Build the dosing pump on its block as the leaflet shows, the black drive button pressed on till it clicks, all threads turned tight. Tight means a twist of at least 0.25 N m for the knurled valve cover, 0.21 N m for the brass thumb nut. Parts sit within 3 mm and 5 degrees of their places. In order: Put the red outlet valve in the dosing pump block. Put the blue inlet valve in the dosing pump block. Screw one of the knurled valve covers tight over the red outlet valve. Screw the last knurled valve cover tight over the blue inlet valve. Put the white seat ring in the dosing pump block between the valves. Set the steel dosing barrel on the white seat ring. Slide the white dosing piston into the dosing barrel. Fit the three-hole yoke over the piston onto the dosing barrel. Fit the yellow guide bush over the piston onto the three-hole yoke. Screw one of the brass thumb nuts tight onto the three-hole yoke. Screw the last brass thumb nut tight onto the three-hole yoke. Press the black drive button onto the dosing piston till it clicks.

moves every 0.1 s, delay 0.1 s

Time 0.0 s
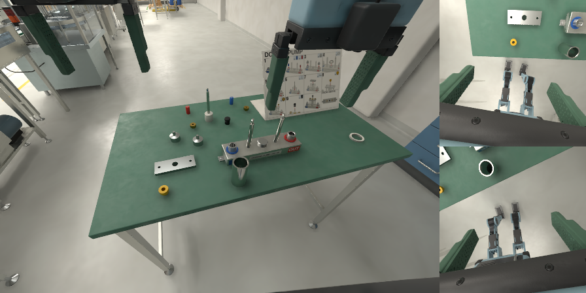C545 R531532309500600500600500507110e601496283 L451524321501600499600499508110e398491271 E496545

hold
R509502499
R524506497
R538509495
R545510494e536517480
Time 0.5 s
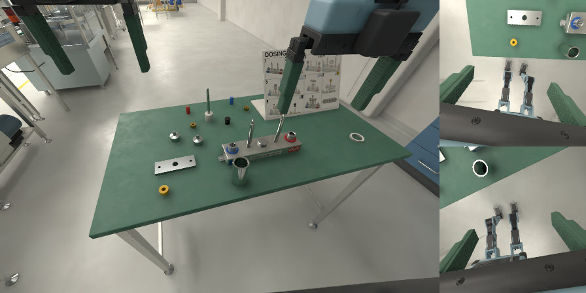C545 R538534308500600500600500507110e606498281 L451524321501600499600499508110e398491271 E496545

R547510494e536518477
R546510493e534520476
R546511493e531522476
R546511494e529524475
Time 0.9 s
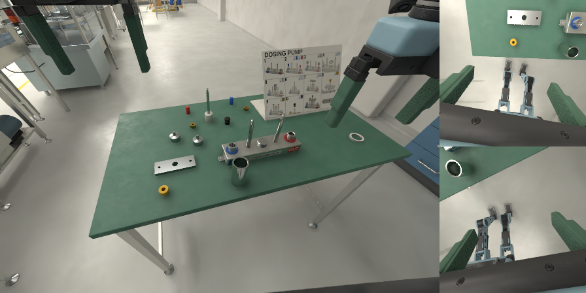C545 R558538306499600500600501507110e621506272 L451524321501600499600499508110e398491271 E496545

R545510494e525523475
R541509495e522521475
R533507495
R526506496
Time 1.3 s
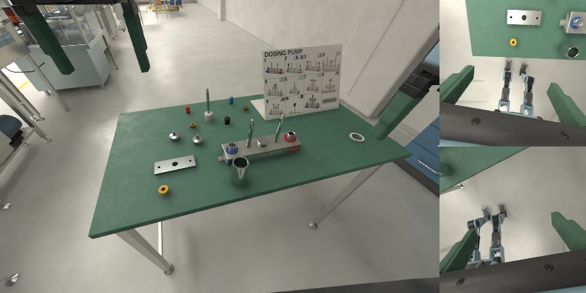C545 R576542303499600500600501507110e632516261 L451524321501600499600499508110e398491271 E496545

R516504498
hold
R501501500
hold
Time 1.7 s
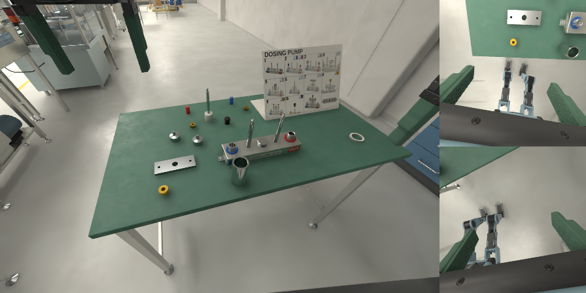C545 R582544303499600500600501507110e636520257 L451524321501600499600499508110e398491271 E496545

R500500500
B502499497
B506496489
B512492478
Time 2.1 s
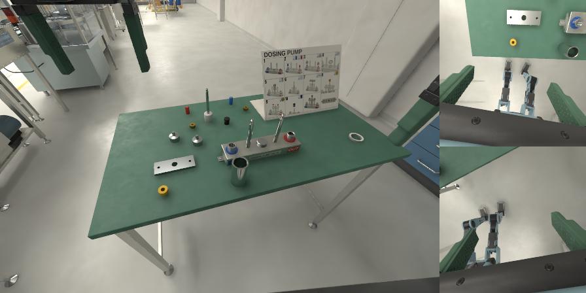C545 R582544303500600500600500507110e636520257 L451524321501600499600499508110e398491270 E496545

B518488466
B523484456
B528480447
B532477440
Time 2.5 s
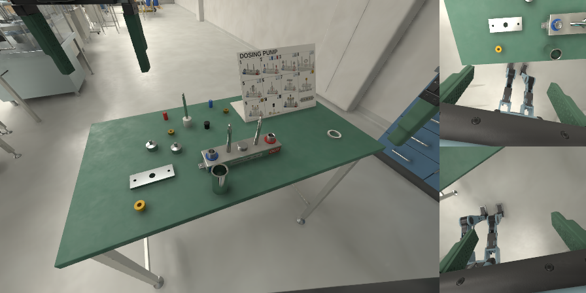C545 R582544302500600500600500507110e634520258 L451524321501600499600499508110e396491267 E496545

B536475433
B539472427
B540470423
B540469421
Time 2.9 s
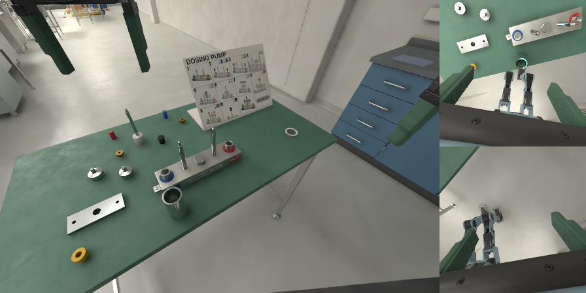C545 R582544302500600500600500507110e633520258 L451524321501600499600499508110e395491265 E496545

B541470421
B541470422
B539471424
B537473429
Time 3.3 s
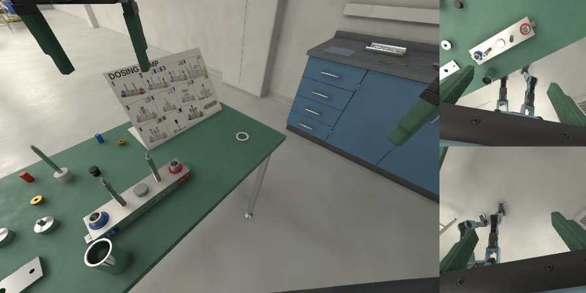C545 R582544302500600500600500507110e633520258 L451524321501600499600499508110e395491265 E496545

B534475434
B530478442
B526481450
B522485459
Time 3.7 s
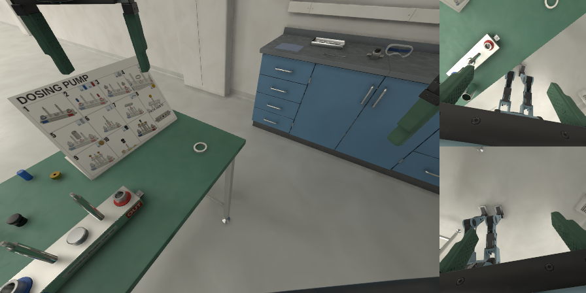C545 R582544302499600500600501507110e634520257 L451524321500600499600500508110e396491267 E496545

B517489469
B510494481
B504497492
hold
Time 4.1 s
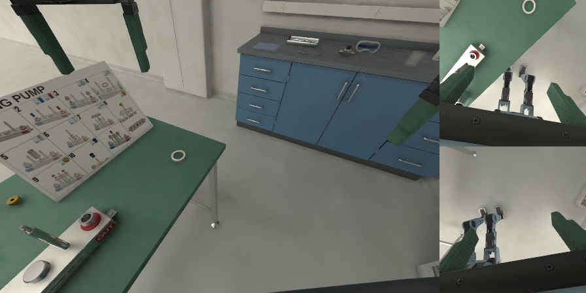C545 R582544302499600500600501507110e635520256 L451524321500600499600500508110e397491269 E496545

hold
hold
hold
hold
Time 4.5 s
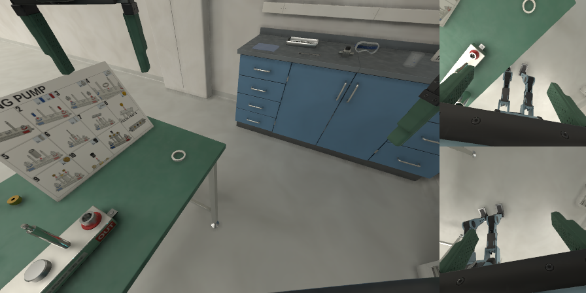C545 R582544303500600500600500507110e636520257 L451524321501600499600499508110e398491271 E496545

hold
hold
E506499
E525497
E556494
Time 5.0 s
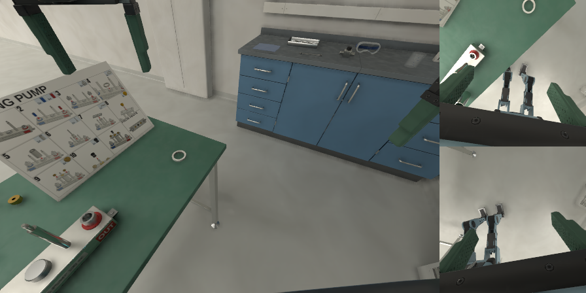C545 R583544301500600500600500506110e636520255 L452524322501600499600499507110e398491272 E496545

E590490
E618487
E636485
E643484
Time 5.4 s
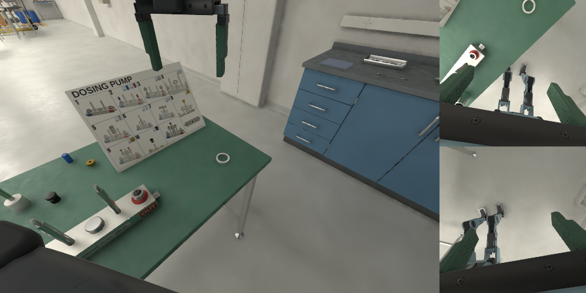C543 R603545264500600500595500468110e635521201 L489525331500600499595499469110e421492305 E518543

E636484
E617486
E586490
E551494
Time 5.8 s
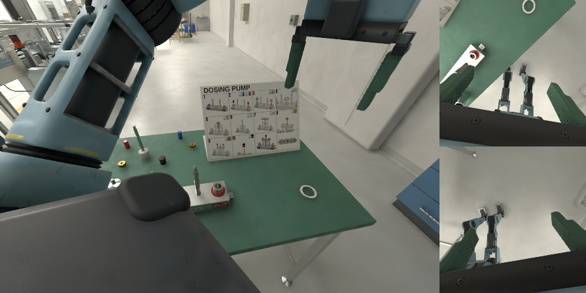C539 R605546201500600500563500422110e597522131 L545526319500600499564499423110e473493334 E551539

hold
hold
hold
hold
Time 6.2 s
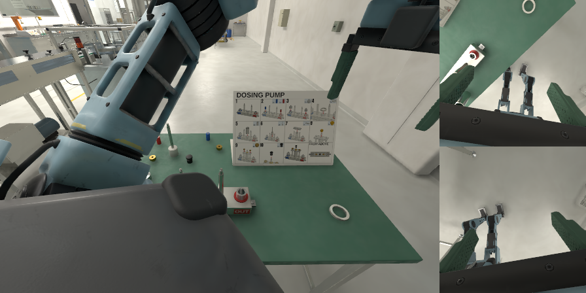C538 R600546187500600500553500415110e584523119 L556526312500600499554499416110e486494336 E558538

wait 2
L489511510
L477523520
L470531527500499500500
L468532528500497500500e464518524
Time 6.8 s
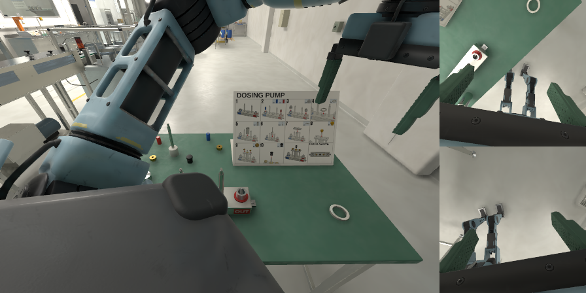C538 R600547187500600500553500415110e584523119 L551531316500600499554500416110e481497341 E558538

L467532528500492500500
L466531529500487500500
L465529530500484500500
L463526531500484500500
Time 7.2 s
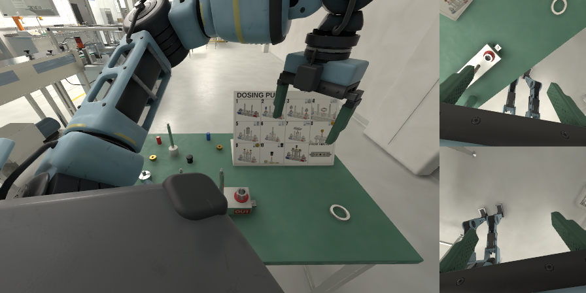C538 R600546187500600500553500415110e584523119 L537545328500600500563500422110e465506351 E558538

L462522531500484500500e458523510
L461519532500484500500e456522506
L459515533500484500500
L458512533500484501500
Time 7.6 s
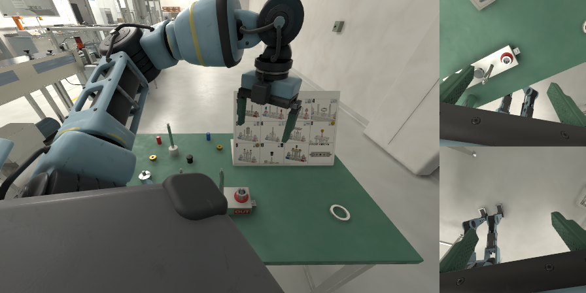C538 R600546187500600500553500415110e584523119 L520555341501600500580499439110e446516355 E558538

L458510533500484501500
L458510533500484500500
L458510533500484500500
L458510533500484501460
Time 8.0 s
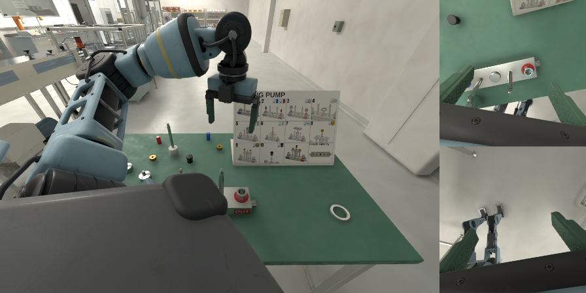C538 R600546187500600500553500415110e584523119 L502560355501600499592499460110e428529355 E558538

L458511533500483501460
L458511534501483500460
L458510534501484500460
Re500500501 L458510534500484500465e478514487
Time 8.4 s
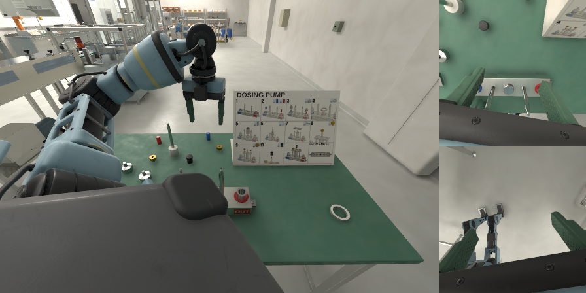C538 R600546187500600500553500415110e584523119 L483565369501600499599499484074e415540350 E558538

L459511533500484501500
L458511533501484501500
L458510534501484500500
L458510534500484500500
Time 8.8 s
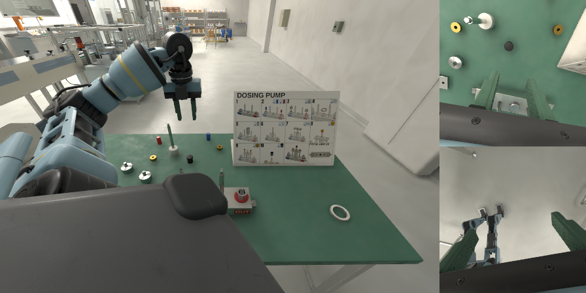C538 R600547187500600500553500415110e584523119 L465570384500600499600500508039e407546345 E558538

Re500501500 L459511533500484500500e489497492
L459511533501484500500
L459510533501484501500
L459510534500484500500
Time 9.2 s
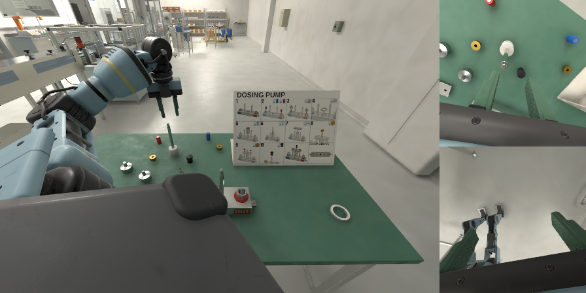C538 R600546187500600500553500415110e584523119 L446574397500600499595500532039e402546341 E558538

L460514534500484500500
L462519532501484500500
L468529528501484500500
Re500499500 L476538522501485501500e504503503
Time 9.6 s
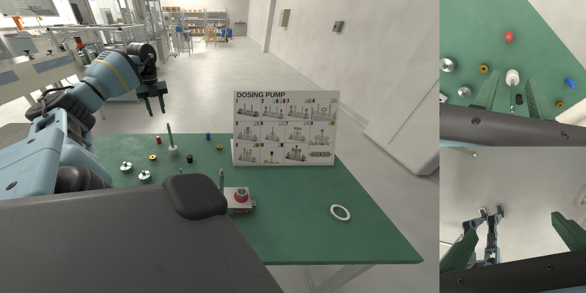C538 R600546187500600500553500415110e584523119 L428580411501600499584500554039e402545342 E558538

L488544513501490501500e502506501
L497544506501494500500
L500537501
L501527500
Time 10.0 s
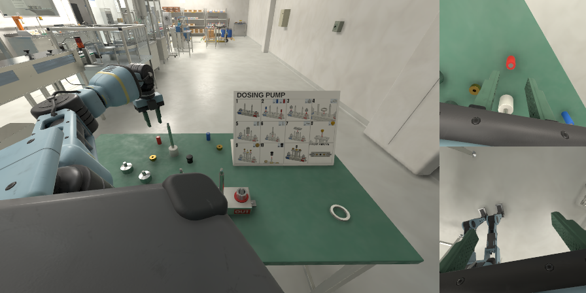C538 R600546187500600500553500415110e584523119 L421598417500600499574501567039e403546343 E558538

L501515500
hold
hold
hold
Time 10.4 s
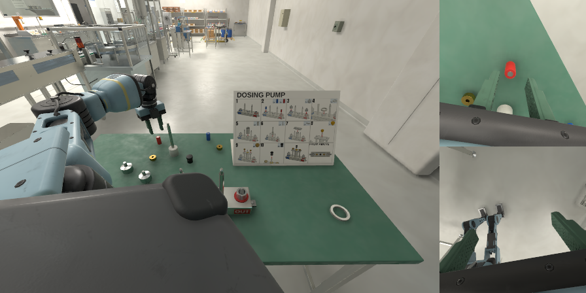C538 R600546187500600500553500415110e584523119 L421605417500600500574500567039e403547342 E558538

L500511498
L500522496499500500500
L499524497
L500518499
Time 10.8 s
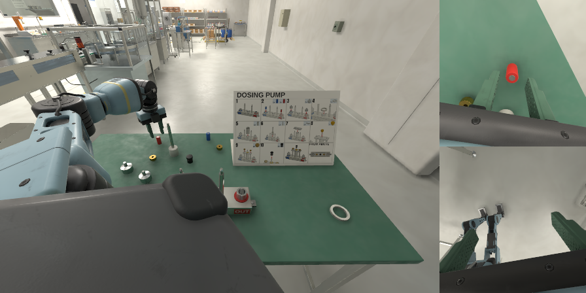C538 R600546187500600500553500415110e584523119 L421611416500600499574501568039e403547342 E558538

L500510500
hold
hold
L500499500500500500470
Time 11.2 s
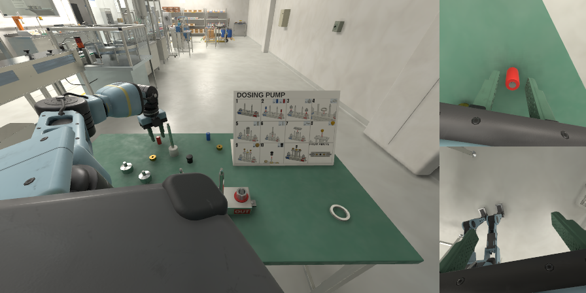C538 R600546187500600500553500415110e584523119 L421615416500600499574501567039e403547343 E558538

hold
L500500500
hold
hold
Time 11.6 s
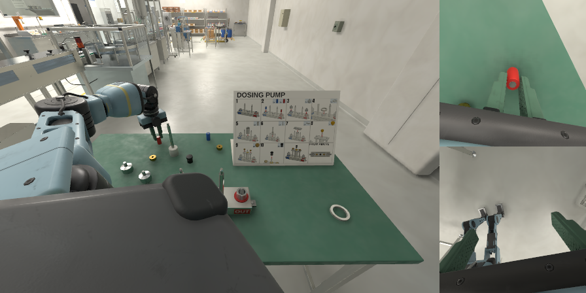C538 R600546187500600500553500415110e584523119 L421615416500600499574501567018e403547343 E558538

hold
L506484499
L515469497
L529465494e502500501
L540469492
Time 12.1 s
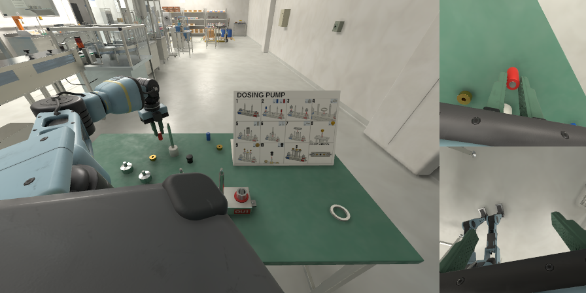C538 R600546187500600500553500415110e584523119 L425606415500600499574500568018e403546342 E558538

L546472491
L546475489500499500500
L546478485
L546481479500499500500
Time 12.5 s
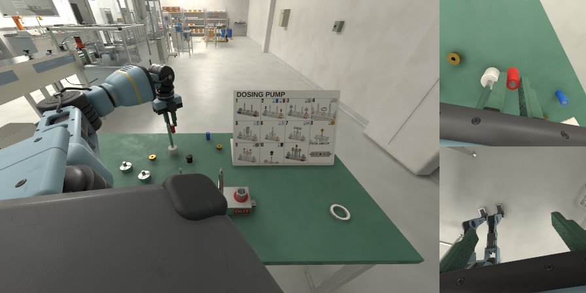C538 R600546187500600500553500415110e584523119 L445594411500600500573500568018e406545344 E558538

L543486472
L541490466500499500500
L536495462499498500500
L533498458
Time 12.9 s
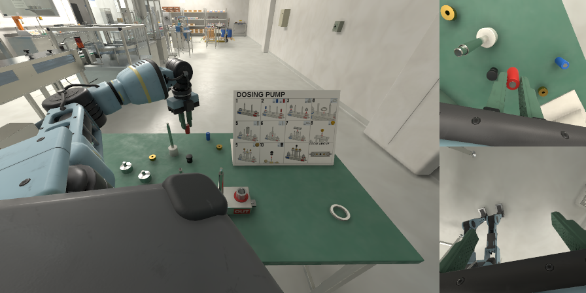C538 R600546187500600500553500415110e584523119 L463588398499600501572500569018e408544346 E558538

L532500456499499499500
L532500456500499499500
L532500456
L533501456499499500500
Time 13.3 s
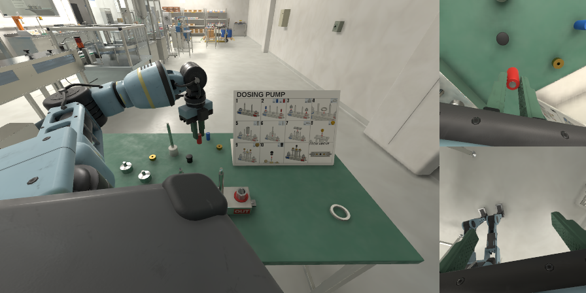C538 R600546187500600500553500415110e584523119 L478588380499600501571500571018e409543347 E558538

L533500456
L533500456499499500500
L532501456500498500500e522494511
Re498497499 L532501456e526490512
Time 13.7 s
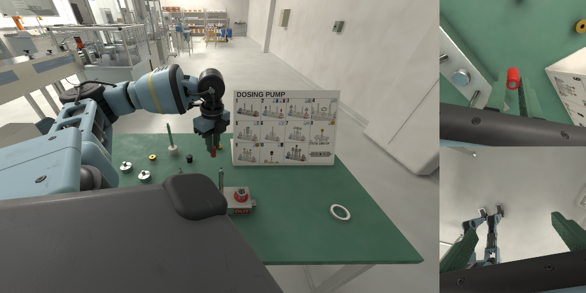C538 R600546187500600500553500415110e584523119 L492588361499600500570501572018e416542351 E558538

L532500456499499499500e530490513
L532500456e535489513
L530502459500499500500
L527504464500499500500
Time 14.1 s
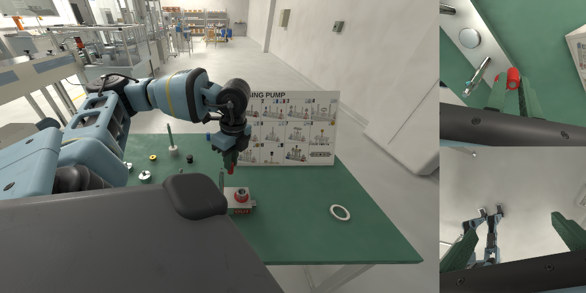C538 R600546187500600500553500415110e584523119 L506589342499600500569500573018e429539356 E558538

L519511474
L510514486
L504510495
L501504499
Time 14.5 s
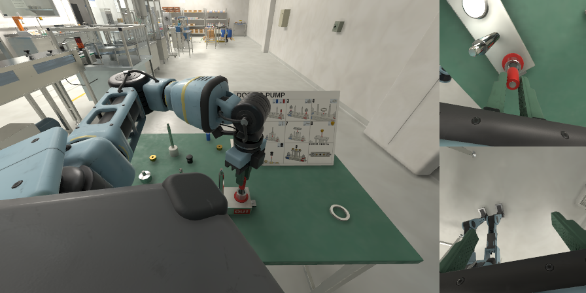C538 R600546187500600500553500415110e584523119 L513594333499600500568501573018e441537359 E558538

hold
hold
L500501500
L500503500
L500504501
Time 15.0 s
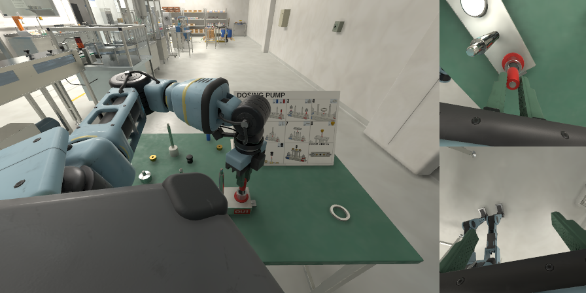C538 R600546187500600500553500415110e584523119 L513594333500600500568500573018e441537359 E558538

L500505501
L500505500
L500505500
L500505500
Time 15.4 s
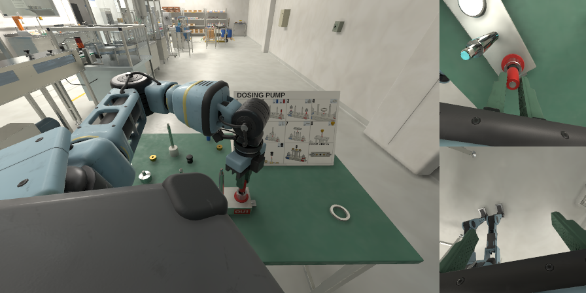C538 R600546187500600500553500415110e584523119 L513596333499600500568501573018e441538359 E558538

L500505500
L500505500
L501506500
L501506500
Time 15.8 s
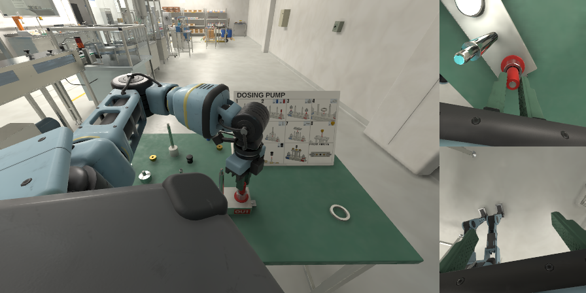C538 R600546187500600500553500415110e584523119 L513599333499600500568501573018e442539359 E558538

L500505500
L500505500
L500505500
L500505500
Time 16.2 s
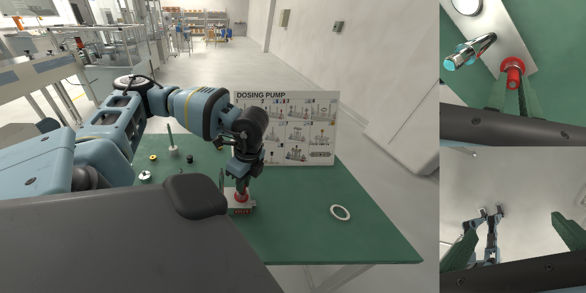C538 R600546187500600500553500415110e584523119 L513601333499600500568501573018e442539359 E558538

L500506500
L500506500
L500506500
L500505500
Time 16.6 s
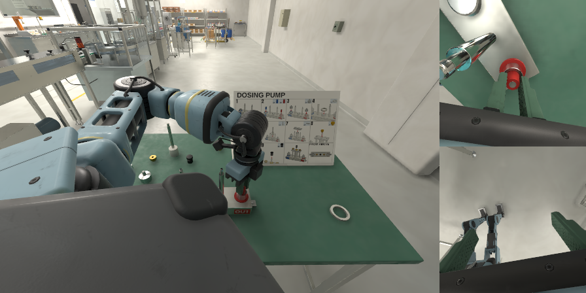C538 R600546187500600500553500415110e584523119 L513604333499600500568500573018e442540359 E558538

L501505500
L501504500
L500500500
hold
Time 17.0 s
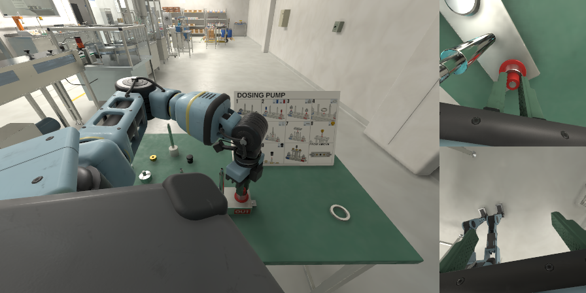C538 R600546187500600500553500415110e585523119 L514605333499600500568500573018e442541359 E558538

hold
hold
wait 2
L500500500500500500513
hold
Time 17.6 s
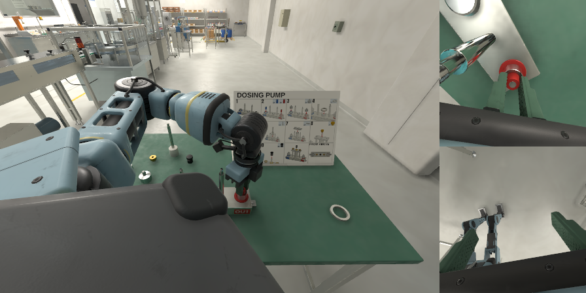C538 R600546187500600500553500415110e584523119 L513605333499600500568501573018e442541359 E558538

hold
hold
L500499500500500500508
L498489506
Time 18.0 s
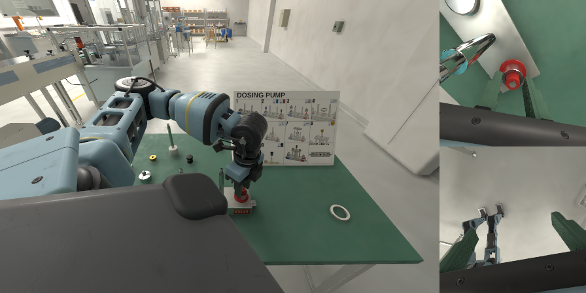C538 R600546187500600500553500415110e584523119 L513605333499600500568500573037e442541359 E558538

L495477515
L490477528500501500500
L485485541500502500500
L483491549500503500500
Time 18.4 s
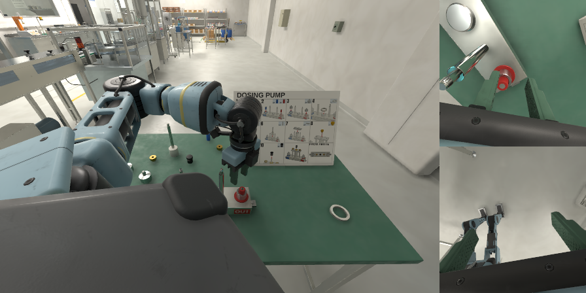C538 R600546187500600500553500415110e584523119 L510597342500600500569500573039e437540358 E558538

L482493551500503500500
L482495550500503501500
L483495550500502501500
L483495551500502500500
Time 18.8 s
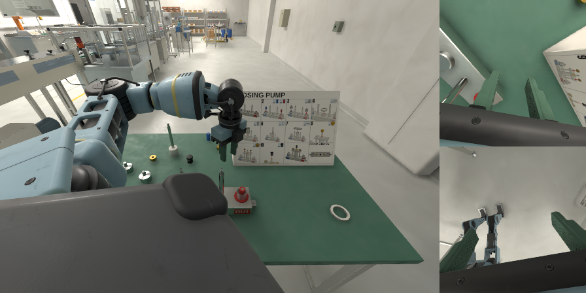C538 R600546187500600500553500415110e584523119 L502594363499600499572501570039e427541356 E558538

L482495551501503500500
L482495551501503501500
L483494550500502501500
L483495550500502500500e506496503
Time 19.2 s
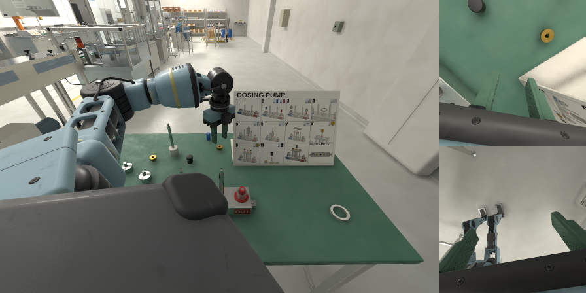C538 R600546187500600500553500415110e584523119 L494592385499600499574502567039e425541355 E558538

L483495551501503500500e510495504
L484495551501503500500e515494505
L484497550501503501500
L484503549
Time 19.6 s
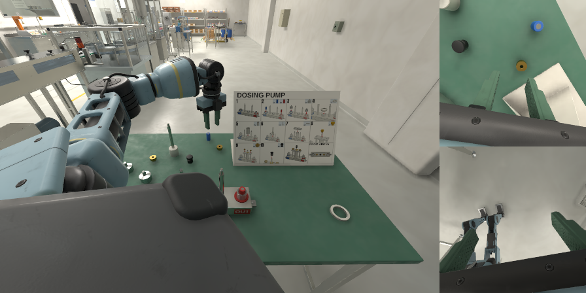C538 R600546187500600500553500415110e585523119 L487590407499600498577502564039e429540356 E558538

L485513547501502500500
L490525534501503500500
L496537518
L499537507
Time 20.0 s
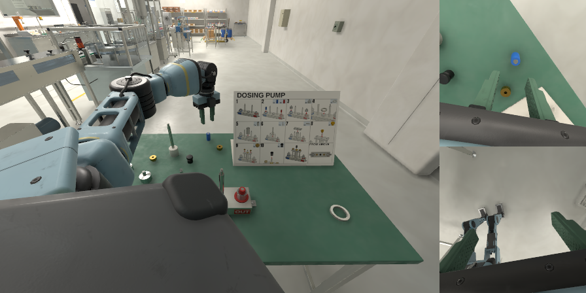C538 R600546187500600500553500415110e584523119 L481597423499600499579502561039e440540359 E558538

L501529502
L501517500
hold
L500501500
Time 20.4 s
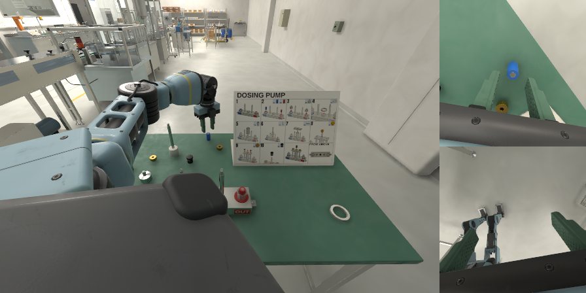C538 R600546187500600500553500415110e584523119 L480608424498600499579502561039e442544359 E558538

hold
L500501500
L500508500
L499516500
L499518501
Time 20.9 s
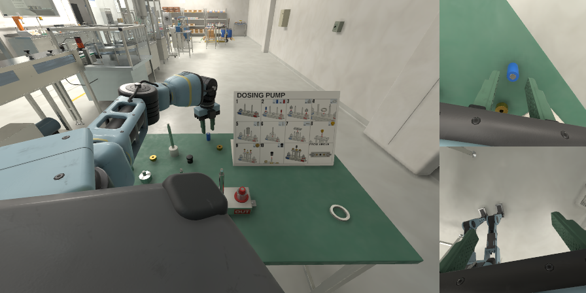C538 R600547187500600500553500415110e584523119 L480610425498600500579501561039e442545359 E558538

L500515501
L500509500
hold
hold
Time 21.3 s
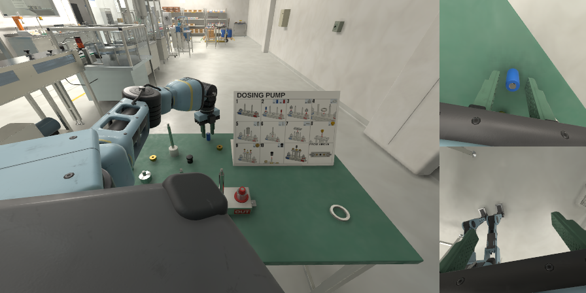C538 R600546187500600500553500415110e584523119 L480616425498600500579502561039e443547359 E558538

L500500500500500500470
hold
hold
hold
hold
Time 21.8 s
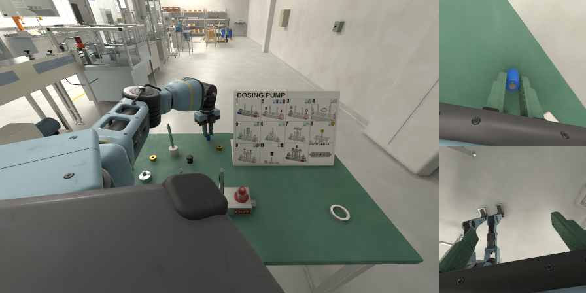C538 R600546187500600500553500415110e584523119 L480616425498600500579502561018e443547359 E558538

hold
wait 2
L501484494
L502467485
L504461472
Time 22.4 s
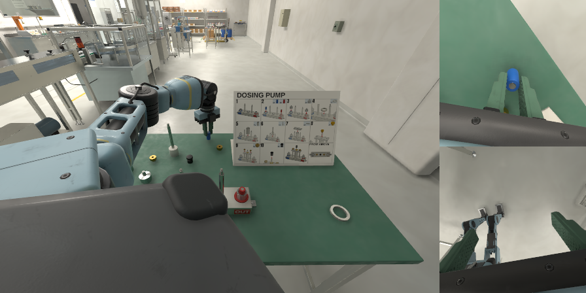C538 R600546187500600500553500415110e584523119 L480611423498600500579502561018e442546359 E558538

L506464462
L508467456
L508468454
L508469454
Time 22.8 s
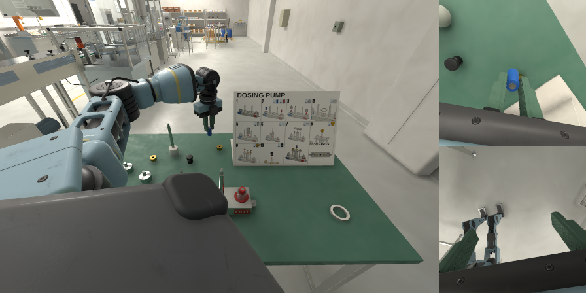C538 R600547187500600500553500415110e584523119 L484596407498600500579501561018e428542356 E558538

L509468454
L509469454499500501500
L508470454
L508471456
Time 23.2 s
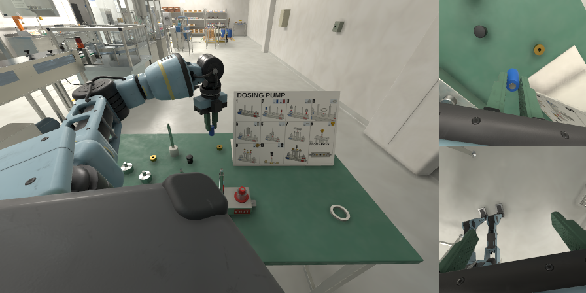C538 R600547187500600500553500415110e584523119 L488582387498600500579501561018e422541354 E558538

L508473459
L506478467
L505484476
L503492486
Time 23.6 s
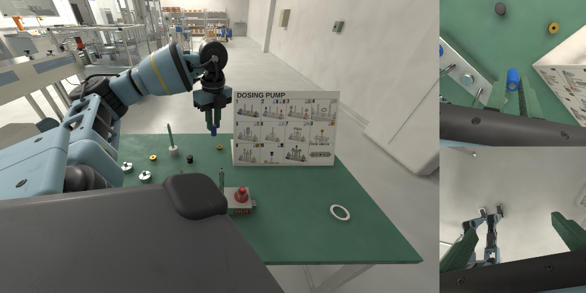C538 R600547187500600500553500415110e584523119 L491572371498600500579502561018e421540353 E558538

hold
hold
hold
B500499502
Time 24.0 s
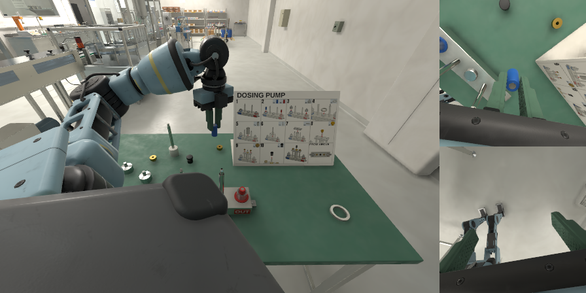C538 R600546187500600500553500415110e584523119 L491570369498600499579502561018e421539353 E558538

B502495509
B504489518
B505483527
B507478536
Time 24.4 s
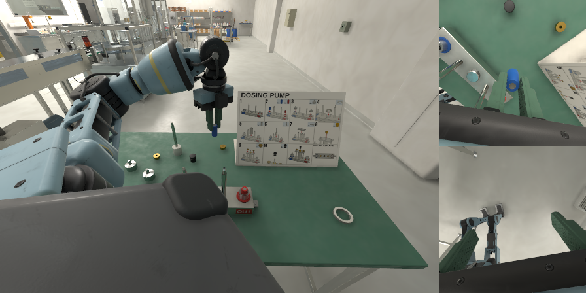C538 R600546187500600500553500415110e583523118 L491571369498600499579502561018e423539354 E558538

B509474543
B510470549
B511467555
L501499499 B512466558
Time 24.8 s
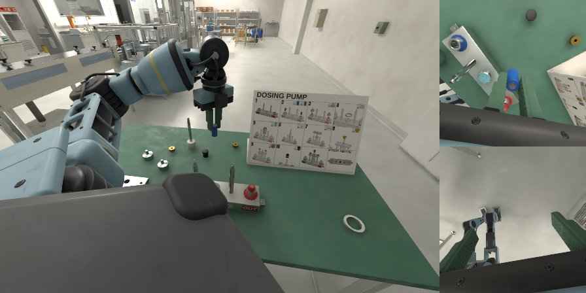C538 R600546187500600500553500415110e581523118 L491571369498600499579502561018e423539355 E558538

B513465559
B513465560
B512466558
B511467555
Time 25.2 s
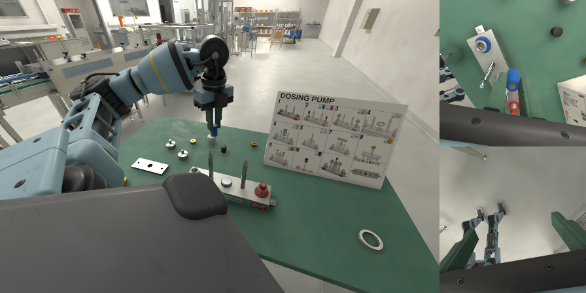C538 R600547187500600500553500415110e581523118 L491570369498600499579502561018e423539356 E558538

B510470550
B509473545
B508477538
B506483529
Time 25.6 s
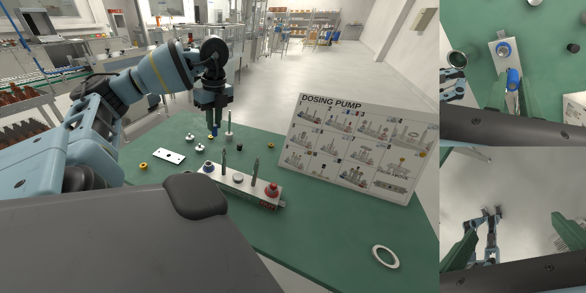C538 R600547187500600500553500415110e582523118 L491570369498600499579502561018e422539355 E558538

B504488520
B502494511
hold
hold
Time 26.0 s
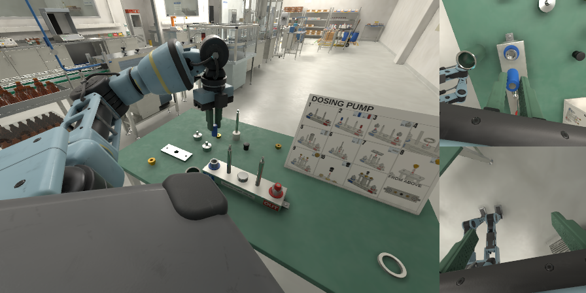C538 R600547187500600500553500415110e584523119 L491570369498600499579502561018e421539354 E558538

hold
hold
hold
hold
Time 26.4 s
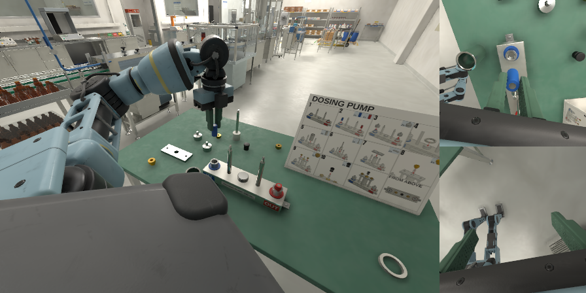C538 R600547187500600500553500415110e584523119 L491570369498600499579502561018e421539353 E558538

hold
E498500
E481499
E453498
E425496
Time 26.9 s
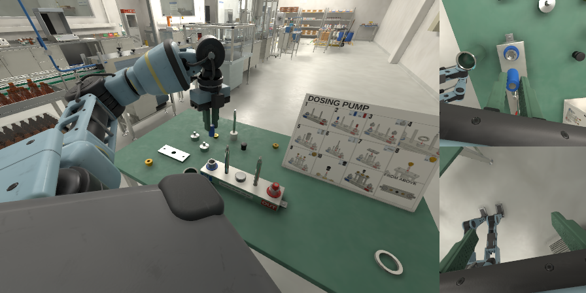C538 R602547191500600500556500417110e589523122 L486570369498600499577502564018e417539350 E556538

E414496
E425496
E452498
hold
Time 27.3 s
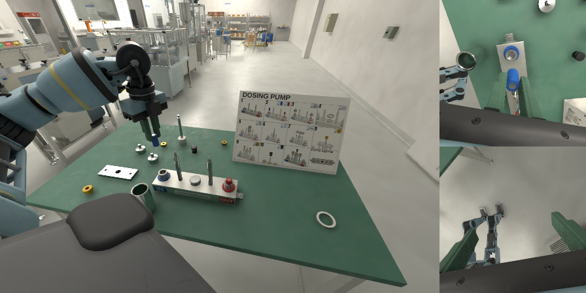C537 R608547227500600500580500440110e619523158 L441571357498600499552502586018e382540317 E537537

hold
hold
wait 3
L500499499500501500500
L500503498
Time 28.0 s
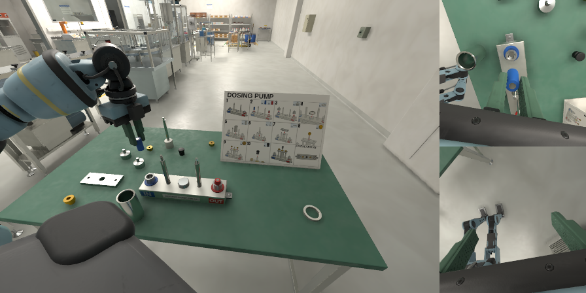C537 R608547233500600500583500444110e622523164 L435571354498600498547502588018e377540311 E534537

L500521498500503500500
L500541498500504500500
L500548498500504499500
L500544498501504499500
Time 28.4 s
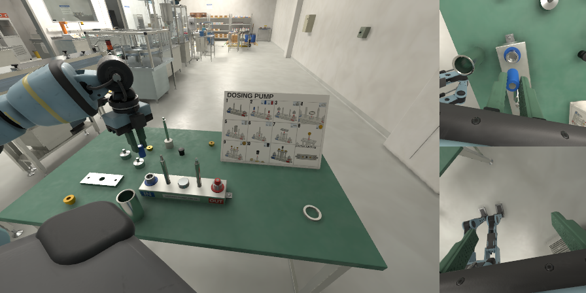C537 R608547233500600500583500444110e622523164 L435579353498600498551502586018e376541309 E534537

L500534499501503499500
L500526499
L500514499500501500500
hold
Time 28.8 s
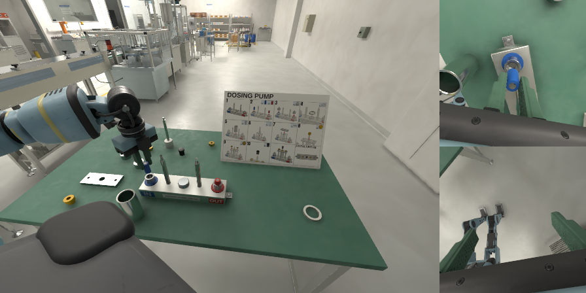C537 R608547233500600500583500444110e622523164 L434595352499600499554501584018e374543307 E534537

hold
hold
L500501501
L500503501
L500505500
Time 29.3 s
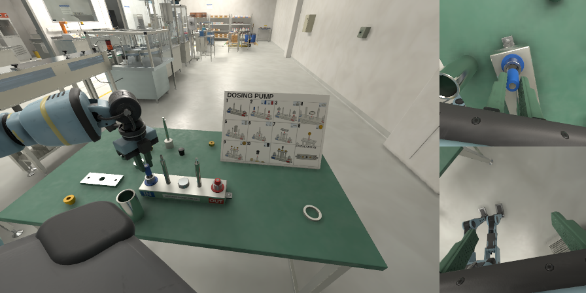C537 R608547233500600500583500444110e622523164 L434597352499600499555501584018e374543307 E534537

L500505500
L500505500
L500505500
L500506500
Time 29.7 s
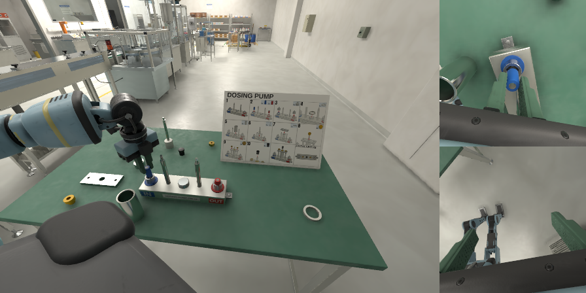C537 R608547233500600500583500444110e622523164 L434599352499600499555501584018e374544307 E534537

L500506500
L500506500
L501507500
L501506500
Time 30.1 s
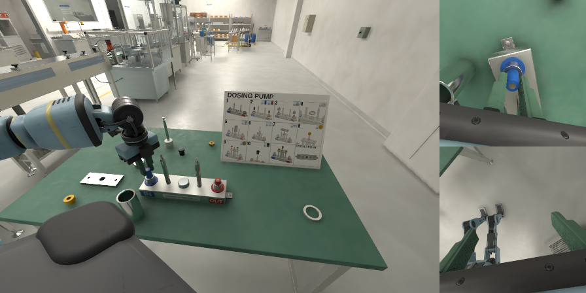C537 R608547233500600500583500444110e622523164 L434601352498600499555501584018e374544307 E534537

L501505500
L501505500
L501506500
L501506500
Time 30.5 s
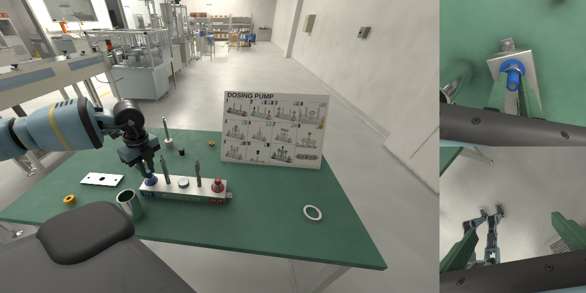C537 R608547233500600500583500444110e622523164 L434604352498600499555501584018e374544307 E534537

L501506500
L501504500
hold
hold
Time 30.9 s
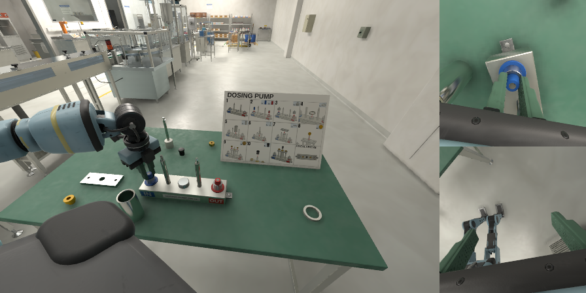C537 R608547233500600500583500444110e622523164 L434606352498600499555501584018e374544307 E534537

L501500500500500499513
hold
L501500500500500500500
hold
L499498501500499500500
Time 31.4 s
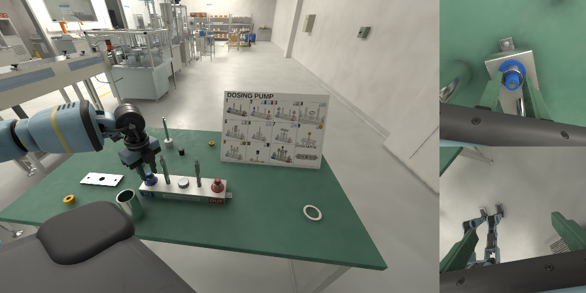C537 R608547233500600500583500444110e622523164 L434606352499600499555501584031e374544307 E534537

L496488504500492500500
L492480509500483500500
L487483516500470499500
L483493522500458499500
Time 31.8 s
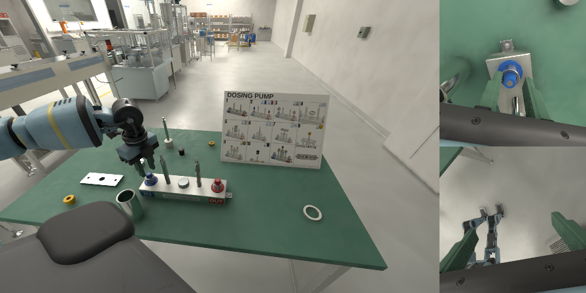C537 R608547233500600500583500444110e622523164 L433601354499600499544501590031e374544307 E534537

L481500524500453500500
L481502525500452500500
L481502525500452500500
L480502524500452500500
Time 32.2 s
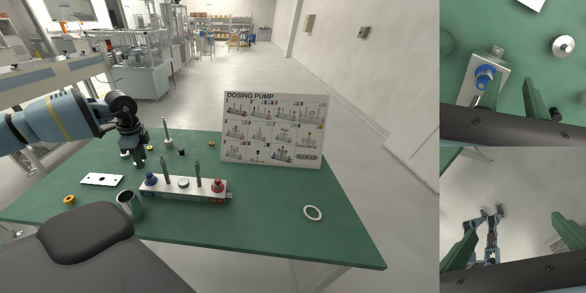C537 R608547233500600500583500444110e622523164 L425600364500600499479501598031e374544307 E534537

L480503524501452501500
L481504524501452501500
L481505524500452500500
L482506523500454500500e507499508
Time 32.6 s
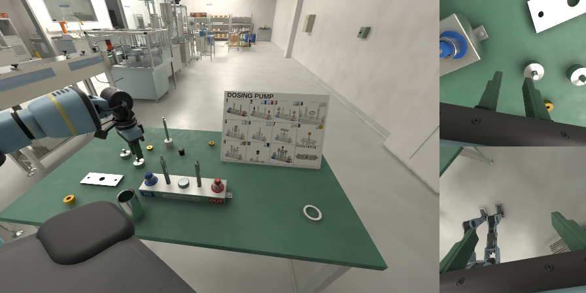C537 R608547233500600500583500444110e622523164 L416601375499600499420500559031e376544310 E534537

L486512518500463501500e506499507
L492516511501475501500e504500505
L497512505500488500500
L499503502500496500500
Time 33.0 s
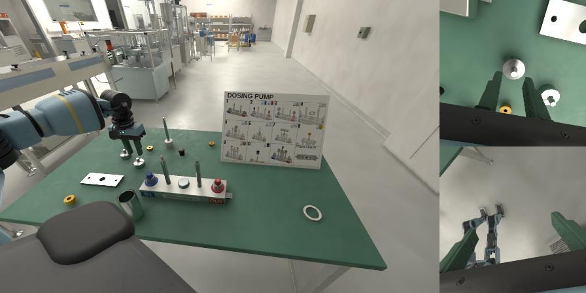C537 R608547233500600500583500444110e622523164 L410606382499600499400499509031e379544313 E534537

hold
hold
L499509499
L499518499501500500500
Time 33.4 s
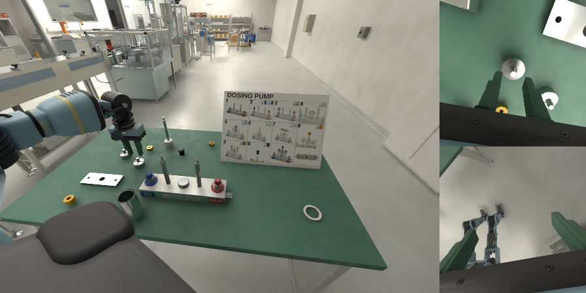C537 R608547233500600500583500444110e622523164 L410607383499600499400499505031e379544313 E534537

L499519499
L500515499
hold
L500502500
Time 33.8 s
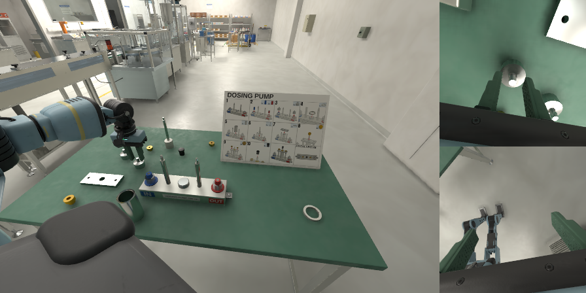C537 R608547233500600500583500444110e622523164 L410614382499600500400499505031e379546313 E534537

hold
L500500500500500500469
hold
hold
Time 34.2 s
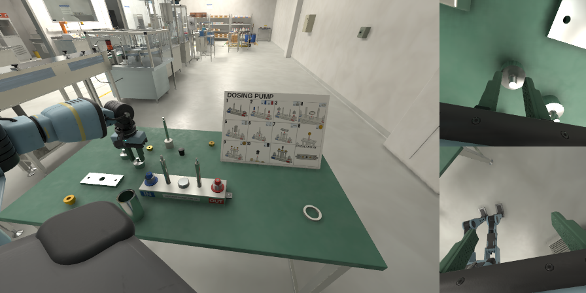C537 R608547233500600500583500444110e622523164 L410615382499600500400499505024e379546313 E534537

hold
hold
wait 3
L508485498500496500500
L518472496500491500500
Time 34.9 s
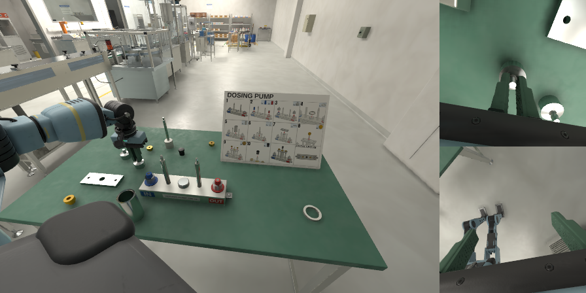C537 R608547233500600500583500444110e622523164 L410615382499600500400499505011e379546313 E534537

L533470492500485500500
L545478488500480500500
L551483487500477500500
L552486487500476500500
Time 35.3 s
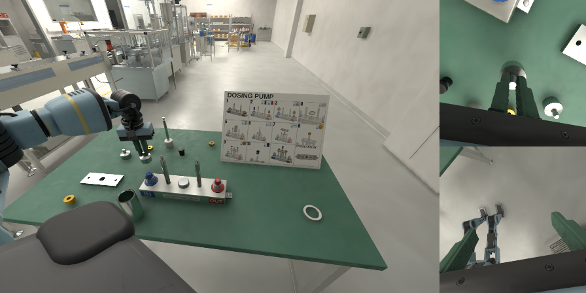C537 R608547233500600500583500444110e622523164 L423604379499600500401499484011e381544315 E534537

L553486486500475500500e519494516
L552486487500476499500
L551486487500476499500
L553486486500475500500
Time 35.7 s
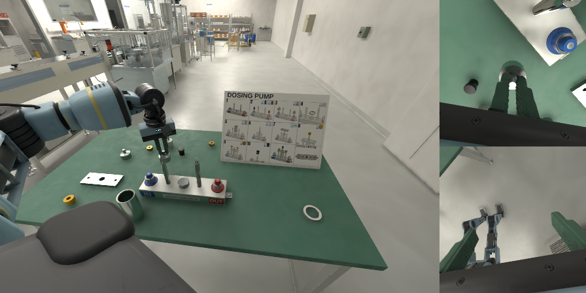C537 R608547233500600500583500444110e622523164 L445598374499600500413500451011e389542322 E534537

L552486486500476500500
L552486486500476500500
L552487486500476500500e535491516
L551487484500476500500
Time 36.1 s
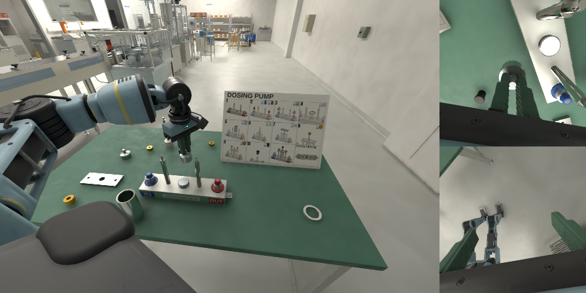C537 R608547233500600500583500444110e622523164 L468592368499600500436500423011e402541330 E534537

L548487478500477499500
L543490470500480499500
L531494462500487500500
L518500459
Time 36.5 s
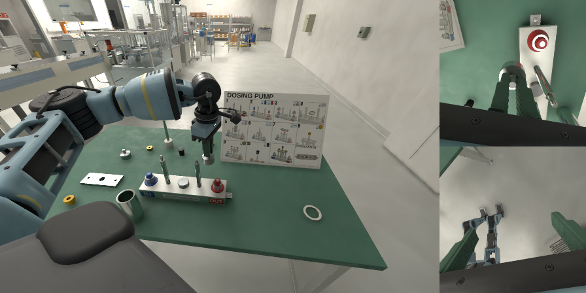C537 R608547233500600500583500444110e622523164 L489587359499600500465500406011e416538335 E534537

L508509470
L503516484
L501512494e499501500
hold
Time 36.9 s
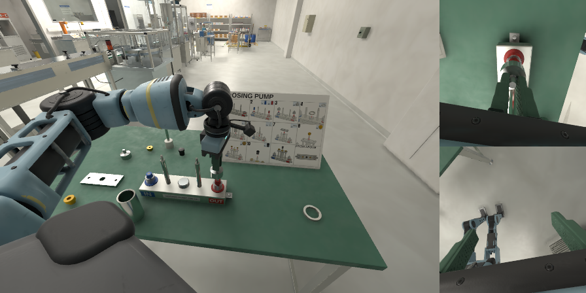C537 R608547233500600500583500444110e622523164 L494590346499600500469500405011e419539336 E534537

L500499500
hold
L500501500500499500500
L501506500500495500500
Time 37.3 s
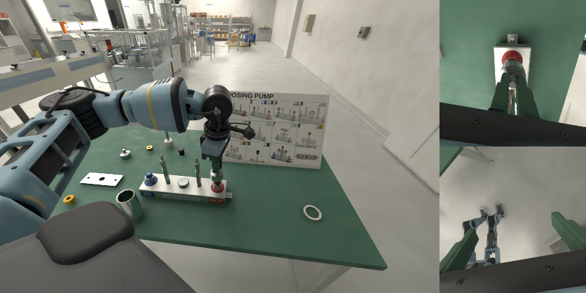C537 R608547233500600500583500444110e622523164 L494591346499600500469500405011e419538336 E534537

L502511500500491500500
L501513501500492500500
L500510501500494500500
L500505500
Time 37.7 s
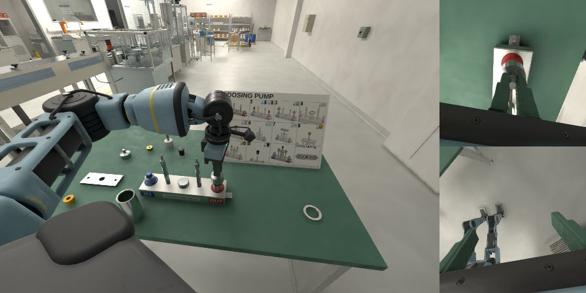C537 R608547233500600500583500444110e622523164 L494595346498600500478500402011e419540336 E534537

hold
hold
hold
L500500500
L500501500
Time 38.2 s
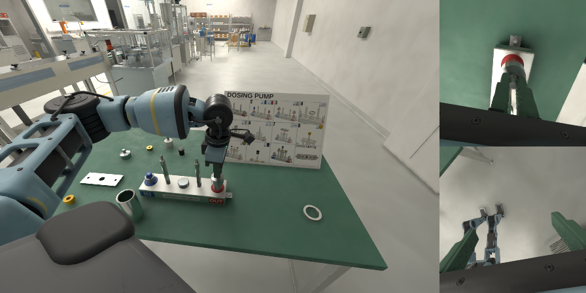C537 R608547233500600500583500444110e622523164 L494597346499600500481500402011e419541336 E534537

L500503500
L500504500
L500504500
L500504500
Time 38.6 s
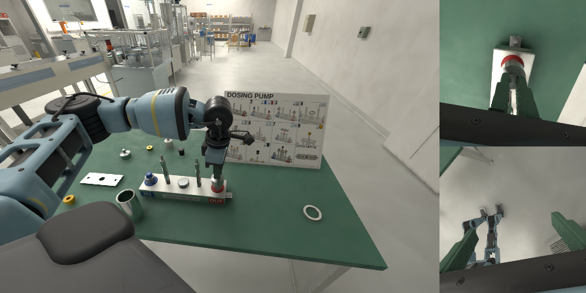C537 R608547233500600500583500444110e622523164 L494598346499600500481500402011e419541336 E534537

L500504499
L500499500
hold
hold
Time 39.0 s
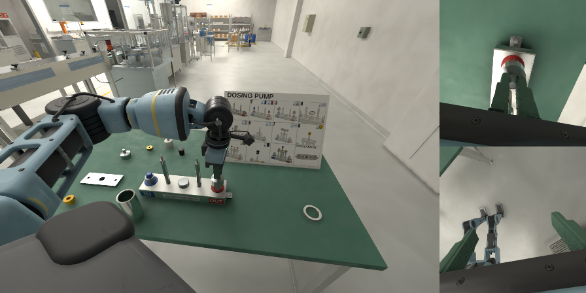C537 R608547233500600500583500444110e622523164 L494598346498600500481500402011e419541336 E534537

hold
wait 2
L500500499500523500500
L500500499500547500500
L499500499499556500500
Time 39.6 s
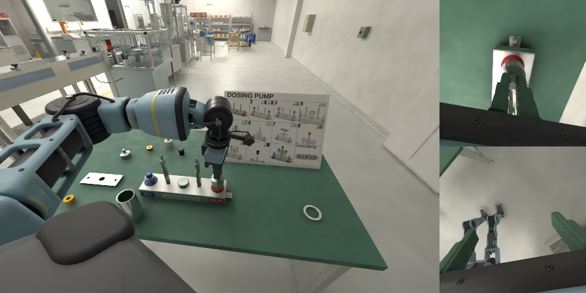C537 R608547233500600500583500444110e622523164 L494598346499600500469500405011e419541336 E534537

L499500499499556500500e500499500
L499500500500557501500
L499500500500557501500
L499500500499557501500
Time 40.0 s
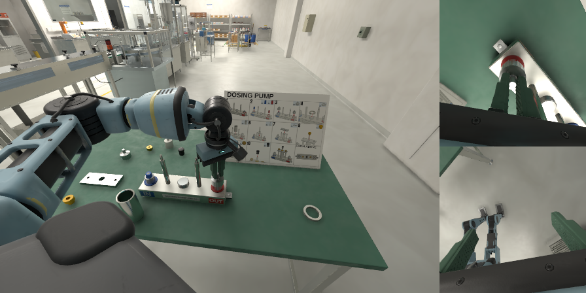C537 R608547233500600500583500444110e622523164 L494598345499600500408499460011e419541336 E534537

L499500501499557500500e498498499
L499500501500557500500
L500500501500556500500
L500500502500556501500
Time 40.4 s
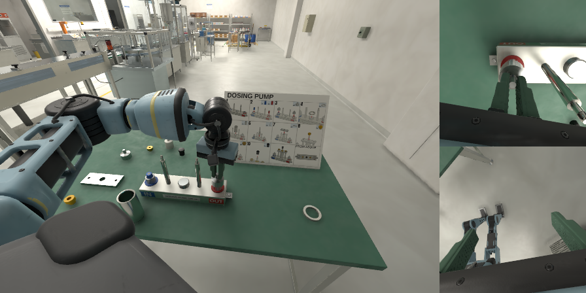C537 R608547233500600500583500444110e622523164 L494599346499600500409499542011e419542336 E534537

L500500502500557501500
L501500502500557500500e499498500
L501500502500557500500
L501500502500557500500
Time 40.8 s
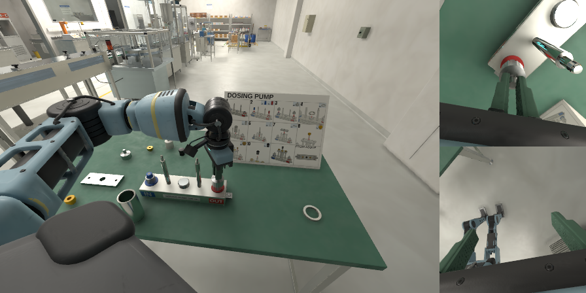C537 R608547233500600500583500444110e622523164 L494599346498600500471500596011e419543336 E534537

L501500502499557500500
L502500501499556500500e500499500
L502500501500557500500
L502501501500557500500
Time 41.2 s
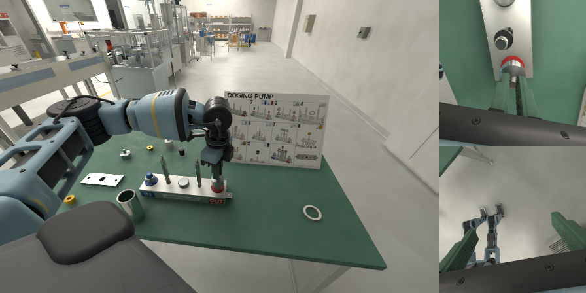C537 R608547233500600500583500444110e622523164 L494599346498600499552501585011e419543336 E534537

L502500501500557500500
L502501500499557500500e502498501
L502501500499557500500
L502501500500556500500
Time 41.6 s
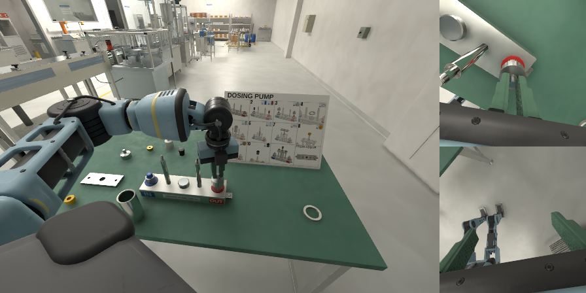C537 R608547233500600500583500444110e622523164 L494598346498600500598502518011e419542336 E534537

L502501499500557500500
L502501499499557500500e501499500
L502501499499557500500
L501501499499557500500
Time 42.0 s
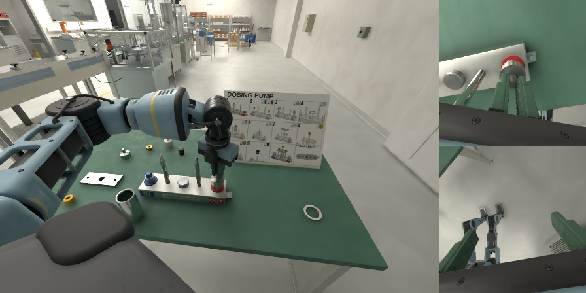C537 R608546233500600500583500444110e622523164 L494598346499600500579501439011e419542336 E534537

L501501499500553500500
L501501499500534500500
hold
hold
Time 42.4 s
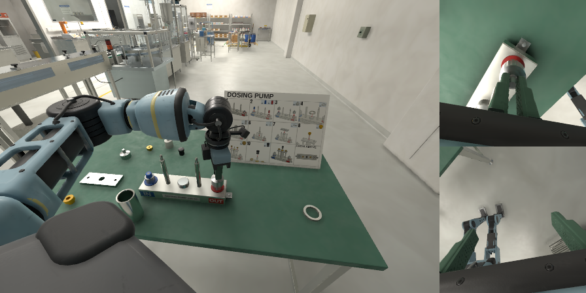C537 R608547233500600500583500444110e622523164 L494598346499600500520500402011e419543336 E534537

hold
L500500500
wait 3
L500500500500500500510
L500500500500500500508
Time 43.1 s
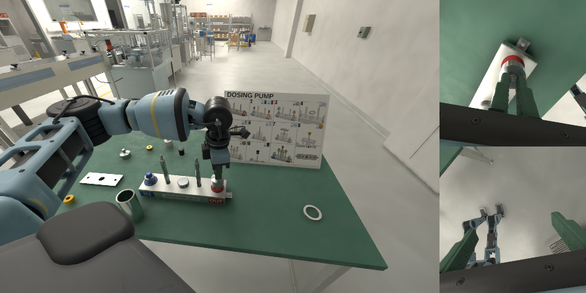C537 R608547233500600500583500444110e622523164 L494598346499600500519500402012e419543336 E534537

hold
hold
L500500500500491500500
L501501499500470500500
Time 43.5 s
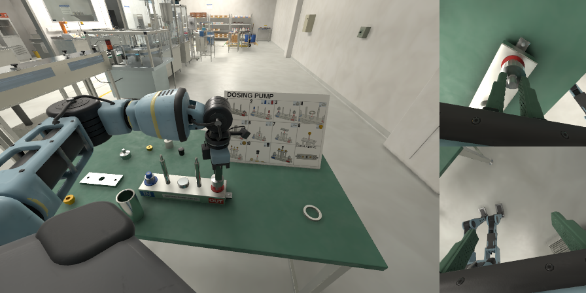C537 R608547233500600500583500444110e622523164 L494598346499600500520500402019e419543336 E534537

L501501499500452500500
L500500500500444499500
L500500500501443499500e500498500
L500500500501443500500
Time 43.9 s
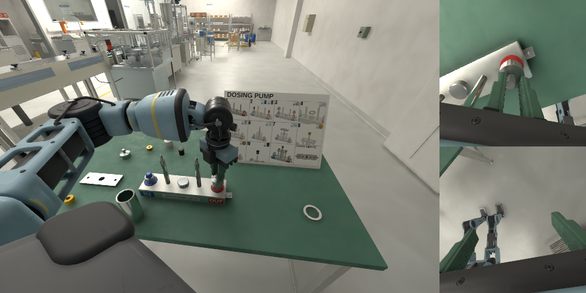C537 R608547233500600500583500444110e622523164 L494598346499600500579501438019e419544336 E534537

L500500500500443500500
L500500500500443499500
L499500500501443499500e500498500
L500500500501443500500
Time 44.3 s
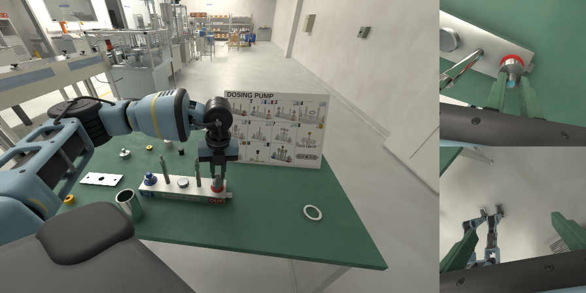C537 R608546233500600500583500444110e622523164 L494598345499600500598501518019e419543336 E534537

L500500500500443500500
L500500500500443499500
L499500501501444499500e498498499
L500500500501443500500
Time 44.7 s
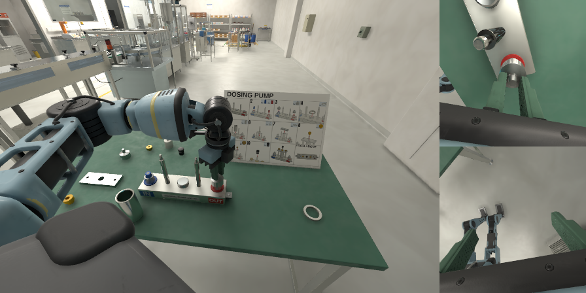C537 R608546233500600500583500444110e622523164 L494598345499600500552501586019e419543336 E534537

L501499500500443500500
L500501500500443499500
L500500500501443499500e499498500
L499500500501443500500
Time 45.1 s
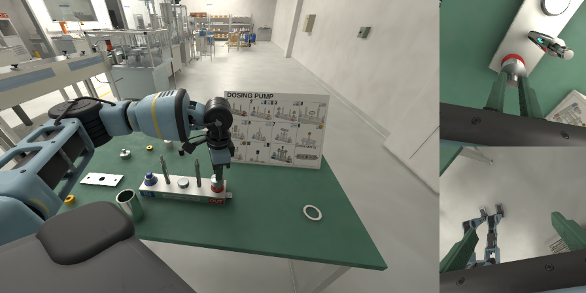C537 R608547233500600500583500444110e622523164 L494599346499600500470500595019e419544336 E534537

L500499500501443500500
L500500500500444499500
L500501500500443499500
L500500500500443500500e500497500
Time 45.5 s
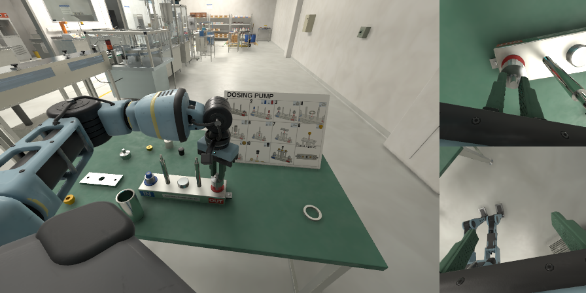C537 R608546233500600500583500444110e622523164 L494598346499600500409499541019e419543336 E534537

L500500500501443500500
L500499500501443500500
L500500500500443500500
L500500500500443499500
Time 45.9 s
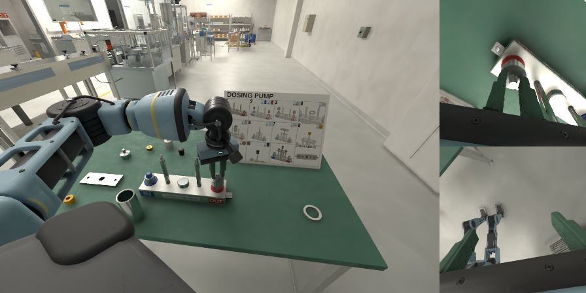C537 R608547233500600500583500444110e622523164 L494598346499600500409499458019e419543336 E534537

L500500500500443499500e500498500
L500500500501443500500
L500500500501452500481
L500500500500474500500
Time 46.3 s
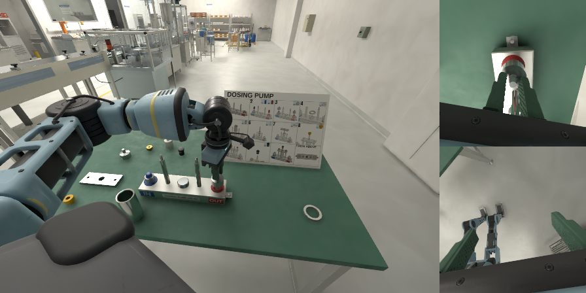C537 R608546233500600500583500444110e622523164 L494598346499600500470500405019e419543336 E534537

L500500501499492500500
hold
L500500500500509500500
L500500500500531500500
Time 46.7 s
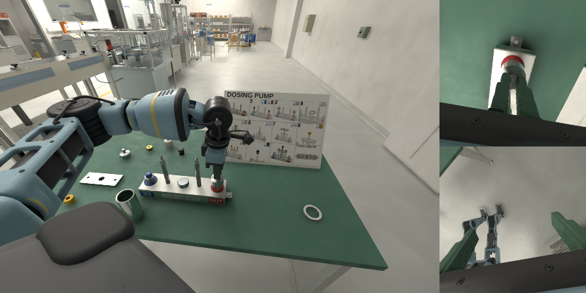C537 R608546233500600500583500444110e622523164 L494598346499600500483499401011e419543336 E534537

L500500500500549500500e500498500
L500500501500556500500
L500500501500557500500
L500500501500557500500
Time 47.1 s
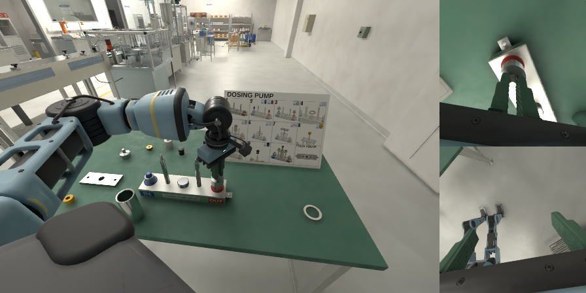C537 R608546233500600500583500444110e622523164 L494598346499600500422499437011e419543336 E534537

L500500501500556501500e500498500
L500500501500556501500
L501500501500557500500
L501500501500557500500
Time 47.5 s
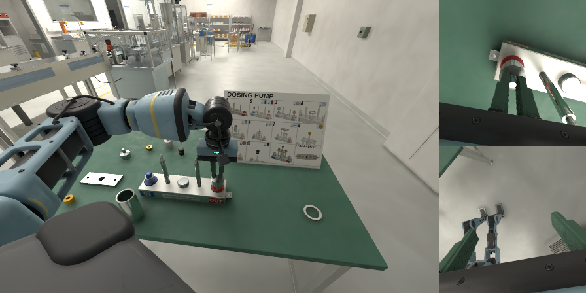C537 R608546233500600500583500444110e622523164 L494598345498600500401498515011e419543336 E534537

L501500501500557500500e500498500
L501500501499557500500
L501500501499557500500
L502500501500557500500
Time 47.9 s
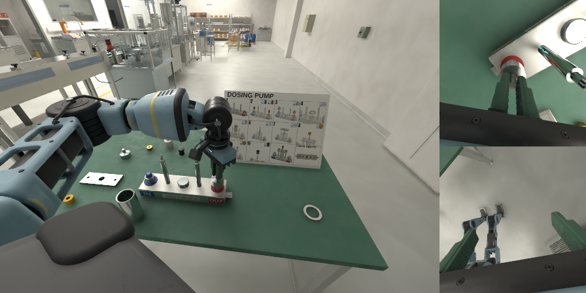C537 R608546233500600500583500444110e622523164 L494598346498600500447499585011e419543336 E534537

L502500501500557500500e500498500
L502500500499557500500
L502500500499557500500
L502500500499557500500
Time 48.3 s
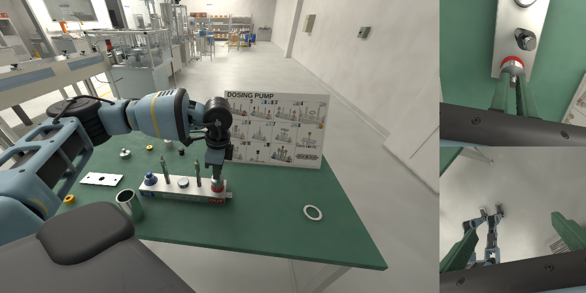C537 R608546233500600500583500444110e622523164 L494599346498600500528501596011e419543336 E534537

L502500500499557499500e500499500
L502500500499557500500
L502500499499557500500
L501500499499557500500
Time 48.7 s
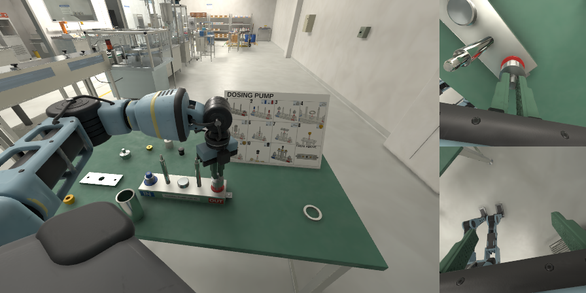C537 R608546233500600500583500444110e622523164 L494598346498600500590502543011e419543336 E534537

L501500499499558500500e500498500
L501500499499557500500
L501500499499557500500
L501500499499557501500
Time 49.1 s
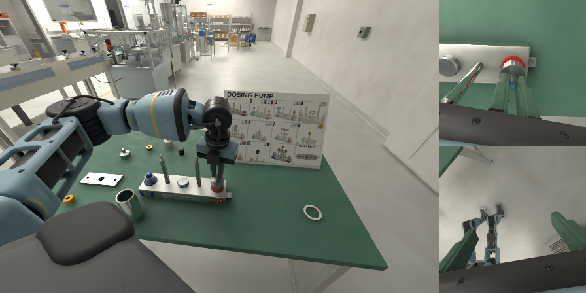C537 R608546233500600500583500444110e622523164 L494599346499600500592501460011e419543336 E534537

L500500499500557501500e501499500
L500500499500557500500
L500500499499548500500
L500500500499526500500
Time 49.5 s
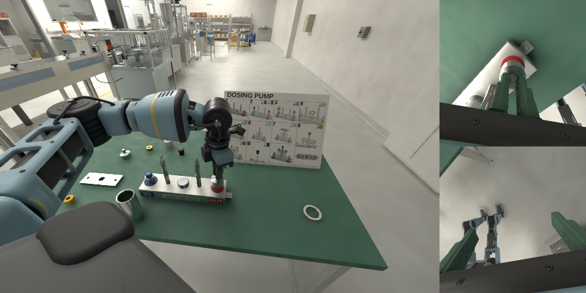C537 R608547233500600500583500444110e622523164 L494599346499600500532501405011e419543336 E534537

L500500500500508500500
hold
hold
L500500500500500500510
L500500500500500500508
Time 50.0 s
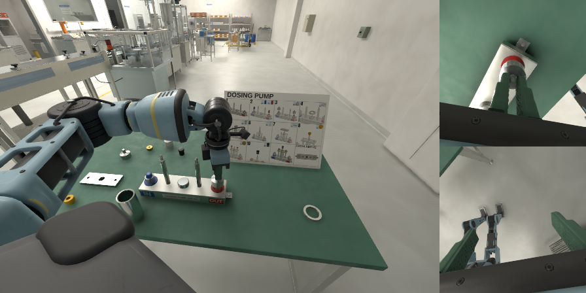C537 R608547233500600500583500444110e622523164 L494599346499600500518500402011e419544336 E534537

hold
hold
L500500500500491500500
L500500500500469500500e500497500
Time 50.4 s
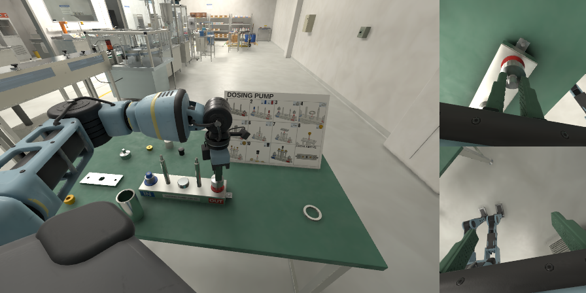C537 R608547233500600500583500444110e622523164 L494599346499600500518500402019e419544336 E534537

L500500500500451500500
L500500500501444500500
L500501500501444500500
L500500500500443499500e500499500
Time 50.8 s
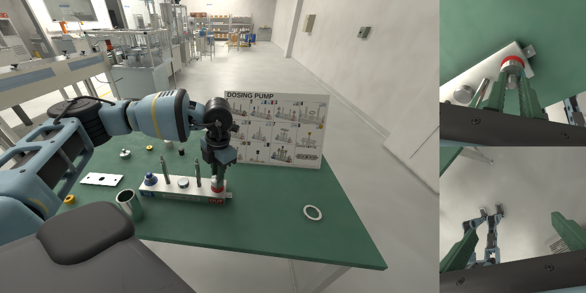C537 R608547233500600500583500444110e622523164 L494599346499600500572501430019e419543336 E534537

L500500500500443499500
L500500500500444500500
L500500500501443500500
L500500500501443499500e500498500
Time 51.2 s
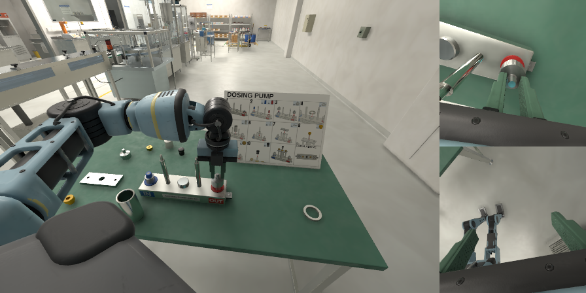C537 R608547233500600500583500444110e622523164 L494599346499600500600501507019e419543336 E534537

L500500500501443499500
L500499500500443499500
L500500500500443500500
L499500500500444500500e501498500
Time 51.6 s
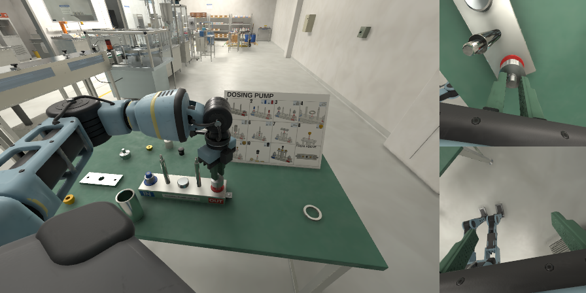C537 R608546233500600500583500444110e622523164 L494599346499600500560501580019e419543336 E534537

L500500500501444499500
L500500500501443499500
L500501500500443500500
L500500500500443500500e501498500
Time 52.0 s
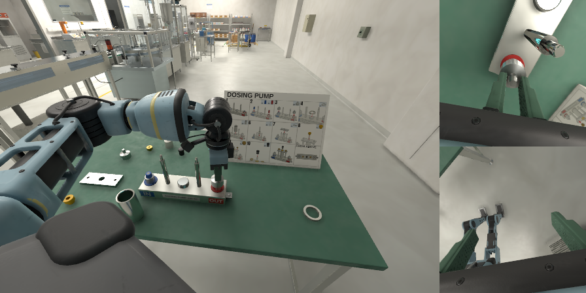C537 R608546233500600500583500444110e622523164 L494599346499600500481500598019e419543336 E534537

L500500500501443500500
L500499500501443499500
L500500500500443499500
L500500500500443500500e499498500
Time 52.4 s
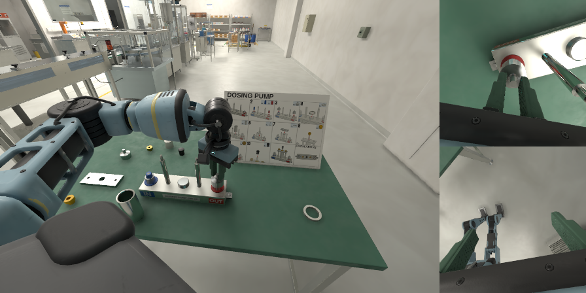C537 R608547233500600500583500444110e622523164 L494599346499600500413499550019e419544336 E534537

L500501500500443500500
L501500500501443500500
L500500500501443500500
L500500500500444500500
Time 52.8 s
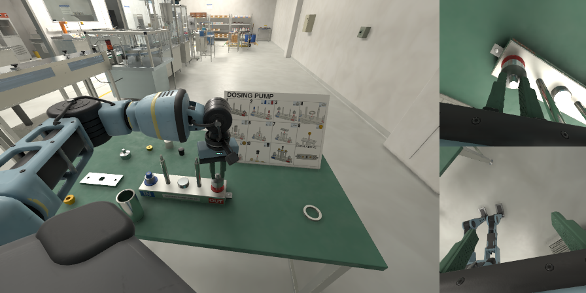C537 R608547233500600500583500444110e622523164 L494599346499600500405499468019e419543336 E534537

L500500500500443499500e499498500
L500500500501442499500
L500499500501452500481
L500500500500473500500
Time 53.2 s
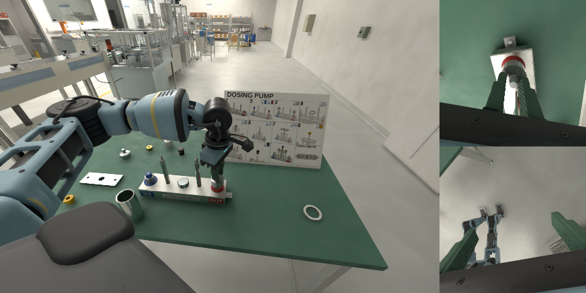C537 R608546233500600500583500444110e622523164 L494599346499600500461500408019e419543336 E534537

hold
hold
L500501500500509500500
L500501500500531500500
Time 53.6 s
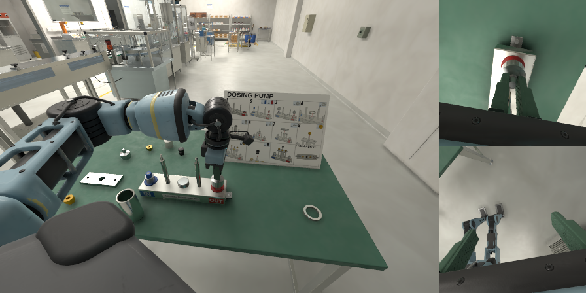C537 R608546233500600500583500444110e622523164 L494599346499600500484500401011e419543336 E534537

L500501500499549501500e500498500
L500501501499556501500
L500501501500558501500
L500501501500558500500
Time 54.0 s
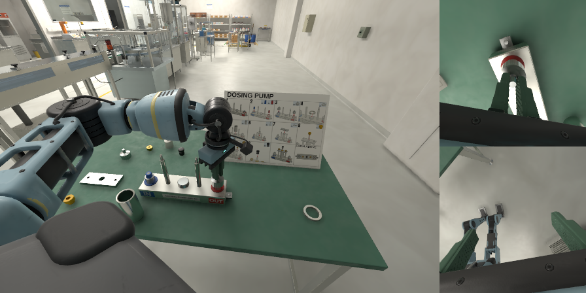C537 R608546233500600500583500444110e622523164 L494599346499600500430499428011e419543336 E534537

L500501501500557500500e500499500
L500501501499557500500
L501501501500557500500
L501501501500557500500
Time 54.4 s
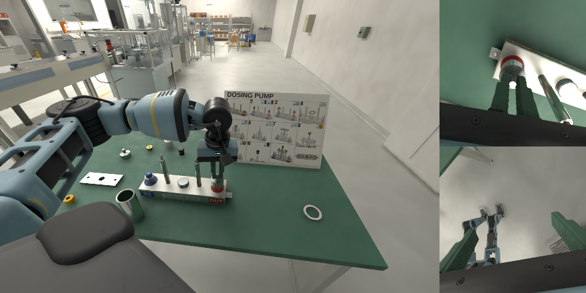C537 R608546233500600500583500444110e622523164 L494599346499600500400499505011e419543336 E534537

L501501501500557500500e501498500
L501501501500557500500
L501501501500557500500
L501501501500557500500
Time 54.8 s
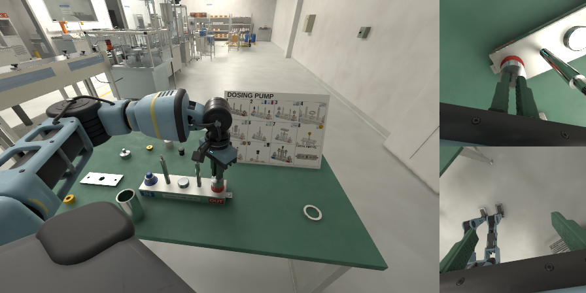C537 R608546233500600500583500444110e622523164 L494599346499600500438499578011e419543336 E534537

L502501501499556500500e500499500
L502501500499557500500
L502501500500558500500
L502501500500557500500
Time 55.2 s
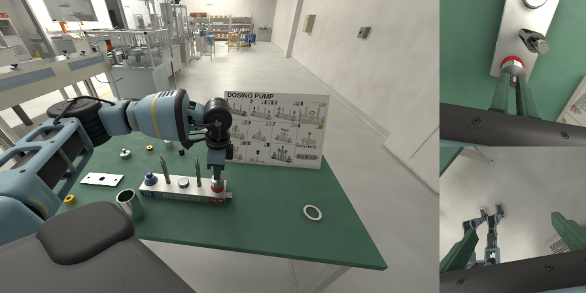C537 R608547233500600500583500444110e622523164 L494599346498600500517501599011e419543336 E534537

L502501500499557500500e500499500
L501501500499558500500
L501501500499558500500
L501501499499557500500
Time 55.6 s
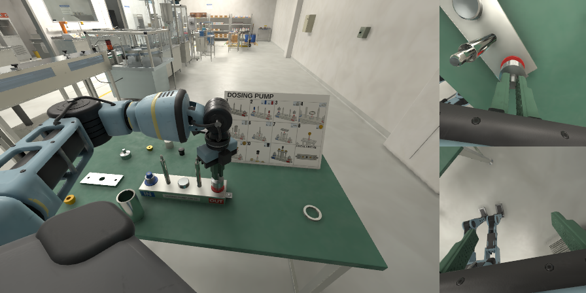C537 R608547233500600500583500444110e622523164 L494599346499600500585501552011e419544336 E534537

L501501499499557500500e500498500
L501501499500557501500
L501501499500557501500
L501501499499557501500
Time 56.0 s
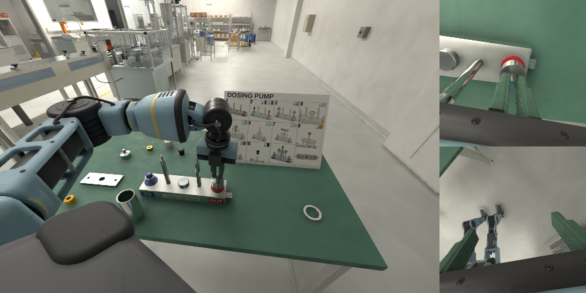C537 R608547233500600500583500444110e622523164 L494599346499600500595501470011e419543336 E534537

L500501499499557500500
L500501500499557500500e500499500
L500501500499548501500
L500501500500527501500
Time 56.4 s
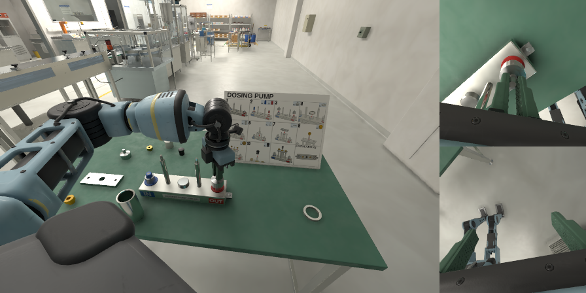C537 R608547233500600500583500444110e622523164 L494599346499600500541500409011e419544336 E534537

L500501500500508500500
hold
hold
L500501500500500500510
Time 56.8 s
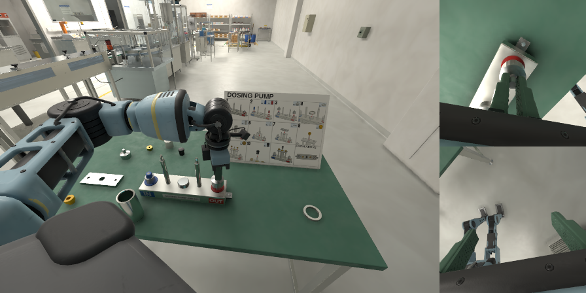C537 R608547233500600500583500444110e622523164 L494599346499600500518500402011e419544336 E534537

L500501500500500500508
hold
hold
L500500500500491500533
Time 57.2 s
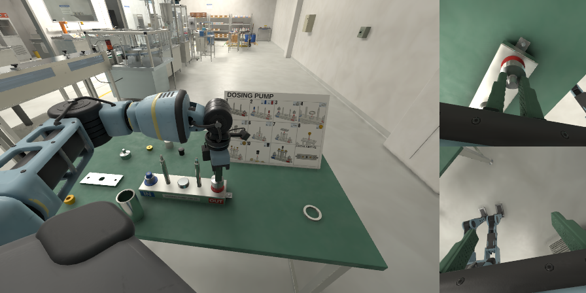C537 R608547233500600500583500444110e622523164 L494600346499600500518500402019e419544336 E534537

L500500500500469500500
L500500500500450499500
L500500500501443499500e499498500
L500500500501443500500
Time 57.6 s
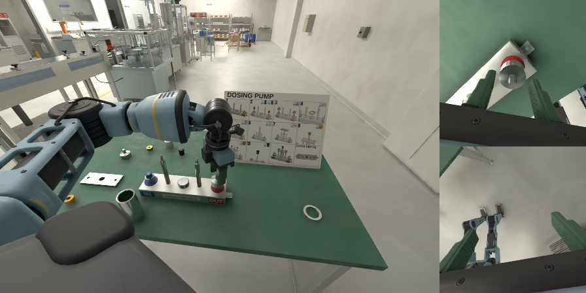C537 R608547233500600500583500444110e622523164 L494600346499600500556500417052e419544336 E534537

L500499500500443500500
L500499500500442499500
L500500500501442499500e501498500
L500500500501443500500
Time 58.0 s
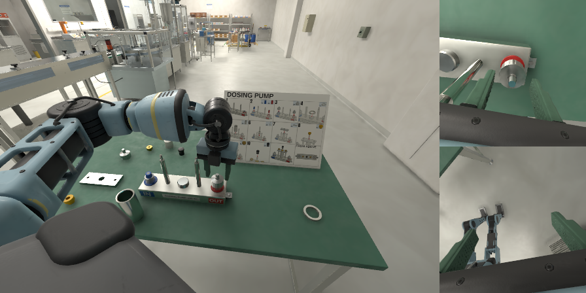C537 R608546233500600500583500444110e622523164 L494599346499600500599501489052e419544336 E534537

L500500500500443500500
L500501500500442499500
L500500500501442499500e500498500
L500500500501442499500
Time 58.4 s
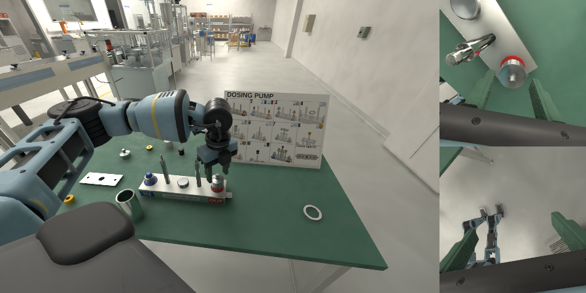C537 R608546233500600500583500444110e622523164 L494599346499600500574501567052e419544336 E534537

L500500500500443499500
L500500500500443500500
L500500500500442500500e501498500
L500500500501442500500
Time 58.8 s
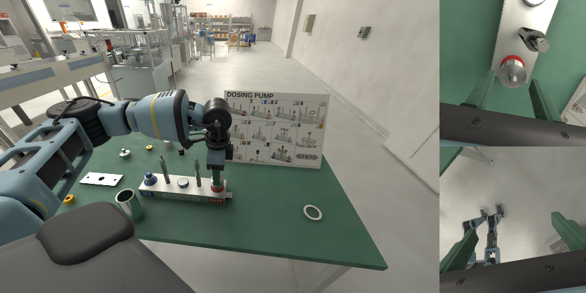C537 R608546233500600500583500444110e622523164 L494599346499600500497500600052e419544336 E534537

L500500500501442500500
L500504500500451499500
L500512500500473499500
L500517500500492500478
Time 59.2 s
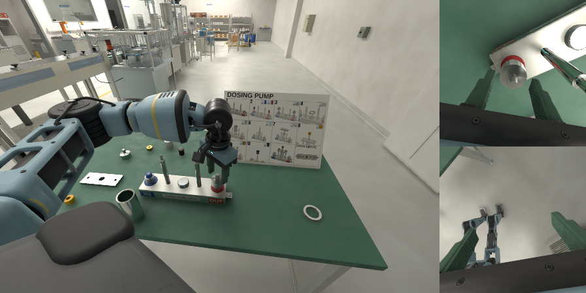C537 R608547233500600500583500444110e622523164 L494600346499600500425499567052e419544336 E534537

L500511500
hold
L500502500500500500500
L501502500500508500500
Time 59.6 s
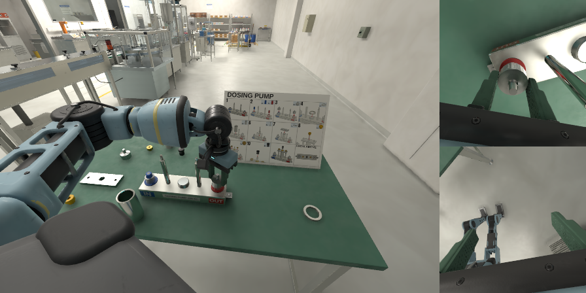C537 R608547233500600500583500444110e622523164 L494604346499600500421499561041e419546336 E534537

L501502500500529500500e500497500
L501502500500547500500
L500502500500555501500
L500502500500556501500
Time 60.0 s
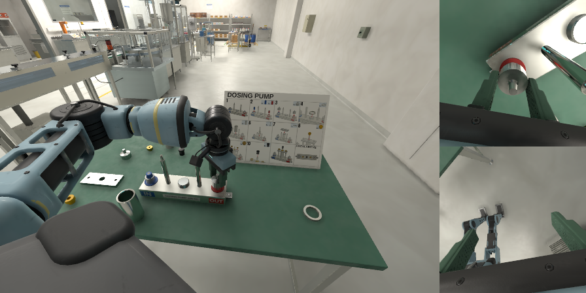C537 R608547233500600500583500444110e622523164 L494604346499600500448499586041e419545336 E534537

L500502500499556501500
L500502500499555500500e500498500
L500502500499555500500
L500502500499550500500
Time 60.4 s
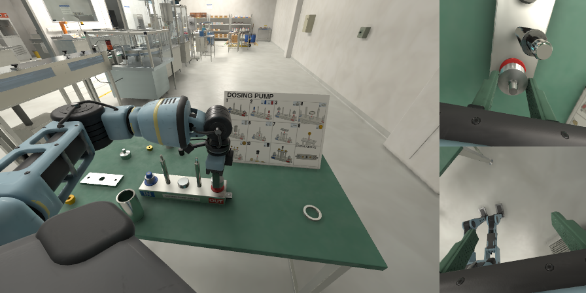C537 R608547233500600500583500444110e622523164 L494604346499600500526500597041e419545336 E534537

L500502501499536501500
L500501501500526501500
L500501501500522500500
L500501501500518500500
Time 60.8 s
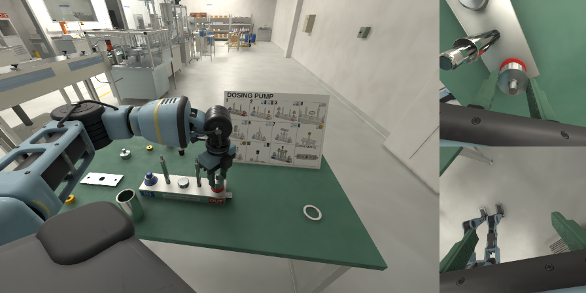C537 R608547233500600500583500444110e622523164 L494604346498600500573501569041e419545336 E534537

L500501501500511500500
hold
hold
L501501501500502500513
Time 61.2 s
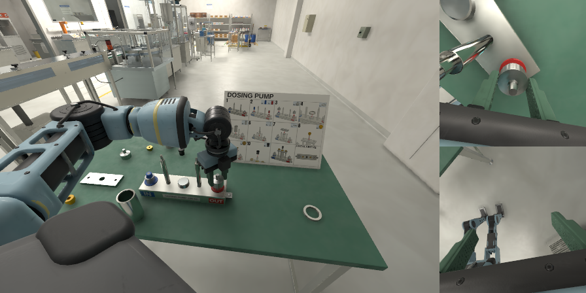C537 R608547233500600500583500444110e622523164 L494604346499600500582501557041e419546336 E534537

hold
hold
hold
L499498500
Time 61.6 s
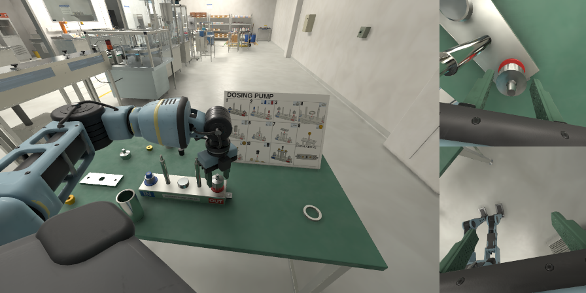C537 R608547233500600500583500444110e622523164 L494605346499600500583501556054e419546336 E534537

L498490506
L497479515
L494481530500499500500e500489500
L490491544500497500500
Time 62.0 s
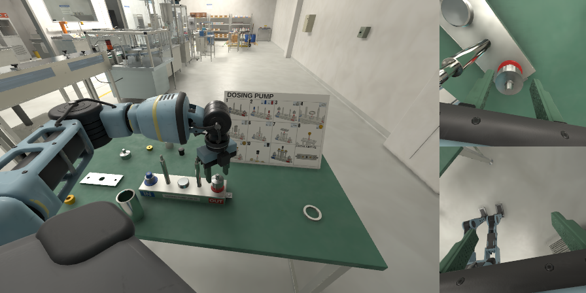C537 R608547233500600500583500444110e622523164 L494600349499600500583501556054e419544336 E534537

L487500550500487500500
L483503550500473500500
L476503545500465500500
L467502539500463500500
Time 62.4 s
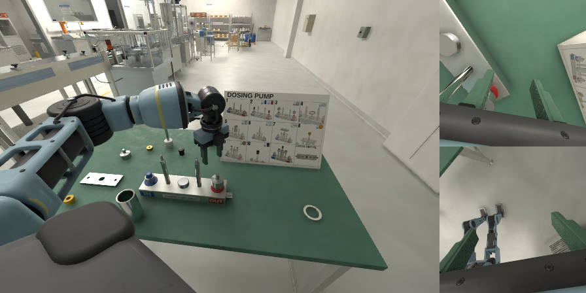C537 R608547233500600500583500444110e622523164 L488599369499600499570501571054e419543336 E534537

L459502530501463500500
L453503522501463500500
L450502515501463499500
L449502511501463499476e469498489
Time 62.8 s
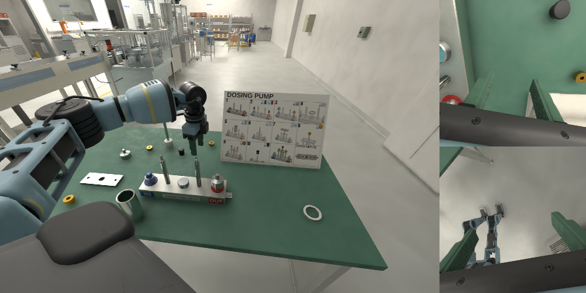C537 R608547233500600500583500444110e622523164 L471600382499600499522501598054e412544334 E534537

L448501509500464500500
L448501509500464500500
L449501509500464500500
L448502509500463500500
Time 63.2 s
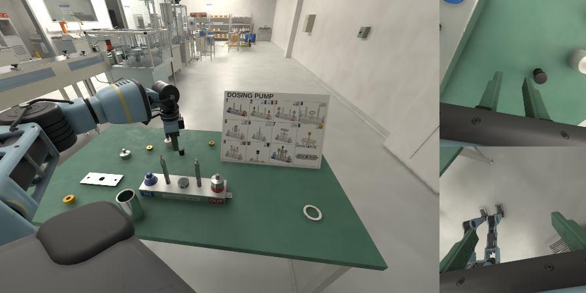C537 R608547233500600500583500444110e622523164 L448600386500600500467500595030e399544328 E534537

L448502509500464500500
L448502510500463500500
L448501510500463500500
L449501510500464500500
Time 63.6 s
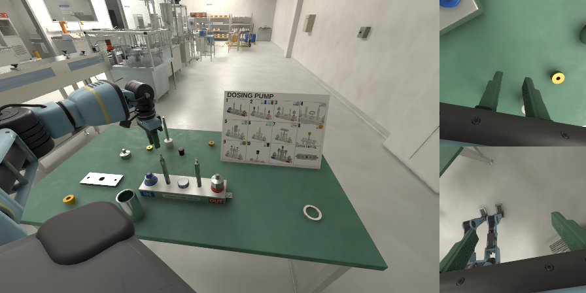C537 R608547233500600500583500444110e622523164 L426601390500600500422500563030e390544322 E534537

L448502509500463500500
L449502509500464500500
L451503509500466501500
L456505508500469501500
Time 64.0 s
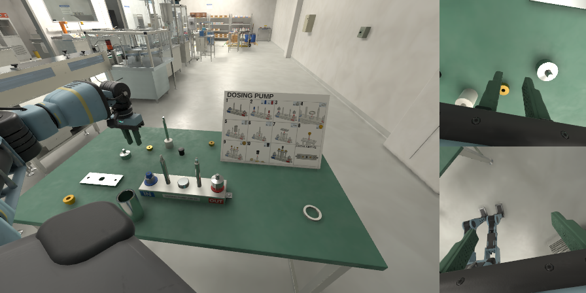C537 R608547233500600500583500444110e622523164 L404601394500600500401500513030e386545319 E534537

L469510506500477500500
L482515504500486500500
L493512502500494501500
L498505500500498501500
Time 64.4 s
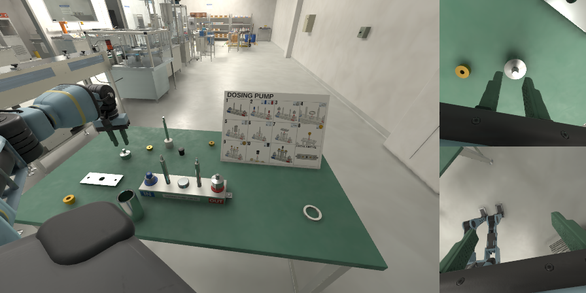C537 R608547233500600500583500444110e622523164 L389605396500600499402500478030e387546320 E534537

hold
hold
L499509500
L499518500
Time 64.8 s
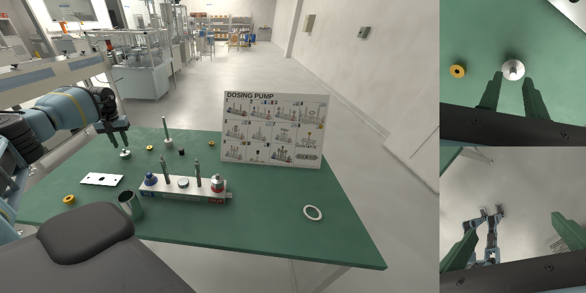C537 R608547233500600500583500444110e622523164 L389607396500600499403499476030e387546320 E534537

L500519500
L500514500e502500503
L500508500
hold
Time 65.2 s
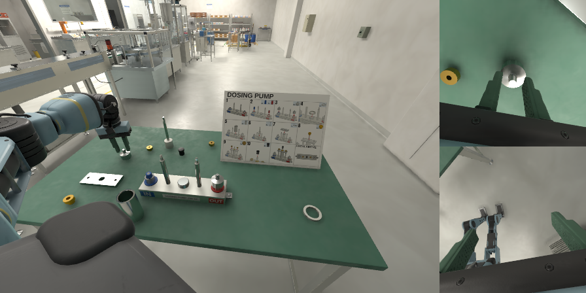C537 R608547233500600500583500444110e622523164 L388614396499600499403499476030e388547320 E534537

hold
L500500500500500500469
hold
hold
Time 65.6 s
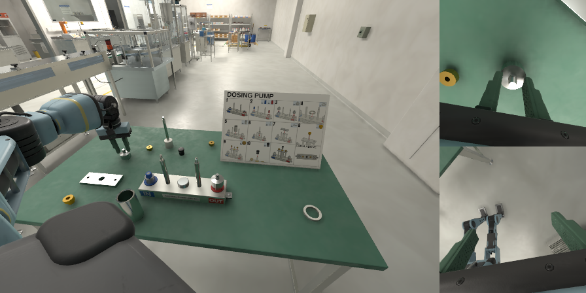C537 R608546233500600500583500444110e622523164 L388614396499600499403499476025e387547320 E534537

hold
L500500500
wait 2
L506484494500494500500
L513470487500487500500
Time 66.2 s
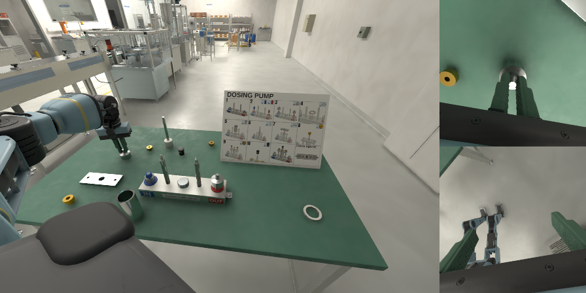C537 R608546233500600500583500444110e622523164 L388614396499600499403499476011e387547320 E534537

L522468478500478500500
L530475469499470500500
L536479464500465499500
L538481463500464499500
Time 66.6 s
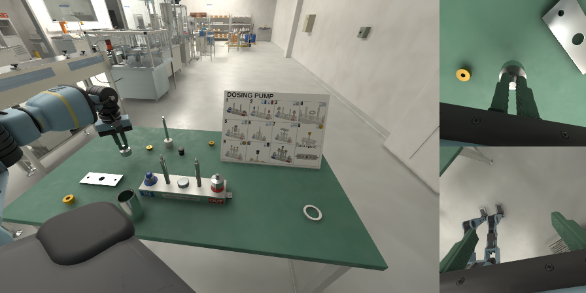C537 R608546233500600500583500444110e622523164 L398603387499600500415499448011e379544313 E534537

L539482462499464500500
L539482462499464500500
L538482462499465499500
L539482462499464499500
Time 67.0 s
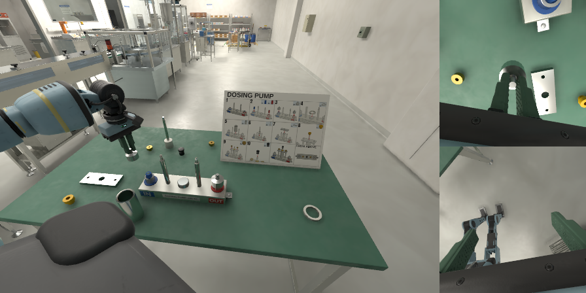C537 R608546233500600500583500444110e622523164 L414595371499600500453500412011e374543307 E534537

L537484463499466500500
L534488466499469500500
L526498475499476500500
L516508485499485500500
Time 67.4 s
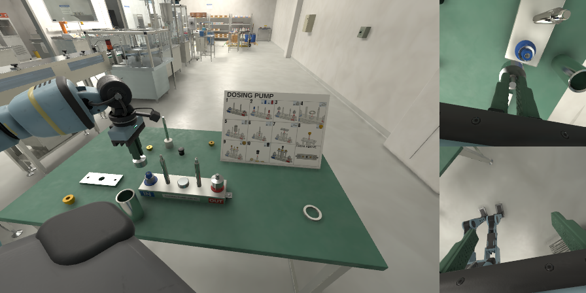C537 R608546233500600500583500444110e622523164 L430588356499600500501500400011e373543306 E534537

L508508494500493499500
hold
hold
L501507499499494500500
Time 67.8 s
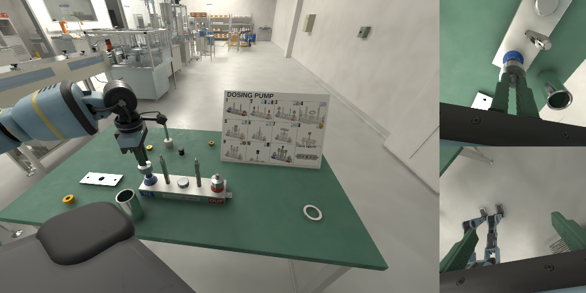C537 R608546233500600500583500444110e622523164 L434590352500600500515500401011e373543306 E534537

L502513499499489500500
L501514500500489500500
L501511500501491500500
L500507500500495500500
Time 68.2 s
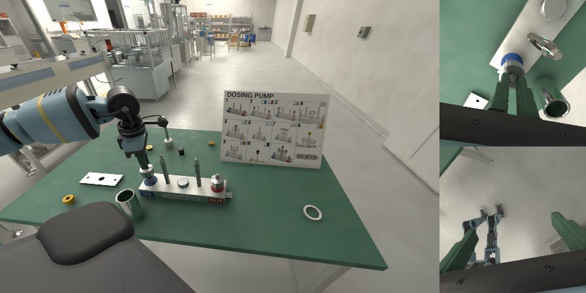C537 R608546233500600500583500444110e622523164 L435595352500600499527499404011e373543307 E534537

L500502500
hold
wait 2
L500501500501500500500
L500502500
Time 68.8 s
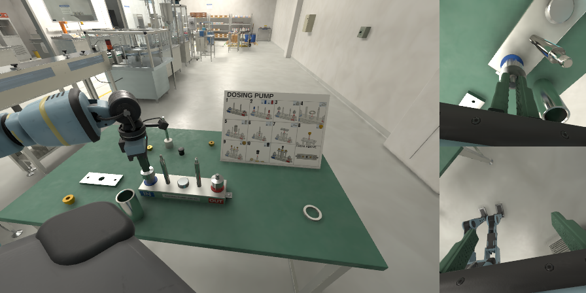C537 R608546233500600500583500444110e622523164 L435597352500600499531499405011e373543307 E534537

L500503500
L500504500
L500504500
L500499500
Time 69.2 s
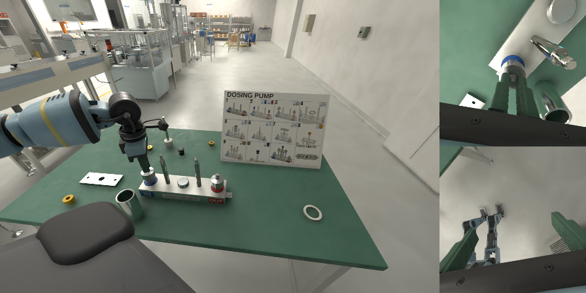C537 R608546233500600500583500444110e622523164 L435598352500600500532500405011e373543306 E534537

hold
hold
hold
hold
hold
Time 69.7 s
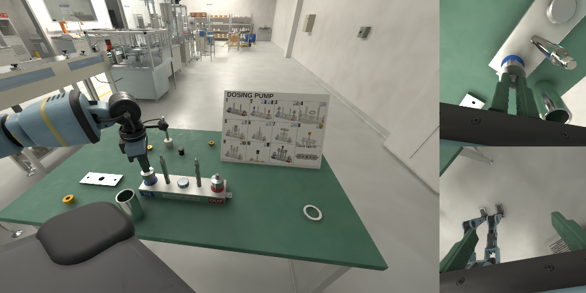C537 R608546233500600500583500444110e622523164 L435598352500600500531500405011e373543306 E534537

L501500499500523500500
L501500499500547500500
L501500499500556501500
L501500500500557501500
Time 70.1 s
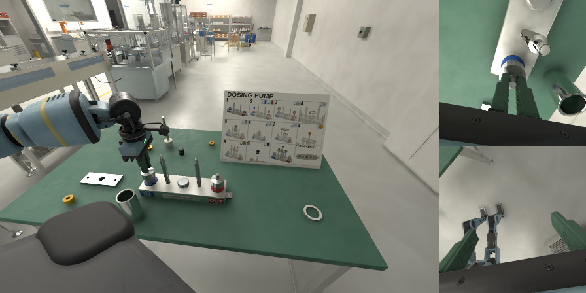C537 R608546233500600500583500444110e622523164 L435598352500600500488500401011e373543306 E534537

L501500500500556500500
L501500500499557500500
L501500500500557500500
L501500500500557500500
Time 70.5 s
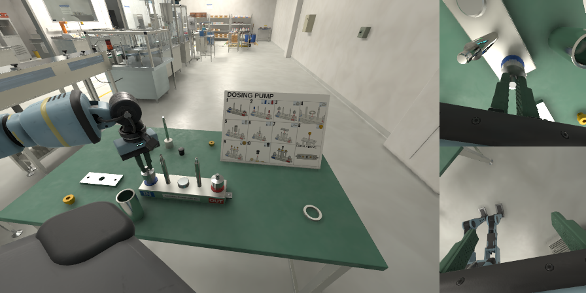C537 R608546233500600500583500444110e622523164 L435598352499600499418499443011e374543307 E534537

L501500500500558500500
L501500501500557500500
L502500501500556500500
L502500501500557500500
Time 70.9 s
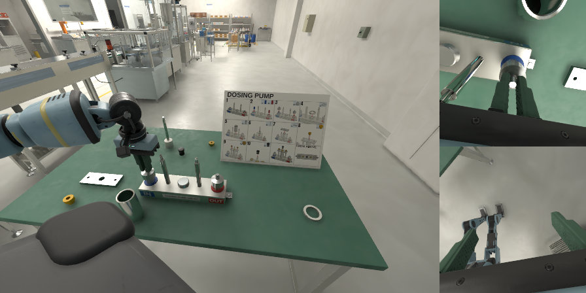C537 R608546233500600500583500444110e622523164 L434598352499600500403499524011e373543307 E534537

L502500500500557499500
L502500500500557499500
L502500500500557500500
L502500500499557500500
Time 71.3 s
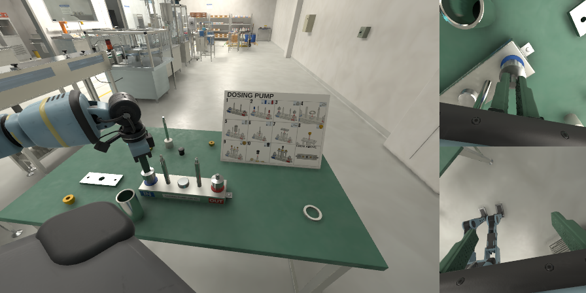C537 R608546233500600500583500444110e622523164 L434598352499600500453499588011e373543306 E534537

L503500500499557500500
L503500500500557499500
L503500500500557499500
L503500499499556500500
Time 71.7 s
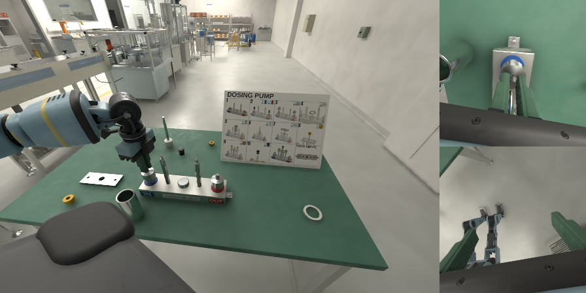C537 R608546233500600500583500444110e622523164 L434598352499600500535500594011e373543306 E534537

L503500499499557500500
L502500499499558500500
L502501499499558499500
L502500499499557500500
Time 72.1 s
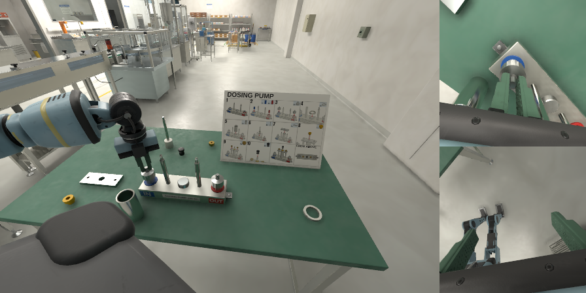C537 R608546233500600500583500444110e622523164 L434598352499600500593501536011e374543306 E534537

L502500499499557500500
L502500499499557500500
L502501499500557500500
L501501499500553500500
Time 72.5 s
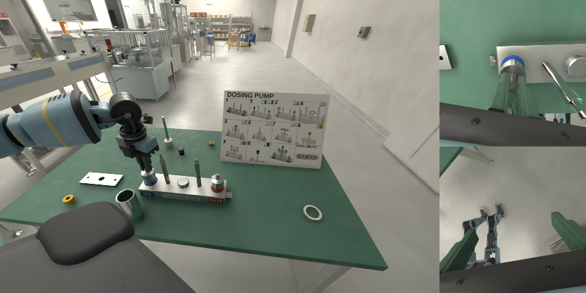C537 R608546233500600500583500444110e622523164 L434598352499600500589501454011e374543307 E534537

L501500499500533500500
L501500499499513500500
hold
hold
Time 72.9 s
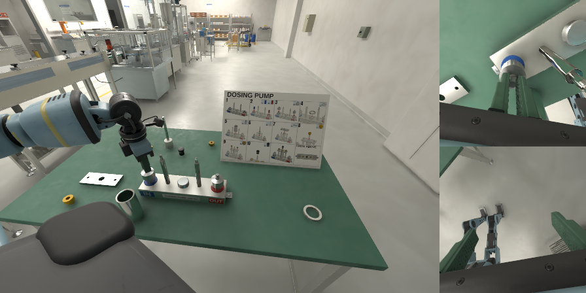C537 R608546233500600500583500444110e622523164 L434598352499600500563501423011e373543306 E534537

L501501499500499500510
L501501499500499500508
hold
hold
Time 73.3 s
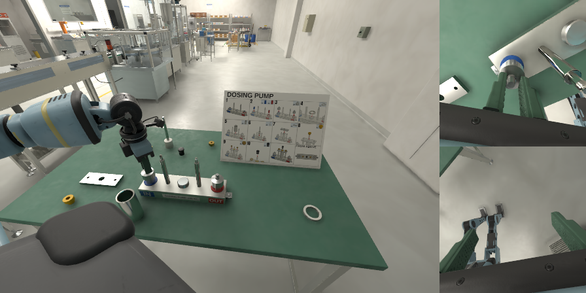C537 R608546233500600500583500444110e622523164 L435598352499600500564501423019e373543307 E534537

L500500500500496499500
L500500500500477499500
L500500500500455500500
L500500500500445500500
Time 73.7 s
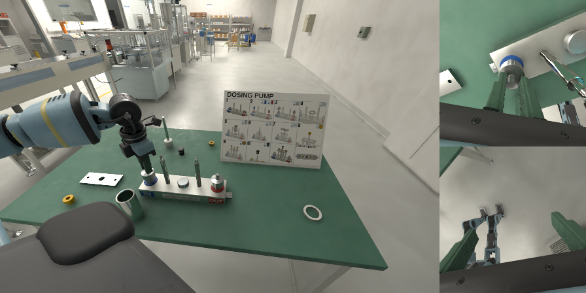C537 R608546233500600500583500444110e622523164 L435598352499600500580500440019e373543306 E534537

L500500500500443500500
L499500500500443500500
L500500500500443500500
L500499500500444499500
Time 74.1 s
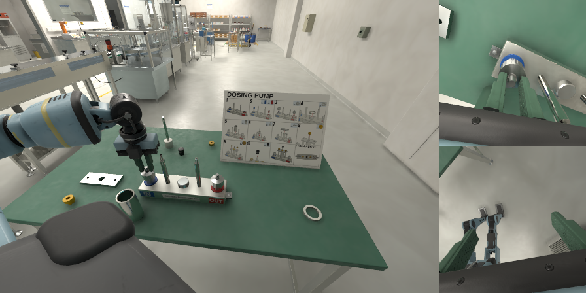C537 R608546233500600500583500444110e622523164 L435598352499600500598501520019e373543307 E534537

L500500500500444499500
L500500500500443500500
L500500501500443500500
L500500501500443500500
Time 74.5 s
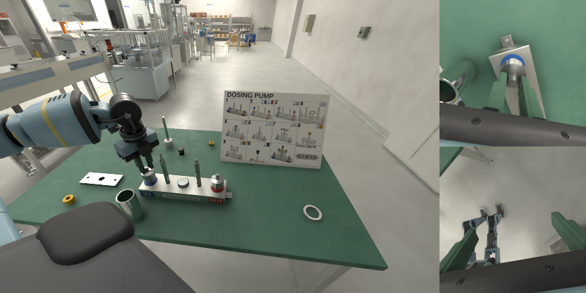C537 R608546233500600500583500444110e622523164 L435598352499600500550501587019e373543307 E534537

L500500500500443500500
L500500499501443500500
L500500500501443500500
L500500500500443500500
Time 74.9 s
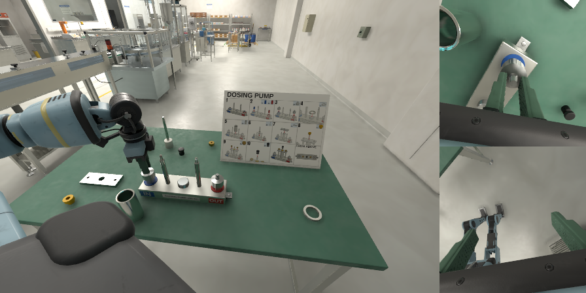C537 R608546233500600500583500444110e622523164 L435598352499600500468500595019e373543307 E534537

L500500500500444499500
L500500500500443499500
L500500500500443500500
L500500500500443500500
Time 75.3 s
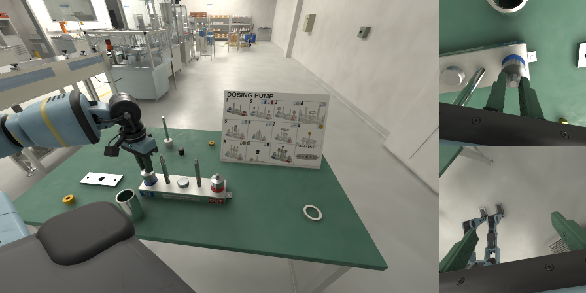C537 R608546233500600500583500444110e622523164 L435598352500600500408500538019e373543306 E534537

L500500500500443500500
L500500500500443500500
L500500500500443500500
L500500500500444500500
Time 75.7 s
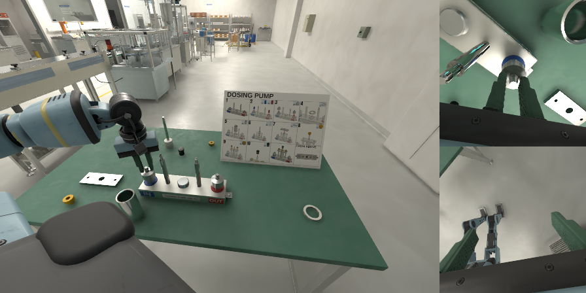C537 R608546233500600500583500444110e622523164 L435598352499600500410499456019e373543306 E534537

L500500500500443500500
L500500500500442500500
L500500500500443500500
L500500500500444500500
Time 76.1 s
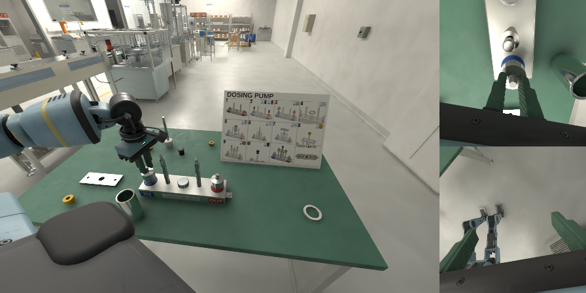C537 R608546233500600500583500444110e622523164 L435598352499600500473499404019e373543307 E534537

L500500500500447499481
L500500500500467499500
L500500500500487500500
hold
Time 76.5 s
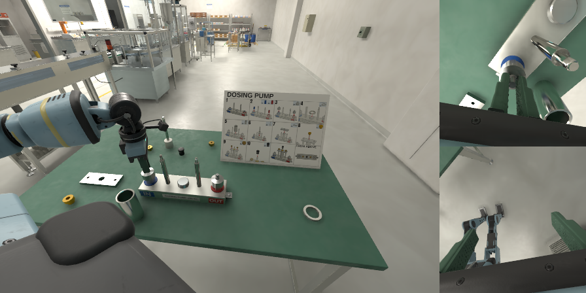C537 R608546233500600500583500444110e622523164 L435598352500600500533500406011e373543306 E534537

L500500500500504500500
L500500500500524500500
L500500500500545500500
L500500500500555500500
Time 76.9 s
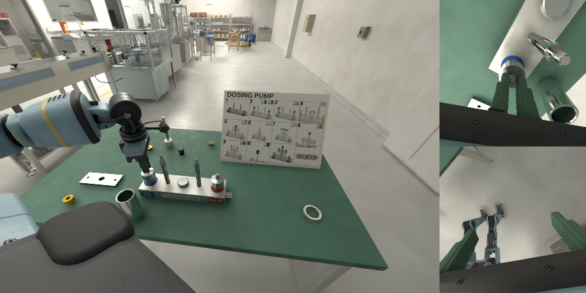C537 R608546233500600500583500444110e622523164 L435598352499600500511500401011e373543306 E534537

L500500500500557501500
L500500500500557501500
L500500501500557500500
L500500501500557500500
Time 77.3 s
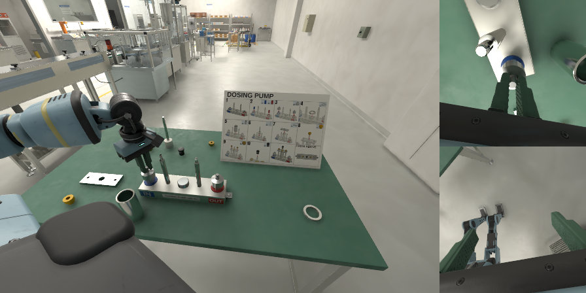C537 R608546233500600500583500444110e622523164 L434598352499600500433499426011e373543307 E534537

L500500501500557500500
L500500501500557500500
L500500501500557500500
L501500501501556500500
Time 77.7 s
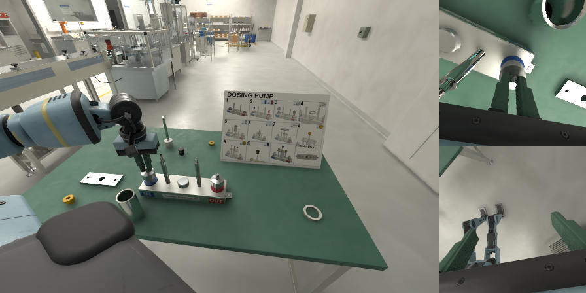C537 R608546233500600500583500444110e622523164 L434598352499600499400499501011e373543307 E534537

L501500501500557499500
L501500501500557499500
L501500501500557500500
L502500501500558500500
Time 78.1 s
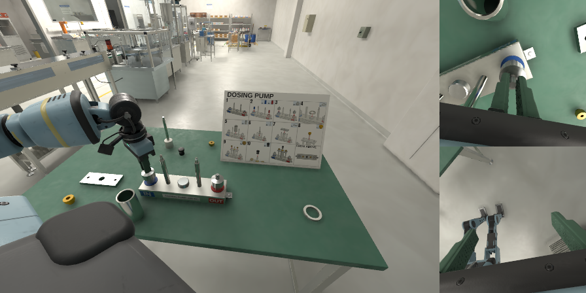C537 R608546233500600500583500444110e622523164 L434598352499600499435500576011e373543306 E534537

L502500501500557500500
L502500501500557499500
L502500500500557499500
L502500500500557499500
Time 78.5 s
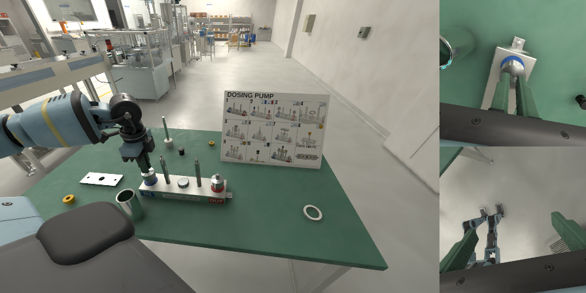C537 R608546233500600500583500444110e622523164 L434598352499600500513500599011e374543307 E534537

L502500500500557500500
L502500500500558500500
L502500500499558500500
L502500499499558500500
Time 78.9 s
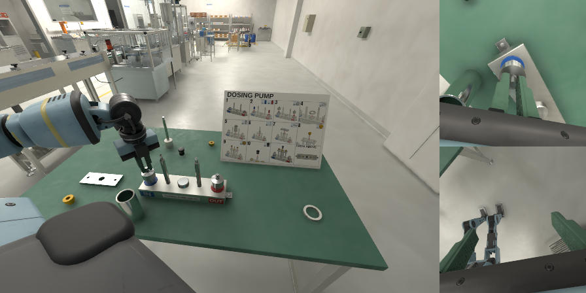C537 R608546233500600500583500444110e622523164 L434598352499600500583501556011e373543306 E534537

L501500499499557500500
L501500499500557500500
L501500499500558500500
L501500499499557500500
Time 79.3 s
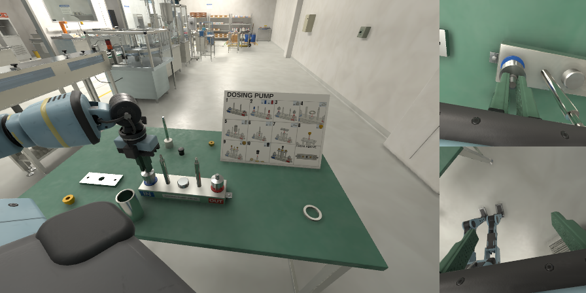C537 R608546233500600500583500444110e622523164 L434598352499600500597501475011e373543306 E534537

L501500499499553500500
L500500499500533500500
L500500499500513500500
hold
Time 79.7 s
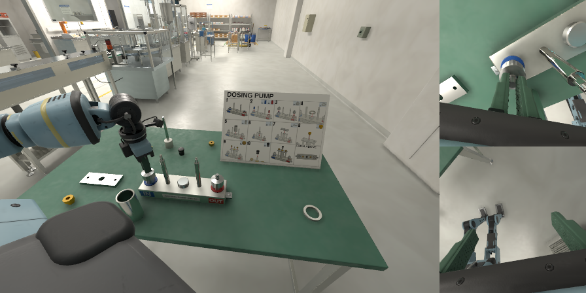C537 R608546233500600500583500444110e622523164 L434598352499600500564500423011e373543306 E534537

hold
L500500500500500500510
L500500500500500500508
hold
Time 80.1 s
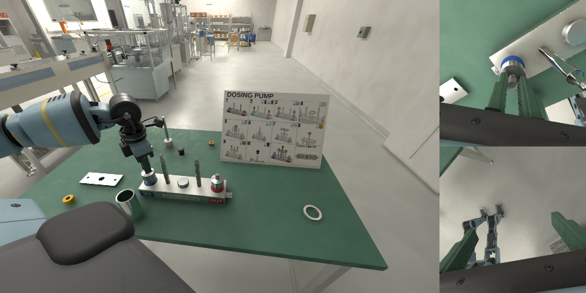C537 R608546233500600500583500444110e622523164 L435598352499600500563500423021e373543306 E534537

hold
L500500500500495500500
L500500500500476500500
L500500500500456500500
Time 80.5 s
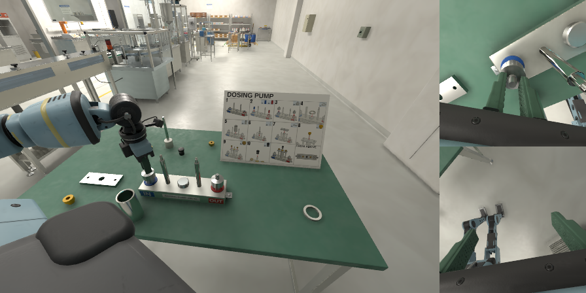C537 R608546233500600500583500444110e622523164 L435598352499600500569500427019e373543306 E534537

L500500500500445500500
L500500500500443500500
L500500500500443500500
L500500500500443499500
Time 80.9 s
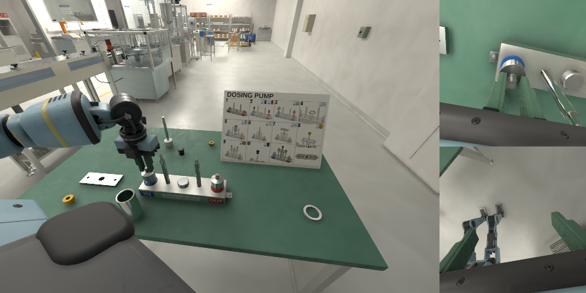C537 R608546233500600500583500444110e622523164 L434598352499600500600501498019e373543307 E534537

L500500500500443499500
L500500500500443500500
L500500500500442500500
L500500500500443500500
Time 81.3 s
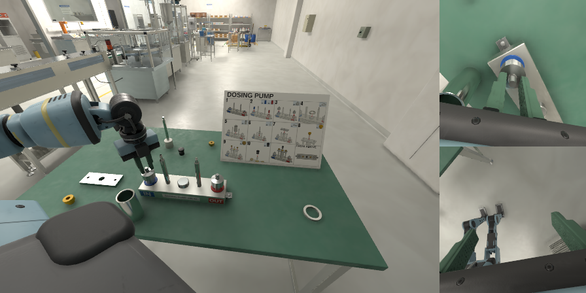C537 R608546233500600500583500444110e622523164 L434598352499600500567501574019e373543307 E534537

L500500500500443500500
L500500500500443500500
L500500500501443500500
L500500500501443500500
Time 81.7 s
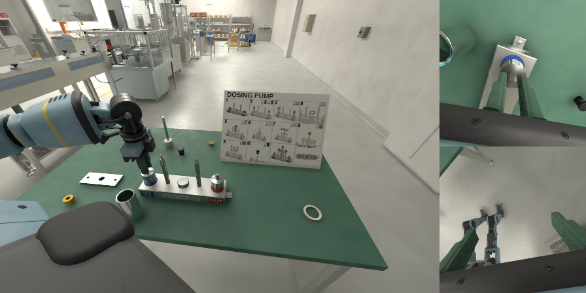C537 R608546233500600500583500444110e622523164 L434598352499600500488500599019e373543307 E534537

L500500500500444499500
L500500500500444499500
L500500500500443500500
L500500500500443500500
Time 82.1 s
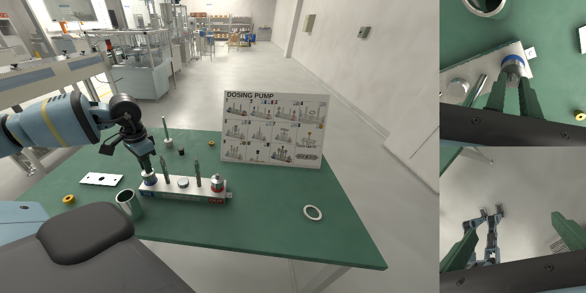C537 R608546233500600500583500444110e622523164 L434598352499600500418500558019e373543306 E534537

L500500500500443500500
L500500500500443500500
L500500500500443500500
L500500500500443500500
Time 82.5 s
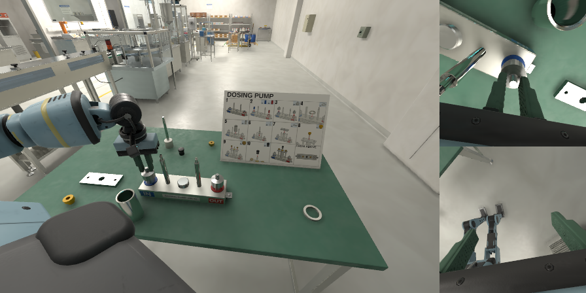C537 R608546233500600500583500444110e622523164 L434598352499600500403499477019e373543306 E534537

L500500500500443500500
L500500500500443500500
L500500500500443500500
L500500500500443500500
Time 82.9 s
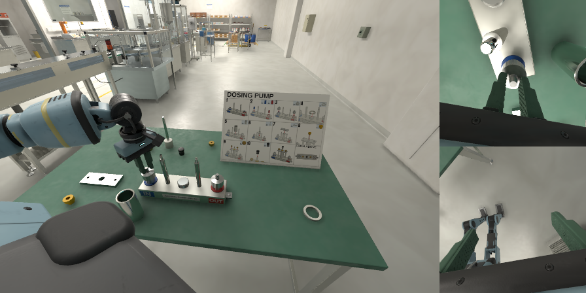C537 R608546233500600500583500444110e622523164 L434598352499600500453499412019e373543306 E534537

L500500500500443500500
L500500500500447500481
L500500500500466500500
hold
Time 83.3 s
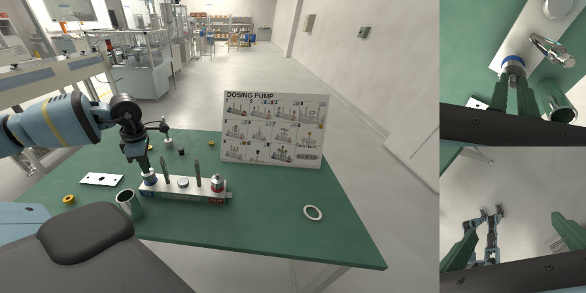C537 R608546233500600500583500444110e622523164 L434598352499600500529500404012e373543307 E534537

L500500500500498500500
L500500500500504500500
L500500500500524500500
L500500500500545500500
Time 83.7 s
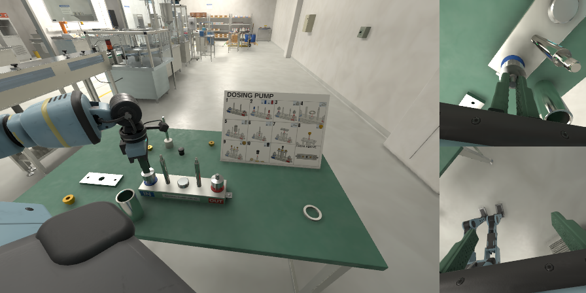C537 R608546233500600500583500444110e622523164 L434598352499600500527500404011e373543307 E534537

L500500500500554500500
L500500500500556500500
L500500500500557500500
L500500500500557500500
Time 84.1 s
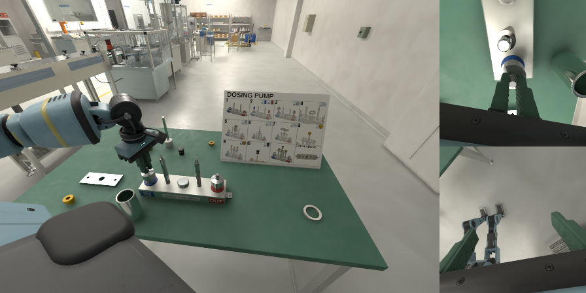C537 R608546233500600500583500444110e622523164 L434598352499600500450499414011e373543306 E534537

L501500500500557500500
L501500500500558500500
L501500501500557500500
L501500501500556500500
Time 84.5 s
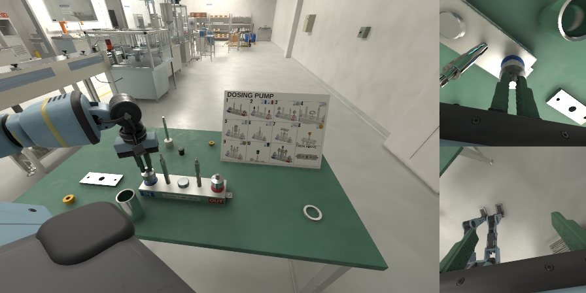C537 R608546233500600500583500444110e622523164 L435598352499600500402499481011e373543306 E534537

L501500501500557500500
L501500500500558500500
L501500500500557500500
L501500500500557500500
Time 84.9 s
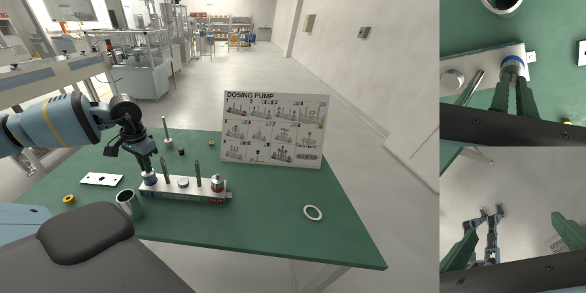C537 R608546233500600500583500444110e622523164 L434598352499600500420499561011e373543306 E534537

L501500500500557500500
L501500500500557500500
L501500500500557500500
L501500500500557500500
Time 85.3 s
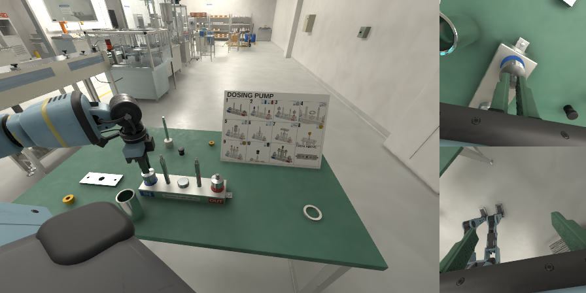C537 R608546233500600500583500444110e622523164 L434598352499600500492500600011e373543306 E534537

L501500500500557500500
L501500500499557500500
L501500500499557500500
L501500500500557500500
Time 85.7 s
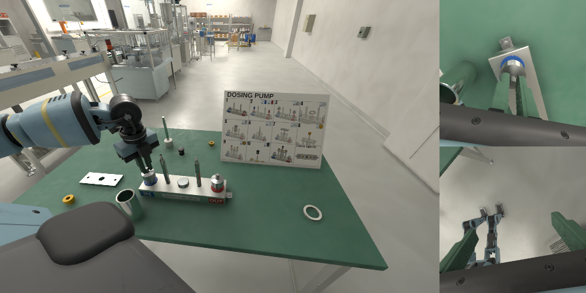C537 R608546233500600500583500444110e622523164 L434599352499600500570501572011e373543306 E534537

L501500500500557500500
L501500500500557500500
L501500500499557500500
L501500500499557500500
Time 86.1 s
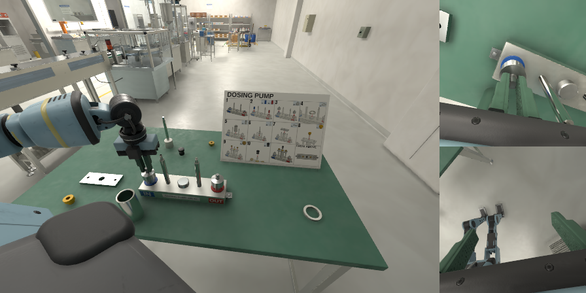C537 R608546233500600500583500444110e622523164 L434599352499600500600501495011e373543306 E534537

L501500500500557500500
L501500500500554500500
L501500500500534500500
L501500500500512500500
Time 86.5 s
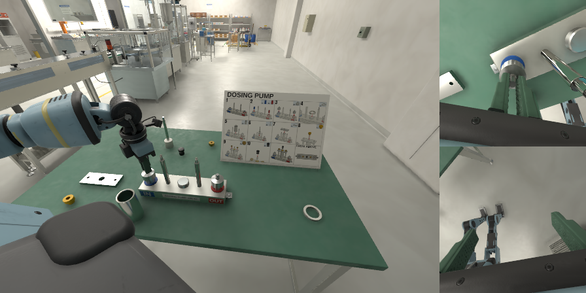C537 R608546233500600500583500444110e622523164 L435599352499600500567500426011e373543307 E534537

hold
hold
L501500500500500500510
L501500500500500500508
L500500500
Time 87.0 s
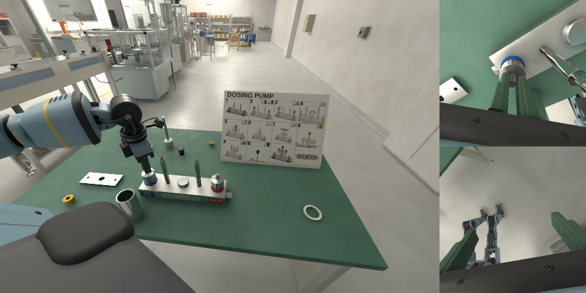C537 R608546233500600500583500444110e622523164 L435599352499600500563500422016e374543307 E534537

hold
L499500500500487500533
L500500500500465500500
L500500500500449500500
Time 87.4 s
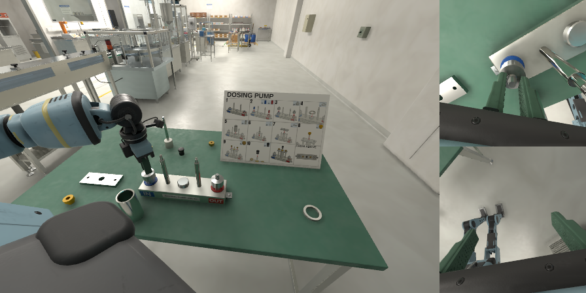C537 R608546233500600500583500444110e622523164 L435599352499600500569501427023e373543307 E534537

L500500500500444500500
L500500500501444500500
L500500500501443500500
L500500500500443499500
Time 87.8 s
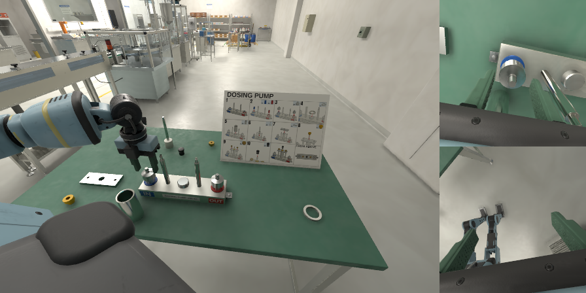C537 R608546233500600500583500444110e622523164 L435599352499600500600501497052e373543307 E534537

L500500500500444499500
L500500500500444500500
L500500500500443500500
L500500500500443500500
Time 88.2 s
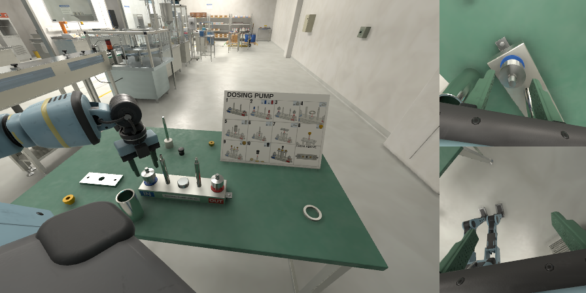C537 R608546233500600500583500444110e622523164 L435599352499600500568501573052e373543306 E534537

L500500500500443500500
L500500500500444500500
L500500500501444500500
L500500500501444500500
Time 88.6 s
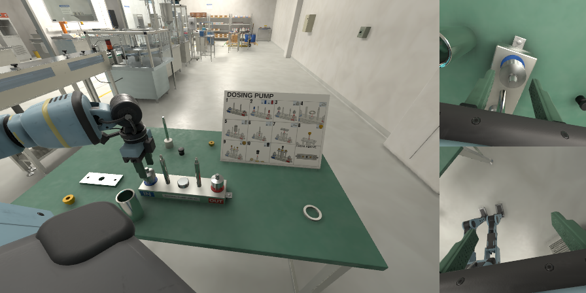C537 R608546233500600500583500444110e622523164 L435599352499600500491500600052e373543307 E534537

L500500500500443499500
L500505500500456499500
L500515500500479500500
L500517500500494500478
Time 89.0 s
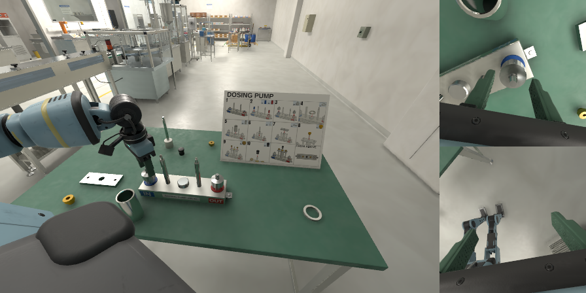C537 R608546233500600500583500444110e622523164 L435599352499600500424499565052e373543306 E534537

L500509500
hold
hold
L500500500500513500500
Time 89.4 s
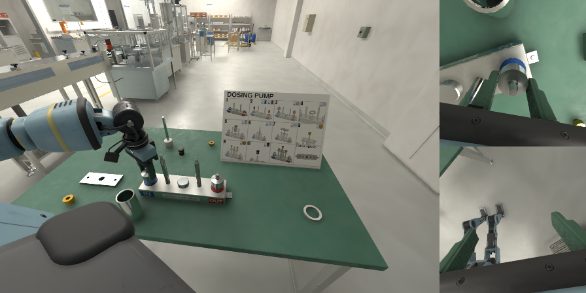C537 R608546233500600500583500444110e622523164 L434604352499600500421499561041e373543306 E534537

L500500500500534500500
L500500500500549500500
L500500500500554501500
L500500500500554501500
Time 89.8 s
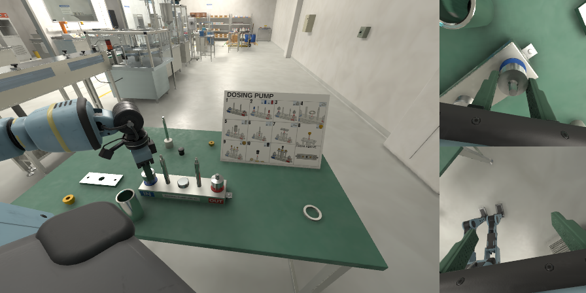C537 R608546233500600500583500444110e622523164 L434604352499600500453500589041e373543306 E534537

L500500500500554500500
L500500500500554500500
L500500500500554500500
L500500501500546500500
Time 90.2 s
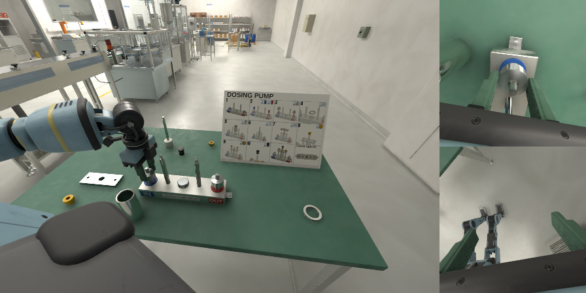C537 R608546233500600500583500444110e622523164 L435604352499600500531500595041e373544307 E534537

L500500501500533500500
L500500501500524500500
L500500501500520500500
L501500500500516500500
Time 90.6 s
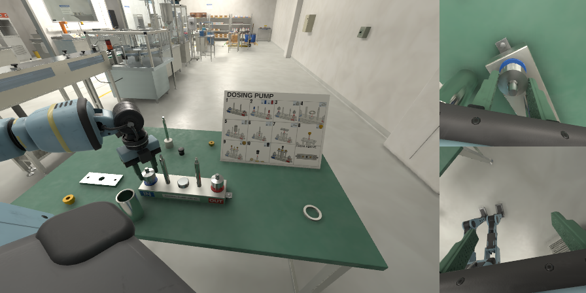C537 R608546233500600500583500444110e622523164 L434604352499600500574501567041e373544307 E534537

hold
hold
hold
L501500501500501500513
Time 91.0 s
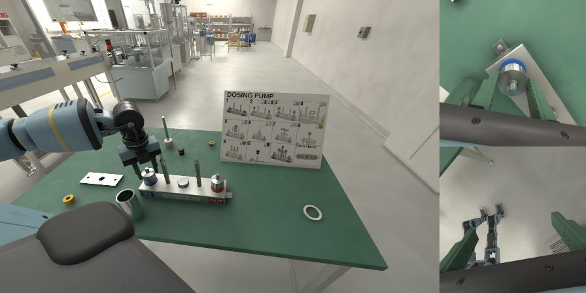C537 R608546233500600500583500444110e622523164 L434604352499600500583501556041e374544307 E534537

hold
L500500500
hold
L500490499
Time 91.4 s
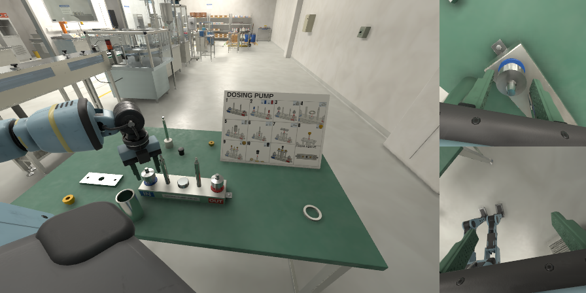C537 R608546233500600500583500444110e622523164 L435604352499600500583501556054e374544307 E534537

L500471500
L500455500
L500448499
L500453499500500500519
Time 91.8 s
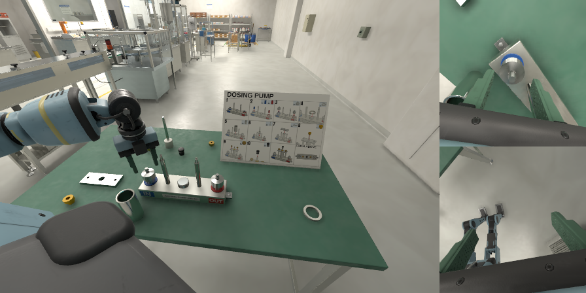C537 R608546233500600500583500444110e622523164 L435593352499600500583501556054e374543307 E534537

L501467500e508510509
L502478500e507510508
L503480499
L504480499e511507511
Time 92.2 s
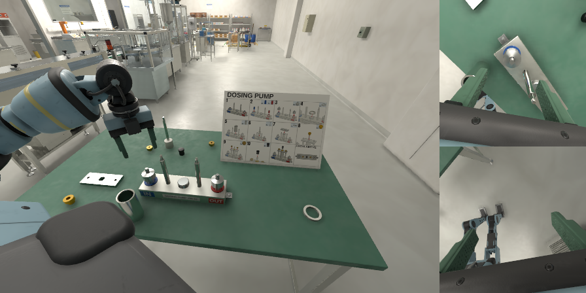C537 R608547233500600500583500444110e622523164 L435577352499600500583501556073e376547310 E534537

L505481499e507497508
L511486498e507491508
L517491497e511491511
L520492496e510492510
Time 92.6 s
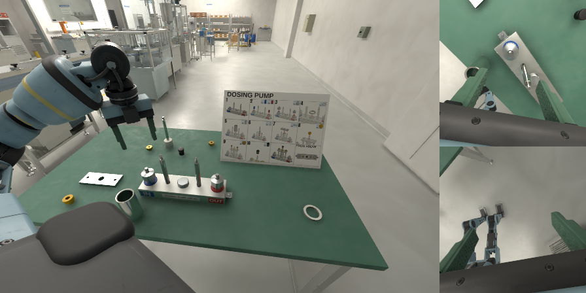C537 R608546233500600500583500444110e622523164 L438569351499600500583501556073e380547314 E534537

L520493496e512493511
L525496495e514495512
L537506493e523502518
L548514491e529502521
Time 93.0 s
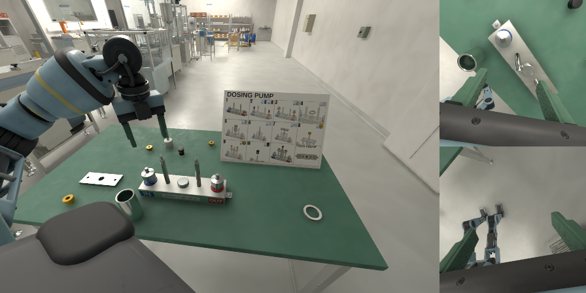C537 R608546233500600500583500444110e622523164 L447567350499600500583501556073e386544319 E534537

L553519490e534501522
L553518490e535496520
L552518490e538498519
L551518490e539499517
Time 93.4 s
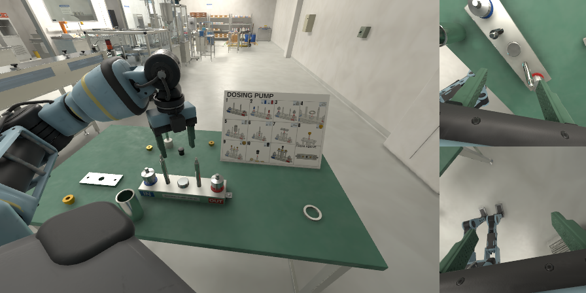C537 R608546233500600500583500444110e622523164 L469574346499600499583502556073e400545328 E534537

L552519490e540498515
L552518491e543499513
L552519490
L551519490
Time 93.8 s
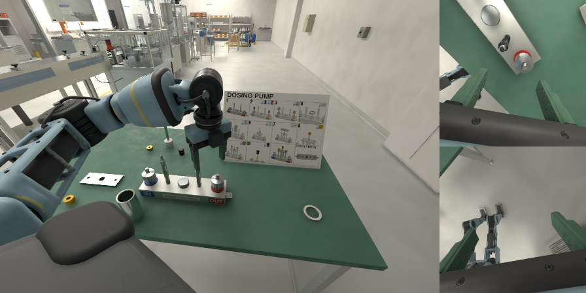C537 R608547233500600500583500444110e622523164 L492582342499600499583501556073e418544335 E534537

L551518490
L552519490
L552519490
L551519490
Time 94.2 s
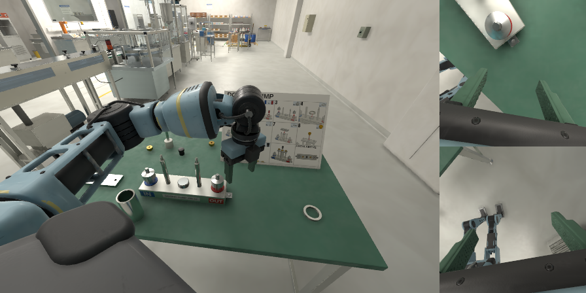C537 R608547233500600500583500444110e622523164 L514591338499600499583501556073e439548338 E534537

L551518490
L552519490
L552519490
L551519490501501500500
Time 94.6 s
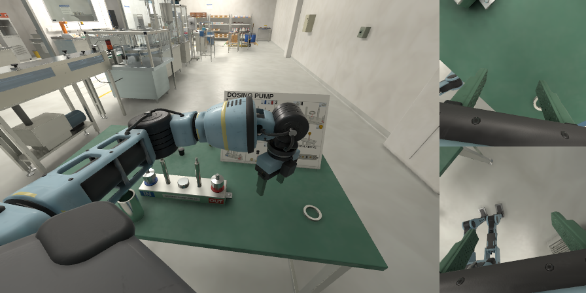C537 R608547233500600500583500444110e622523164 L537599334499600499583501556073e461551335 E534537

L551518490
L551519491
L547519492
L539521493
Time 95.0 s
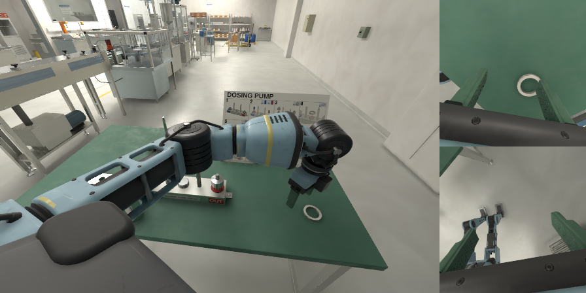C537 R608547233500600500583500444110e622523164 L558607330498600500583502555073e483553325 E534537

L525522496
L512518498
L504509501
hold
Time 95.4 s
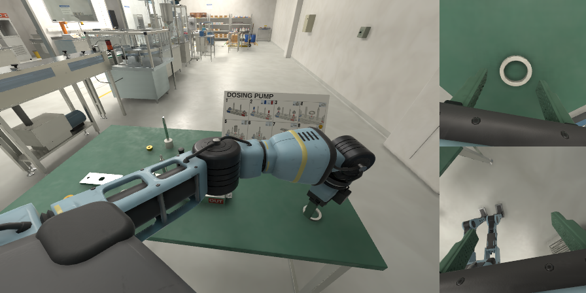C537 R608547233500600500583500444110e622523164 L570615327498600500583501555073e495556315 E534537

hold
hold
L500508502499500500500
L500515503
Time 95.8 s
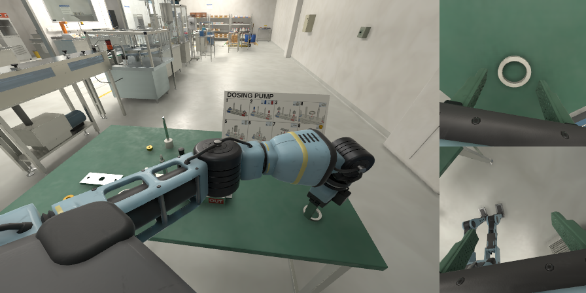C537 R608547233500600500583500444110e622523164 L571616328499600500583501555073e496556314 E534537

L500516502499500499500
L500511501
L499506500
L500502500
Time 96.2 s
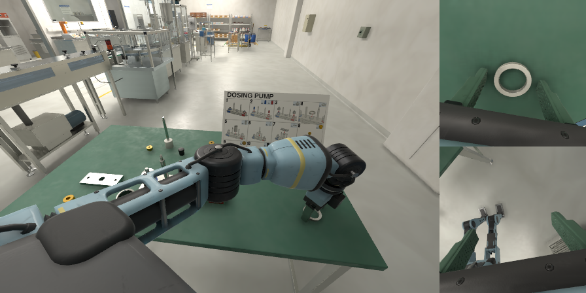C537 R608547233500600500583500444110e622523164 L570622328499600499583501555073e496559313 E534537

hold
L500500500500500500469
hold
hold
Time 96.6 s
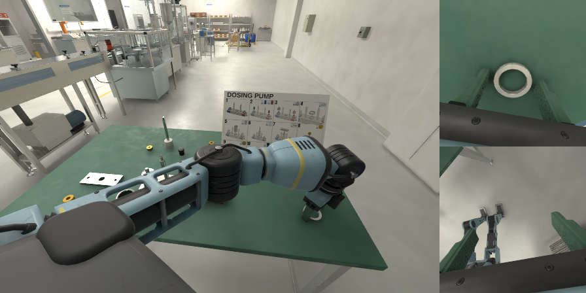C537 R608547233500600500583500444110e622523164 L570622329500600499583501555061e496560313 E534537

hold
hold
hold
L498481500500496500500
L493464501500492500500
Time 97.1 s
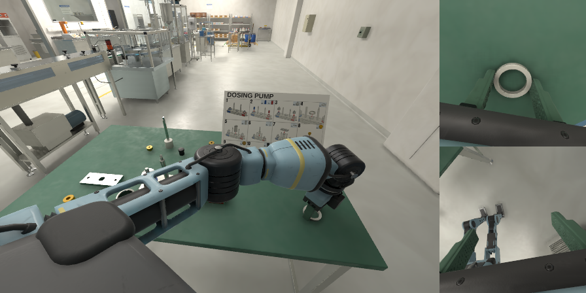C537 R608547233500600500583500444110e622523164 L570622328499600499583501556052e496560314 E534537

L479459505500487500500
L464466507500483500500
L454471510500480500500
L450475510499479501500
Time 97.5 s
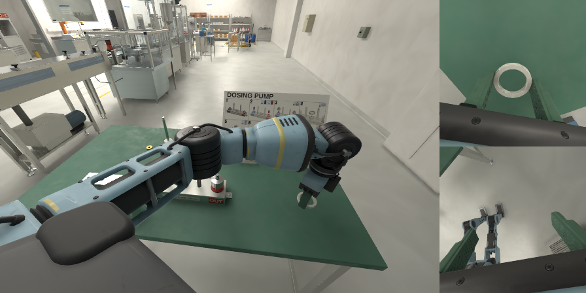C537 R608547233500600500583500444110e622523164 L559606330500600500569500572052e486553323 E534537

L449478510499480501500
L449479510500480500500
L449479511500480500500
L449479511499480501500
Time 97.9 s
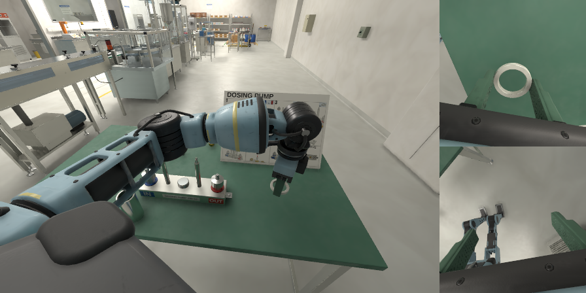C537 R608547233500600500583500444110e622523164 L538596335501600500545499589052e464551334 E534537

L449479510499479501500
L449479510500479500500
L449479511500480500500e451481504
L449479510499480501500e451478500
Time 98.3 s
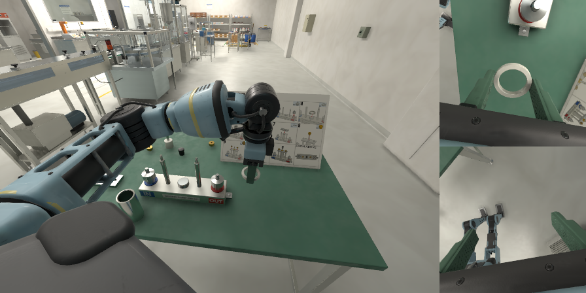C537 R608547233500600500583500444110e622523164 L516587339501600501516499599052e443548338 E534537

L449478510499480501500
L449477511500480500500
L449480511500480500500
L450479510500480500500
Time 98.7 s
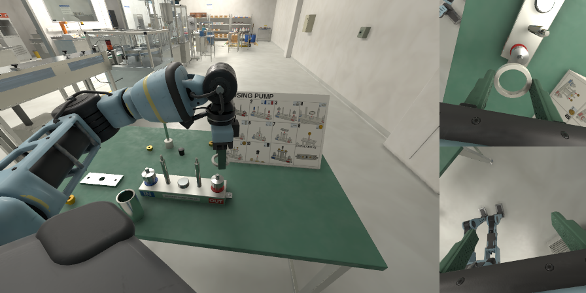C537 R608547233500600500583500444110e622523164 L494577343500600500486500599052e423542336 E534537

L449481510500480501500
L449487510499480501500
L454505510499480500500
L463525508500481500500
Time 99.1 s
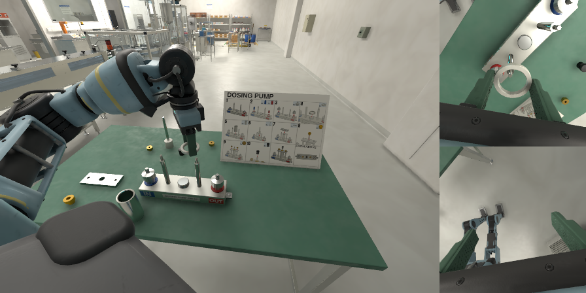C537 R608547233500600500583500444110e622523164 L472571347500600500457500590052e404540330 E534537

L478542505500488501500
L491551502
L499552501e492510495
L500547501e496510497
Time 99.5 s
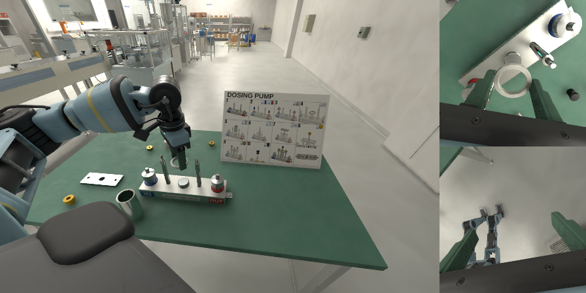C537 R608547233500600500583500444110e622523164 L464590349499600500445500583052e393545325 E534537

L501537500501500499500e498512498
L500528499e498509498
L500515500
hold
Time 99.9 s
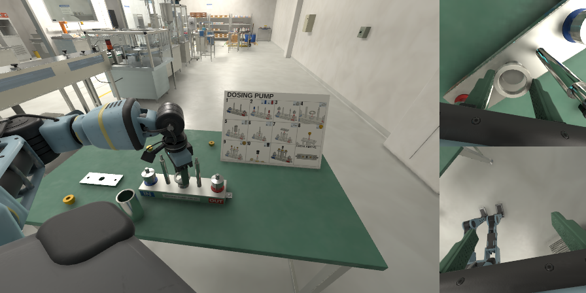C537 R608547233500600500583500444110e622523164 L464604348499600500445499583052e392549323 E534537

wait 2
L500500500
L500502500
L501504501
L501504501
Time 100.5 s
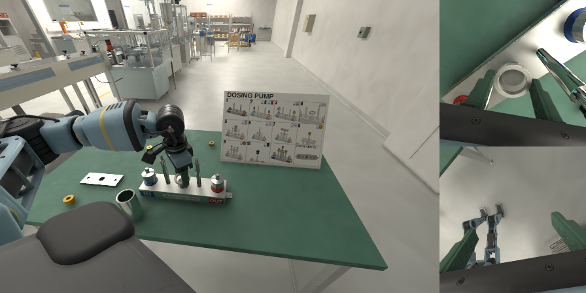C537 R608547233500600500583500444110e622523164 L464605349500600501445499583052e392549323 E534537

L500504500
L500505500
L500506500
L500506500
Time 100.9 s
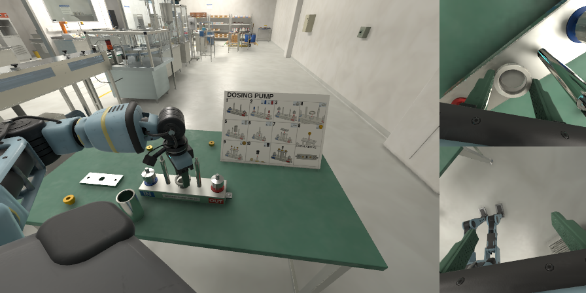C537 R608547233500600500583500444110e622523164 L464607349499600500445499583052e392550323 E534537

L500505500
L500505500
L500505500
L500505500
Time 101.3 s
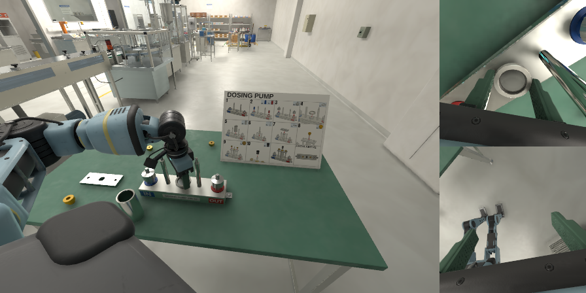C537 R608547233500600500583500444110e622523164 L464609349500600500445499583052e392551323 E534537

L501506500
L501506500
L500505500
hold
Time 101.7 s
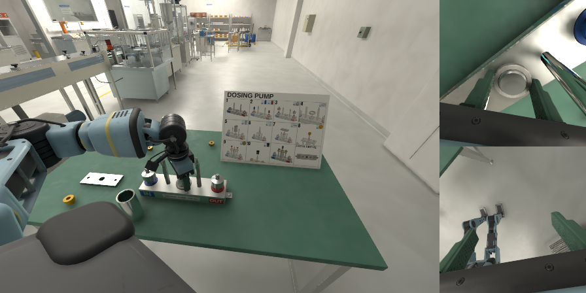C537 R608547233500600500583500444110e622523164 L464612349499600500445499583052e392551324 E534537

hold
L500500500
hold
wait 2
L500500500500500500513
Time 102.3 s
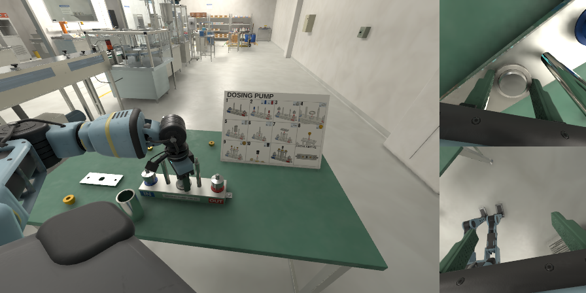C537 R608547233500600500583500444110e622523164 L464612349499600500445499583052e392551323 E534537

hold
hold
hold
L500495499
L500481496
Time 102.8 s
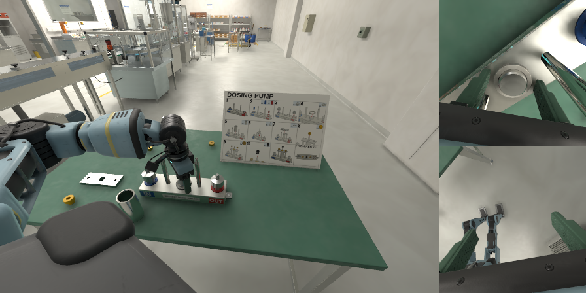C537 R608547233500600500583500444110e622523164 L464612349499600500445499583065e392551323 E534537

L499468490
L497463480
L494463473500500500504
L486466470
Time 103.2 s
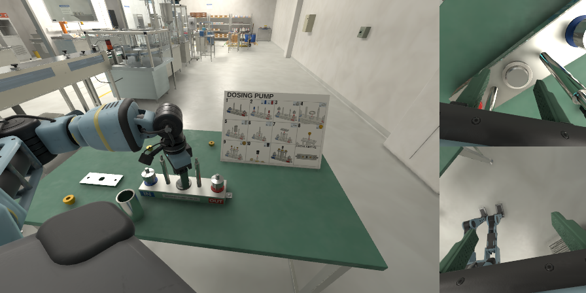C537 R608547233500600500583500444110e622523164 L464601344500600501445499583065e390548322 E534537

L476473471
L465481475499500501500
L457490481
L453496485
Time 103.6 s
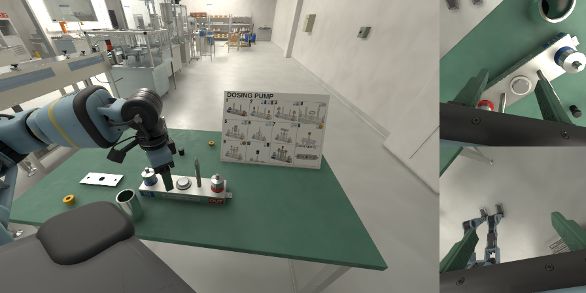C537 R608547233500600500583500444110e622523164 L454588332500600501445499583069e381544315 E534537

L453500488498500500500
L456503490
L464507492e477496460
L478512495
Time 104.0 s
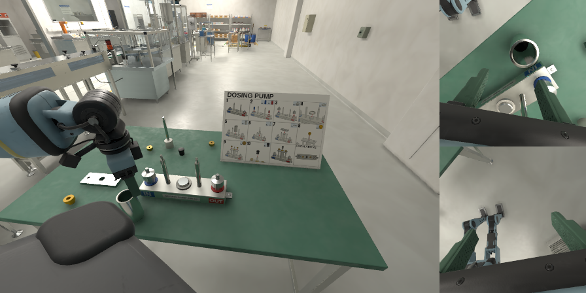C537 R608547233500600500583500444110e622523164 L435588327500600499445500583069e366540295 E534537

L490513498
L496508500
hold
L500500500
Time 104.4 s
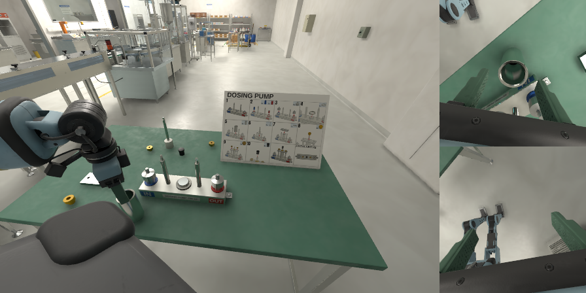C537 R608547233500600500583500444110e622523164 L429592325500600499445501583069e362540288 E534537

hold
L500504500
L500513500
L500521500
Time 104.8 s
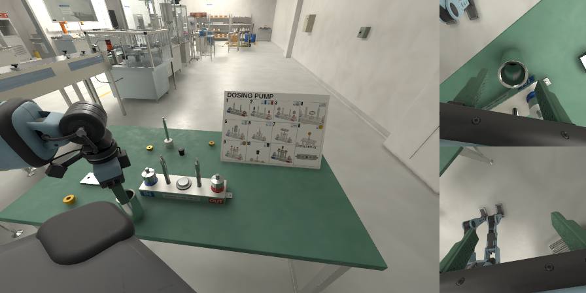C537 R608547233500600500583500444110e622523164 L429594325499600499445500583069e362540288 E534537

L500524499
L500522500
L500517500
L500512500
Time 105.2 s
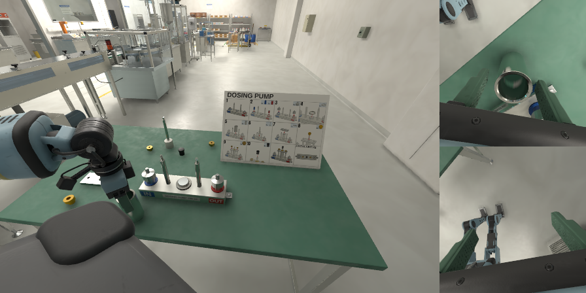C537 R608547233500600500583500444110e622523164 L428603325499600499445501583069e362539288 E534537

L501506500
L500502500
hold
L500500500500500500469
hold
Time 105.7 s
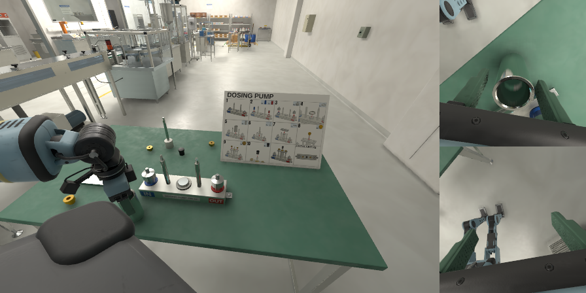C537 R608547233500600500583500444110e622523164 L429606325499600499445500583069e363539289 E534537

hold
hold
hold
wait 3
L507484501
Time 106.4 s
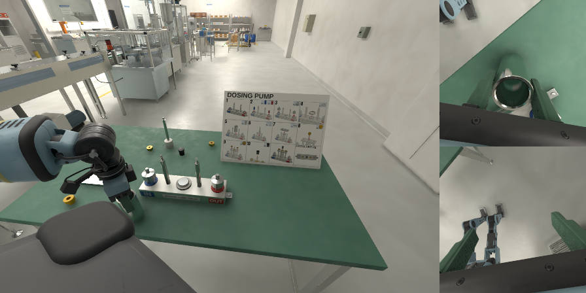C537 R608547233500600500583500444110e622523164 L429606325499600499445501583049e363539289 E534537

L516470503
L530466507501500500500
L542469509
L548473511
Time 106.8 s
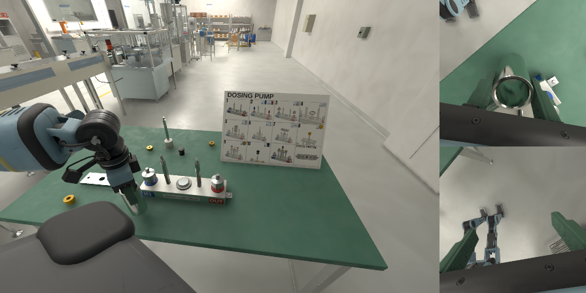C537 R608547233500600500583500444110e622523164 L435596327499600499445500583049e366540295 E534537

L549477513
L547479519
L542481526e540502537
L529488535e531497525
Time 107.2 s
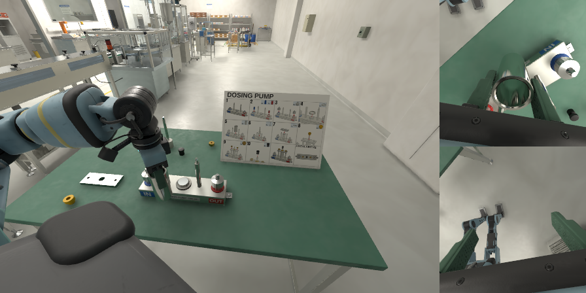C537 R608547233500600500583500444110e622523164 L456586333499600499445500583049e383544316 E534537

L515497539
L505507530
L501515517
L500511507
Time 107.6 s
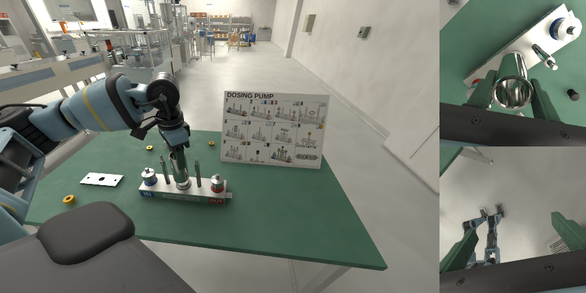C537 R608547233500600500583500444110e622523164 L464585347499600499445500583049e393544324 E534537

hold
hold
hold
L499499499
L500501499
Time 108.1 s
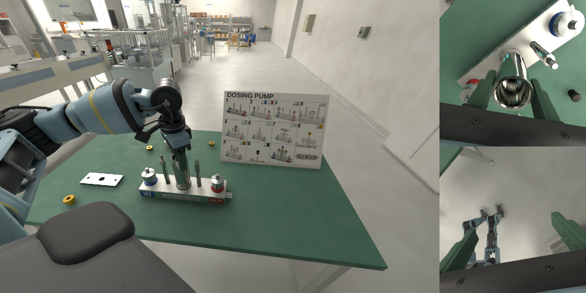C537 R608547233500600500583500444110e622523164 L464589349499600500445500583049e393545324 E534537

L500502499
L500502499
L500502499
L500503500
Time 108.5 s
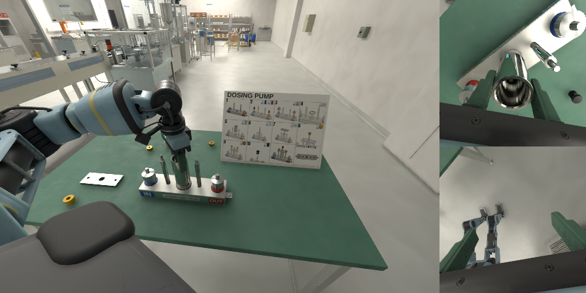C537 R608547233500600500583500444110e622523164 L464590349499600499445500583049e393546324 E534537

L500503500
L500503500
L500503499
L500503499
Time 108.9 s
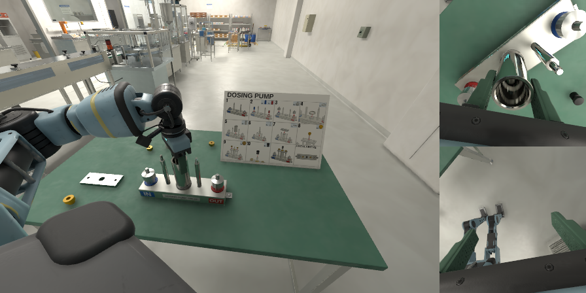C537 R608547233500600500583500444110e622523164 L464592349499600500445500583049e393546324 E534537

L500502500
L500502500
L500502500
hold
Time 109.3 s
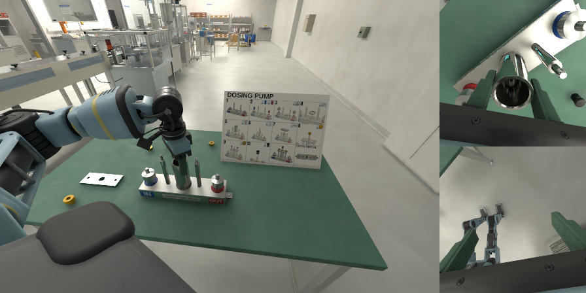C537 R608547233500600500583500444110e622523164 L464594349499600499445500583049e393547324 E534537

hold
L500501499500500500513
hold
hold
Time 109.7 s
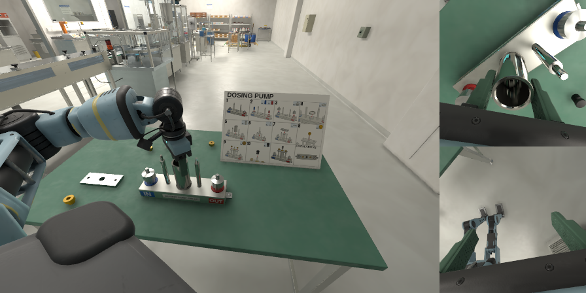C537 R608547233500600500583500444110e622523164 L464594349499600499445500583057e392547324 E534537

L500500500
L500491501
L500474503
L498465512
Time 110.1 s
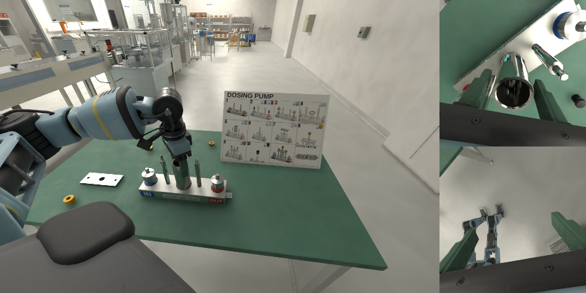C537 R608547233500600500583500444110e622523164 L464593349499600499445500583062e393547324 E534537

L495467528
L493474541
L492480548
L491485549
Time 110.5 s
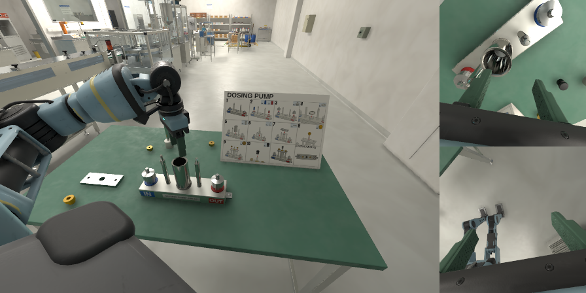C537 R608547233500600500583500444110e622523164 L462579360500600499445500583062e396543327 E534537

L491486549
L492486549
L492487546
L493490539
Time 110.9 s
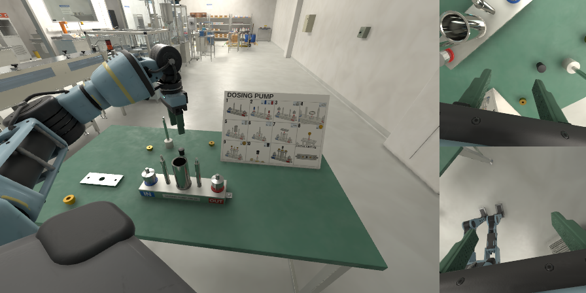C537 R608547233500600500583500444110e622523164 L458573381500600499445501583062e406541331 E534537

L495493530
L496495520
L498498510
hold
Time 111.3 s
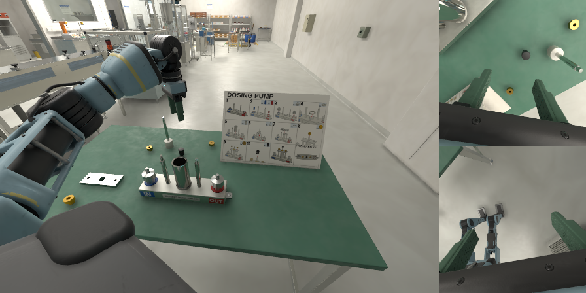C537 R608547233500600500583500444110e622523164 L456569394500600499445501583062e415538334 E534537

L500500500
hold
B504502503
B515506513
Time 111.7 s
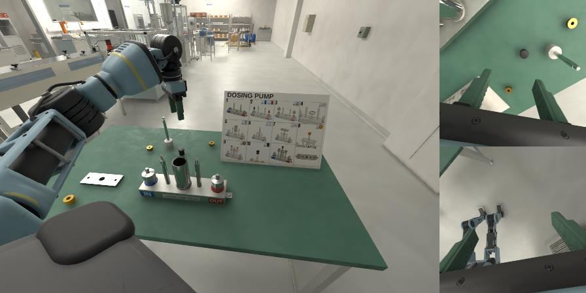C537 R608547233500600500583500444110e622523164 L456569394499600499445500583062e415538334 E534537

B530512525
B542516534
B548519538
B546518537
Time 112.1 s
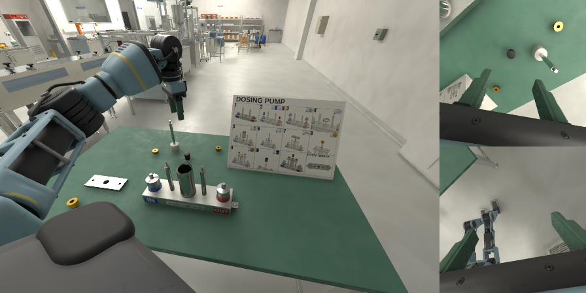C537 R608547233500600501583500444110e622523165 L456569395499600500445500583062e415538335 E534537

B536514529
B521508517
hold
hold
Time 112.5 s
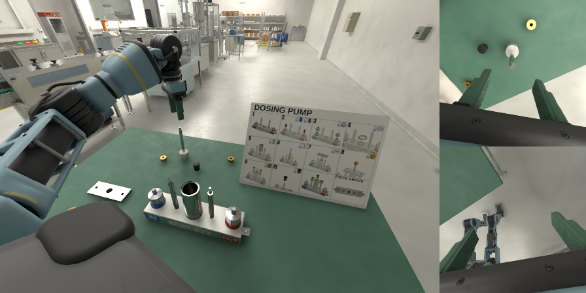C537 R608547233500600500583500444110e622523163 L456570394499600499445500583062e415538333 E534537

hold
hold
hold
hold
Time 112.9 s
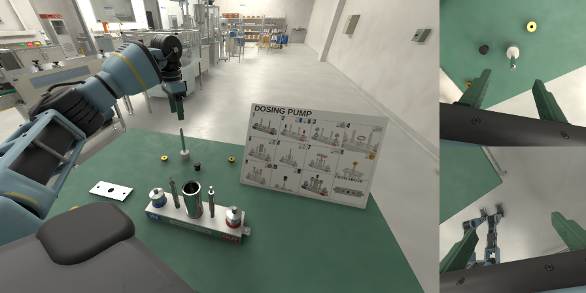C537 R608547233500600500583500444110e622523165 L456569394499600500445500583062e415538335 E534537

hold
hold
hold
hold
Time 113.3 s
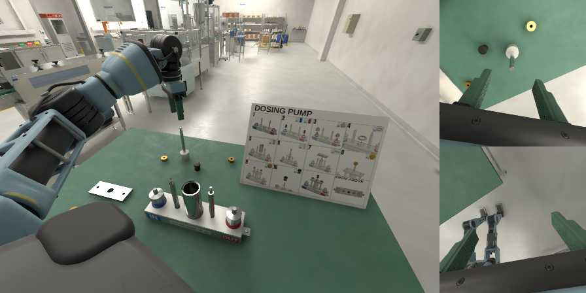C537 R608547233500600500583500444110e622523164 L456569394499600499445500583062e415538335 E534537

L501510501
L502519500500500500470
L502521500
L501516501
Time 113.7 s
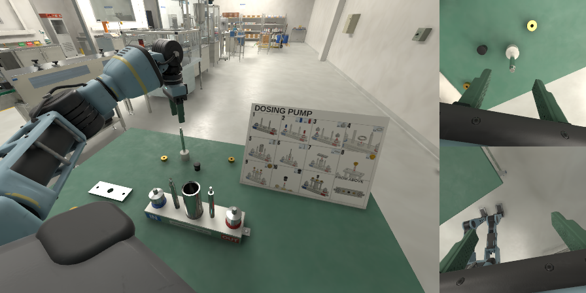C537 R608547233500600500583500444110e622523164 L456573394499600499445500583061e414540334 E534537

L500509500
hold
L500500500
hold
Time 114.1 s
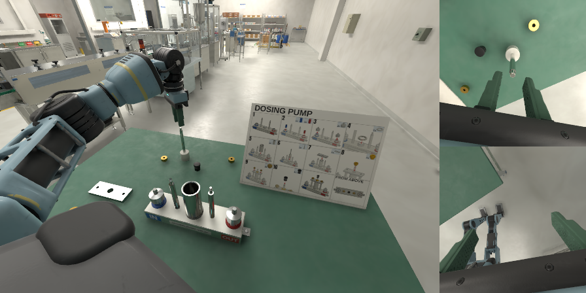C537 R608547233500600500583500444110e622523164 L456577394499600499445500583032e414542334 E534537

hold
hold
L501512500
L501524500
L500529501499500499500
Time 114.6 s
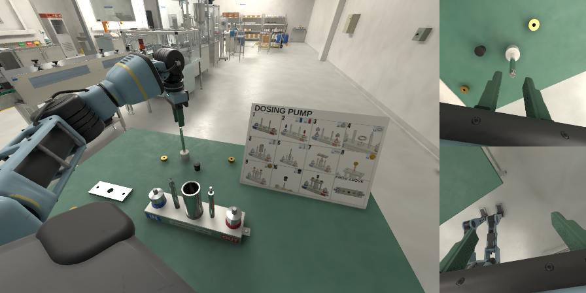C537 R608547233500600500583500444110e622523164 L456579395499600500445500583032e414542334 E534537

L500527501
L500524500
L500518500
L500510500
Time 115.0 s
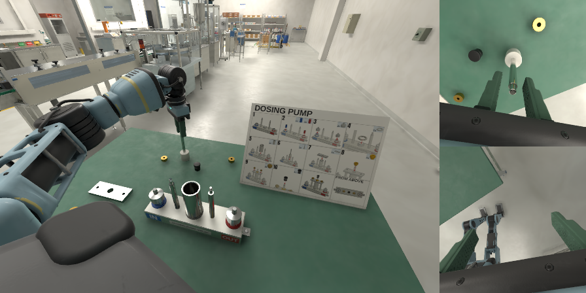C537 R608547233500600500583500444110e622523164 L457591395500600499445501583032e412547334 E534537

hold
hold
L500500500500500500468
hold
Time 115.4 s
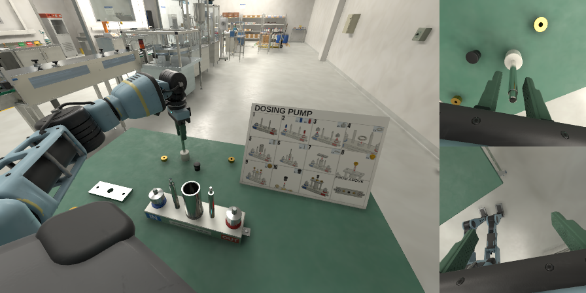C537 R608547233500600500583500444110e622523164 L457593395500600499445501583032e412548334 E534537

hold
hold
hold
hold
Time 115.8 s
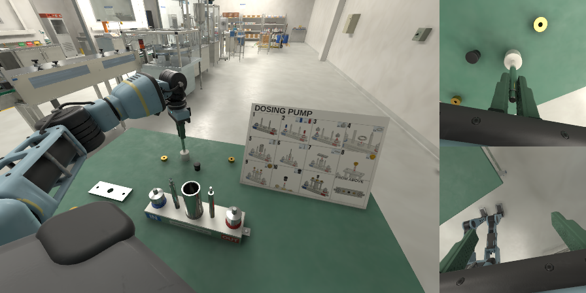C537 R608547233500600500583500444110e622523164 L457593395500600499445501583011e412548334 E534537

L501483493
L504468485
L508462473
L511466461
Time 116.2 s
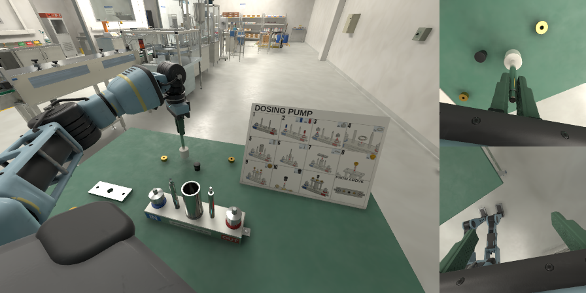C537 R608547233500600500583500444110e622523164 L458585390500600499445501583011e411546333 E534537

L511468456
L512471454500500500500e488490495
L513472454e488485494
L513471453e491481495
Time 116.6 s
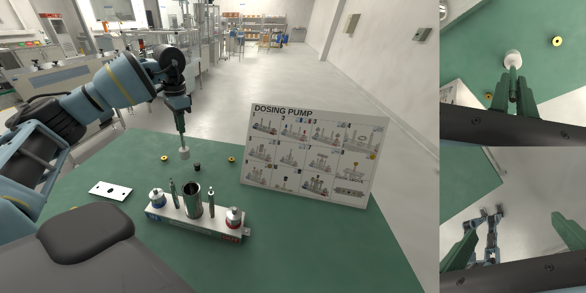C537 R608547233500600500583500444110e622523164 L463572372500600499445500583011e405543331 E534537

L513472453e494481496
L513472453e497479497
Re500500500 L513472454e500477497
L513472454e503476497
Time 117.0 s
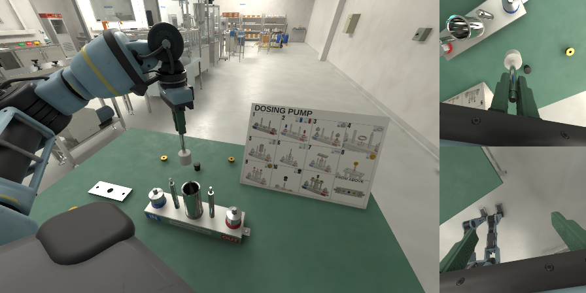C537 R608547233500600500583500444110e622523164 L469560352500600499445501583011e402534329 E534537

L513472453e505475497
L513474453e506475497
L513482455
L512491460500500500500
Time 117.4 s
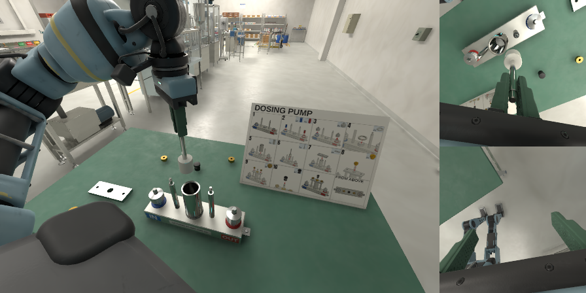C537 R608547233500600500583500444110e622523164 L474549332500600499445501583011e403524327 E534537

L508507476
L503517491
L500514499
hold
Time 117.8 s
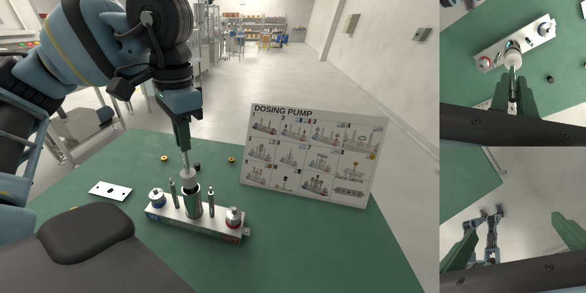C537 R608547233500600500583500444110e622523164 L477553323500600499445501583011e405522328 E534537

L501500500
hold
hold
L500499500
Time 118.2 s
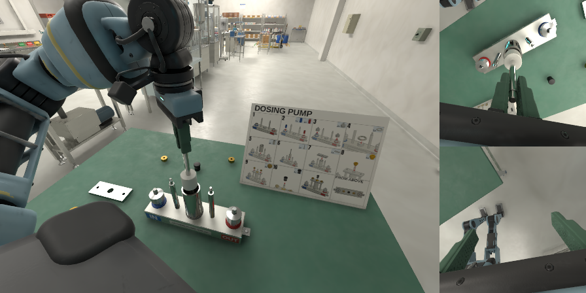C537 R608547233500600500583500444110e622523164 L477553323500600499445501583011e405523328 E534537

L500500500
L500501500
L501503500
L501504500
L500504499
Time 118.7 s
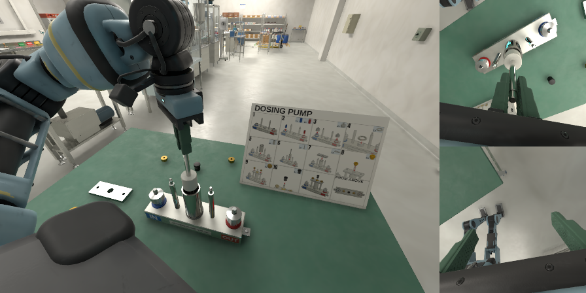C537 R608547233500600500583500444110e622523164 L478554323500600499445501583011e405523328 E534537

L500504500
L500504500
L500504500
L500504500
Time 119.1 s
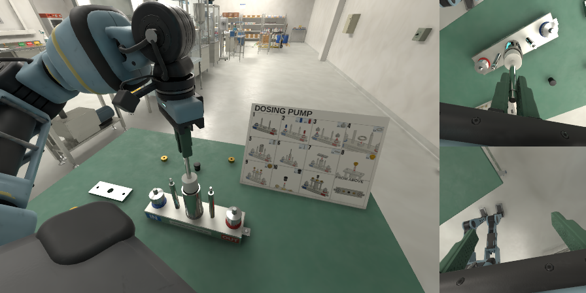C537 R608547233500600500583500444110e622523164 L478556323500600499445501583011e405524328 E534537

L500504500
L500503500
hold
hold
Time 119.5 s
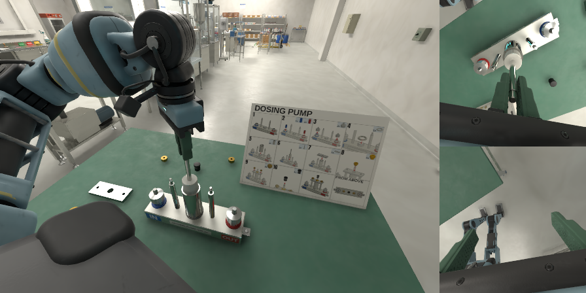C537 R608547233500600500583500444110e622523164 L477558323500600499445501583011e404525328 E534537

hold
L500512499
L500525499
L500530500
L501529500e495510500
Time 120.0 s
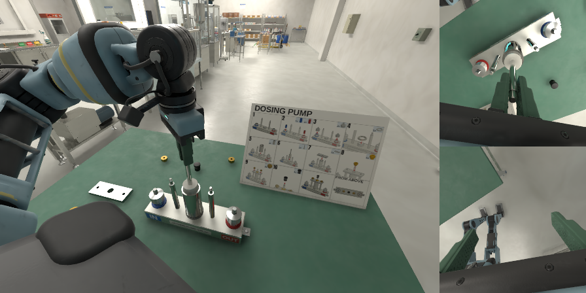C537 R608547233500600500583500444110e622523164 L477563323500600499445500583011e404527329 E534537

L501529500e496508500
L500527500
L500520500
L500514500
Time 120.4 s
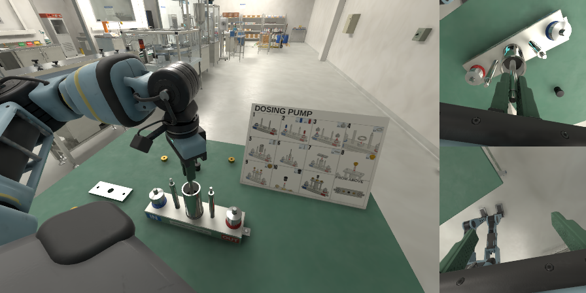C537 R608547233500600500583500444110e622523164 L478576323500600499445500583011e402532329 E534537

L501506500
L501502499
hold
hold
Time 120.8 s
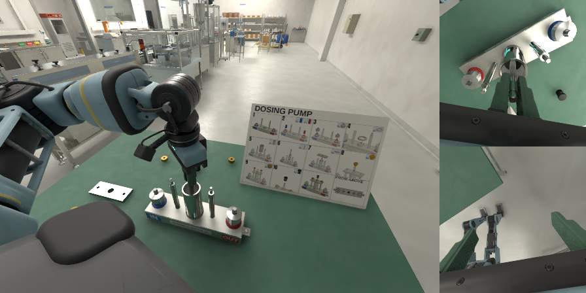C537 R608547233500600500583500444110e622523164 L478579323500600499445500583011e402533329 E534537

L500500500500500500500
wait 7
L500499500500500500520
L500500500
hold
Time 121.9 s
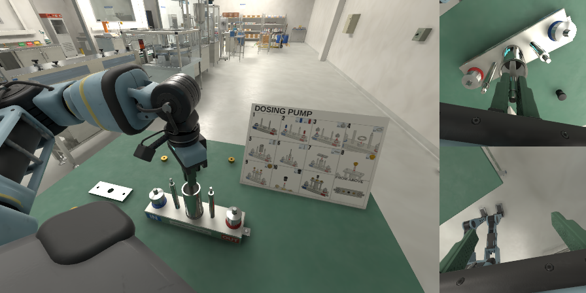C537 R608547233500600500583500444110e622523164 L478579323499600499445500583015e402533329 E534537

hold
L500500500500500500540
L500489500499501500540
L499472500499504500529
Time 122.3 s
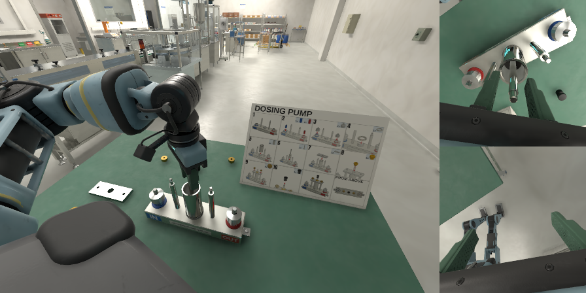C537 R608547233500600500583500444110e622523164 L478579323499600500445500583045e402533329 E534537

L488469503500507500500
L471480508500510500500
L458499513500512500500
L453515515500513500500
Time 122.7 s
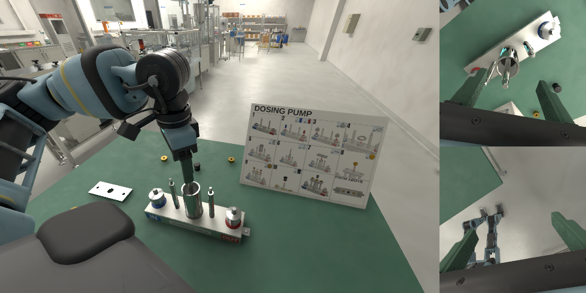C537 R608547233500600500583500444110e622523164 L472569325500600499453501588074e397532326 E534537

L453525515500513500500
L453527514500513500500
L454527514500514500500
L454528514500514500500
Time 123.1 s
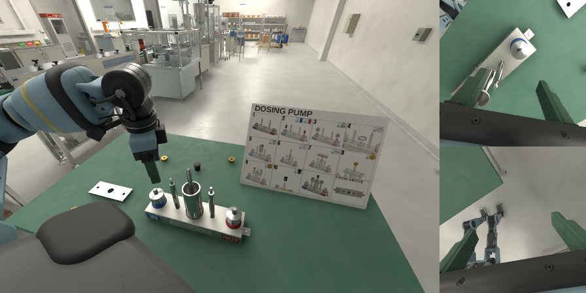C537 R608547233500600500583500444110e622523164 L452578331500600499471501596074e379540313 E534537

L453528515501513501500
L454527515501513501500e477510466
L454527514500513500500e480510468
L454527514500513500500e483508470
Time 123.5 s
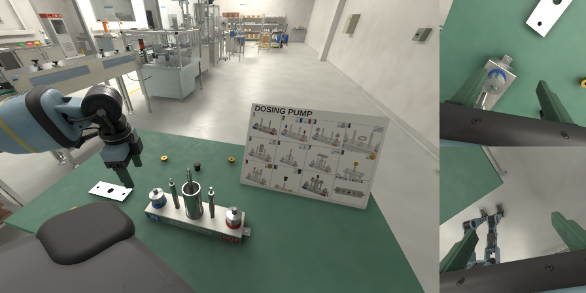C537 R608547233500600500583500444110e622523164 L431589337500600499491501600074e367544297 E534537

L454527515501513500500e487504473
L454528514500513500500e490503477
L457528513500513500500e493503482
L460527513501512500500e495502486
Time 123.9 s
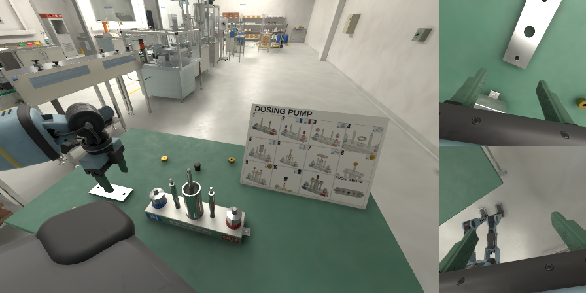C537 R608547233500600500583500444110e622523164 L411602343500600499510501599074e361547285 E534537

L470526510501509501500
L482524506500506501500
L493516503500504500500
L498507501
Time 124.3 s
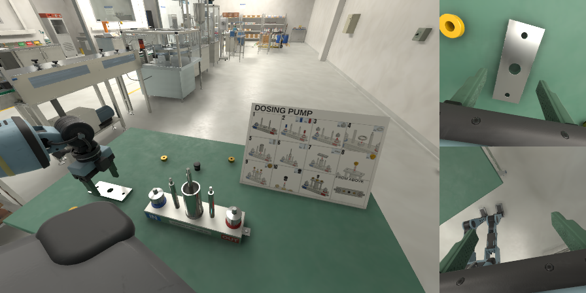C537 R608546233500600500583500444110e622523164 L398613346500600499524501597074e360546282 E534537

hold
hold
L500501500
L500508500
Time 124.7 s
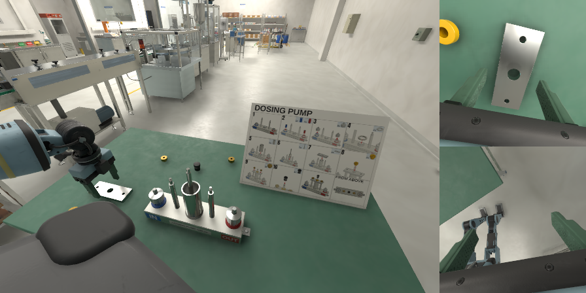C537 R608547233500600500583500444110e622523164 L397614346500600499525501597074e360546282 E534537

L500516500
L500516501
L500513501
L500507500
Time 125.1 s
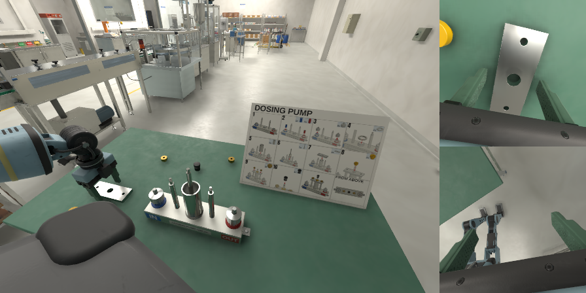C537 R608547233500600500583500444110e622523164 L397620347500600499525501597074e360546283 E534537

hold
hold
L500500500500500500469
hold
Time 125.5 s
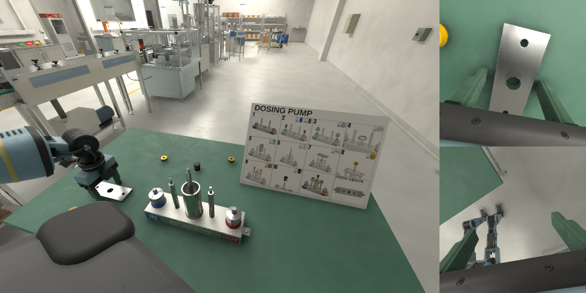C537 R608547233500600500583500444110e622523164 L397621347500600499525501597074e360546283 E534537

hold
hold
hold
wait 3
L505483497e498503495
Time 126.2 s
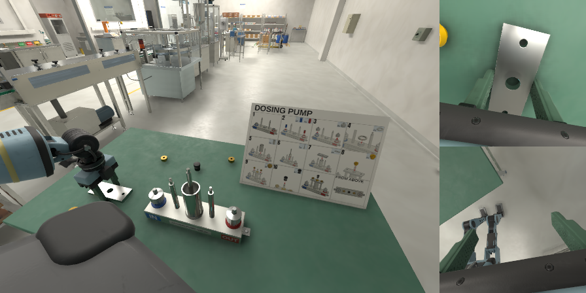C537 R608547233500600500583500444110e622523164 L397621347500600499525501597053e360546283 E534537

L511467493e497503492
L522459487501500500500e498501494
L531459481e500500499
L537460479e501499503
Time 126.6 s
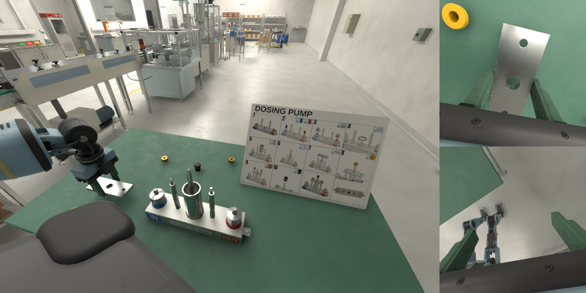C537 R608547233500600500583500444110e622523164 L404610343500600499525501597053e360548281 E534537

L538463479e503499509
L538465478e505499514
L538464478e507496517
L538465478e510496523
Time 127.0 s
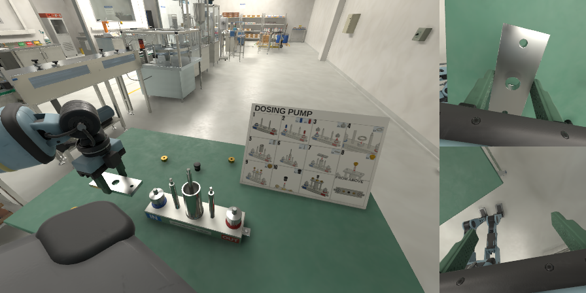C537 R608547233500600500583500444110e622523164 L420595334500600499525501597053e361547285 E534537

L538466477
L539465478
L539465478
L539464478
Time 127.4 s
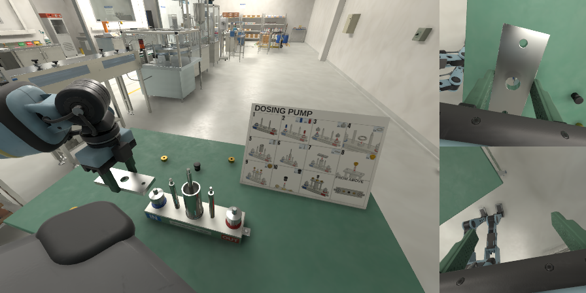C537 R608547233500600500583500444110e622523164 L436580324499600499525501597053e366544295 E534537

L538465478
L539466478
L540467479500501500500e539476537
L545470482e545471536
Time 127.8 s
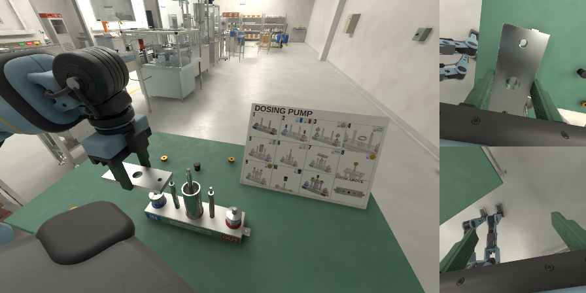C537 R608547233500600500583500444110e622523164 L453566315499600499525501597053e378538312 E534537

L548476486
L549486492
L545495498
L532507501
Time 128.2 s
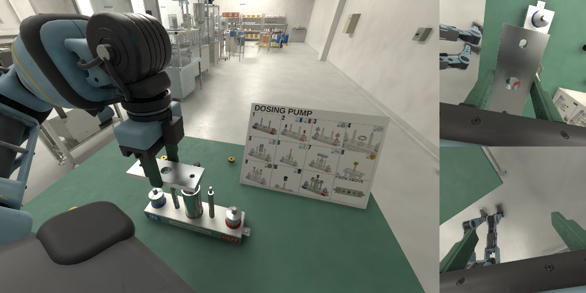C537 R608547233500600500583500444110e622523164 L472559311499600499526501597053e399527326 E534537

L517513501
L506509500
hold
L500498500
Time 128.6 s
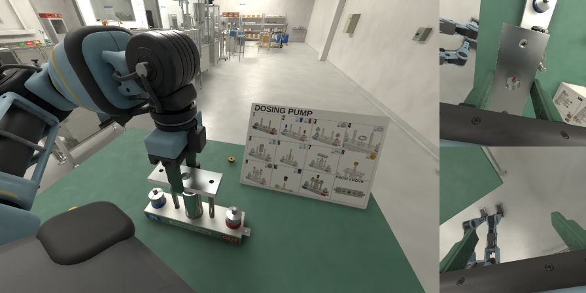C537 R608547233500600500583500444110e622523164 L479563311499600499526501597053e407526330 E534537

hold
L500498502
L499499514
L497500526
L496506529
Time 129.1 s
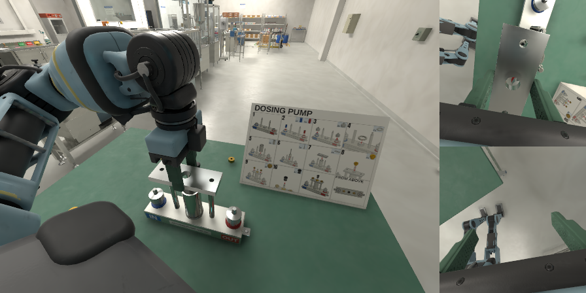C537 R608547233500600500583500444110e622523164 L479563313499600499526501597053e407527330 E534537

L497514523e491508498
L499523513e492508499
L500527504e495511499
L500526499e496511500
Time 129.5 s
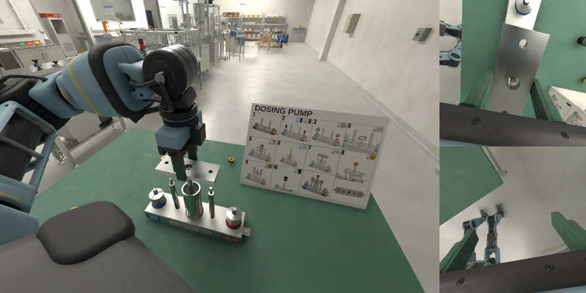C537 R608547233500600500583500444110e622523164 L478570323499600499526501597053e403531329 E534537

L500520499e497508500
L500510500e498504500
Le499502500
hold
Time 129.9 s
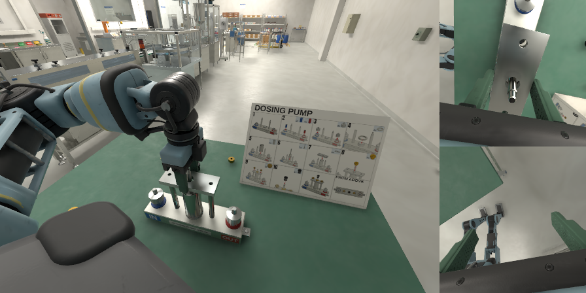C537 R608546233500600500583500444110e622523164 L477579323499600499526501597053e402535329 E534537

hold
hold
L500499499
L500500499
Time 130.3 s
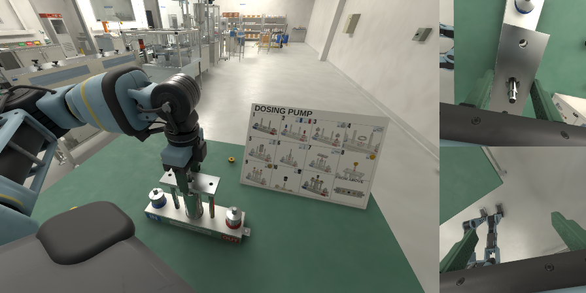C537 R608547233500600500583500444110e622523164 L477579323499600499526501597053e402535329 E534537

L500501499
L500502499
L500504500
L501505500
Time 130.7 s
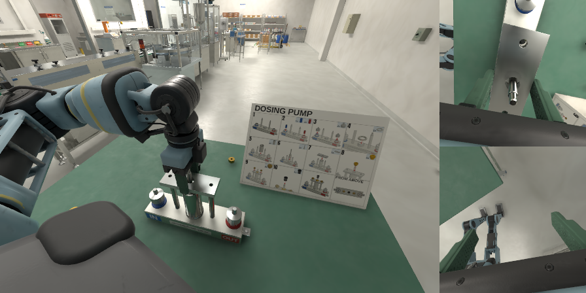C537 R608547233500600500583500444110e622523164 L477580323500600499526501597053e402536329 E534537

L501503500
L501503499
L500498500
hold
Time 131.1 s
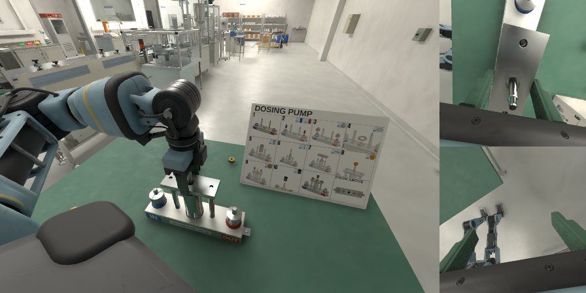C537 R608547233500600500583500444110e622523164 L477582323499600500526501597053e402536329 E534537

hold
L500498499
hold
hold
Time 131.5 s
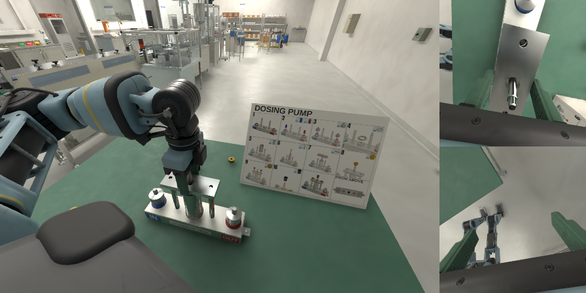C537 R608547233500600500583500444110e622523164 L477582323499600499526501597053e402536329 E534537

hold
L501500499
L501502499
L501504499
L500498500
hold
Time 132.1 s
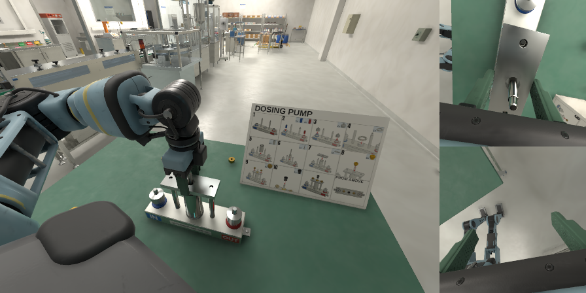C537 R608547233500600500583500444110e622523164 L477582323499600500526500597053e402537329 E534537

L501498500
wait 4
L501499499
L501500499
L501501499
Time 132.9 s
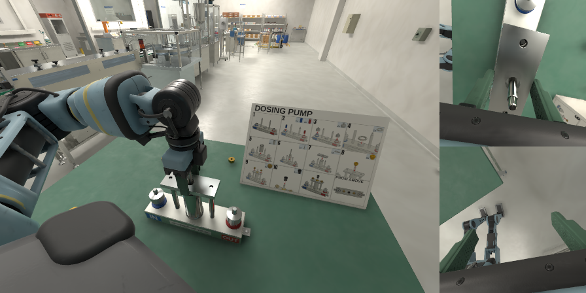C537 R608547233500600500583500444110e622523164 L477582323499600499526501597053e402537329 E534537

hold
hold
L500501499
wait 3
L500500500
L500500499
L499501499
L500501500
L501501500
L501500500
L501500499
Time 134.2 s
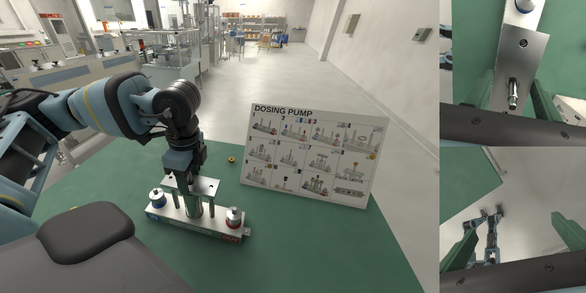C537 R608547233500600500583500444110e622523164 L477582323499600499526501597053e402537329 E534537

hold
L500501498
L500500498
hold
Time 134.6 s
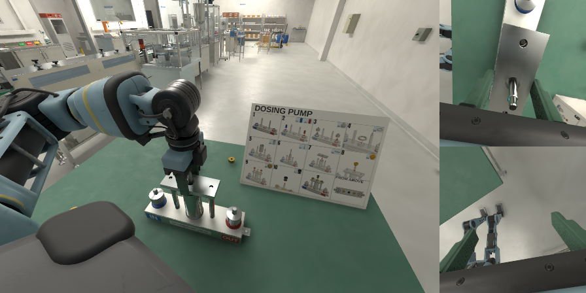C537 R608547233500600500583500444110e622523164 L477582323499600500526501597053e402537329 E534537

L499500499
L499500500
L499500501
L500499501
L501499500
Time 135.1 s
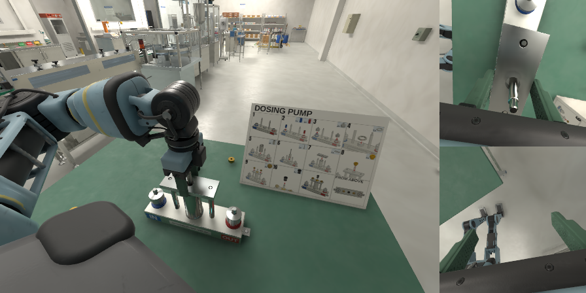C537 R608547233500600500583500444110e622523164 L477583323499600499526501597053e401537329 E534537

L501500499
L500500499
L500501500
L500501500
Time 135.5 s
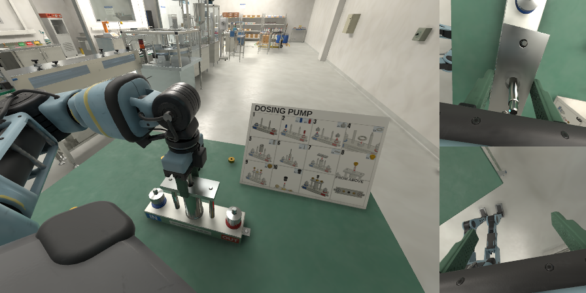C537 R608547233500600500583500444110e622523164 L477583323499600499526501597053e401537329 E534537

L500501500
L500501500
L500501499
L500501499
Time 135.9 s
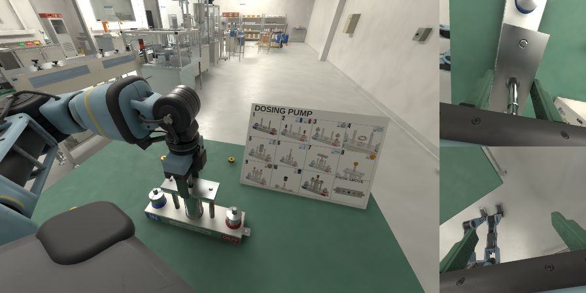C537 R608547233500600500583500444110e622523164 L477585323499600499526501597053e401538329 E534537

L500502499
L500503500
hold
L500502499
L500501499499500500500
hold
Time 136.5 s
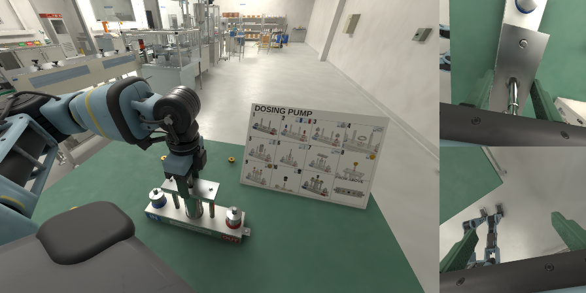C537 R608547233500600500583500444110e622523164 L477585323499600499526501597053e401538329 E534537

L499501500
R500500500 L500498500500500500500
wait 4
L500500500500500500513
hold
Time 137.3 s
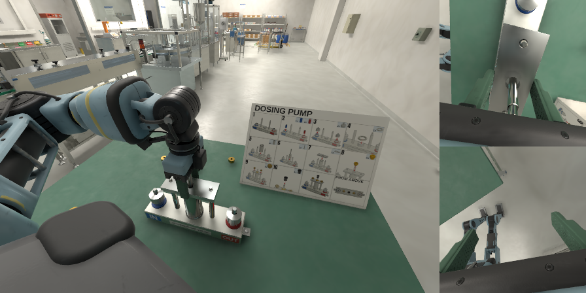C537 R608547233500600500583500444110e622523164 L477585323499600499526501597053e401538329 E534537

hold
hold
L500496500
L500480499
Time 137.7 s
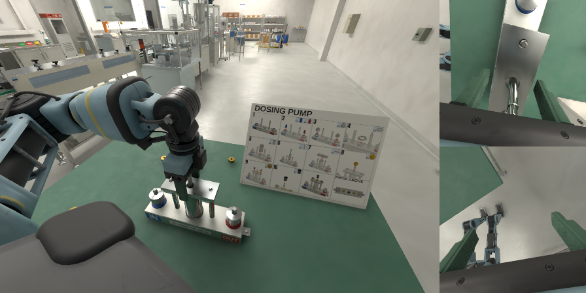C537 R608547233500600500583500444110e622523164 L477585323499600499526501597066e401538329 E534537

L496466499
L480469500
L463482501
L452500502
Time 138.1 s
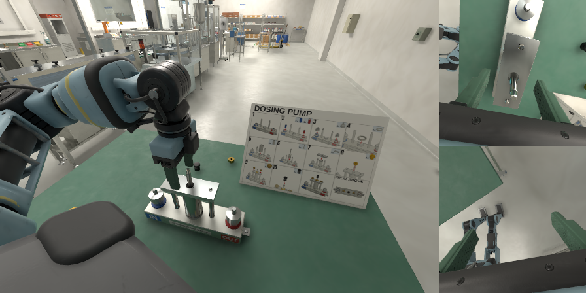C537 R608547233500600500583500444110e622523164 L471573323499600499526501597066e399535328 E534537

L449513502
L449519502
L450520502
L450521501
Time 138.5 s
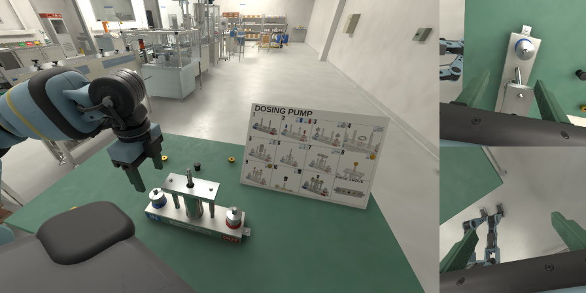C537 R608547233500600500583500444110e622523164 L450578324500600499526501597066e379540313 E534537

L450520501500500500483e464510449
L450520502e470510448
L450520502e475511448
L450521501
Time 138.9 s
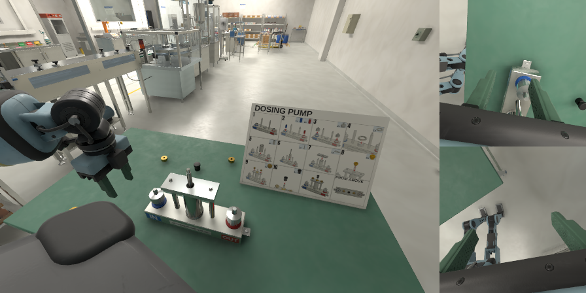C537 R608547233500600500583500444110e622523164 L428587324500600499526501597049e363544290 E534537

L450520502
L450521502
L450520502e493504460
L450520501e495505463
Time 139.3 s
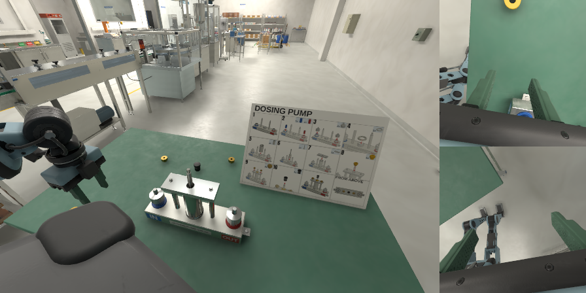C537 R608547233500600500583500444110e622523164 L406596324500600499526501597049e357547270 E534537

L451520502e497504469
L454521502e498502474
L461522501e500503483
L474521501e500503490
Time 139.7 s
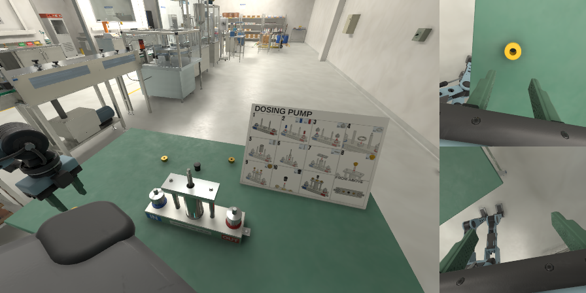C537 R608547233500600500583500444110e622523164 L386606325500600499526501597049e355548256 E534537

L487519501
L495511500
L499504500
hold
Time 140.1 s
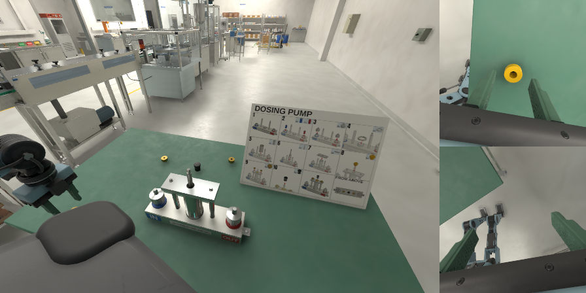C537 R608547233500600500583500444110e622523164 L381612325500600499526501597049e356549253 E534537

hold
L500508500
L501517501501500500500
L501518501
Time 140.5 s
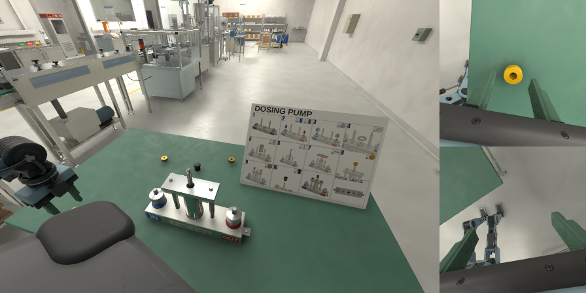C537 R608547233500600500583500444110e622523164 L381614325500600499526501597049e355549254 E534537

L500513500e501505502
L500507500
hold
hold
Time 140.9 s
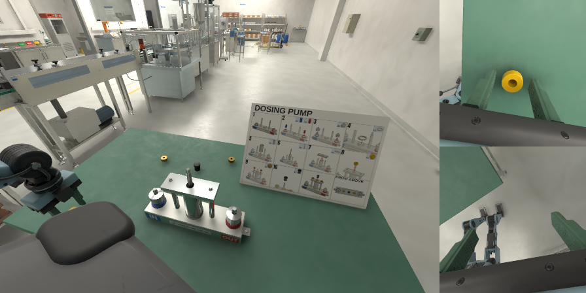C537 R608547233500600500583500444110e622523164 L381619325500600500526500597049e356550254 E534537

L500500500500500500469
hold
hold
hold
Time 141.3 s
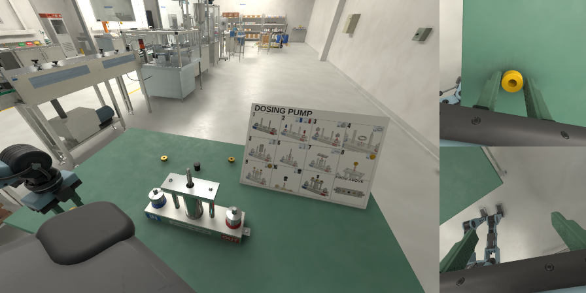C537 R608547233500600500583500444110e622523164 L381619325500600500526500597029e356550254 E534537

hold
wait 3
L506484499500499500500
L514468499500498500500
L528465499500496500500e500497509
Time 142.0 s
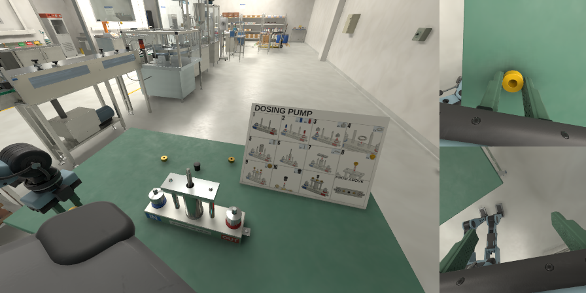C537 R608547233500600500583500444110e622523164 L382616325500600500525500597028e356550254 E534537

L540469499499495500500e500499518
L546471499499494500500e501500525
L547473499500494500500e502499529
L547473499500494500500e505498536
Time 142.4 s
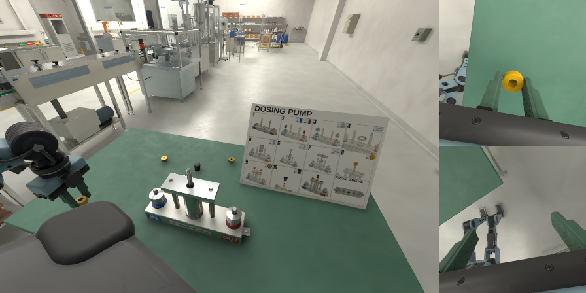C537 R608547233500600500583500444110e622523164 L397602325499600499518501598028e356549261 E534537

L547473498500494500500e508495541
L548473498500494499500e511495543
L547473499500494499500
L547474499499494500500
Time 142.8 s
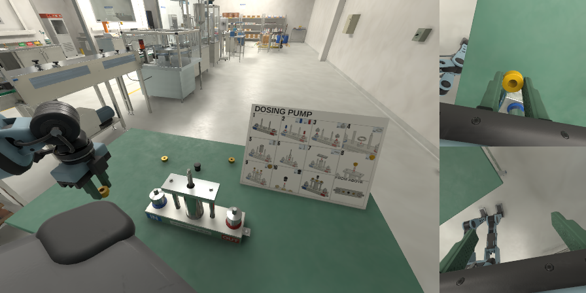C537 R608547233500600500583500444110e622523164 L418590324499600500509500600028e358547277 E534537

L548472499500494500500
L548474499500493499500
L547474499500493499500
L548473498499494500500e538485549
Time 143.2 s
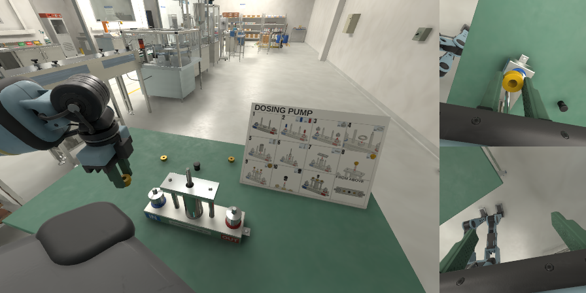C537 R608546233500600500583500444110e622523164 L438578324499600500500500600028e368542299 E534537

L548473498499494500500e542482545
Re499498498 L548474499500494500500e544480539
L547475499500494500500
L544476499500494499500
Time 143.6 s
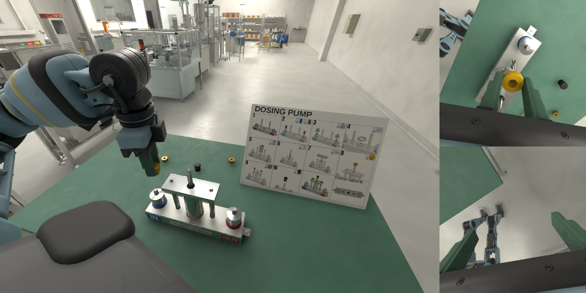C537 R608548233500600500583500444110e622523164 L459568324499600499491501600028e387536319 E534537

L541480498500495499500
L530493499500496500500
L517505500
L507507500
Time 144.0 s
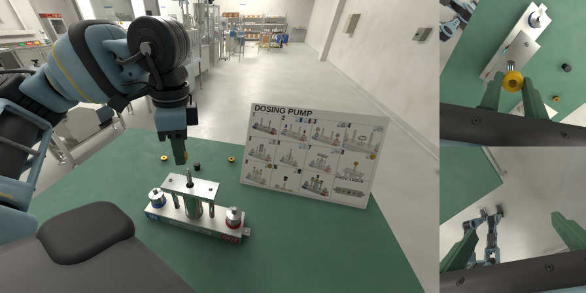C537 R608547233500600500583500444110e622523164 L476559323499600499483501599028e404529329 E534537

L502503500500500499500
hold
hold
L499506499
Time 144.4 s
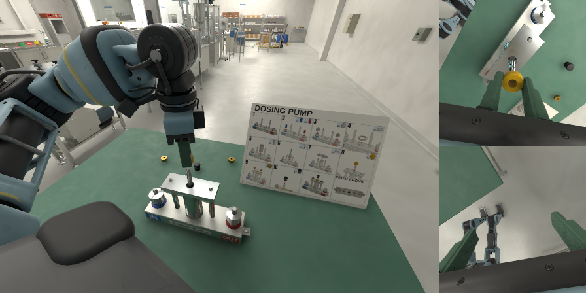C537 R608547233500600500583500444110e622523164 L478561324500600499482501598028e405529330 E534537

L499511499
L499512500
L500509501
L500505500
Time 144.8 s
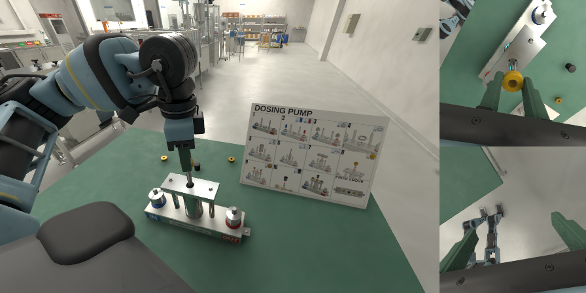C537 R608547233500600500583500444110e622523164 L477565323499600499483501598028e404531330 E534537

hold
hold
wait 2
L500501500
L500503500
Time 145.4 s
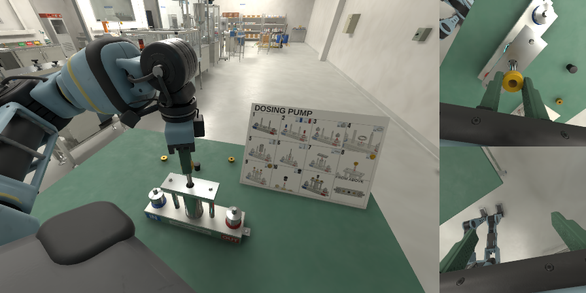C537 R608547233500600500583500444110e622523164 L477566323500600499483501598028e404532330 E534537

L500504500
L500504500
L500504500
L500504500
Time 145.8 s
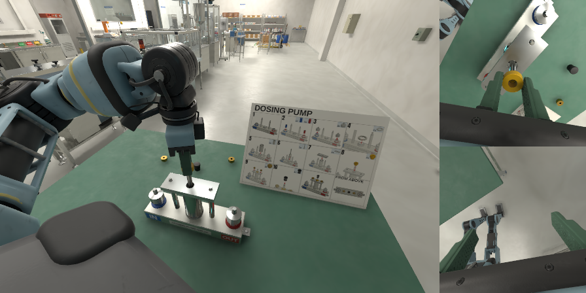C537 R608547233500600500583500444110e622523164 L477568323499600499482501598028e404532329 E534537

L500503500
L500502500
hold
hold
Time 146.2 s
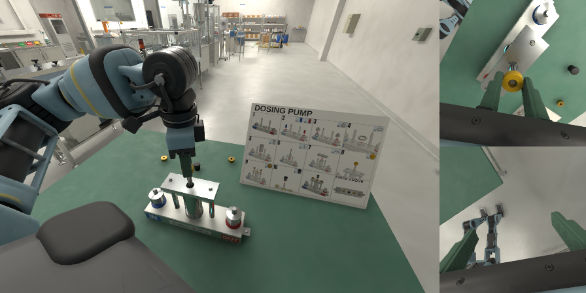C537 R608547233500600500583500444110e622523164 L477569323499600499483501598028e403533329 E534537

hold
L501511500
L501521500e496504499
L500523500
L500516501
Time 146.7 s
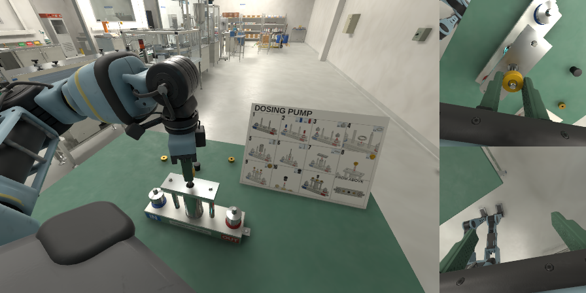C537 R608547233500600500583500444110e622523164 L477574323499600499482501598028e403534329 E534537

L500510500
hold
hold
hold
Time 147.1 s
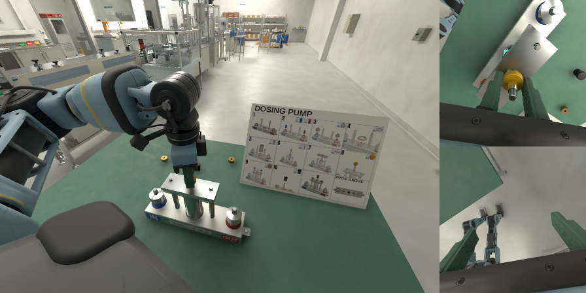C537 R608547233500600500583500444110e622523164 L478579323499600499483501598028e402536329 E534537

L500501500
L500503500
L500504500
L500504500
L500505500
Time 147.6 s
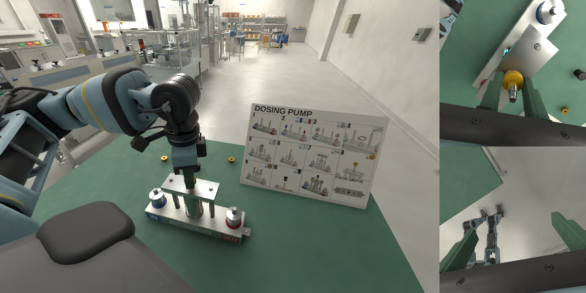C537 R608547233500600500583500444110e622523164 L478579323500600499482501598028e402536329 E534537

L500507500
L500500500
hold
hold
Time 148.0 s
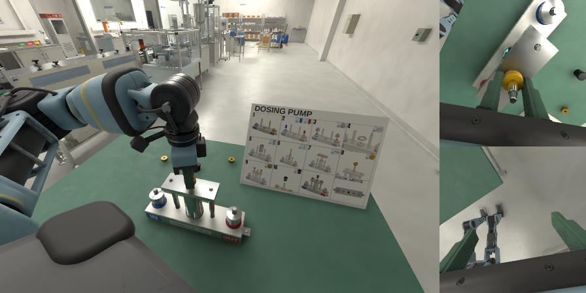C537 R608547233500600500583500444110e622523164 L477579323500600499482501598028e402536329 E534537

hold
hold
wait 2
L500501500
L500503500
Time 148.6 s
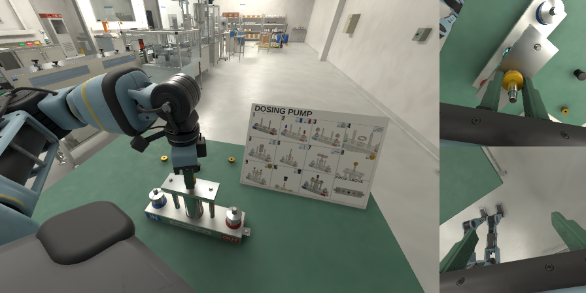C537 R608547233500600500583500444110e622523164 L477579323499600499483501598028e402536329 E534537

L500505500
L500507500
L500500500
hold
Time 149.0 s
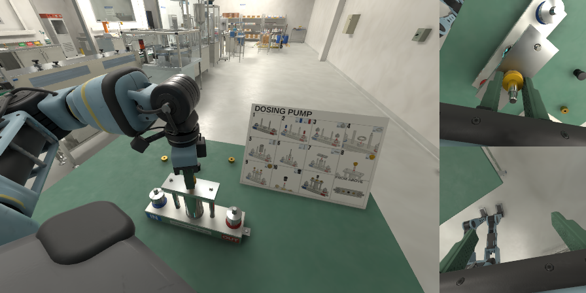C537 R608547233500600500583500444110e622523164 L478580324500600500482500598029e402537330 E534537

hold
hold
hold
hold
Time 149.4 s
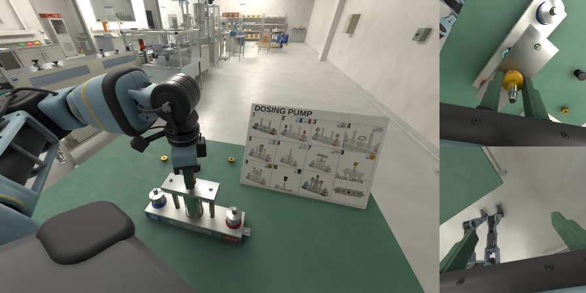C537 R608547233500600500583500444110e622523164 L477580323499600499483501598028e402537329 E534537

L500501501
L500502501
L500503500
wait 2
L500504500
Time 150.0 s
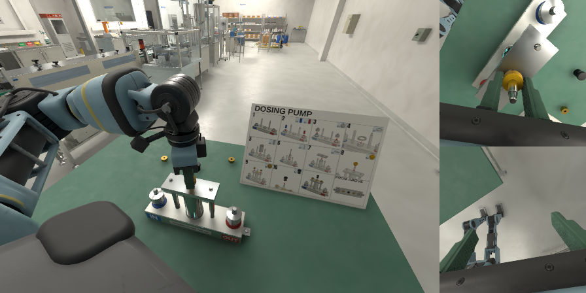C537 R608547233500600500583500444110e622523164 L477580324500600500482500598028e402537329 E534537

hold
L500503501
hold
L501503500
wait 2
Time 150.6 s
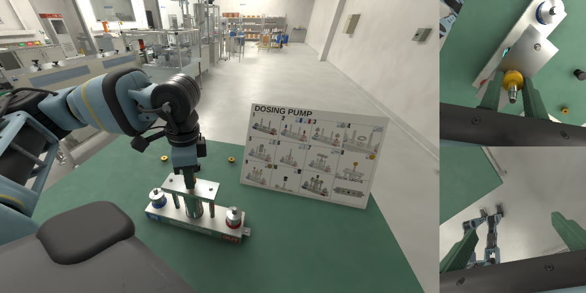C537 R608547233500600500583500444110e622523164 L478580324499600499482500598028e402537330 E534537

L501503499
L500503498
L499503499
hold
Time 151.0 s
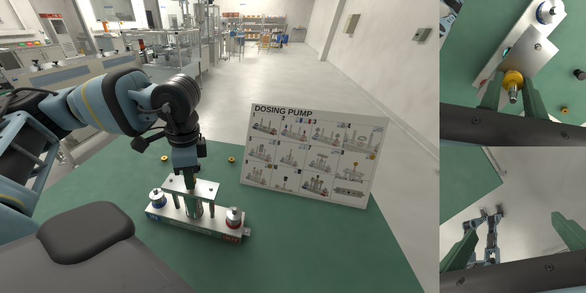C537 R608547233500600500583500444110e622523164 L478580323500600500482500598028e402537329 E534537

L498503500
hold
L498503501
L499503502
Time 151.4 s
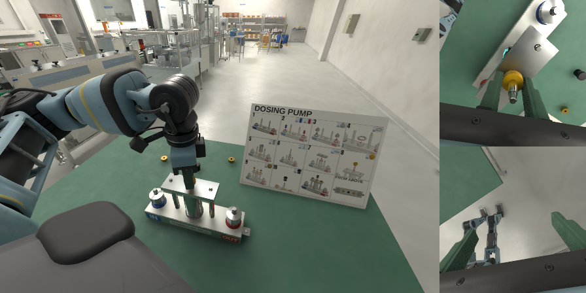C537 R608547233500600500583500444110e622523164 L477580323500600499483501598028e402537329 E534537

L499504503
L500503503
L501503503
L501501501
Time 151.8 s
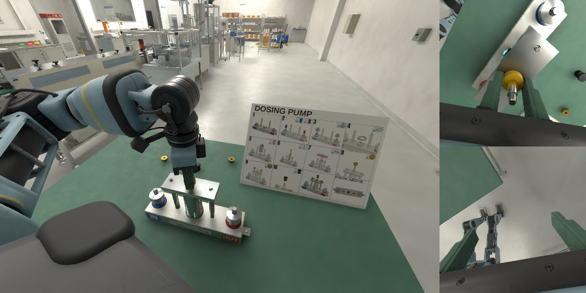C537 R608547233500600500583500444110e622523164 L477580324499600499483501598028e402537329 E534537

L501502501
L500502500
L500502500499500500500
L500502500
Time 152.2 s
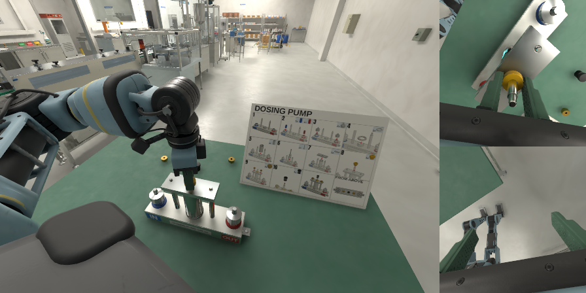C537 R608547233500600500583500444110e622523164 L477581324499600499483501598028e402537329 E534537

L500502500
L500503500
L500503500
L500503500
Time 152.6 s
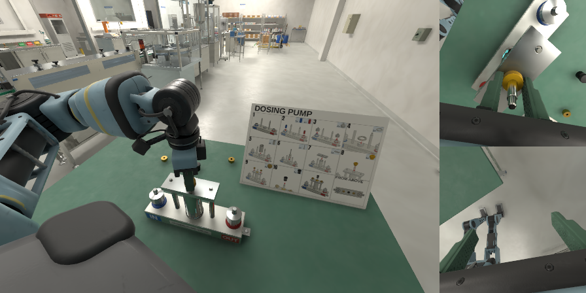C537 R608547233500600500583500444110e622523164 L477582324499600498483502598028e402538329 E534537

L500504500
hold
L500505500
hold
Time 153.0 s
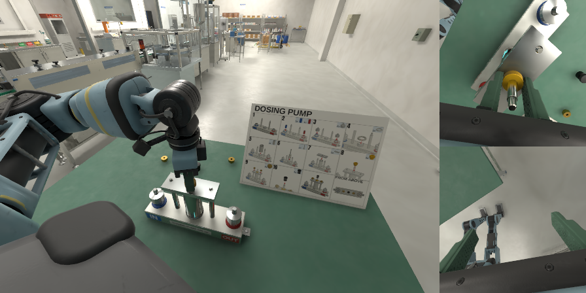C537 R608547233500600500583500444110e622523164 L477582324499600498483501598028e402538330 E534537

L500504500
L500503500
hold
L500503500500500501500
L500500500500500500500
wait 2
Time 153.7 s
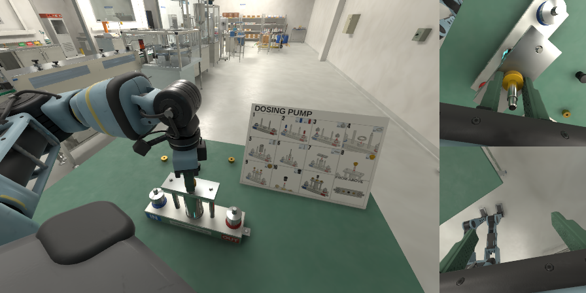C537 R608547233500600500583500444110e622523164 L477582324499600498483501598028e402538329 E534537

hold
hold
L500500501500500500513
hold
L500500500
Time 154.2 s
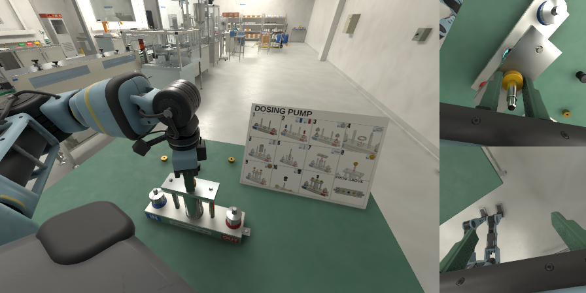C537 R608547233500600500583500444110e622523164 L477582324499600498483501598037e402538329 E534537

hold
L500490500
L500472500
L496461505500496500505
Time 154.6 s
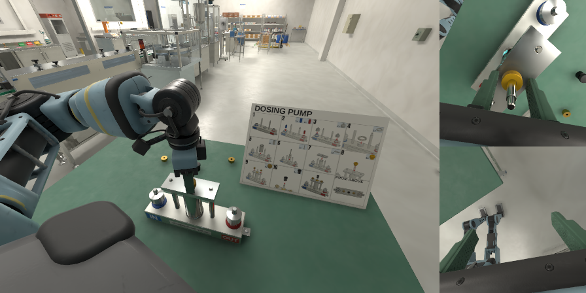C537 R608547233500600500583500444110e622523164 L477581324499600498483502598041e402537329 E534537

L490461516500488500500
L483478527500482500500
L477503537500480500500
L474522541500480500500
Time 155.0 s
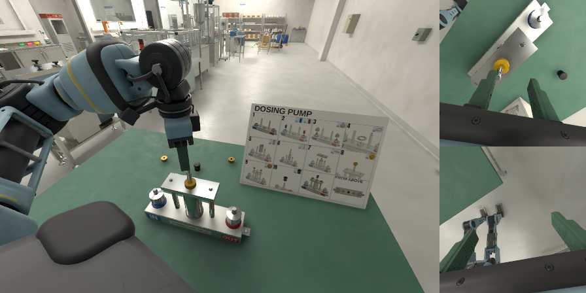C537 R608547233500600500583500444110e622523164 L473566330500600498468501595046e400534328 E534537

L473528542500480500500
L474529542501480500500e484508490
L474530542501480501500
L475529541501480500500
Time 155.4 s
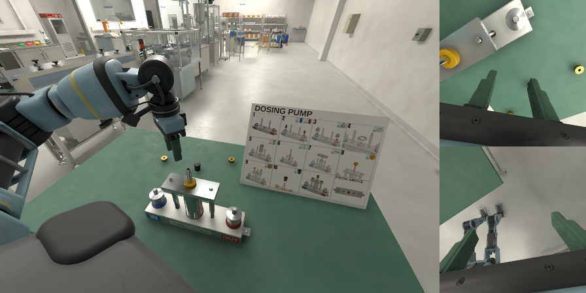C537 R608547233500600500583500444110e622523164 L462577348500600498441502581046e391539323 E534537

L474530541501480500500
L474530541501480500500
L475530541501480500500
L475530541501480500500
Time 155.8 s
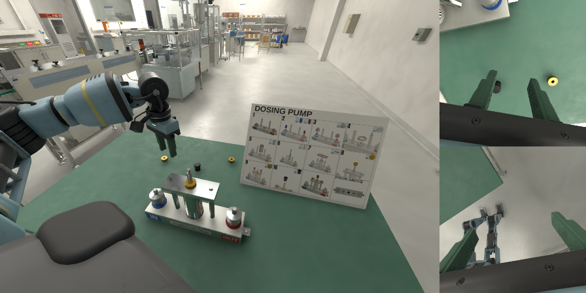C537 R608547233500600500583500444110e622523164 L450590365500600498420501560046e388542321 E534537

L475530542501480500500
L476530540501480501500
L478530537501481501500e513504509
L483528529501485500500
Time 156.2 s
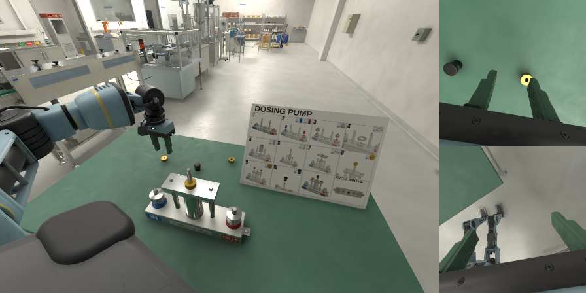C537 R608547233500600500583500444110e622523164 L439602382500600499406500533046e391545323 E534537

L490525518501491500500
L496519508501495500500
L499509503
hold
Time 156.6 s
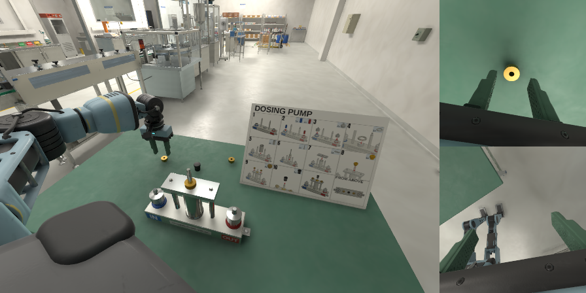C537 R608547233500600500583500444110e622523164 L433613390499600499402500518046e395547326 E534537

hold
L502510499
L503519499
L502521500
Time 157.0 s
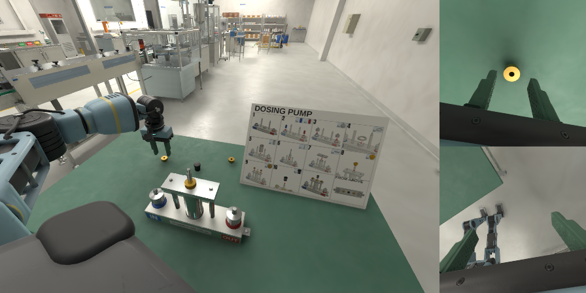C537 R608547233500600500583500444110e622523164 L434615391500600500401500517046e395548326 E534537

L500515500
L500508500
hold
hold
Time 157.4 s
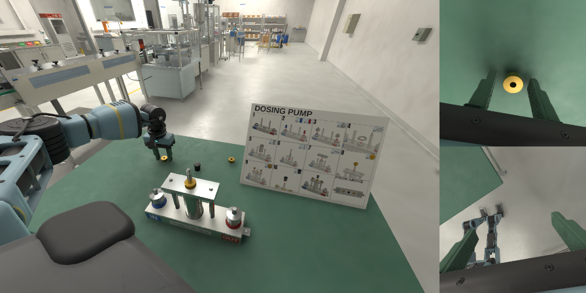C537 R608547233500600500583500444110e622523164 L434621391499600500402499517046e396550326 E534537

L500500500499500500469
hold
L500500500500500500500
hold
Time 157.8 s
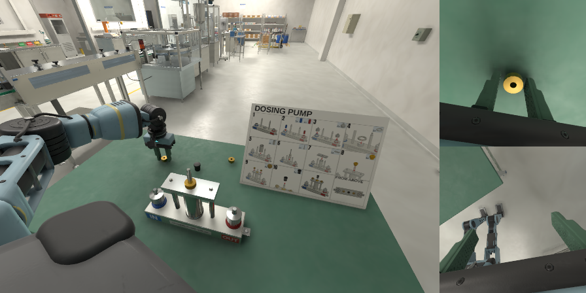C537 R608547233500600500583500444110e622523164 L434621391499600499402500517028e397550326 E534537

hold
hold
L504484496500497500500
L510469490500494500500
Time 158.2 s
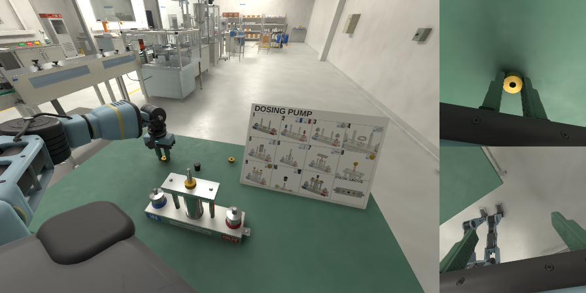C537 R608547233500600500583500444110e622523164 L434621390499600499401499517025e396550326 E534537

L519465481500489500500
L526469474500484500500
L530471470500481500500
L532473468499481500500
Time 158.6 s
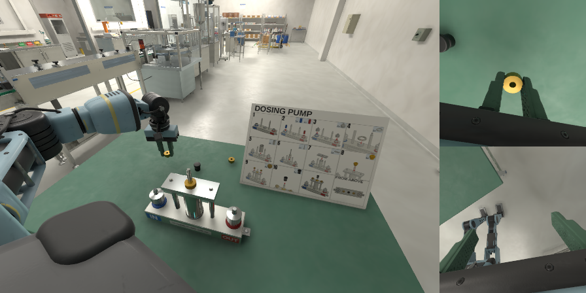C537 R608547233500600500583500444110e622523164 L443607382499600500400499498025e393546325 E534537

L532475468499482500500e503491502
L533475467499481500500
L533474467499481500500
L533475467499481500500
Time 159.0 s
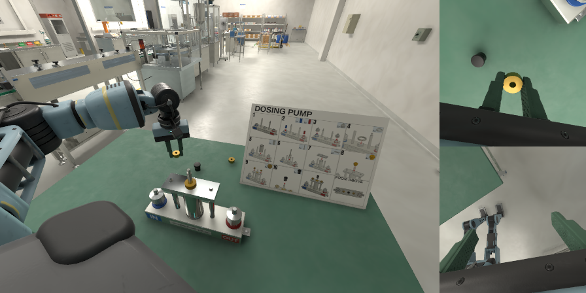C537 R608547233500600500583500444110e622523164 L458596368499600500405499470025e394543325 E534537

L533474468500481500500
L533474468500481500500
L533474467499482499500e518489509
L532475467499482499500e521486509
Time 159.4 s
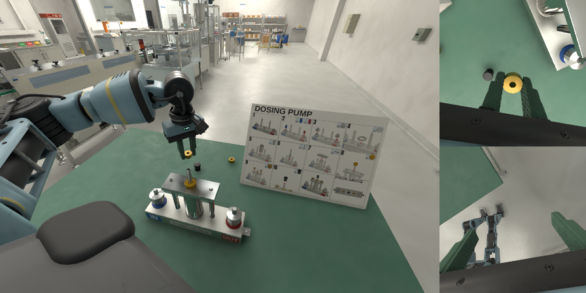C537 R608547233500600500583500444110e622523164 L472585354499600500417499445025e400540328 E534537

R500500500 L531476467500481500500
L530477465500481500500
L526481461499483500500
L521484458499486500500
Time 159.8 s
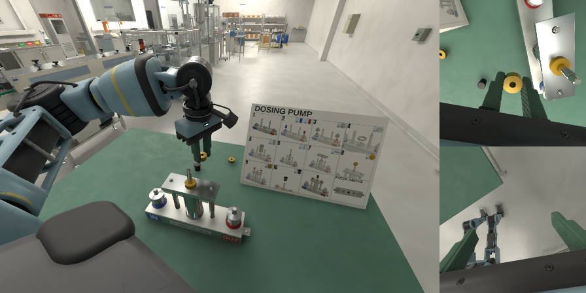C537 R608547233500600500583500444110e622523164 L485574340500600500435500424025e409535332 E534537

L514492456499492500500
L507501459
L502510472e502499501
L501515486
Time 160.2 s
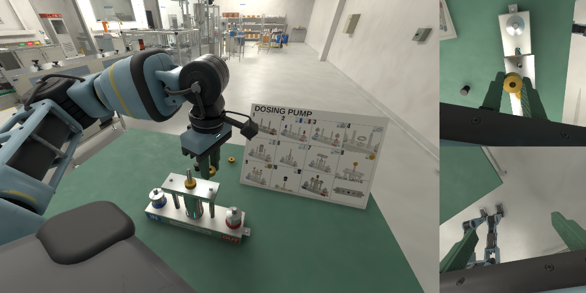C537 R608547233500600500583500444110e622523164 L491572322500600499442499418025e416532334 E534537

L500511495
L500504498500500500500
hold
hold
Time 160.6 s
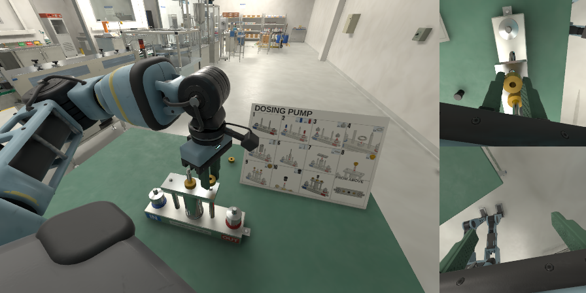C537 R608547233500600500583500444110e622523164 L491576319500600499443499418025e416532334 E534537

L500500501
L500502501500497500500
L501503501500494500500
L501504501500493500500
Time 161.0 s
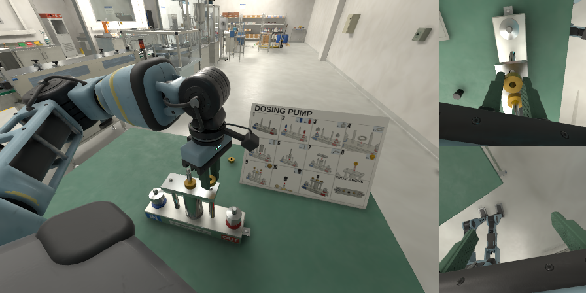C537 R608547233500600500583500444110e622523164 L491576320500600499445499416025e416532334 E534537

L501504501500494500500
L500505500
L500505500500499500500
L500505500
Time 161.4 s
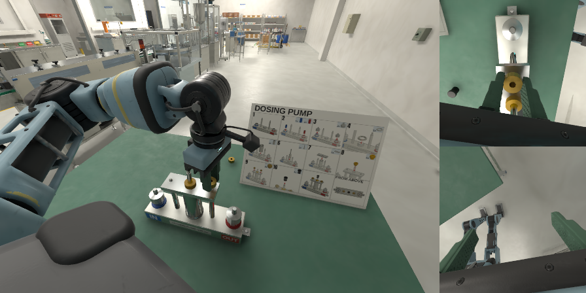C537 R608547233500600500583500444110e622523164 L491578320500600499451499413025e417533334 E534537

L500505500
L500505500
L501505501
L500500500500500500500
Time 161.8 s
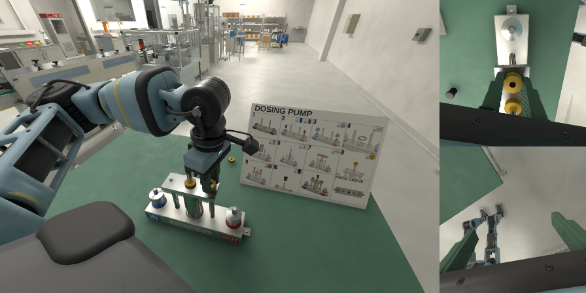C537 R608547233500600500583500444110e622523164 L491580320499600499451499413025e416534335 E534537

hold
hold
hold
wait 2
L501500501500523499500
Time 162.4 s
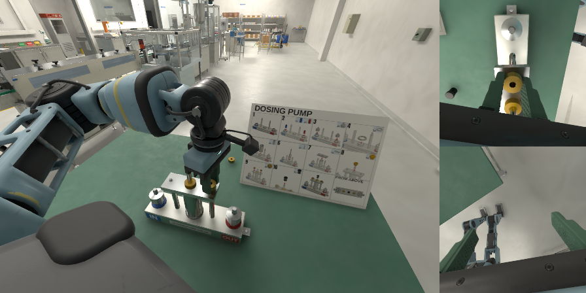C537 R608547233500600500583500444110e622523164 L491580320499600499451499413025e416534334 E534537

L501500501501547499500
L501501501501556499500
L501501501500557499500e500503500
L501501501500557499500
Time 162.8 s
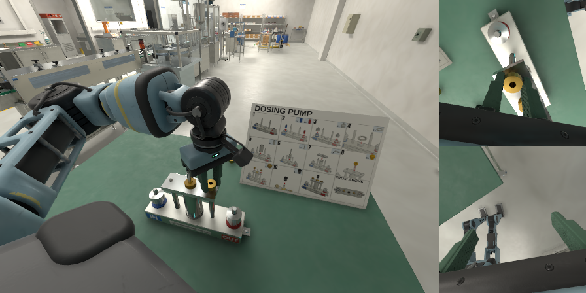C537 R608547233500600500583500444110e622523164 L491580320500600499413499451025e417536335 E534537

L501501501501557499500
L501501501500557499500
L501500501500556499500e499502500
L501500501500557499500
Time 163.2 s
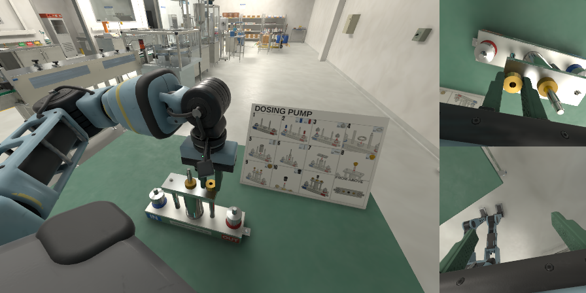C537 R608547233500600500583500444110e622523164 L491580320499600499406500533025e417538335 E534537

L501501501500556499500
L501501501500556499500
L501501501500557499500e499502500
L501501501500557499500
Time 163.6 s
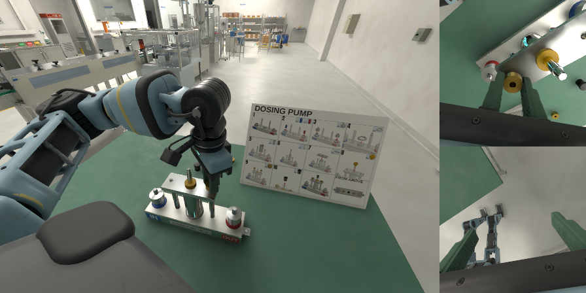C537 R608547233500600500583500444110e622523164 L491580320499600499461501592025e418539335 E534537

L501501501500557499500
L501501501500557499500
L501501501500557499500e499504500
L501501501500558499500
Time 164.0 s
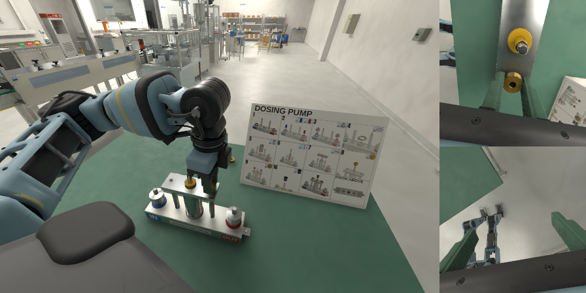C537 R608547233500600500583500444110e622523164 L491580320499600499543501590025e418541335 E534537

L501501501500557499500
L501500500500556499500e499503500
L501500500500556500500
L501500500500557500500
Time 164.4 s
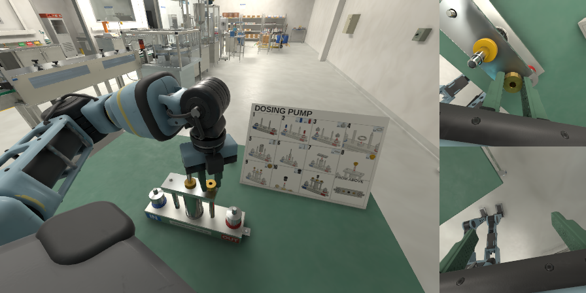C537 R608547233500600500583500444110e622523164 L491580320500600499596500527025e418542335 E534537

L501500500500558499500e499503500
L501500500500557500500
L501500500500556500500
L501500501500557499500e499503500
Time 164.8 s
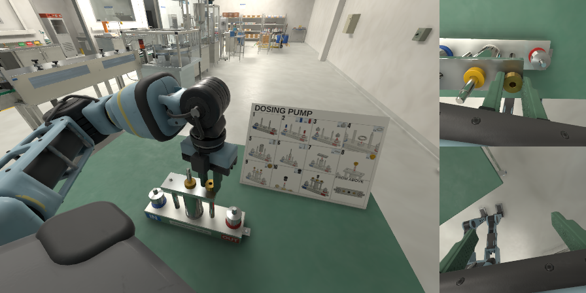C537 R608547233500600500583500444110e622523164 L491580320500600499584500446025e418543336 E534537

L501500501500553499500
L501500501500534500500
hold
hold
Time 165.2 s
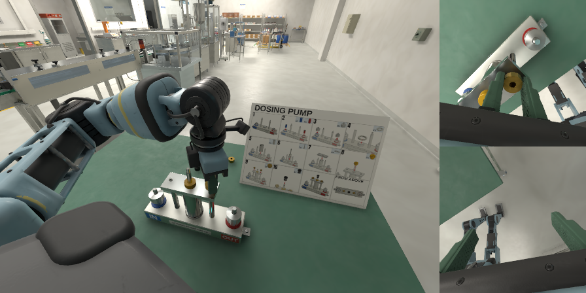C537 R608547233500600500583500444110e622523164 L491580320500600499529499404025e419544336 E534537

hold
L500500500500500500500
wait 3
L501500500500500500510
L501500500500500500509
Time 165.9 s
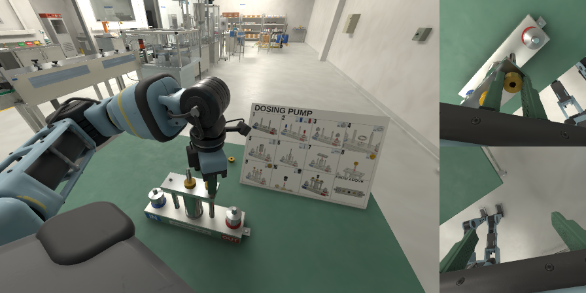C537 R608547233500600500583500444110e622523164 L491580320500600499527499404025e419544336 E534537

L500500500
hold
L500500500500491500500e497494500
L500500500500469500500e496488499
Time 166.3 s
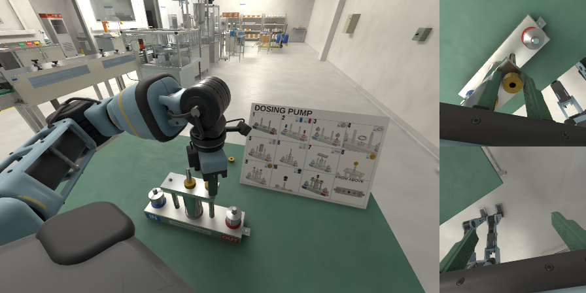C537 R608547233500600500583500444110e622523164 L491580320500600499527499404034e419544336 E534537

L500500500500451500500
L500500500500444500500
L500501500499443500500e498497500
L500500500500442500500
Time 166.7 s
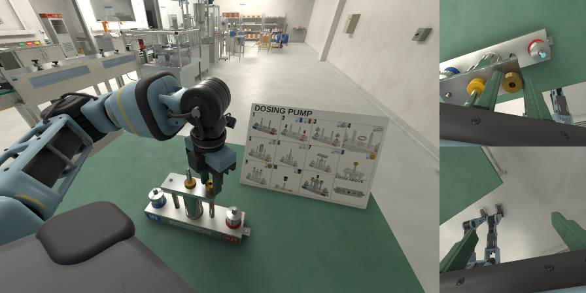C537 R608547233500600500583500444110e622523164 L491580320500600499577500436034e418541335 E534537

L500500500500443500500
L500499500500444500500e498494499
L500500501500443500500
L500500501500443500500
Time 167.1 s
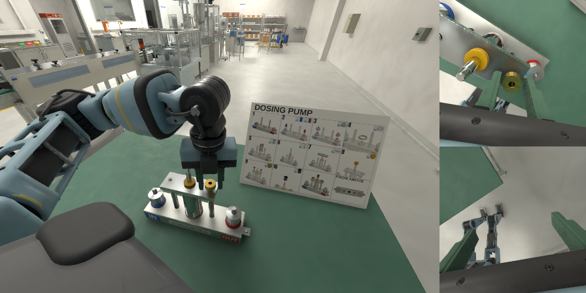C537 R608546233500600500583500444110e622522164 L491579319500600499599500516034e417539335 E534537

L500501500500443500500
L500500500500444500500e499493499
L500499499500444499500
L500499500500443499500
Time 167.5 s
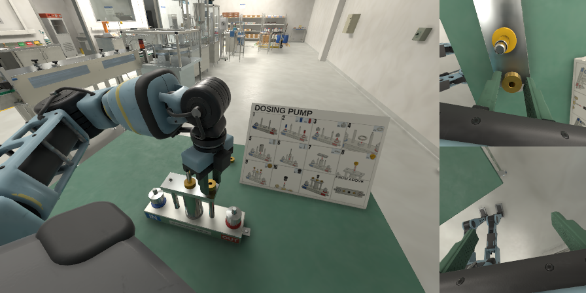C537 R608547233500600500583500444110e622523164 L491580320499600499553501585034e417537335 E534537

L500500500499443500500
L500500500499443500500
L500500500500444500500e500494499
L500500500500444500500
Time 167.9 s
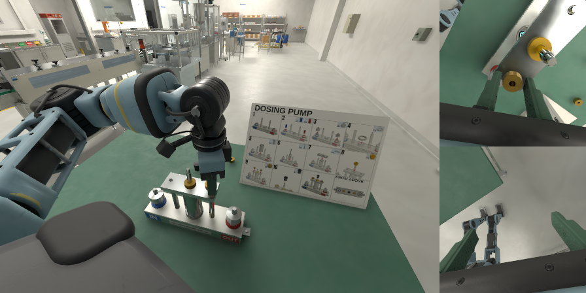C537 R608547233500600500583500444110e622523164 L491580320500600499472501596034e416537335 E534537

L500500499500443500500
L500500499500443500500e501494499
L500500500499443500500
L500500500499443500500
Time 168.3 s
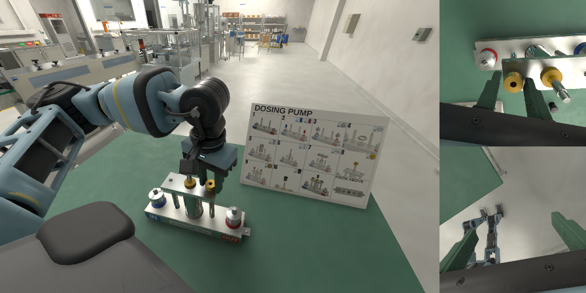C537 R608547233500600500583500444110e622523164 L491580320500600500410500543034e416534334 E534537

L500500500500443501500
L500499500500444501500e501495500
L500500500500443500500
L500500500500443500500e498494499
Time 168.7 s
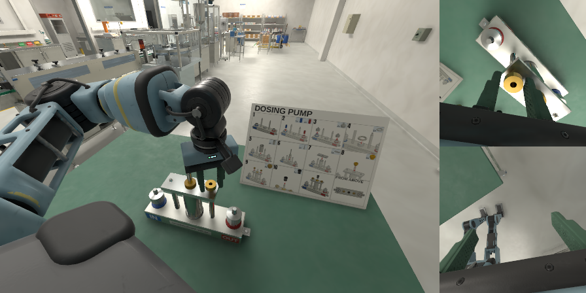C537 R608547233500600500583500444110e622523164 L491580319500600499408499461034e416533334 E534537

L500499500500452500482
L500500500500473500500
L500501500
hold
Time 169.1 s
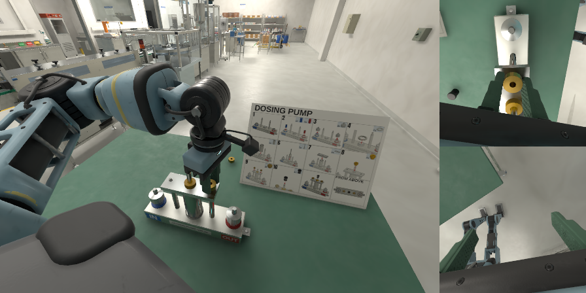C537 R608547233500600500583500444110e622523164 L491579319500600499451499413025e416531334 E534537

L501500500500509500500
L501501500500531500500
L501501501500549500500
L501501501500556500500e500504501
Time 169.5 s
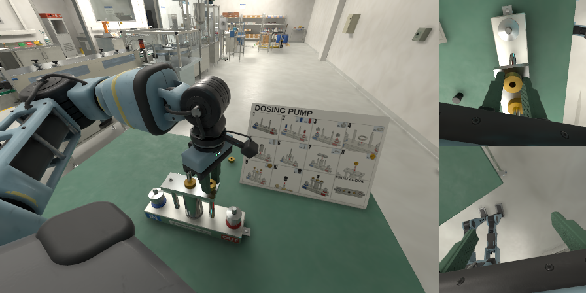C537 R608547233500600500583500444110e622523164 L491579319500600499435499424025e416531334 E534537

L501500501500557500500
L501500501500557500500
L501500501500557500500e501501500
L501500501500558499500
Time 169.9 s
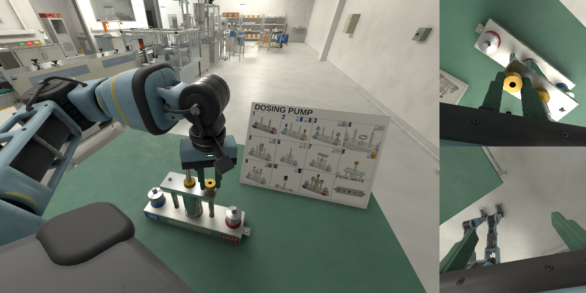C537 R608546233500600500583500444110e622522164 L491579319500600499400500496025e416533334 E534537

L501501501500558499500
L502501501500557500500
L502501501500557499500
L502501501500558499500e501501500
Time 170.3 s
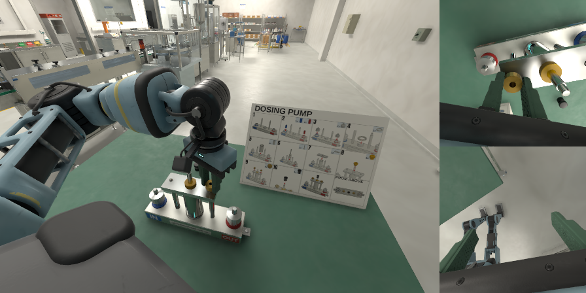C537 R608547233500600500583500444110e622523164 L491580320499600499431500572025e417536335 E534537

L502501501500558499500
L502501500500558499500
L502501500500558499500
L502500500500557499500
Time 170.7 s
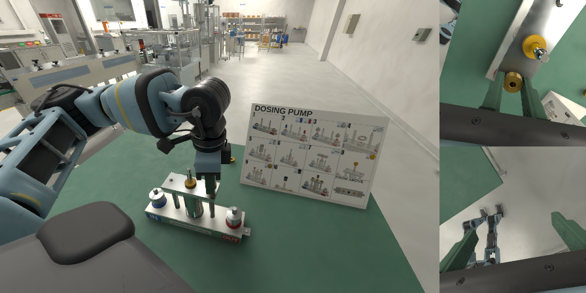C537 R608547233500600500583500444110e622523164 L491580320499600499509501600025e417537335 E534537

L502500500500558499500e501502500
L502500500500558499500
L502500500500558499500
L502500500500558499500
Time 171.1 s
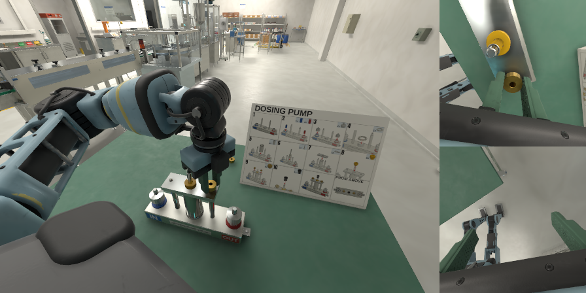C537 R608547233500600500583500444110e622523164 L491580320499600499580501560025e417539335 E534537

L502500500500558499500e501502500
L502500499500557499500
L501500499500558499500
L501500499500558499500
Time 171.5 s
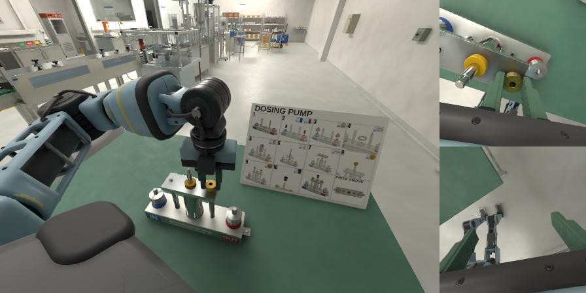C537 R608547233500600500583500444110e622523164 L491580320500600500598500480025e418540335 E534537

L501500500500557500500e500504501
L501500500500557500500
L501500500500549500500
L501500500500527500500e499500500
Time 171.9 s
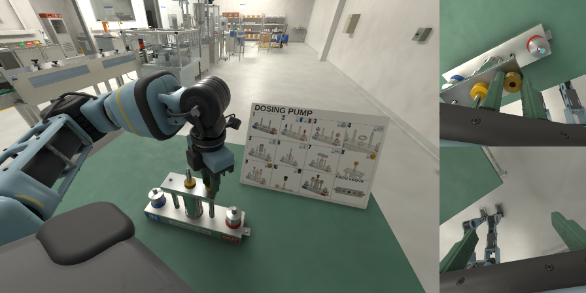C537 R608547233500600500583500444110e622523164 L491579320500600499549500413025e418541335 E534537

hold
hold
hold
L501500500500500500510
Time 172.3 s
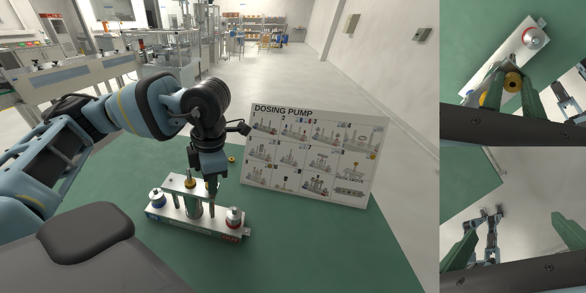C537 R608547233500600500583500444110e622523164 L491580320500600499527500404025e418542336 E534537

L501500500500500500509
hold
hold
L499500500499491500500
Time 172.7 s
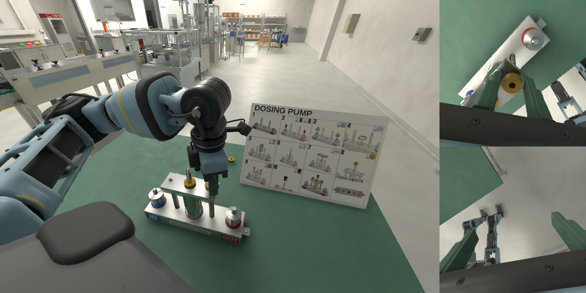C537 R608547233500600500583500444110e622523164 L491580320500600499527500404034e418542335 E534537

L500500500499470500500
L500501500500451500500
L500500500500444500500e499494499
L500500500500443500500
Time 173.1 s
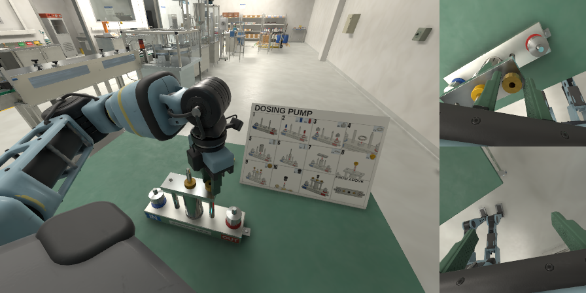C537 R608547233500600500583500444110e622523164 L491580320500600499563499422034e418542335 E534537

L500500500500443500500
L500501500500443500500
L500500500500444500500e498496500
L500500500500443500500
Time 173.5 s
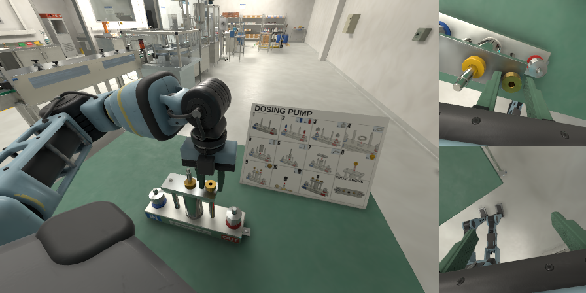C537 R608547233500600500583500444110e622523164 L491580320500600499600500495034e418541335 E534537

L500499500500443500500
L500499500500444500500e499493499
L500500500500443500500
L500500500500443499500
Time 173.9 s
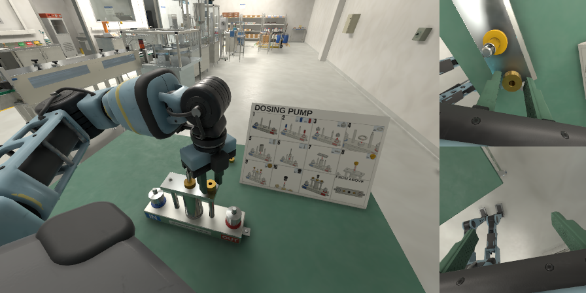C537 R608546233500600500583500444110e622523164 L491580319499600499570501571034e417538335 E534537

L500501500500443500500
L500500500499443500500e499494499
L500500500499443500500
L500499500500444500500
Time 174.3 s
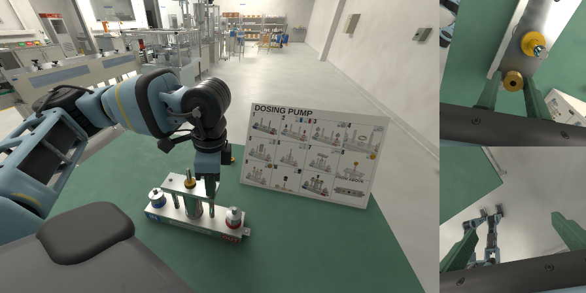C537 R608547233500600500583500444110e622523164 L491580320500600499492501600034e417536335 E534537

L500500500500443500500
L500500500500444500500
L500500500500443500500e499494499
L500500500500443500500
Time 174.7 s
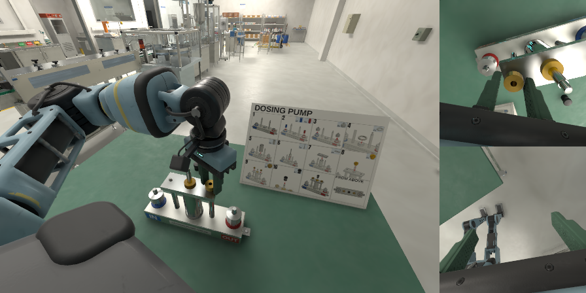C537 R608547233500600500583500444110e622523164 L491580320500600499421501561034e416535335 E534537

L500500500500443500500
L500500500499443500500
L500500500499443500500e501495499
L500500500500443501500
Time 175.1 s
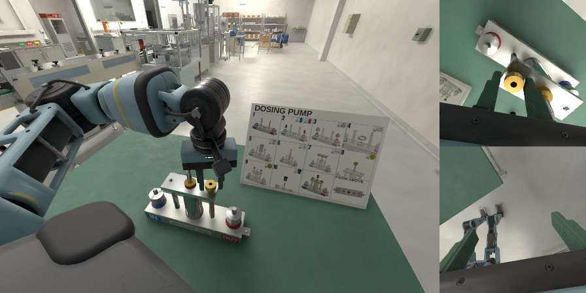C537 R608547233500600500583500444110e622523164 L491580320500600499402500481034e416534334 E534537

L500500500500443501500
L500500500500452500482e500495499
L500500500500474500500
hold
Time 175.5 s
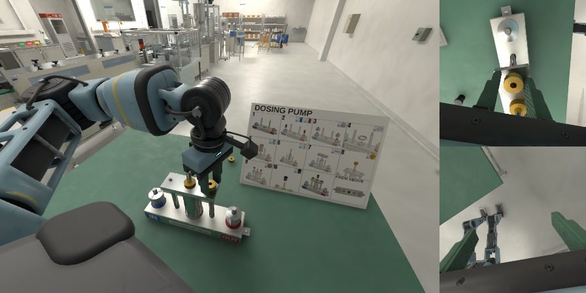C537 R608547233500600500583500444110e622523164 L491580320500600499445499416032e416531334 E534537

hold
L501499501500509500500
L500500501500531499500
L501500501500549499500
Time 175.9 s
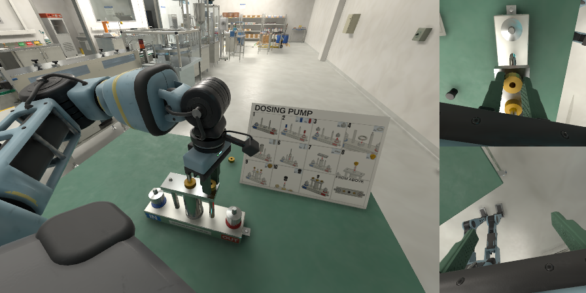C537 R608547233500600500583500444110e622523164 L491580319500600499447499415025e416531334 E534537

L501500501500556500500e501503501
L501500501500558500500
L501500501500557499500
L501500501500557499500e499503500
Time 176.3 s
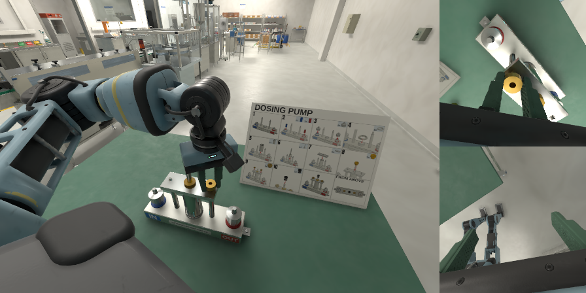C537 R608546233500600500583500444110e622522164 L491579319500600499403499476025e416532334 E534537

L501500501501558499500
L502500501501558499500
L502500501500558499500
L502500501500559499500e501501500
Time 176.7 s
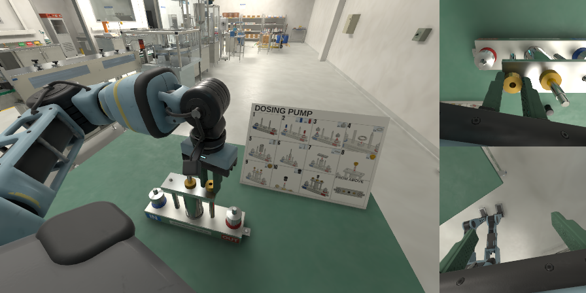C537 R608547233500600500583500444110e622523164 L491580319499600499417500556025e417535335 E534537

L502500501500558499500
L502500501500558499500
L502500500500558499500
L502500500500557499500
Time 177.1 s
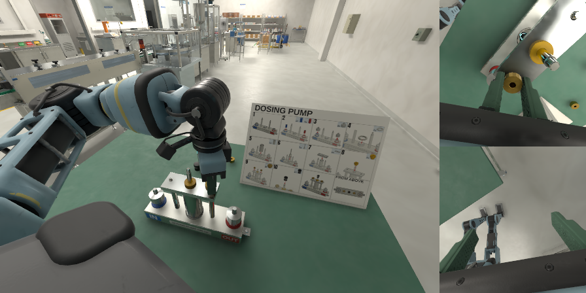C537 R608547233500600500583500444110e622523164 L491580320499600499488501599025e417536335 E534537

L502500500500558499500e500501500
L502500500500558499500
L502500500500558499500
L502500500500558499500
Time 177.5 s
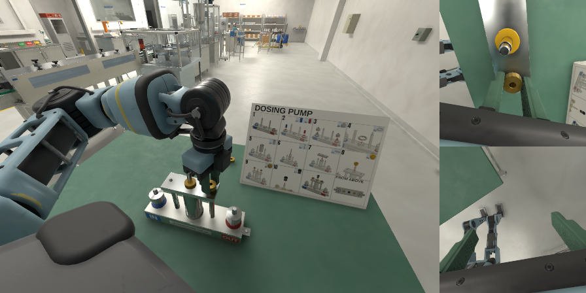C537 R608547233500600500583500444110e622523164 L491580320499600499566501575025e417538335 E534537

L502500499500558499500
L502499499500558499500e501501500
L502499499500558499500
L501499499500557499500
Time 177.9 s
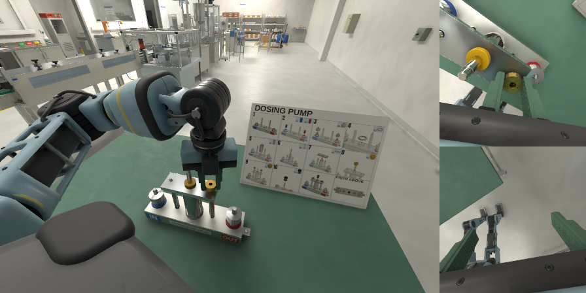C537 R608547233500600500583500444110e622523164 L491580320499600499600501500025e418540335 E534537

L501499499500558499500
L501499499500558500500e500503501
L501500499500558500500
L501499500500549500500
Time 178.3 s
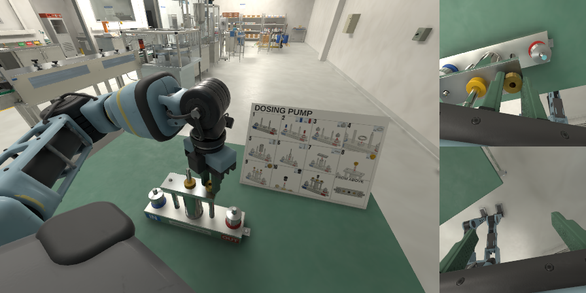C537 R608547233500600500583500444110e622523164 L491580319500600500566500425025e418541335 E534537

L501499500500527500500
hold
hold
L501499500500500500510
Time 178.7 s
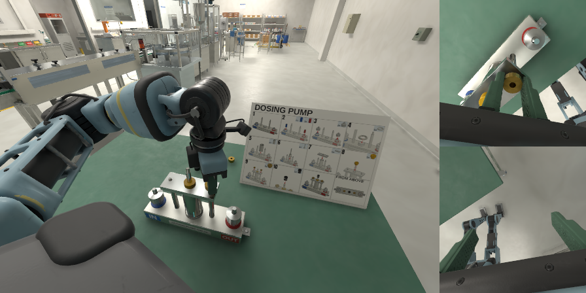C537 R608546233500600500583500444110e622522164 L491580319500600499527500404025e418542335 E534537

L501499500499500500509
hold
hold
L499501500500498500500
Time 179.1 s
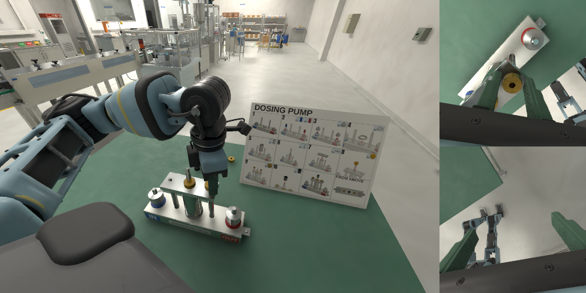C537 R608546233500600500583500444110e622522164 L491579319500600499527499404034e418542335 E534537

L499501500500481500500e498496499
L500500500500459500500
L500499500500446500500
L500500500500443500500
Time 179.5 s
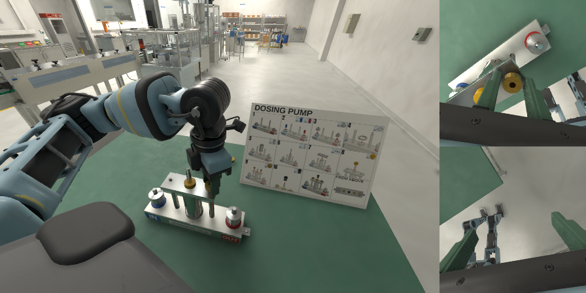C537 R608547233500600500583500444110e622523164 L491580320500600499554499416034e418541335 E534537

L500500500500443500500e499494499
L500500500500443500500
L500500500500443500500
L500501500499443500500
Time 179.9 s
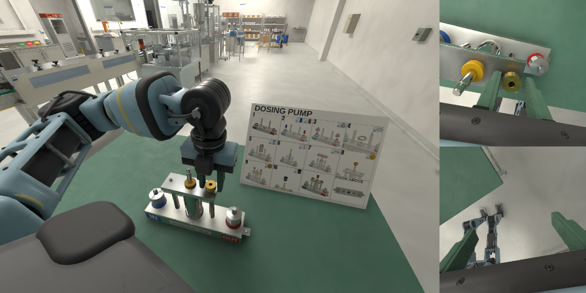C537 R608547233500600500583500444110e622523164 L491580320500600499599500485034e418540335 E534537

L500500500499444500500e497496500
L500500500500444500500
L500499500500443500500
L500499500500443500500e499494499
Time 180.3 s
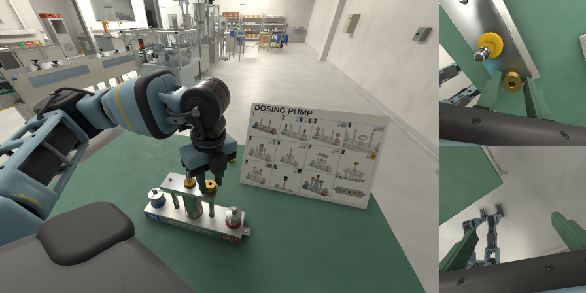C537 R608546233500600500583500444110e622523164 L491580319500600499577501563034e417538335 E534537

L500500500500443500500
L500500500500443500500
L500500500500443500500
L500500500500444500500e500494499
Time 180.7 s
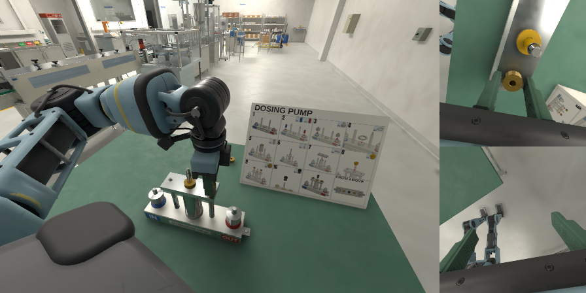C537 R608546233500600500583500444110e622523164 L491580319500600499503501600034e417537335 E534537

L500500500500443500500
L500500500499443500500
L500500500499443500500
L500500500500443500500e500494499
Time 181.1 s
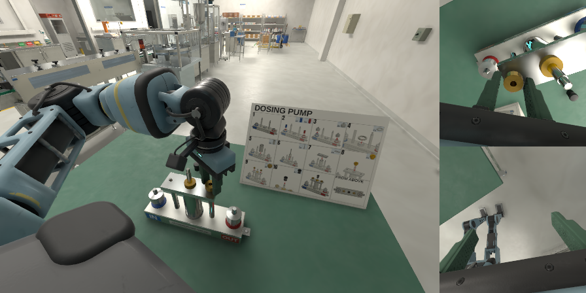C537 R608547233500600500583500444110e622523164 L491580320500600499428501569034e416535335 E534537

L500500500500444500500
L500500500500443500500
L500500500500443500500
L500500500500443500500e500494499
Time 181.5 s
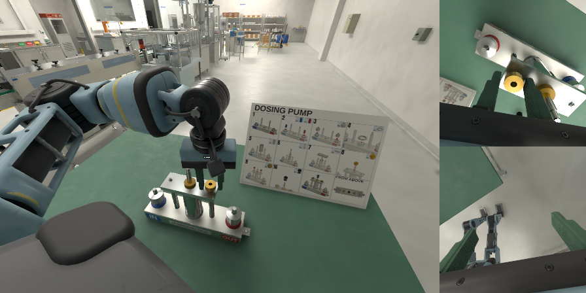C537 R608547233500600500583500444110e622523164 L491580320500600499400500491034e416534334 E534537

L500500500499443500500
L500500500499445500482
L500500500500463501500
L500500500500485500500
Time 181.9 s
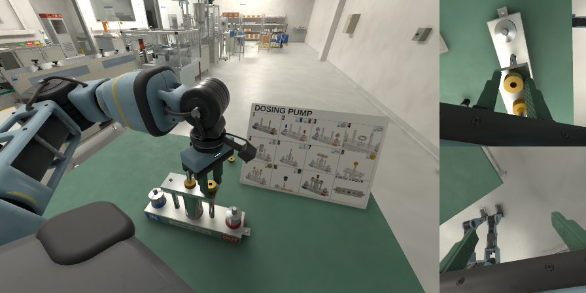C537 R608547233500600500583500444110e622523164 L491580320500600499440499420034e416532334 E534537

hold
L500500500500500500500
hold
L501500501500502500500
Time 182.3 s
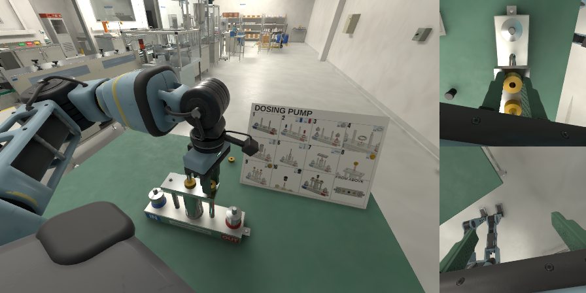C537 R608547233500600500583500444110e622523164 L491580320500600499451499413025e416532334 E534537

L501500501500519500500e501499500
L500500501501541500500
L501500501501554500500
L501500501500557500500e500503501
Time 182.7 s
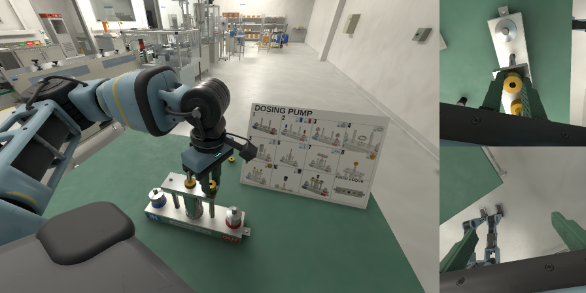C537 R608547233500600500583500444110e622523164 L491580319500600499428499430025e416532334 E534537

L501500501501557499500
L501500501501558499500
L501500501500558499500e499502500
L501500501500557499500
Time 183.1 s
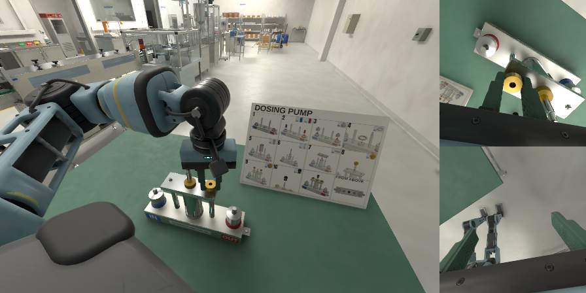C537 R608547233500600500583500444110e622523164 L491580319500600499400500508025e416534334 E534537

L502500501500557499500
L502500501500557499500
L502500501500558499500
L502500501500558499500e500501500
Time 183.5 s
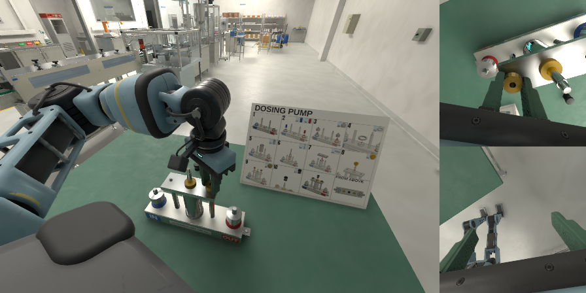C537 R608547233500600500583500444110e622523164 L491580319499600499439500579025e417536335 E534537

L502500501500557499500
L502500500500557499500
L502500500500557499500
L502500500500558499500e500503500
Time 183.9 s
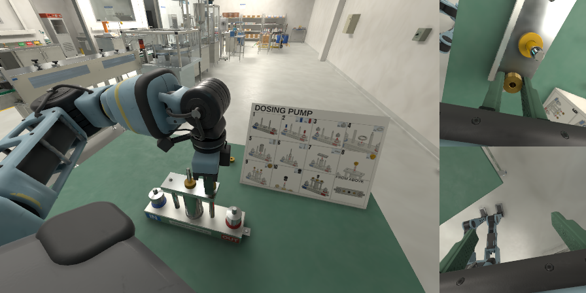C537 R608547233500600500583500444110e622523164 L491580320499600499519501598025e417537335 E534537

L502500500500558499500
L502500500500557499500
L502500500500557499500
L502500499499557499500e501501500
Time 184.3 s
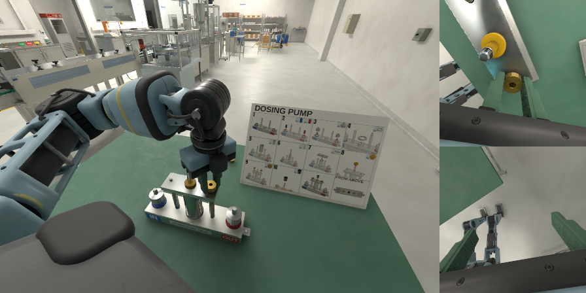C537 R608547233500600500583500444110e622523164 L491581320499600500586501551025e417539335 E534537

L502500499499557499500
L502500499500558499500
L501500499500558499500
L501500499500558499500e500503500
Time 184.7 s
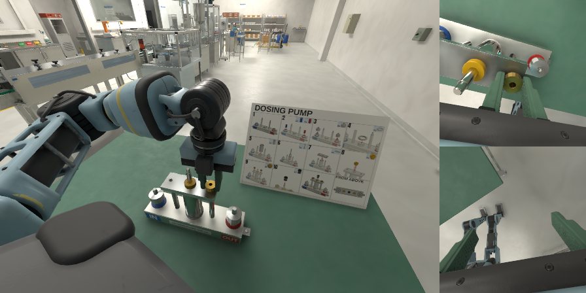C537 R608547233500600500583500444110e622523164 L491580320500600499595500469025e418540335 E534537

L501500499500557500500
L501500499500555500500
L501500500500538499500
hold
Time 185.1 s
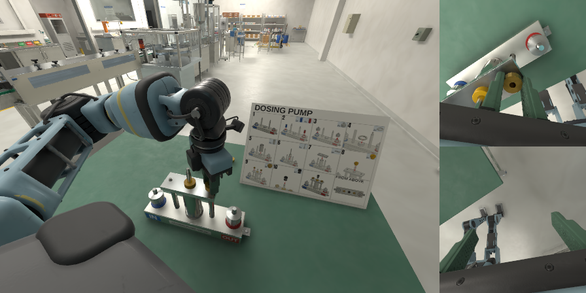C537 R608546233500600500583500444110e622523164 L491580319500600499540499409025e418542335 E534537

L501500500500503500500
hold
L500500500
hold
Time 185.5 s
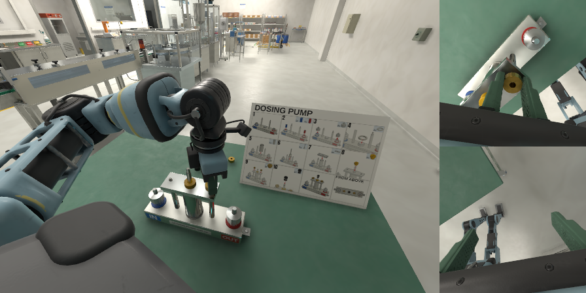C537 R608547233500600500583500444110e622523164 L491580320500600499527499404025e418542335 E534537

hold
hold
L500500500500500500510
L500500500500500500509
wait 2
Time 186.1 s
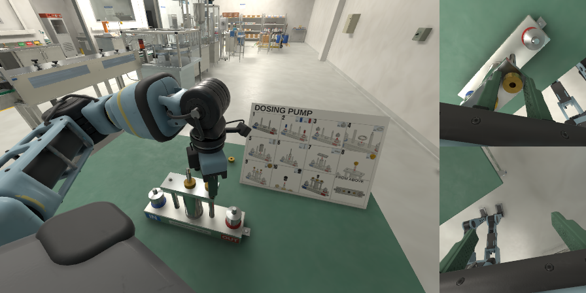C537 R608547233500600500583500444110e622523164 L491580320500600499527499404034e418542335 E534537

L500500500500499500500
L500500500500484500500
L500500500500461500500
L500500500500446500500
L500500500499442500500e499494499
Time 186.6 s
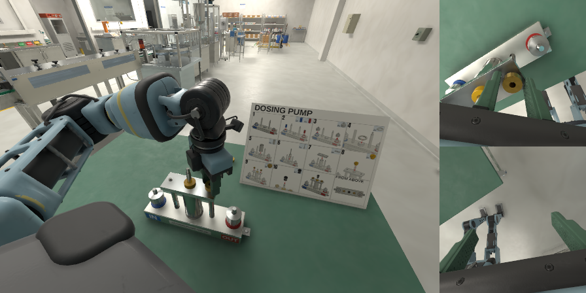C537 R608547233500600500583500444110e622523164 L491580320500600499560500420034e418542335 E534537

L501500500499442500500
L500500500500442500500
L500500500500441500500
L500499500500441500500e497496500
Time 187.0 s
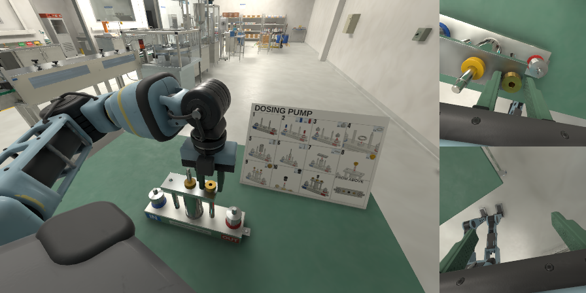C537 R608547233500600500583500444110e622523164 L491581320500600499600500494034e418541335 E534537

L500500500500441500500
L500500500500441500500
L500500500500441500500e499494499
L500500500500441500500
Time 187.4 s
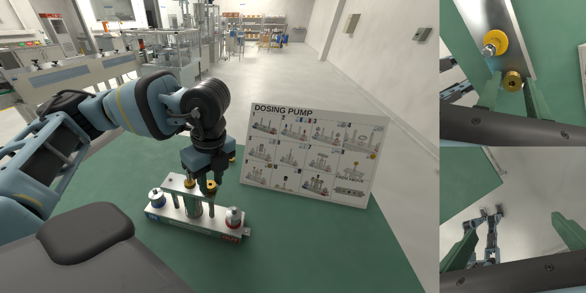C537 R608547233500600500583500444110e622523164 L491580320500600499568501573034e417540335 E534537

L500500500500442500500
L500500500499441500500
L500500500500441500500e498496500
L500500500500442500500
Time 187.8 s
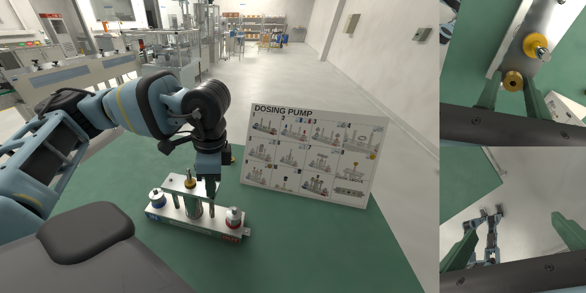C537 R608547233500600500583500444110e622523164 L491581320500600499488501599034e417538335 E534537

L500500500500441500500
L501499500500441500480e500493499
L500500500500457500500
L500500500500480500500
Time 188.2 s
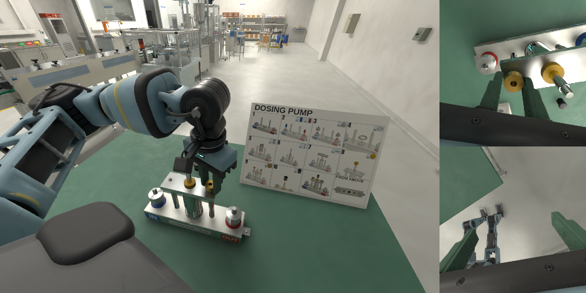C537 R608546233500600500583500444110e622523164 L491580320500600499417500556026e417536335 E534537

hold
hold
L500500499500516500500
L500500499500538500500
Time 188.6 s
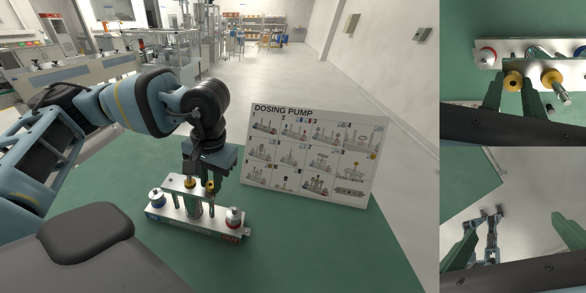C537 R608547233500600500583500444110e622523164 L491580320500600499413500550026e416535334 E534537

L500500499500553500500
L500500499500557500500e502501500
L500500499500557500500
L500500499500557500500
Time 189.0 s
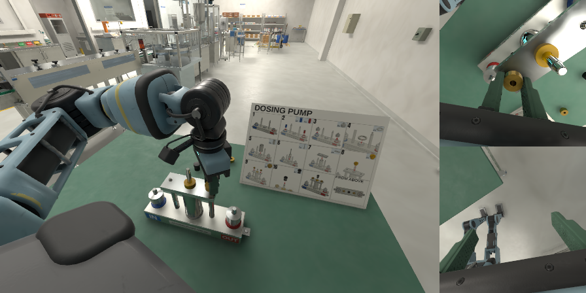C537 R608547233500600500583500444110e622523164 L491581320500600499472501596026e417537335 E534537

L500500500500557500500
L500500500500556500500
L500500501500556499500e499502500
L500500501500557499500
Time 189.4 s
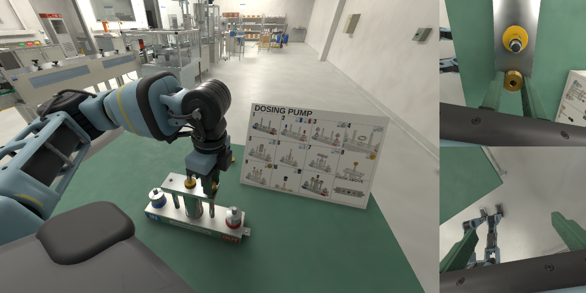C537 R608547233500600500583500444110e622523164 L491581319500600499553501585026e418539335 E534537

L500500501501558499500
L500500502501557499500e499503500
L501500502501557500500
L501500502501557500500
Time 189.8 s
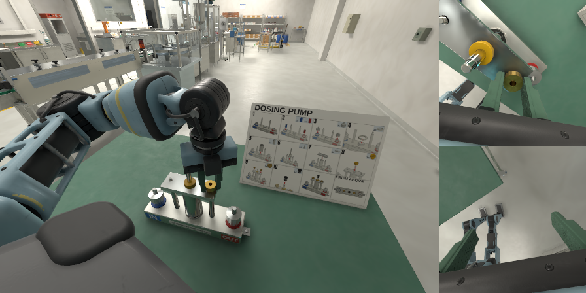C537 R608546233500600500583500444110e622522164 L491580319500600499599500516025e417540335 E534537

L501500501501557499500e499503500
L501500501500556499500
L502500501500547499500
L502500501500533499500
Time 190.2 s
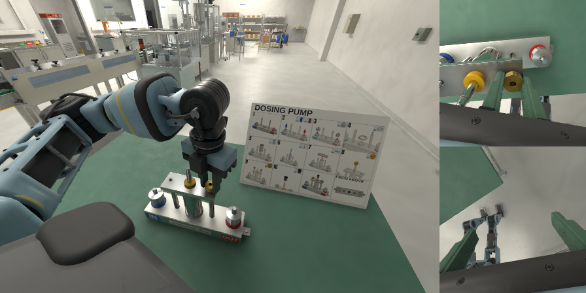C537 R608546233500600500583500444110e622522164 L491580319500600499579500438025e418542335 E534537

L502500501500522499500
L502500501500519499500e500497499
L502500501500515499500
hold
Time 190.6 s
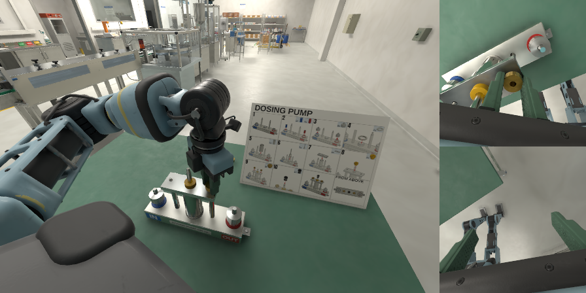C537 R608547233500600500583500444110e622523164 L491581320500600499555499416025e418543336 E534537

hold
hold
L500500500500500500500
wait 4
L500500500500500500513
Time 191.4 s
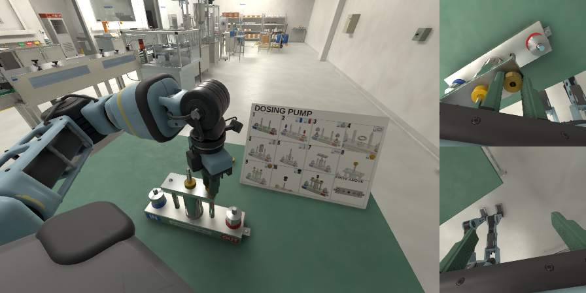C537 R608547233500600500583500444110e622523164 L491581320500600499552499415025e418542335 E534537

hold
hold
hold
L501495502500497500508
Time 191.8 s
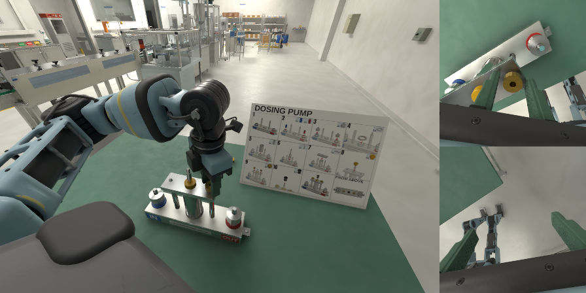C537 R608547233500600500583500444110e622523164 L491581320500600499552499415038e418542335 E534537

L501485507500490500500
L502483512500478499500
L502491518500464499500
L501500522500455500500
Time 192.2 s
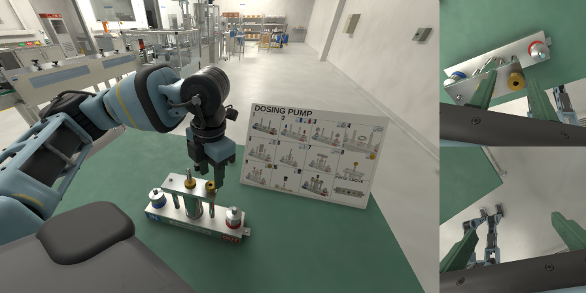C537 R608547233500600500583500444110e622523164 L491576323501600499570499429046e418540335 E534537

L501504524500451500500e497498499
L501505523500451500500e496497499
L501505523500450499500
L501506522500451499500
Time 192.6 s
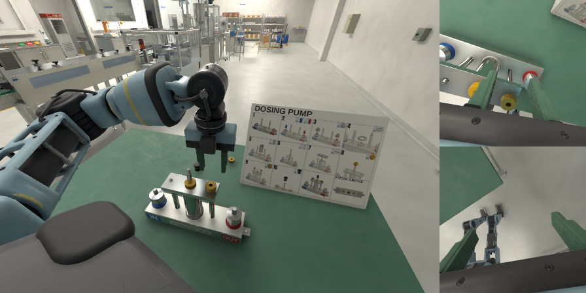C537 R608547233500600500583500444110e622523164 L492578333501600499600499494046e417540335 E534537

L502506522500451499500
L502507522500451500500
L502507522500451500500
L501506523500451499500e501498500
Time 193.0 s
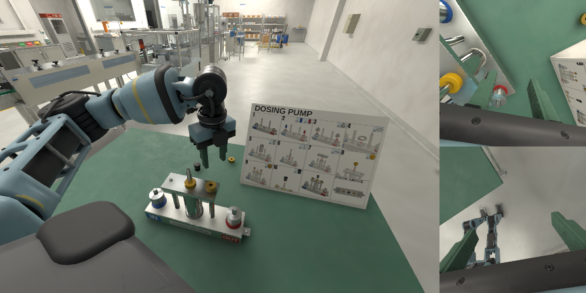C537 R608547233500600500583500444110e622523164 L492580343501600500578499562046e417541335 E534537

L501506523500450499500
L501505522500451500500
L501507522500452500500
L501506523500451499500
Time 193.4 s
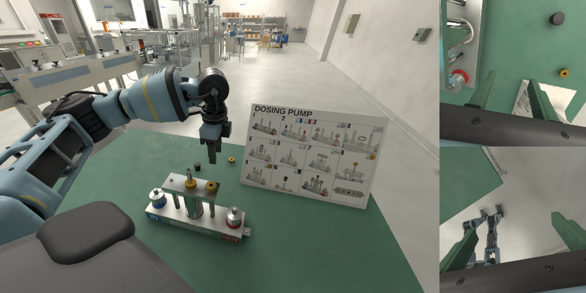C537 R608547233500600500583500444110e622523164 L493583353500600500516500599046e419541336 E534537

L501506522500451499500
L501506522500451500500e507499502
L502507522500451500500
L502506522500451500500
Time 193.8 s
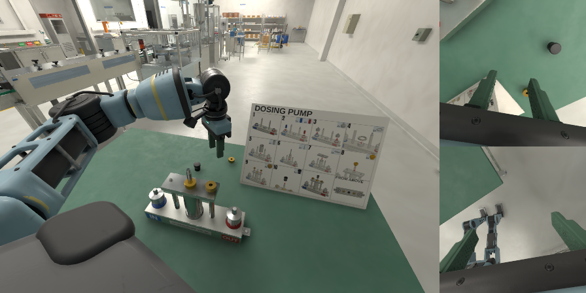C537 R608547233500600500583500444110e622522164 L493586362500600500445500584046e421542336 E534537

L503506521500451500500
L503508521500450500500
L504509521500451499500
L505510520500451499500
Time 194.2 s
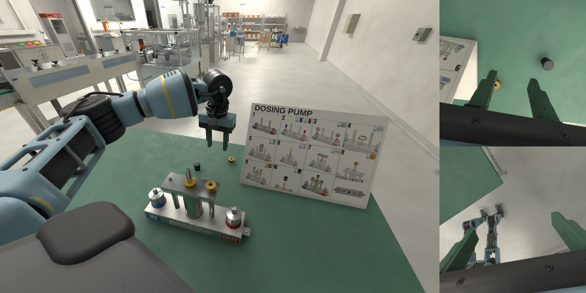C537 R608547233500600500583500444110e622523164 L494589372499600500403499525046e426543337 E534537

L506511519500452500500
L507512518500451500500e517501502
L509513517500451500500
L512514515500452500500
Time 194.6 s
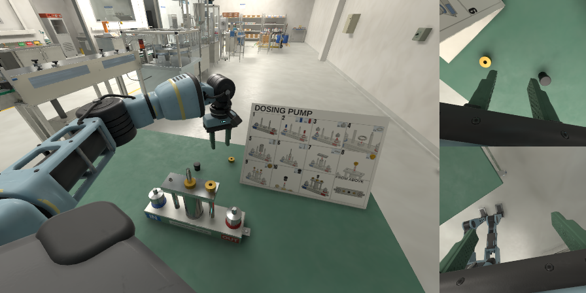C537 R608547233500600500583500444110e622523164 L496594380500600499411499454046e432544338 E534537

L514518514500455500500
L517522514500466500500
L521529516500483500500
L521531514
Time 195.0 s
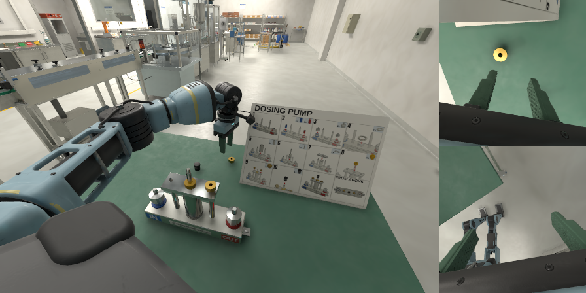C537 R608547233500600500583500444110e622523164 L503602386499600499450499413046e442547338 E534537

L514529508501500500500
L506520504
L501510502
hold
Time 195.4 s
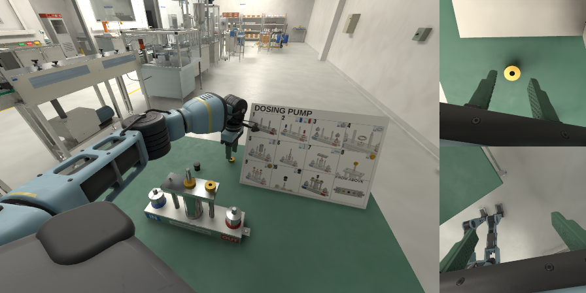C537 R608547233500600500583500444110e622523164 L508613390499600499451499413046e453552336 E534537

L500500500
hold
L500504500
L501513500
L501519500
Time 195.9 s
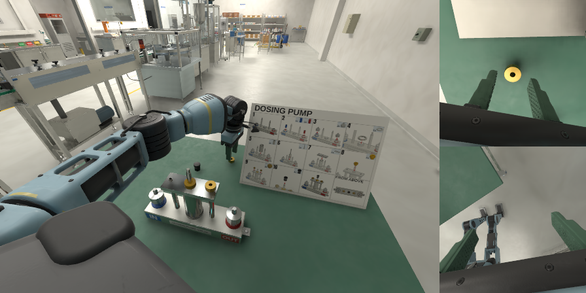C537 R608547233500600500583500444110e622523164 L508614390500600500451500413046e453553336 E534537

L501518500
L501512500
hold
hold
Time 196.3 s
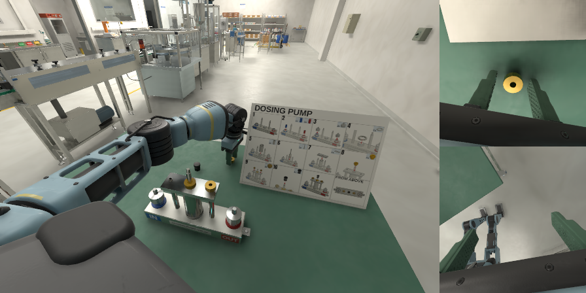C537 R608547233500600500583500444110e622523164 L508621390499600500451499413046e455556336 E534537

L500500500500500500469
hold
hold
hold
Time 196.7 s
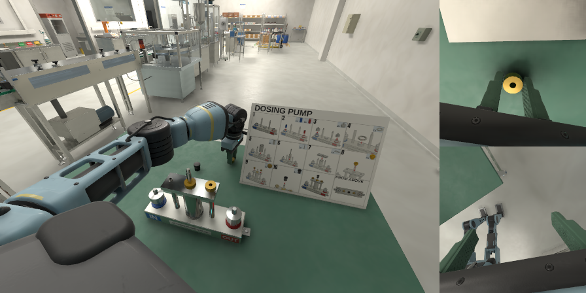C537 R608547233500600500583500444110e622523164 L508621390499600500451499413027e455556335 E534537

hold
hold
L497484496
L492469490
L485464481500499499500
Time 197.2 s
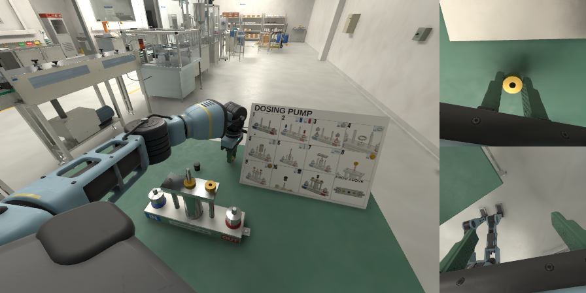C537 R608547233500600500583500444110e622523164 L507617388499600500451500413027e453555336 E534537

L479469471
L475470466499498500500
L474471465
L473472464
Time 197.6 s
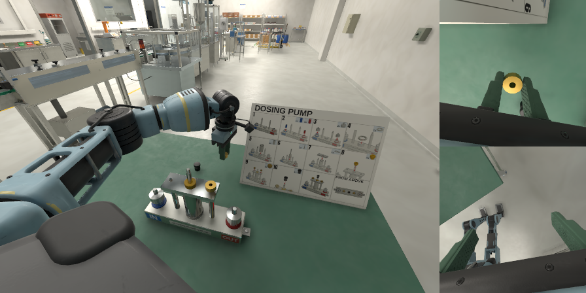C537 R608547233500600500583500444110e622523164 L499603376500600500453500412027e435550338 E534537

L473473464499499500500e463488495
L473473464499498500500e465487493
L474473464
L474473464499499501500
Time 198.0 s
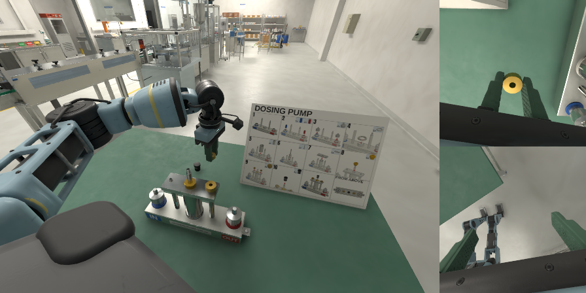C537 R608547233500600500583500444110e622523164 L488592361500600500455500411027e418545335 E534537

L473472464499498501500
L473472464
L474472464499499500500
L474473464499499500500
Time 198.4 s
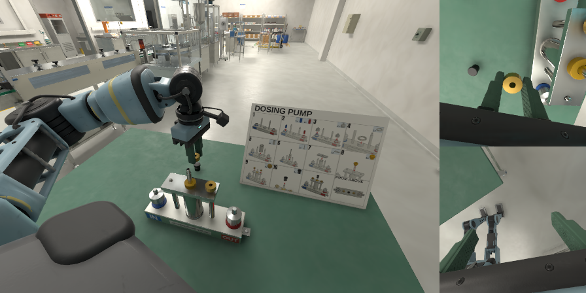C537 R608547233500600500583500444110e622523164 L477580345500600500456500410027e405542331 E534537

L474474464499498500500
L475483465
L477493469499499501500
L486507481
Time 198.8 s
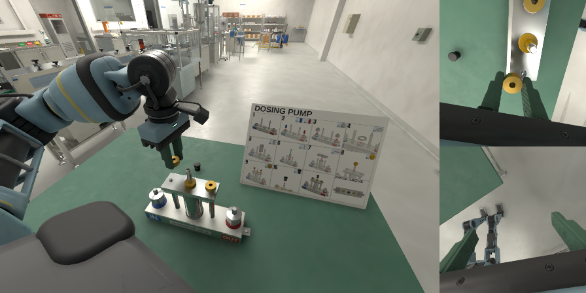C537 R608547233500600500583500444110e622523164 L466571330500600500458500409027e394539325 E534537

L495516493
L500514500
hold
hold
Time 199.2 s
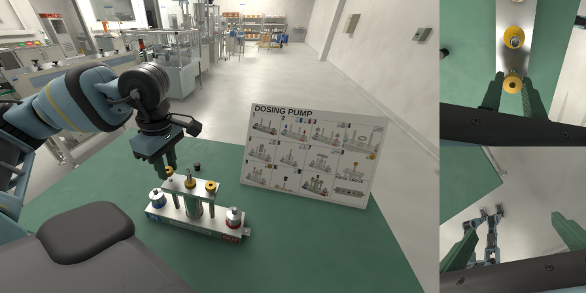C537 R608547233500600500583500444110e622523164 L464576327499600499459499409027e390540322 E534537

L500500499
L500500500500499500500
L500502500500495500500
L501503500500491500500
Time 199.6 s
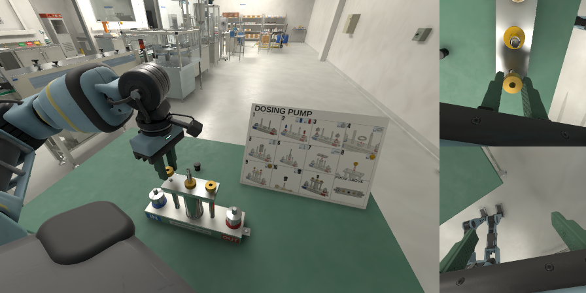C537 R608547233500600500583500444110e622523164 L464576327500600499460499408027e390541322 E534537

L501504500500489499500e500498499
L501504500500489499500e498497498
L501504500500493500500
L500505500
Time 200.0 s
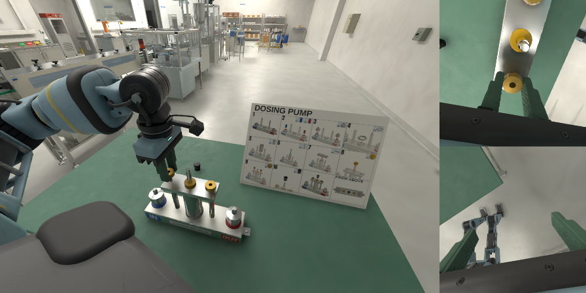C537 R608547233500600500583500444110e622523164 L464577327500600499474499403027e389540322 E534537

L500506500
L500505500
L500505500
L500505500
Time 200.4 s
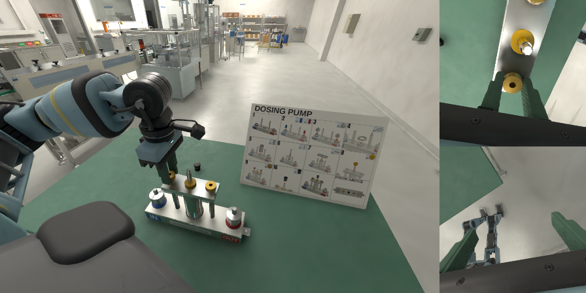C537 R608547233500600500583500444110e622523164 L464580327500600499475499403027e389541322 E534537

L500500500
hold
hold
hold
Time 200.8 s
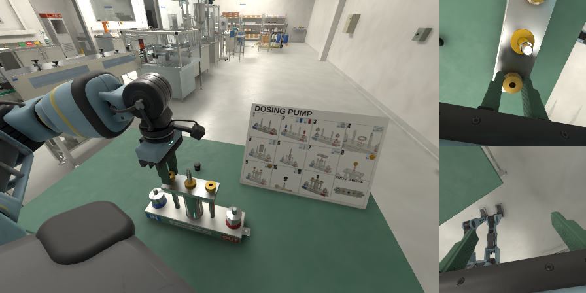C537 R608547233500600500583500444110e622523164 L464580327500600499475499403027e389541322 E534537

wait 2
L501500500500523500500
L501500500500547500500
L501500500500556499500
L501500500500557499500
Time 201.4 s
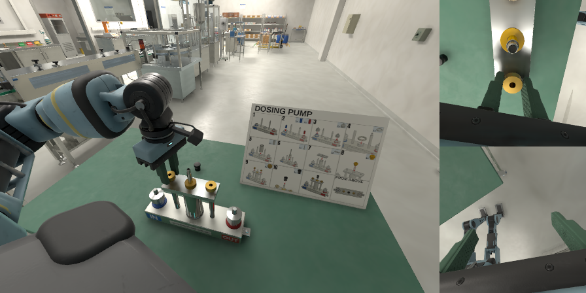C537 R608547233500600500583500444110e622523164 L464580327500600499445499417027e390541322 E534537

L501500501500557499500
L501500501501557499500e499498499
L501500501501556499500
L501500501500557499500
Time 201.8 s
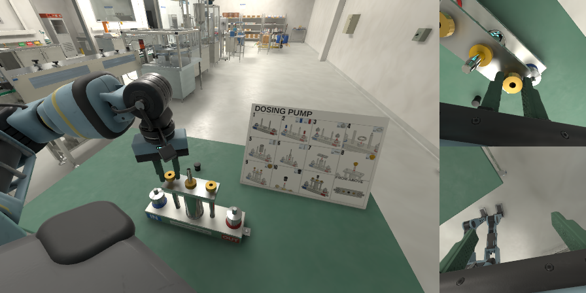C537 R608547233500600500583500444110e622523164 L464580327500600499401499486027e390542322 E534537

L502500501500557499500
L502500501501557499500
L502500501501557499500
L502500501500557499500e498497499
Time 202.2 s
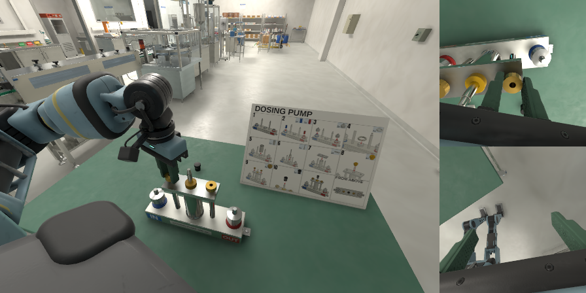C537 R608547233500600500583500444110e622523164 L464580327499600499424500565027e390543322 E534537

L502500500500557499500
L503500500500557499500
L503500500500558499500
L503500500500558499500
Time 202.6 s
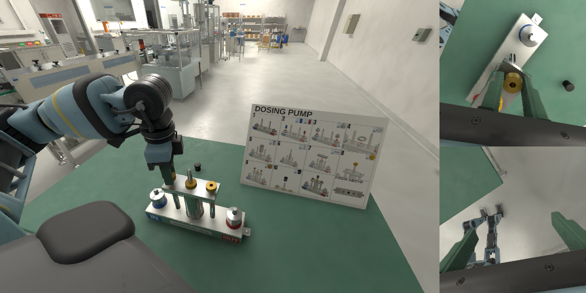C537 R609548233500600500583500444110e622523164 L464580327499600499497501600027e390543322 E534537

L503500500500557499500
L503500499500556499500
L503500499500557499500e499499500
L502500499499558499500
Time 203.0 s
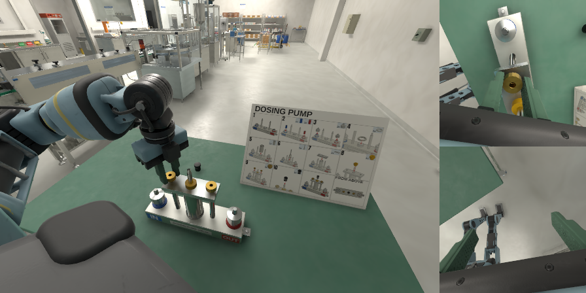C537 R609548233500600500583500444110e622523164 L464580327499600500573501568027e390544322 E534537

L502500499500557499500
L502500499500557499500
L502500499500557499500
L502500499500557499500e501500500
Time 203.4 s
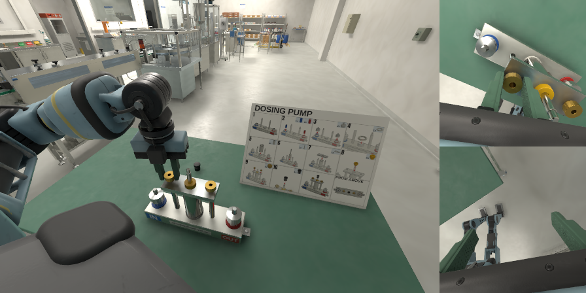C537 R608547233500600500583500444110e622523164 L464580327500600499599500490027e390543322 E534537

L502500499500557499500
L501500499500553499500
L501500499500533500500
L501500499500512500500
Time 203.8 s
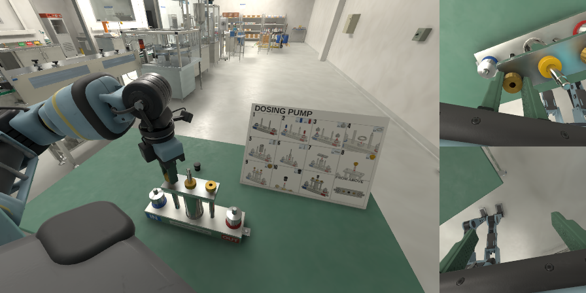C537 R608547233500600500583500444110e622523164 L464580327500600499560499420027e390544322 E534537

hold
hold
L501501499499500500510
L501501499500500500507
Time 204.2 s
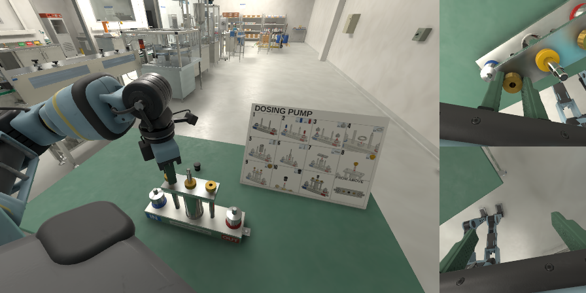C537 R608547233500600500583500444110e622523164 L464580327500600499551500414027e390544322 E534537

L501500500500499500500
hold
L499500500500496500500
L499500500500477500500
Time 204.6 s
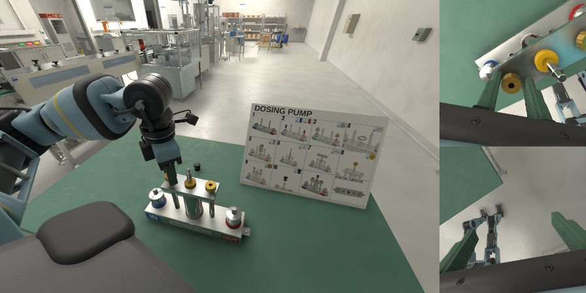C537 R608547233500600500583500444110e622523164 L464580327500600499551499414034e390544323 E534537

L500500500500455500500e498496499
L500500500500445500500
L500500500500444500500
L500500500499443500500
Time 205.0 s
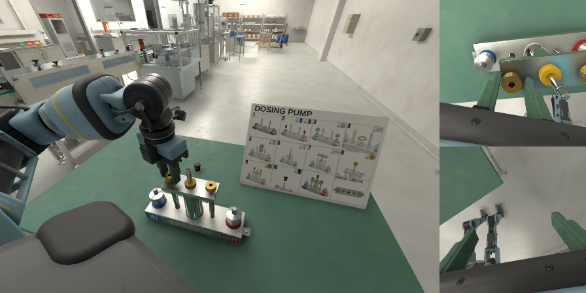C537 R608547233500600500583500444110e622523164 L464580327500600499588500453034e390543322 E534537

L500500500499443500500
L500500500500443500500
L500500500500443500500e499496499
L500500500500443500500
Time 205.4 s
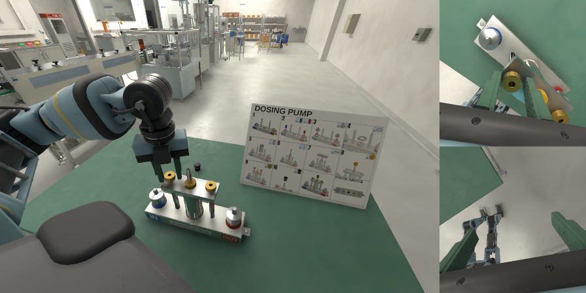C537 R608547233500600500583500444110e622523164 L464580327500600499594501534034e390544322 E534537

L500500500500443500500
L500500500500443500500
L500500500500443500500
L500500500500443500500
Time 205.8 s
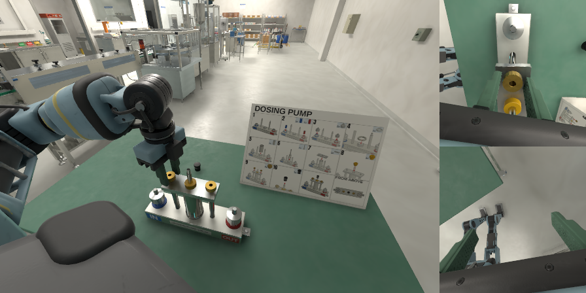C537 R608547233500600500583500444110e622523164 L464580327500600499536501593034e390543322 E534537

L500500500500443500500e498496499
L500500500500444500500
L500500500499443500500
L500500500499443500500
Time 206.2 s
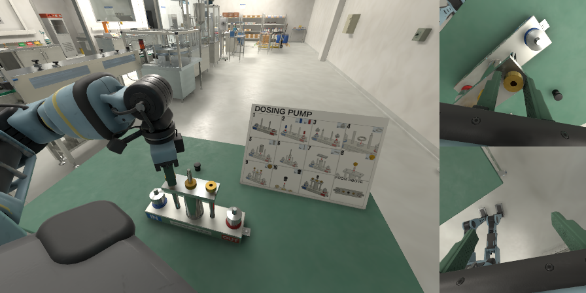C537 R609548233500600500583500444110e622523164 L464581327500600499454500589034e390543322 E534537

L500499500500443500500
L500500500500443500500
L499500500500443500500
L499500500500444500500e499496499
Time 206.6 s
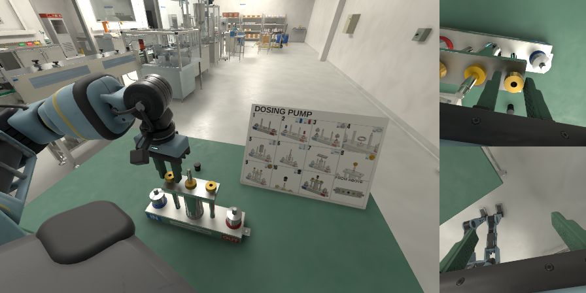C537 R609548233500600500583500444110e622523164 L464581327500600499403500524034e390543322 E534537

L500500500499444500500
L500500500499443500500
L500500500499443500500
L500500500500443501500
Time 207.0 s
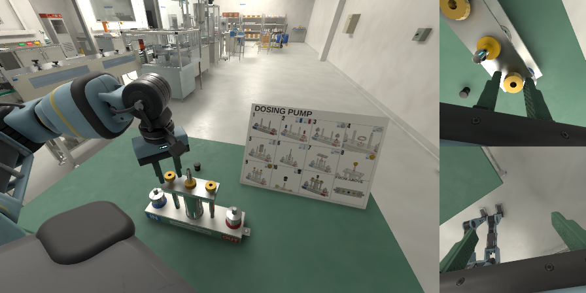C537 R608547233500600500583500444110e622523164 L464580327501600499417500444034e389542322 E534537

L500500500500447501482
L500500500500467500500
L500500500500488500500
hold
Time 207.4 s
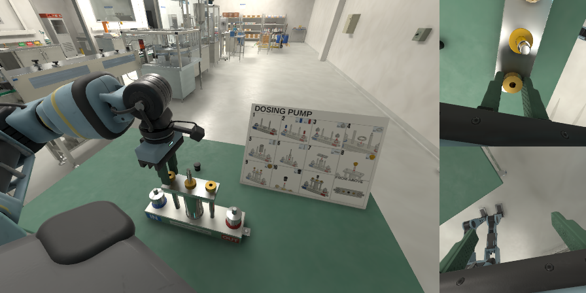C537 R608547233500600500583500444110e622523164 L464580327500600499474499404027e389542322 E534537

L500500500500504500500
L500500500500523500500e498496499
L500500500500545500500
L500500500500555500500
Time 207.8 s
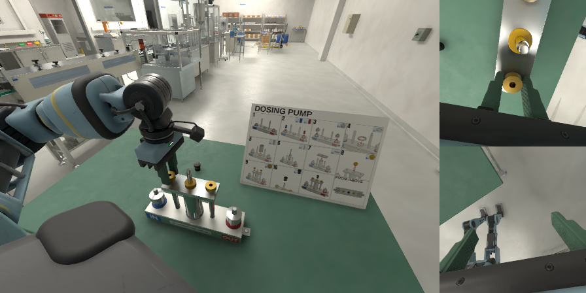C537 R608547233500600500583500444110e622523164 L464580327500600499462499408027e389541322 E534537

L500500501500556500500
L500500501500556499500
L500500501500557499500
L501500501501557500500
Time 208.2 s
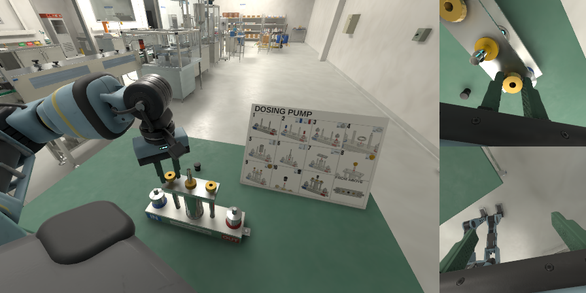C537 R608548233500600500583500444110e622523164 L464581327500600499406499465027e389542322 E534537

L501500501501557499500e501499500
L501500501500557499500
L501500501500557499500
L501500501501557499500
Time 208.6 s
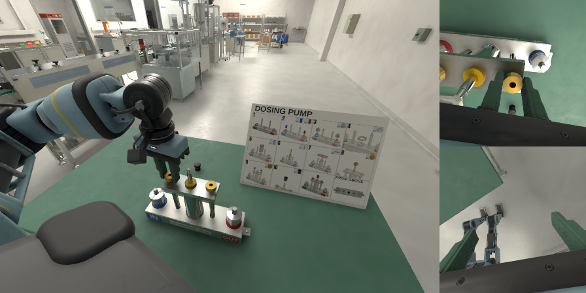C537 R608547233500600500583500444110e622523164 L464580327500600499412500548027e390542322 E534537

L501500501501557499500e499499499
L501500501500556499500
L501500500500557499500
L502500500500557499500
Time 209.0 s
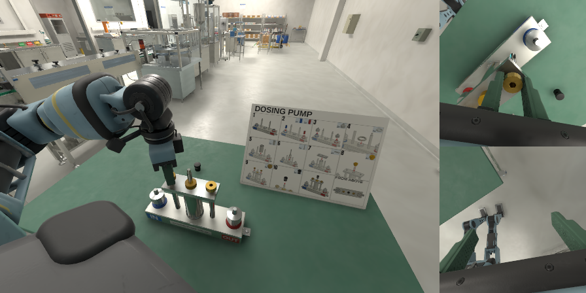C537 R609548233500600500583500444110e622523164 L464581327500600499477501597027e389543322 E534537

L502500500500558499500
L502500500500557499500e500498500
L501500500500557500500
L501500500500557499500
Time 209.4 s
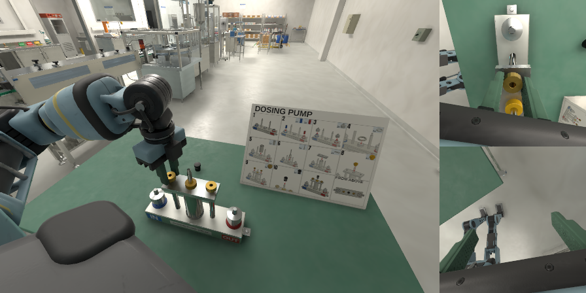C537 R609548233500600500583500444110e622523164 L464581327500600499558501582027e390543322 E534537

L501500500500557499500
L501500500501557499500
L501500500501556499500
L501500500500557500500e499498500
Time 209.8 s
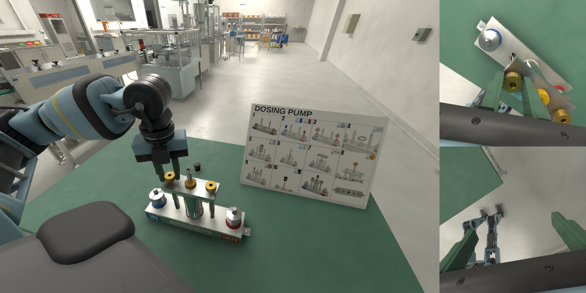C537 R608547233500600500583500444110e622523164 L464580327500600499599500511027e390544322 E534537

L501500500500557500500
L501500500500557499500
L501500500500553499500
L500500500500533499500
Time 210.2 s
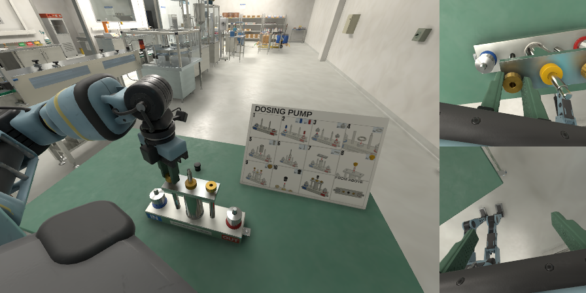C537 R609548233500600500583500444110e622523164 L464581327500600499574499433027e390544322 E534537

L500500500500512500500
L500500500500502500500
hold
L500500500500500500510
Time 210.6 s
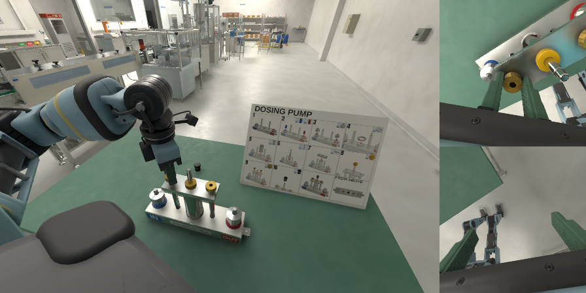C537 R609548233500600500583500444110e622523164 L464581327500600499551499414027e390544322 E534537

L500500500500500500507
hold
hold
L500500500500496500500
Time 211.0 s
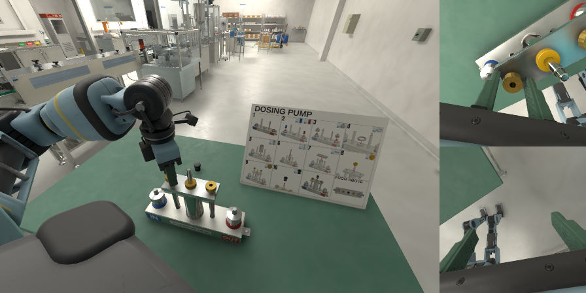C537 R609548233500600500583500444110e622523164 L464581327500600499551499414037e390544322 E534537

L500500500500476500500
L500500500500455500500
L500500500500445500500
L500500500500444500500e500497500
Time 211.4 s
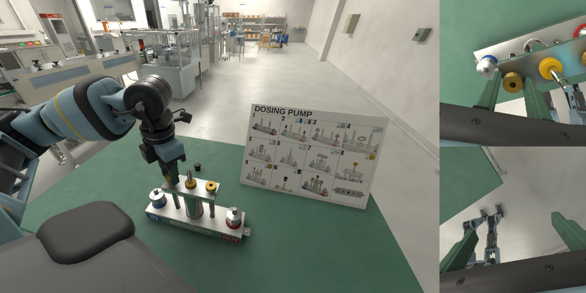C537 R609548233500600500583500444110e622523164 L464581327500600499577499436034e390545322 E534537

L500500500500443500500
L500499500499443500500
L500499500499443500500
L500501500500444500500
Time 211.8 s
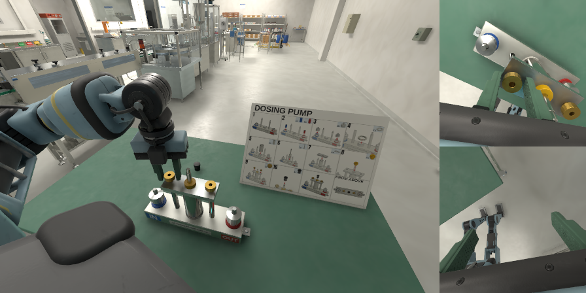C537 R608547233500600500583500444110e622523164 L464580327500600499599500515034e389543322 E534537

L500501500500444500500e500496499
L500500500500443500500
L500499500500443500500
L500500500500443500500
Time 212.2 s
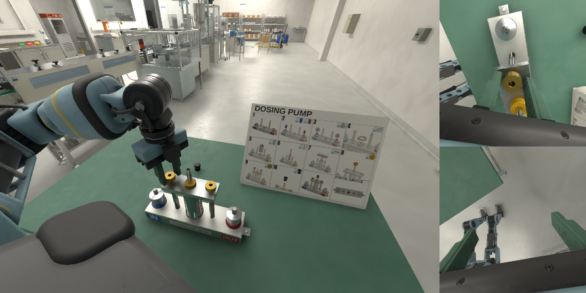C537 R608547233500600500583500444110e622523164 L464580327500600499555501584034e389543322 E534537

L500500500500444500500
L500500500500444500500
L500500500499443500500e498496499
L500500500499443500500
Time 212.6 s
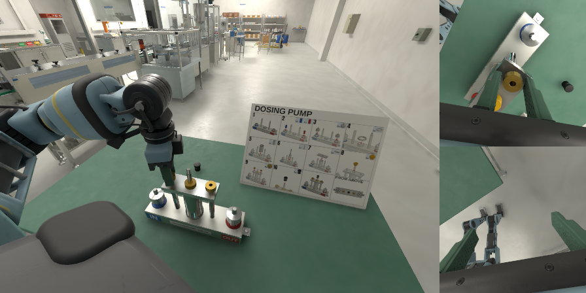C537 R608547233500600500583500444110e622523164 L464580327500600499473501596034e390543322 E534537

L500500500500443500500
L500500500500443500500
L500500500500443500500
L500500500500443500500
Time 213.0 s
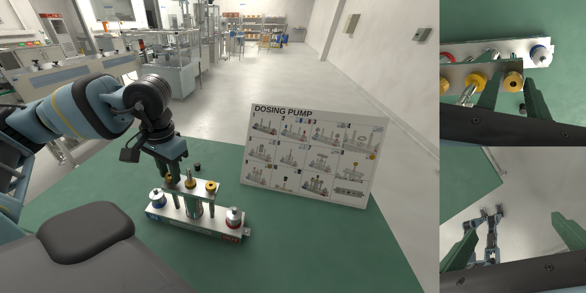C537 R608547233500600500583500444110e622523164 L464580327500600499410501544034e389542322 E534537

L500500500499443500500
L500500500499444500500e501497500
L500500500500443501500
L500500499500443501500
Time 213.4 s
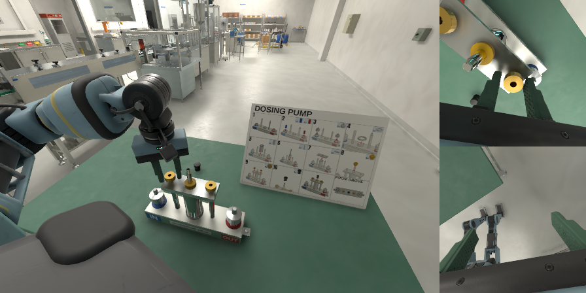C537 R608547233500600500583500444110e622523164 L464580327500600499407500462034e389542322 E534537

L500500500500444500500
L500500500500447500482
L500500500499467500500
L500500500499488500500e498496499
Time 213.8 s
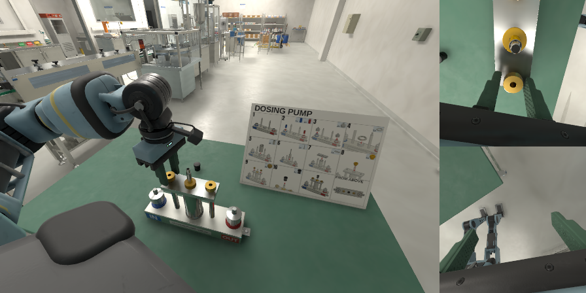C537 R608547233500600500583500444110e622523164 L464580327500600499465499406030e389542322 E534537

hold
L500500500500504500500
L500500500500524500500
L500500500500545500500
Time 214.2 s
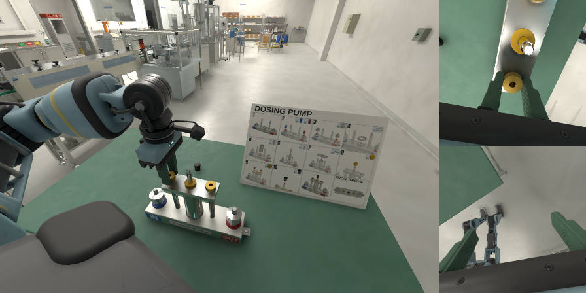C537 R608547233500600500583500444110e622523164 L464580327500600499474499404027e389541322 E534537

L500500500500555500500
L501500500500556499500
L501500501500557499500
L501500501501557499500e498499499
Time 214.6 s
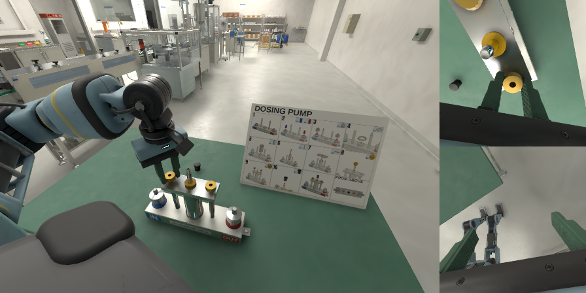C537 R608547233500600500583500444110e622523164 L464580327500600499415499447027e389542322 E534537

L501500501501556499500
L501500501501557499500
L501500501501557499500
L501500501500557499500
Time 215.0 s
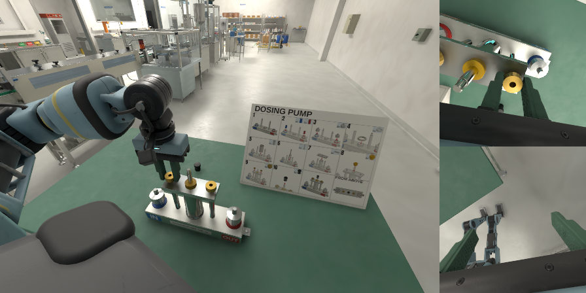C537 R608547233500600500583500444110e622523164 L464581327500600499404500528027e389542322 E534537

L501500501500556499500
L501500501501557499500e499498499
L501500500500557499500
L501500500500557499500
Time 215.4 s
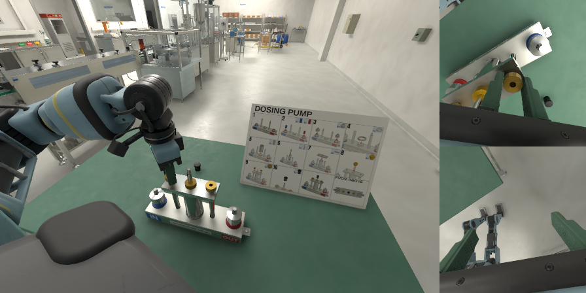C537 R608547233500600500583500444110e622523164 L464581327499600499457501590027e390543322 E534537

L501500500500557499500
L501500500500557499500
L501500500500557499500e501500500
L501500500500556499500
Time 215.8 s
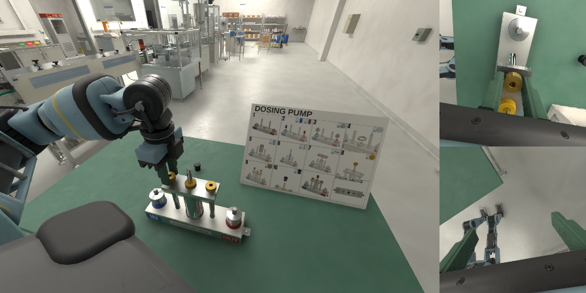C537 R608547233500600500583500444110e622523164 L464581327500600499540501592027e390544322 E534537

L501500500501556499500
L501500500501557499500
L501500500501557500500e500498500
L501500500500557500500
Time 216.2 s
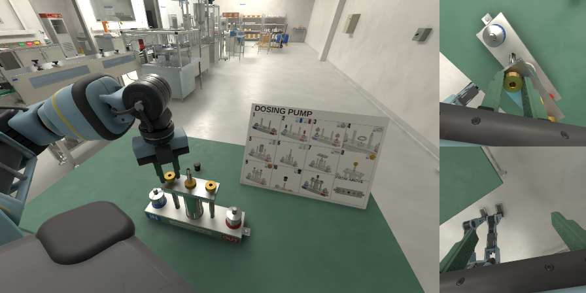C537 R608547233500600500583500444110e622523164 L464581327500600499595500532027e390544322 E534537

L501500500500557499500
L501500500500557499500
L501500500500557500500
L501500500500553499500
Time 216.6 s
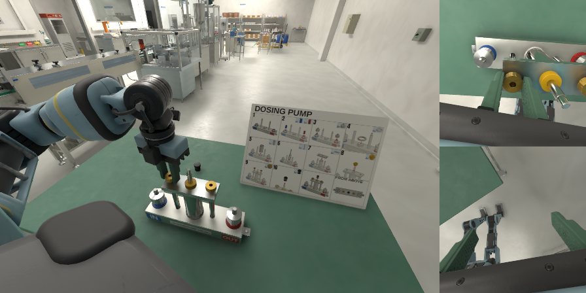C537 R608548233500600500583500444110e622523164 L464581327500600499587500450027e390544322 E534537

L501500500500533499500
L501500500500513500500
hold
hold
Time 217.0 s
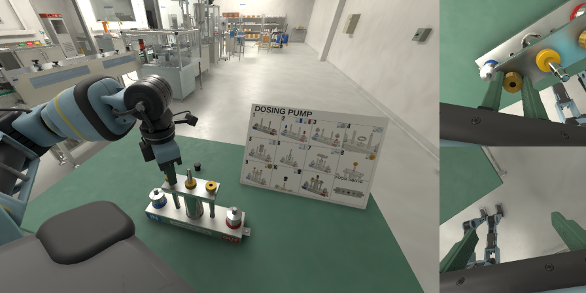C537 R609548233500600500583500444110e622523164 L464581327500600499551499414027e390545322 E534537

L501500500500499500510
L500500500500499500507
hold
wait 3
L500500500500496500500e497496499
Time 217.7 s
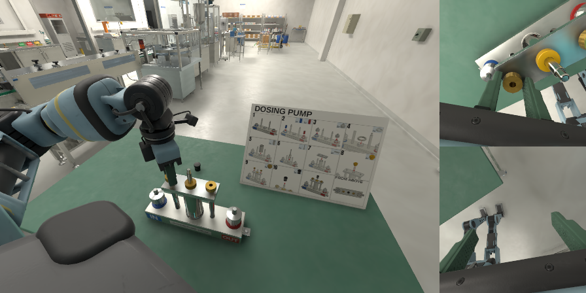C537 R608548233500600500583500444110e622523164 L464581327500600499551499414034e390545322 E534537

L500500500500477500500
L500500500500456500500
L500500500500446500500
L500500500500443500500
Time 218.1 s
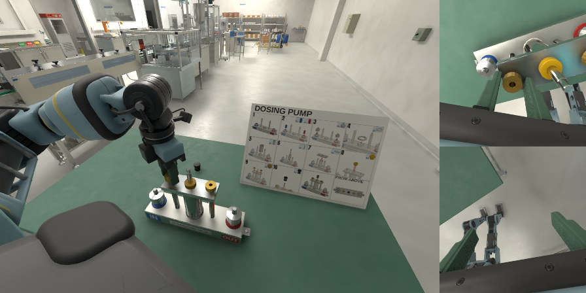C537 R608547233500600500583500444110e622523164 L464581327500600499576499436034e390544322 E534537

L500500500500443500500
L500500500500443500500e498496499
L500500500500443500500
L500500500500443500500
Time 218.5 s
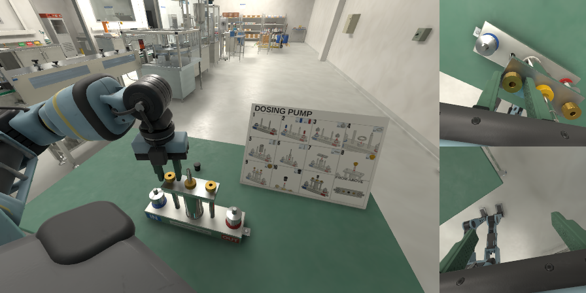C537 R608547233500600500583500444110e622523164 L464581327500600499599500514034e390543322 E534537

L500501500499443500500
L500500500499443500500
L500500500500443500500
L500500500500443500500
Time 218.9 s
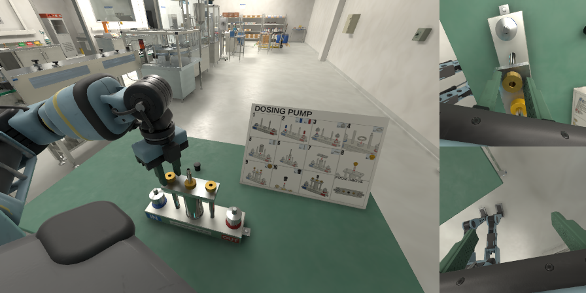C537 R608547233500600500583500444110e622523164 L464581327500600499555501584034e389543322 E534537

L500500500500443500500e498496499
L500500500500443500500
L500499500500443500500
L500500500499444500500
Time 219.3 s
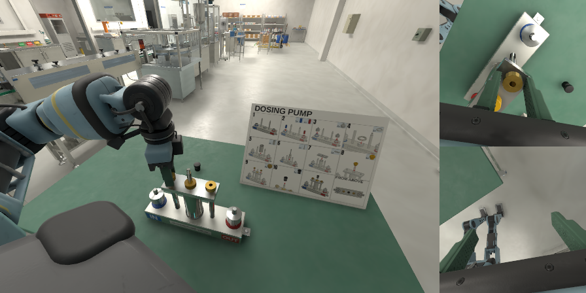C537 R608547233500600500583500444110e622523164 L464581327500600499473501596034e389542322 E534537

L500500500499443500500
L500500500500444500500
L500500500500443500500
L500500500500443500500e501497500
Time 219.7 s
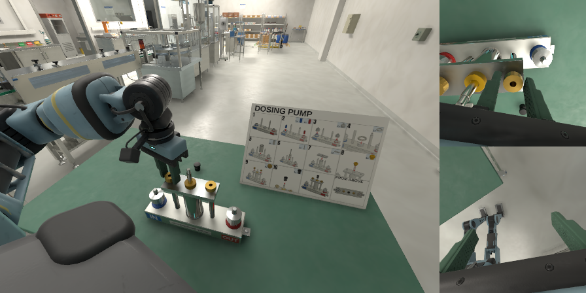C537 R608547233500600500583500444110e622523164 L464581327500600499410501545034e389543322 E534537

L500500500500443501500
L500500500499443500500
L500500500499443500500
L500500500500444500500e501498500
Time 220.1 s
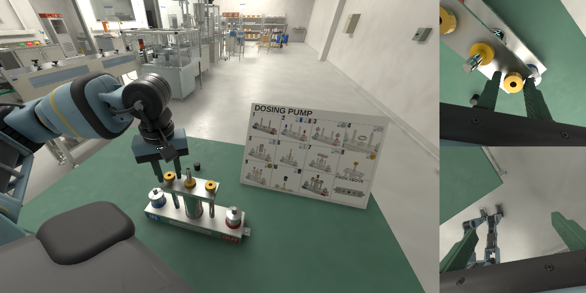C537 R608547233500600500583500444110e622523164 L464580327500600499408500462034e389542322 E534537

L500500500500444500500
L500500500500447500482
L500500500499466500500
L501500500500487500500
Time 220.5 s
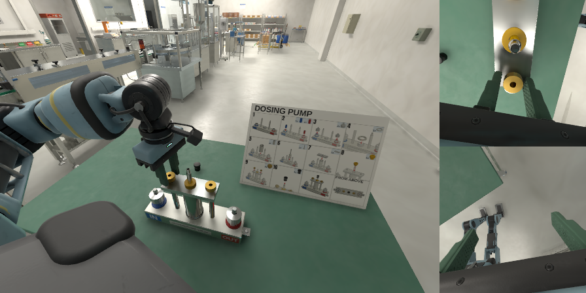C537 R608547233500600500583500444110e622523164 L464581327500600499464499407027e389542322 E534537

hold
L501500500500504500500
L501500500500524500500
L501500500500545500500e500498500
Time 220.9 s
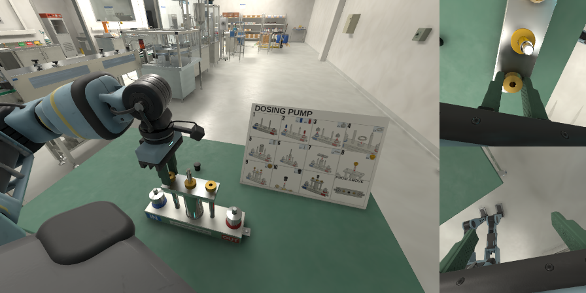C537 R608547233500600500583500444110e622523164 L464580327500600499474499404026e389542322 E534537

L501500500500555500500
L501500500500558500500
L501500500500558500500
L501500500500558499500
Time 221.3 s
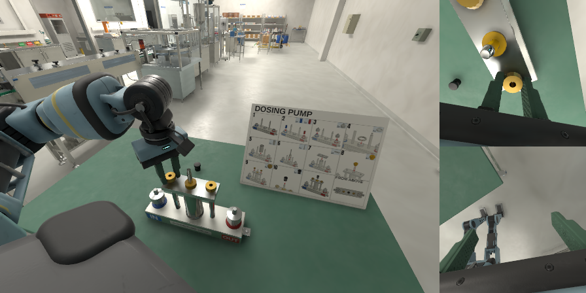C537 R608547233500600500583500444110e622523164 L464581327500600499416499446026e389542322 E534537

L501500500500558499500e498499499
L501500500500558499500
L501500500501557499500
L501500500501557499500
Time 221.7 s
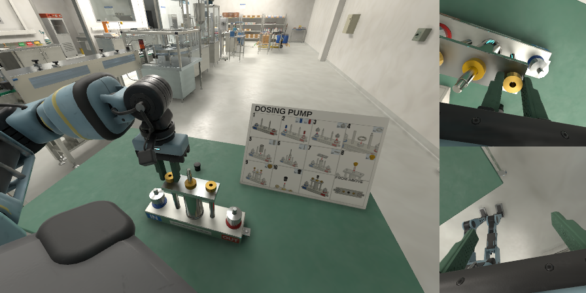C537 R608547233500600500583500444110e622523164 L464581327500600499404500528026e389542322 E534537

L501500500500557499500
L501500500500557500500e499498500
L501500500500557499500
L501500500500557499500
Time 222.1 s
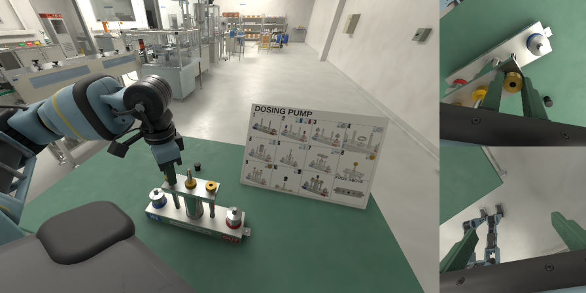C537 R608547233500600500583500444110e622523164 L464581327500600499457501590026e389543322 E534537

L501500500500556500500
L501500500500556500500
L501500500500557499500
L501500500500558499500
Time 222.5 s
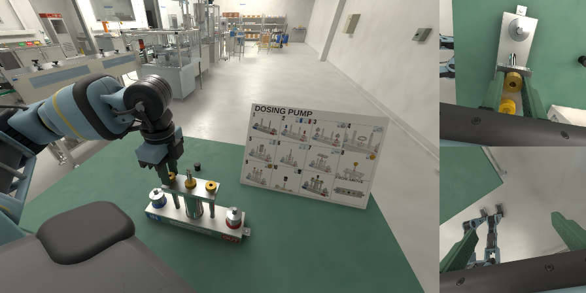C537 R608547233500600500583500444110e622523164 L464581327500600499539501592026e390543322 E534537

L501500500500557499500e501499500
L501500500501557500500
L501500500501556499500
L501500500500557499500
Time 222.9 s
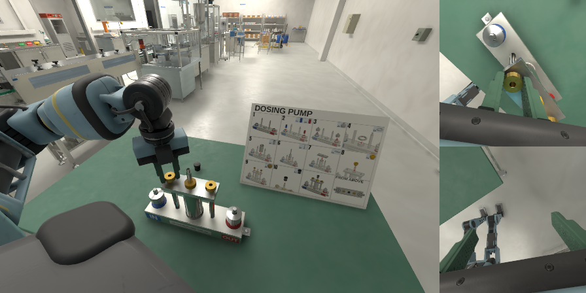C537 R608547233500600500583500444110e622523164 L464580327500600499595501532026e390543322 E534537

L501500500500557500500e499499500
L501500500501557500500
L501500500501557499500
L501500500500553500500
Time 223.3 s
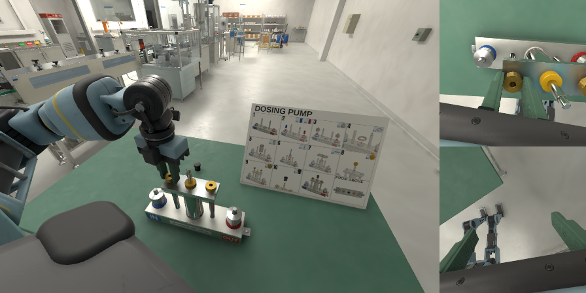C537 R608547233500600500583500444110e622523164 L464581327500600499587500450026e390544322 E534537

L501500500500534500500
hold
L501500500500502500500
hold
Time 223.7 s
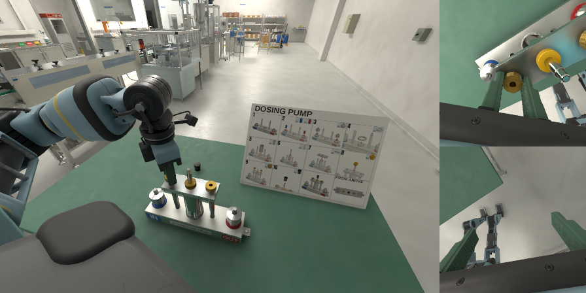C537 R608547233500600500583500444110e622523164 L464581327500600499551499414026e390544322 E534537

hold
L501500500500499499510
L501500500500499499508
hold
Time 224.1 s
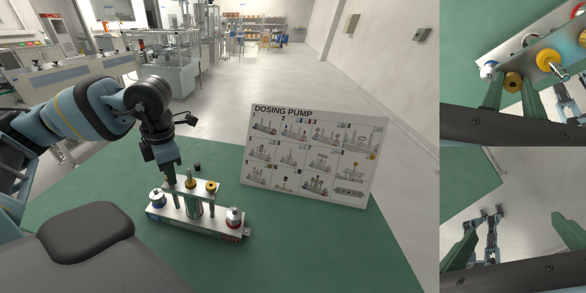C537 R608547233500600500583500444110e622523164 L464581327500600499551499414028e390544322 E534537

hold
L500500500500496500500
L499500500500476500500
L500500500500454501500e501497501
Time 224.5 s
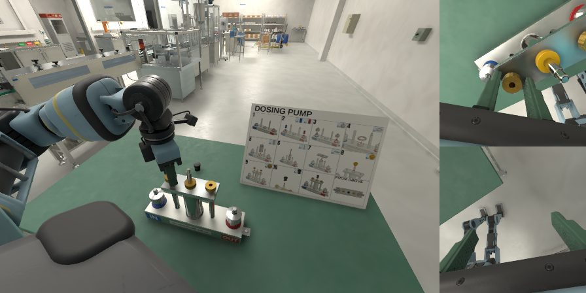C537 R608547233500600500583500444110e622523164 L464581327501600499553499415034e390544322 E534537

L500500500499443501500
L500500500500442500500
L500500500500442500500
L500500500500441500500
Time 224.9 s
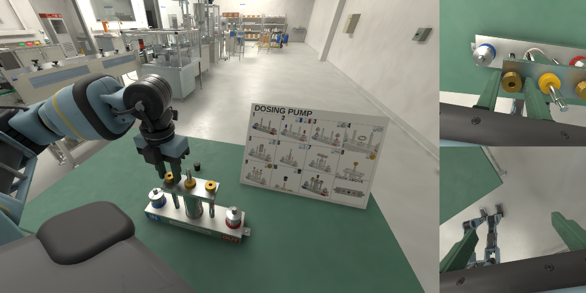C537 R608547233500600500583500444110e622523164 L464581327500600499597500475034e390544322 E534537

L500500500500441500500e498496499
L500500500500442500500
L500500500500441500500
L500501500499441500500
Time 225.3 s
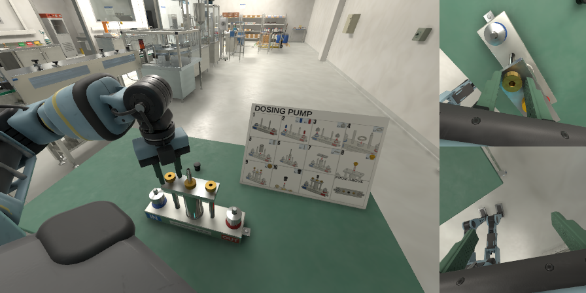C537 R608547233500600500583500444110e622523164 L464581327500600499581501558034e389543322 E534537

L500500500500442500500
L500500500500442500500
L500500500500442500500
L500500500500442500500e498496499
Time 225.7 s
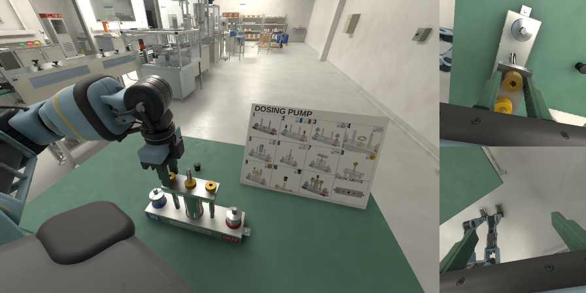C537 R608547233500600500583500444110e622523164 L464581327500600499508501600034e390543322 E534537

L500500500500441500500
L500499500500441500500
L500500500500441500500
L500500500500445500481
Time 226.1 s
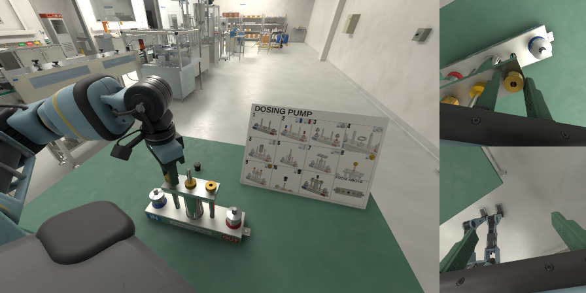C537 R608548233500600500583500444110e622523164 L464581327500600499429501570034e389543322 E534537

L500500500500466500500
hold
L501500500500498499500
L501500500500503499500
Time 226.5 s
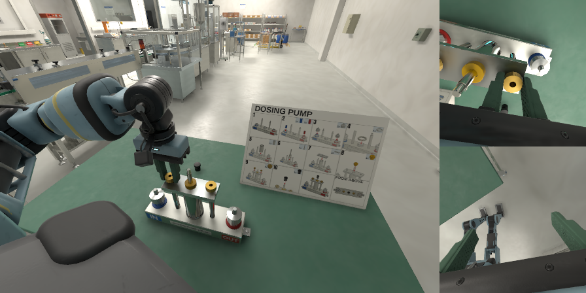C537 R608547233500600500583500444110e622523164 L464581327500600499403500525025e390543322 E534537

L501500500500523500500
L501500500500544500500e499498500
L501500500500555500500
L501500500500557500500
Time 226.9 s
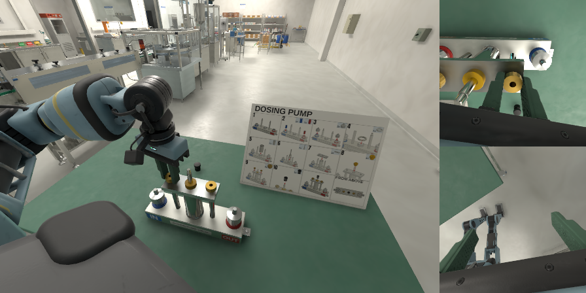C537 R608547233500600500583500444110e622523164 L464581327500600499416500554025e389543322 E534537

L501500500500556500500
L501500500500556500500
L501500500500556499500
L501500500500556499500e499498499
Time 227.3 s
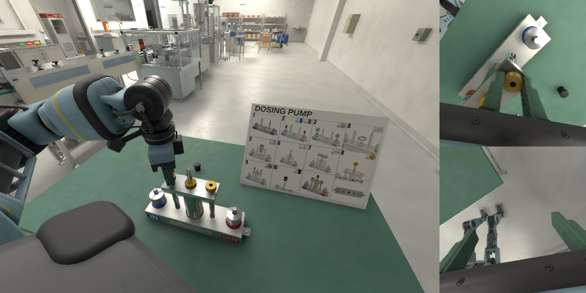C537 R608547233500600500583500444110e622523164 L464581327500600499484501599025e390543322 E534537

L501500500500556500500
L501500500500556499500
L501500500500555499500
L501500500500556499500
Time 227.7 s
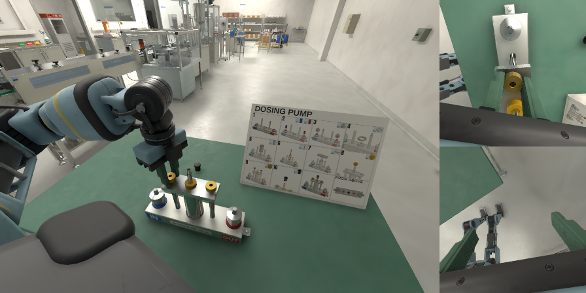C537 R608547233500600500583500444110e622523164 L464581327500600499562501578025e390543322 E534537

L501500500501556499500
L501500500501556499500e498499499
L501500500500556499500
L501500500500556499500
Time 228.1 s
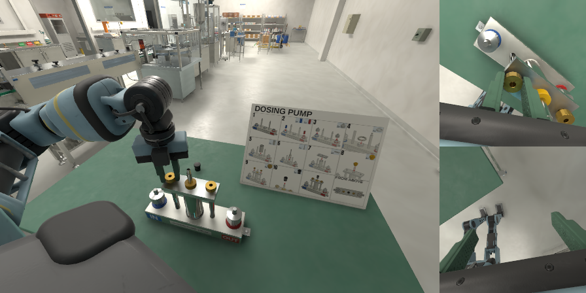C537 R608547233500600500583500444110e622523164 L464581327500600499600500508025e390544322 E534537

L501500500500556499500
L501500500500553499500
L501500500500541499500e498498499
L501500500500527499500
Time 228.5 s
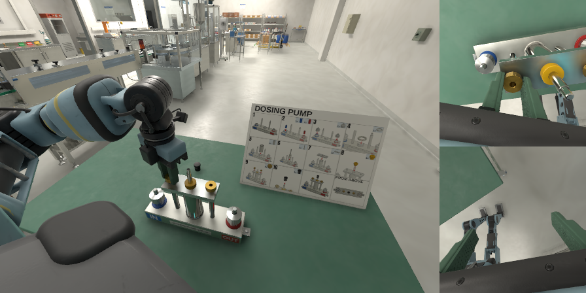C537 R608547233500600500583500444110e622523164 L464581327499600499574500433025e390545322 E534537

L501500500500521499500
L501500500500518499500
L501500500500511499500
L501500500500505500500
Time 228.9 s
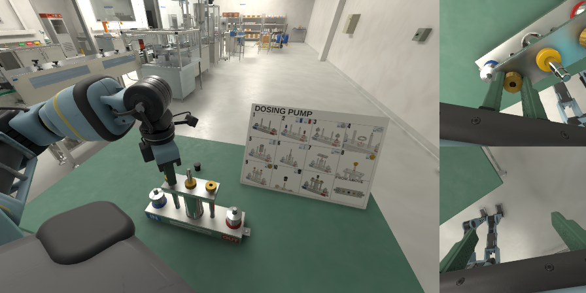C537 R608547233500600500583500444110e622523164 L464581327500600499547499412025e390544322 E534537

hold
hold
L501500500500501500513
hold
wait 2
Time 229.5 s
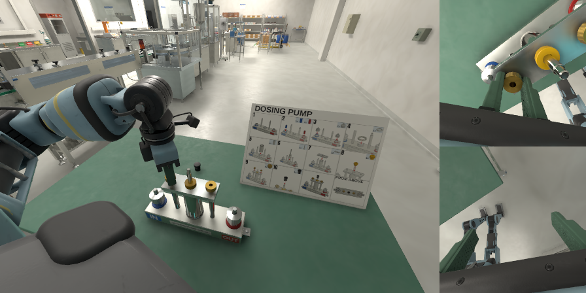C537 R608547233500600500583500444110e622523164 L464581327500600499544499410025e390544322 E534537

hold
hold
L500497501500499500508
L500483504500495500500
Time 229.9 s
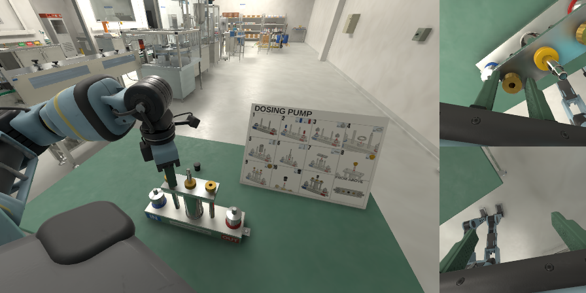C537 R608547233500600500583500444110e622523164 L464581327500600499543499410044e390544322 E534537

L501472510500490500500
L504486526500482500500
L507508543500474500500
L509524550500471500500
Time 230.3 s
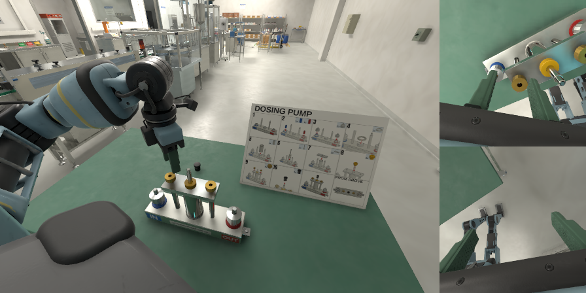C537 R608547233500600500583500444110e622523164 L465575335500600499561499421046e392543324 E534537

L508529550501470500500
L508530549501470500500e514507508
L508530548501470500500
L508531548501470500500
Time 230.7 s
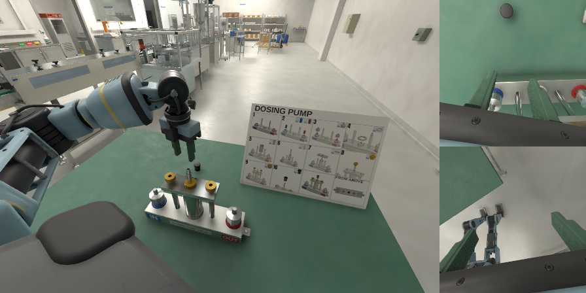C537 R608547233500600500583500444110e622523164 L468586356500600499589500454046e398546328 E534537

L508533547500471500500
L507535541500472500500
L505536533501475500500
L503534520501481500500
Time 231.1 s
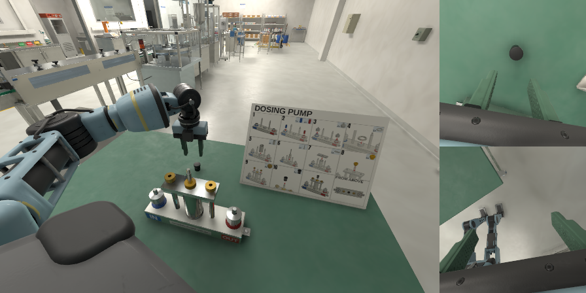C537 R608547233500600500583500444110e622523164 L471600374500600498600500495046e407551332 E534537

L501528507501488500500
L500517501
L500506500
hold
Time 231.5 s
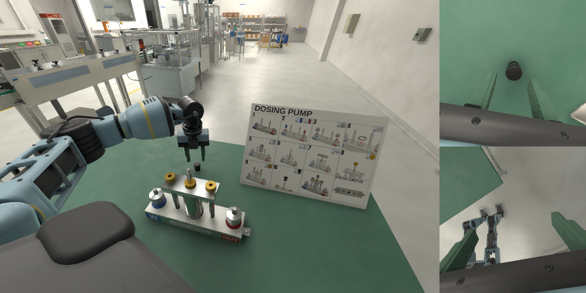C537 R608547233500600500583500444110e622523164 L472610378500600499600500510046e411555332 E534537

hold
L501511500
L501522501
L501524501
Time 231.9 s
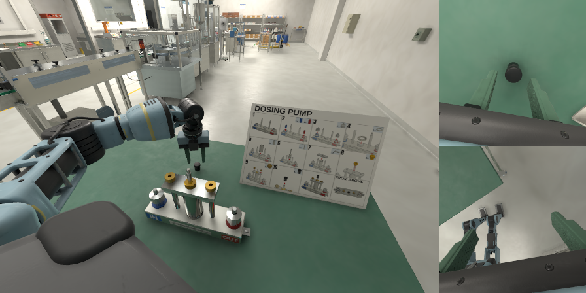C537 R608547233500600500583500444110e622523164 L472613378500600499600500509046e411556332 E534537

L500518500
L500510500
hold
L500500500
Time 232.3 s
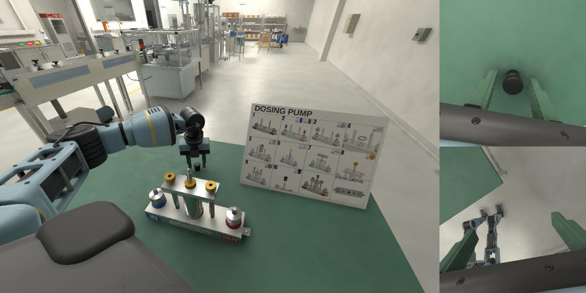C537 R608547233500600500583500444110e622523164 L472620378500600499600500509046e411559332 E534537

L500500500500499500469
hold
L500500500500500500500
hold
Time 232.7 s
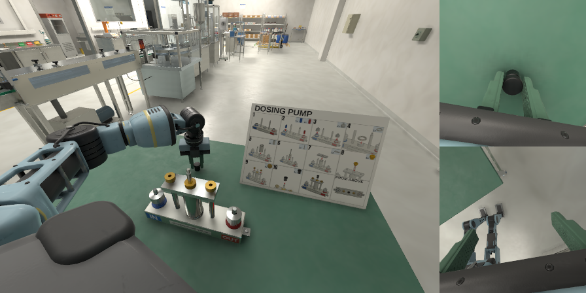C537 R608547233500600500583500444110e622523164 L472620378500600499599500510026e411559332 E534537

hold
hold
L500481498
L500462494
L501453484e490479499
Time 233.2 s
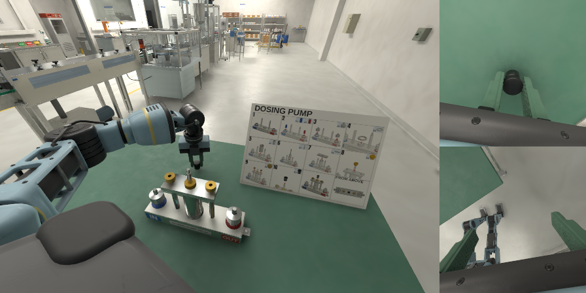C537 R608547233500600500583500444110e622523164 L472614377500600500599500510026e411558332 E534537

L502454472e489481498
L503457464
L503461460
L503462458
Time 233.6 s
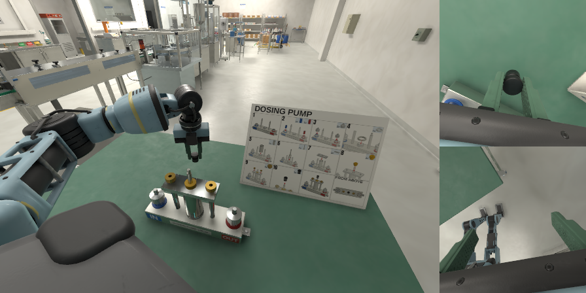C537 R608548233500600500583500444110e622523164 L473595365500600500600500510026e406551331 E534537

L503462458
L504462457
L504462458
L504462458e502480501
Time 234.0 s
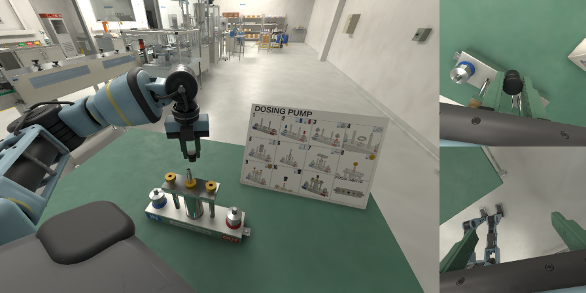C537 R608548233500600500583500444110e622523164 L475579347500600500599500510026e403546330 E534537

L504462458e502471500
L504464459e504471500
L504470462e506475500
L503485472e503482500
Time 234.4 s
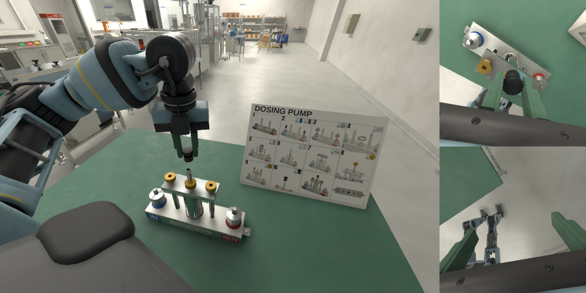C537 R608547233500600500583500444110e622523164 L477563330500600500599500510026e404535330 E534537

L502499483e500491499
L501505492
L500502498
hold
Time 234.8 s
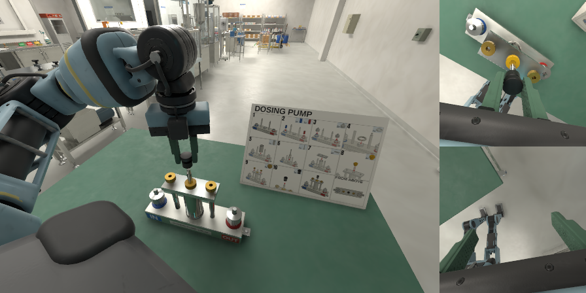C537 R608548233500600500583500444110e622523164 L478562324500600499599500510026e405531330 E534537

hold
hold
L501501500
L501503500
L500504500
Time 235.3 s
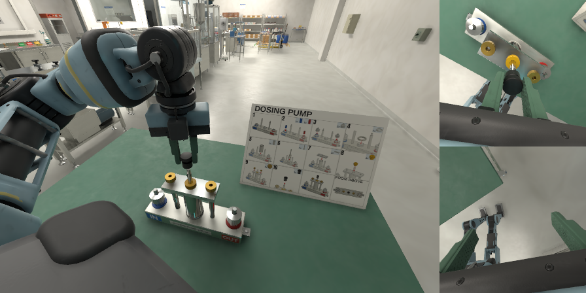C537 R608548233500600500583500444110e622523164 L478562324500600499599500510026e405531330 E534537

L499504501
L500505501
L500506500
L500506500
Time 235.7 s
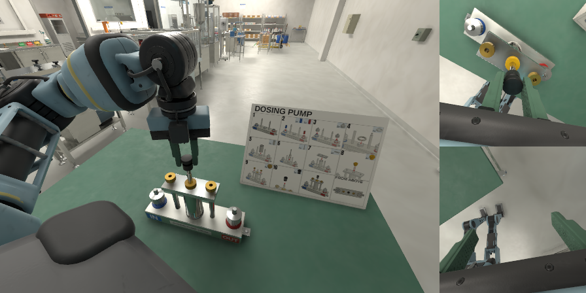C537 R608548233500600500583500444110e622523164 L478564324500600499600500510026e405532330 E534537

L500506500
L500506500
L500505500
L500503500
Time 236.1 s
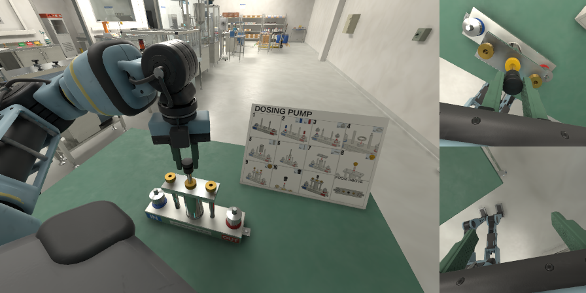C537 R608548233500600500583500444110e622523164 L478567324500600499599500510026e404533330 E534537

hold
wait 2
L500501500
L500503500
L500504500
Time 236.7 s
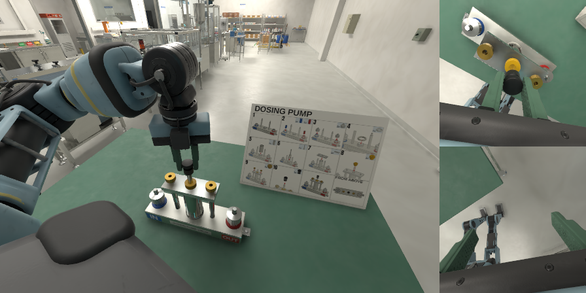C537 R608548233500600500583500444110e622523164 L478568324500600499599500510026e404533330 E534537

L500505500
L500507500
L500508500
L500509500
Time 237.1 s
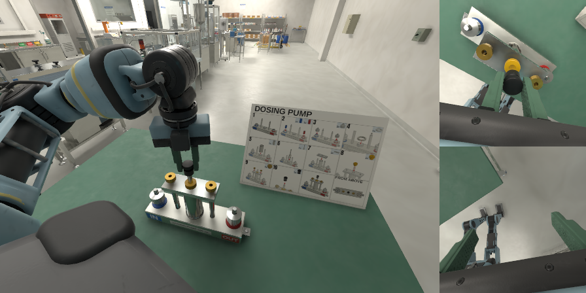C537 R609548233500600500583500444110e622523164 L478568324500600500599500510026e404534330 E534537

hold
L500500501
hold
hold
hold
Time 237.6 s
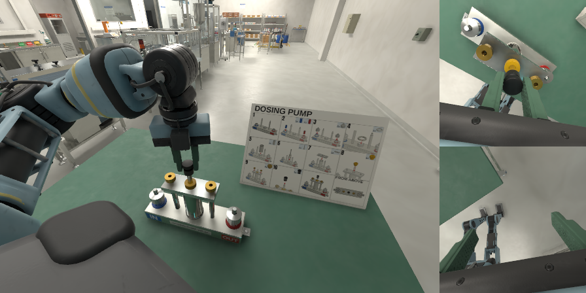C537 R608548233500600500583500444110e622523164 L478568324500600499599500510026e404534330 E534537

hold
hold
L500501500500500500513
hold
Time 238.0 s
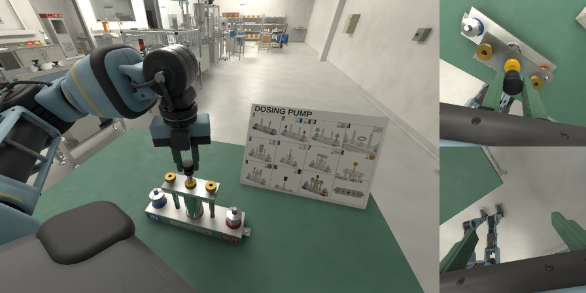C537 R608547233500600500583500444110e622523164 L478568324500600499599500510026e404534330 E534537

hold
hold
L499495500
L497480501
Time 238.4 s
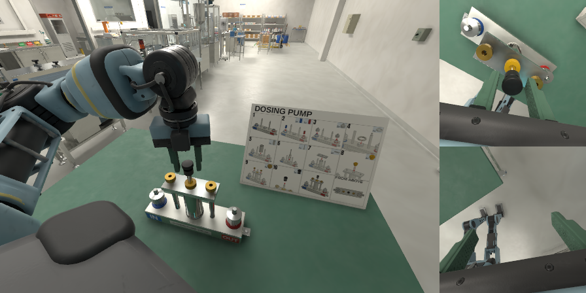C537 R608548233500600500583500444110e622523164 L478568324500600499599500510039e404534330 E534537

L494466502
Re500500499 L487459504e496483495
L481458506500500501500e490476490
L479459508e488475488
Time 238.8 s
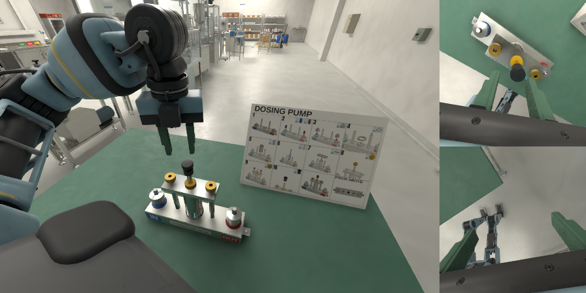C537 R608548233500600500583500444110e622523164 L473554325500600499599500510039e403530329 E534537

L481465507e490482490
L485473505e491486491
L490481504e493487492
L495490502e496492495
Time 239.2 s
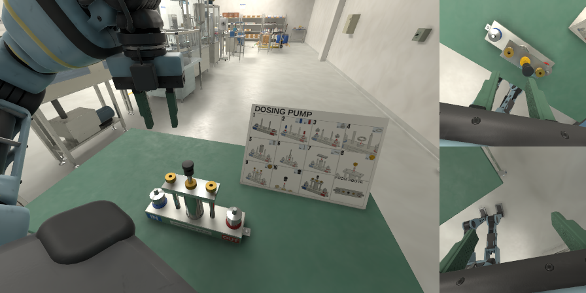C537 R609548233500600500583500444110e622523164 L466540328500600499600500510039e399521324 E534537

hold
L500500500
hold
hold
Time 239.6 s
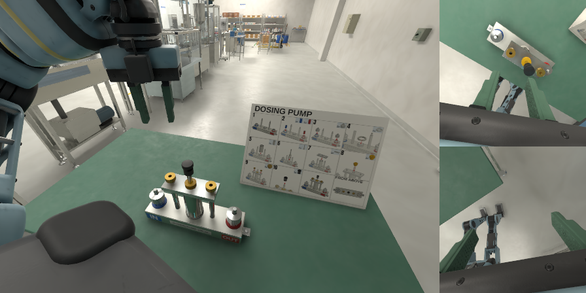C537 R608548233500600500583500444110e622523164 L465538328500600499600501510039e398519323 E534537

hold
hold
hold
hold
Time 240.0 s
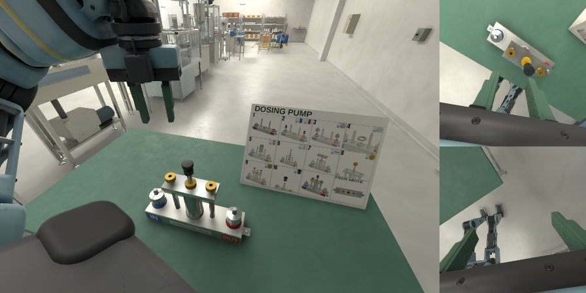C537 R608548233500600500583500444110e622523164 L465538328500600499600501510039e398519323 E534537

hold
hold
hold
hold
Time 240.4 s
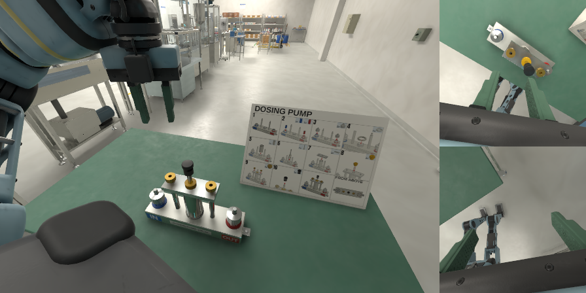C537 R608548233500600500583500444110e622523164 L465538328500600499600501510039e398519323 E534537

done
